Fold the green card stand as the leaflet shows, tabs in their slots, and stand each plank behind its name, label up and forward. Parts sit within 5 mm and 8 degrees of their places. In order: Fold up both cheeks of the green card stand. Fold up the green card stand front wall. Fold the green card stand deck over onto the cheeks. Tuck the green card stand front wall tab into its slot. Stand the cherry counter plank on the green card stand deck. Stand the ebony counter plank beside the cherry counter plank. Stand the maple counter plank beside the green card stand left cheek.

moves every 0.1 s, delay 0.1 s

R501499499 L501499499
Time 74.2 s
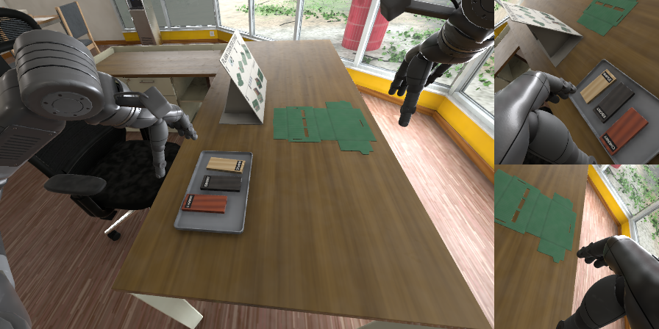C546 R572554342500600500534500594096t515488623i521606624m504606625r487607622l472604602e608542263 L461570331500600500466500406096t515512623i521394624m504394625r487393622l472396602e384559296 E520537

E492501
E472503
R500499498 E442506
E410510
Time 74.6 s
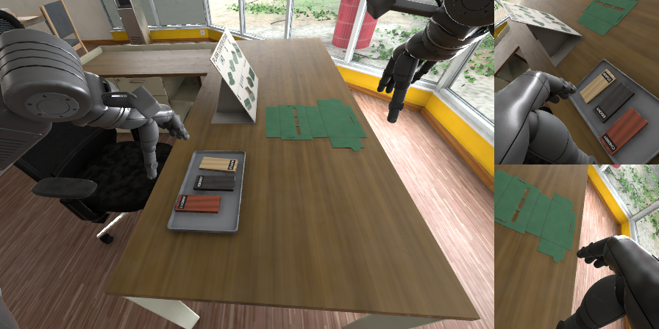C546 R560554349500600500525500597096t515488623i521606624m504606625r487607622l472604602e604542274 L450569326500600500475500403096t515512623i521394624m504394625r487393622l472396602e377558284 E514538

E381513
E360516
E348517
E348517
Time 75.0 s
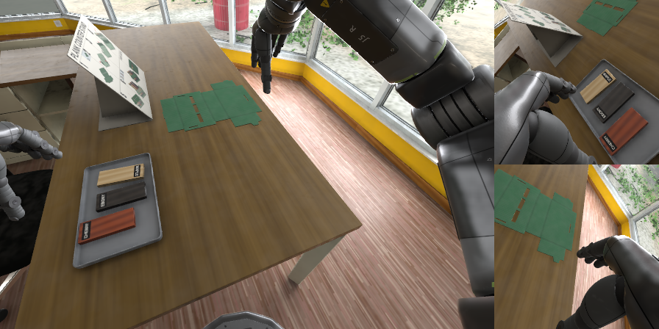C550 R487553363500600500470500595096t515488623i521606624m504606625r487607622l472604602e563541323 L406568286500600500530500405096t515512623i521394624m504394625r487393622l472396602e366557212 E482542

E358516
E377513
E405510
E437507
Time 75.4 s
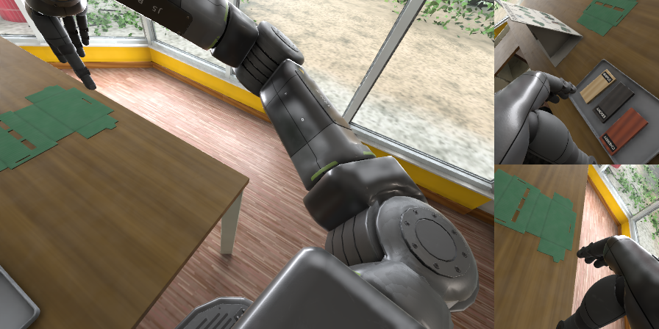C550 R417553336500600500423500564096t515488623i521606624m504606625r487607622l472604602e502540343 L389568228500600500577500436096t515512623i521394624m504394625r487393622l472396602e395557144 E449545

hold
hold
hold
hold
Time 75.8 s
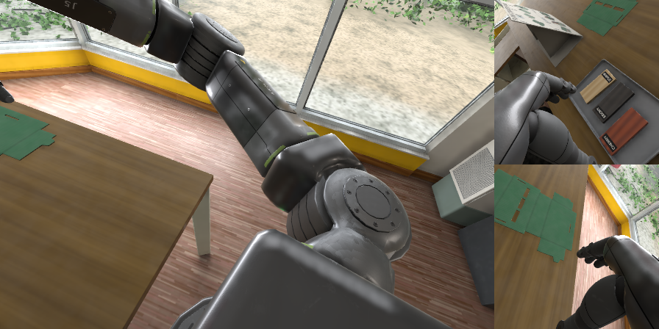C550 R405553326500600500416500555096t515488623i521606624m504606625r487607622l472604602e489540343 L390568216500600500584500445096t515512623i521394624m504394625r487393622l472396602e406557133 E443546

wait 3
E510503
E535510
E568520
E599529
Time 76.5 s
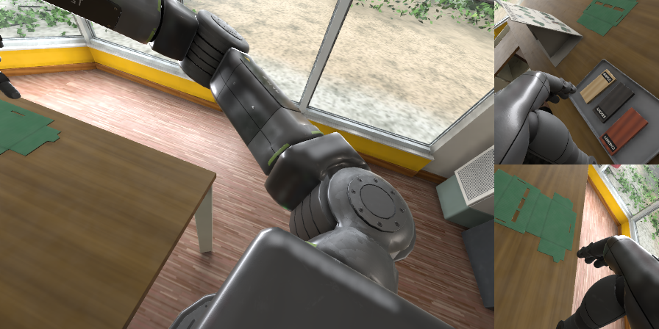C552 R413552334500600500421500561096t515488623i521606624m504606625r487607622l472604602e498540344 L389567225500600500579500439096t515512623i521394624m504394625r487393622l472396602e399556141 E447547

E618534
E619535
E603530
E571521
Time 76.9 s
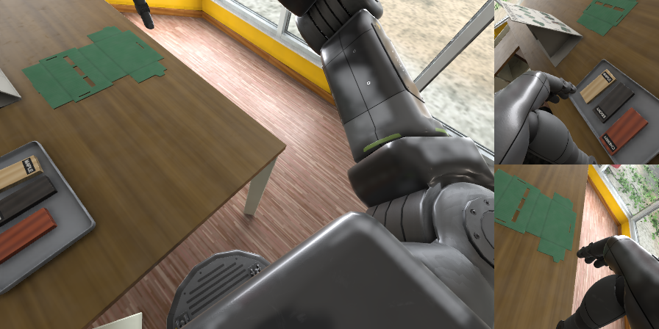C563 R471549365500600500459500591096t515488623i521606624m504606625r487607622l472604602e551536334 L399564279500600500541500409096t515512623i521394624m504394625r487393622l472396602e368553200 E475555

hold
hold
hold
hold
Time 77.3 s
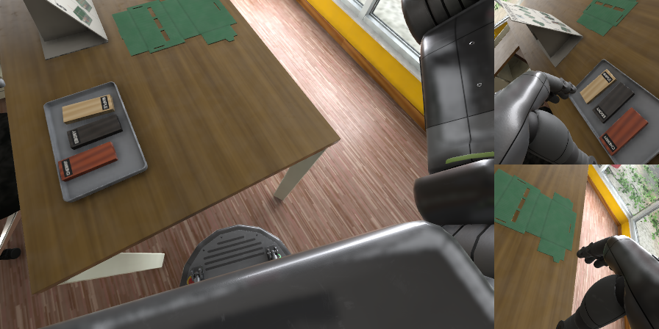C567 R495548369500600500476500597096t515488623i521606624m504606625r487607622l472604602e569535324 L409563298500600500524500403096t515512623i521394624m504394625r487393622l472396602e365552226 E486558

hold
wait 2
R501496499 L501495498
R502488498e503484496 L501489498e501495501
R502479498501500500500e504471492 L502480498501500500500e503489501
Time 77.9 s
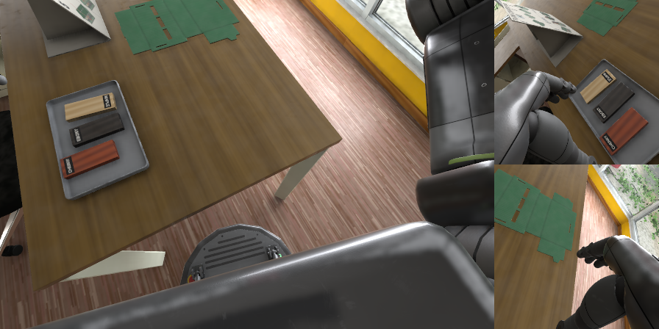C567 R496547369500600500476501597096t515488623i521606624m504606625r487607622l472604602e569534324 L409562298500600500524500403096t515512623i521394624m504394625r487393622l472396602e365552226 E486558

R502471497e504463489 L502474498e504483501
R502470497e502463490 L502470498e505481504
R501472499500500501500e501466491 L501472499e504480503
R501476501e500471492 L501475500e504481501
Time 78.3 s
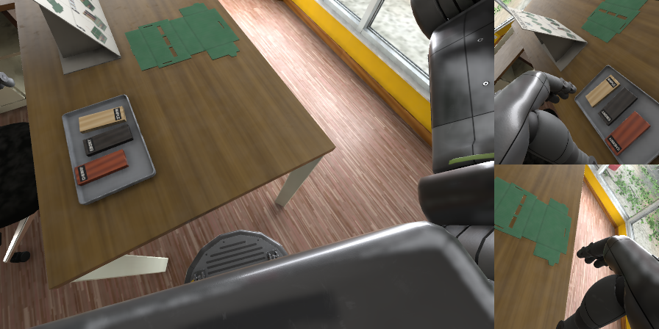C564 R494546374500600501476499597096t515488623i521606624m504606625r487607622l472604602e569530325 L408562303501600501524501403096t515512623i521394624m504394625r487393622l472396602e365556233 E486558

R501478501e500472493 L501477500e503480500
R501480500e500475494 L501479500e503481499
R501481499e500476494 L501481499e503482499
R501481499500500500500e499477495 L501480500e503484500
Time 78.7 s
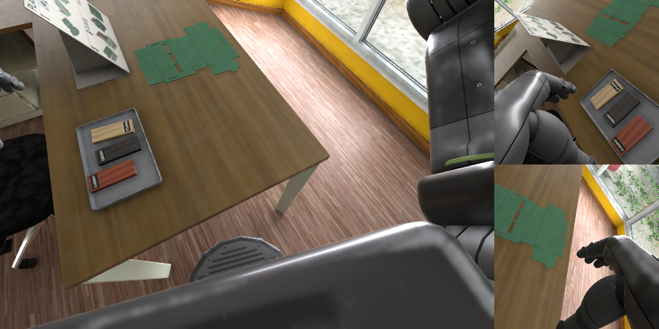C562 R493548378500600500476500597096t515488623i521606624m504606625r487607622l472604602e568529327 L407563307501600500524500403096t515512623i521394624m504394625r487393622l472396602e365557236 E486558

R501480500e499476495 L501480500e504483501
R501482500e499476495 L501481500e503483500
R502486501e500479496 L501485500e503486499
R501493500500500500500e501485497 Le503491498
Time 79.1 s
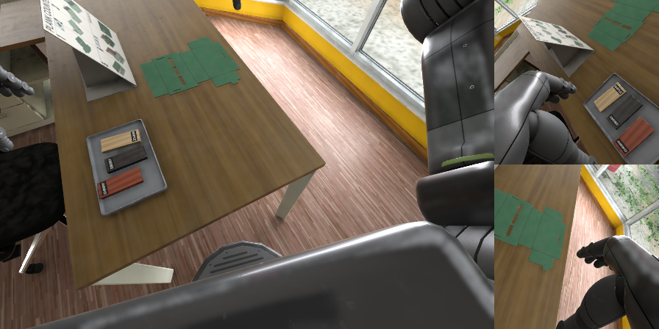C561 R492549381500600500476500597096t515488623i521606624m504606625r487607622l472604602e567529328 L406565310501600500524500403096t515512623i521394624m504394625r487393622l472396602e366560239 E486558

hold
hold
hold
hold
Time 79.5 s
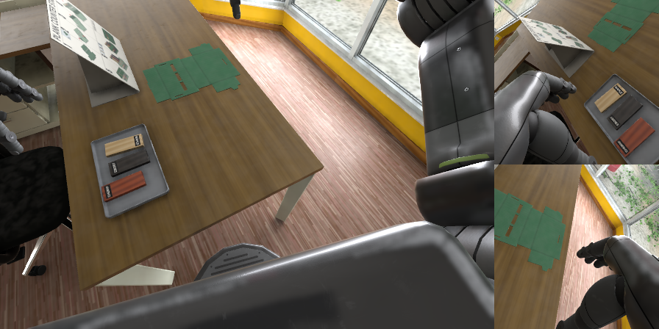C560 R492552382500600500476500597096t515488623i521606624m504606625r487607622l472604602e567529328 L406567311500600500524500403096t515512623i521394624m504394625r487393622l472396602e366561239 E486558

hold
hold
B498498503
L501499499499500500500 B496494507
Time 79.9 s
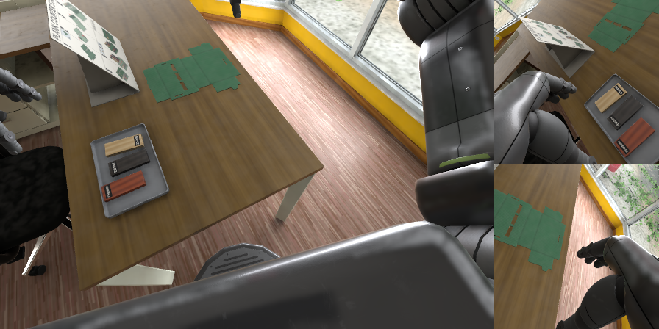C560 R492552382500600500476500597096t515488623i521606624m504606625r487607622l472604602e567529328 L406567311501600500524500403096t515512623i521394624m504394625r487393622l472396602e366561239 E486558

B493491511
L504497499 B490488514
B488484518
B486481522
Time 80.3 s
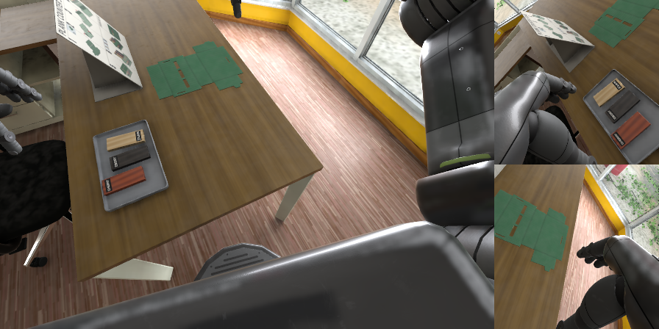C560 R493552382500600500476500597096t515488623i521606624m504606625r487607622l472604602e568529328 L406567311501600500524499403096t515512623i521394624m504394625r487393622l472396602e367561240 E486558

B483478526
B481475529
B479472533
B477469536
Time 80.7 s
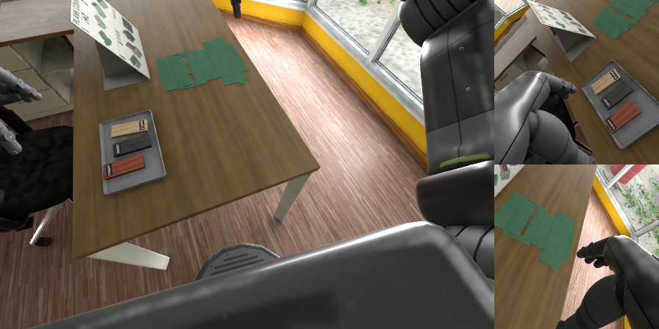C560 R492552382500600500476500597096t515488623i521606624m504606625r487607622l472604602e568529328 L406567311501600500524499403096t515512623i521394624m504394625r487393622l472396602e366561240 E486558

B475466540
B473464543
B471461546
B469457549
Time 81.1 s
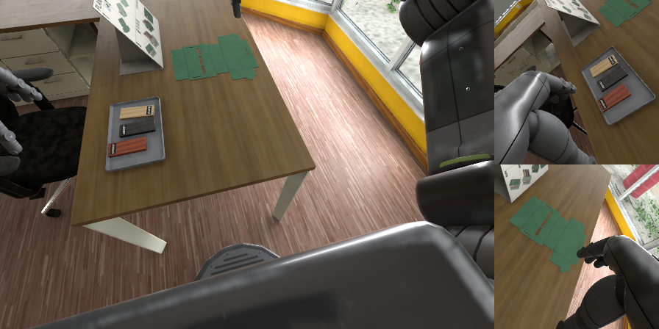C560 R492552382500600500476500597096t515488623i521606624m504606625r487607622l472604602e568529328 L406567311501600500524499403096t515512623i521394624m504394625r487393622l472396602e367561240 E486558

B468455551
B467454554
B465451557
B464450558
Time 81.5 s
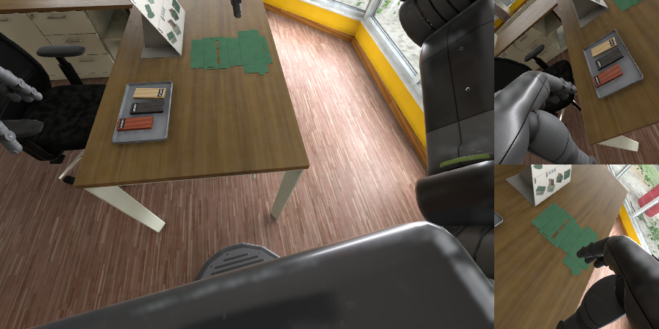C560 R492552382500600500476500597096t515488623i521606624m504606625r487607622l472604602e568529328 L406567311501600500524500403096t515512623i521394624m504394625r487393622l472396602e366561240 E486558

B462447560
B461446562
B461444564
B460442567
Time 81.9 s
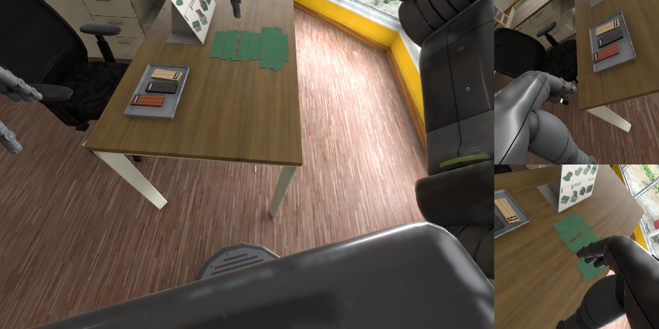C560 R492551382500600500476500597096t515488623i521606624m504606625r487607622l472604602e568529328 L406567311501600500524500403096t515512623i521394624m504394625r487393622l472396602e367561241 E486558

B459441568
B458440569
B457439569
B457440569
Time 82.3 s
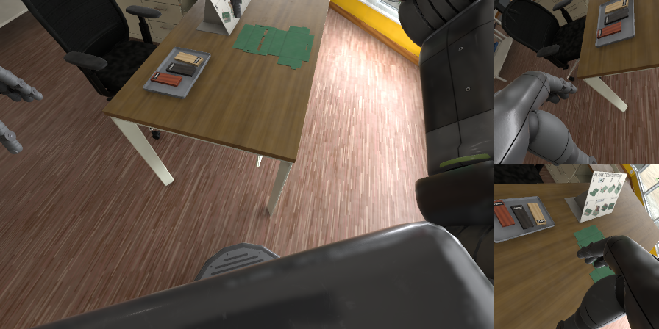C560 R492551383500600500476500597096t515488623i521606624m504606625r487607622l472604602e567529329 L406567311501600500524500403096t515512623i521394624m504394625r487393622l472396602e366561241 E486558

B457438571
B457438571
B457438571
B458439570
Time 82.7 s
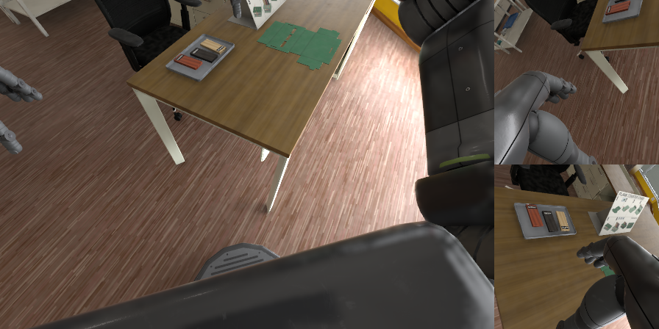C560 R492551383500600500476500597096t515488623i521606624m504606625r487607622l472604602e567529329 L406567311501600500524500403096t515512623i521394624m504394625r487393622l472396602e366561241 E486558

L500500501 B457438571
B458440569
B458440569
R502499500 B459441567
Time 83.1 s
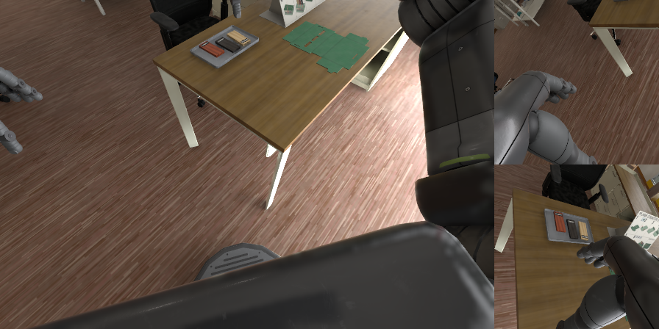C560 R492551382500600500476500597096t515488623i521606624m504606625r487607622l472604602e567529328 L406567311501600500524500403096t515512623i521394624m504394625r487393622l472396602e366561240 E486558

B460443565
B460444564
B461445564
B462447562
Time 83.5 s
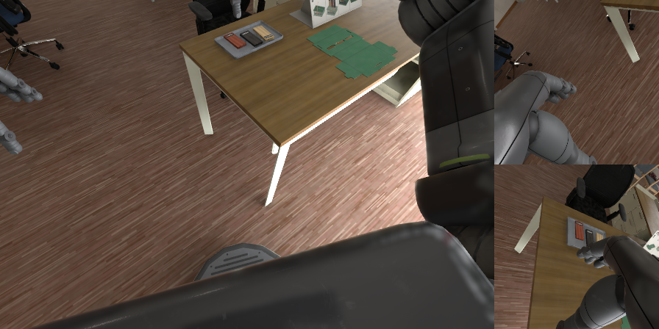C560 R492551382500600500476500597096t515488623i521606624m504606625r487607622l472604602e567529328 L406567311501600500524500403096t515512623i521394624m504394625r487393622l472396602e366561240 E486558

B464449559
B465451556
B466453554
B467455553
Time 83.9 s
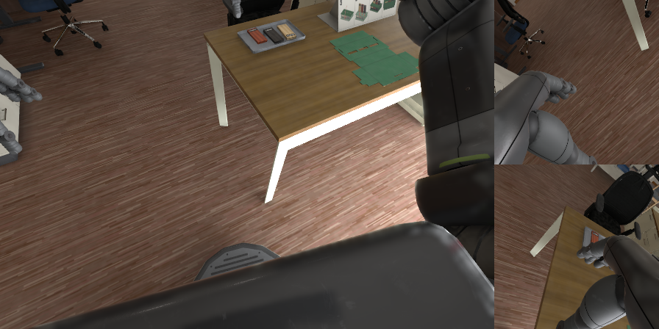C560 R492551382500600500476500597096t515488623i521606624m504606625r487607622l472604602e567529328 L406567311501600500524500403096t515512623i521394624m504394625r487393622l472396602e366561240 E486558

B469457550
B471460546
B473463543
B475466539
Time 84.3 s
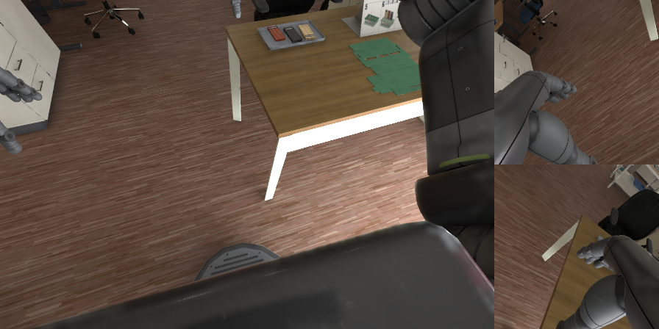C560 R492551383500600500476500597096t515488623i521606624m504606625r487607622l472604602e566529329 L406567311500600500524500403096t515512623i521394624m504394625r487393622l472396602e365561240 E486558

B476468537
B479472533
B481475530
B483478526
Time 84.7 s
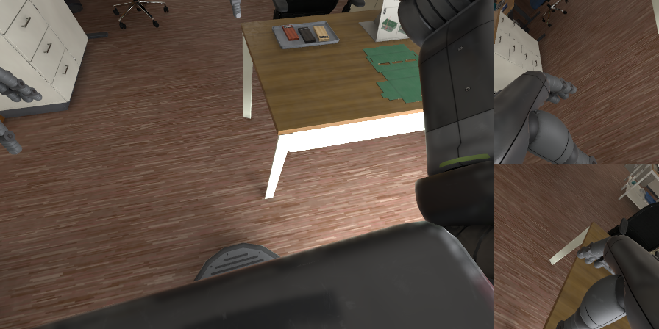C560 R492551382500600500476500597096t515488623i521606624m504606625r487607622l472604602e567529328 L406567311500600500524500403096t515512623i521394624m504394625r487393622l472396602e366561240 E486558

B485481523
B488484519
B490487515
B493490511
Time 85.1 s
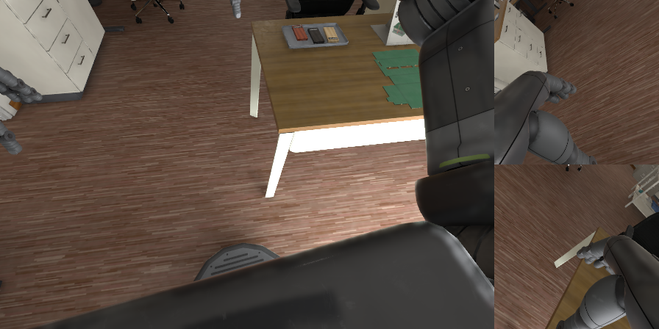C560 R492551382500600500476500597096t515488623i521606624m504606625r487607622l472604602e567529328 L406567311500600500524500403096t515512623i521394624m504394625r487393622l472396602e366561240 E486558

B495494508
B498497504
hold
hold
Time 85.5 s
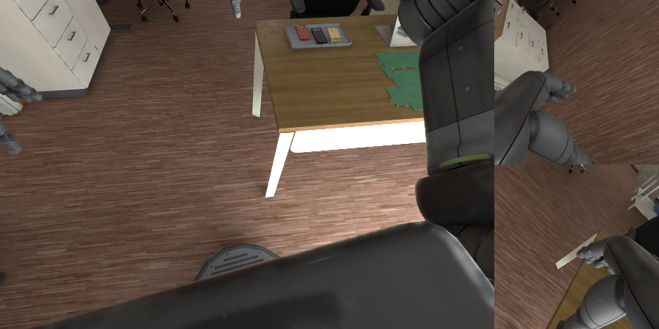C560 R492551382500600500476500597096t515488623i521606624m504606625r487607622l472604602e567529328 L406567311500600500524500403096t515512623i521394624m504394625r487393622l472396602e366561240 E486558

hold
hold
hold
hold
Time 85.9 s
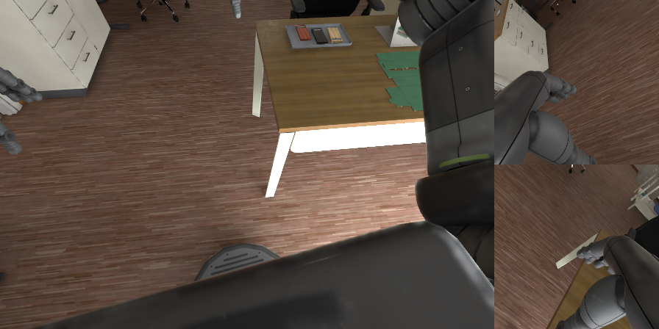C560 R492552382500600500476500597096t515488623i521606624m504606625r487607622l472604602e567529328 L406567311501600500524499403096t515512623i521394624m504394625r487393622l472396602e366561240 E486558

B501497500
B502492500
B502487501
B503482501
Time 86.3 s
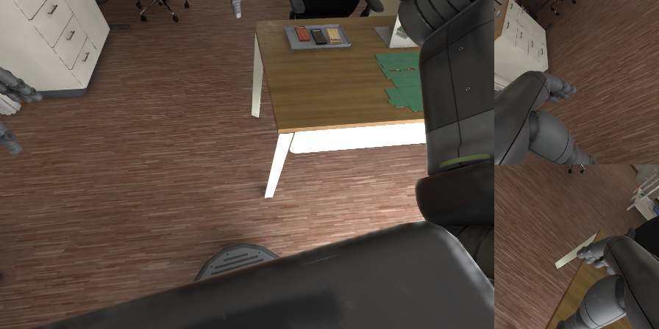C560 R493551383500600500476500597096t515488623i521606624m504606625r487607622l472604602e568529328 L406567311501600500524499403096t515512623i521394624m504394625r487393622l472396602e367561240 E486558

B504477501
B505472501
B506468502
B507464502
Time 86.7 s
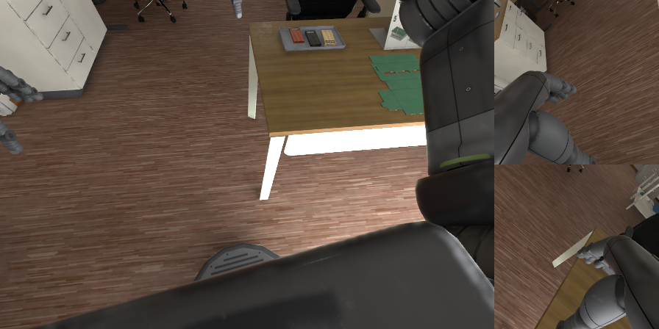C560 R493551383500600500476500597096t515488623i521606624m504606625r487607622l472604602e568529328 L406567311501600500524500403096t515512623i521394624m504394625r487393622l472396602e366561241 E486558

B508460502
B509456502
B510452502
B510448503
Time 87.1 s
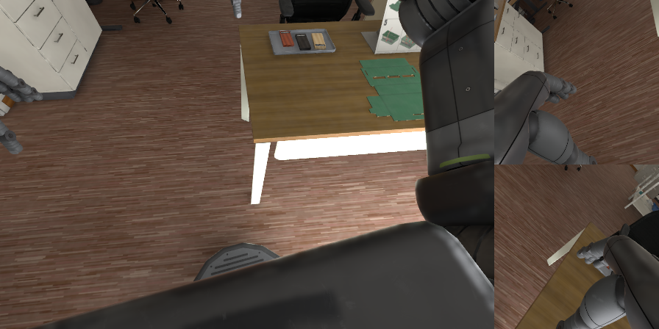C560 R493551383500600500476500597096t515488623i521606624m504606625r487607622l472604602e568529328 L406567311501600500524499403096t515512623i521394624m504394625r487393622l472396602e367561241 E486558

B510445503
B511441503
B512438503
B512437503
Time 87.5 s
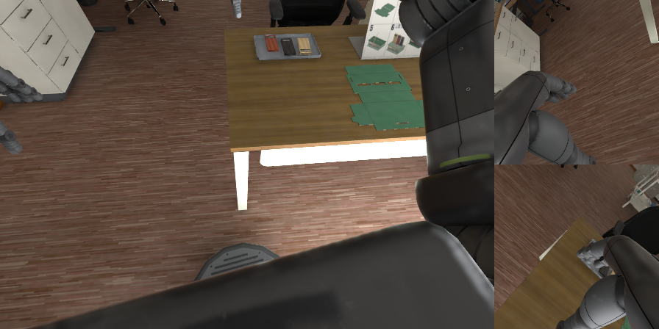C560 R492551382500600500476500597096t515488623i521606624m504606625r487607622l472604602e567529328 L406567311501600500524500403096t515512623i521394624m504394625r487393622l472396602e366561240 E486558

B513434503
B513432503
B513431503
B514430504
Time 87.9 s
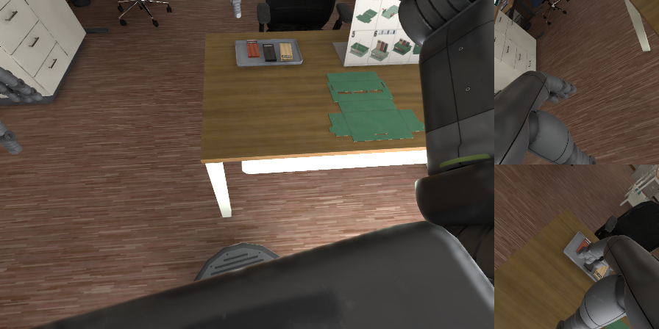C560 R492552382500600500476500597096t515488623i521606624m504606625r487607622l472604602e567529328 L406567311501600500524499403096t515512623i521394624m504394625r487393622l472396602e366561240 E486558

B514429504
B514428503
B514427503
B514428504
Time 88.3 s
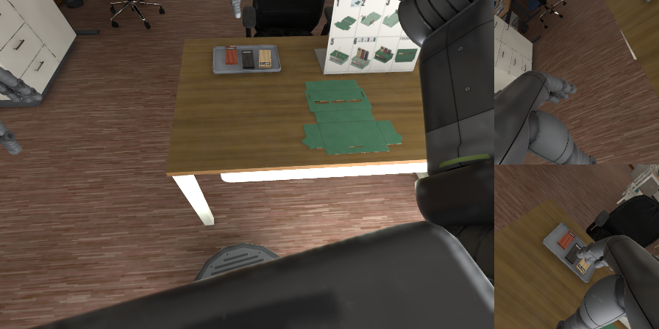C560 R492551382500600500476500597096t515488623i521606624m504606625r487607622l472604602e567529328 L406567311501600500524499403096t515512623i521394624m504394625r487393622l472396602e366561240 E486558

B514429504
B514430503
B513431503
B513432503
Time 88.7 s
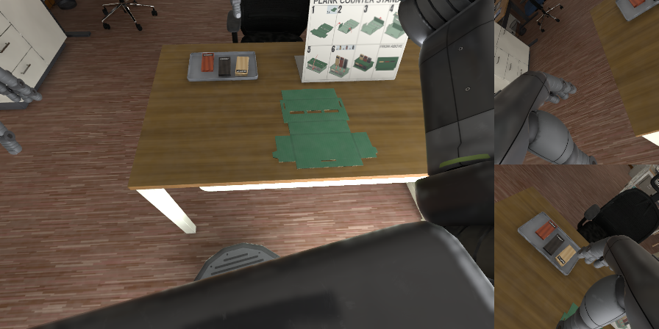C560 R492552382500600500476500597096t515488623i521606624m504606625r487607622l472604602e567529328 L406567311501600500524499403096t515512623i521394624m504394625r487393622l472396602e366561240 E486558

B513434504
B512436503
B511439503
B511441503
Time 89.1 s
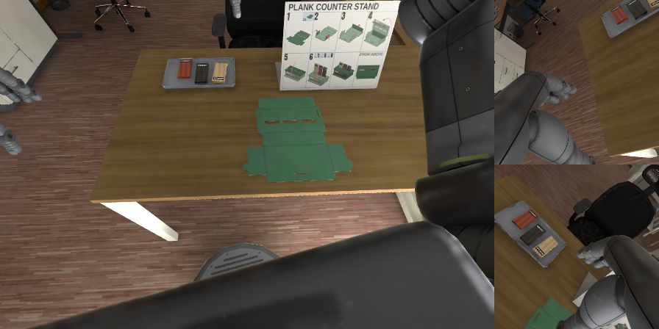C560 R492552382500600500476500597096t515488623i521606624m504606625r487607622l472604602e567529328 L406567311500600500524499403096t515512623i521394624m504394625r487393622l472396602e366561240 E486558

B511444503
B511447502
B510451502
B509455502
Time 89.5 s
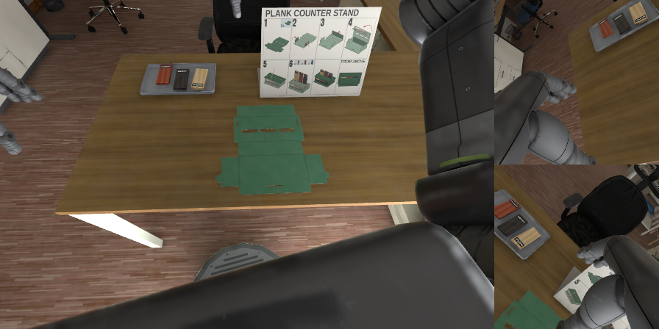C560 R492552382500600500476500597096t515488623i521606624m504606625r487607622l472604602e567529328 L406567311500600500524499403096t515512623i521394624m504394625r487393622l472396602e365561240 E486558

B508459502
B507462502
B506467502
B505471502
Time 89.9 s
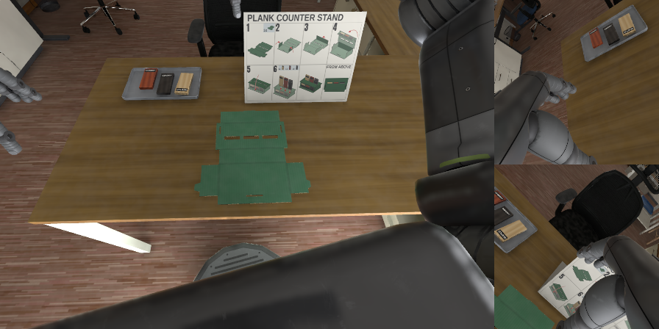C560 R492552382500600500476500597096t515488623i521606624m504606625r487607622l472604602e567529328 L406567311500600500524499403096t515512623i521394624m504394625r487393622l472396602e366561240 E486558

B505476501
B504481501
B503485501
B501491501
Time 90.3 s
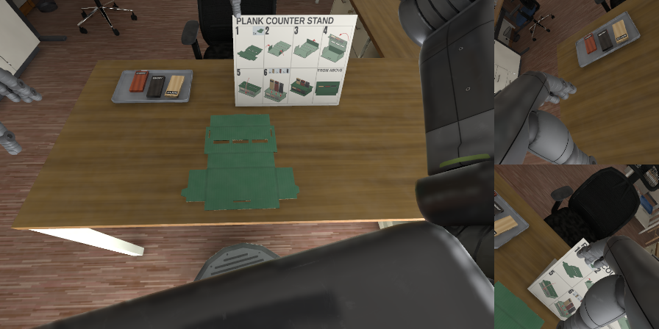C560 R492552382500600500476500597096t515488623i521606624m504606625r487607622l472604602e567529328 L406567311500600499524499403096t515512623i521394624m504394625r487393622l472396602e365561239 E486558

B501496500
hold
hold
hold
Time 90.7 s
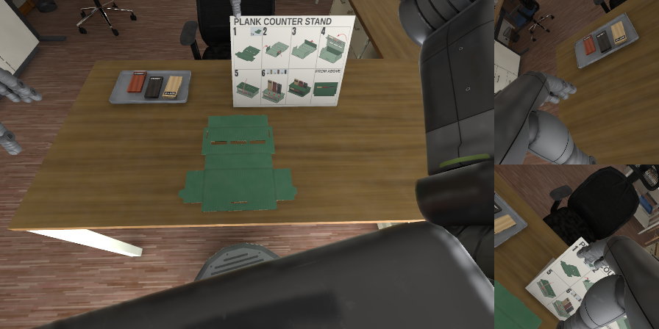C560 R492551382500600500476500597096t515488623i521606624m504606625r487607622l472604602e567529328 L406567311501600500524500403096t515512623i521394624m504394625r487393622l472396602e366561240 E486558

hold
hold
hold
Li499500500m500510500r500504501
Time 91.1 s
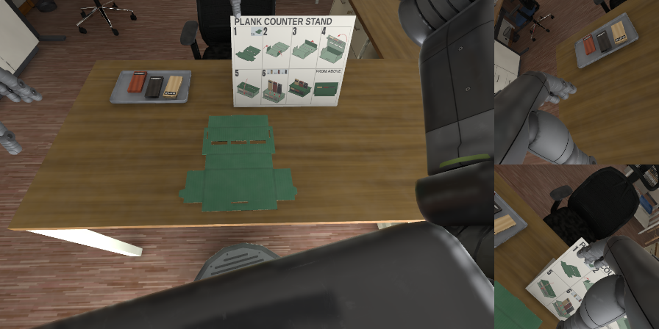C560 R492552382500600500476500597096t515488623i521606624m504606625r487607622l472604602e567529328 L406567311501600500524499403096t515512623i521394624m504394625r487393622l472396602e366561240 E486558

Li497500500m500534493r500524499l501512505
Li495500500m501555471r501557481l504543504
Li495500500m502548457r502559455l507562480
Lm502526462r503537450l505549456
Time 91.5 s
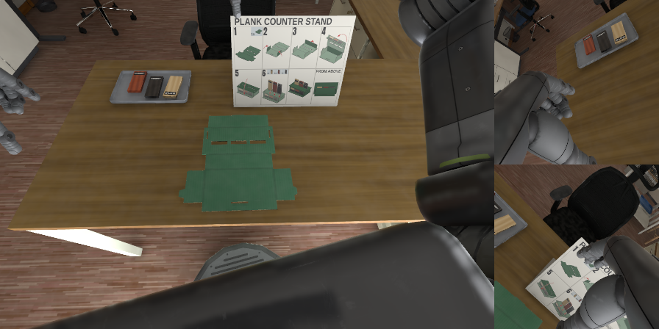C560 R492552382500600500476500597096t515488623i521606624m504606625r487607622l472604602e567529328 L406567311501600500524499403075t515512623i516395624m505449598r488450602l476441604e366561240 E486558

Lr501511469l502521458
Lm500502493r501501490l500501477
Lm500500495r500500498l500499493
Lr500499495l501499497
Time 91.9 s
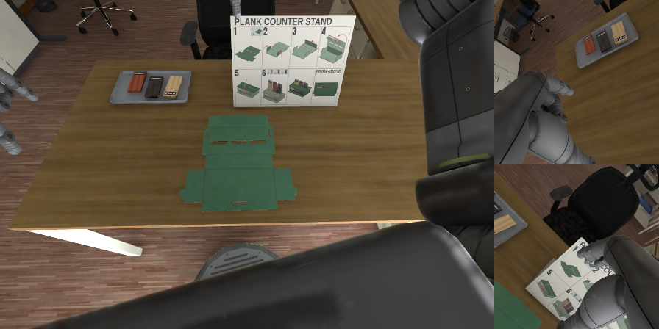C560 R492551382500600500476500597096t515488623i521606624m504606625r487607622l472604602e567529328 L406567311501600500524499403072t515512623i515395624m506457577r490461571l478461562e366561240 E486558

Ll501500498
hold
hold
Rm500499500
Ri498500500m500485500r500492501l500499501
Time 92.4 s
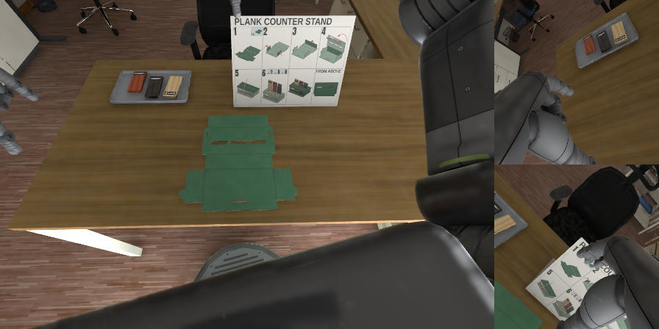C560 R492551382500600500476500597096t515488623i521606624m504606625r487607622l472604602e567529328 L406567311501600500524499403072t515512623i515395624m506456574r490460566l479461560e366561240 E486558

Ri496500500m500453485r500462496l502480507
Ri495500500m501445465r502437471l505448498
Rm502459453r502448450l507438471
Ri498500500m502483465r502475452l505460452
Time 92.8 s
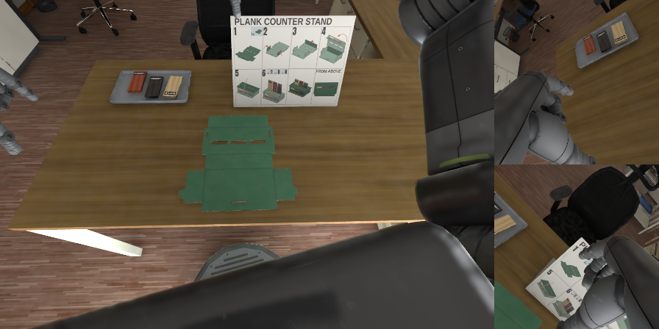C560 R492552382500600500476500597073t515488623i516604624m505548591r489544593l477551599e567529328 L406567311501600500524499403072t515512623i515395624m506456574r490460566l479461560e366561240 E486558

Rr501496474l502487464
Rl500500483
Rl500501496
Rr500500498l500501497
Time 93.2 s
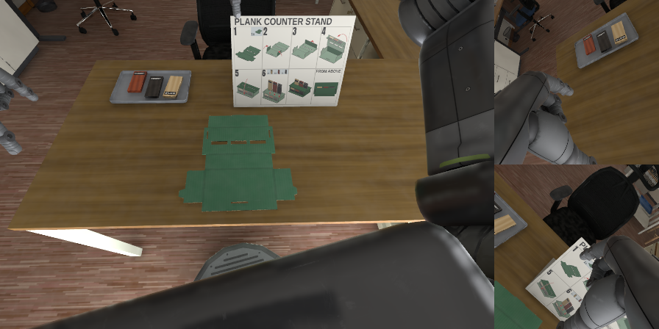C560 R492551382500600500476500597072t515488623i515606624m506543575r490540567l478539561e567529328 L406567311501600500524499403072t515512623i515395624m506456574r490460566l479461560e366561240 E486558

hold
Rr500500499
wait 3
R501499499
R500501498499500501500
R498503496497499503500
R496507493495499505500
R495510491493499508500e506505500
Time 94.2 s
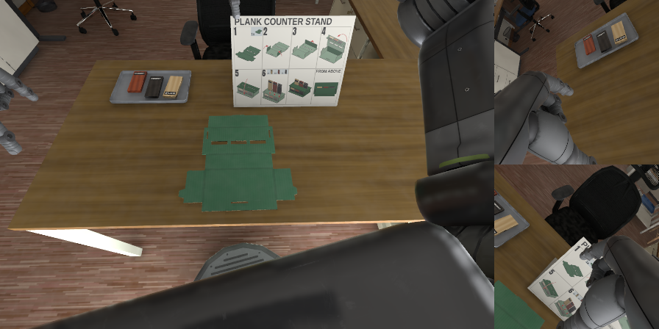C560 R491553381498600498475502597072t515488623i515606624m506543575r490540566l478539560e567531328 L406567311501600500524499403072t515512623i515395624m506456574r490460566l479461560e366561240 E486558

R492512488491499510500e507506500
R491513485489499512500e509510500
R489514481486499514500e508512501
R487515478483499516500e510514500
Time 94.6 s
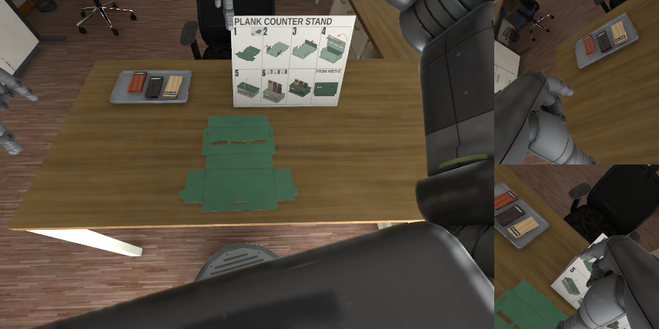C560 R487558376484597485473511596072t515488623i515606624m506543575r490540566l478539560e571534328 L406567311501600500524500403072t515512623i515395624m506456574r490460566l479461560e366561240 E486558

R486513475481500519500e511515500
R486511473479502521500e516517498
R486508470476503522500e515517498
R487504470472504523500e516519497
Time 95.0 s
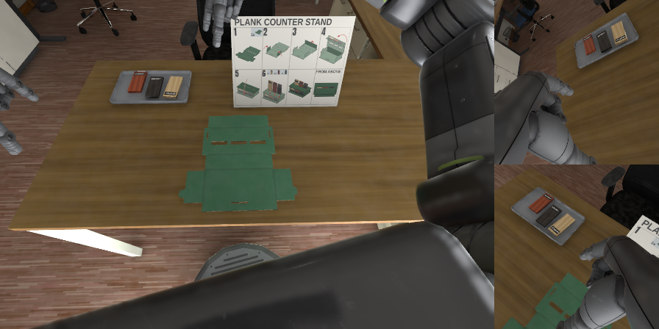C560 R480563365460583461469528591072t515488623i515606624m506543575r490540566l478539560e576540328 L406567311501600500524499403072t515512623i515395624m506456574r490460566l479461560e366561240 E486558

R488498470470506524500e517520496
R491494472467508524500e518521495
R494488476464509525500e519521493
R497483481461511525500e519522492
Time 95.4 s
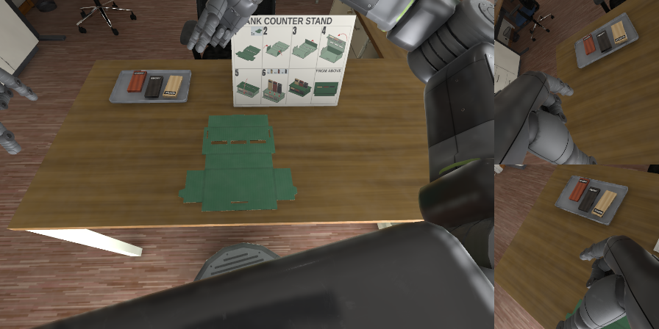C560 R474560353434543438463553577072t515488623i515606624m506543575r490540566l478539560e583548326 L406567311501600500524499403072t515512623i515395624m506456574r490460566l479461560e366561240 E486558

R501479487459512525500e519522491
R506479494456514524500e521522489
R512479504454515522500e522520487
R517482512452516521500e522519486
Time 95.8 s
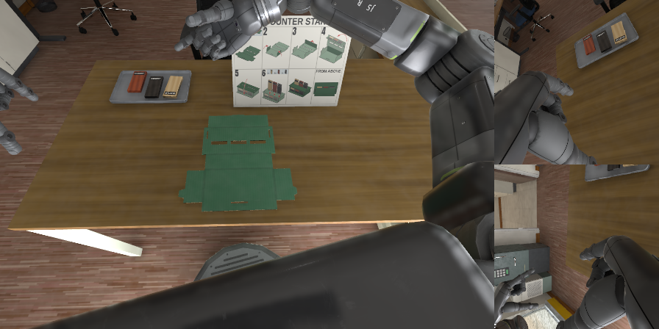C560 R473551349419483445452575547072t515488623i515606624m506543575r490540566l478539560e591556321 L406567311501600500524499403072t515512623i515395624m506456574r490460566l479461560e366561240 E486558

R522486520450517520500e522519484
R526494527448517519500e522518483
R530502532446518518500e522516482
R533514534446518516500e522515481
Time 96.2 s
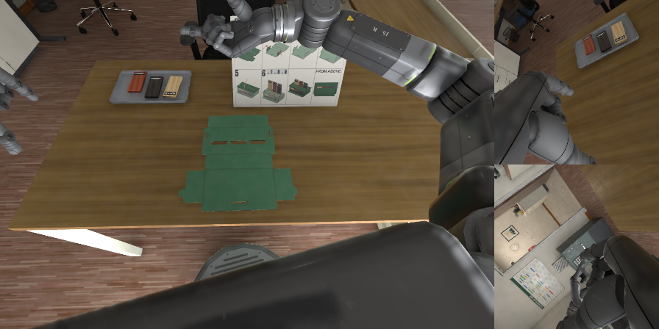C560 R482544360422437494437578505072t515488623i515606624m506543575r490540566l478539560e600563315 L406567311501600500524500403072t515512623i515395624m506456574r490460566l479461560e366561240 E486558

R537525534445518515500e522513479
R539535532445517514500e521511479
R539546527444517513500e520509479
R538554519445517511500e519507479
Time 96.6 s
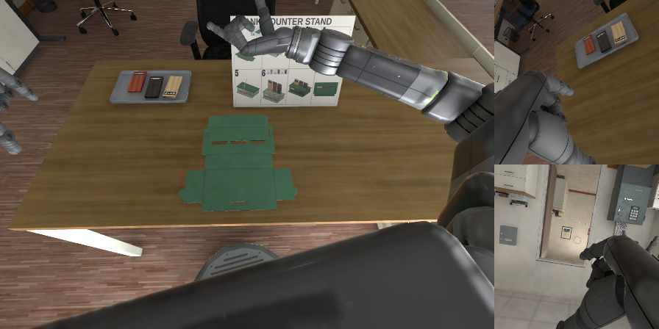C560 R497556376442444559420553471072t515488623i515606624m506543575r490540566l478539560e608567307 L406567311501600500524500403072t515512623i515395624m506456574r490460566l479461560e366561240 E486558

R538559510446516510500e519504479
R537563501447516509500
R535565491448515508500
R531563482450514507500
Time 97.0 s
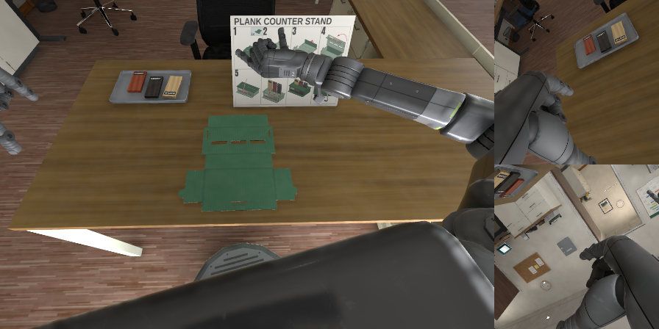C560 R513582381464497593408514465072t515488623i515606624m506543575r490540566l478539560e615568298 L406567311500600500524499403072t515512623i515395624m506456574r490460566l479461560e366561240 E486558

R529561474452514505500e514497482
R526557466453513504500e513499482
R523551459456512504500e511498483
R520544456459511503500e511495485
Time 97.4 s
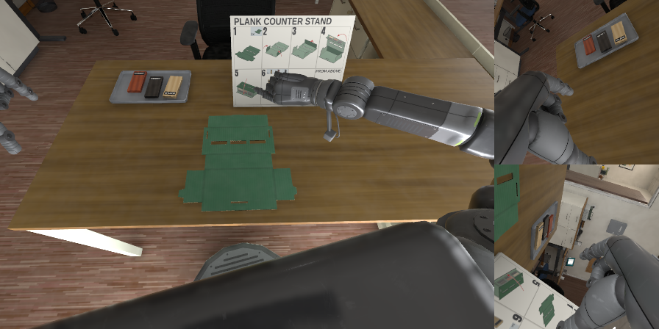C560 R525609369479555581402489482072t515488623i515606624m506543575r490540566l478539560e621567291 L406567311501600500524500403072t515512623i515395624m506456574r490460566l479461560e366561240 E486558

R518537455462510502500e510494486
R515531454464509502500e508495488
R513524456467508502500
R510519458470507501500
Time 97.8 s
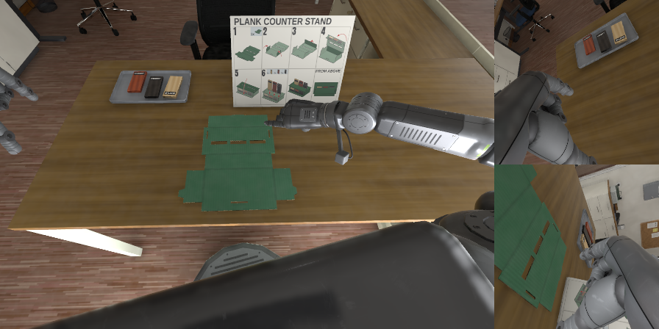C560 R532625350485588546402481504072t515488623i515606624m506543575r490540566l478539560e624565286 L406567311500600500524500403072t515512623i515395624m506456574r490460566l479461560e366561240 E486558

R509514461473506500500
R507510465477505500500
R506507471481504500500
R504505477485503500500
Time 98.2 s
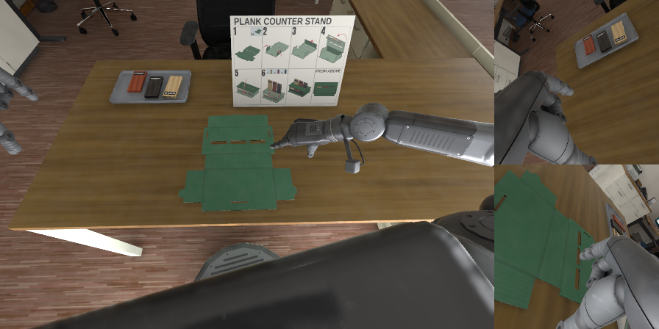C560 R535631334486598514403484518072t515488623i515606624m506543575r490540566l478539560e626562283 L406567311500600500524500403072t515512623i515395624m506456574r490460566l479461560e366561240 E486558

R503503482489503500500
R501501488492502500500
R500500494
hold
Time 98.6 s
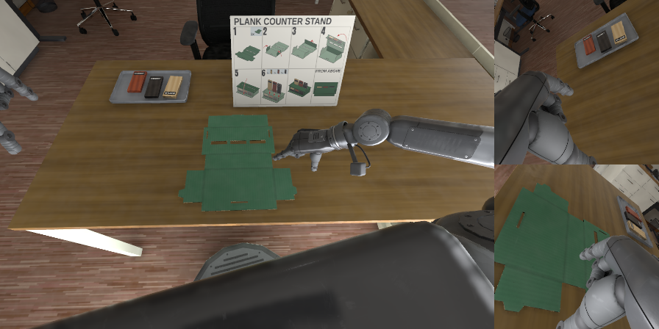C560 R536632327486599500404487524072t515488623i515606624m506543575r490540566l478539560e627561282 L406567311500600500524500403072t515512623i515395624m506456574r490460566l479461560e366561240 E486558

hold
hold
R500499500
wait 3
R500501500t500502500i500499500 L507509502501506500500t500498501i500506502
R500502500t500507502i500493502 L514519504501513499500t500493502i500513502
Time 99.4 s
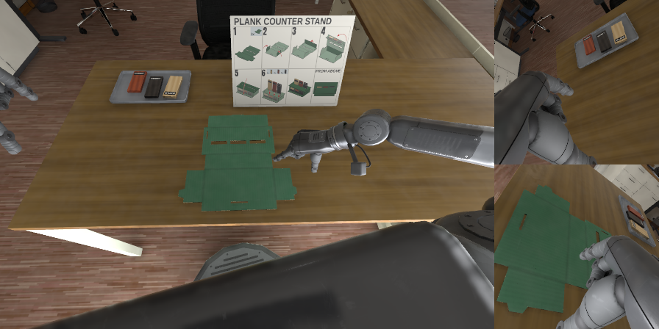C560 R536632326486599500404487524072t515488623i515605624m506543575r490540566l478539560e627561282 L406567311500600500524500403072t515512623i515395624m506456574r490460566l479461560e366562240 E486558

R500504500t500512501i500488501 L521528505501519499500t500488501i500516498
R500504500t500513500i500485497 L524533506502523498500t500487501i500512496
R500506500t500511496i500488494 L527536507502525498500i500509489
R500507500t500509492i500489487 L528537508502526498500i501511485
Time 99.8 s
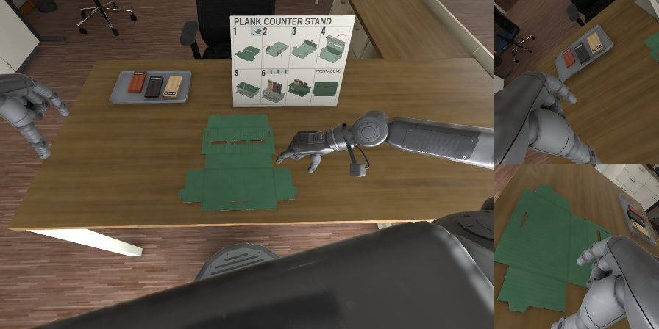C560 R536634326486599500404487524050t515502624i515589623m506543575r490540566l478539560e626562283 L415578314502600501497501400049t515499626i515413622m506456574r490460566l479461560e366567236 E486558

R500508500t501512484i501489486 L529537508502526498500t500499497i501510487
R500508500t501510486i501490489 L528538508502525497500t500495492i501510493
R500508500t501511490i501490495 L528538508502525497500t500490485i501507499
R500508500500499500500t499506498i499500500m500500499 L527537508502525498500t501489484
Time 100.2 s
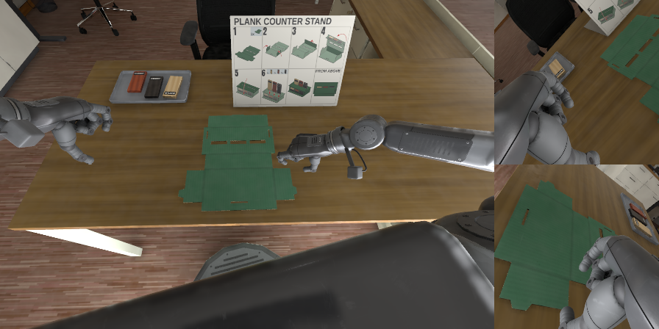C560 R536637326486599500404487524029t517516608i516575608m506543575r490540566l478539560e626564283 L426593317506600502462504407036t516493621i516427608m506456574r490460566l479461560e369576237 E486558

R500509500t500512497i501490497m500500497r500501498l501500498 L528537508503526498500t501490489i500502500
R500509500t500503500i500497500m500501500r500501500l501500500 L528537507503525498500t501490495
R500509500m500500501r500500501 L528537507502525498500t499499501i500503499
R499508500t501498500l500500501 L528537508502525498500t500493499i502510496m500500497r500499498l500499498
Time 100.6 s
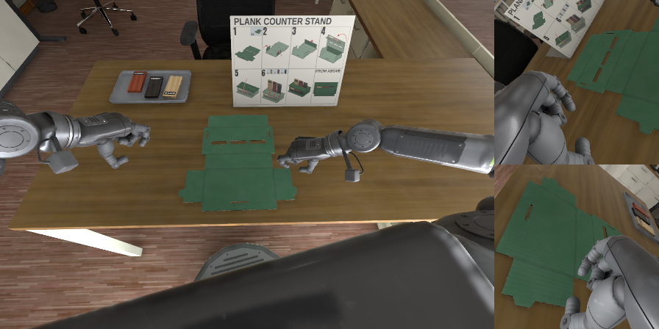C560 R536641326486599500404487523016t516525606i517568607m506544573r490541565l479539559e625566283 L438609320509600503433508426021t517479607i517430608m506457574r490460566l479461560e374585242 E486558

R499508500t501503498i501496498m500500499r500499500 L528537508502526498500t500498499i500499500m500500499r500499500l500499500
R500508500t501511496i502488495m500500497r500500497l500500498 L527537508502526498500i500497501m500500501r500500501l500500501
R500508500t500500501i500501500m499500500r499500500l501500500 L525537507502525498500t501499500i499495502
R500508500m500500501r500500501l500500501 L522537506503523498500
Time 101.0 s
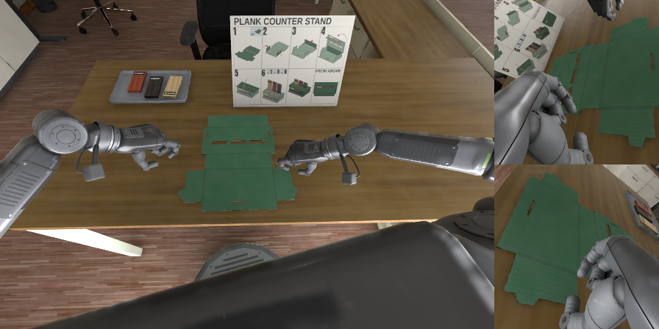C560 R536644326486599500404487523008t518530604i518562605m506543572r490540565l479539559e624568284 L449624323512599501412511454018t516477606i517431607m506457574r490460566l479461560e382593250 E486558

R499508499m500500502l500500501 L515535504502516499500
R500507499 L509533502
R499506499t500499500 L504532501500502500500
R499505500 L501532500
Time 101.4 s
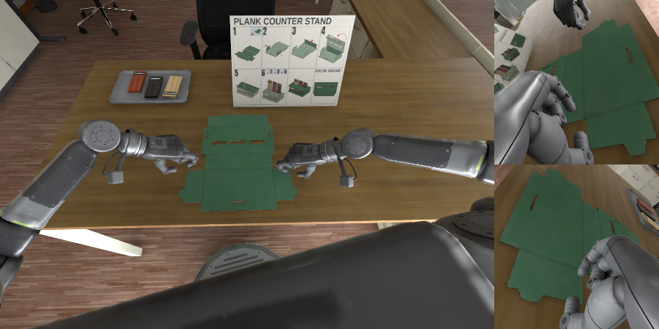C560 R536648326486599500404487523017t517525607i517569607m506543574r490540566l479539560e623569284 L455638324514599500405513472017t517475607i517431608m506457574r490460567l479461560e388599253 E486558

R499505500 L500529500
R500504500 L499524499
L499514499
hold
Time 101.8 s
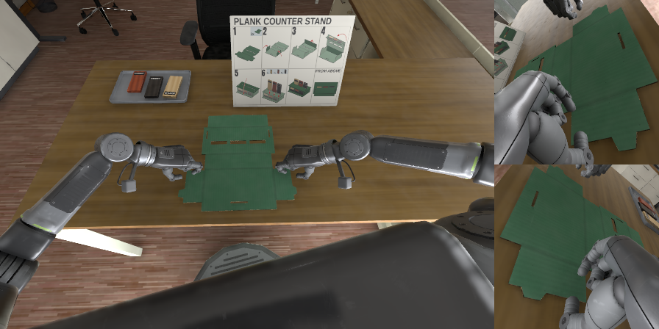C560 R536650326486599500404487523017t517524607i517569607m506543574r490540566l479539560e623570284 L455649324514599500405513472017t517475607i517431608m506457574r490460567l479461560e391602251 E486558

L500500500
hold
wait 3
R499498499 L498498500
hold
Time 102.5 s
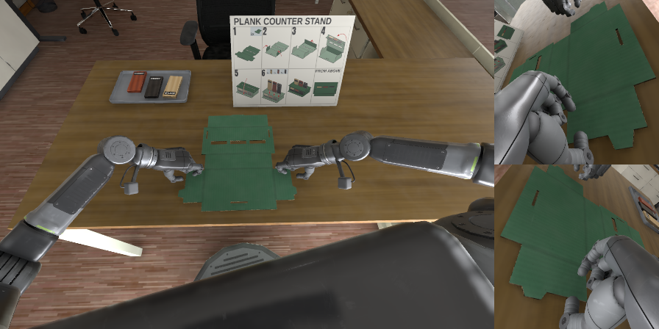C560 R536650326486599500404487523017t517524607i517569607m506543574r490540566l479539560e623570284 L455649324514599500405513472017t517475607i517431608m506457574r490460567l479461560e391602251 E486558

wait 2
L500500499
R499501500 L500502499
R498504500 L499504500
R498505500 L499505500
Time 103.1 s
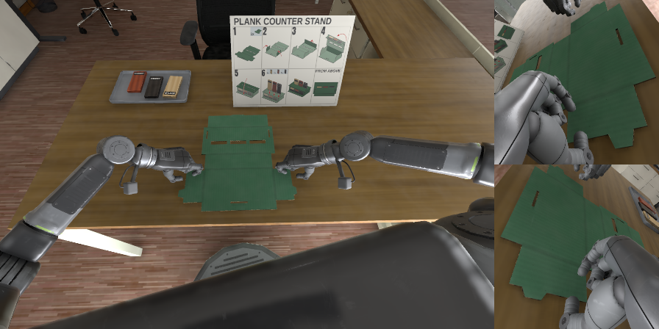C560 R536650326486599500404487523017t517524607i517569607m506543574r490540566l479539560e623571285 L455650324514599500405513472017t517475607i517431608m506457574r490460567l479461560e391602251 E486558

R498505500 L499505500
R498505500 L499505500
R498505499 L499505500
R499505499 L499505499
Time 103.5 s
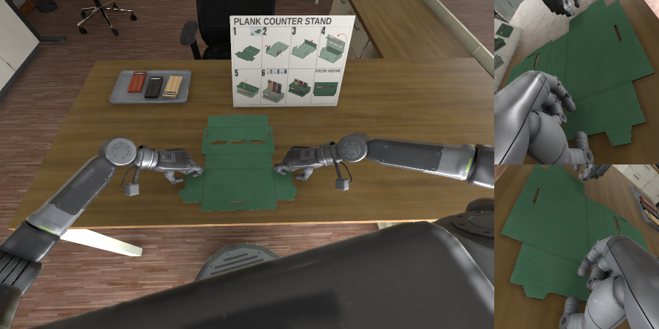C560 R535652327486599500404487523017t517524607i517569607m506543574r490540566l479539560e622572285 L454652325514599500405513472017t517475607i517431608m506457574r490460567l479461560e392603251 E486558

R499505500 L499505499
R499505500 L499506499
R499505500 L500506500
R499505499 L500505500
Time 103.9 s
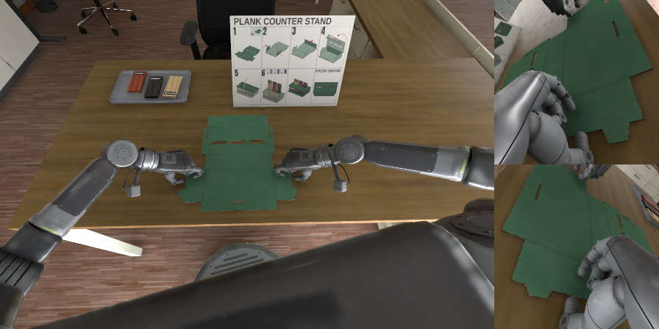C560 R535655327486599500404487523017t517524607i517569607m506543574r490540566l479539560e621574285 L454654324514599500405513472017t517475607i517431608m506457574r490460567l479461560e392604251 E486558

R500505499 L499505500
R500499500 L499499500
Lt500501500
L500498500
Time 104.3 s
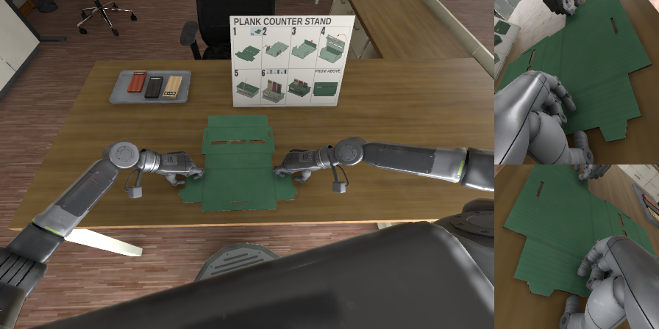C560 R535655327486599500404487523017t517525606i517569607m506543574r490540566l479539560e621574285 L454655325514599500405513472016t517475606i517431608m506457574r490460567l479461560e392604251 E486558

hold
R499499499
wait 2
R499500499 L498500500
R498501499500501501500 L498502500
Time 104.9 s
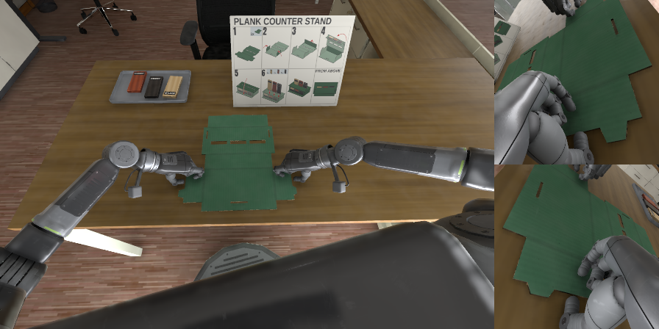C560 R535655326486599500404487523017t517524607i517569607m506543574r490540566l479539560e621574285 L454655324514599500405513472017t517476606i517431608m506457574r490460567l479461560e392604251 E486558

R496502499 L500502499
R494501499 L503501499501500500500
R494501499 L505500500
R494501499 L505500500
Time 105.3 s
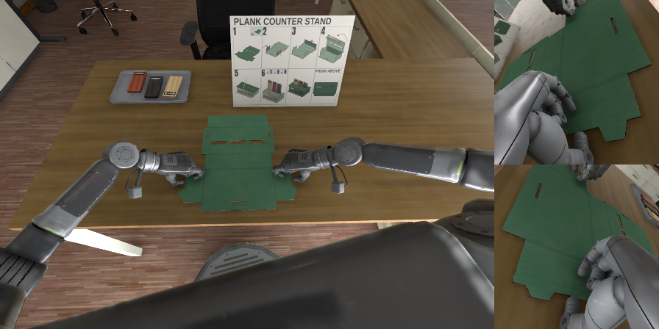C560 R534656327485599500404486524017t517524606i517569607m506543574r490540566l479539560e621575286 L455656325514599501405513472017t517476606i517431608m506457574r490460567l479461560e393604251 E486558

R496498499 L504497500
R496494499 L503494500
R496491499 L503491500500500499500
R496489500 L503488500t500498499
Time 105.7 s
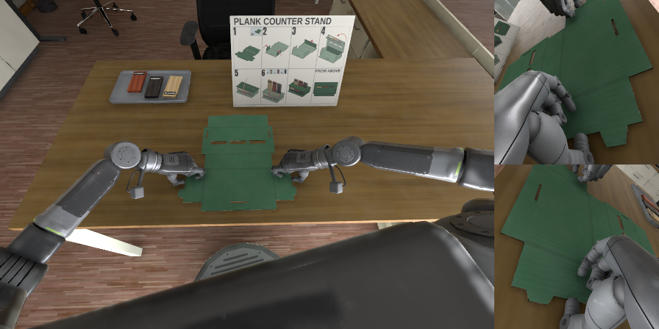C560 R533654326486599500404486524019t517523607i517569607m506543574r490540566l479539560e621574286 L455655324513599501405513472019t517477607i517431608m506457574r490460567l479461560e392604251 E486558

R495488500t501502499 L505488500
R494487499t501503498 L506487500t501497499
R492486499501500500500 L507487499501500499500t501496498
R490486499502500500500t501504497 L508486499502500499500
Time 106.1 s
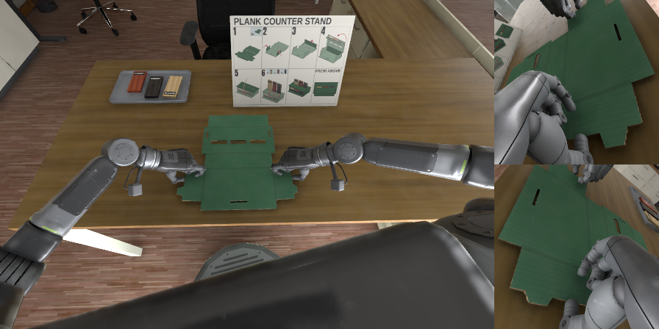C560 R532650326486599500404486524020t517522608i517569607m506543574r490540566l479539560e622573286 L457650325514599501405513472019t516478608i517431608m506457574r490460567l479461560e392603252 E486558

R489486500504501500500t501505497 L510486499504499500500t502495498
R488487499505501501500 L512487500505499500500t502495498
R486488498506501501500t501505498 L513489499506499500500
R484491497507501501500 L515492497506499499500t502495499
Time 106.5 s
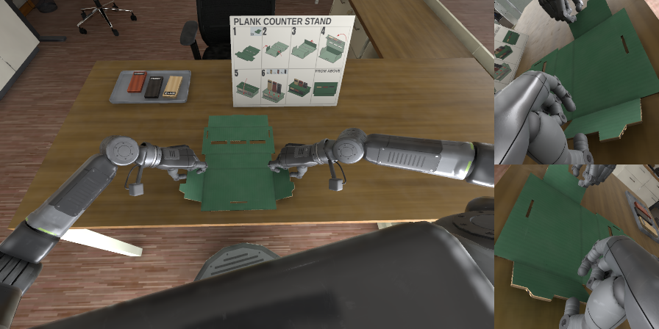C560 R529645326486599505404485524017t517524605i517569607m506543574r490540566l479539560e622572286 L460645325513599506405515472018t517477606i517431608m506457574r490460567l479461560e391603251 E486558

R483494496507501501500 L516495496507499499500
R482497495507501500500 L517498495507499500500
R482500494507502501500t501501502 L518501494507499500500t502498501
R482502494507502501500 L518503494507499499500
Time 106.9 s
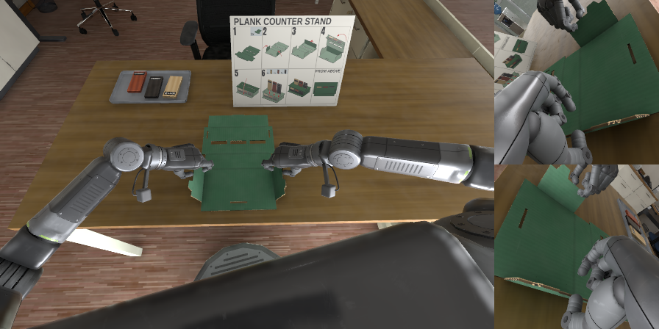C560 R523642326486598515404482523014t515528602i517569607m506543574r490540566l479539560e621576286 L465642325513598516406517472014t516472603i517431608m506457574r490460567l479461560e392605249 E486558

R483505493504501503500t503498504 L518505494505500497500t503501504
R483506493502500505500t504496505 L517507494502500495500t504504505
R483505495501500507500t504495505 L516507495500500493500t503506505
R483503496500500508500t502497503 L516503496500500492500t502504502
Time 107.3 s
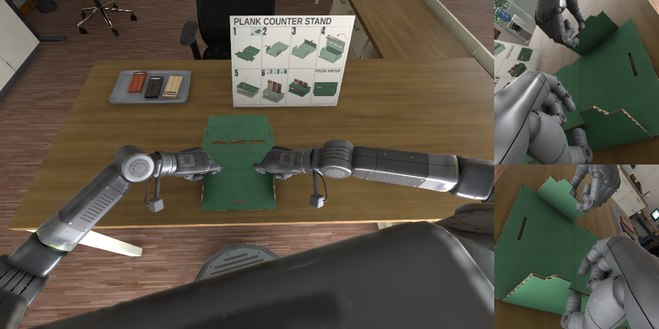C560 R516644324481596520406477523015t517526606i517569607m506543574r490540566l479539560e618582284 L472644323517596521407523472015t518474607i517431608m506457574r490460567l479461560e395608247 E486558

R484505497500500508500t501497502 L515504498501500492500t501502501
R485506498500500508500 L515506499501500492500t500501500
R487508499500501507500 L513508500500499492500
R489509500500501507500t500501499 L511509500500499493500
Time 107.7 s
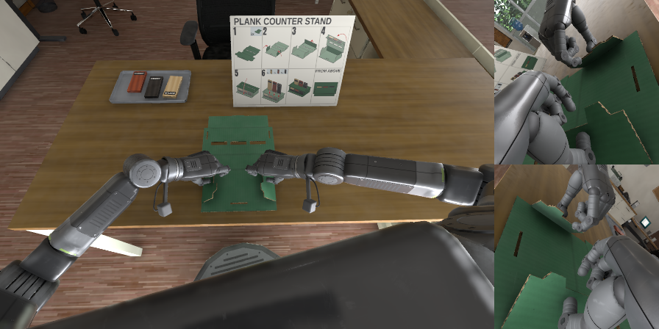C560 R510646322471594520409466523019t518522609i517569607m506543574r490540566l479539560e616587284 L479646322528594522410533473018t519477608i517431608m506457574r490460567l479461560e398611245 E486558

R491509500500500506500 L508510501501500494500t499499499
R492509500500500506500t499502499 L506509501501500494500
R494508500500500504500t499502499 L504508500t499499499
R496506500 L502506500500500498500
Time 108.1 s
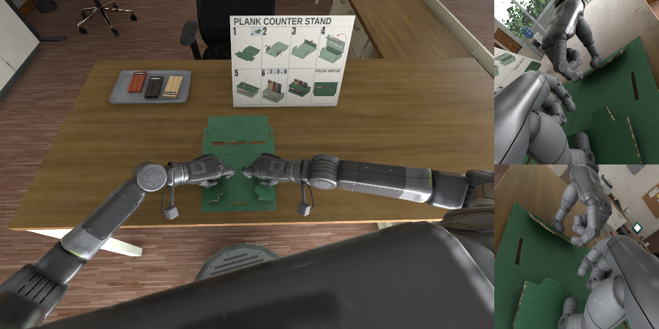C560 R506649322463591520412459523018t518523607i517569607m506543574r490540566l479539560e614590283 L482649322535591522413541472018t517476607i517431608m506457574r490460567l479461560e400613244 E486558

R498503500 L501504500
R499502500
Lt500499500
Rt500501499 L500500500
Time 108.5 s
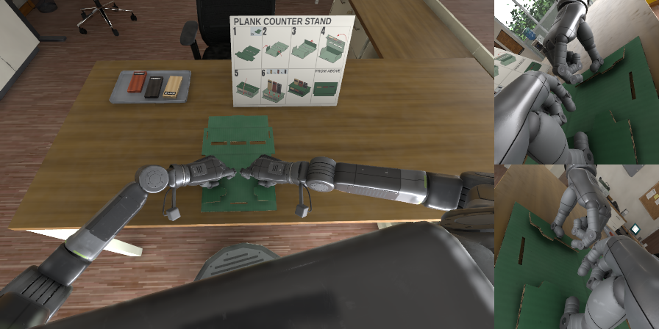C560 R506651322463591520412459523017t517524607i517569607m506543574r490540566l479539560e613590283 L483651322536591522413541473017t517476606i517431608m506457574r490460567l479461560e401614244 E486558

hold
hold
Lt500499499
hold
hold
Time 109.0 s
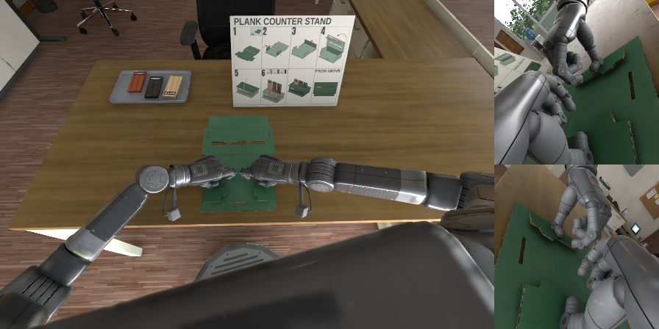C560 R506651322463591520412459524016t517525606i517569607m506543574r490540566l479539560e614591283 L483651322536591522413541473017t517475606i517431608m506457574r490460567l479461560e401614244 E486558

hold
hold
Rt499500500
Lt500500501
Rt500499501
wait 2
R500497500 L499497500500500500500
R501493500500500498500 L498493500500500502500
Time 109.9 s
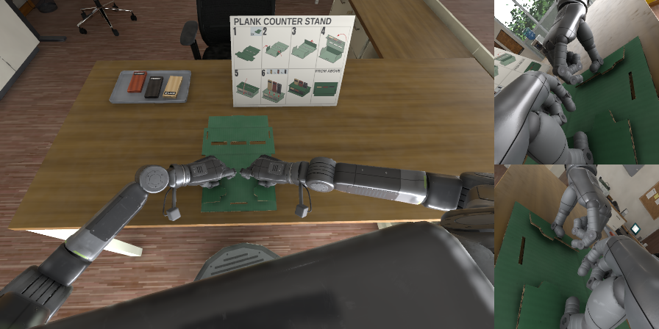C560 R506650322463591520412459524017t517524607i517569607m506543574r490540566l479539560e614590283 L483650322536591522413541473017t517475607i517431608m506457574r490460567l479461560e401614244 E486558

R504489501500500496500 L495489500500500504500t500501500
R508486501500500493500 L491486500500500506500
R512486500500500492500 L487486500500500508500
R514488500501500492500 L484488500499500508500
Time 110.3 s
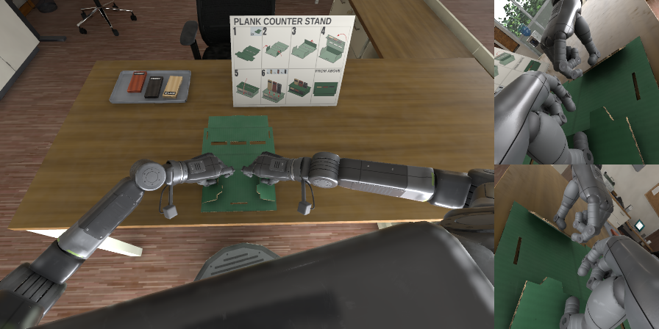C560 R509646322470593520409466524017t517524607i517569607m506543574r490540566l479539560e616587283 L480646322529593522410534473017t517476606i517431608m506457574r490460567l479461560e398611245 E486558

R516491501500500492500 L482491500499500508500
R517494501500500491500 L482494499500500508500
R517495500500500492500 L482496499500500508500
R516497500500500493500 L483497499500500508500
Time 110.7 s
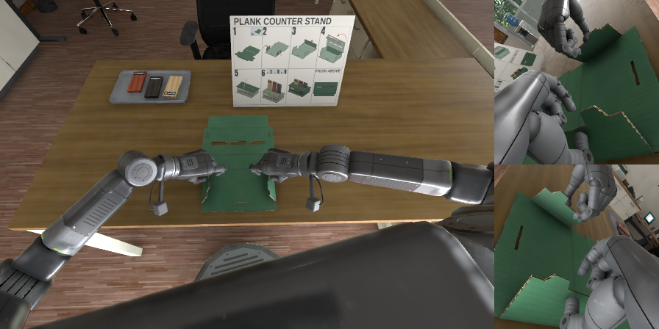C560 R516643323481596520406476524017t517524607i517569607m506543574r490540566l479539560e619581284 L472643322518596522407524472017t517476607i517431608m506457574r490460567l479461560e394607246 E486558

R516500500500500495500 L483500500
R516504500 L483504499500500502500
R515506500 L484506499
R514506500 L485506499
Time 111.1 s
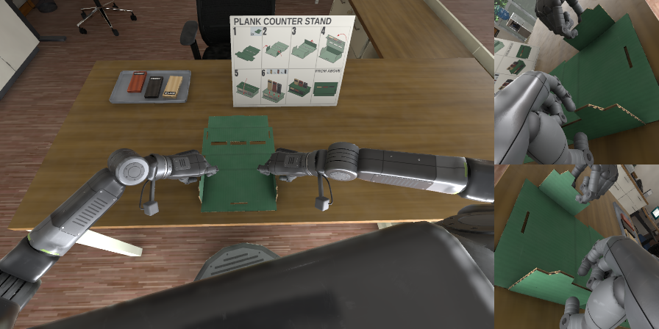C560 R523644323485597520405480524017t517524607i517569607m506543574r490540566l479539560e622577282 L466644321514597522406519472017t517476607i517431608m506457574r490460567l479461560e390605245 E486558

R510505500 L489504500
R505502500 L494502499
hold
hold
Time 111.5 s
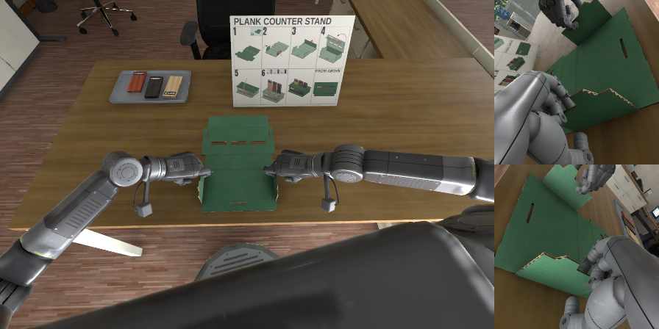C560 R526646323485597520405480524017t517524607i517569607m506543574r490540566l479539560e623575282 L463646321514597522406519472017t517476607i517431608m506457574r490460567l479461560e389604243 E486558

R499499500
hold
R499498500 L500499500
R498489500 L501488500
R497477501t500499499i500502500 L503474501t500498500i500502500
R493468509498503499500t499494499i499507500 L508468513501502502500t500498499r500500499
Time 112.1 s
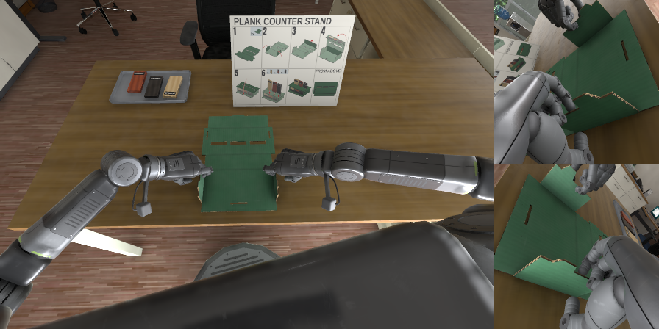C560 R525642323485597520405480524018t517524607i517570607m506543574r490540566l479539560e623573282 L464641321514597522406519472017t517476607i517431608m506457574r490460567l479461560e389603244 E486558

R488467521496507498500t499494500 L514472527503505505500t501492497i501507497m500500498r500500498l500500498
R481479538492512497500 L522485543504508507500t500497500i500502500m500500499r500500499l500500499
R476493550490516497500t500498500e468527534 L527499553505509508500t501496499i501505498m500500499r500500499
R473502558488519496500e458530539 L531507559506510508500t500503501i500498501m500500501r500500501l500500501
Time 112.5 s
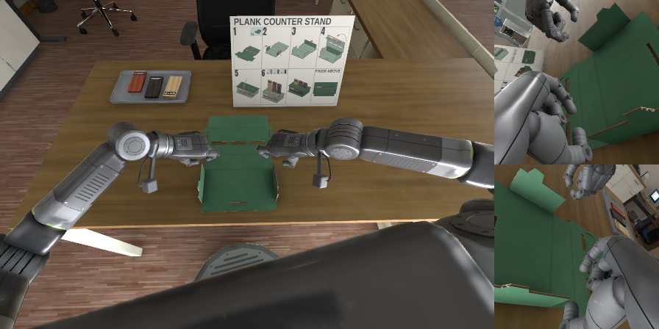C560 R519633336491599513409486539027t516518607i516576607m506543574r490540566l479539560e617578291 L471635336508596525402513482010t517471606i518436607m506457573r490460565l478461559e397602262 E486558

R473504559488520496500e453526539 L531509560507510509500t500502501
R473504559488521496500e449521538 L529515555507510509500
R474504558489521496500 L525523548506509508500
R473504558489520496500 L516531532505506505500
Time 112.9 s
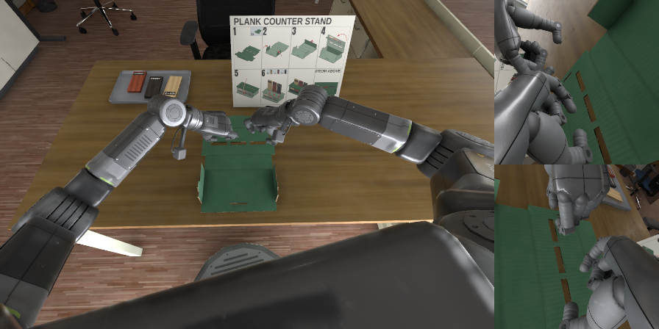C560 R509636358497600497423500564027t516518606i516576607m506543574r490540566l479539560e597587305 L483641358501595532400502496012t517473606i518434607m506457574r490460566l478461560e416598280 E486558

R474504557489520496500 L507534514
R476508553488518495500 L500526501
R478512550488516496500 L499512498
R485518541487511496500
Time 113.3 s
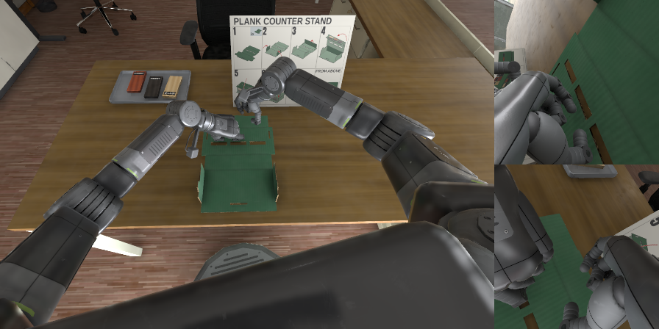C560 R500639379500598479441517579027t516518606i516576607m506543574r490540566l479539560e572587318 L485651362500594534400500498012t517473607i518434607m506457574r490460566l478461560e423599282 E486558

R493523529487506498500
R499522517489502499500
R501514507
hold
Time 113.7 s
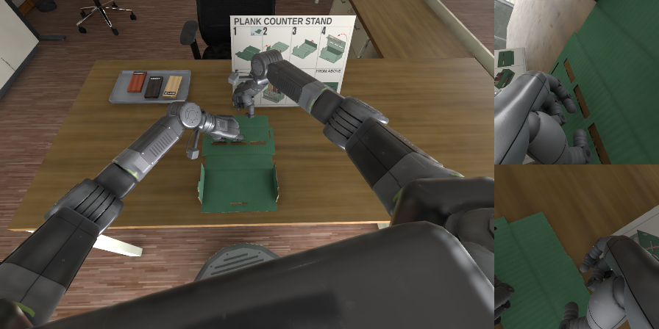C561 R498647387500593464445531578027t516518606i516576607m506543574r490540566l479539560e555584322 L485651362500594535400500498012t517473607i518434607m506457574r490460566l478461560e423599281 E486558

hold
hold
hold
hold
L499505499
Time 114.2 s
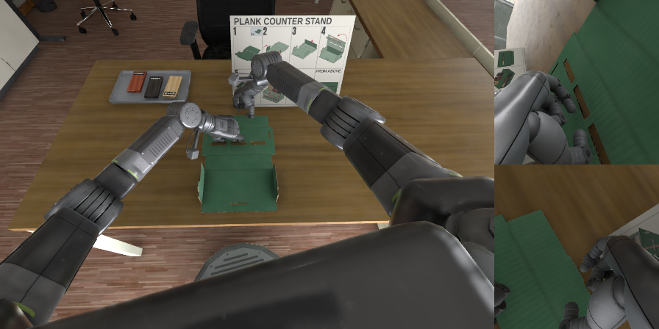C561 R498647387500594465446530578027t516518606i516576607m506543574r490540566l479539560e555584322 L485651362500594535400500498012t517473607i518434607m506457574r490460566l478461560e423599281 E486558

L499510499
L499513499
L500510499
L500506499
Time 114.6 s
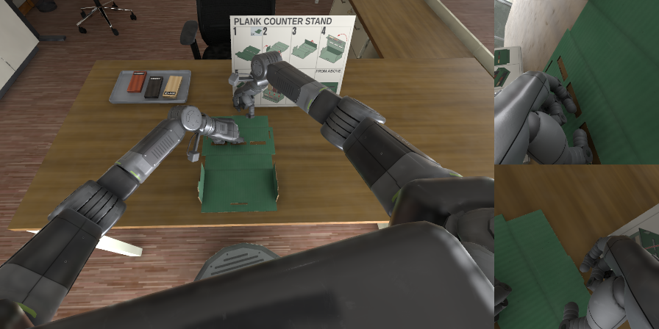C561 R498647387500594465446530578027t516518606i516576607m506543574r490540566l479539560e555584322 L485656362500594535400500498012t517473606i518434607m506457574r490460566l478461560e424601281 E486558

hold
Li499500501
Lt501497500i500502501
Lt500495500i500504501
hold
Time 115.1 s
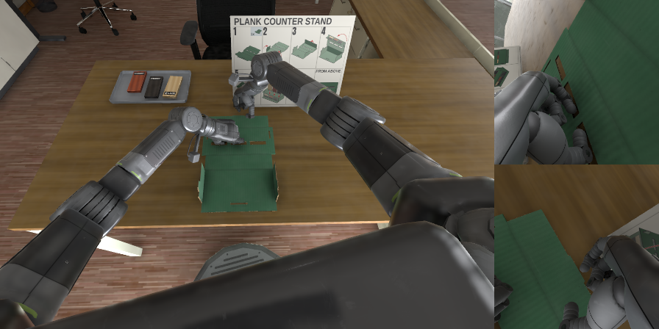C560 R498647387500594465446530578027t516518606i516576607m506543574r490540566l479539560e555584322 L485656362500594535400501498010t517471606i518435607m506457574r490460566l478461560e424601281 E486558

Li500504501
Lt500498500i500504501
Li500504501
Lt500498500i500504500
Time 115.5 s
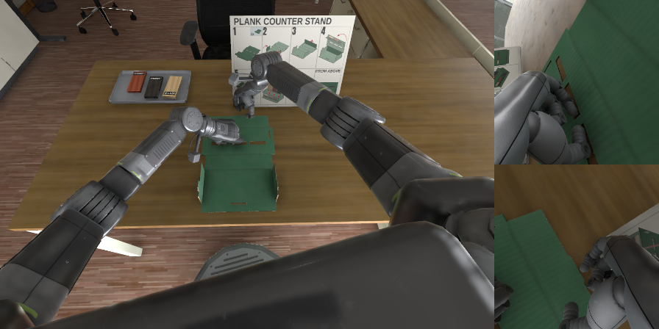C560 R498647387500594465446530578027t516518606i516576607m506543574r490540566l479539560e555584322 L485656362500594535400501498004t517467606i518439607m506457574r490460566l478461560e424601281 E486558

Lt500497500i500505500
Lt500497500
Lt500499500i500502501
Li500501499r500500499l501500499
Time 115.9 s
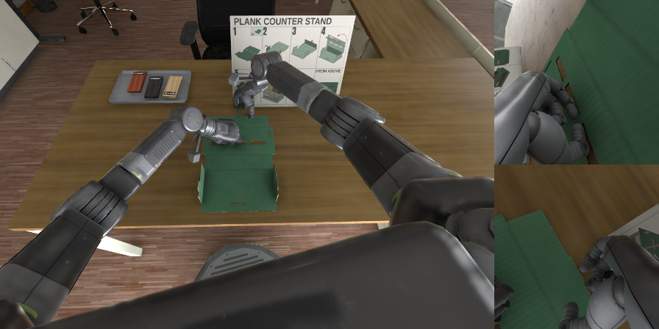C560 R498647388500594465446530578027t516518606i516576607m506543574r490540566l479539560e555584322 L485656362500594535400501498001t517465606i518442608m506457574r490460566l478461559e424601281 E486558

Lt501498498i501503498m500500497r500500497l501500497
hold
Lt501497499i501504499m500500497r500500497l501500497
Lm500500497r500500497l500500498
Lm500500497r500500497l500500498
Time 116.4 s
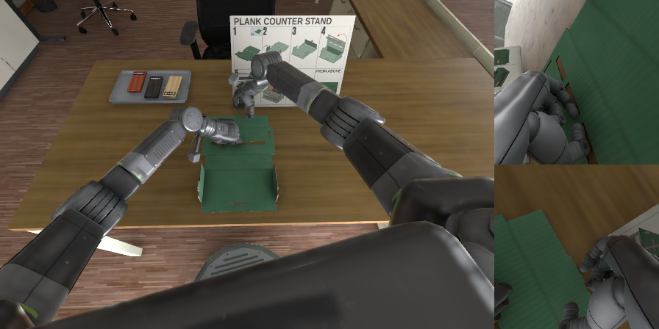C560 R498647387500594465446530578027t516518606i516576607m506543574r490540566l479539560e555584322 L485656362500594535400501498001t518465606i519443607m506457570r490460562l479461556e424601281 E486558

Lm500500497r500500497l500500498
hold
L498501497m500500497r500499498l500499498
L498500496
L498499494
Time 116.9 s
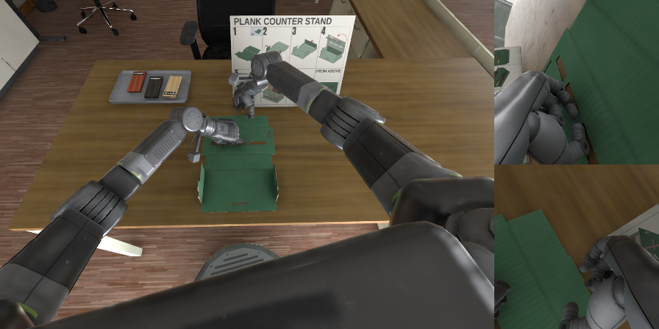C560 R498647387500594465446530578027t516518606i516576607m506543574r490540566l479539560e555584322 L485656362500594535400501498001t518465606i519443607m506456566r490460559l479460553e424601281 E486558

L499498491m500499499r500499499l500499499
L499497490
L500496491t500497499i500503499r499499500
R499504499 L499495494t500498499i500502499m500500502l501500501
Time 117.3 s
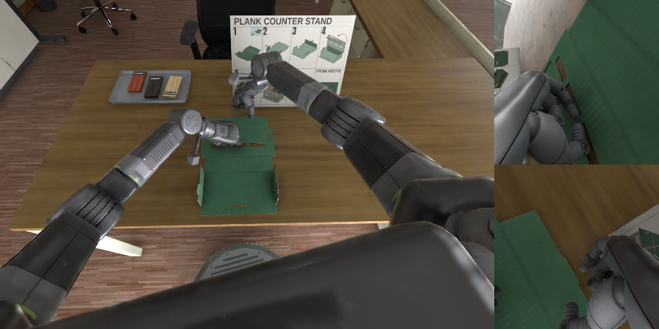C561 R498647387500594465446530578027t516518606i516576607m506543574r490540566l479539560e555584322 L485655359500594535400500498001t518465607i519443608m506456565r490459558l478459552e422602279 E486558

R499514498 L500493497r500500502l501501502
R499517498 L500491499m500500502
R499510498 L500490500m500500502
R499502498500500500500 L499491499
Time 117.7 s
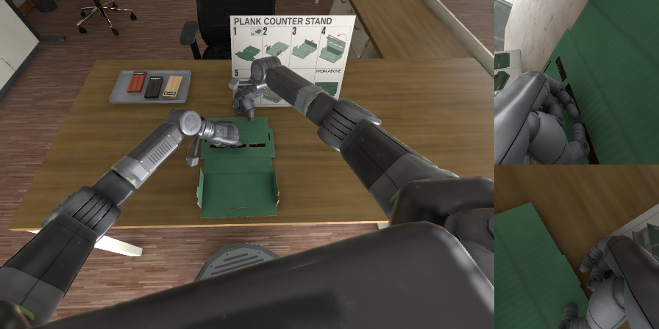C561 R498652387500593465446530578027t516518606i516576607m506543574r490540566l479539560e553586321 L485653358500594535400500498001t518465607i519443608m506456567r490459560l479460554e420601279 E486558

hold
hold
L500499499
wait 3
R500498499
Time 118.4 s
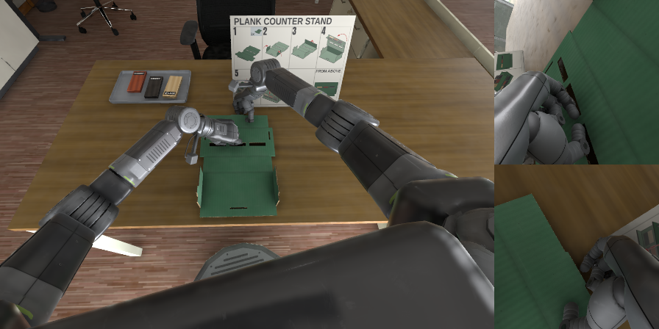C561 R498652387500593464446530578027t516518606i516576607m506543574r490540566l479539560e553586321 L485652358500594535400500498001t518465607i519443608m506456568r490459560l479460554e420601279 E486558

L501499498
hold
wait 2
R499501495
R499502491
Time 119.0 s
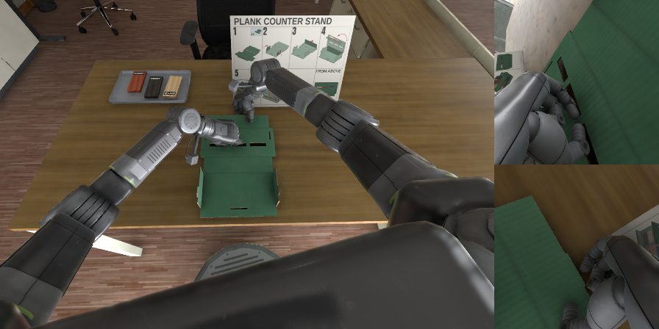C561 R498652387500593464446530578027t516518606i516576607m506543574r490540566l479539560e553586321 L485652358500594535400500498001t518465607i519443608m506456568r490459560l479460554e420601279 E486558

R499502490
R500500491
R500500491
R500500492 L499498499l500500501
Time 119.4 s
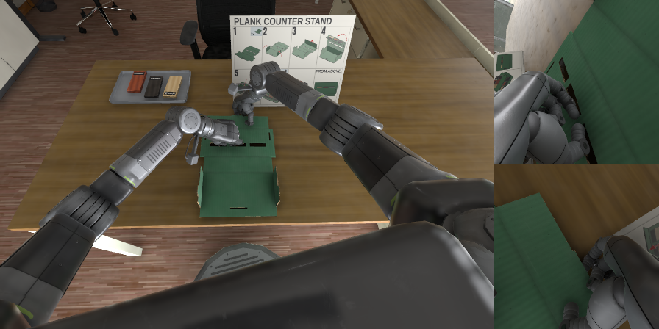C560 R497653384500594465446530578027t516518606i516576607m506543574r490540566l479539560e557588320 L485652358500594535400500498001t518465607i519443608m506456568r490459560l479460554e420601279 E486558

R499499495 L498497499t500499500i500501500l500500501
Lt500501500i500499500l500500499
L499495501503500500500t500502500i500498500l500500499
L501495503506500500500t500505500i499494500m500500502r500500502l500500501
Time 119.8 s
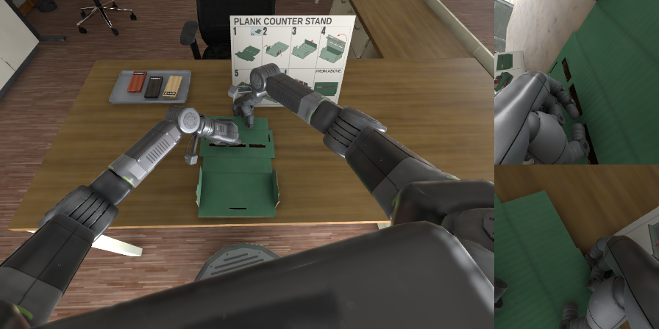C560 R497654382500593464446530578027t516518606i516577608m506543574r490540566l479539560e558589319 L485651358500594535400500498001t518466607i519443608m506456568r490459560l479460554e420601279 E486558

R500498499 L503497507511500500500t499510501i498489500l501501503
L505501509514500500500t499514500i498485500m500500502r500500503l501502503
L504506507511500501500t497511500i498487500m500501504l501501503
L502510502t498507500i499492500r500500502l500500502
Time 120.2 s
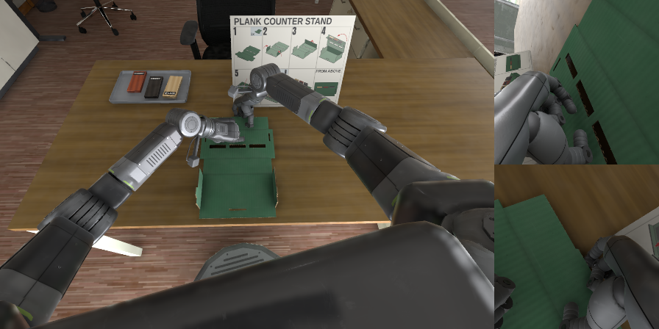C560 R497653382500593464446530578027t516518606i516577608m506543574r490540566l479539560e558589319 L486651362499588548400500498020t517478607i517429608m506456570r490459563l479461557e420603276 E486558

L500512500t500503500m500500503r500500502
L499512499t500502500l500500501
R499498497 L499512499t501501500i500499500r500501501l500500501
R499496495 L499512498r500501501l500500501
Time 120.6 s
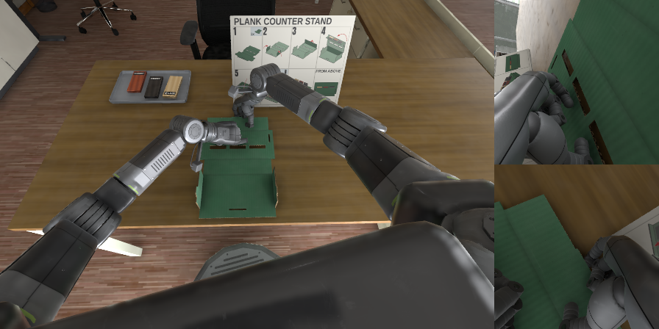C560 R498654382500593464446530578028t516518606i516577608m506543574r490540566l479539560e558589319 L486654363499586551400500498027t515482607i516425607m506456574r490459565l479461559e421604276 E486558

R500493495501500500500 L499510498i500498501
R499490496 L499510498499500500500t501501500r500500501
R499487495502499500500i501495499
R499485494503499501500e515497500 Lt502501500
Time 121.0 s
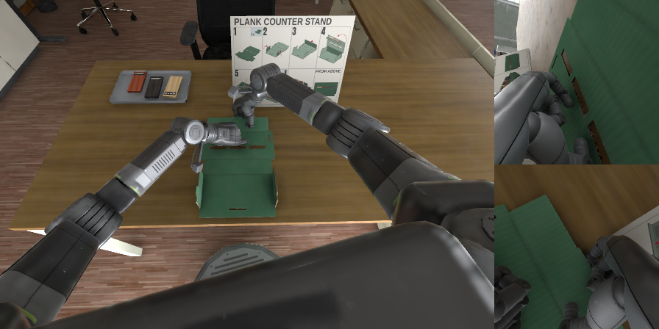C560 R498652381501594465446530579029t516518606i515580609m506543574r490540566l479539560e561589320 L486655363499586551400501498027t515482606i516424606m506456574r490460566l479461559e421605276 E486558

R500484491503496502500i501493498
R500485490503494503500
R501487488503492503500i501493497 Li499498502
R501488486504491503500i501493497 Lt503502501
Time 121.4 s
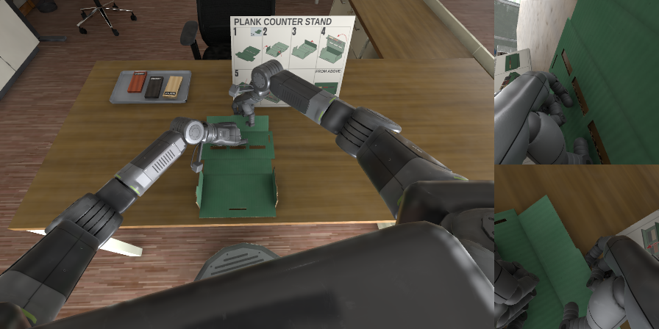C560 R498647379500595469441526577028t516518606i516579608m506543574r490540566l479539560e567588319 L486655363499586551400501498027t515482606i516424606m506456574r490460566l479461559e421605276 E486558

R502490484505491503500i501493498 Li499498503
R502492483506491503500i501493498 Li499497503
R502495483506490503500
R502497483505491503500
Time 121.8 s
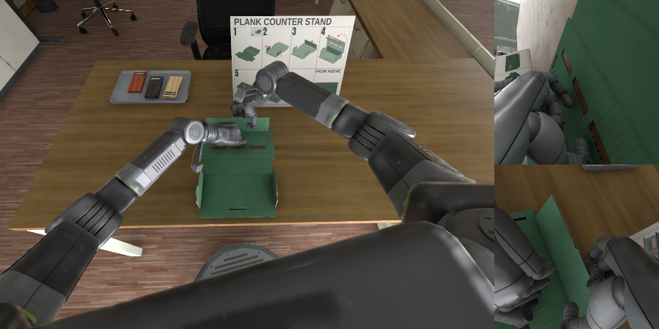C560 R499644373500597476432518571027t516518606i516577607m506543574r490540566l479539560e574590316 L486655363500586551400501498027t515482606i516425607m506456574r490460566l479461559e421605277 E486558

R501499482503494502500 Lt504502501
R501500483 Lt504502500i499496503
R500501488
R500501493
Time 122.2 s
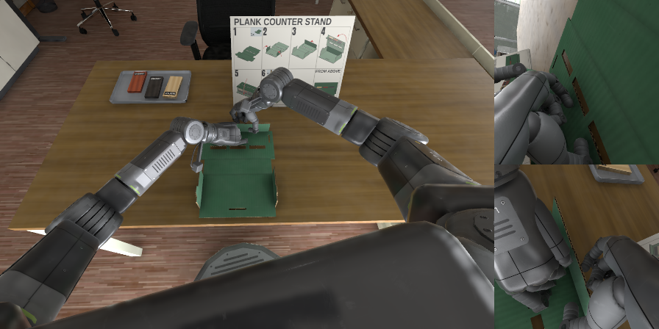C560 R499643368500598480427514567027t516518606i516576607m506543574r490540566l479539560e579591314 L486655363500586551400501498027t515482606i516425607m506456574r490460566l479461559e421605277 E486558

Ri501495499 Lt504502500i499495503
R500500499 Lt505502500
R499497508497502499500
R498493518495507498500 Li499494503
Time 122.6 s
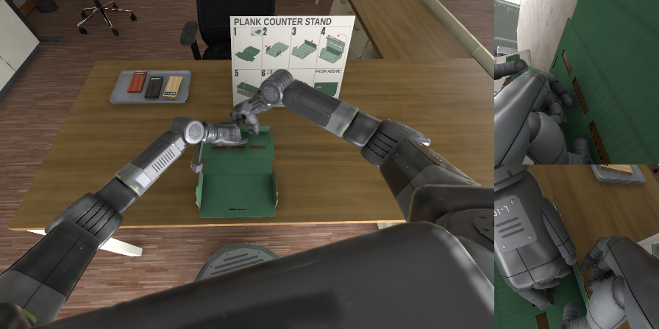C560 R499644368500598479427514567027t516518606i516575607m506543574r490540566l479539560e578591314 L486655363500586551400501498027t515482606i516425607m506456574r490460566l479461559e421605277 E486558

R497484523491514495500i501497500
R497475521488519493500i500498500
R497470518487521492500i500499500 Li499494503
R498473514488519492500i499503500
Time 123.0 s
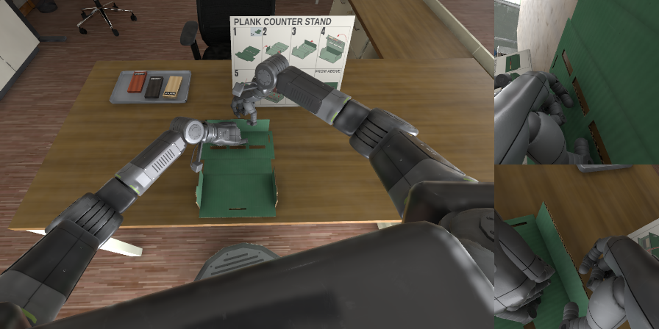C560 R498636375501594466443528577025t516518606i517572607m506543574r490540566l479539560e568585321 L486655363500586551400501498027t516482606i516424607m506456574r490460566l479461559e421605277 E486558

R499483508493511495500i500504501 Lt505503500i499494503
R500493503497504498500
Li499494503
hold
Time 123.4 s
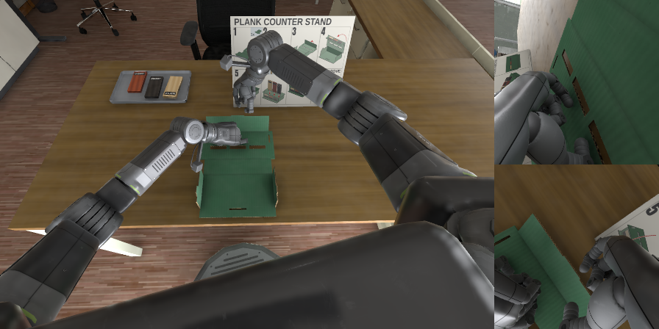C560 R498631378501591458456538581027t516518606i517576608m506543574r490540566l479539560e564581323 L487655363500586551400501498027t516482606i516424607m506456574r490460566l479461559e421605277 E486558

Ri499501500 Lt506503500i499493503
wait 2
R500501501
hold
Li499495502
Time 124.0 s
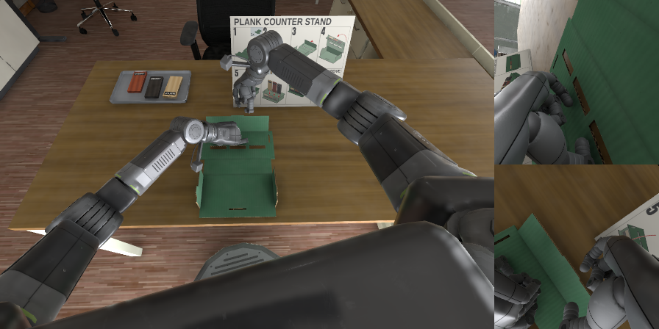C560 R498631378501591458456538581027t516518606i516576608m506543574r490540566l479539560e564581323 L486655364500586551400501498028t516483606i516423608m506456574r490460566l479461559e421604277 E486558

Lt505503500
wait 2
Rt500499501i500501502m500500501 Li499496502
Rt501495508i500507510m499501511r500499505l500500501
Rt502486515i502518516m499510531r499501524l501497513
Rt499477515i503523513m498538546r497527549l499509538 Lt504503500
Rt499477508i505516506m499559537r497561548l494541546
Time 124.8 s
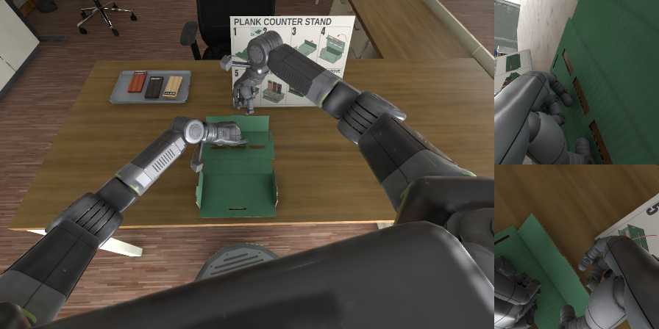C560 R498631378501591458456538581046t518508619i517591622m505548598r490538583l479536569e564581323 L486655364500586551400501498028t516483606i516423608m506456574r490460566l479461559e421604277 E486558

Ri502507501m499551517r499560528l491562528 Li499497502
Rt499494500i502504500r500535506l495550505
Rt499497499m500509499r500515498l499526494
Rt499499500r500508498l501509496 Li500497502
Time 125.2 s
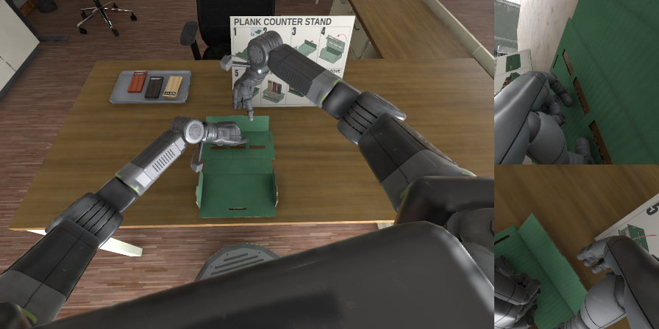C560 R498631378501591458456538581096t516489623i520605624m504605625r488600623l472596606e564581323 L486655364500586551400501498028t516483606i516423608m506456574r490460566l479461559e421604277 E486558

hold
Rr500502500l500503499
hold
Rl500502499 Li500498501
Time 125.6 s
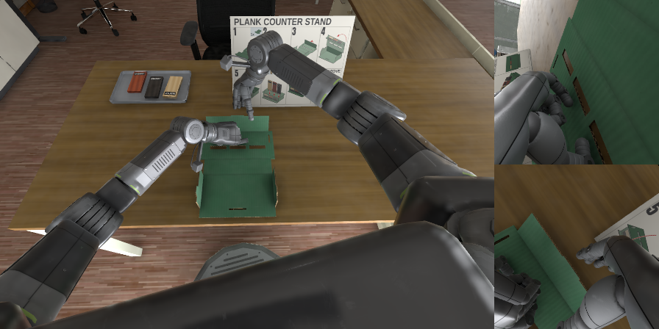C560 R498631378501591458456538581096t515488623i521604625m504606625r488607622l472604603e564581323 L486655364500586551400501498028t516483606i516423608m506456574r490460566l479461559e421604277 E486558

R498502502500501500500t500505501i500495500m500494500r500494500l500497502 L499503497t504510506i499491507
R495508506499501500500t500510501i500489500m500488500r500488500l500493503 L499490497t504518512i499483515
R494515505497501500500t500512501m500487500r500489500l500491504 L500478487t503520516i500484517
R496520499495500500500t500506500i500494498m500495500r500496500l500493503 L501473468501500500500t501513512i503495511
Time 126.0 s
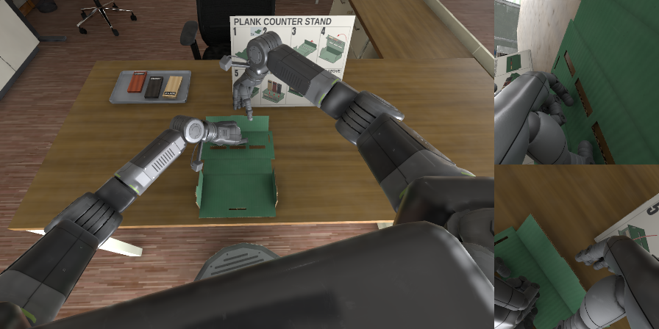C560 R497633379500590457457539581085t515496624i521594627m504597625r488598622l472598606e560582323 L486652362499587550400500498046t519494616i514410620m506456574r490460566l479461559e419604276 E486558

R498521493494500500500t500505500i500500499m500496500r500496500 L505472450502500500500t498502506i501502503
R500521490494500500500t500504500i500498500l500499501 L507476439503500500500t496496502
R500517492496500500500t500509501i500495501m500496500r500497500 L508480437t496495500
Rt500501500i500499500m500499500 L508484437502501500500
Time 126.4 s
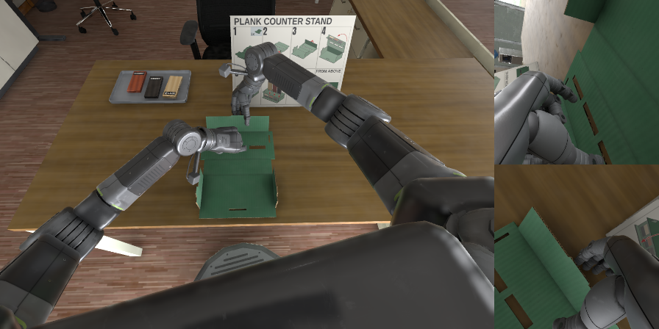C560 R496642377500586449457546578074t515503624i521591625m504592625r488593622l472594608e557584322 L489642343499585553400500498052t517500625i516409626m506456574r490460566l479461559e409608264 E486558

Rt500498500 L508492437506501500500t499499500i499500500
Ri500503500m500501500 L509504435513500500500
R500499499 L509514438519500500500
L508521445523500501500
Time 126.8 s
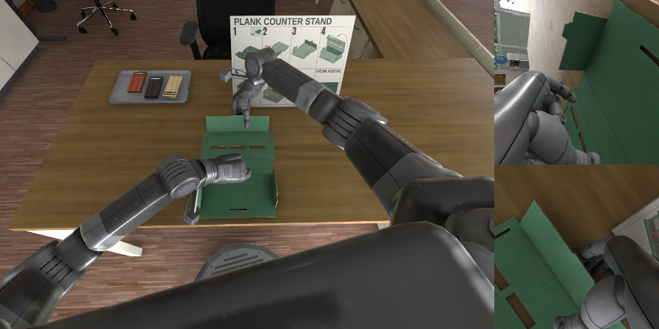C560 R496643377500586449457546577074t515503625i521591625m504591625r488592622l472593608e556584322 L492641318500578563400501499050t515498624i515409626m506456574r490460566l479461559e405616243 E486558

L506524459520500501500t500502500i500498500
L504523475512500501500
L502520490505500500500
L500520498502500500500
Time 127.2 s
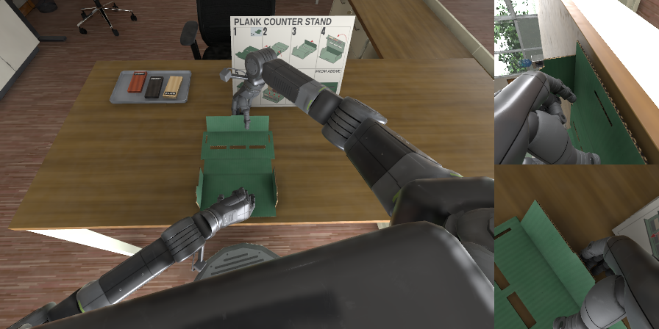C560 R496643377500586449457546578074t515502625i521592625m504591625r488592622l472593608e556584323 L494649305499562579400500499053t515499625i515407626m506456574r490460566l479461559e406620225 E486558

L500516500
hold
Lt503496500i502501500
Lt504492501i503506501m500500497r500500497l500499498
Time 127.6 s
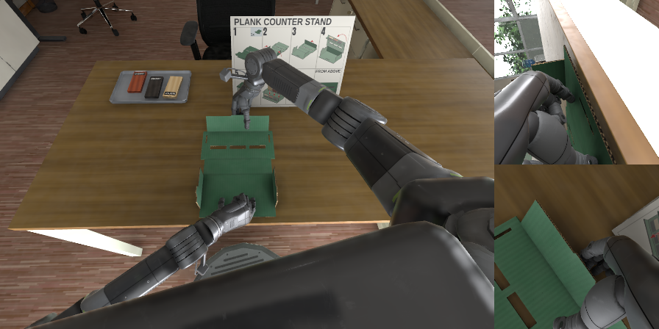C560 R496643377500586449457546578074t515502625i521592625m504591625r488592622l472593608e556585323 L494653305500560580400501499054t511500624i513407626m506456574r490460566l479461559e407620224 E486558

Ll501500497
R500500499499500500500 Lt504494501i502505501m500500497r500500497l501500497
R500502495498500500500 Lt504497501i502504501m500500497r500500497l500500498
R500504490496500500500 Li502503500m500500497l500499498
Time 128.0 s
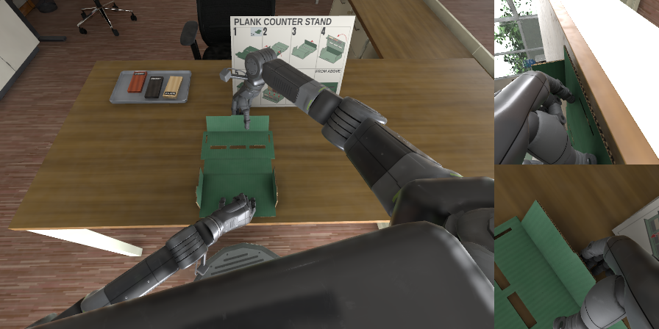C560 R496643377500586448457547577074t515502625i521592625m504591625r488592622l472593608e556585322 L494653305500560580400501499051t511497624i513408626m506456571r490460563l479461556e407620223 E486558

R501506487495500500500 Lr499499498
R501505487495500500500e505502499 Lt504495501i502505501
R500498491 Lt504496500m500500499r500499498l500500499
R500490494500500499500 Lt505497500i503503501r500500499
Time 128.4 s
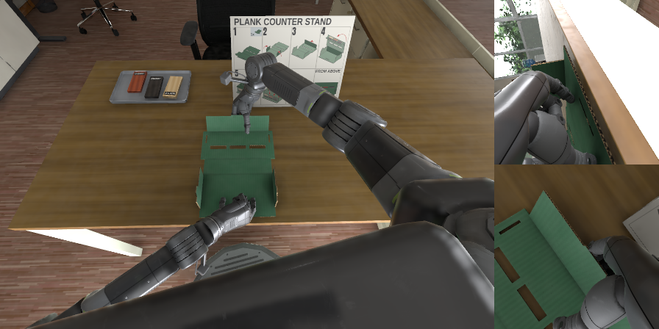C560 R496645372500583444457551574074t515502625i521592625m504591625r488592622l472593608e558586322 L494653305500560580400501499050t510497625i512408625m506456568r490459560l479460555e407620223 E486558

R500483495i501498500 Lt505496501i503505501
R500478494502500500500 Lm500500499r500500499
R500473491503500501500i501496500 Lt504497501i502504501r500499500
R500469488505500500500 Lt504496500i502505500
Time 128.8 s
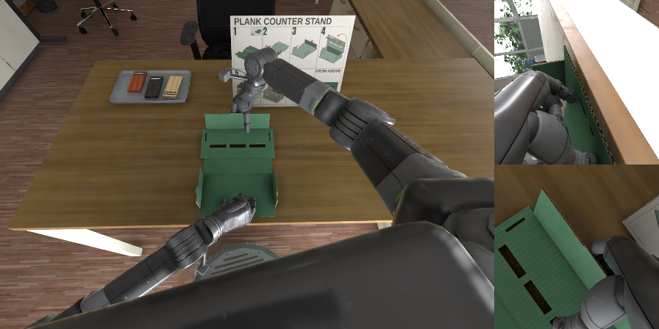C560 R496638370500584445457549576075t515502625i521594625m504591625r488592622l472593608e563584322 L494652305500560580400501499050t511497625i513408626m506456567r490459559l478460554e407620223 E486558

R500467483506500500500i501496501 Lt505495500i503506500r500499500
R500465479507499500500i501495501 Li503506501m500500499r500500499l500499499
R501465474507499500500 Lt505497501i503505501
R500466470508499500500i501493501 L498505500t504499501i502503501
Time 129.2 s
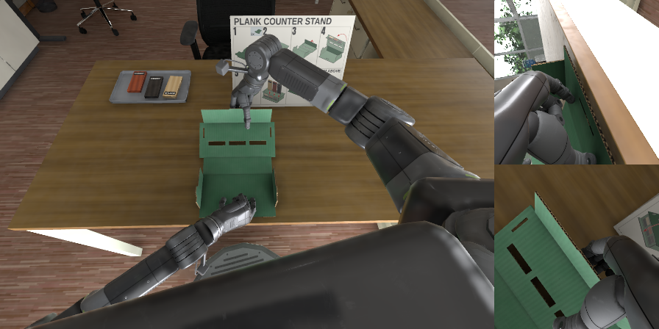C560 R496625364500589454457542580076t515502625i521594625m504591625r488592622l472593608e572582321 L494652305500560580400501499049t511496624i513409625m506456566r490458559l478459553e407620223 E486558

R500468465508500500500 Lt504500500i502502500m500500501r500500501l501501501
R500470461508500500500i500492501 Lt504501500i502501500m500500503r500500502l501501502
R500473457505499500500e516494497 Lr500501503l501501502
R500476455502499500500 Li503500501m500500503l500500502
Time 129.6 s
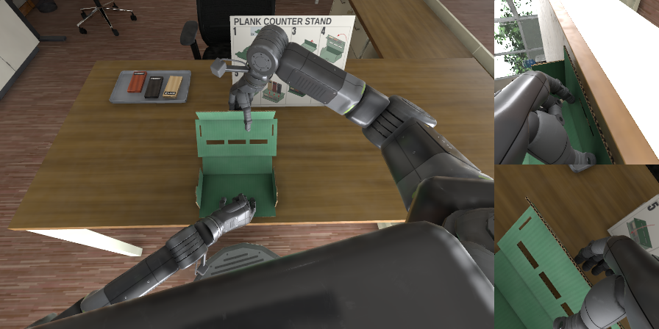C560 R497613350500594465458531585075t515502625i521593625m504591625r488592622l472593608e579581319 L494653305500560580400501499049t510496624i513409625m506456568r490458560l479460555e407620223 E486558

R500482454i500492500 Lm500500503r500501502l500500502
R501487453 Lt505502500r500500502
R501492453495499499500 Lm500500502
R501496453491499499500 Ll500500501
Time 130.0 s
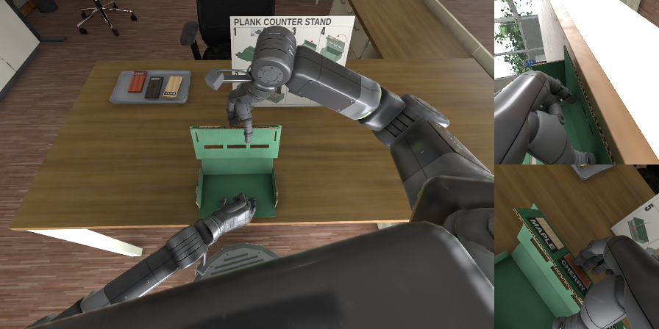C560 R497605333499595468457529586074t515502625i521590625m504591625r488592622l472593608e582580319 L494653305500560580400501499049t510496624i513408626m506456571r490459563l479460557e407620224 E486558

R501501454489499498500i500495501 Lr500500501
R500505459488499498500i499497501e498501501
R498511473490499498500i499500501e500496502 Li502500500m500500501
R495517488491500498500t500502500i499498500m500497500r500498500l500498501e499499501
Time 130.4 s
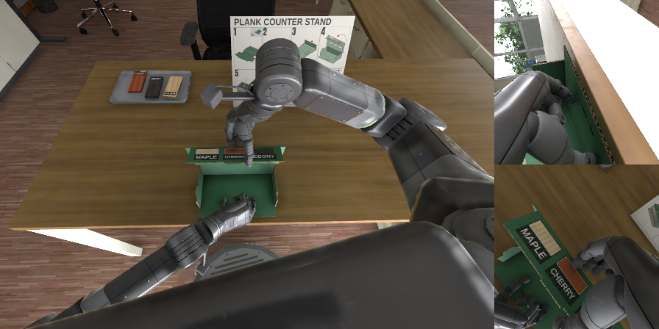C560 R497603316499590457456538581070t515502625i522583626m504591625r488592622l472593608e581580319 L494653306500560580400502499049t510496624i513408626m506456572r490459564l478460558e407620224 E486558

R492523495492500498500t500504500i499502500m500495500r500496500l500496501 Ll501501501
R489528498493500498500i499507500m500495500r500496500l500495501
R487531503494501499500t500504500m500496500r500495500l500496501
R486531508495501499500t500504499 L498503500
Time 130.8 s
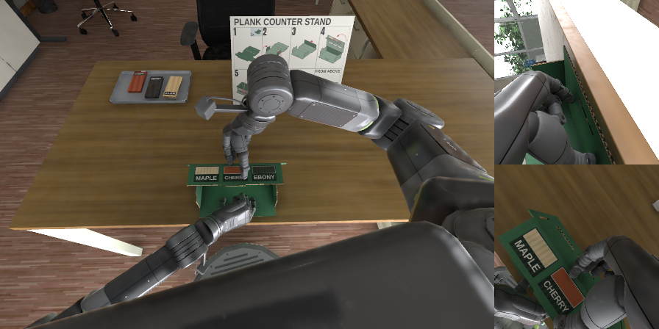C560 R493611313500586450457545578061t515506625i521577625m504586625r488588622l472588609e579584319 L494653306500560580400501499049t510496624i512408625m506456573r490459564l479461558e407620224 E486558

R490520505499500500500t500503500i500505500 L498495501t505503500i503499500r500500501
R495511499504500500500 L498487498t504504500i502497500m500500501l500500501
R498506495507500500500t500503500 L495485486t503505500r500500502
R499505493508500500500t500506500i500498500m500499500r500495500l500496500 L491489472i500498500m500500501
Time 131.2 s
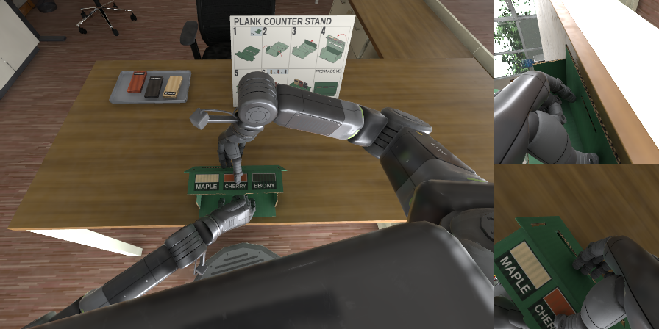C560 R490618313500587450457545578065t515506624i521586625m504585625r488585622l472587610e577587317 L494650304499561579400501499053t515499624i515406625m506456573r490459565l479461559e405619223 E486558

R499505493509500500500t500510500i500495500m500498500r500494500l500494500 L488497465i500499500
R499506492510500500500 L488504467
R499508491512500500500 L492512479
R499511489514500500500i500495500m500499500r500499500 L497516491
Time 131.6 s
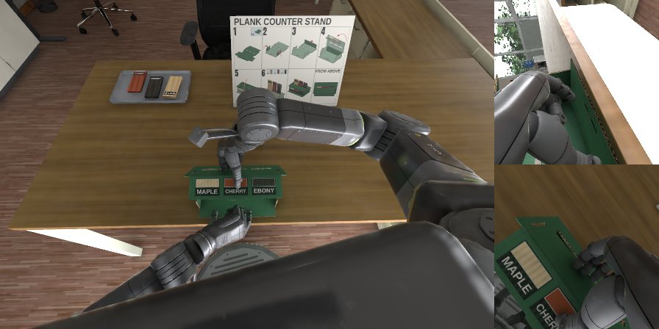C560 R490620311500592462457535584060t515509624i521585625m504583625r488580622l472581610e577588317 L489649292499561579400501499056t515502624i515405625m506456574r490459566l479461560e401616211 E486558

R499513488517499500500t501508500i500494500r500499500l500499500 L500512499
R499515488518499500500m500499500
R500516490517500500500m500499500r500498500
R500517493514500500500t500505500i500496500
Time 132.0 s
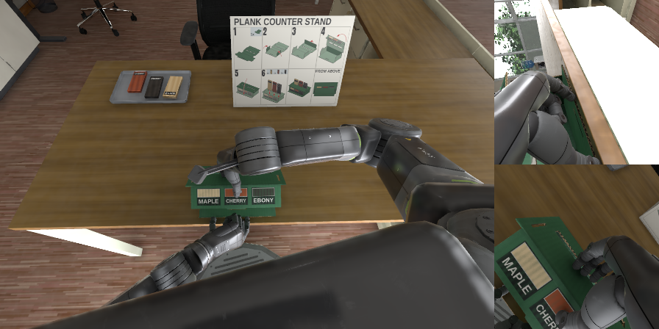C560 R490625307500599484457515589057t516511625i520583625m504582625r488579622l472580610e575593315 L489653291499561579400500499057t513502624i514405625m506456574r490459566l479461560e402616210 E486558

R500515496508500500500t499502500i500497500 Lt502499501
R500513497i500498500 Lt503499501i502500501
R500511498t500501500i501497500m500501500
R500509499499499499500i501497500 Lt505499500
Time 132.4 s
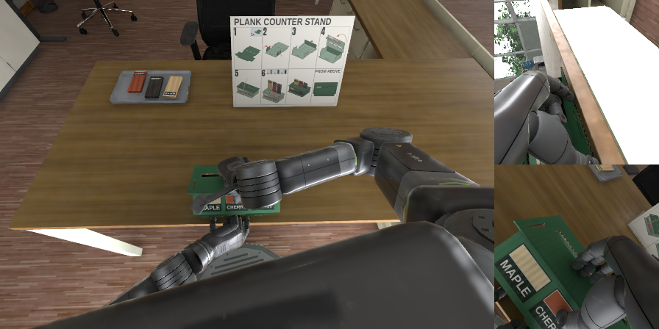C560 R490629306499600495458504590057t515512625i520585625m504583625r488578622l472580610e574595313 L489653291499560580400500499057t512502624i513405625m506456574r491459566l480461559e402616210 E486558

Rt500499500 Lt504497501i503502501r499500499
Lt503493501i502507501m500500497r499500497l499500498
Ri501496500
Lm500500497r500500497l500500497
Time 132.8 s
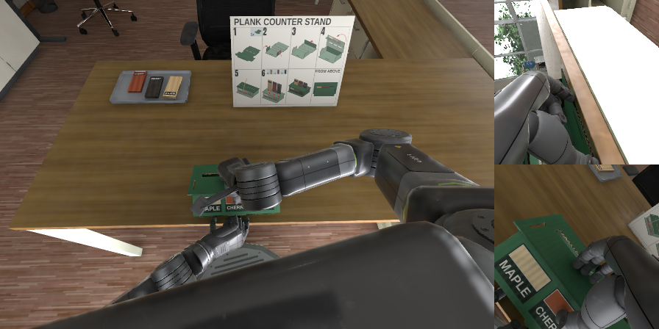C560 R490629306499600495457504590059t515511624i520586625m504584625r488578622l472580610e574595313 L489653291499560580400500499054t512500625i513407626m506456572r490460564l479461558e402616210 E486558

Ri501498500m500500501r500507500l500507500 Lm500500497r500500497
Lt503496501m500500497l500500498
L499500504501499500500m500500497r500500497l500500498
Rm500499500 L499501503507497500500
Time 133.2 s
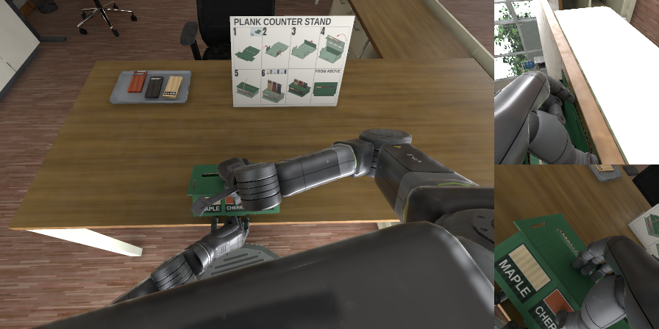C560 R490629306499600495457504590060t516511624i521586625m504585625r488584622l472587610e574595313 L489653291499560580400500499051t512498625i513408626m506456568r490460561l480461555e402616209 E486558

L500501503512496500500m500500497r500499497l500499498
L500502502514497500500
L500502502515499501500m500499498l499499499
L499503502515500501500r500499499l499499499
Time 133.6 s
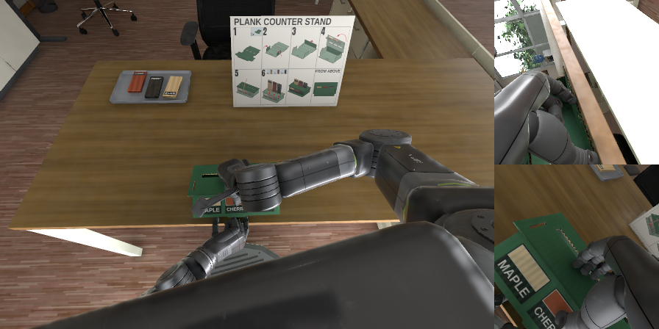C560 R490630305499600495457505590060t516510625i521586625m504584625r488584622l472587610e575595313 L489653291496546589400501495047t514495626i515412627m506456565r490459558l479460553e410617197 E486558

L499504501511500501500
Rt500499500m500501500 L500503500506500500500r499499499
L500501501
hold
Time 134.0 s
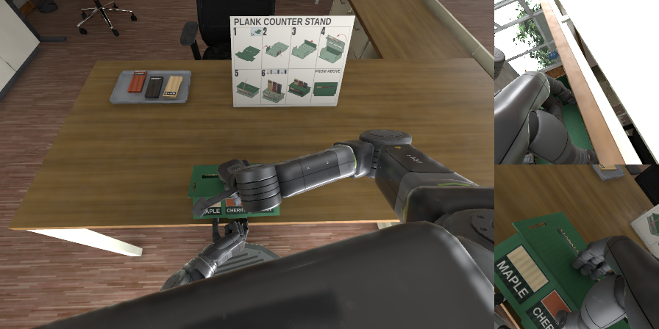C560 R490630305499600494457505590060t515510625i521586625m504584625r488584622l472587610e575595313 L489653292496533594400500496046t514495626i514412627m506455565r490458557l478459552e416617190 E486558

hold
R500500501500500500500i500497500 L500500501500500500500
hold
hold
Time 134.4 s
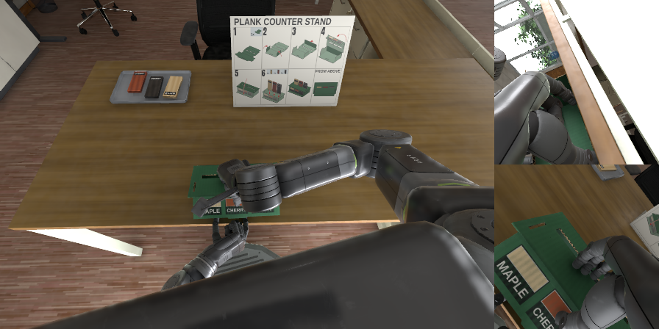C560 R490630305499600495457504590060t515510625i521585625m504585625r488584622l472587610e575596312 L489653292496533594400500496046t514495626i515412627m506455565r489458557l478459552e417617190 E486558

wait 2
L500501502499500500500
Ri499497501 L500501503498500500500
Ri499496501 L499501503
hold
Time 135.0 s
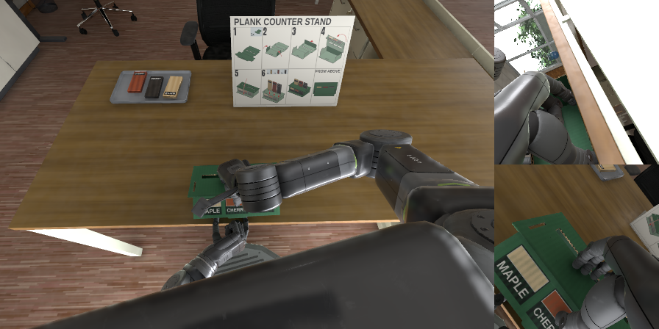C560 R490630305499600495457504590060t515510625i521585626m504585625r488584622l472587610e575596313 L489653292496534594400500496047t513496626i514413627m506455565r489458557l478459552e416617191 E486558

Ri500496500
hold
hold
R500505503497498499500
R499508505494496498500i500497499
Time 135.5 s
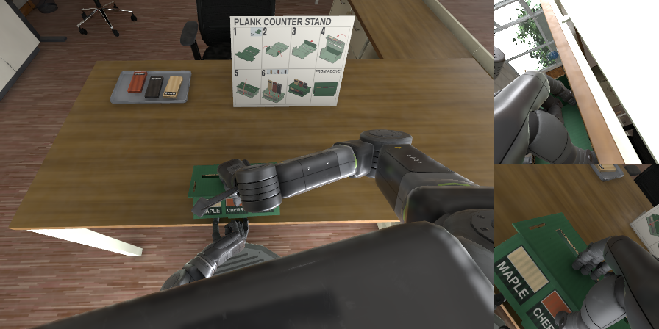C560 R490631305499600494456505590060t515510625i521584626m504585625r488584622l472587610e575595313 L489653292496534594400500496047t513495626i514412627m506455565r489458557l478459552e416617192 E486558

R499508504
R500506502
Le497501504
Ri501501501 L500501502e493501508
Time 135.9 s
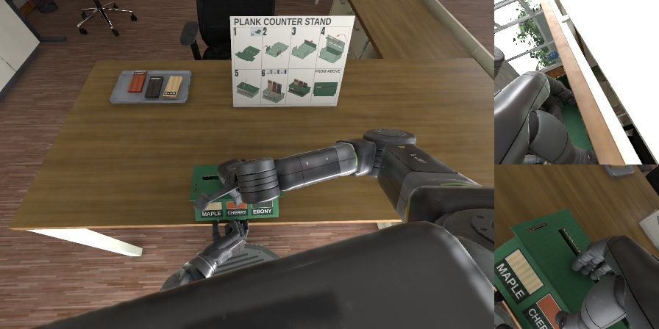C560 R490633306501599490454509588059t515510625i521582625m504585625r488584622l472587610e576595313 L489653292496534594400500496047t513495626i514412627m506455565r489458557l478459552e415617192 E486558

Le489500512
R500501501 Le486499515
Ri500502500 Le484499518
Le482499522
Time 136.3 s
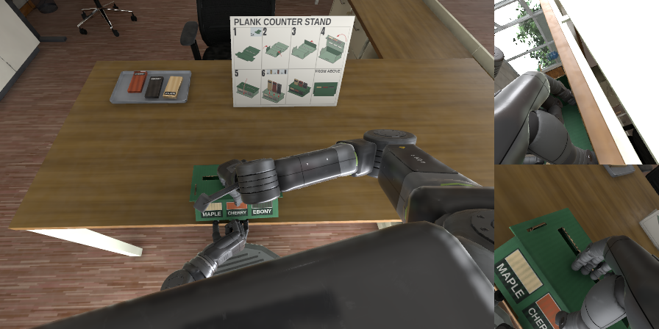C560 R490633306501599490454510588059t515510625i521582626m504585625r488584622l472587610e576595312 L489654292496534594400500496047t513496626i514412627m506455565r489458557l478459552e410617197 E486558

Ri500503500 Le481498525
R499501501 L499499498
R499502501 L499496492e491496503
R500503500i500503500 L501494485497500500500
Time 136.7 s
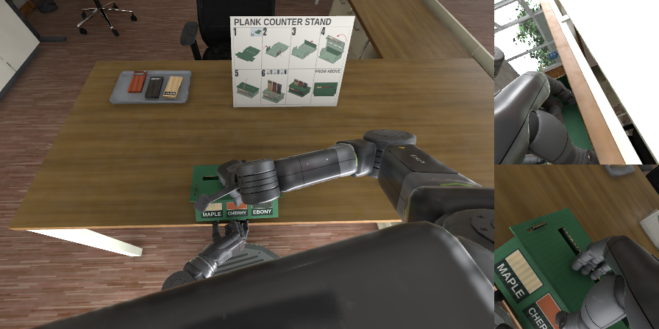C560 R490633306501599489454510588059t515510625i521583626m504585625r488584622l472587610e576595312 L489653290496535594400500496046t514495626i515412627m506455565r489458557l478459552e405616202 E486558

L502492481494500500500
R500502500i500503500 L504488484490499499500t500507499i500493499m500500506r501501505l500502504
R499503501 L507484489487499499500
R499503501m500499501 L506488496490500500500i500494499m500500506r500501504l500501504
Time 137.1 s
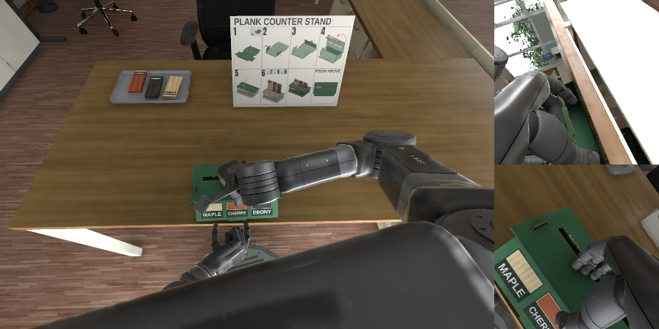C560 R490634306501599490454510588060t515510625i521584626m504585625r488584622l472587610e576596312 L491649284495546589400501494054t515500625i515407626m506456569r490459561l478461555e400614206 E486558

L503495499m500501505r500500502
R500501501 Lr500500502l501500502
Ri500499500 Lr500500502
R500500500 Lr500500502l501500502
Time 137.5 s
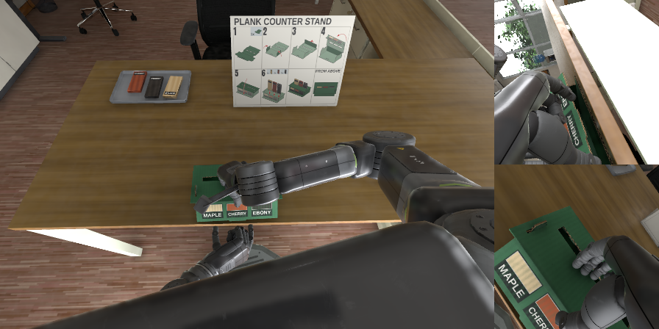C560 R490634306501599490454510588060t515510625i521585626m504584625r488584622l472587610e576596312 L492648283496549587400500495056t515502625i515405626m506457574r490459564l479461558e400614209 E486558

Lr500500502l500500502
Ri500499500m499500500
hold
R500500501
hold
R500501501 L502495502497500500500
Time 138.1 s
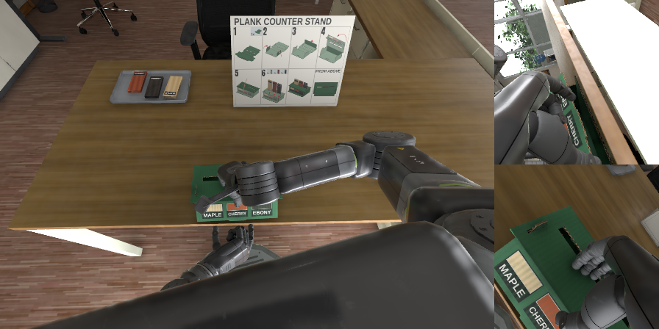C560 R490634305501599490454510588060t515510625i521584626m504584625r488584622l472587610e576596312 L492648283496549587400500495056t515502625i515405626m506457574r490459566l478461559e400614208 E486558

R500503501 L505489505493500500500
R501504500 L505488505492500499500
R501504500 L503493503
hold
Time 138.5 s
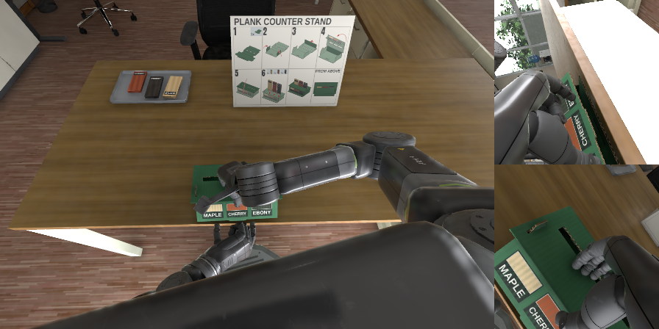C560 R490635305500600490454509588060t515510625i521584626m504584625r488584622l472587610e577596311 L493645284496556583400500495056t515502625i515405626m506457574r490459566l478461559e399615214 E486558

Rm500501501
R501503500499500500500
Rm501501501
hold
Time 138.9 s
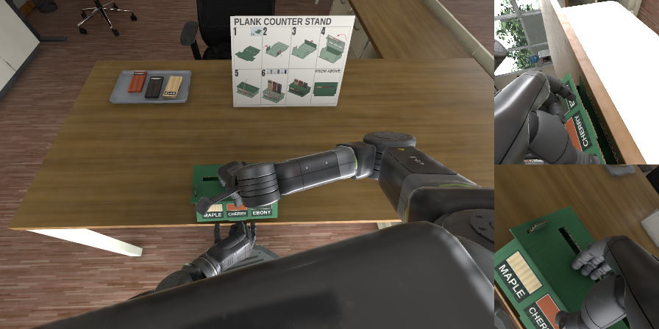C560 R490635306500600491453508588060t515510625i521584626m504584625r488584622l472587610e577596311 L493645284496556583400500495056t515502625i515405626m506457574r490459566l478461559e399615215 E486558

hold
R500503500
L500500502
hold
Rm500502501 L500500502
hold
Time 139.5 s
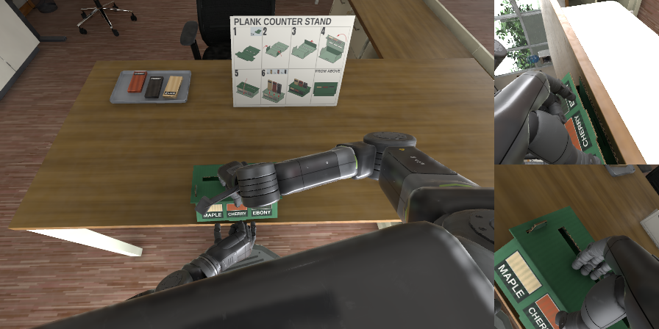C560 R490635306500600491454508588059t515510625i521584626m504584625r488584622l472587610e577596311 L493645285496556583400500495056t515502625i515405626m506457574r490459566l478461559e399615215 E486558

hold
R500496500t500496500i500504500m500506502r500504500l500503499
R501490502t500491500i500511500m500513501r500510500l501506498
R501486511497503499500t500486500i500515500m500520500r500514500l501510496
R503486522494505499500m500511499r500511500l500508497 L500499502
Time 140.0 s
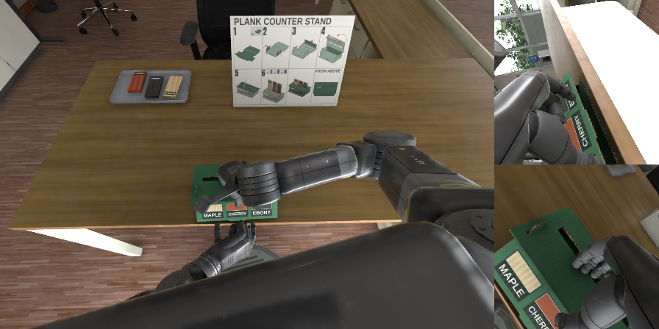C560 R490633306500599490454509588074t515503625i521592626m504593626r488591622l472592608e577595312 L493645285496556583400500495056t515502625i515405626m506457574r490459566l478461559e400615215 E486558

R505489532491508498500i500504500m500503499l500506498 L502497509
R506493538490509498500t500498500 L504495516
R506496537491509498500 L504496513
R506500532492508498500e503490505
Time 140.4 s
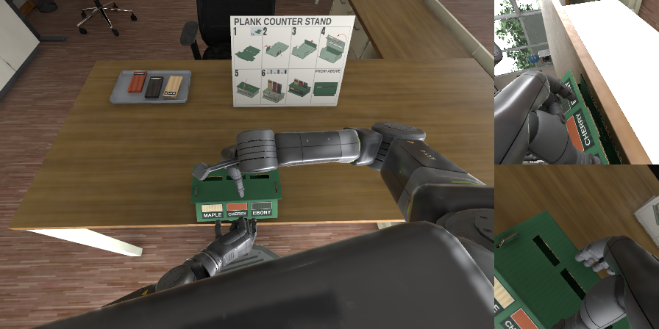C560 R492629318501597478464521591090t515494625i521599626m504600625r488600622l473598606e579590315 L494644288496556583400500495056t515502625i515405626m506457574r490459566l478461559e401616219 E486558

R504509520495505499500l499502499e503495502 L500499501
R502517509
R501519500 L500499500
R500516497500500500500
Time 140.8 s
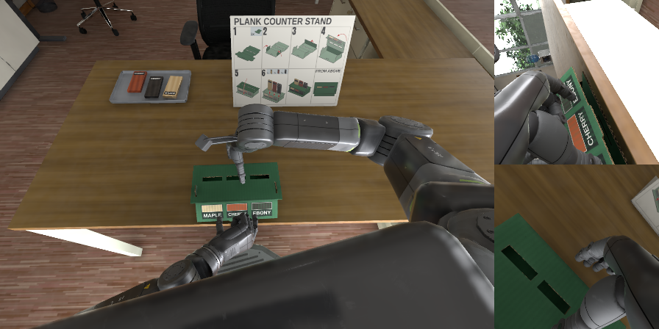C560 R494633324501596472470527591090t515494625i521599626m504600625r488600622l472598606e580590314 L494643289496556583400500495056t515502625i515405626m506457574r490459566l478461559e401617219 E486558

R500511495
R500507493 L500501501
L499505504
L499510508
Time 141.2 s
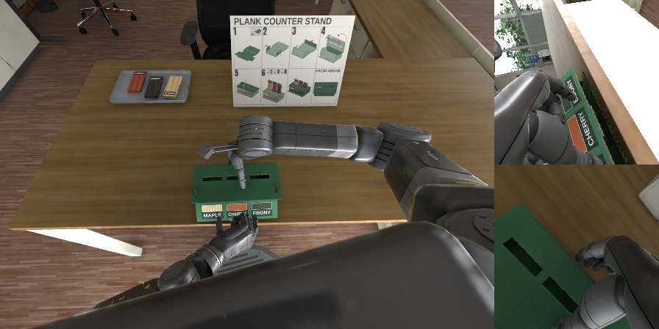C560 R494637322501596472470527591090t515494625i521599626m504600625r488600622l472598606e580592313 L494644289496556583400500495056t515502625i515405626m506457574r490459566l478461559e401617219 E486558

L499512511
L499511511
L499508511t500498500i500503500
L499506511t501494501i501507501m500500497r500500497l501500498
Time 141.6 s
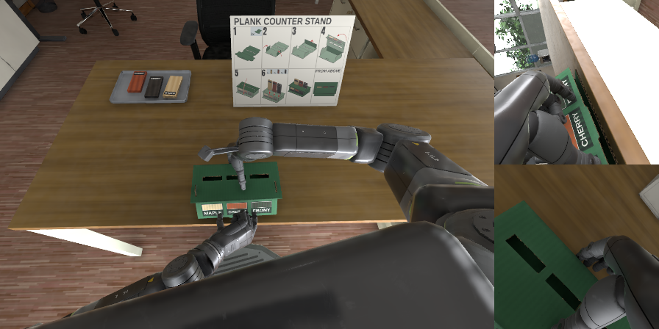C560 R494637322501596472470527591090t515494625i521599626m504600625r488600622l472598606e580592313 L494648293496556583400500495057t514502625i515405626m506457574r490459566l478461559e401617221 E486558

Ri500499500 L499505511t501493501i501507501
L500504510m500500497r500500497l501500497
L500502509i500502500m500500497r500500497
Ri500496500 L500501508t500498500i500499500m500500497l500500498
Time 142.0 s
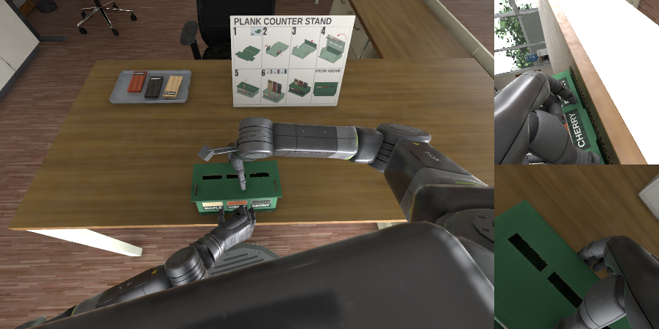C560 R494637323501596472470527591092t515494625i521603625m504600625r488600622l472598606e580592313 L494650297496556583400500495049t515498625i516412626m506457571r490459563l479461557e402617224 E486558

Ri500494501m500499500 L499501508t500499500i500497500m500500497r500499498l500499498
Ri501493502 L499501507t500500499m500500499l500499499
Ri501491502m500497500 L499501507t500501499i500496499m500500501r500500501
R499501497i501490503m500496501 L498501507t500501500m500500502l500500501
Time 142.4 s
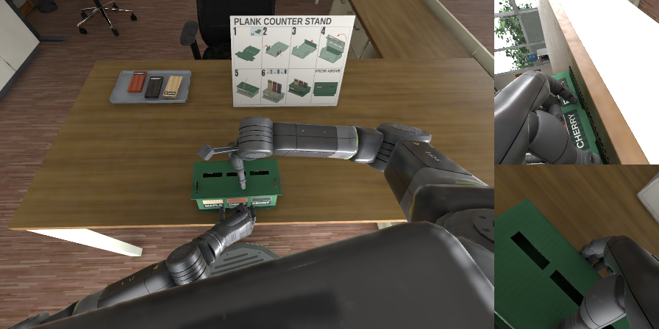C560 R494637323501596472470526592094t515494625i520605624m504602625r488600622l472598606e580592313 L494650298496556583400500495050t515498625i516410627m506457568r490459560l479460555e402618225 E486558

Ri501488503 Lt500501500m500500502r500500502l500501502
Ri501488503m500495501 Li499497500m500500502
Ri501486503 Lt500501500m500500502r500500502l500500502
L499501505500501500500
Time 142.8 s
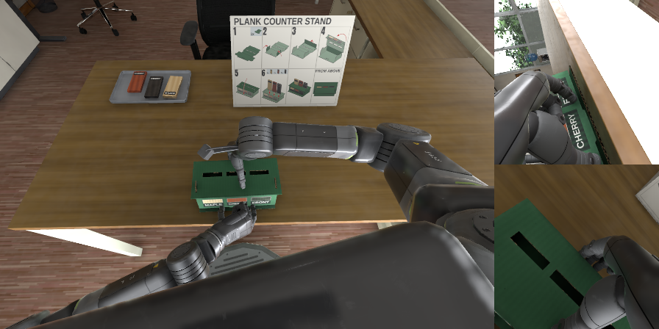C560 R494637323501596473470526592094t515494625i520604624m504601625r488600622l472598606e580592313 L494650299495556583400500494051t515499625i516408626m506457571r491459562l479461557e402618225 E486558

Ri502485503m500495501 Lm500500501
Ri502485503
Ri502484503m500495500 Lt499501500m500500501
hold
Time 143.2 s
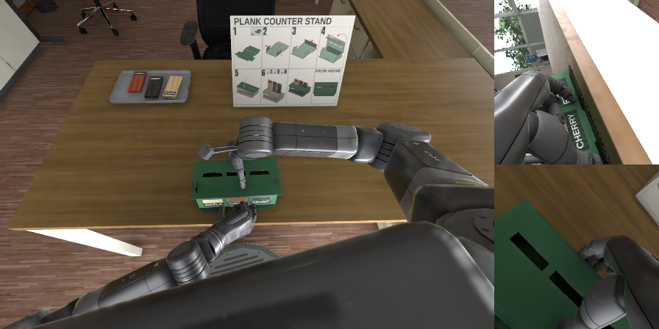C560 R494637323500596473471526592092t515494625i521602624m504600626r488600622l472598606e580592313 L494650299496556582400500495053t516500625i515408626m506457572r491459564l478460558e402617226 E486558

Ri501484503 Lr500500501
Ri501484503
Ri501483503 L498500503
Rm501497501 L498500505
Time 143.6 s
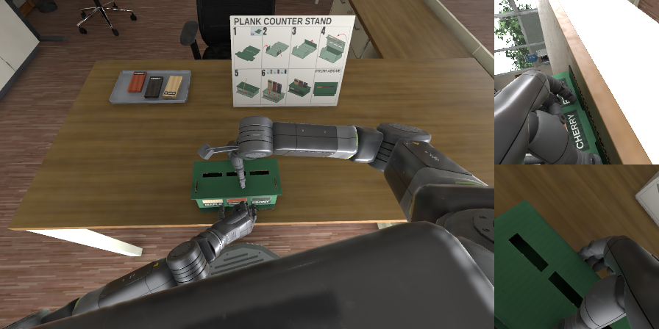C560 R494637324500596473471526592090t515494625i521601625m504598625r488600622l472598606e580592313 L494650299496556582400500495053t516500625i515408626m506457572r491459565l478460558e402617226 E486558

L498500508l500501501
Ri501484502 L498500509
Rm500502500 L499500507
Ri500488501m499503499 Lt498499500
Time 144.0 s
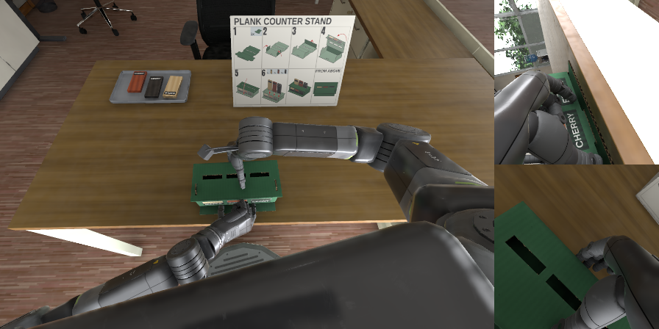C560 R494637323500596473470526592088t515494625i522597626m505596626r488600622l472598606e580592313 L494650300496557582400500495054t517501625i516407626m506457572r491459565l478461559e402617227 E486558

Lr499500499l501500499
Ri500488502 Lm500500499
Ri500489502m500501500
hold
Lt498500500
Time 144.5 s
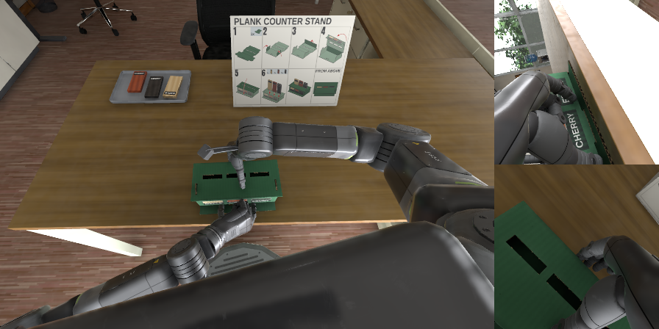C560 R494637323501596473470526592090t515494625i521599626m504599625r488600622l472598605e580592313 L494650300496557582400500495054t517500625i516407626m506457572r490459564l479461558e402617227 E486558

hold
Ri500488502 Lm500500501
hold
L499500503r500500501
L499500499
L499500496
Ri501489501 L499499496
Ri500492501 Lt499499500i500501500
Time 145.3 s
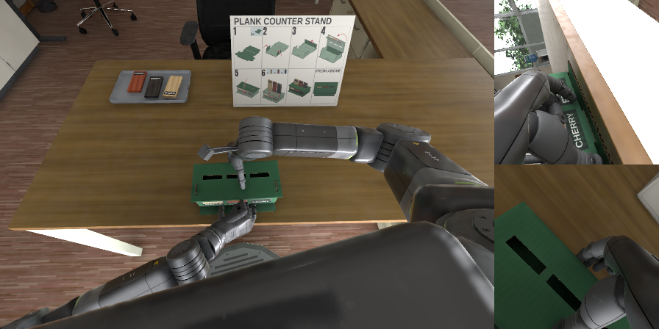C560 R494637323501596472470527592088t515494625i521595626m504599625r488600622l472598605e580592313 L494650299496556582400500495054t517500625i515406626m506457572r490459565l479461558e402617226 E486558

Lt498499500m500500499r500500499
Ri500496501
hold
Ri500497500 Lt498500500
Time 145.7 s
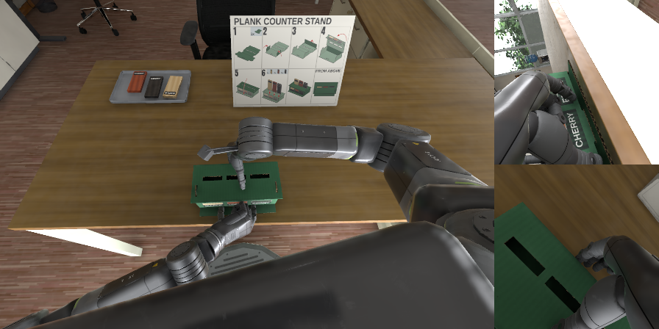C560 R494637323501596472470527592088t515494625i521595626m504599625r488600622l472598605e580592313 L494650299496556582400500495054t517500625i516406626m506457572r490459564l479461558e402617226 E486558

Ri500497500 Li499500500
Ri500498500
hold
Ri500498501 Lm500500501
Ri500498501 Li500501500
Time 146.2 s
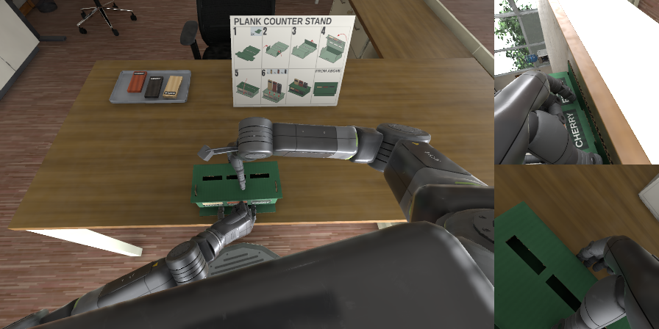C560 R494637322501596472470527591089t515494625i521598626m504599625r488600622l472598605e580592313 L494650299496556583400500495054t517500625i515406626m506457572r490459564l479461558e402617226 E486558

L500499500t498499500
Ri500497501 L500500499m500500499
Lt498499500
Lt498500500
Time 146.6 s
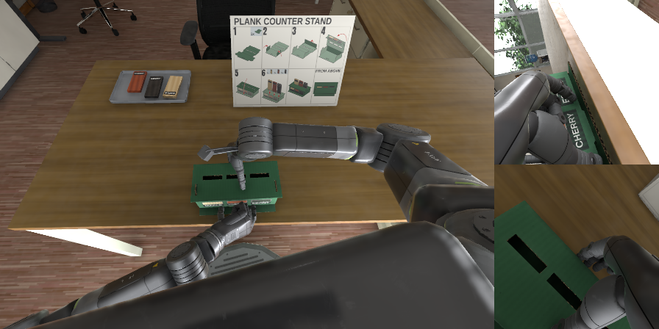C560 R494637322501596472470527591090t515494625i521600626m504599625r488600622l472598605e580592313 L494650298496556583400500495054t517500625i516406626m506457572r490459564l479461558e402617225 E486558

Ri501496500
hold
Li499500500m500500501
hold
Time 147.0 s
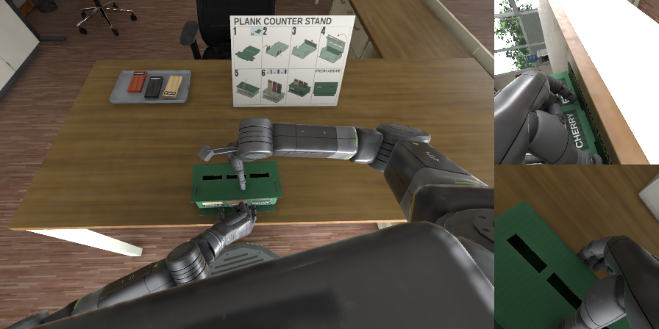C560 R494637322501596472470527591090t515494625i521600625m504599625r488600622l472598605e580592313 L494651298496556583400500495054t516500625i515406626m506457572r490459564l479461558e402617225 E486558

Ri500496501 Lr500500501
hold
Lt499499500i500501500
L500499502t499498500m500500499r500500499
Ri500495501 Ll500499499
Lt499499500
Lt498499500
hold
Lt498500500i499500500l500500501
Ri500495502
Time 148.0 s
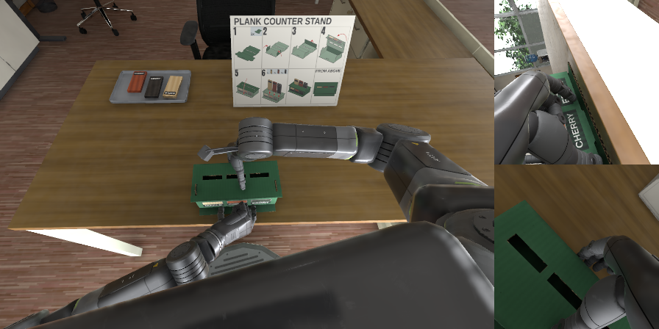C560 R494637322501596472470527591090t515494625i521600625m504599625r488600622l472598605e580592313 L494650299496556583400500495054t517500625i515407626m506457571r490459563l478460557e402617225 E486558

Lm500500501r500500501
Li500499500
Ri501494501 L499499502
hold
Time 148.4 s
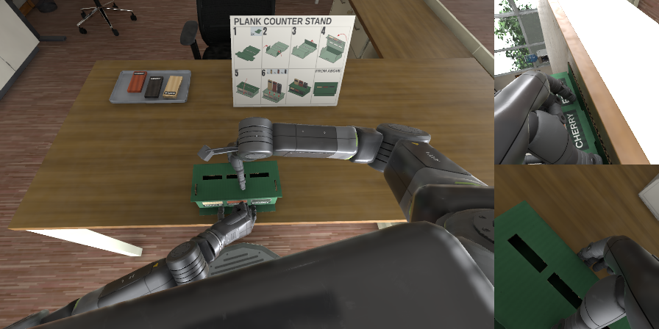C560 R494637322501596472470527591090t515494625i521600626m504599625r488600622l472598605e580592313 L494650299496556583400500495054t517500625i515406626m506457572r490460564l478460558e402617225 E486558

Ri501494501
Lt498499500i500502500
Ri500494501 Lt498498500m500500499r500500499l501500499
Lm500500498r500500498
Lt498499500
hold
R500500499500500500500 Lt498500500i499500500
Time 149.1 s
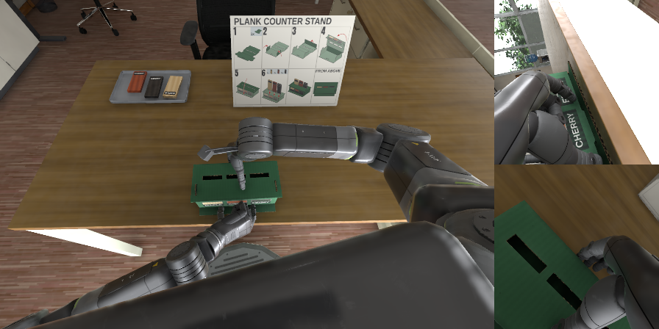C560 R494637322501596472470527591090t515494625i521599625m504599625r488600622l472598605e580592313 L494650299496556583400500495053t517500625i515407626m506457570r490460563l479460557e402617226 E486558

R500502497504500500500 Lm500500501r500500501l500500501
R500503496508500500500
R500505496509500500500i500495501
R500505496508500500500 Lm500500501r500500501
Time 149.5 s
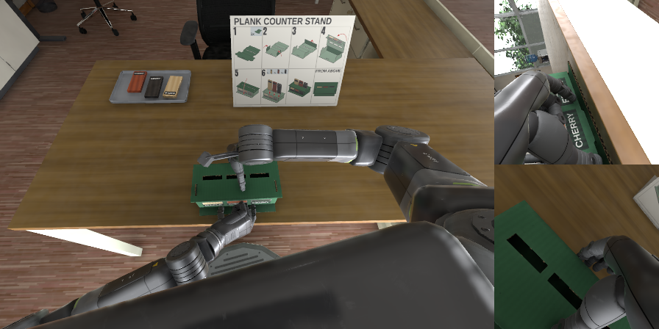C560 R494638322500598480470519594090t515494625i521599626m504599625r488600622l472598605e580593312 L494650299496556583400500495053t517500625i515407626m506457571r490460564l479460558e402617226 E486558

R501506497507499500500 Li500499500
R501507496506499500500i500496501 Lm500500501
R501509496505500500500
R501511496504500500500t500503500i500498500
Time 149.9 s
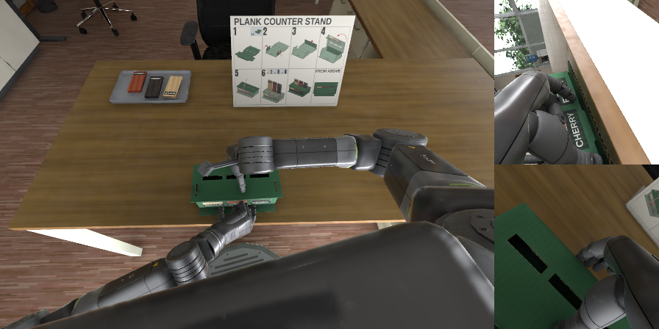C560 R493638322500599487470512595091t514492624i521597626m504599625r488600622l472598605e580594311 L494651299496556583400500495053t517500625i515406626m506457572r490460564l479460558e402617226 E486558

Lt498501500
Rt502505501
Ri501499500
Rt503506502i501499500 Lt498498500i500502500
Ri501500500 Lt498496500i500504500m500500498r500500498l500500499
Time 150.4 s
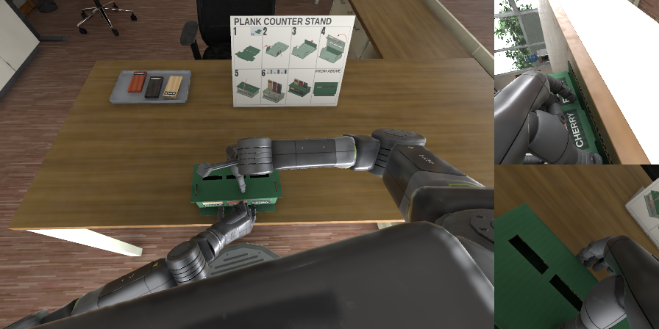C560 R493638322501599487470513595092t513492624i521598625m504599625r488600622l472598605e579594312 L494650299496556583400500495053t517499625i515407626m506457572r490460564l479460558e402617226 E486558

Rt504507502 Li500505500m500500497r500500497l500500498
Lt498497500i500503500m500500497
R503512497504500501500t504507502 Lt498500500i499500500r500499498
R503513496505500501500t504508502i500500501 Lt498501500i499498500r500499500
R503514496506500500500t505508502 Lm500500501r500500501
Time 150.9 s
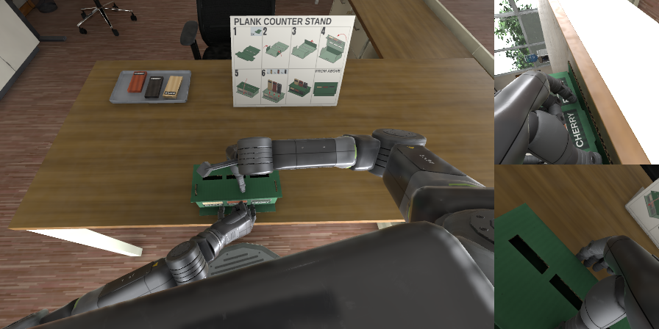C560 R493638322500599488470512595092t513492624i521599625m504599625r488600622l472598605e580594312 L494650299496556583400500495050t517498625i515409626m506457569r490459561l478460556e402617226 E486558

Rt505509502 Li500498500l501500501
Lt498502500i500498500m500500502r500500502
Ri500500499 Ll500500501
Rt506510502 Lm500500502r500500501l500500501
hold
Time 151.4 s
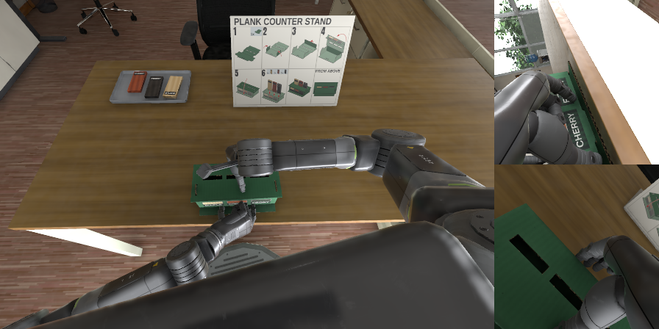C560 R493638322501599489469511595092t514493624i521599626m504599625r488600622l472598605e579594312 L494650299496556583400500495052t517499625i515407626m506457571r490459563l479460557e402617226 E486558

Lt498498500i500503500m500500499
Rt506510502 Lt498496500i500505500m500500497r500500498l500500498
R503517497506501501500 Lr500500497
R503518497507501501500t507511502 Lt498498500i500502500m500500497l501499498
R503518496 Lt498500500i500499500r500499498
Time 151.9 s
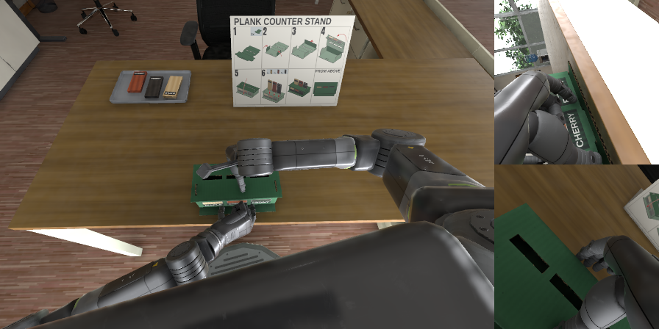C560 R493638322500599489469510595092t514492624i521599625m504599625r488600622l472598605e580594312 L494650299496556583400500495049t517497625i515410626m506457569r490459561l478460556e402617226 E486558

Lt498501500i500498500
Rt508513503 Lt498502500m500500501r500500501l500500501
Rt508513503 Li500498500m500500502l500501501
Lm500500503r500501502l500501502
Rt509514503 Lt498502499i500498500
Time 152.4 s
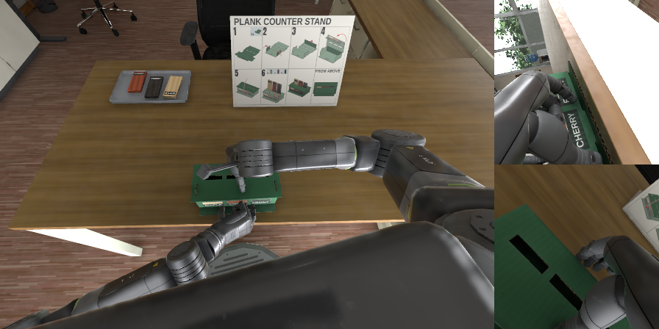C560 R493638322500599490469510595092t514493624i521599625m504599625r488600622l472598605e579594312 L494650299496556583400500495051t517498625i515408626m506457570r490459562l479460556e402617226 E486558

Lt498504499i500497500m500500505r500500502l500500502
R503516498502501500500 Lt498505499l500500502
R503512499497501500500t509514502 Lt497505499r500500502
R502511500497501500500 Lt497504499r499500502l500500501
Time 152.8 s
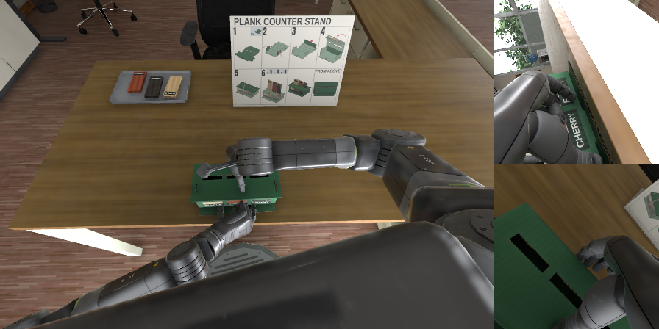C560 R493638322501599485469515594090t515495625i521601625m504599625r488600622l472598605e579594312 L494650299496556583400500495055t517501625i515405626m506457574r491459564l479461558e402617226 E486558

R501509500 Lt497503499l500500501
Ri500498501
Lt497501500
R499500501500500500500i499497501
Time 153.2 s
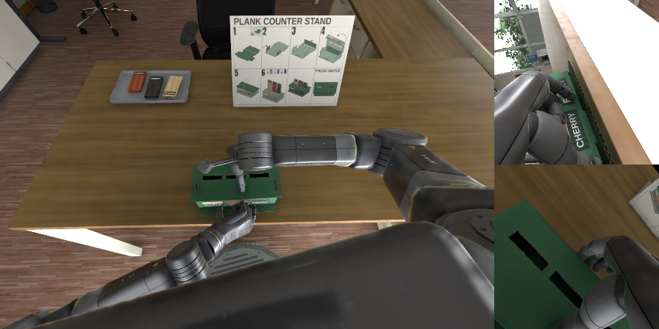C560 R494638322501599483469517594090t516495624i521601625m504599625r488600622l472598605e580594312 L494650299496556583400500495058t516503624i515405626m506457575r490459565l478461559e402617226 E486558

Lt497500500
Lt497500500
Rt501505501i500496501
Rt500504500 Lt498499500
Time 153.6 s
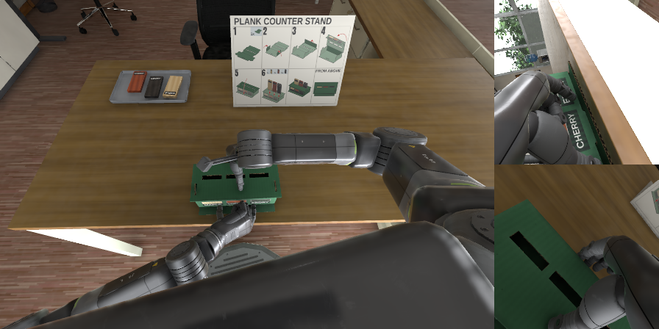C560 R494638322502598481469518593085t520500626i520601625m504599625r488600622l472598605e580593312 L494650299496556583400500495058t515504624i515405626m506457575r490459565l478461559e402617226 E486558

R501503500t500503500i500496501 Lt498498500
R501507499502501501500t499502500i501495501
R502508498501501501500t498501500 Li499500499
R502503499494501500500t497501501 Lt498497500
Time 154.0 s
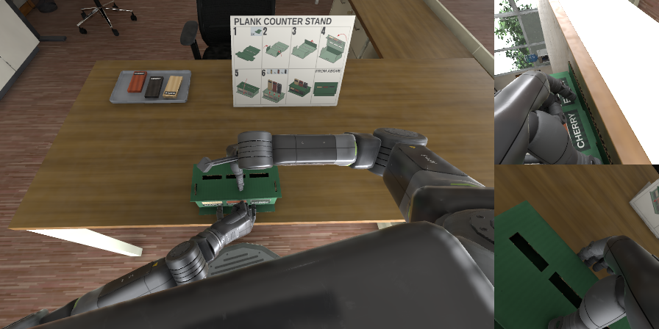C560 R493638322500598482470517594086t519499625i521599625m504599625r488600622l472598605e580594312 L494650299496556583400500495058t515503624i515404626m506457575r490459565l478461559e402617226 E486558

R502500501490500499500t497501500
R501498501493500500500t496499500
Rt498496499
Rt499495499i500494502 Li500501500
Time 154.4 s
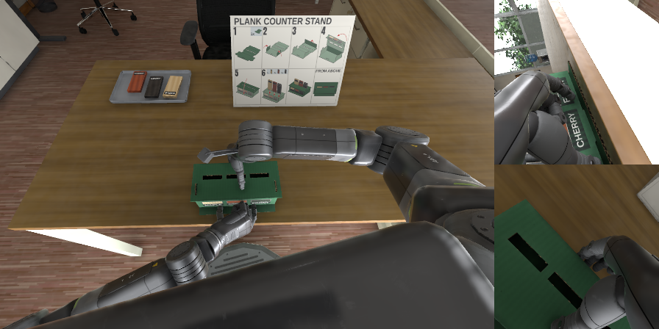C560 R494638322501596473470526592087t515498625i521601625m504599625r488600622l472598605e580593312 L494650299496556583400500495057t515502624i515404625m506457575r490459565l478461559e402617225 E486558

Lt498497501
Li500502501
R500501498502499500500
R500503497507499500500i501493501
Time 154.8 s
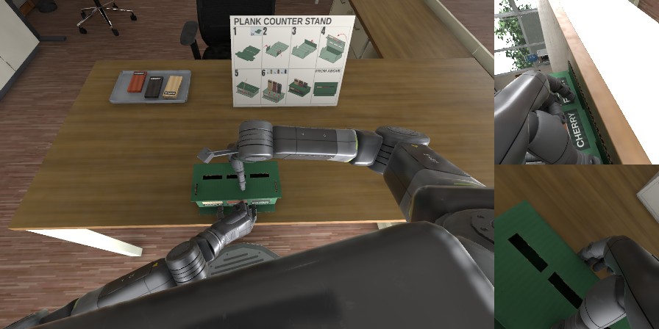C560 R494638322500597474470525592090t515495624i521600626m504599625r488600622l472598605e580593312 L494650299496556583400500495056t515502625i515404625m506457575r490459565l478461559e402617225 E486558

R500505496509499500500
R500505496508500500500
R500506496507500500500 Lt498497500
R500508496506500500500
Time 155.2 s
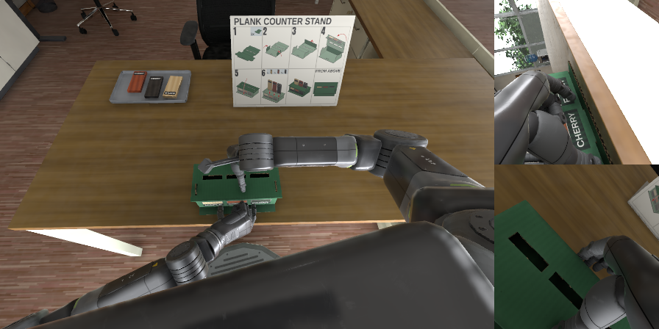C560 R494638322500599485470514594091t514493624i521598626m504599625r488600622l472598605e580595311 L494650299496556583400500495056t515502625i515405626m506457575r490459565l478461559e402617226 E486558

R501510495505499500500
R502512495504499500500t502503501
R502513495504500500500
Rt503504501i500497500
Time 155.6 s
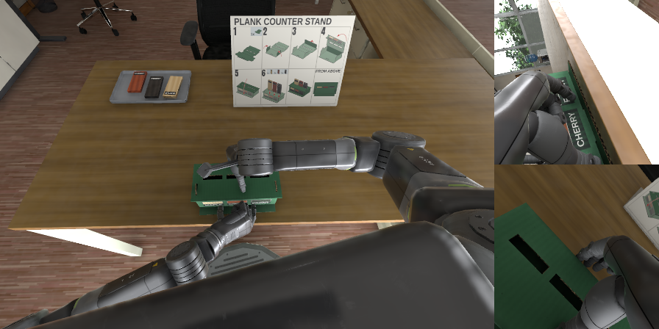C560 R493638323500599489470511595092t513491623i521597626m504599625r488600622l472598605e580595311 L494650299496556583400500495055t515501625i515405626m506457575r490459565l478461559e402617226 E486558

R503513494t503505502
Rt504506502i500498500
Rt505506502i500498501
R503513495t505506502i501498501 Lt498498500
Ri501498501
R503512497501500500500t506502501i501502500m500504500r500504500l500504498 L500499500t498503500i499495500
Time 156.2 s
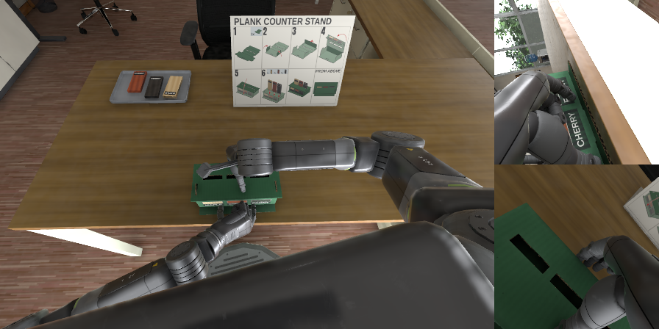C560 R493638322501599488470511595091t513493624i521599626m504599625r488600622l472598605e579595311 L494650299496556583400500495055t515501625i515405626m506457575r490459565l478461559e402617226 E486558

R503506502491500500500i500503500 L500499498t498508499i499491498
R502498507485500500500t506501501i500503500e503489507 L500496495t499510498i500492498
R501484508490500500500t505500500 L499487490t501506499i501497499
R500469506497500500500t501498500 L496475487t502502500i501497499
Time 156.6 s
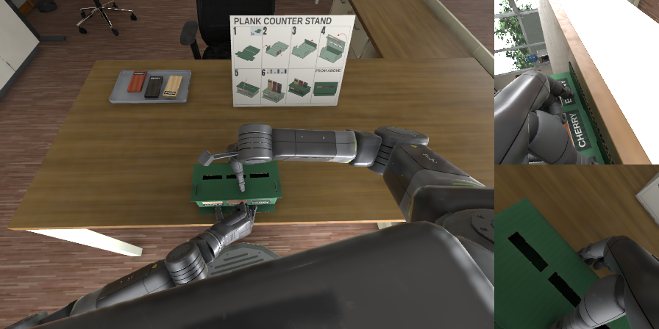C560 R494636323501596473470527592093t519494625i521602626m504603625r488603622l472602604e580591313 L494648297496556583400500495067t514510623i515400625m506457575r490459565l478461559e401617224 E486558

R500460502t497497499 L492464488i500497499
R504457502501499501500t496497499 L487459494
R519461503504496502500 L481461504
R537468505507492503500 L476468515
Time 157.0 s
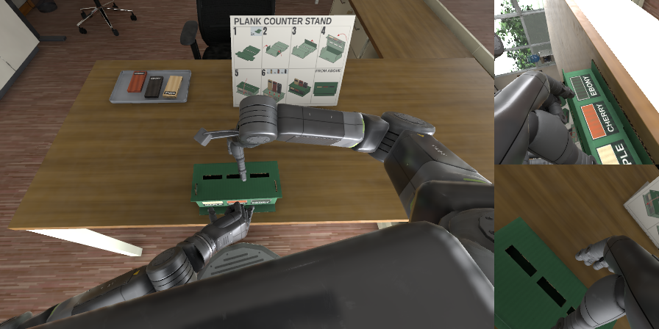C560 R497621324501597475468524592096t516491624i521601626m504603625r488603622l472602603e582585316 L489634295496556583400500495067t515510624i515399625m506457575r490459565l478461559e395613226 E486558

R552476506510488505500 L473476524
R560481507511486505500 L470483530
R564484507512485505500e581457447 L469486533
R564484506512486506500e576445435 L468487534
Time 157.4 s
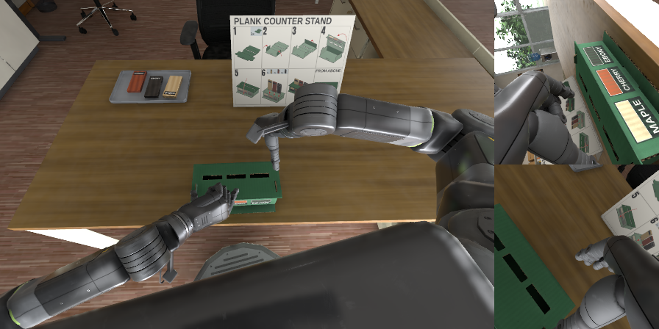C560 R519613327498599489451508587096t515490624i521601626m504603625r488603622l472602603e610573302 L477626305496556583400500495067t515510624i515399625m506457575r490459565l478461559e384602233 E486558

R564484506512486506500 L467486533
R562484506511486505500 L467485531498497498500
R559485506510486505500 L468484523494491493500
R557486507510487505500 L468484517489485488500
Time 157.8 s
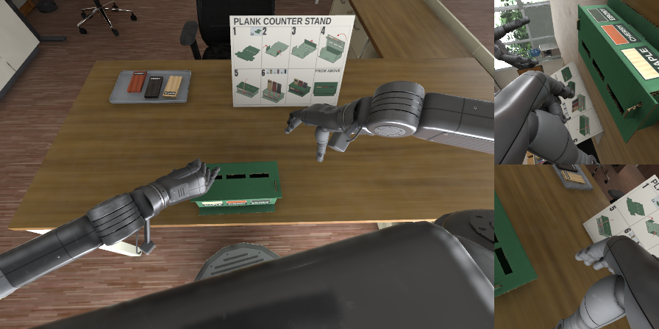C560 R543607330491600504435492575096t515490624i521601626m504603625r488603622l472602603e631547273 L464620317494559580401503490067t515510624i515399625m506457575r490459565l478461559e376591238 E486558

R548487507509489505500 L469484512486481485500
R538489507508492504500 L470484510486480485500
R526492505506495503500 L469484509485479484500
R513496503 L467483509484478483500
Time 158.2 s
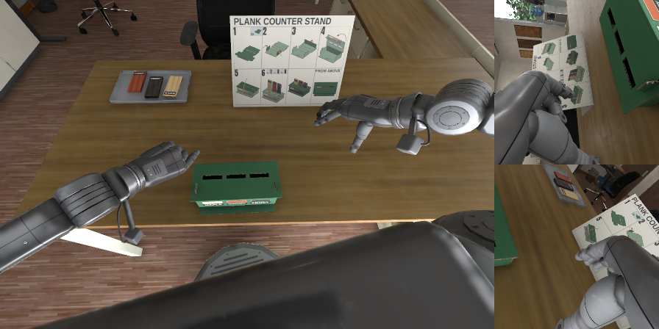C560 R559603332485598513427480565096t515490624i521601626m504603625r488603622l472602603e633531258 L452615321489575565409519463067t515510624i515399625m506457575r490459565l478461559e373586235 E486558

L464482510482476482500
L462482511482475481500
L462482511482475481500
L462482511482476481500
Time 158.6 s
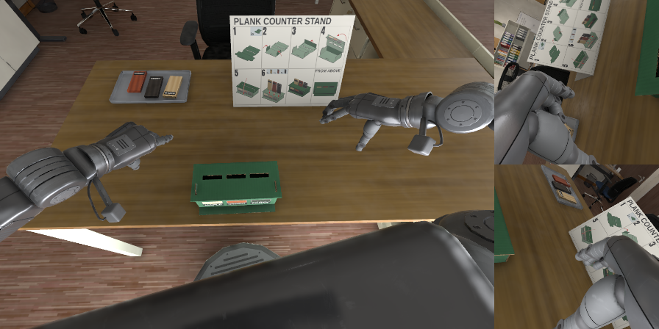C560 R560602332484598514427479565096t515490624i521601626m504603625r488603622l472602603e633531257 L438608324493591541434526430067t515510624i515399625m506457575r490459565l478461559e370579234 E486558

L464483510483477482500
L466484509484478483500
L475488507488484488500
L486493504494491494500
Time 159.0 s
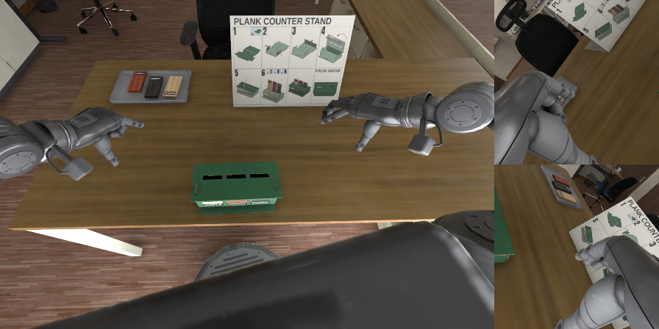C560 R560602332484598514427479565096t515490624i521601626m504603625r488603622l472602603e633531257 L426602326506598520462521410067t515510624i515399625m506457575r490459565l478461559e368574233 E486558

hold
L499500500500500500500
hold
hold
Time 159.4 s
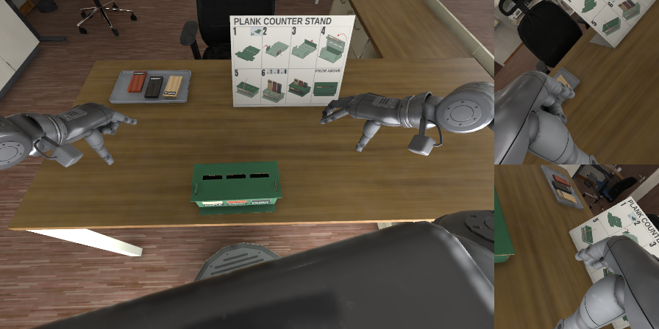C560 R560602332484598514427479565096t515490624i521601626m504603625r488603622l472602603e633531257 L425602327507598518465520409067t515510624i515399625m506457575r490459565l478461559e367574233 E486558

R499500501
hold
Lt500501500i500496499
Lt500502500
Li500496499
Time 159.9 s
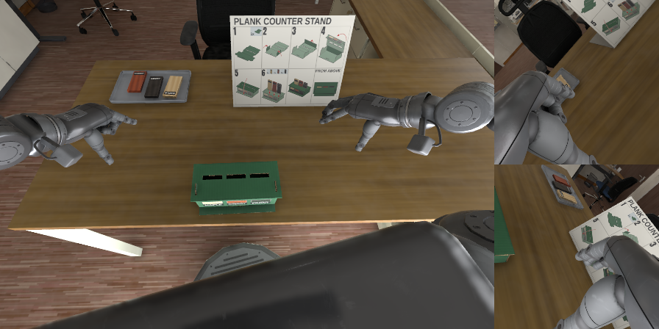C560 R560602333484598514427479565096t515490624i521601626m504603625r488603622l472602603e633531257 L425602327507598518465520409069t515511624i515397625m506457575r490459565l478461559e367574233 E486558

hold
Lt500501500
Lt500501500
hold
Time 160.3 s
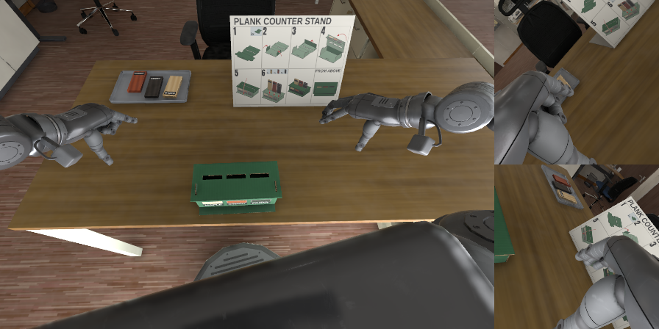C560 R560602333484598514427479565096t515490624i521601626m504603625r488603622l472602603e633531257 L425602327507598518464520409071t515512623i515396624m506457575r490459565l478461559e367574233 E486558

hold
L483501498501500503500t500497501i500503501
L465503494501501507500t500492501i500508501
L448504491502501510500t500489501i500512501
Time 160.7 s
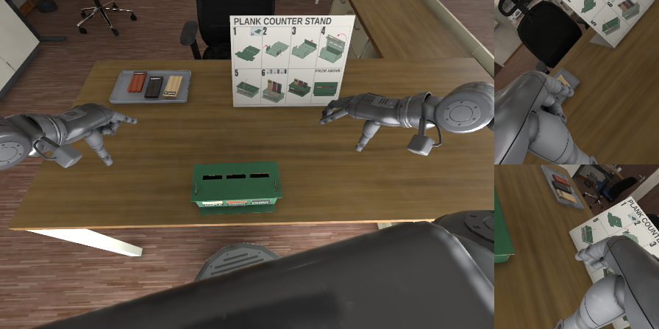C560 R560603332484598514427479565096t515490624i521601626m504603625r488603622l472602603e633531257 L421602326504598519464519409068t515511623i515398625m506457575r490459565l478461559e366571229 E486558

L441505489503502511500t500489501i500510500
L436505488503502511500t499488500
L437505489503502512500t500495500i500500499
L437505489503501512500t500496500i500503500
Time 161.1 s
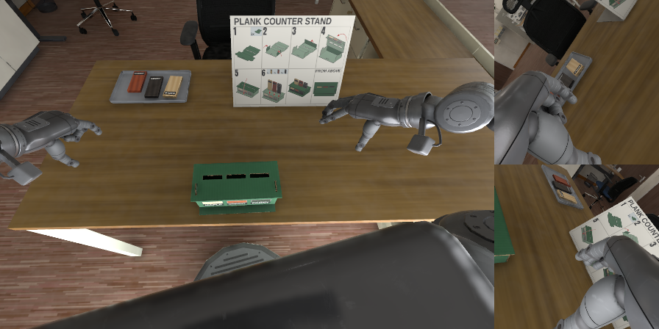C560 R560602333484598514427479565096t515490624i521601626m504603625r488603622l472602603e633531257 L397604322491597523459517410047t515496625i515410626m506457575r490459565l478461559e364559216 E486558

L437506489502501512500i500502500
L437506489502501512500t500494500i500507500m500500497r500500498l501500498
L436506489503502512500t500501500i500499500m500499500r500500501l501500500
L436506489503502513500t500496500i500504500m500500499r501500500
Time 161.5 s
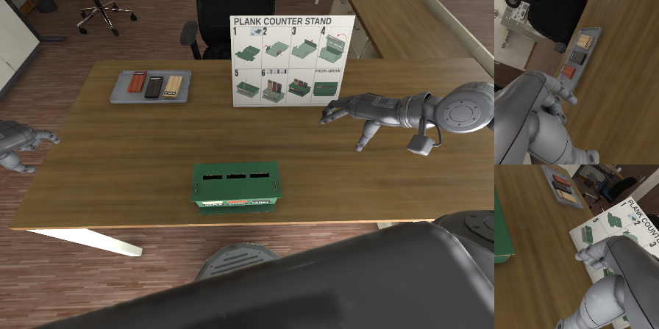C560 R560602333484598514427479565096t515490624i521601626m504603625r488603622l472602603e633531257 L372606318475593527455513412041t515492625i515415626m506457573r490459565l479460559e364549208 E486558

L437506489503502513500t500501500i500499500m500500501r500500501
L438506489502502513500
L437506489502502512500
L438506489503502512500
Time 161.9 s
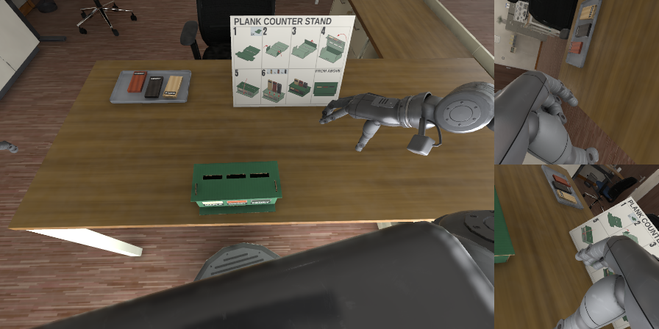C560 R560602333484598514427479565096t515490624i521601626m504603625r488603622l472602603e633531257 L346608313461587531451509414042t515492625i515414626m506457574r490459565l479461559e364545206 E486558

L437506489503502513500
L436506489503501513500
L438506490502502513500
L445505491502502512500
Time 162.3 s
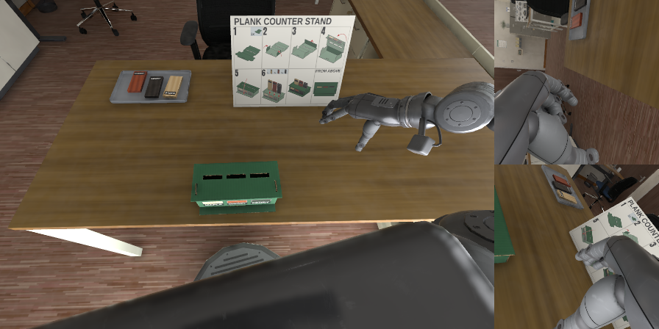C560 R560602333484598514427479565096t515490624i521601626m504603625r488603622l472602603e633531257 L320611309448578535448504415043t515493625i515414626m506456574r490459566l479461559e364549208 E486558

L455504492502501510500
L474502495
L490500499
L499499501500500501500
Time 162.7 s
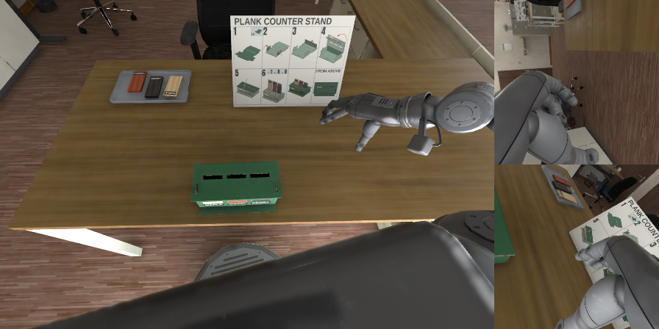C560 R560602333484598514427479565096t515490624i521601626m504603625r488603622l472602603e633531257 L305612306441571538446501416043t515493625i515414626m506456574r490459566l479461559e364554211 E486558

hold
hold
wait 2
L501499501
hold
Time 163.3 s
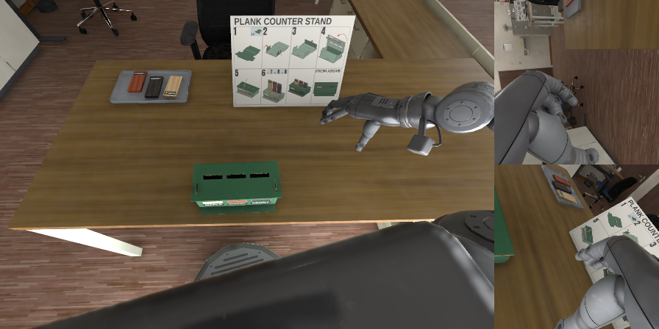C560 R560602333484598514427479565096t515490624i521601626m504603625r488603622l472602603e633531257 L305612306440571538446500416043t515493625i515414626m506456574r490459566l479461559e364554211 E486558

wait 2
B500501498
B500505491
L500499501 B500510481
B500515471
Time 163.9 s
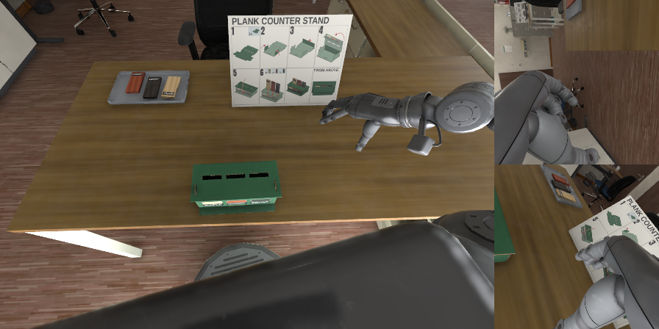C560 R560603333484598514427479565096t515490624i521601626m504603625r488603622l472602603e632531257 L304612306440571538446500416043t515493625i515414626m506456574r490459566l479461559e363554211 E486558

L498501501 B500520462
B501525454
B501528446
B502532439
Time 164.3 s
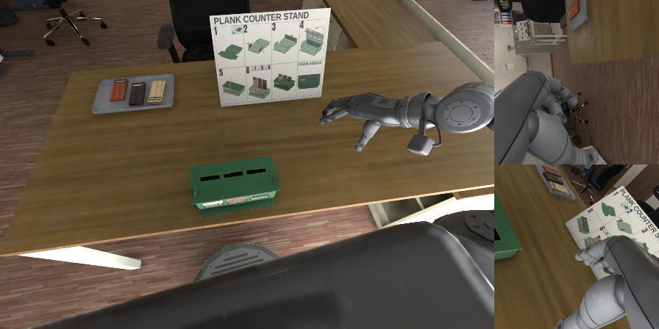C560 R560602333484598514427479565096t515490624i521601626m504603625r488603622l472602603e633531257 L305612306440571538446500416043t515493625i515414626m506456574r490459566l479461559e363554211 E486558

B502535433
B502538427
B502539424
B503541422
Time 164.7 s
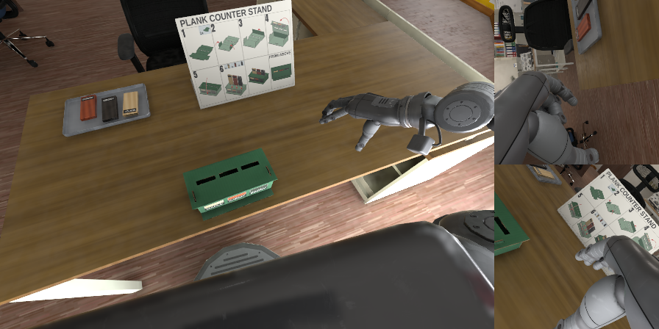C560 R560602333484598514427479565096t515490624i521601626m504603625r488603622l472602603e633531257 L305612307440571538446500416043t515493625i515414626m506456574r490459566l479461559e364554211 E486558

B503542420
B503542419
B503541422
B503540424
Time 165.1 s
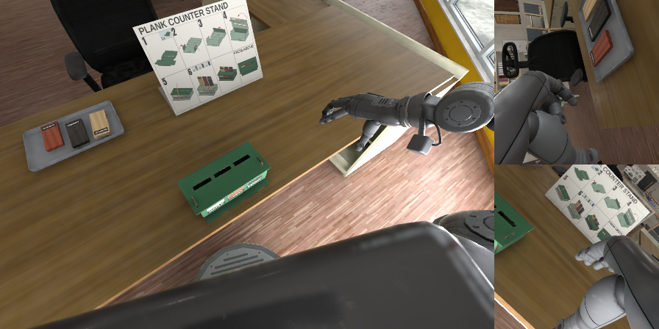C560 R560602333484598514427479565096t515490624i521601626m504603625r488603622l472602603e633531258 L305612307441571538446500416043t515493625i515414626m506456574r490459566l479461559e364554212 E486558

B502538427
B502535432
B502532438
B501529445
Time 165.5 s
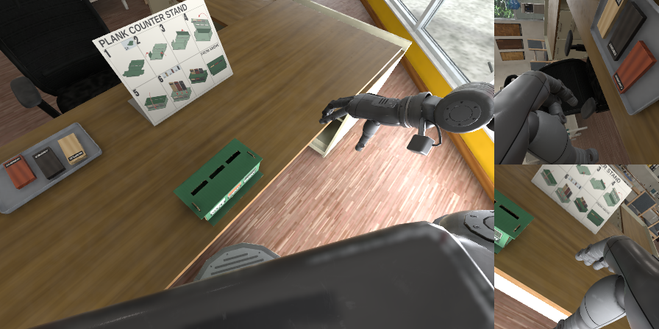C560 R560602333484598514427479565096t515490624i521601626m504603625r488603622l472602603e633531258 L305612307441571538446500416043t515493625i515414626m506456574r490459566l479461559e364554212 E486558

B501525453
B501520462
B500515471
B500510480
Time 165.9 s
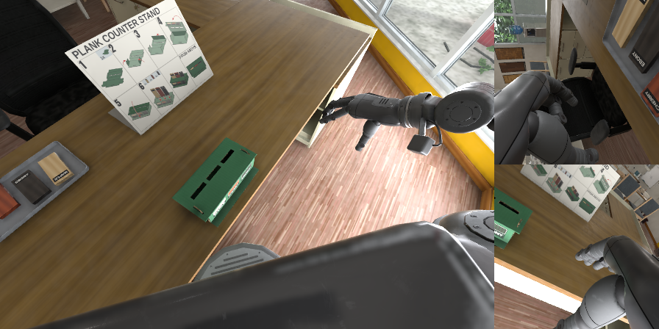C560 R561602333484598514427479565096t515490624i521601626m504603625r488603622l472602603e634531257 L305612307441571538446500416043t515493625i515414626m506456574r490459566l479461559e365554211 E486558

B500505490
hold
hold
hold
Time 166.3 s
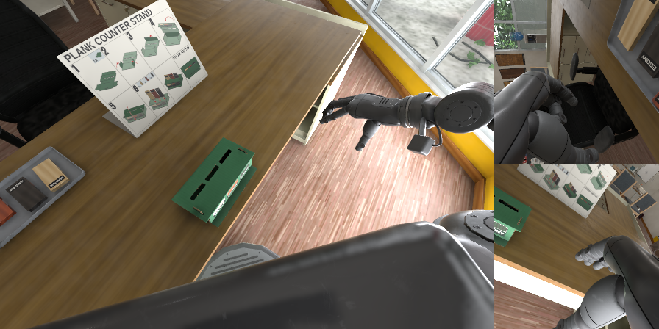C560 R560602333484598514427479565096t515490624i521601626m504603625r488603622l472602603e633531257 L305612306440571538446500416043t515493625i515414626m506456574r490459566l479461559e364554211 E486558

hold
hold
E509499
E533497
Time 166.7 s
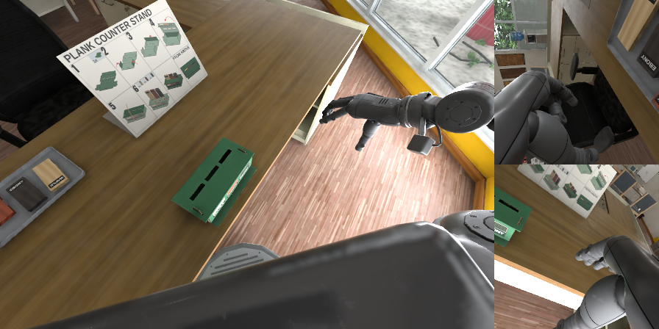C560 R561602332484598514427479565096t515490624i521601626m504603625r488603622l472602603e633531256 L305612308441571538446500416043t515493625i515414626m506456574r490459566l479461559e364554212 E486558

E566493
E598490
R501500501 E620488
E627487
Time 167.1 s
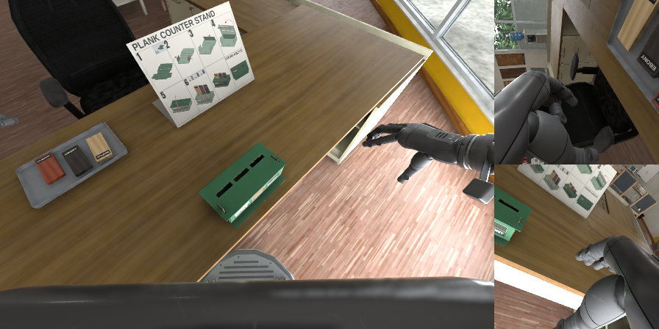C558 R592603303490598519455479587096t515490624i521601626m504603625r488603622l472602603e633532207 L344613371458571557420500440043t515493625i515414626m506456574r490459566l479461559e365555261 E507556

E618488
E594491
E559494
hold
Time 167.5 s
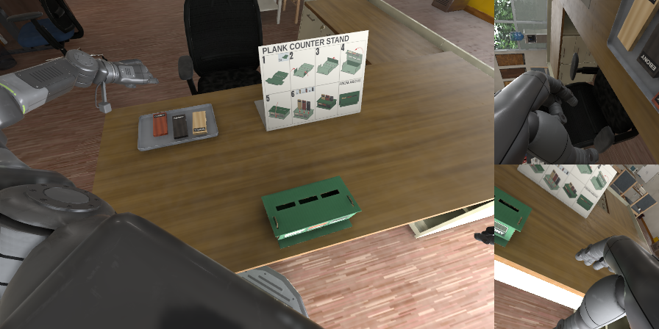C555 R614604256499598521496479598096t515490624i521601626m504603625r488603622l472602603e609533152 L418613423486571569402500481043t515493625i515414626m506456574r490459566l479461559e390555315 E532554

L501499500
hold
hold
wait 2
L501511501
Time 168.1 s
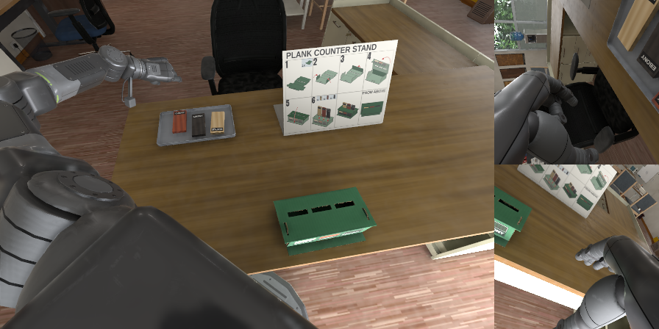C555 R614604252500598521500479598096t515490624i521601626m504603625r488603622l472602603e606533147 L426613426489571570401500484043t515493625i515414626m506456574r490459566l479461559e393555319 E534554

L501525501
L502538501500501500500
L502542501
L502541501
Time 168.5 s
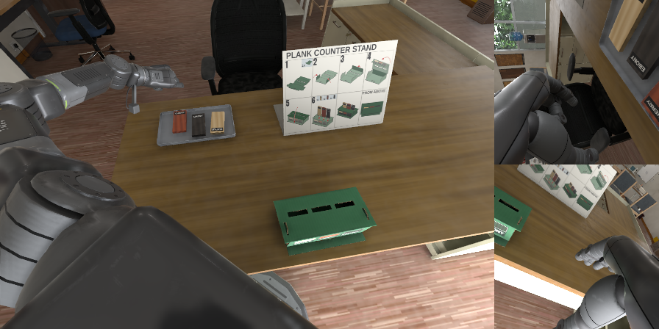C555 R614604252500598521500479598096t515490624i521601626m504603625r488603622l472602603e606533147 L426624426490571570401501485043t515493625i515414626m506456574r490459566l479461559e396563320 E534554

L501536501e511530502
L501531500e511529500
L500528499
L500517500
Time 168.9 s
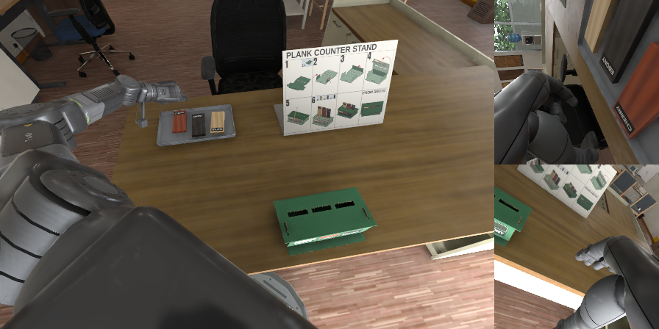C555 R614604252500598521500479598096t515490624i521601626m504603625r488603622l472602603e606533147 L426638426490571570401501485043t515493625i515414626m506456574r490459566l479461559e401574321 E534554

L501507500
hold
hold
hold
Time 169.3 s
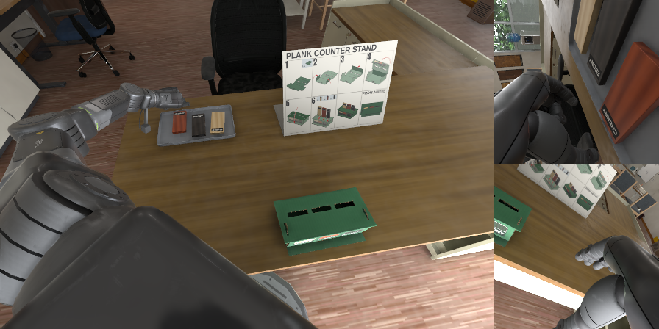C555 R615604252500598521500479598096t515490624i521601626m504603625r488603622l472602603e606533147 L426642426490571570401500485043t515493625i515414626m506456574r490459566l479461559e401576321 E534554

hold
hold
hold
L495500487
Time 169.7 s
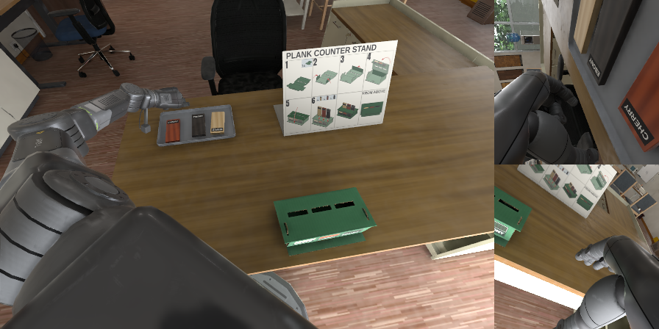C555 R614604252500598521500479598096t515490624i521601626m504603625r488603622l472602603e606533147 L426642426490571570401500485043t515493625i515414626m506456574r490459566l479461559e401576321 E534554

L490500474500499500500e476490479
L488499468e473487474
L489498469500499500500e476485476
L493498480
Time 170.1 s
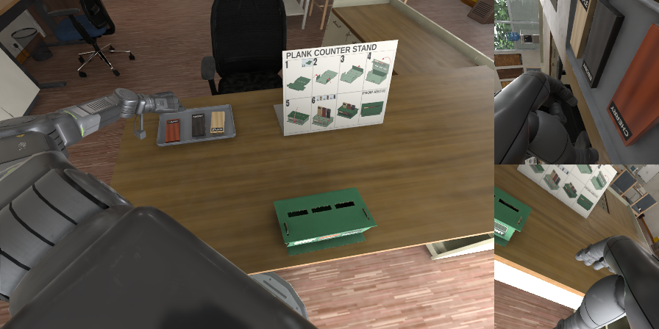C555 R614604252500598521500479598096t515490624i521601626m504603625r488603622l472602603e606533147 L422642417489571570401501484043t515493625i515414626m506456574r490459566l479461559e392571313 E534554

L497500490
hold
hold
L501500501
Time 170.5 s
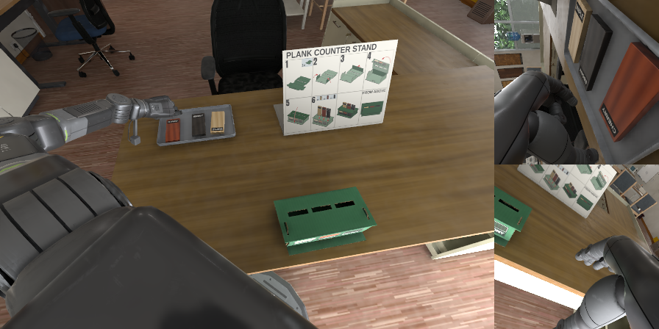C555 R614604252500598521500479598096t515490624i521601626m504603625r488603622l472602603e606533147 L420641413489571570401500484043t515493625i515414626m506456574r490459566l479461559e390569311 E534554

hold
hold
L500509500
L500518501
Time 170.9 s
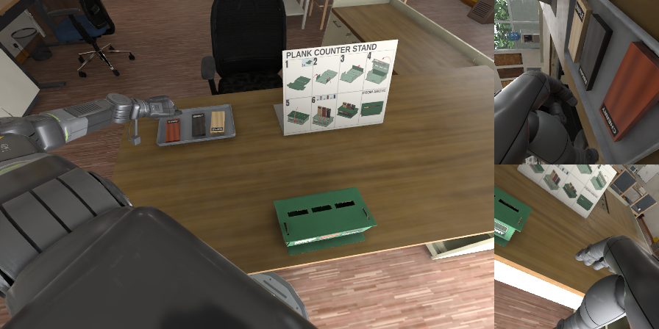C555 R614604252500598521500479598096t515490624i521601626m504603625r488603622l472602603e606533147 L420641413489571570401500484043t515493625i515414626m506456574r490459566l479461559e391570311 E534554

L501522501e509528496
L501519501e509526496
L501516500e508521497
L501514500
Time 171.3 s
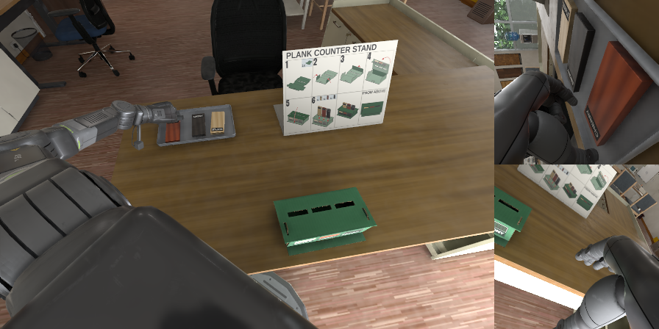C555 R615604252500598521500479598096t515490624i521601626m504603625r488603622l472602603e606533147 L420650413489571570401500484043t515493625i515414626m506456574r490459566l479461559e394580310 E534553

hold
L501503500
hold
Lt500497500i500504500
hold
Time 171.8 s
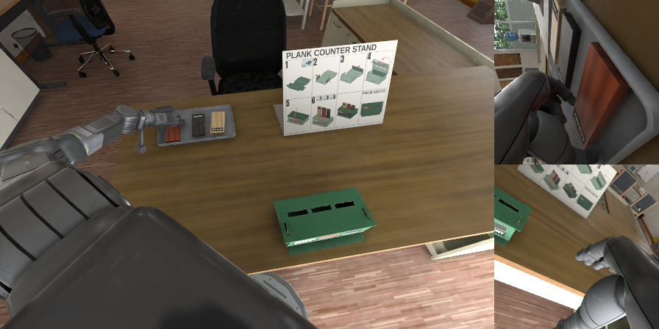C555 R614604252500598521500479598096t515490624i521601626m504603625r488603622l472602603e606533147 L420653413489571570401500484043t515493625i515414626m506456574r490459566l479461559e395583310 E534554

Lt500497500i500504500
Lt500497500i500504500
Lt500497500i500504500
Lt501497500i500505500
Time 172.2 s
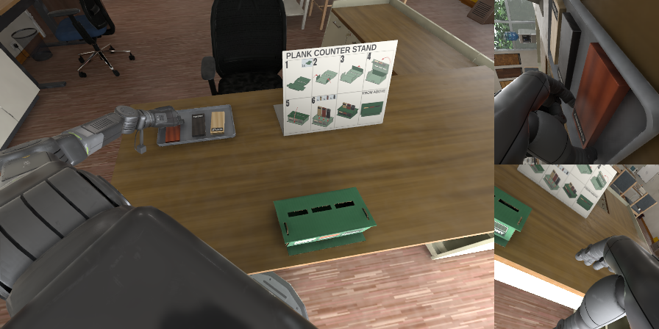C555 R614604252500598521500479598096t515490624i521601626m504603625r488603622l472602603e606533147 L420653413489571570401500484036t514489625i515420626m506456574r490459566l479461559e395583310 E534554

Lt501497500i500505500
Lt500498500i500503500
Lt501493499i501506499m500500498r500500499l500500499
Lt501489499i501511498m500500497r500500497l500500497
Lt501489499m500500497
Lt501487499i501512498m500500497r500500497l501500497
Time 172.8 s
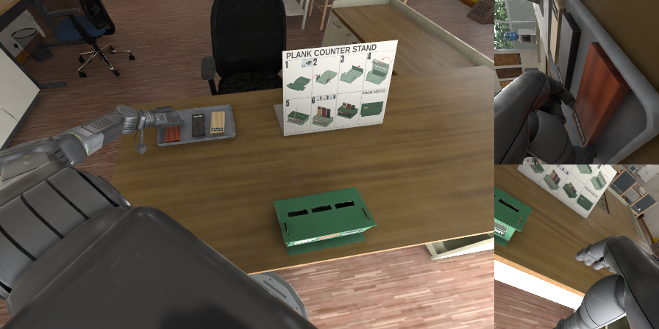C555 R614604252500598521500479598096t515490624i521601626m504603625r488603622l472602603e606533147 L420653413489571570401500484033t515488624i515423625m506456571r490459563l479460557e395583310 E534554

Lm500500497r500500497l501499498
Lm500500497l501499498
Lm500500497r500499497l500500498
L500498501
L500490500498500500500t501489499i501510499m500500497r500499497l500500498
L501481498497500500500m500500497l500499498e491484500
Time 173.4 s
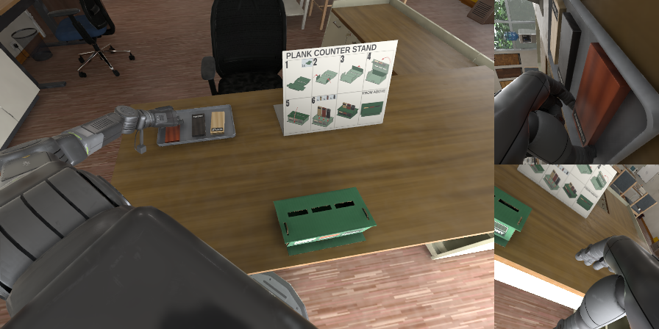C555 R614604252500598521500479598096t515490624i521601626m504603625r488603622l472602603e606533147 L420652413489571570401500484033t515488624i515423625m506456566r490459559l479460554e395581310 E534554

L502476496496500500500t500490499i501509499r500499498
L502476494496500499500m500499498l500499499
L502476493496500499500t500491499r500499499l500499499
L503477492495500499500e491475499
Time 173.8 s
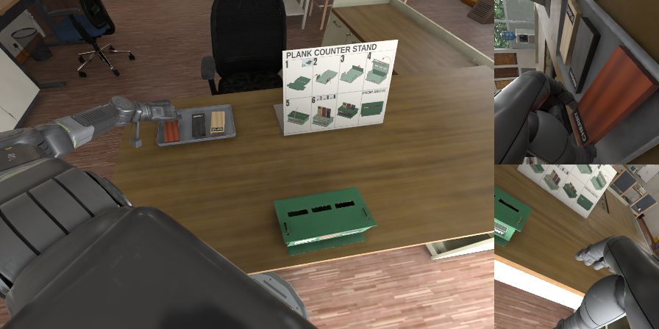C555 R614604252500598521500479598096t515490624i521601626m504603625r488603622l472602603e606533147 L421643411489574566401500483034t515488624i515423625m506456563r490458557l478459552e390571309 E534554

L503479490495500499500e491479496
L503480489496500499500e491482493
L504482487496500500500i500509499e491483492
L504482487496500500500
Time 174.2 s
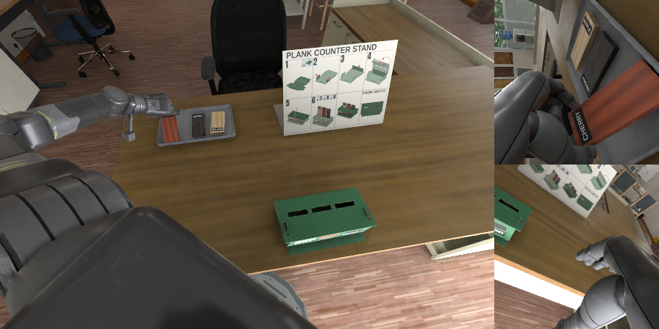C555 R614604252500598521500479598096t515490624i521601626m504603625r488603622l472602603e606533147 L421636407490578562401500483034t515488624i515423625m506455563r490457556l478458551e386564307 E534554

L504485485495500499500
L504484486496500499500e492499484
L503477490e494507486
L502469496499500500500e495509486
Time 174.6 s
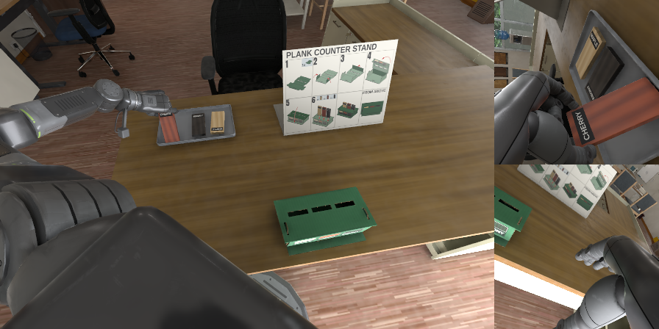C555 R614604252500598521500479598096t515490624i521601626m504603625r488603622l472602603e606533147 L423629401491581557401500483034t515488624i514423625m506455563r490457556l478458551e383563301 E534554

L507462496498500500500e497510489
L515462491496500500500e498509491
L530470483494500500500e500510494
L541483475491499500500
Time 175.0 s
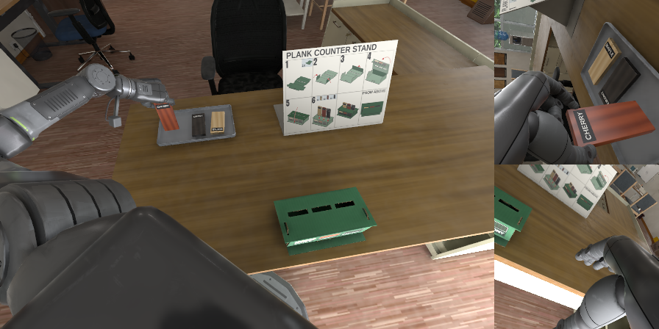C555 R615604252500598521500479598096t515490624i521601626m504603625r488603622l472602603e606533148 L427615398491583554401500483034t515488624i514423625m506455563r490457556l478458551e383567298 E534554

L548489471490499499500
L549491469490499499500e502499505
L549492469490500498500e503498508
L549492470489500498500
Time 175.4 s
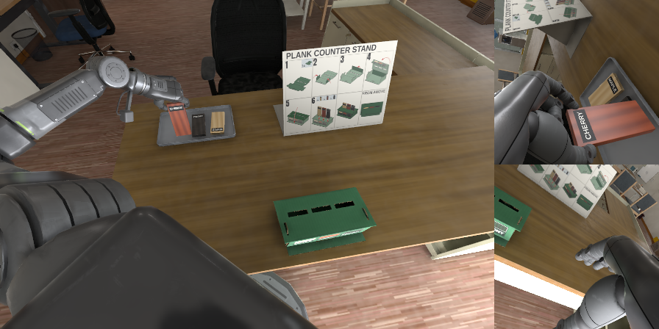C555 R615604252500598521500479598096t515490624i521601626m504603625r488603622l472602603e606533148 L445611385491590543402498482033t515487624i514423625m506455563r490457556l478458551e383566300 E534553

L549492470489500499500
L550491470489500499500
L549492469490499499500t499492499i502508499m500500501
L549492469490499498500
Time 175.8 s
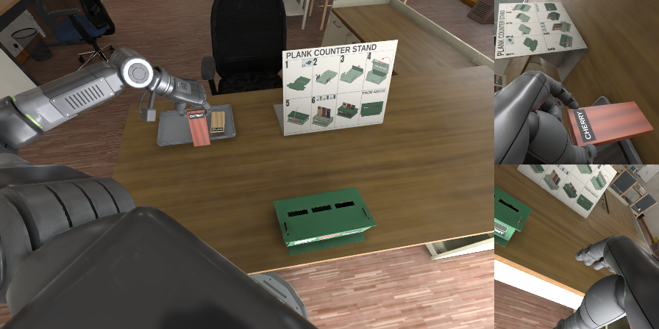C555 R614604252500598521500479598096t515490624i521601626m504603625r488603622l472602603e606533148 L464608372492595530402497483033t515487624i514423625m506455563r490457556l478458551e386559308 E534554

L549492469490499498500
L549492470489500498500
L548492470489500498500
L549492470489500498500e530464532
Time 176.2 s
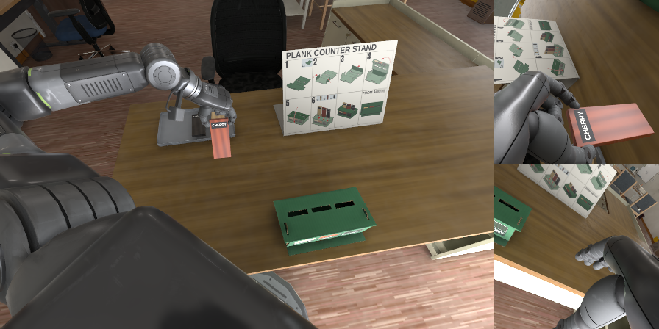C555 R614604252500598521500479598096t515490624i521601626m504603625r488603622l472602603e606533148 L483605359494598516402497482033t513488624i516423625m506455564r490457556l478458551e394546320 E534554

L549492469489499499500
L550492469490499499500
L549492470490500498500t502491500i500508499
L548492470490500498500e548466523
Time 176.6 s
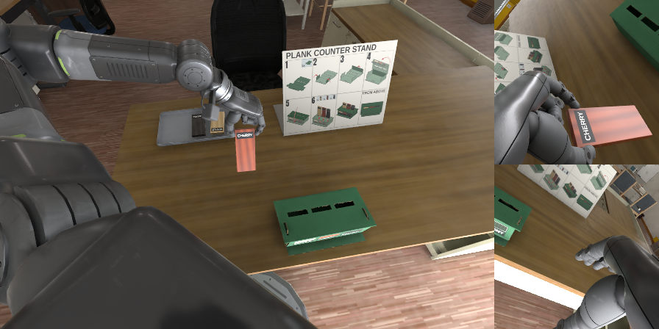C555 R614604252500598521500479598096t515490624i521601626m504603625r488603622l472602603e606533147 L502603346494600503402495482034t513488624i516423625m506455564r490457556l478458551e409532331 E534554

L548492470490499498500e551468520
L548492469489499498500
L548493470489500498500
L547493471490500498500
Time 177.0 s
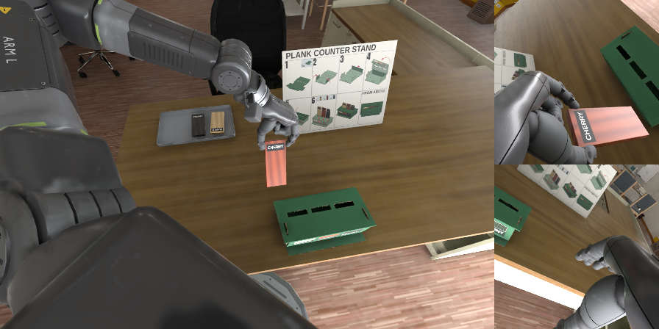C555 R614604252500598521500479598096t515490624i521601626m504603625r488603622l472602603e606533148 L521600333496599488402494482034t514488624i515423625m506455564r490457556l478458551e429521339 E534553

L548492470490499498500
L547492470490499498500
L545493471490500499500
L540494475491500499500
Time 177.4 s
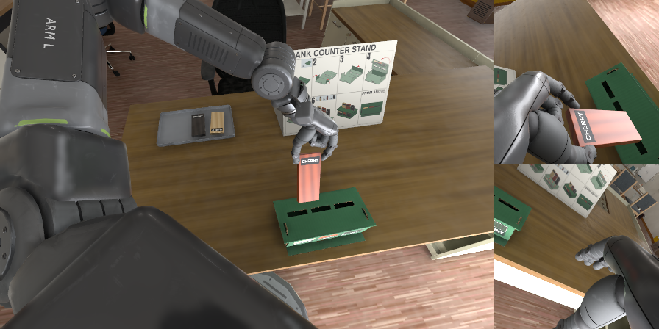C555 R614604252500598521500479598096t515490624i521601626m504603625r488603622l472602603e606533148 L540597321498597475402493482034t514488624i515423625m506455564r490457556l478458551e449517342 E534554

L524495485
L509497494498499499500
hold
hold
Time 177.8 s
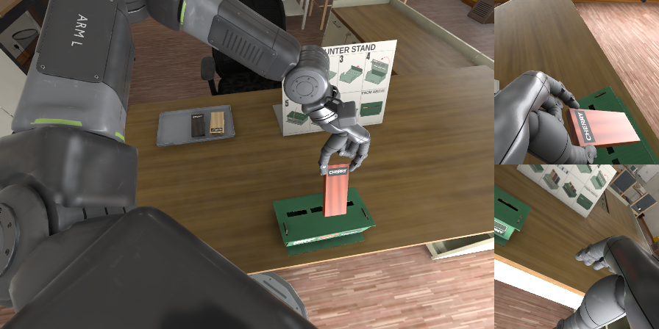C555 R614604252500598521500479598096t515490624i521601626m504603625r488603622l472602603e605533148 L549596315498595469402492482034t514488624i515423625m506455564r490457556l478458551e455517342 E534554

L498499501500500499500
hold
hold
B501500498
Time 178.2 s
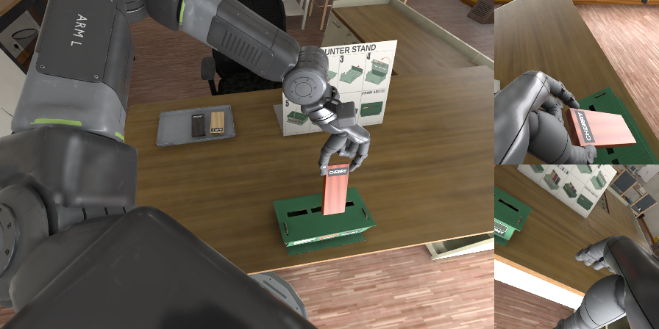C555 R614604252500598521500479598096t515490624i521601626m504603625r488603622l472602603e606533148 L549596315499595469402493482034t514488624i515423625m506455564r490457556l478458551e455517342 E534554

B502500493
B502501490
B501501493
hold
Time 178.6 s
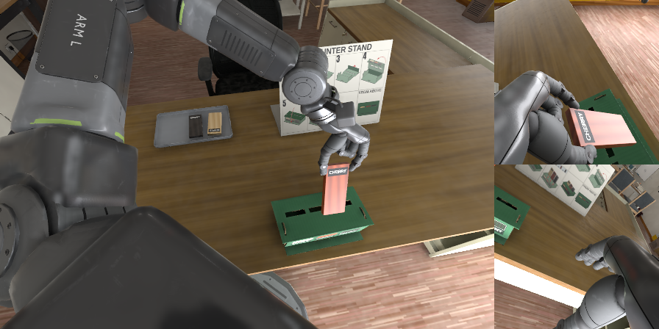C555 R614604252500598521500479598096t515490624i521601626m504603625r488603622l472602603e605533148 L549596315499595469402493482034t514488624i515423625m506455564r490457556l478458551e455517342 E534554

hold
hold
hold
hold
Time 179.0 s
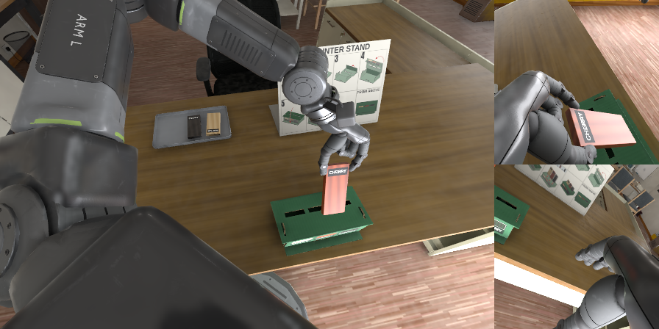C555 R614604252500598521500479598096t515490624i521601626m504603625r488603622l472602603e606533148 L549596315499595469402493482034t514488624i515423625m506455564r490457556l478458551e455517342 E534554

hold
L498499502
L496498506500499500500
L492497512500498500500
L488496518500496500500
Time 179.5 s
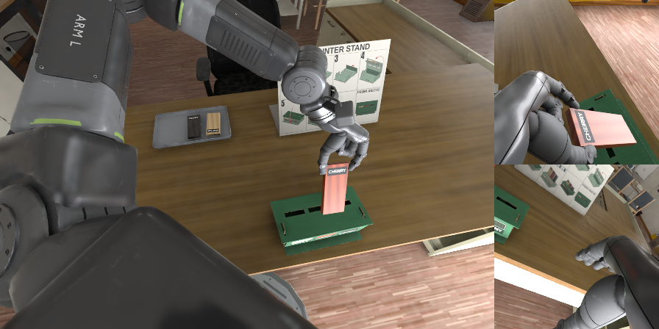C555 R614604252500598521500479598096t515490624i521601626m504603625r488603622l472602603e606533148 L548595316499595469402493482034t514488624i515423625m506455564r490457556l478458551e453517342 E534554

L483494524500495500500
L479492530500494500500
L473490536500493500500e465503496
L466489541500491500500e459503493
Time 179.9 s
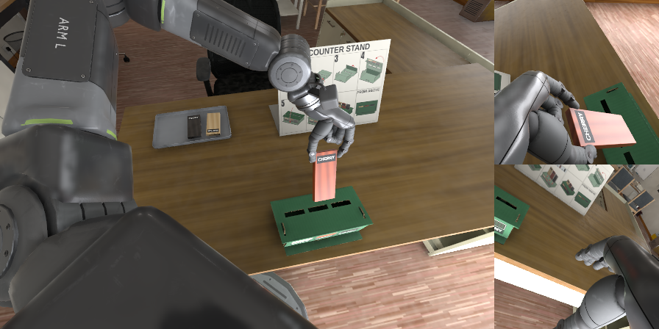C555 R614604252500598521500479598096t515490624i521601626m504603625r488603622l472602603e606533148 L542593326502595469404493475034t514488624i515423625m506455564r490457556l478458551e442519341 E534554

L459487545500489500500e454502489
L451486546500487500500e449504484
L443485546500486500500e445506479
L438486542500485501500e446510476
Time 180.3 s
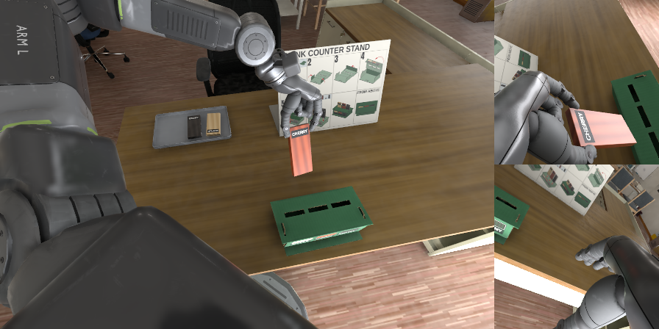C555 R614604252500598521500479598096t515490624i521601626m504603625r488603622l472602603e606533147 L525588344507595470409494459034t514488624i515423625m506455564r490457556l478458551e422521335 E534553

L437489537500485501500e447513473
L439495529500486501500e450520472
L444500520500487501500e456526473
L452504512500489501500e462532475
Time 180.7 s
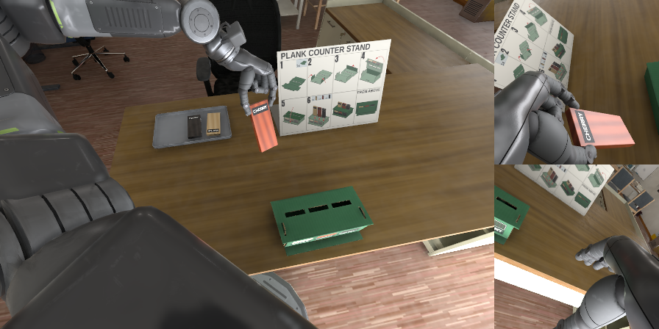C555 R614604252500598521500479598096t515490624i521601626m504603625r488603622l472602603e606533148 L501585357513595471419494442034t514488624i515423625m506455564r490457556l478458551e402529325 E534554

L460508506500491501500e469537478
L469512501500494501500e476544482
L478514498500495501500
L486515495e491552489
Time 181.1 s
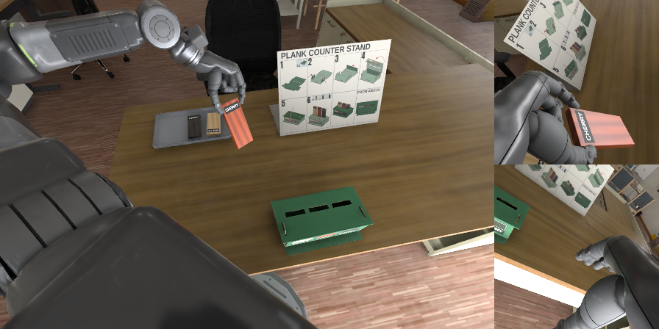C555 R614604252500598521500479598096t515490624i521601626m504603625r488603622l472602603e606533148 L486588359517595473426494433034t514488624i515423625m506455564r490457556l478458551e392547317 E534554

L493515492e499555493
L503520485500502501500e503549495
L513521481500504501500e506534499
L517518482500505501500e509525503
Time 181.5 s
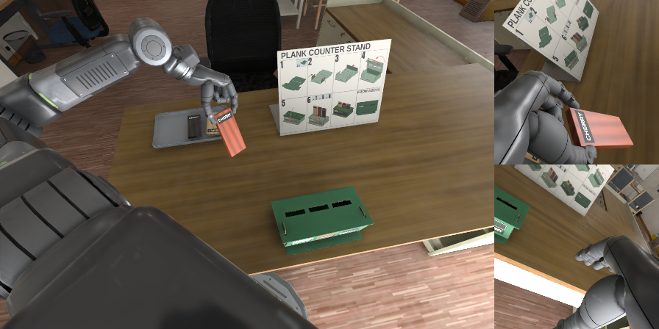C555 R615604252500598521500479598096t515490624i521601626m504603625r488603622l472602603e606533147 L485596355516595473426494433034t514488624i515423625m506455564r490457556l478458551e392565315 E534553

L518510486500505500500e511522505
L517506489500505500500e512521506
L515505490500505500500e513520506
L514503491500504500500e513518506
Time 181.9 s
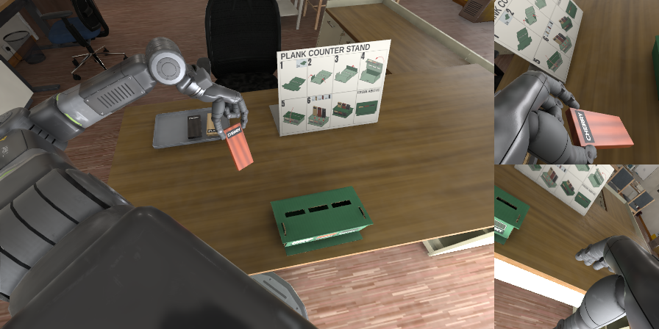C555 R614604252500598521500479598096t515490624i521601626m504603625r488603622l472602603e606533148 L491600349514595472422493438034t514488624i515423625m506455564r490457556l478458551e397574317 E534553

L513502492500504500500e511515505
L510501494e509511504
L507500497500502500500
hold
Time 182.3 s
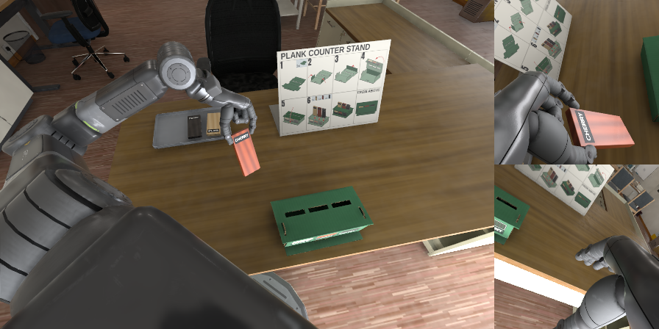C555 R614604252500598521500479598096t515490624i521601626m504603625r488603622l472602603e606533148 L495601346513595472419493442034t514488624i515423625m506455564r490457556l478458551e400579319 E534553

hold
hold
L501500500
L503500499500501500500
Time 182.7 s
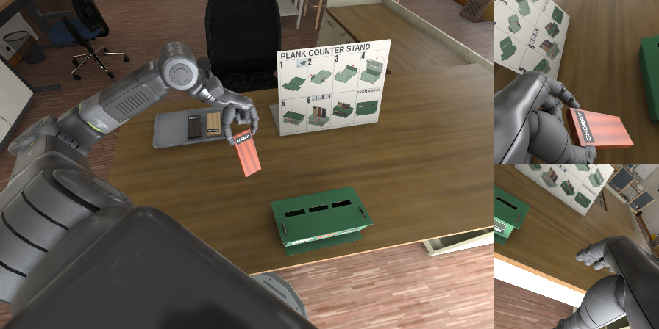C555 R614604252500598521500479598096t515490624i521601626m504603625r488603622l472602603e606533148 L496601345512595472419493442034t514488624i515423625m506455564r490457556l478458551e401579319 E534554

L515500493503504501500
L529500485507507503500
L543500478510511504500
L550499474512513505500
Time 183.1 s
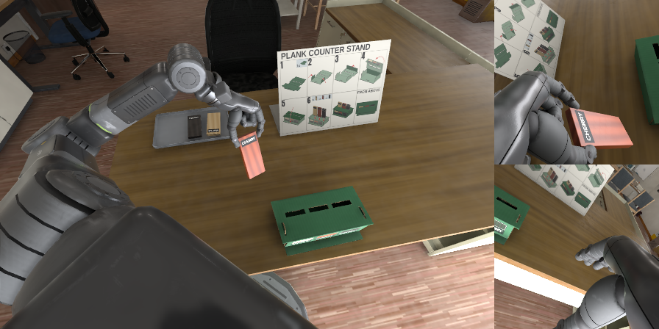C555 R615604252500598521500479598096t515490624i521601626m504603625r488603622l472602603e606533148 L503601341508597477415495448034t514488624i515423625m506455564r490457556l478458551e411584325 E534554

L554499472513514505500
L554499472513513505500
L553500471513514505500
L552500472513514505500
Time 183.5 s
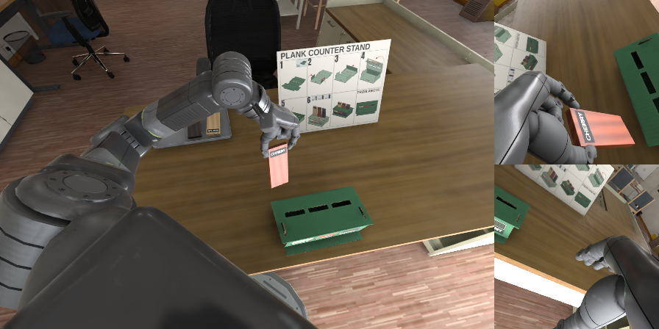C555 R614604252500598521500479598096t515490624i521601626m504603625r488603622l472602603e606533148 L523602331498600493407496463034t514488624i515423625m506455564r490457556l478458551e437591334 E534554

L549502472513513505500
L543504475511511504500
L533508478507507502500
L523512483
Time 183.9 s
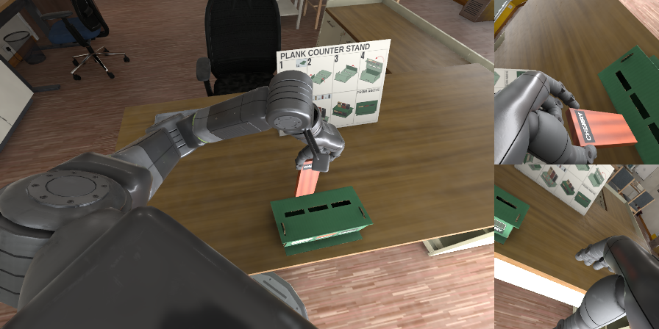C555 R614605252500598521500479598096t515490624i521601626m504603625r488603622l472602603e605533148 L542603321492599511402494479034t515488624i515423625m506455564r490457556l478458551e460592335 E534554

L516515485
L514515486
L508510491
hold
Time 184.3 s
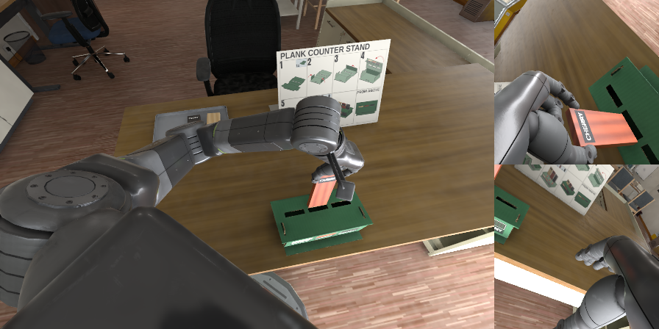C555 R614604252500598521500479598096t515490624i521601626m504603625r488603622l472602603e606533148 L549609314492599512402494480034t515488624i515423625m506455564r490457556l478458551e466596333 E534554

L500500500
hold
hold
hold
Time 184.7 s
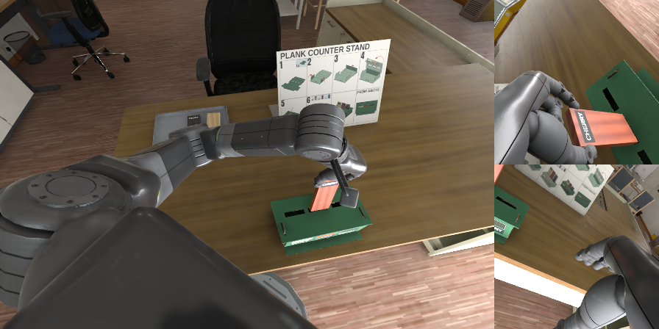C555 R614604252500598521500479598096t515490624i521601626m504603625r488603622l472602603e606533148 L549609314492599512402495480034t515488624i515423625m506455564r490457556l478458551e466596333 E534554

L499499501
L498499501
hold
hold
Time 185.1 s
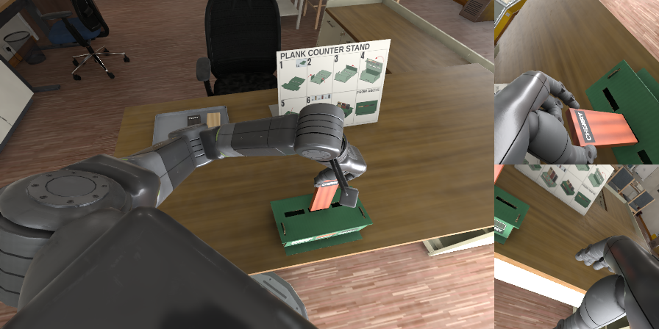C555 R614604252500598521500479598096t515490624i521601626m504603625r488603622l472602603e606533148 L549609314492599512402495480034t515488624i515423625m506455564r490457556l478458551e465596333 E534554

hold
L499500501
L499502501500501500500
L499504500
L500505501499501500500
L501504503
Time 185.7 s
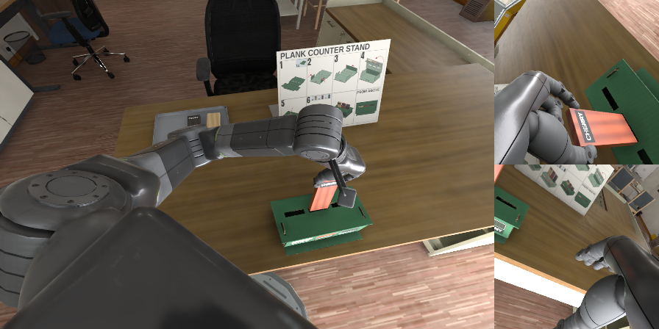C555 R614604252500598521500479598096t515490624i521601626m504603625r488603622l472602603e606533148 L549610314492599512402495481034t515488624i515423625m506455564r490457556l478458551e464596332 E534554

L501503505
L501503505
L501503504
L501503502
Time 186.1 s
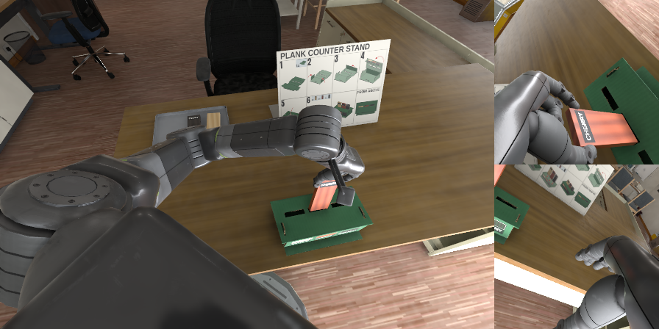C555 R614604252500598521500479598096t515490624i521601626m504603625r488603622l472602603e606533148 L550612315492599511402494481034t515488624i515423625m506455564r490457556l478458551e464597332 E534554

L501503500502500500500
L500502497504500500500
L498501495505499500500
L498501494506499499500
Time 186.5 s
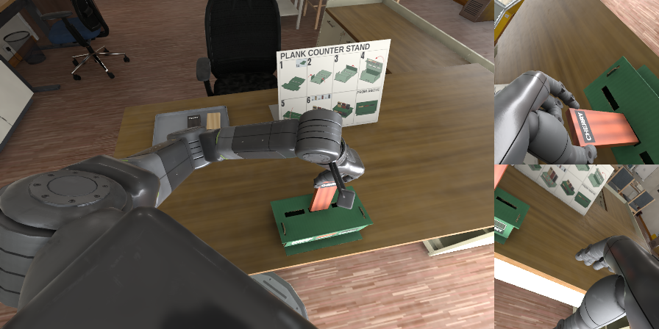C555 R614604252500598521500479598096t515490624i521601626m504603625r488603622l472602603e606533148 L550613315492599515402495481034t515488624i515423625m506455564r490457556l478458551e465597332 E534554

L498501493506500499500
L498501493506500500500
L498502494506500500500
L499503494506500499500
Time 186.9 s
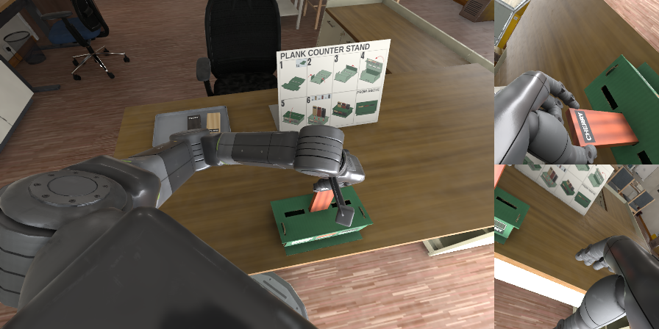C555 R614604252500598521500479598096t515490624i521601626m504603625r488603622l472602603e606533148 L549614312492597523402497480034t515488624i515423625m506455564r490457556l478458551e466598331 E534554

L499503494506500499500
L498503495506500500500
L498503495506500500500
L498504495506500500500
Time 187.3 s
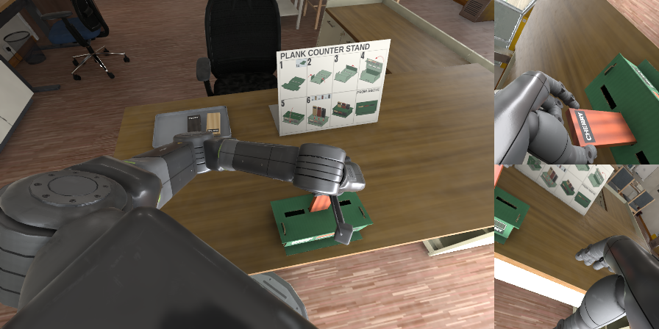C555 R614604252500598521500479598096t515490624i521601626m504603625r488603622l472602603e606533148 L549615311493595531402499480034t515488624i515423625m506455564r490457556l478458551e467599330 E534554

L499504495505500500500
L499504496505500500500
L500504498504500500500
L500505499503500500500t499491499
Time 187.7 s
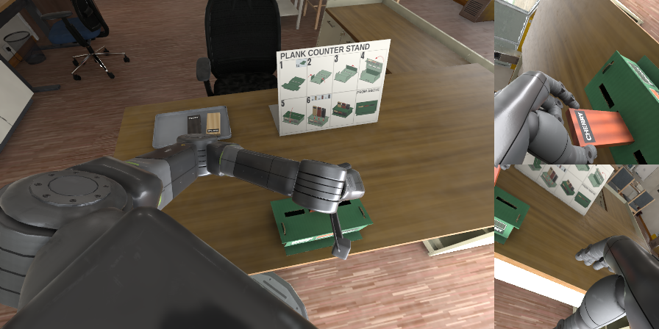C555 R614604252500598521500479598096t515490624i521601626m504603625r488603622l472602603e606533148 L549617309493592538402501480034t515488624i515423625m506455564r490457556l478458551e468600329 E534554

L499506500
L499506500501500500500
L499505500501500500500
L500505500501500500500
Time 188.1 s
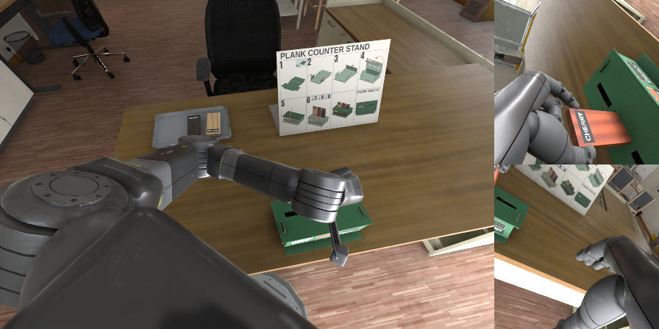C555 R614604252500598521500479598096t515490624i521601626m504603625r488603622l472602603e606533148 L549619308493591540402502480034t514488624i515423625m506455564r490457556l478458551e468601328 E534554

L500505500501500500500
L500506500501500501500
L499505500
L499505500501500500500
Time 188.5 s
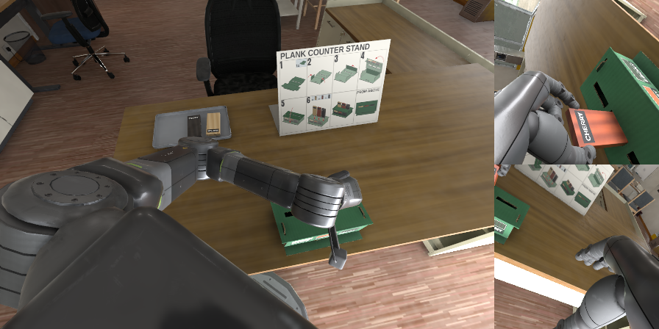C555 R614604252500598521500479598096t515490624i521601626m504603625r488603622l472602603e606533148 L549622308492591541402501480034t514488624i515423625m506455564r490457556l478458551e468602328 E534554

L499505501502500500500t502491499
L499506501
L500505501
L500505500
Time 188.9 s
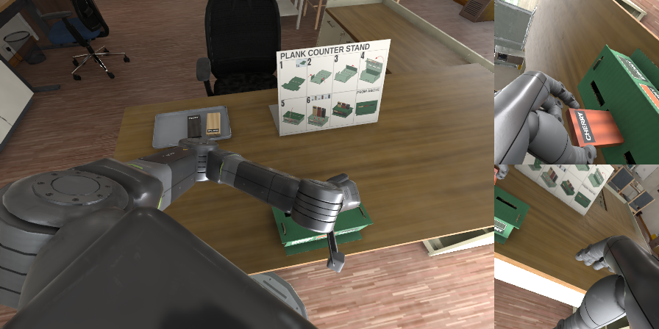C555 R614604252500598521500479598096t515490624i521601626m504603625r488603622l472602603e606533148 L549624308492590543402501480034t515488624i515423625m506455564r490457556l478458551e467602327 E534554

L500505500
L499505501
L499505501
L499503501t499491500
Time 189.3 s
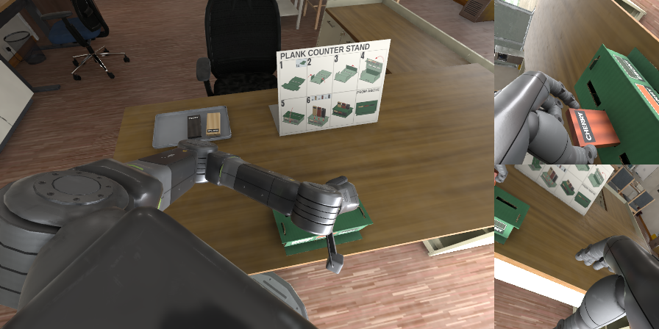C555 R614604252500598521500479598096t515490624i521601626m504603625r488603622l472602603e606533148 L549626308492590543402501480034t515488624i515423625m506455564r490457556l478458551e466603327 E534554

hold
hold
Lt500493500i500506500
Lt500497500i500502500
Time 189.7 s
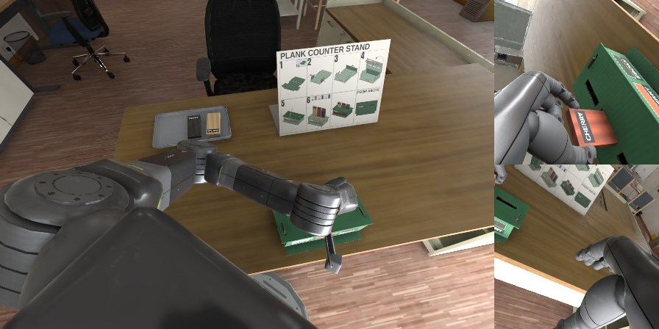C555 R614604252500598521500479598096t515490624i521601626m504603625r488603622l472602603e606533148 L549627308492590543402501480034t514488624i515423625m506455564r490457556l478458551e466603327 E534554

Lt500501500i500500499
Lt500502500i500499500
Lt500502500i500499500
Lt500502499i500498500
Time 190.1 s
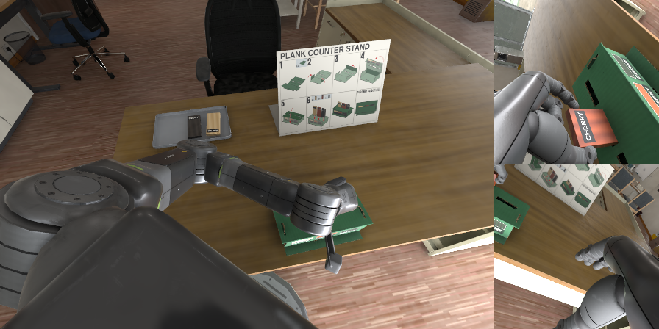C555 R614604252500598521500479598096t515490624i521601626m504603625r488603622l472602603e606533148 L549627308492590543402501480037t514490625i515421625m506455564r490457556l478458551e466603327 E534554

Lt500505500i500494500m500500501r500500501l500500501
Lt501502500m500501505r500501502l501502503
Lm500501507r500502506l500501503
Lm500501507r500501504l501502505
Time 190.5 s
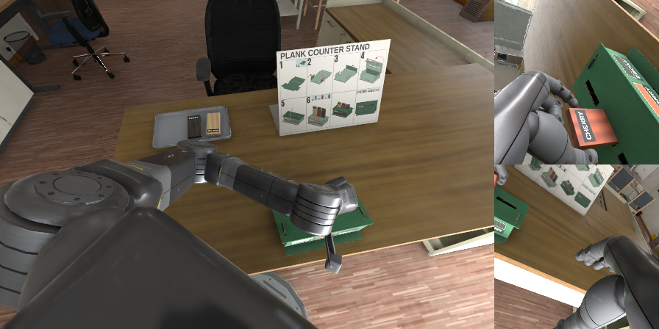C555 R614604252500598521500479598096t515490624i521601626m504603625r488603622l472602603e606533148 L549627308492590543402501480043t514493624i515415625m506456567r490458558l478459553e466603327 E534554

Lm500500505l500501503
Lm500500503r500500502l500500503
Lm500500502l500500502
L499493501r500500502
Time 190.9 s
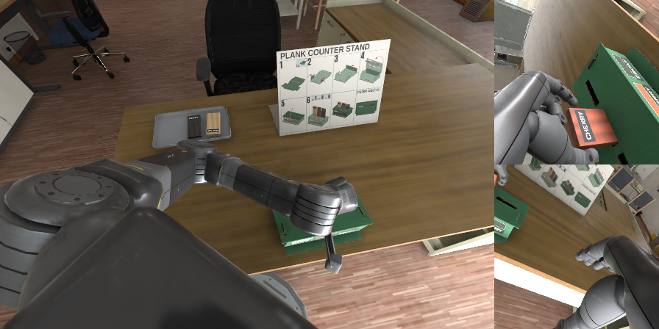C555 R614604252500598521500479598096t515490624i521601626m504603625r488603622l472602603e606533148 L549627308492590543402501480042t515493624i515415625m506457573r490459563l478460558e466603327 E534554

L499485501r500500502l501500501
L500476501r500500502l501500501
L500472500r500500502
L500472501
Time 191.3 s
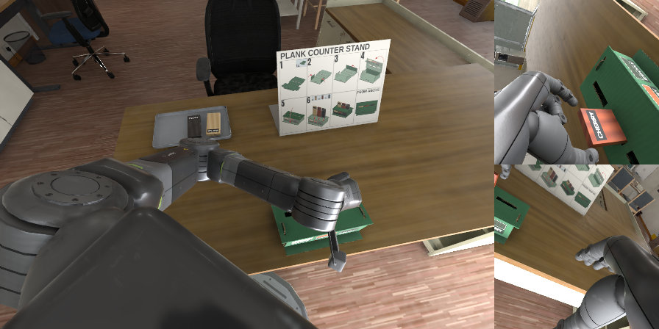C555 R614604252500598521500479598096t515490624i521601626m504603625r488603622l472602603e606533148 L549619308492590543402501480042t515493624i515415625m506457574r490459565l479460559e469601328 E534554

L499474500r500501501
L499483501
hold
hold
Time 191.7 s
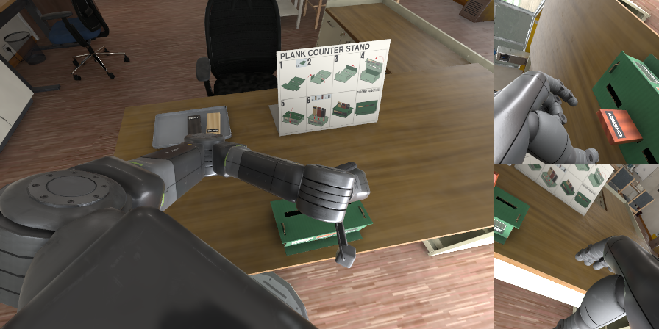C555 R614604252500598521500479598096t515490624i521601626m504603625r488603622l472602603e605533148 L549612308492590543402501480042t515493624i515415625m506457574r490460566l479460559e473599329 E534554

hold
L485502515502500500500i500499500e480495509
L470504530503500500500
L457506543503500501500
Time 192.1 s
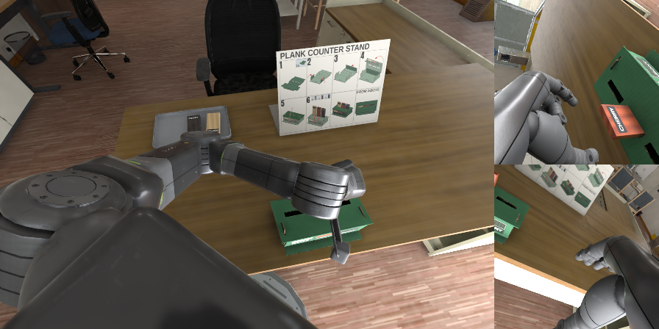C555 R614604252500598521500479598096t515490624i521601626m504603625r488603622l472602603e605533148 L544613314492589545402502480042t515493624i515414625m506457574r490460566l479460559e464597332 E534554

L452507548503501501500
L450508550504501501500
L450508550504500501500e421471500
L451508550504500501500e425465494
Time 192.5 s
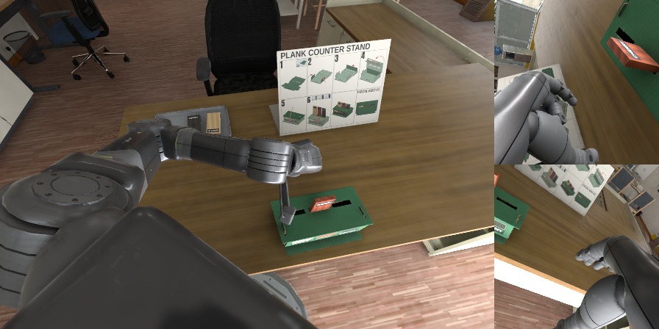C555 R614604252500598521500479598096t515490624i521601626m504603625r488603622l472602603e606533147 L525616333491586550402501481042t515493624i515414625m506457574r490460566l479460559e435589334 E534554

L451508550504500501500e429461488
L450508550504501501500
L450508550504501501500
L451507550504500501500
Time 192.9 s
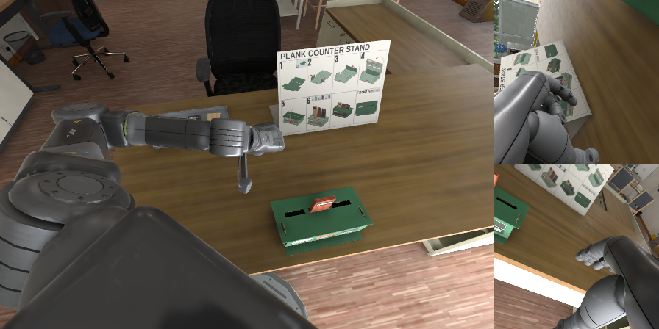C555 R614605252500598521500479598096t515490624i521601626m504603625r488603622l472602603e606533148 L506619353491583554402501482043t515493624i515414625m506457574r490460566l479460559e409574329 E534553

L451508550504500501500
L451508550504500501500
L451508550504501501500
L451508551504501501500
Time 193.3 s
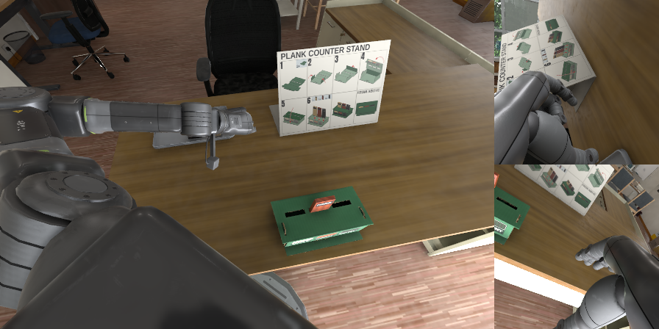C555 R614605252500598521500479598096t515490624i521601626m504603625r488603622l472602603e606533148 L486622373489580559402500482043t515493624i515414625m506457574r490460566l479460559e396560321 E534554

L451508550505501501500
L452508549505500501500
L453507548504500501500
L460506542503500500500
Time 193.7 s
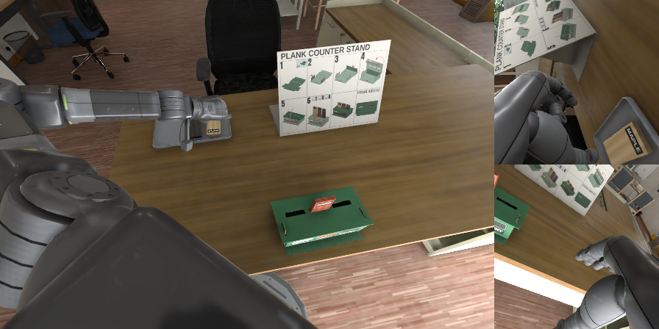C555 R615604252500598521500479598096t515490624i521601626m504603625r488603622l472602603e606533148 L467625393489576564402500483043t515493624i515414625m506457574r490460566l479460559e392554318 E534554

L467505535503500500500
L471505530503500501500
L474504528
L477503525502501501500
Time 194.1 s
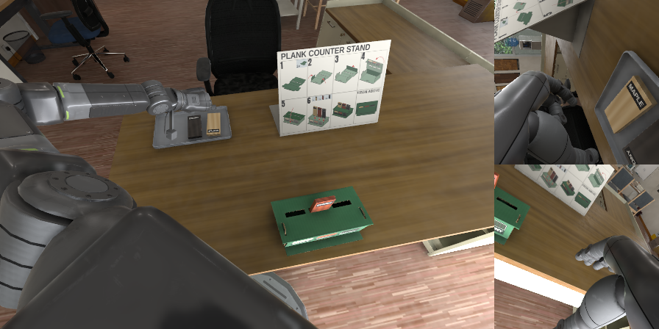C555 R615604252500598521500479598096t515490624i521601626m504603625r488603622l472602603e606533148 L454628405488574566402500483043t515493624i515414625m506457574r490460566l479460559e393554318 E534554

L480503522502501501500
L480503521502500501500
L481504521502500500500
L482513520502500500500
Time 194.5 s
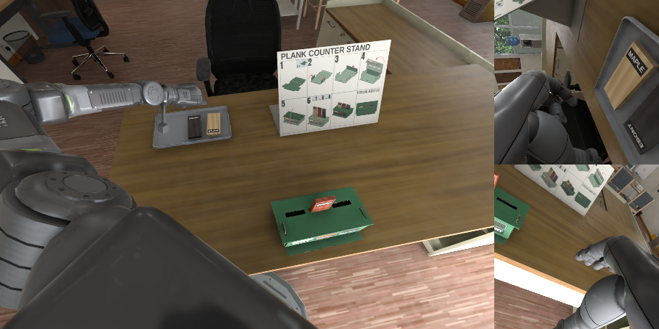C555 R615604252500598521500479598096t515490624i521601626m504603625r488603622l472602603e606533148 L446629414488572568401500483043t515493624i515414625m506457574r490460566l479460559e394557319 E534554

L484524517502501501500
L490531511
L495531505
L500521501
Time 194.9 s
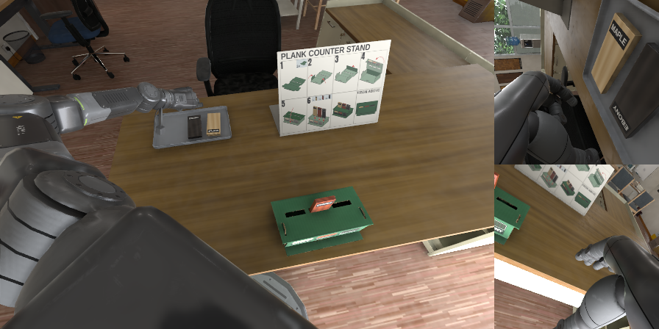C555 R615604252500598521500479598096t515490624i521601626m504603625r488603622l472602603e606533147 L442640419488571569401500484043t515493624i515414625m506457574r490460566l479460559e398568320 E534554

hold
hold
L501499499500500500500
hold
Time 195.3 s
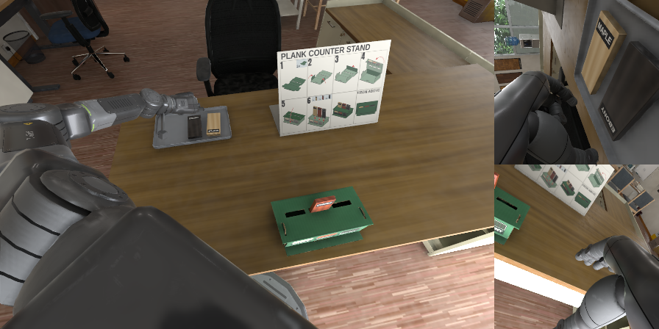C555 R615604252500598521500479598096t515490624i521601626m504603625r488603622l472602603e606533148 L442642419488571569401500484042t515493624i515414625m506457574r490460566l479460559e398569320 E534554

hold
L501509501
L501518501
L501523501
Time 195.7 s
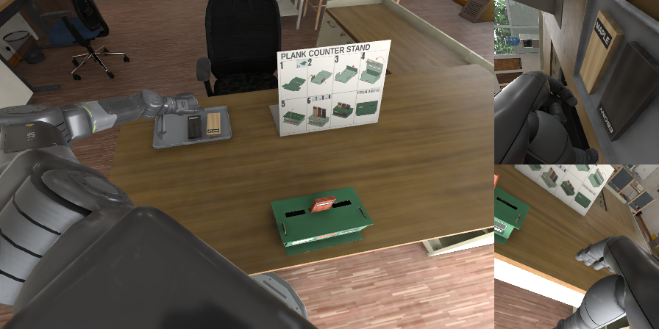C555 R615604252500598521500479598096t515490624i521601626m504603625r488603622l472602603e606533148 L442645419488571569401500484042t515493624i515414625m506457574r490460566l479460559e399573320 E534554

L500519501
L500516501
L500513500
L501508500
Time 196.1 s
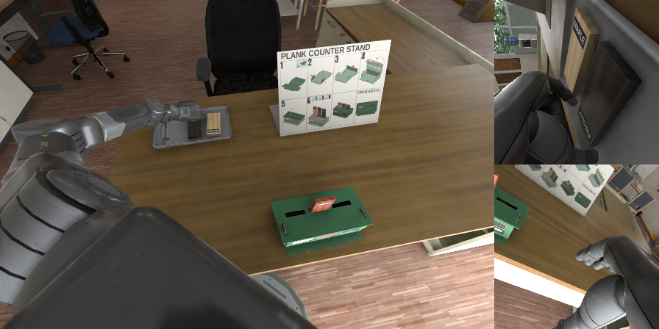C555 R615604252500598521500479598096t515490624i521601626m504603625r488603622l472602603e606533148 L441652419488571569401500484042t515493624i515414625m506457574r490460566l479460559e402579320 E534554

hold
hold
Lt500498500i500503500
Lt500495500i500505500
Li500505500
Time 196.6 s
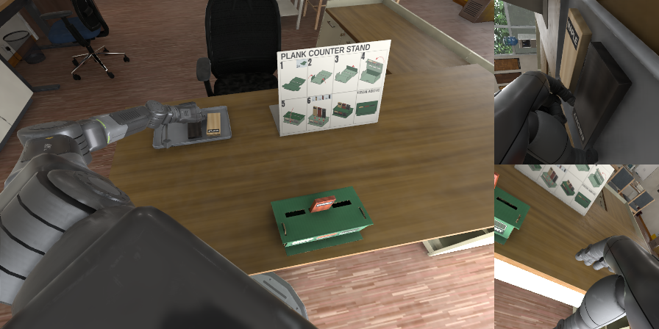C555 R615604252500598521500479598096t515490624i521601626m504603625r488603622l472602603e606533148 L442653419488571569401500484039t515491624i515417625m506457574r490460566l479460559e402580320 E534554

Lt500496500i500505500
Lt500497500i500505500
Lt500497500i500505500
Lt501499500i501502500
Lt501494500i501506500m500500499r500499499l500500499
Lt501489499i501510499m500500497r500500497l500500497
Lt501488499i501511499
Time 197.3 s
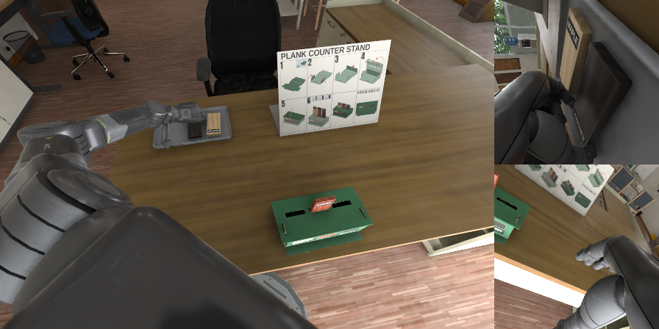C555 R615604252500598521500479598096t515490624i521601626m504603625r488603622l472602603e606533148 L442653419488571569401500484033t515487624i515421626m506457573r490460565l479460558e402580320 E534554

Lt501487498i501513498m500500497r500500497
Lm500500497r500500497l501499498
Lm500500497l501499498
Lt500488499m500500497r500500497l500499498
hold
Lm500500497r500500497l500500498
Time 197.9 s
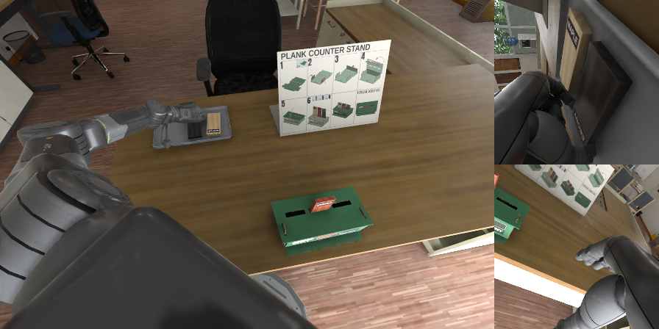C555 R615604252500598521500479598096t515490624i521601626m504603625r488603622l472602603e606533148 L442653419488571569401500484033t515487624i515422625m506457566r491460559l479459553e402580320 E534554

hold
Lm500500497r499499498l500499498
L501500500
hold
Lm500499499r500498499l500500499
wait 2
L502490499498500500500t501488499i501511499
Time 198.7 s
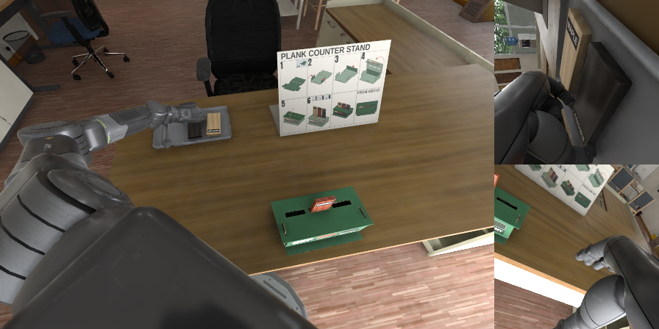C555 R615604252500598521500479598096t515490624i521601626m504603625r488603622l472602603e606533148 L442653419488571569401500484033t515487624i515422625m506456563r490458556l478458551e402580320 E534554

L502481498497500499500t501489499i501510499m500499500
L501474497496500499500t501491499i501508499
L502475493495500499500
L502475492496500500500
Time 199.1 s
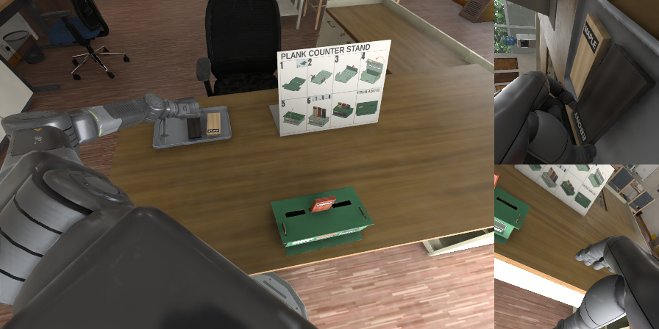C555 R615604252500598521500479598096t515490624i521601626m504603625r488603622l472602603e606533148 L442645417489575566401500484034t515487624i515422625m506455563r490458556l478458551e399571321 E534554

L502477490496500499500
L503479488496500499500
L503480486495500499500
L503481485495500499500
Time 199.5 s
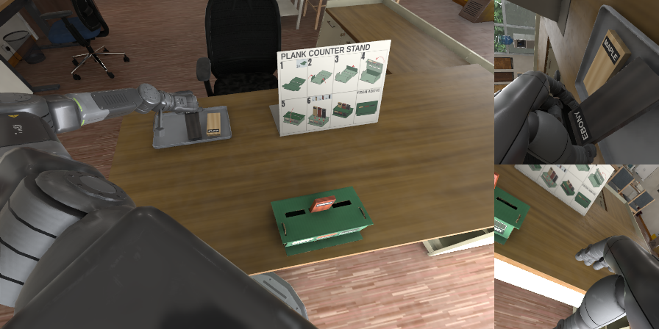C555 R615604252500598521500479598096t515490624i521601626m504603625r488603622l472602603e606533148 L443637412490578562401500483034t515487624i515422625m506455563r490458556l478458551e395561320 E534554

L503482484495500500500
L504484482496500500500
L505484483496500499500
L503478489
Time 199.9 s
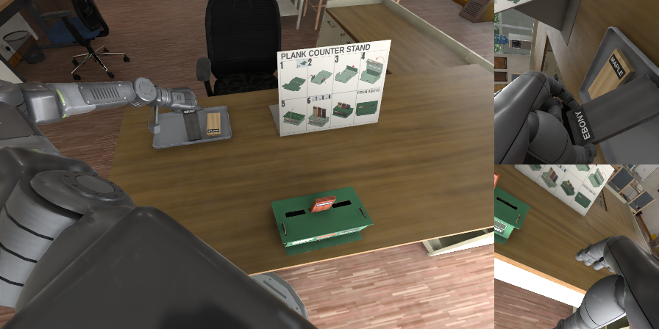C555 R615604252500598521500479598096t515490624i521601626m504603625r488603622l472602603e606533148 L444631405490582557401500483034t515487624i515422625m506455563r490458556l478458551e392553317 E534554

L503470495
L507462497499500500500
L515461493498500500500
L529471485496500500500
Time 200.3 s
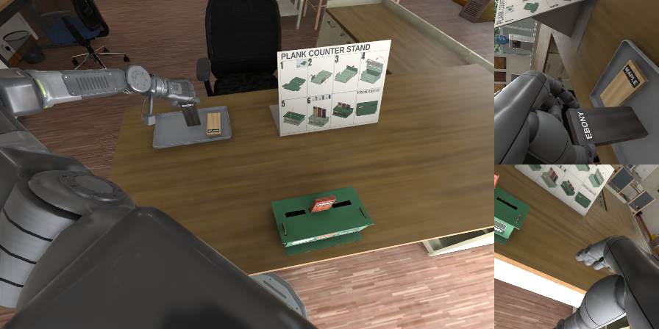C555 R615604252500598521500479598096t515490624i521601626m504603625r488603622l472602603e606533148 L447618403491583555401500483034t515487624i515422625m506455563r490458556l478458551e390546314 E534554

L542483478494500500500
L550491474493500500500
L551492474493499499500t499491499l500500501
L551492474493499499500
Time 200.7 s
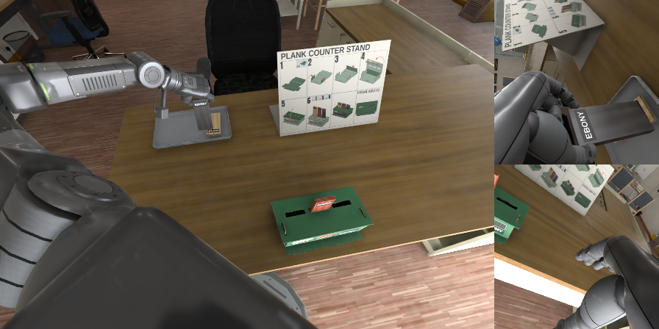C555 R615604252500598521500479598096t515490624i521601626m504603625r488603622l472602603e606533148 L464612393491587548401499483034t515487624i515422625m506455563r490457556l478458551e391549316 E534554

L551492474492499499500
L551493473492500499500
L551492473493500499500e522529519
L551493473493500500500e526528521
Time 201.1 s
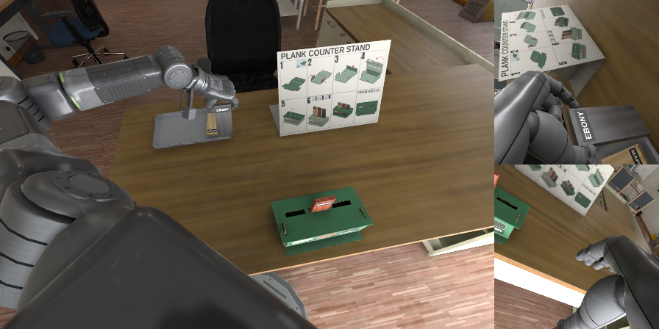C555 R615604252500598521500479598096t515490624i521601626m504603625r488603622l472602603e606533148 L484610381491592539402498483034t514487624i515422625m506455563r490457556l478458552e397560322 E534553

L551493474493500500500
L551493474493500500500
L551492473493500499500
L550492474493499499500
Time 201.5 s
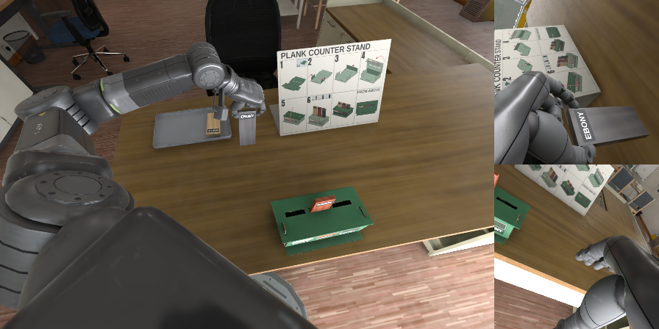C555 R614604252500598521500479598096t515490624i521601626m504603625r488603622l472602603e606533147 L504607370491595530402497483034t514487624i515422625m506455563r490457556l478458552e411571331 E534554

L550493473493499499500
L550493473493500500500
L549493473493500500500
L550492474493500499500t501491500
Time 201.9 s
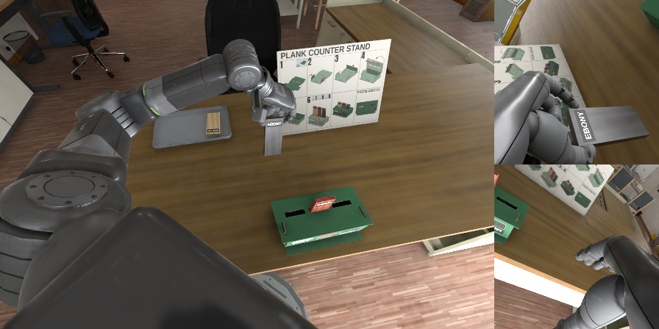C555 R614604252500598521500479598096t515490624i521601626m504603625r488603622l472602603e606533147 L524604359492597521402495482034t514487624i515422625m506455563r490457556l478458552e430578338 E534554

L550493473493500499500
L550493473493500499500
L549493474493499499500
L549492474493499499500
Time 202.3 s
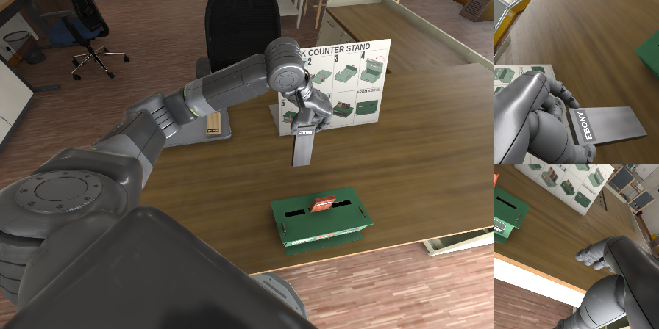C555 R614604252500598521500479598096t515490624i521601626m504603625r488603622l472602603e606533147 L544602348492599511402494482034t515487625i515422625m506455563r490457556l478458552e451581341 E534554

L547493473493500500500
L542495472494500499500e544497497
L534499470496500499500
L523503468501500500500
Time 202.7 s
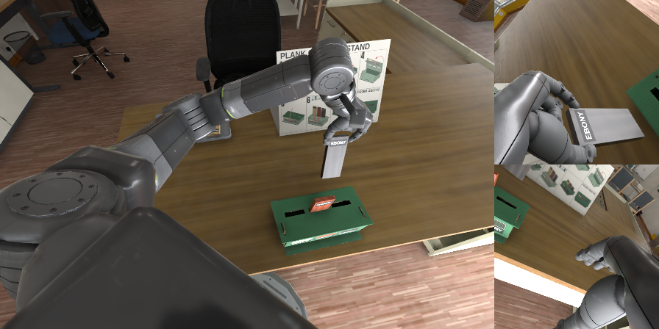C555 R614605252500598521500479598096t515490624i521601626m504603625r488603622l472602603e605533148 L561601336492600503402493483034t515487625i515422625m506455563r490457556l478458552e469581340 E534553

L513507466505500501500
L508509465508500501500
L506510465509500501500
L505513469510500501500
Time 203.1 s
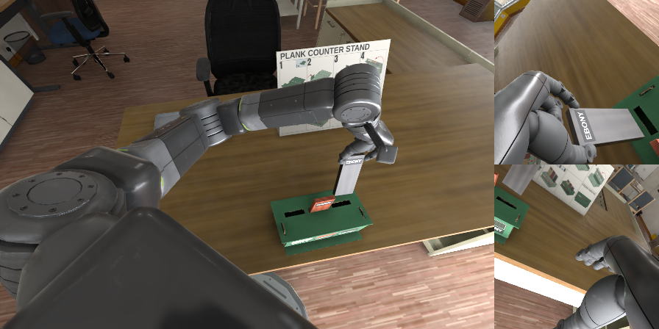C555 R614605252500598521500479598096t515490624i521601626m504603625r488603622l472602603e606533148 L565604323491599512402493482034t515487625i515422625m506455563r490457556l478458552e477583337 E534554

L504514475509500502500
L502510485
hold
hold
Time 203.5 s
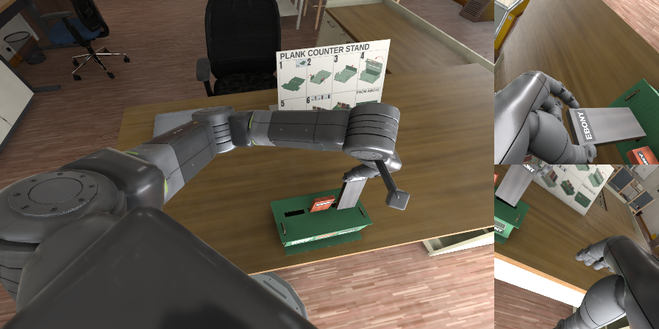C555 R614605252500598521500479598096t515490624i521601626m504603625r488603622l472602603e605533148 L566608316489597520402493481034t515487625i515422625m506455563r490457556l478458552e481585335 E534554

hold
hold
hold
L498500501
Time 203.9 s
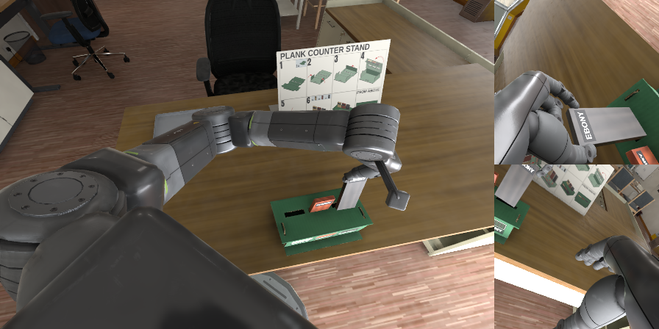C555 R614605252500598521500479598096t515490624i521601626m504603625r488603622l472602603e606533148 L566608316489597520402493481034t515487625i515422625m506455563r490457556l478458552e481585335 E534554

hold
hold
hold
L499501501505500500500
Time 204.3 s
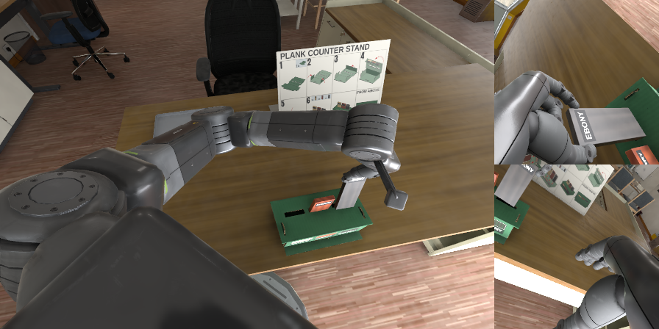C555 R614605252500598521500479598096t515490624i521601626m504603625r488603622l472602603e606533148 L566609316489597520402493481034t515487625i515422625m506455563r490457556l478458552e480585335 E534554

L499504503510501501500
hold
L499501501t502491499
L499499501501500500500
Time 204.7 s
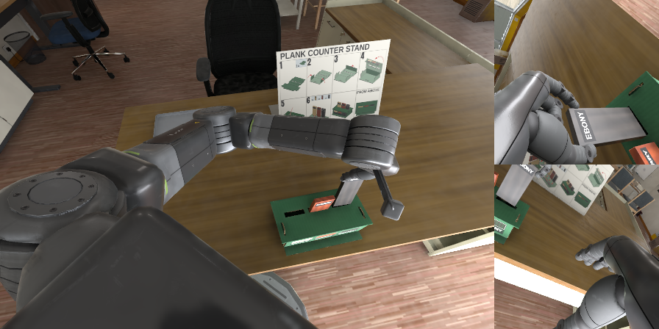C555 R614605252500598521500479598096t515490624i521601626m504603625r488603622l472602603e605533148 L566610317488595529402494482034t515487625i515422625m506455563r490457556l478458552e481585335 E534554

hold
hold
L499500500501501500500
L499502500502502501500
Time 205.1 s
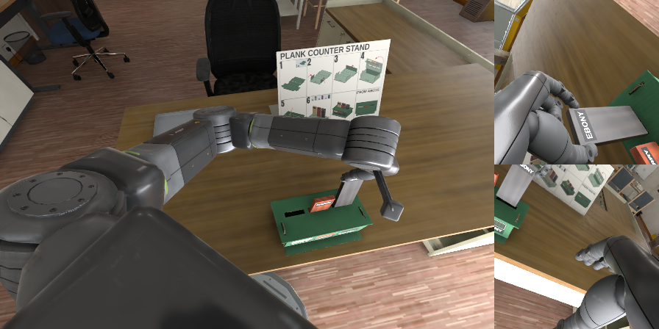C555 R614605252500598521500479598096t515490624i521601626m504603625r488603622l472602603e605533148 L566610317488595530402494482034t516487624i515422625m506455563r490457556l478458552e481585335 E534554

L499504501503503501500
L500504503
L501503505t499491499
L501503505
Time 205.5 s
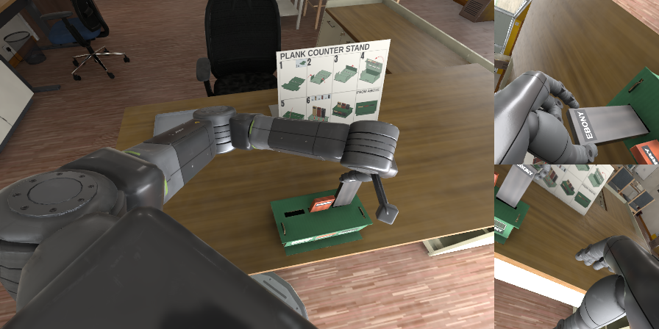C555 R614605252500598521500479598096t515490624i521601626m504603625r488603622l472602603e605533148 L566612318488594533401493484034t516487624i515422625m506455563r490457556l478458552e481585335 E534554

L501503504
L501503502
L501502500501500500500
L500501497503500499500
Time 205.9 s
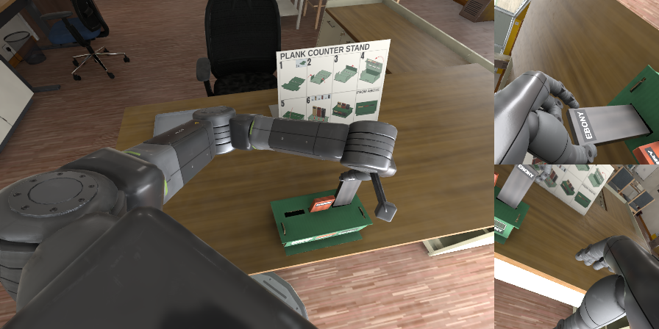C555 R614605252500598521500479598096t515490624i521601626m504603625r488603622l472602603e606533148 L567613319488594533402493484034t515487624i515422625m506455563r490457556l478458552e481585335 E534554

L498501494505499499500
L498501493506499499500
L498501493507500500500
L498502494507500500500
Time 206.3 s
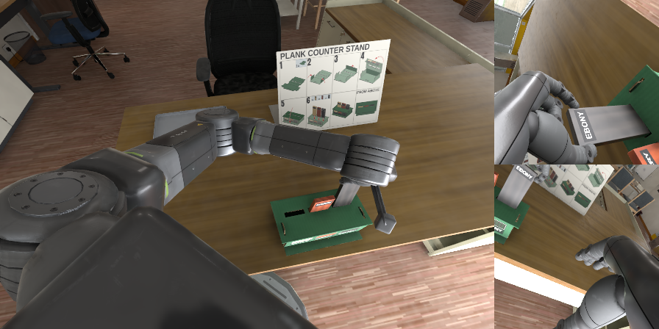C555 R614605252500598521500479598096t515490624i521601626m504603625r488603622l472602603e605533148 L567614317489591540402495483034t515487624i515422625m506455563r490457556l478458552e482586334 E534554

L498502494506500500500
L498502494506500500500
L498502494506500499500
L498503494506500499500
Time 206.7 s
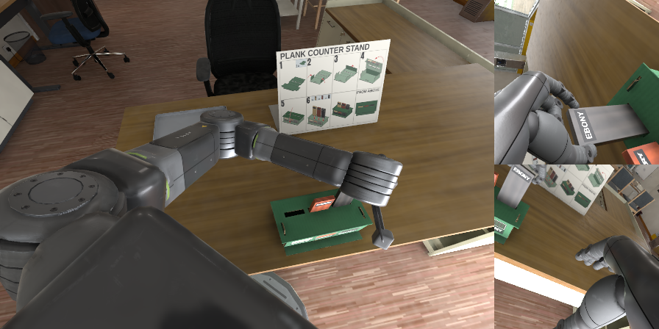C555 R614605252500598521500479598096t515490624i521601626m504603625r488603622l472602603e605533148 L566615315489587548402497483034t515487624i515422625m506455563r490457556l478458552e484586333 E534554

L498504494506500500500
L499504494506500500500
L499504495506500500500
L499504496505500500500
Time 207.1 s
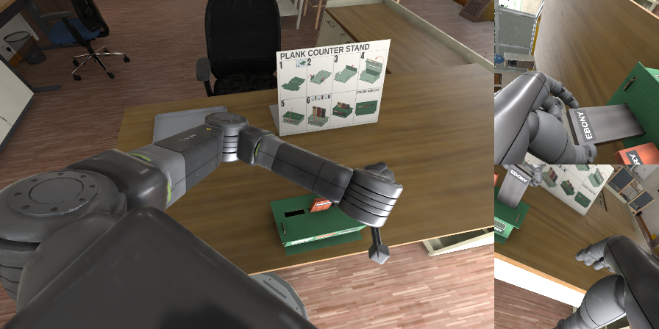C555 R614605252500598521500479598096t515490624i521601626m504603625r488603622l472602603e605533148 L566616313489583555402499482034t515487624i515422625m506455563r490457556l478458552e486587332 E534554

L499504497505500500500
L499505498
L499505499502500501500e504499499
L499505500501500501500
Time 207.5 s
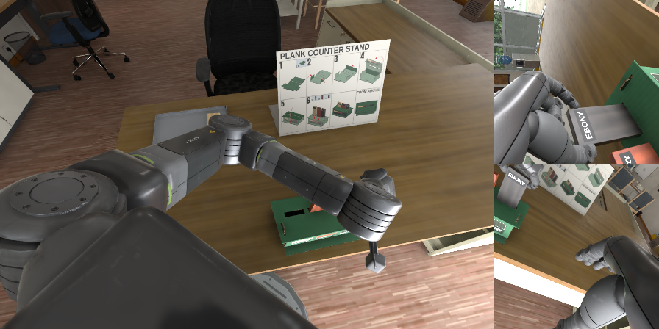C555 R614605252500598521500479598096t515490624i521601626m504603625r488603622l472602603e605533148 L566619312489580559402500482034t515487624i515422625m506455563r490457556l478458552e487588331 E534553

L500505500502500500500
L500505500
L499505500501500500500
L499505500
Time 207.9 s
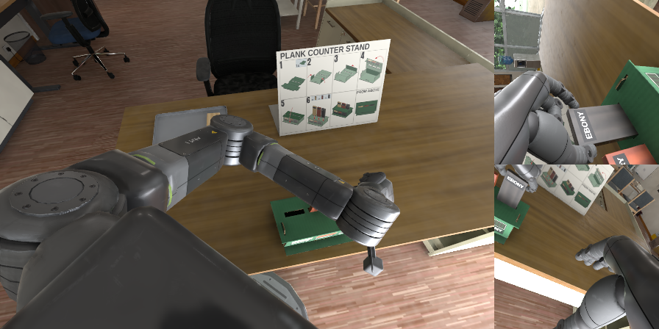C555 R614604252500598521500479598096t515490624i521601626m504603625r488603622l472602603e605533148 L566621312489579560402500482034t515487624i515422625m506455563r490457556l478458552e488588330 E534554

L499505500501500500500
L500505500501500500500
L500505500501500500500
L499505500501500500500
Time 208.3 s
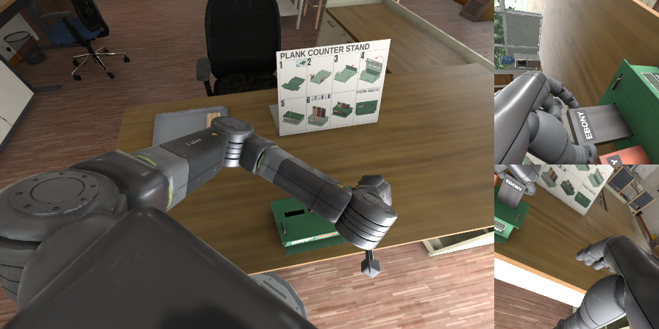C555 R614604252500598521500479598096t515490624i521601626m504603625r488603622l472602603e605533148 L566623312489578562402500482034t515487624i515422625m506455563r490457556l478458552e488589330 E534554

L499505500501500500500
L499505500
L499505500
L499505501
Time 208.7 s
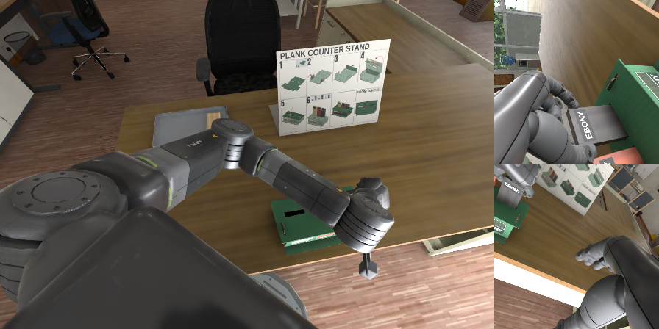C555 R614604252500598521500479598096t515490624i521601626m504603625r488603622l472602603e605533148 L566625311489577562402500482034t515487624i515422625m506455563r490457556l478458552e488590329 E534554

L499505501
L499504501
hold
hold
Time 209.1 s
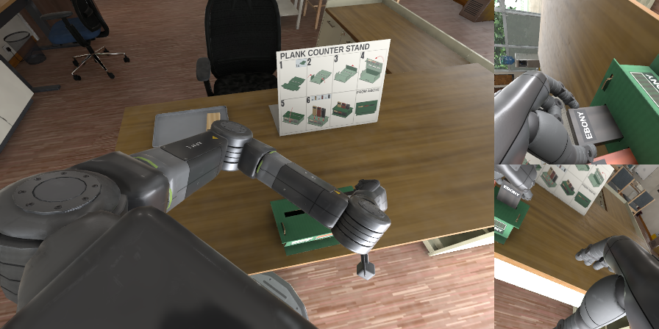C555 R614604252500598521500479598096t515490624i521601626m504603625r488603622l472602603e605533148 L566627312489577562402500482034t515487624i515422625m506455563r490457556l478458552e487591329 E534554

hold
L500500501t500496500i501504500
Lt500501500i500501500
Li500499500
L500498501t500501500i500498500
L500492500t500502500i500497500
L500483500
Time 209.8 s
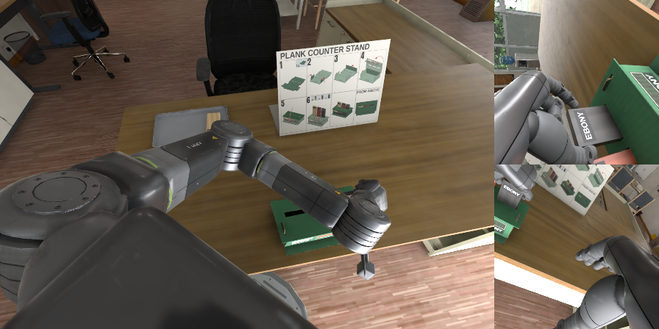C555 R614604252500598521500479598096t515490624i521601626m504603625r488603622l472602603e605533148 L566627312489577562402500482037t515489624i515420625m506455563r490457556l478458552e487591329 E534554

L499475500t500502500i500498500e507488504
L499471501
L499472501t500499500i500499500m500501503r500501502l500500501
L500475501t500499500i500499500m500502507r500503503l501502505
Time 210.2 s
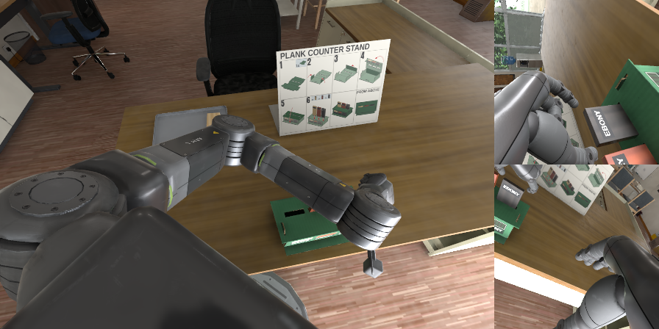C555 R614604252500598521500479598096t515490624i521601626m504603625r488603622l472602603e605533148 L566617312489577562402500482040t515491624i515418625m506455563r490457556l478458552e489586331 E534554

L500484500m500502507r500502506l500501504
Lm500500506r500501504
Lm500500505r500500503l501501503
Lr500500502
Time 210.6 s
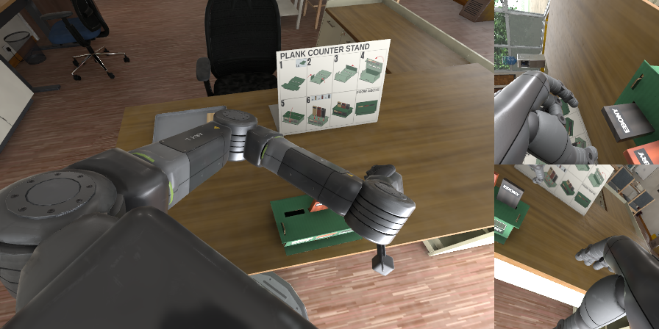C555 R614604252500598521500479598096t515490624i521601626m504603625r488603622l472602603e605533148 L566612311489578562402500482038t515490624i515417625m506457571r490460562l478460556e491585331 E534554

Lr500500502l501501503
L491501508t500503500i500497500r500500502
L477503519501501500500r500500502
L463506531t500502500e455497521
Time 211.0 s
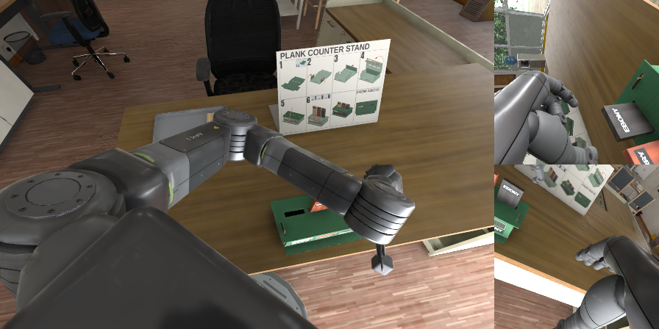C555 R614604252500598521500479598096t515490624i521601626m504603625r488603622l472602603e605533148 L564612313489577562402500482040t515491624i515415625m506457574r490460565l479461559e486585333 E534554

L453507539501501500500e440494523
L448508543501501501500e431491520
L446508544501502501500e425489515
L447509544501502500500e423486508
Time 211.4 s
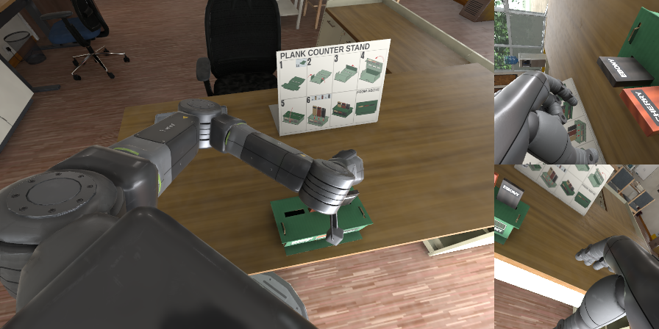C555 R614604252500598521500479598096t515490624i521601626m504603625r488603622l472602603e606533148 L546616328490576564401500484042t515493624i515414625m506457574r490460566l479461559e460582341 E534553

L447508543502502500500e423483502
L448508543e425479495
L447509544501501500500
L447508545501501500500
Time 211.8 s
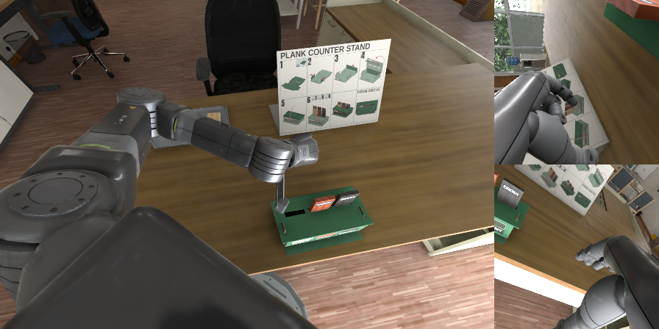C555 R614604252500598521500479598096t515490624i521601626m504603625r488603622l472602603e606533148 L526619346491575566401500487042t515493624i515414625m506457574r490460566l479461559e430574340 E534554

L447508544501502500500
L447508544501502500500
L447509544501502500500
L448508544502501500500
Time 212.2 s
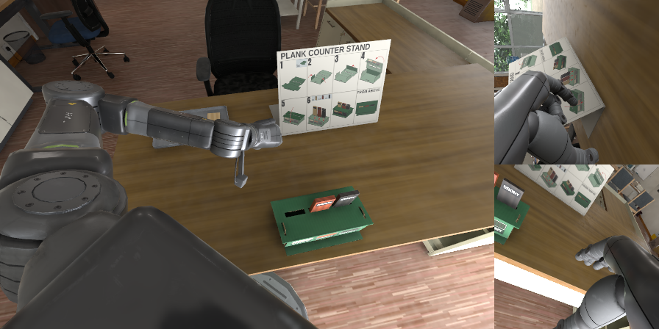C555 R614604252500598521500479598096t515490624i521601626m504603625r488603622l472602603e606533148 L505622363493574567401500489042t515493624i515414625m506457574r490460566l479461559e407564330 E534554

L448509544501501500500
L448509544501502500500
L448508544501502500500
L448509544501502500500
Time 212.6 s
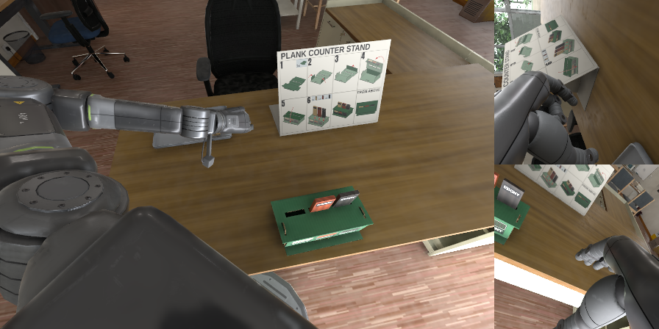C555 R614604252500598521500479598096t515490624i521601626m504603625r488603622l472602603e606533148 L485626381494572569400500491042t515493624i515414625m506457574r490460566l479461559e396556322 E534554

L449509543501501500500
L458514536501501500500
L471521526502501500500
L486528514
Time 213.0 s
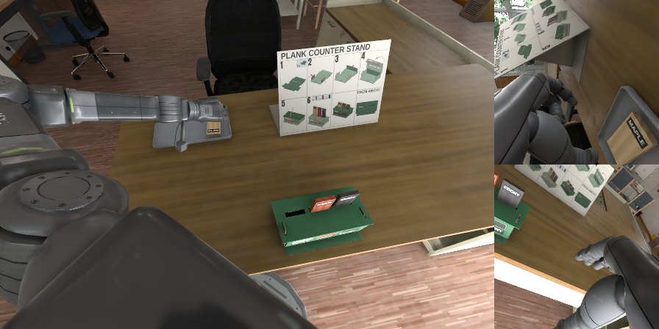C555 R614604252500598521500479598096t515490624i521601626m504603625r488603622l472602603e606533148 L466631396495571570400500493042t515493624i515414625m506457574r490460566l479461559e394555320 E534554

L495531505
L500525501
L501513500
hold
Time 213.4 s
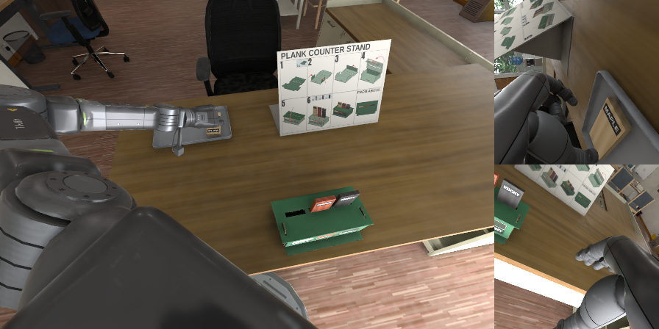C555 R614604252500598521500479598096t515490624i521601626m504603625r488603622l472602603e606533147 L464641398496571570400500494042t515493624i515414625m506457574r490460566l479461559e396562320 E534554

hold
hold
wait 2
L502500500
hold
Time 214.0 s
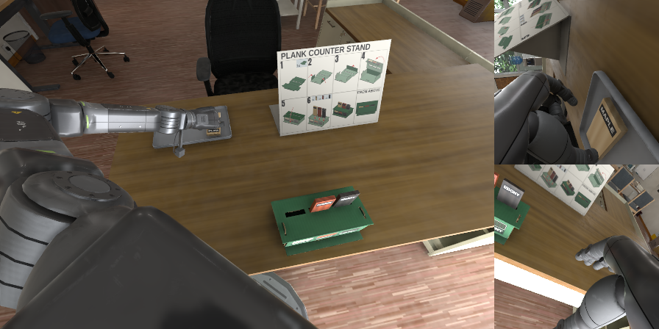C555 R614604252500598521500479598096t515490624i521601626m504603625r488603622l472602603e606533148 L464642398495571571400500493042t515493624i515414625m506457574r490460566l479461559e396562321 E534554

hold
hold
L501509501
L501518501
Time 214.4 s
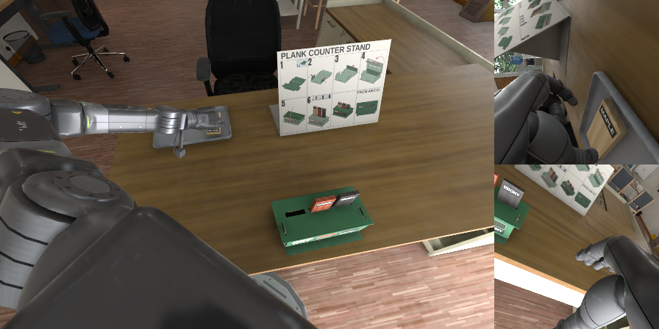C555 R614604252500598521500479598096t515490624i521601626m504603625r488603622l472602603e606533148 L464642399495571571400500494042t515493624i515414625m506457574r490460566l479461559e396563321 E534554

L501523500
L500519501
L500516501
L500513501
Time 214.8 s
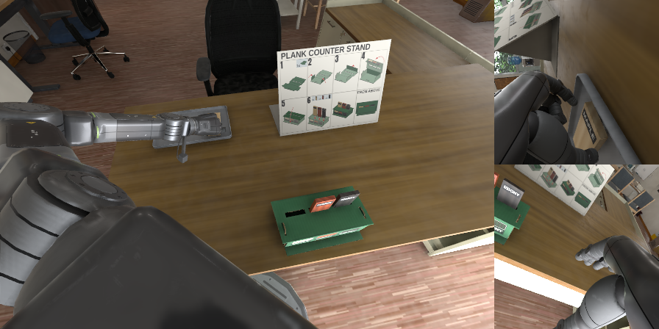C555 R614604252500598521500479598096t515490624i521601626m504603625r488603622l472602603e606533147 L464651398495571570400500493042t515493624i515414625m506457574r490460566l479461559e398570320 E534554

L500508500
L501503500
hold
Lt500498500i500503500
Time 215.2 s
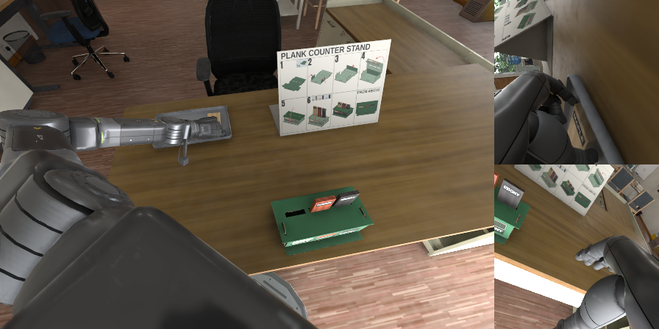C555 R614604252500598521500479598096t515490624i521601626m504603625r488603622l472602603e606533148 L464653398495571571400500493042t515493624i515414625m506457574r490460566l479461559e398572320 E534554

Lt500495500i500505500
hold
Lt500496500i500505500
Lt500497500i500505500
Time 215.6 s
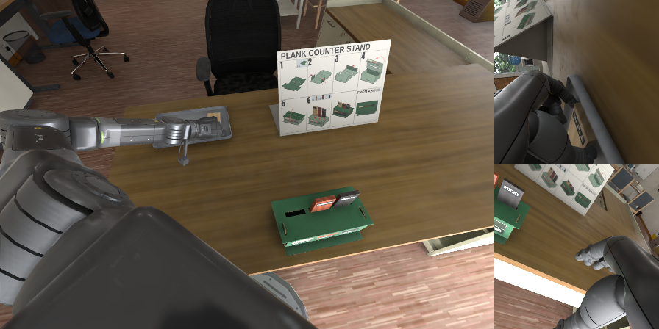C555 R614604252500598521500479598096t515490624i521601626m504603625r488603622l472602603e606533148 L464653398495571571400500493035t514488624i515420625m506457574r490460566l479461559e398572320 E534554

Lt501497500i500505500
Lt500498500i500502500
Lt501494499i501506499m500500498r500499499l500500499
Lt501489499i501510499m500500497r500500497l501500497
Lt501489499i501511499m500500497
Lt501487499i501512499m500500497r500500497l501499497
Lm500500497r500500497l500500498
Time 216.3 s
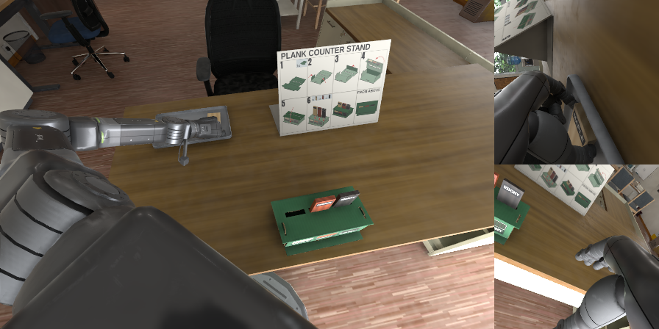C555 R614604252500598521500479598096t515490624i521601626m504603625r488603622l472602603e606533148 L464653398495571571400500493033t515487624i515422625m506457570r490460562l479461556e398572320 E534554

Li501512498m500500497l500500498
Lm500500497r500500497l500500498
hold
Lm500500497r500499497l500499498
Lt501489499i501511499m500500497l500499498
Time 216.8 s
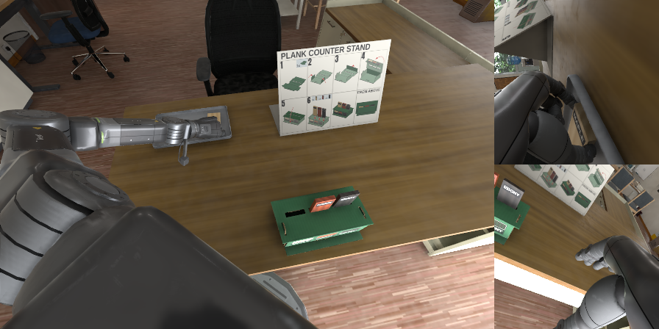C555 R614604252500598521500479598096t515490624i521601626m504603625r488603622l472602603e606533148 L464653398495571571400500493033t515487624i515422625m506457566r490460558l479460553e398572320 E534554

Li501510499
Lt500490499m500499498r499499499l500499499e502495504
Ll500499499
Lt500491499i500509499m500499499r500499499
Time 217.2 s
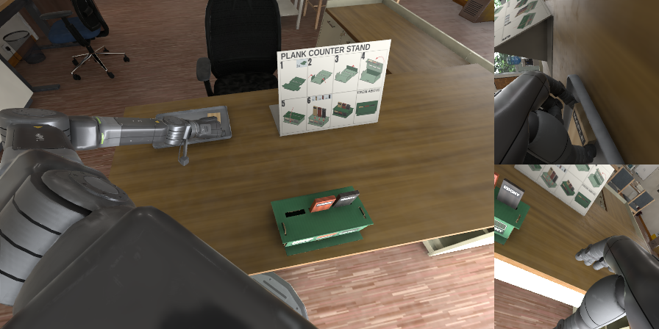C555 R615604252500598521500479598096t515490624i521601626m504603625r488603622l472602603e606533148 L464653399495571571400500494033t515487624i515422625m506456563r490459557l478459552e399571321 E534554

Lr500498499
Le502494505
hold
Li501509499
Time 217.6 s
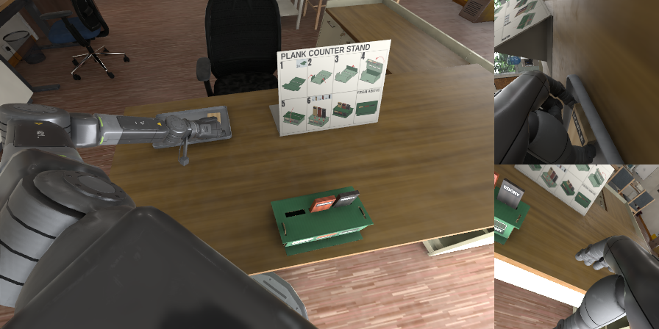C555 R614604252500598521500479598096t515490624i521601626m504603625r488603622l472602603e606533148 L464653399495571571400500494034t514487624i515422625m506455563r490457556l478458551e399569322 E534554

Le502495504
hold
Lm500500501e503492506
hold
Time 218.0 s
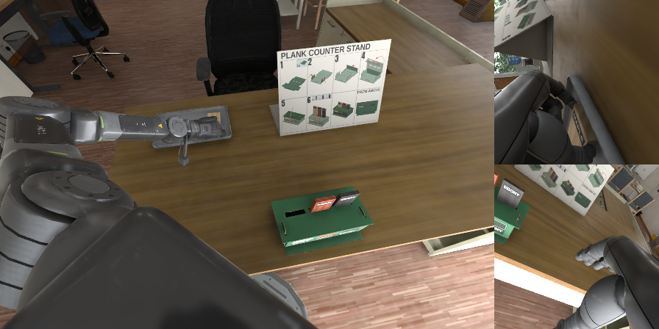C555 R614604252500598521500479598096t515490624i521601626m504603625r488603622l472602603e606533147 L464653398495571570400500493034t514487624i515422625m506455563r490457556l478458551e400567323 E534553

Le504492506
hold
Le505491507
L500498501498500500500
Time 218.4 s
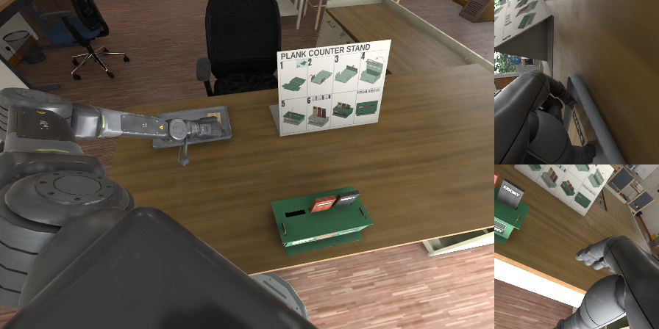C555 R615604252500598521500479598096t515490624i521601626m504603625r488603622l472602603e606533148 L464653398495571571400500493034t514487624i515422625m506455564r490457556l478458551e401565325 E534553

L500487503494500500500
L500478503491500500500
L501472503490500499500
L501472503489500499500
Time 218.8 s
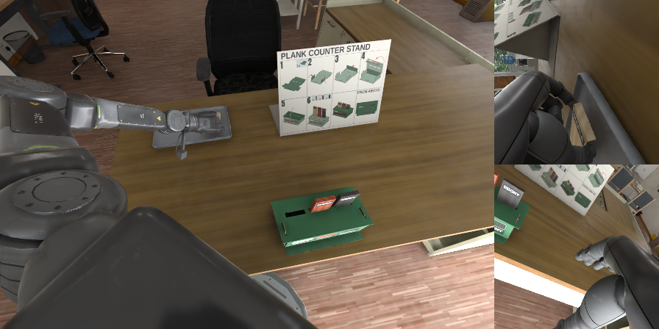C555 R614604252500598521500479598096t515490624i521601626m504603625r488603622l472602603e606533147 L464646399496577563400500494034t514487624i515422625m506455564r490457556l478458551e401558326 E534554

L500474504488500499500
L500475504489500500500
L500477504489500500500
L500478504489500499500
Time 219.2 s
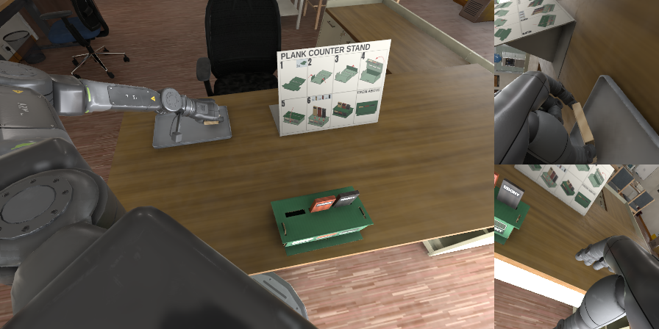C555 R614604252500598521500479598096t515490624i521601626m504603625r488603622l472602603e606533147 L464637400496586551400500494034t514487624i515422625m506455564r490457556l478458551e400553326 E534554

L500480504489500499500
L501482504489500499500
L501484504489500499500
L501483503490500499500
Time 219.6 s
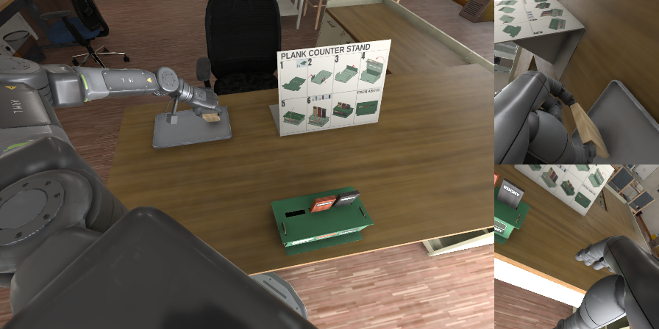C555 R614604252500598521500479598096t515490624i521601626m504603625r488603622l472602603e606533147 L464630401498593537400500494034t514487624i515422625m506455564r490457556l478458551e401551327 E534554

L501476502494500500500
L502468500498501500500
L504462496500504500500
L508464490500511500500
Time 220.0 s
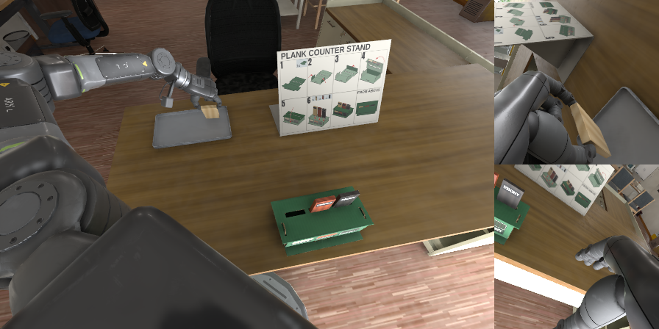C555 R614604252500598521500479598096t515490624i521601626m504603625r488603622l472602603e606533147 L465619400499595532400500496034t514487624i515422625m506455564r490457556l478458551e400549326 E534553

L516475482500522500500
L522486476499531500500
L525492473499536500500
L526493473499537499500e515496513
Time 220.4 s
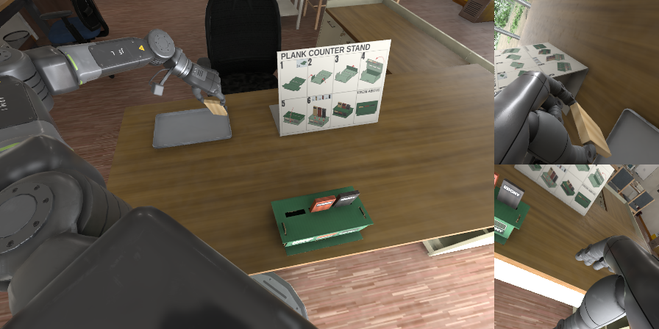C555 R615604252500598521500479598096t515490624i521601626m504603625r488603622l472602603e606533148 L472612391511595530405500533034t514487624i515422625m506455564r490457556l478458551e402549328 E534554

L526494472499537499500
L526494472499537499500
L526495472499537500500
L527494473499536500500
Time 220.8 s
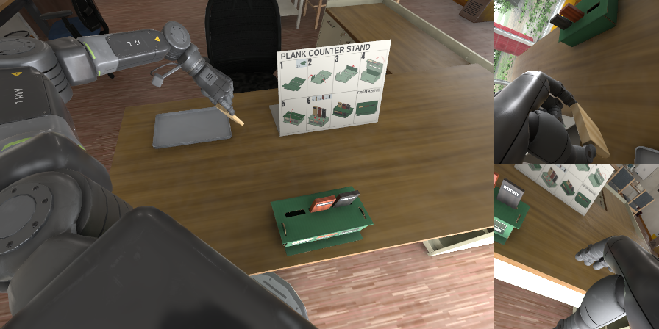C555 R614604252500598521500479598096t515490624i521601626m504603625r488603622l472602603e606533148 L483609380525595520434502575034t514487624i515422625m506455564r490457556l478458551e410548334 E534554

L527494473499537500500
L527494473498537500500
L527494472498537500500e537493518
L526494473499536501500e536493515
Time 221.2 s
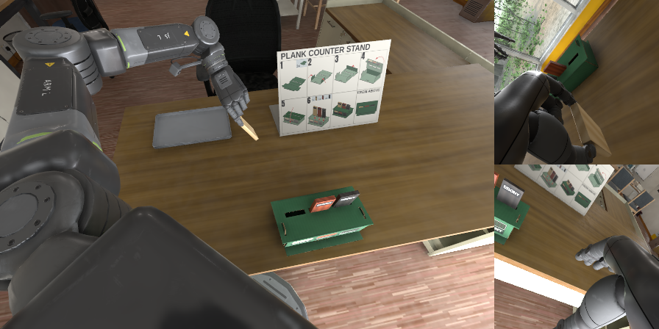C555 R614605252500598521500479598096t515490624i521601626m504603625r488603622l472602603e606533147 L494607368531595504479503598034t514487624i515422625m506455564r490457556l478458551e423547341 E534554

L527493473499536501500e539493514
L527493472499536501500e542492513
L527493473499536500500
L528493473499536500500
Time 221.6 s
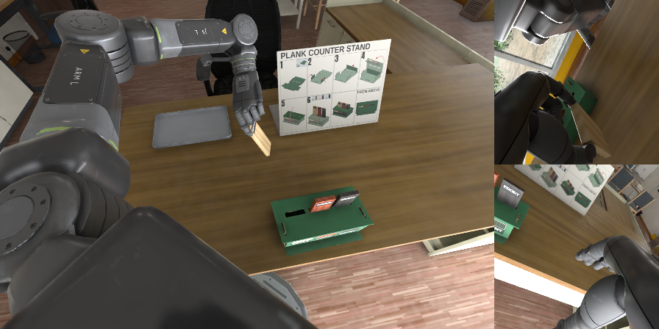C555 R614604252500598521500479598096t515490624i521601626m504603625r488603622l472602603e606533147 L504605356529595488529504596034t514487624i515422625m506455564r490457556l478458551e438544346 E534554

L528494472499536501500
L528494472499536501500
L528494472499537501500
L528493471500537501500e550486497
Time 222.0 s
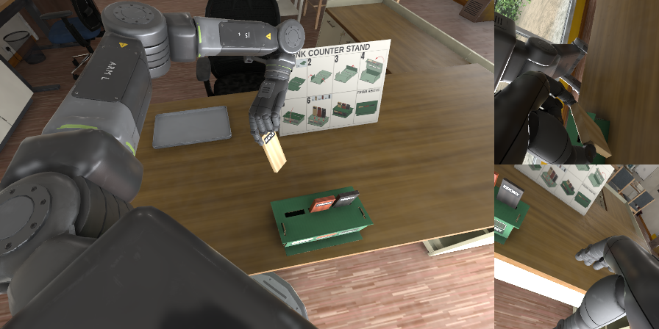C555 R614605252500598521500479598096t515490624i521601626m504603625r488603622l472602603e606533147 L515603345518595474571505570034t514487624i515422625m506455564r490457556l478458551e457543348 E534554

L528493471500537501500e555474492
L527494471500535501500e553473487
L524496470499530501500e547477485
L519500468500524501500e536486487
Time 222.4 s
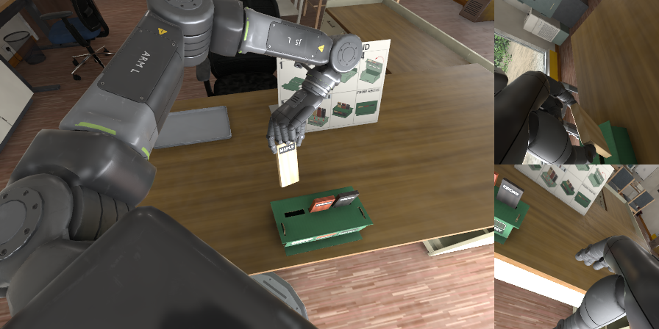C555 R614605252500598521500479598096t515490624i521601626m504603625r488603622l472602603e605533148 L525600333502595469595507529034t514487624i515422625m506455564r490457556l478458551e477533343 E534553

L513504467504513501500e524491490
L509507466507504501500e518494492
L506510465509500501500e517495492
L506510466509500501500e518498492
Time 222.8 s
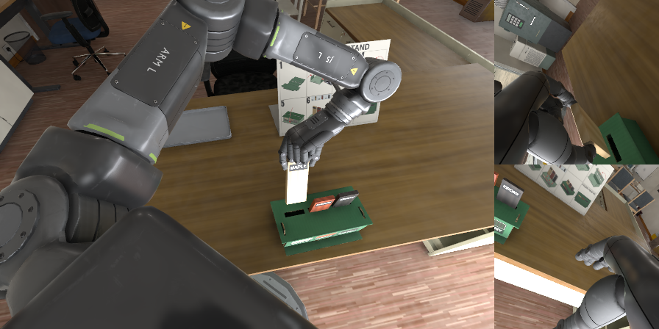C555 R614604252500598521500479598096t515490624i521601626m504603625r488603622l472602603e606533148 L529603319497597477598507518034t514487624i515422625m506455564r490457556l478458551e486530340 E534554

L506512470509500502500e520504492
L504513476507500502500e516507494
L501509487504500501500
L500503496
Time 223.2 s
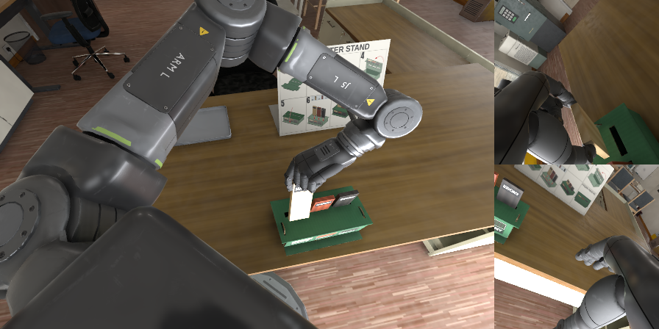C555 R614604252500598521500479598096t515490624i521601626m504603625r488603622l472602603e605533148 L531608310495599487598507519034t514487624i515422625m506455564r490457556l478458551e492532337 E534554

hold
L499499501
hold
hold
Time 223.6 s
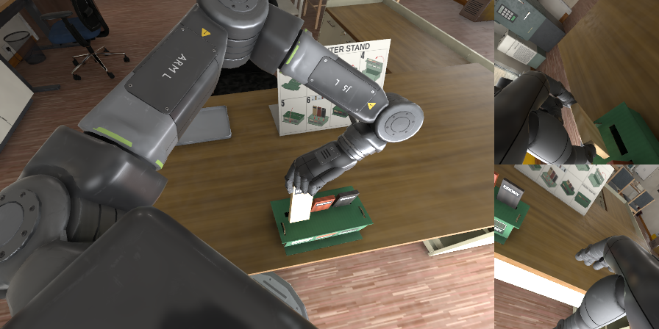C555 R614604252500598521500479598096t515490624i521601626m504603625r488603622l472602603e605533148 L531608310495599487598507519034t514487624i515422625m506455564r490457556l478458551e492532337 E534554

hold
L498499501
hold
hold
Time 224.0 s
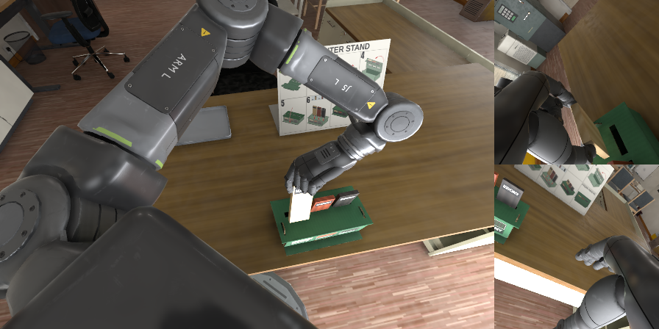C555 R614604252500598521500479598096t515490624i521601626m504603625r488603622l472602603e605533148 L531608310495599487598507519034t514487624i515422625m506455564r490457556l478458551e492532337 E534554

L499499500
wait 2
L499501502507501502500
L500504503516502505500t499491499
L500504503517503505500
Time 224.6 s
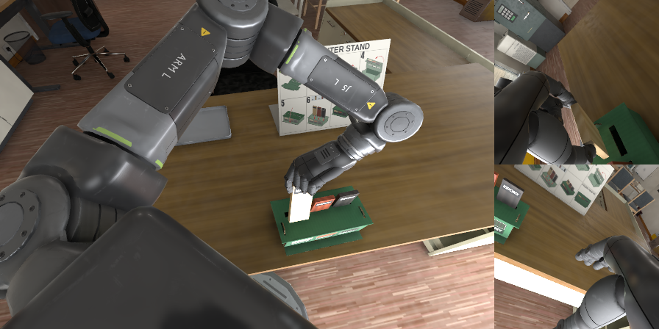C555 R614604252500598521500479598096t515490624i521601626m504603625r488603622l472602603e605533147 L531609311493600493598508518034t514487624i515422625m506455564r490457556l478458551e495531335 E534554

hold
L499500501
hold
hold
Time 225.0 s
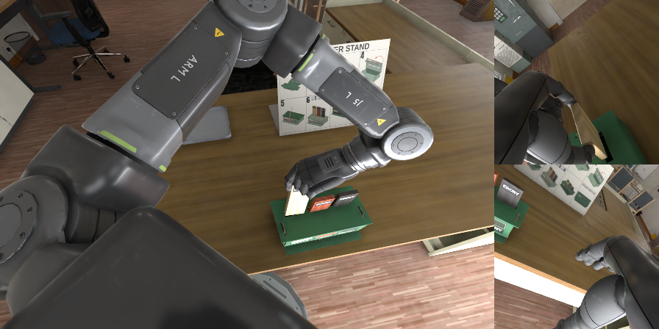C555 R614604252500598521500479598096t515490624i521601626m504603625r488603622l472602603e605533148 L531610312490599505598509517034t513487624i515422625m506455564r490457556l478458551e498530334 E534554

Lt501491499
hold
hold
L499500499
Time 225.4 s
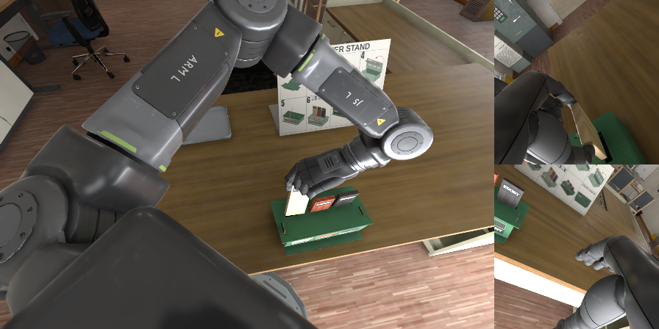C555 R614604252500598521500479598096t515490624i521601626m504603625r488603622l472602603e605533148 L531610312490599505598509517034t513487624i515422625m506455564r490457556l478458551e498530333 E534554

hold
hold
hold
hold
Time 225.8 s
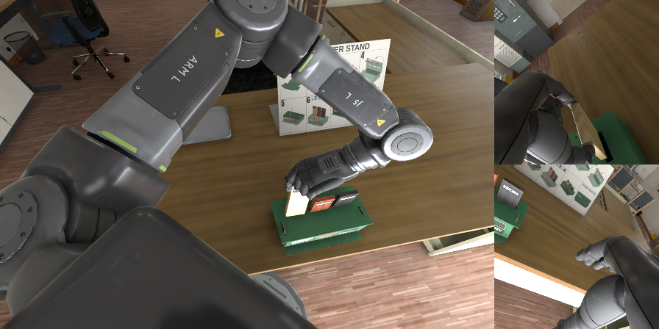C555 R614604252500598521500479598096t515490624i521601626m504603625r488603622l472602603e605533148 L531610311490599505598509517034t513487624i515422625m506455564r490457556l478458551e498530333 E534554

L499501501500499500500t502491500
L500503502501498501500
L500504503
L501503504
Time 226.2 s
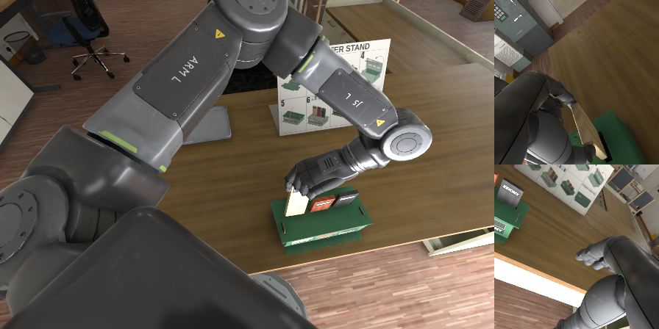C555 R614604252500598521500479598096t515490624i521601626m504603625r488603622l472602603e605533148 L531611312489599505598510519034t515487625i515422625m506455564r490457556l478458551e499531333 E534554

L501502504
L501502504
L501503503
L501503501
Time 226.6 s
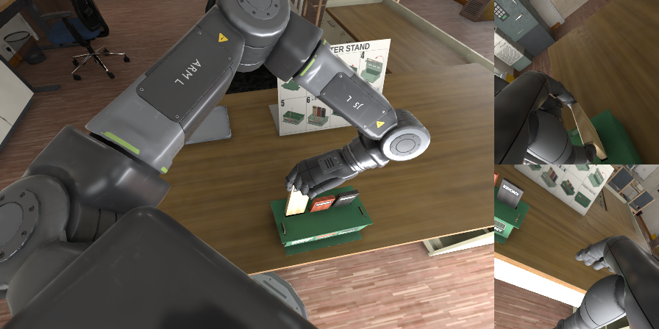C555 R614604252500598521500479598096t515490624i521601626m504603625r488603622l472602603e605533148 L532612313489599505598510519034t515487625i515422625m506455564r490457556l478458551e499532333 E534554

L499502498503500499500
L498501495505500499500
L498500493506500499500
L498500493506500500500
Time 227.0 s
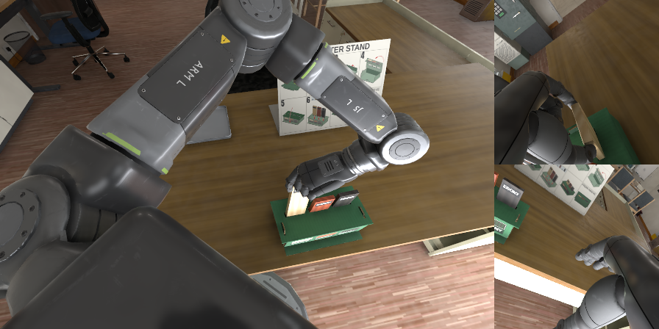C555 R614604252500598521500479598096t515490624i521601626m504603625r488603622l472602603e605533148 L532613312490599510598508519034t515487625i515422625m506455564r490457556l478458551e500531332 E534554

L498501493507500500500
L498502494506500500500
L498502494506500499500
L498502494506499499500
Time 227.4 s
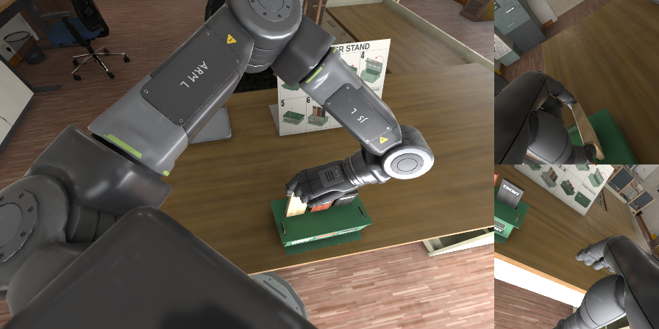C555 R614604252500598521500479598096t515490624i521601626m504603625r488603622l472602603e605533148 L531614310490598518598506520034t515487625i515422625m506455564r490457556l478458551e503530330 E534554

L498503494506499499500
L498503494506500500500
L498503495506500500500
L498503495506500500500e506503496
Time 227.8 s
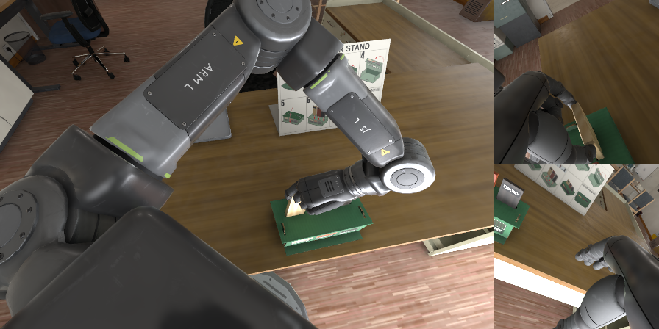C555 R614604252500598521500479598096t515490624i521601626m504603625r488603622l472602603e605533148 L531615308490596527598504521034t515487625i515422625m506455564r490457556l478458551e506530328 E534554

L499504495505500499500t499491499e505507498
L499505496504500500500e506510498
L500505498504500501500e506511498
L500505499e503511500
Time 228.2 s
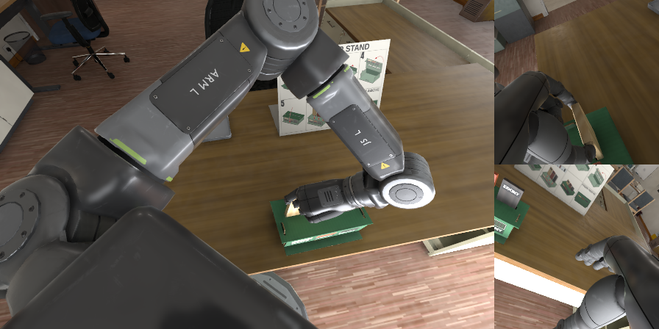C555 R614605252500598521500479598096t515490624i521601626m504603625r488603622l472602603e606533148 L531618306491594533598502521034t513487624i515422625m506455564r490457556l478458551e508533327 E534553

L500505499501500500500e502512501
L499504500501500500500e501513502
L499505500t502491499e501514502
L499506500501500500500e500512502
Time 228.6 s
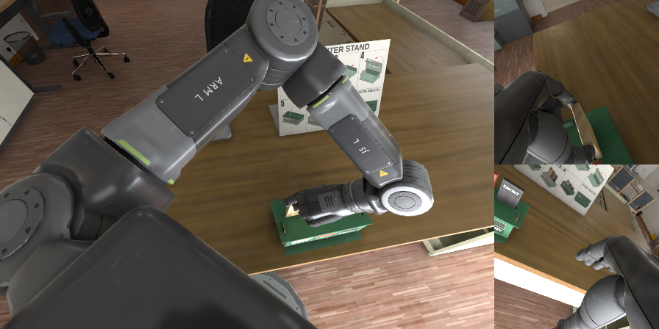C555 R614604252500598521500479598096t515490624i521601626m504603625r488603622l472602603e605533148 L531619306490593535598503521034t513487624i515422625m506455564r490457556l478458551e508538328 E534553

L499505500501500500500e501512501
L499505500502500500500e499512502
L499505500e499513502
L499505500e500512501
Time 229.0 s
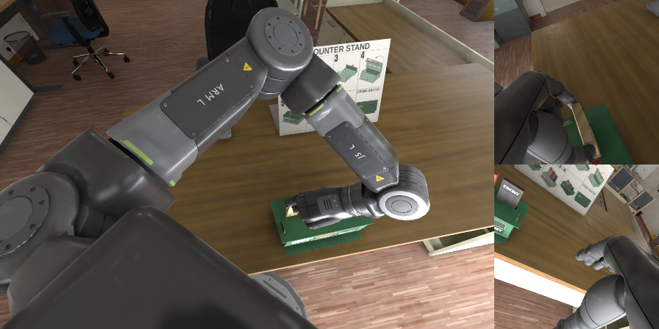C555 R614605252500598521500479598096t515490624i521601626m504603625r488603622l472602603e605533148 L531622306490592537598502521034t514487624i515422625m506455564r490457556l478458551e507543329 E534554

L499506499501500500500e500512501
L500505500e501512500
L500505500501500500500e499512501
L499505501e499513501
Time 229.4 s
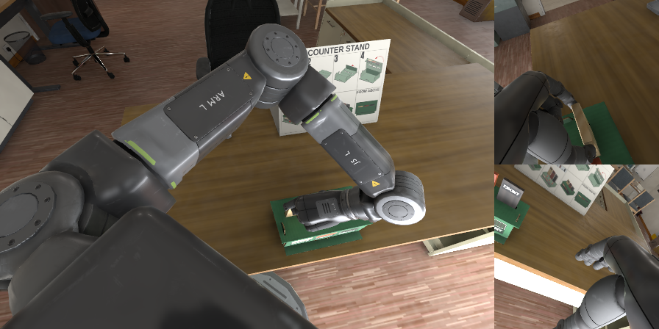C555 R614604252500598521500479598096t515490624i521601626m504603625r488603622l472602603e605533148 L531624305490592538598502522034t514487624i515422625m506455564r490457556l478458551e507548330 E534554

L499505500e499511501
L499505501
L499504501
hold
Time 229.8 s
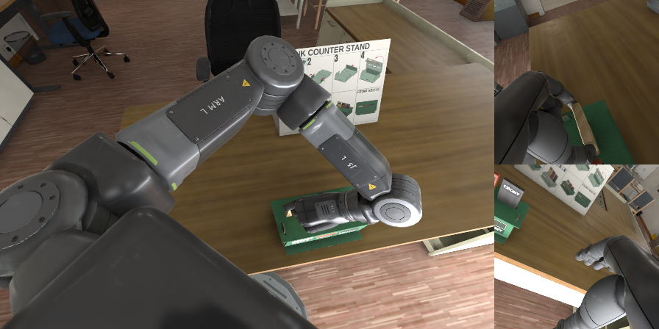C555 R614604252500598521500479598096t515490624i521601626m504603625r488603622l472602603e605533148 L531626306490592539598502522034t514487624i515422625m506455564r490457556l478458551e507551330 E534554

hold
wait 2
Lt500495500i501505500
L498500500t500499500i500501500
Lt500501500i500499500
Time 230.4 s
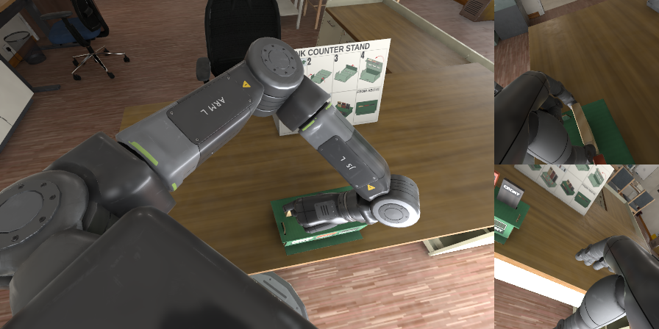C555 R614604252500598521500479598096t515490624i521601626m504603625r488603622l472602603e605533148 L531626306490592539598502521034t514488624i515421625m506455564r490457556l478458551e507551330 E534554

L499498500t500501500i500499500
L499488500t500502500i500498500
L499477500t500503500i500497500
L497463500e497470501
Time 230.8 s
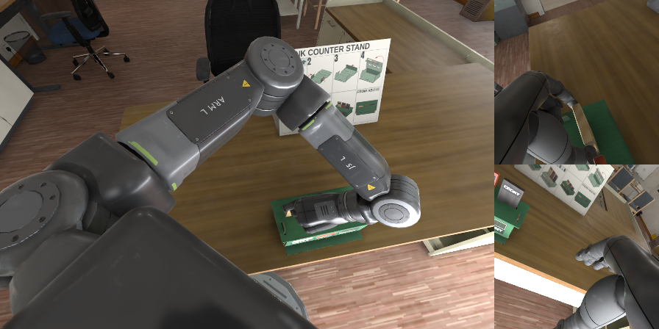C555 R614604252500598521500479598096t515490624i521601626m504603625r488603622l472602603e605533148 L531624305490592538598502521037t514490624i515419625m506455564r490457556l478458551e506548330 E534554

L494454500t501500500i500498500m500501503r500501502l500501501e495457500
Re500500499 L483447498m500501506r500500504l501503503e488449501
L473449495m500501507r500501504l501502505e482448501
L470455494m500500506r500502506l500501503e480456501
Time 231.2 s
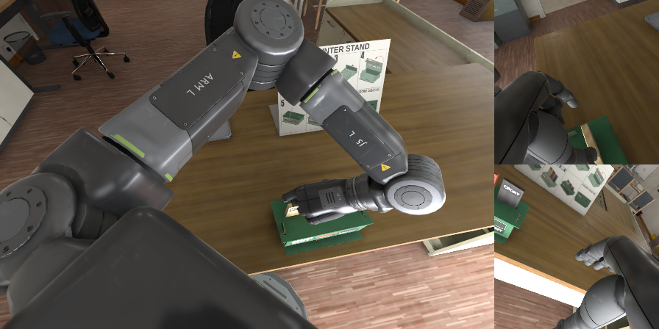C555 R614605252500598521500479598096t515490624i521601626m504603625r488603622l472602603e605533148 L526606305490592539598502521039t515490624i515417625m506456568r490457559l478461553e501530331 E534554

L475465495m500500504r500502505l500500502
L485480498m500500503r500500503l500499503
L494492500r500500502
Lr500500502l500500502
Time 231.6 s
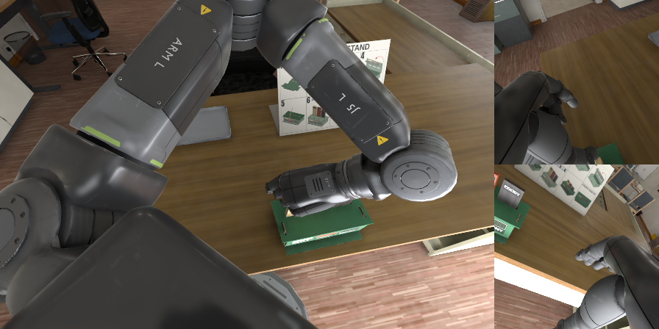C555 R614604252500598521500479598096t515490624i521601626m504603625r488603622l472602603e606533148 L519594303490592539598502521038t515490624i515417625m506457574r490459564l478460557e496522332 E534554

Ll500500501
hold
Ll501500501
hold
L499500502
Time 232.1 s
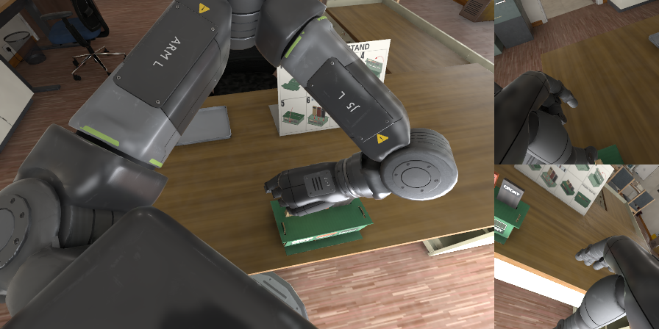C555 R614604252500598521500479598096t515490624i521601626m504603625r488603622l472602603e605533148 L519594303490592539598502521038t515490624i515417625m506457574r490459566l479460559e496522332 E534554

hold
hold
hold
L490499510498490498500
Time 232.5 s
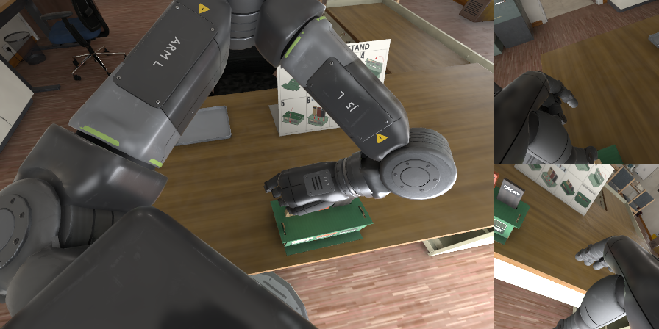C555 R614604252500598521500479598096t515490624i521601626m504603625r488603622l472602603e605533148 L519594303490592539598502521038t515490624i515417625m506457574r490459566l479460559e496522332 E534554

L481499520497480497500
L474499529496473496500
L473499531495471495500
L472498531495469494500
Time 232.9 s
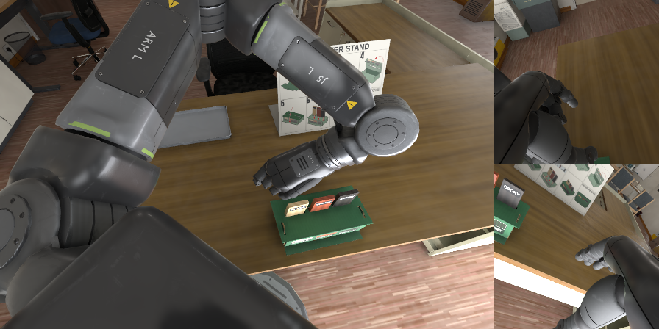C555 R614604252500598521500479598096t515490624i521601626m504603625r488603622l472602603e605533148 L510594312483594529586499551038t515490624i515417625m506457574r490459566l479460559e478523340 E534554

L472498530495468495500
L472499530495469495500
L473499530495470495500
L472499530495470495500
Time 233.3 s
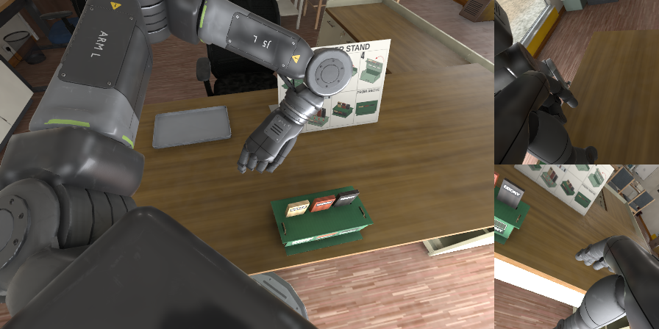C555 R614604252500598521500479598096t515490624i521601626m504603625r488603622l472602603e606533148 L499594324481597514556499583038t515490624i515417625m506457574r490459566l479460559e454526345 E534554

L472499531496470495500
L473499529496471496500e450508493
L475499525496474496500
L484500516497484497500
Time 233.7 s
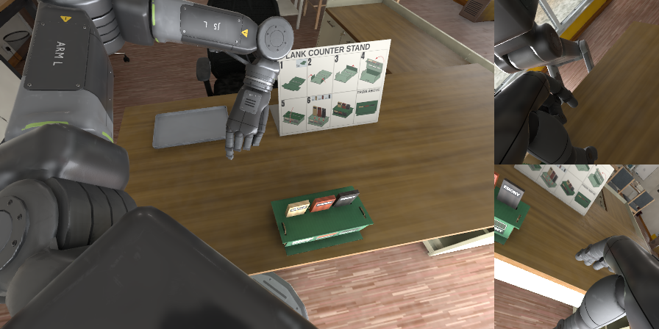C555 R614604252500598521500479598096t515490624i521601626m504603625r488603622l472602603e606533147 L489594334484599501519502598038t515490624i515417625m506457574r490459566l479460559e433530343 E534553

L494500507499494499500
hold
hold
hold
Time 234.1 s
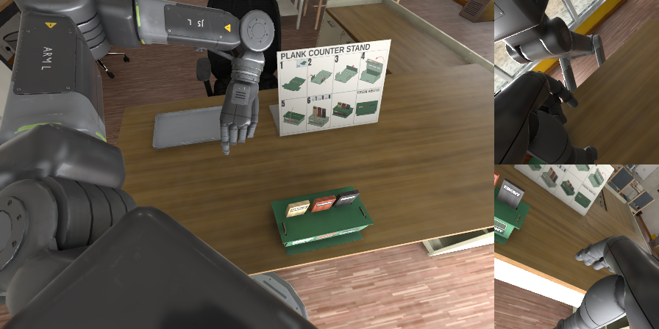C555 R614605252500598521500479598096t515490624i521601626m504603625r488603622l472602603e606533148 L488594336485599499514503599038t515490624i515417625m506457574r490459566l479460559e431531342 E534554

hold
hold
hold
hold
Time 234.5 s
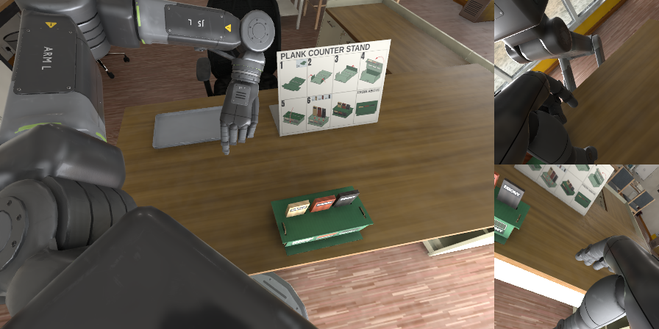C555 R614605252500598521500479598096t515490624i521601626m504603625r488603622l472602603e606533147 L488594336485599499514503599038t515490624i515417625m506457574r490459566l479460559e431531342 E534554

hold
hold
hold
hold
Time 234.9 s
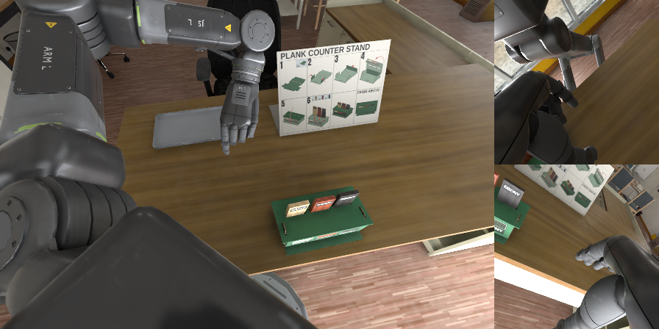C555 R614605252500598521500479598096t515490624i521601626m504603625r488603622l472602603e606533148 L488594336485599499514503599038t515490624i515417625m506457574r490459566l479460559e431531342 E534554

done
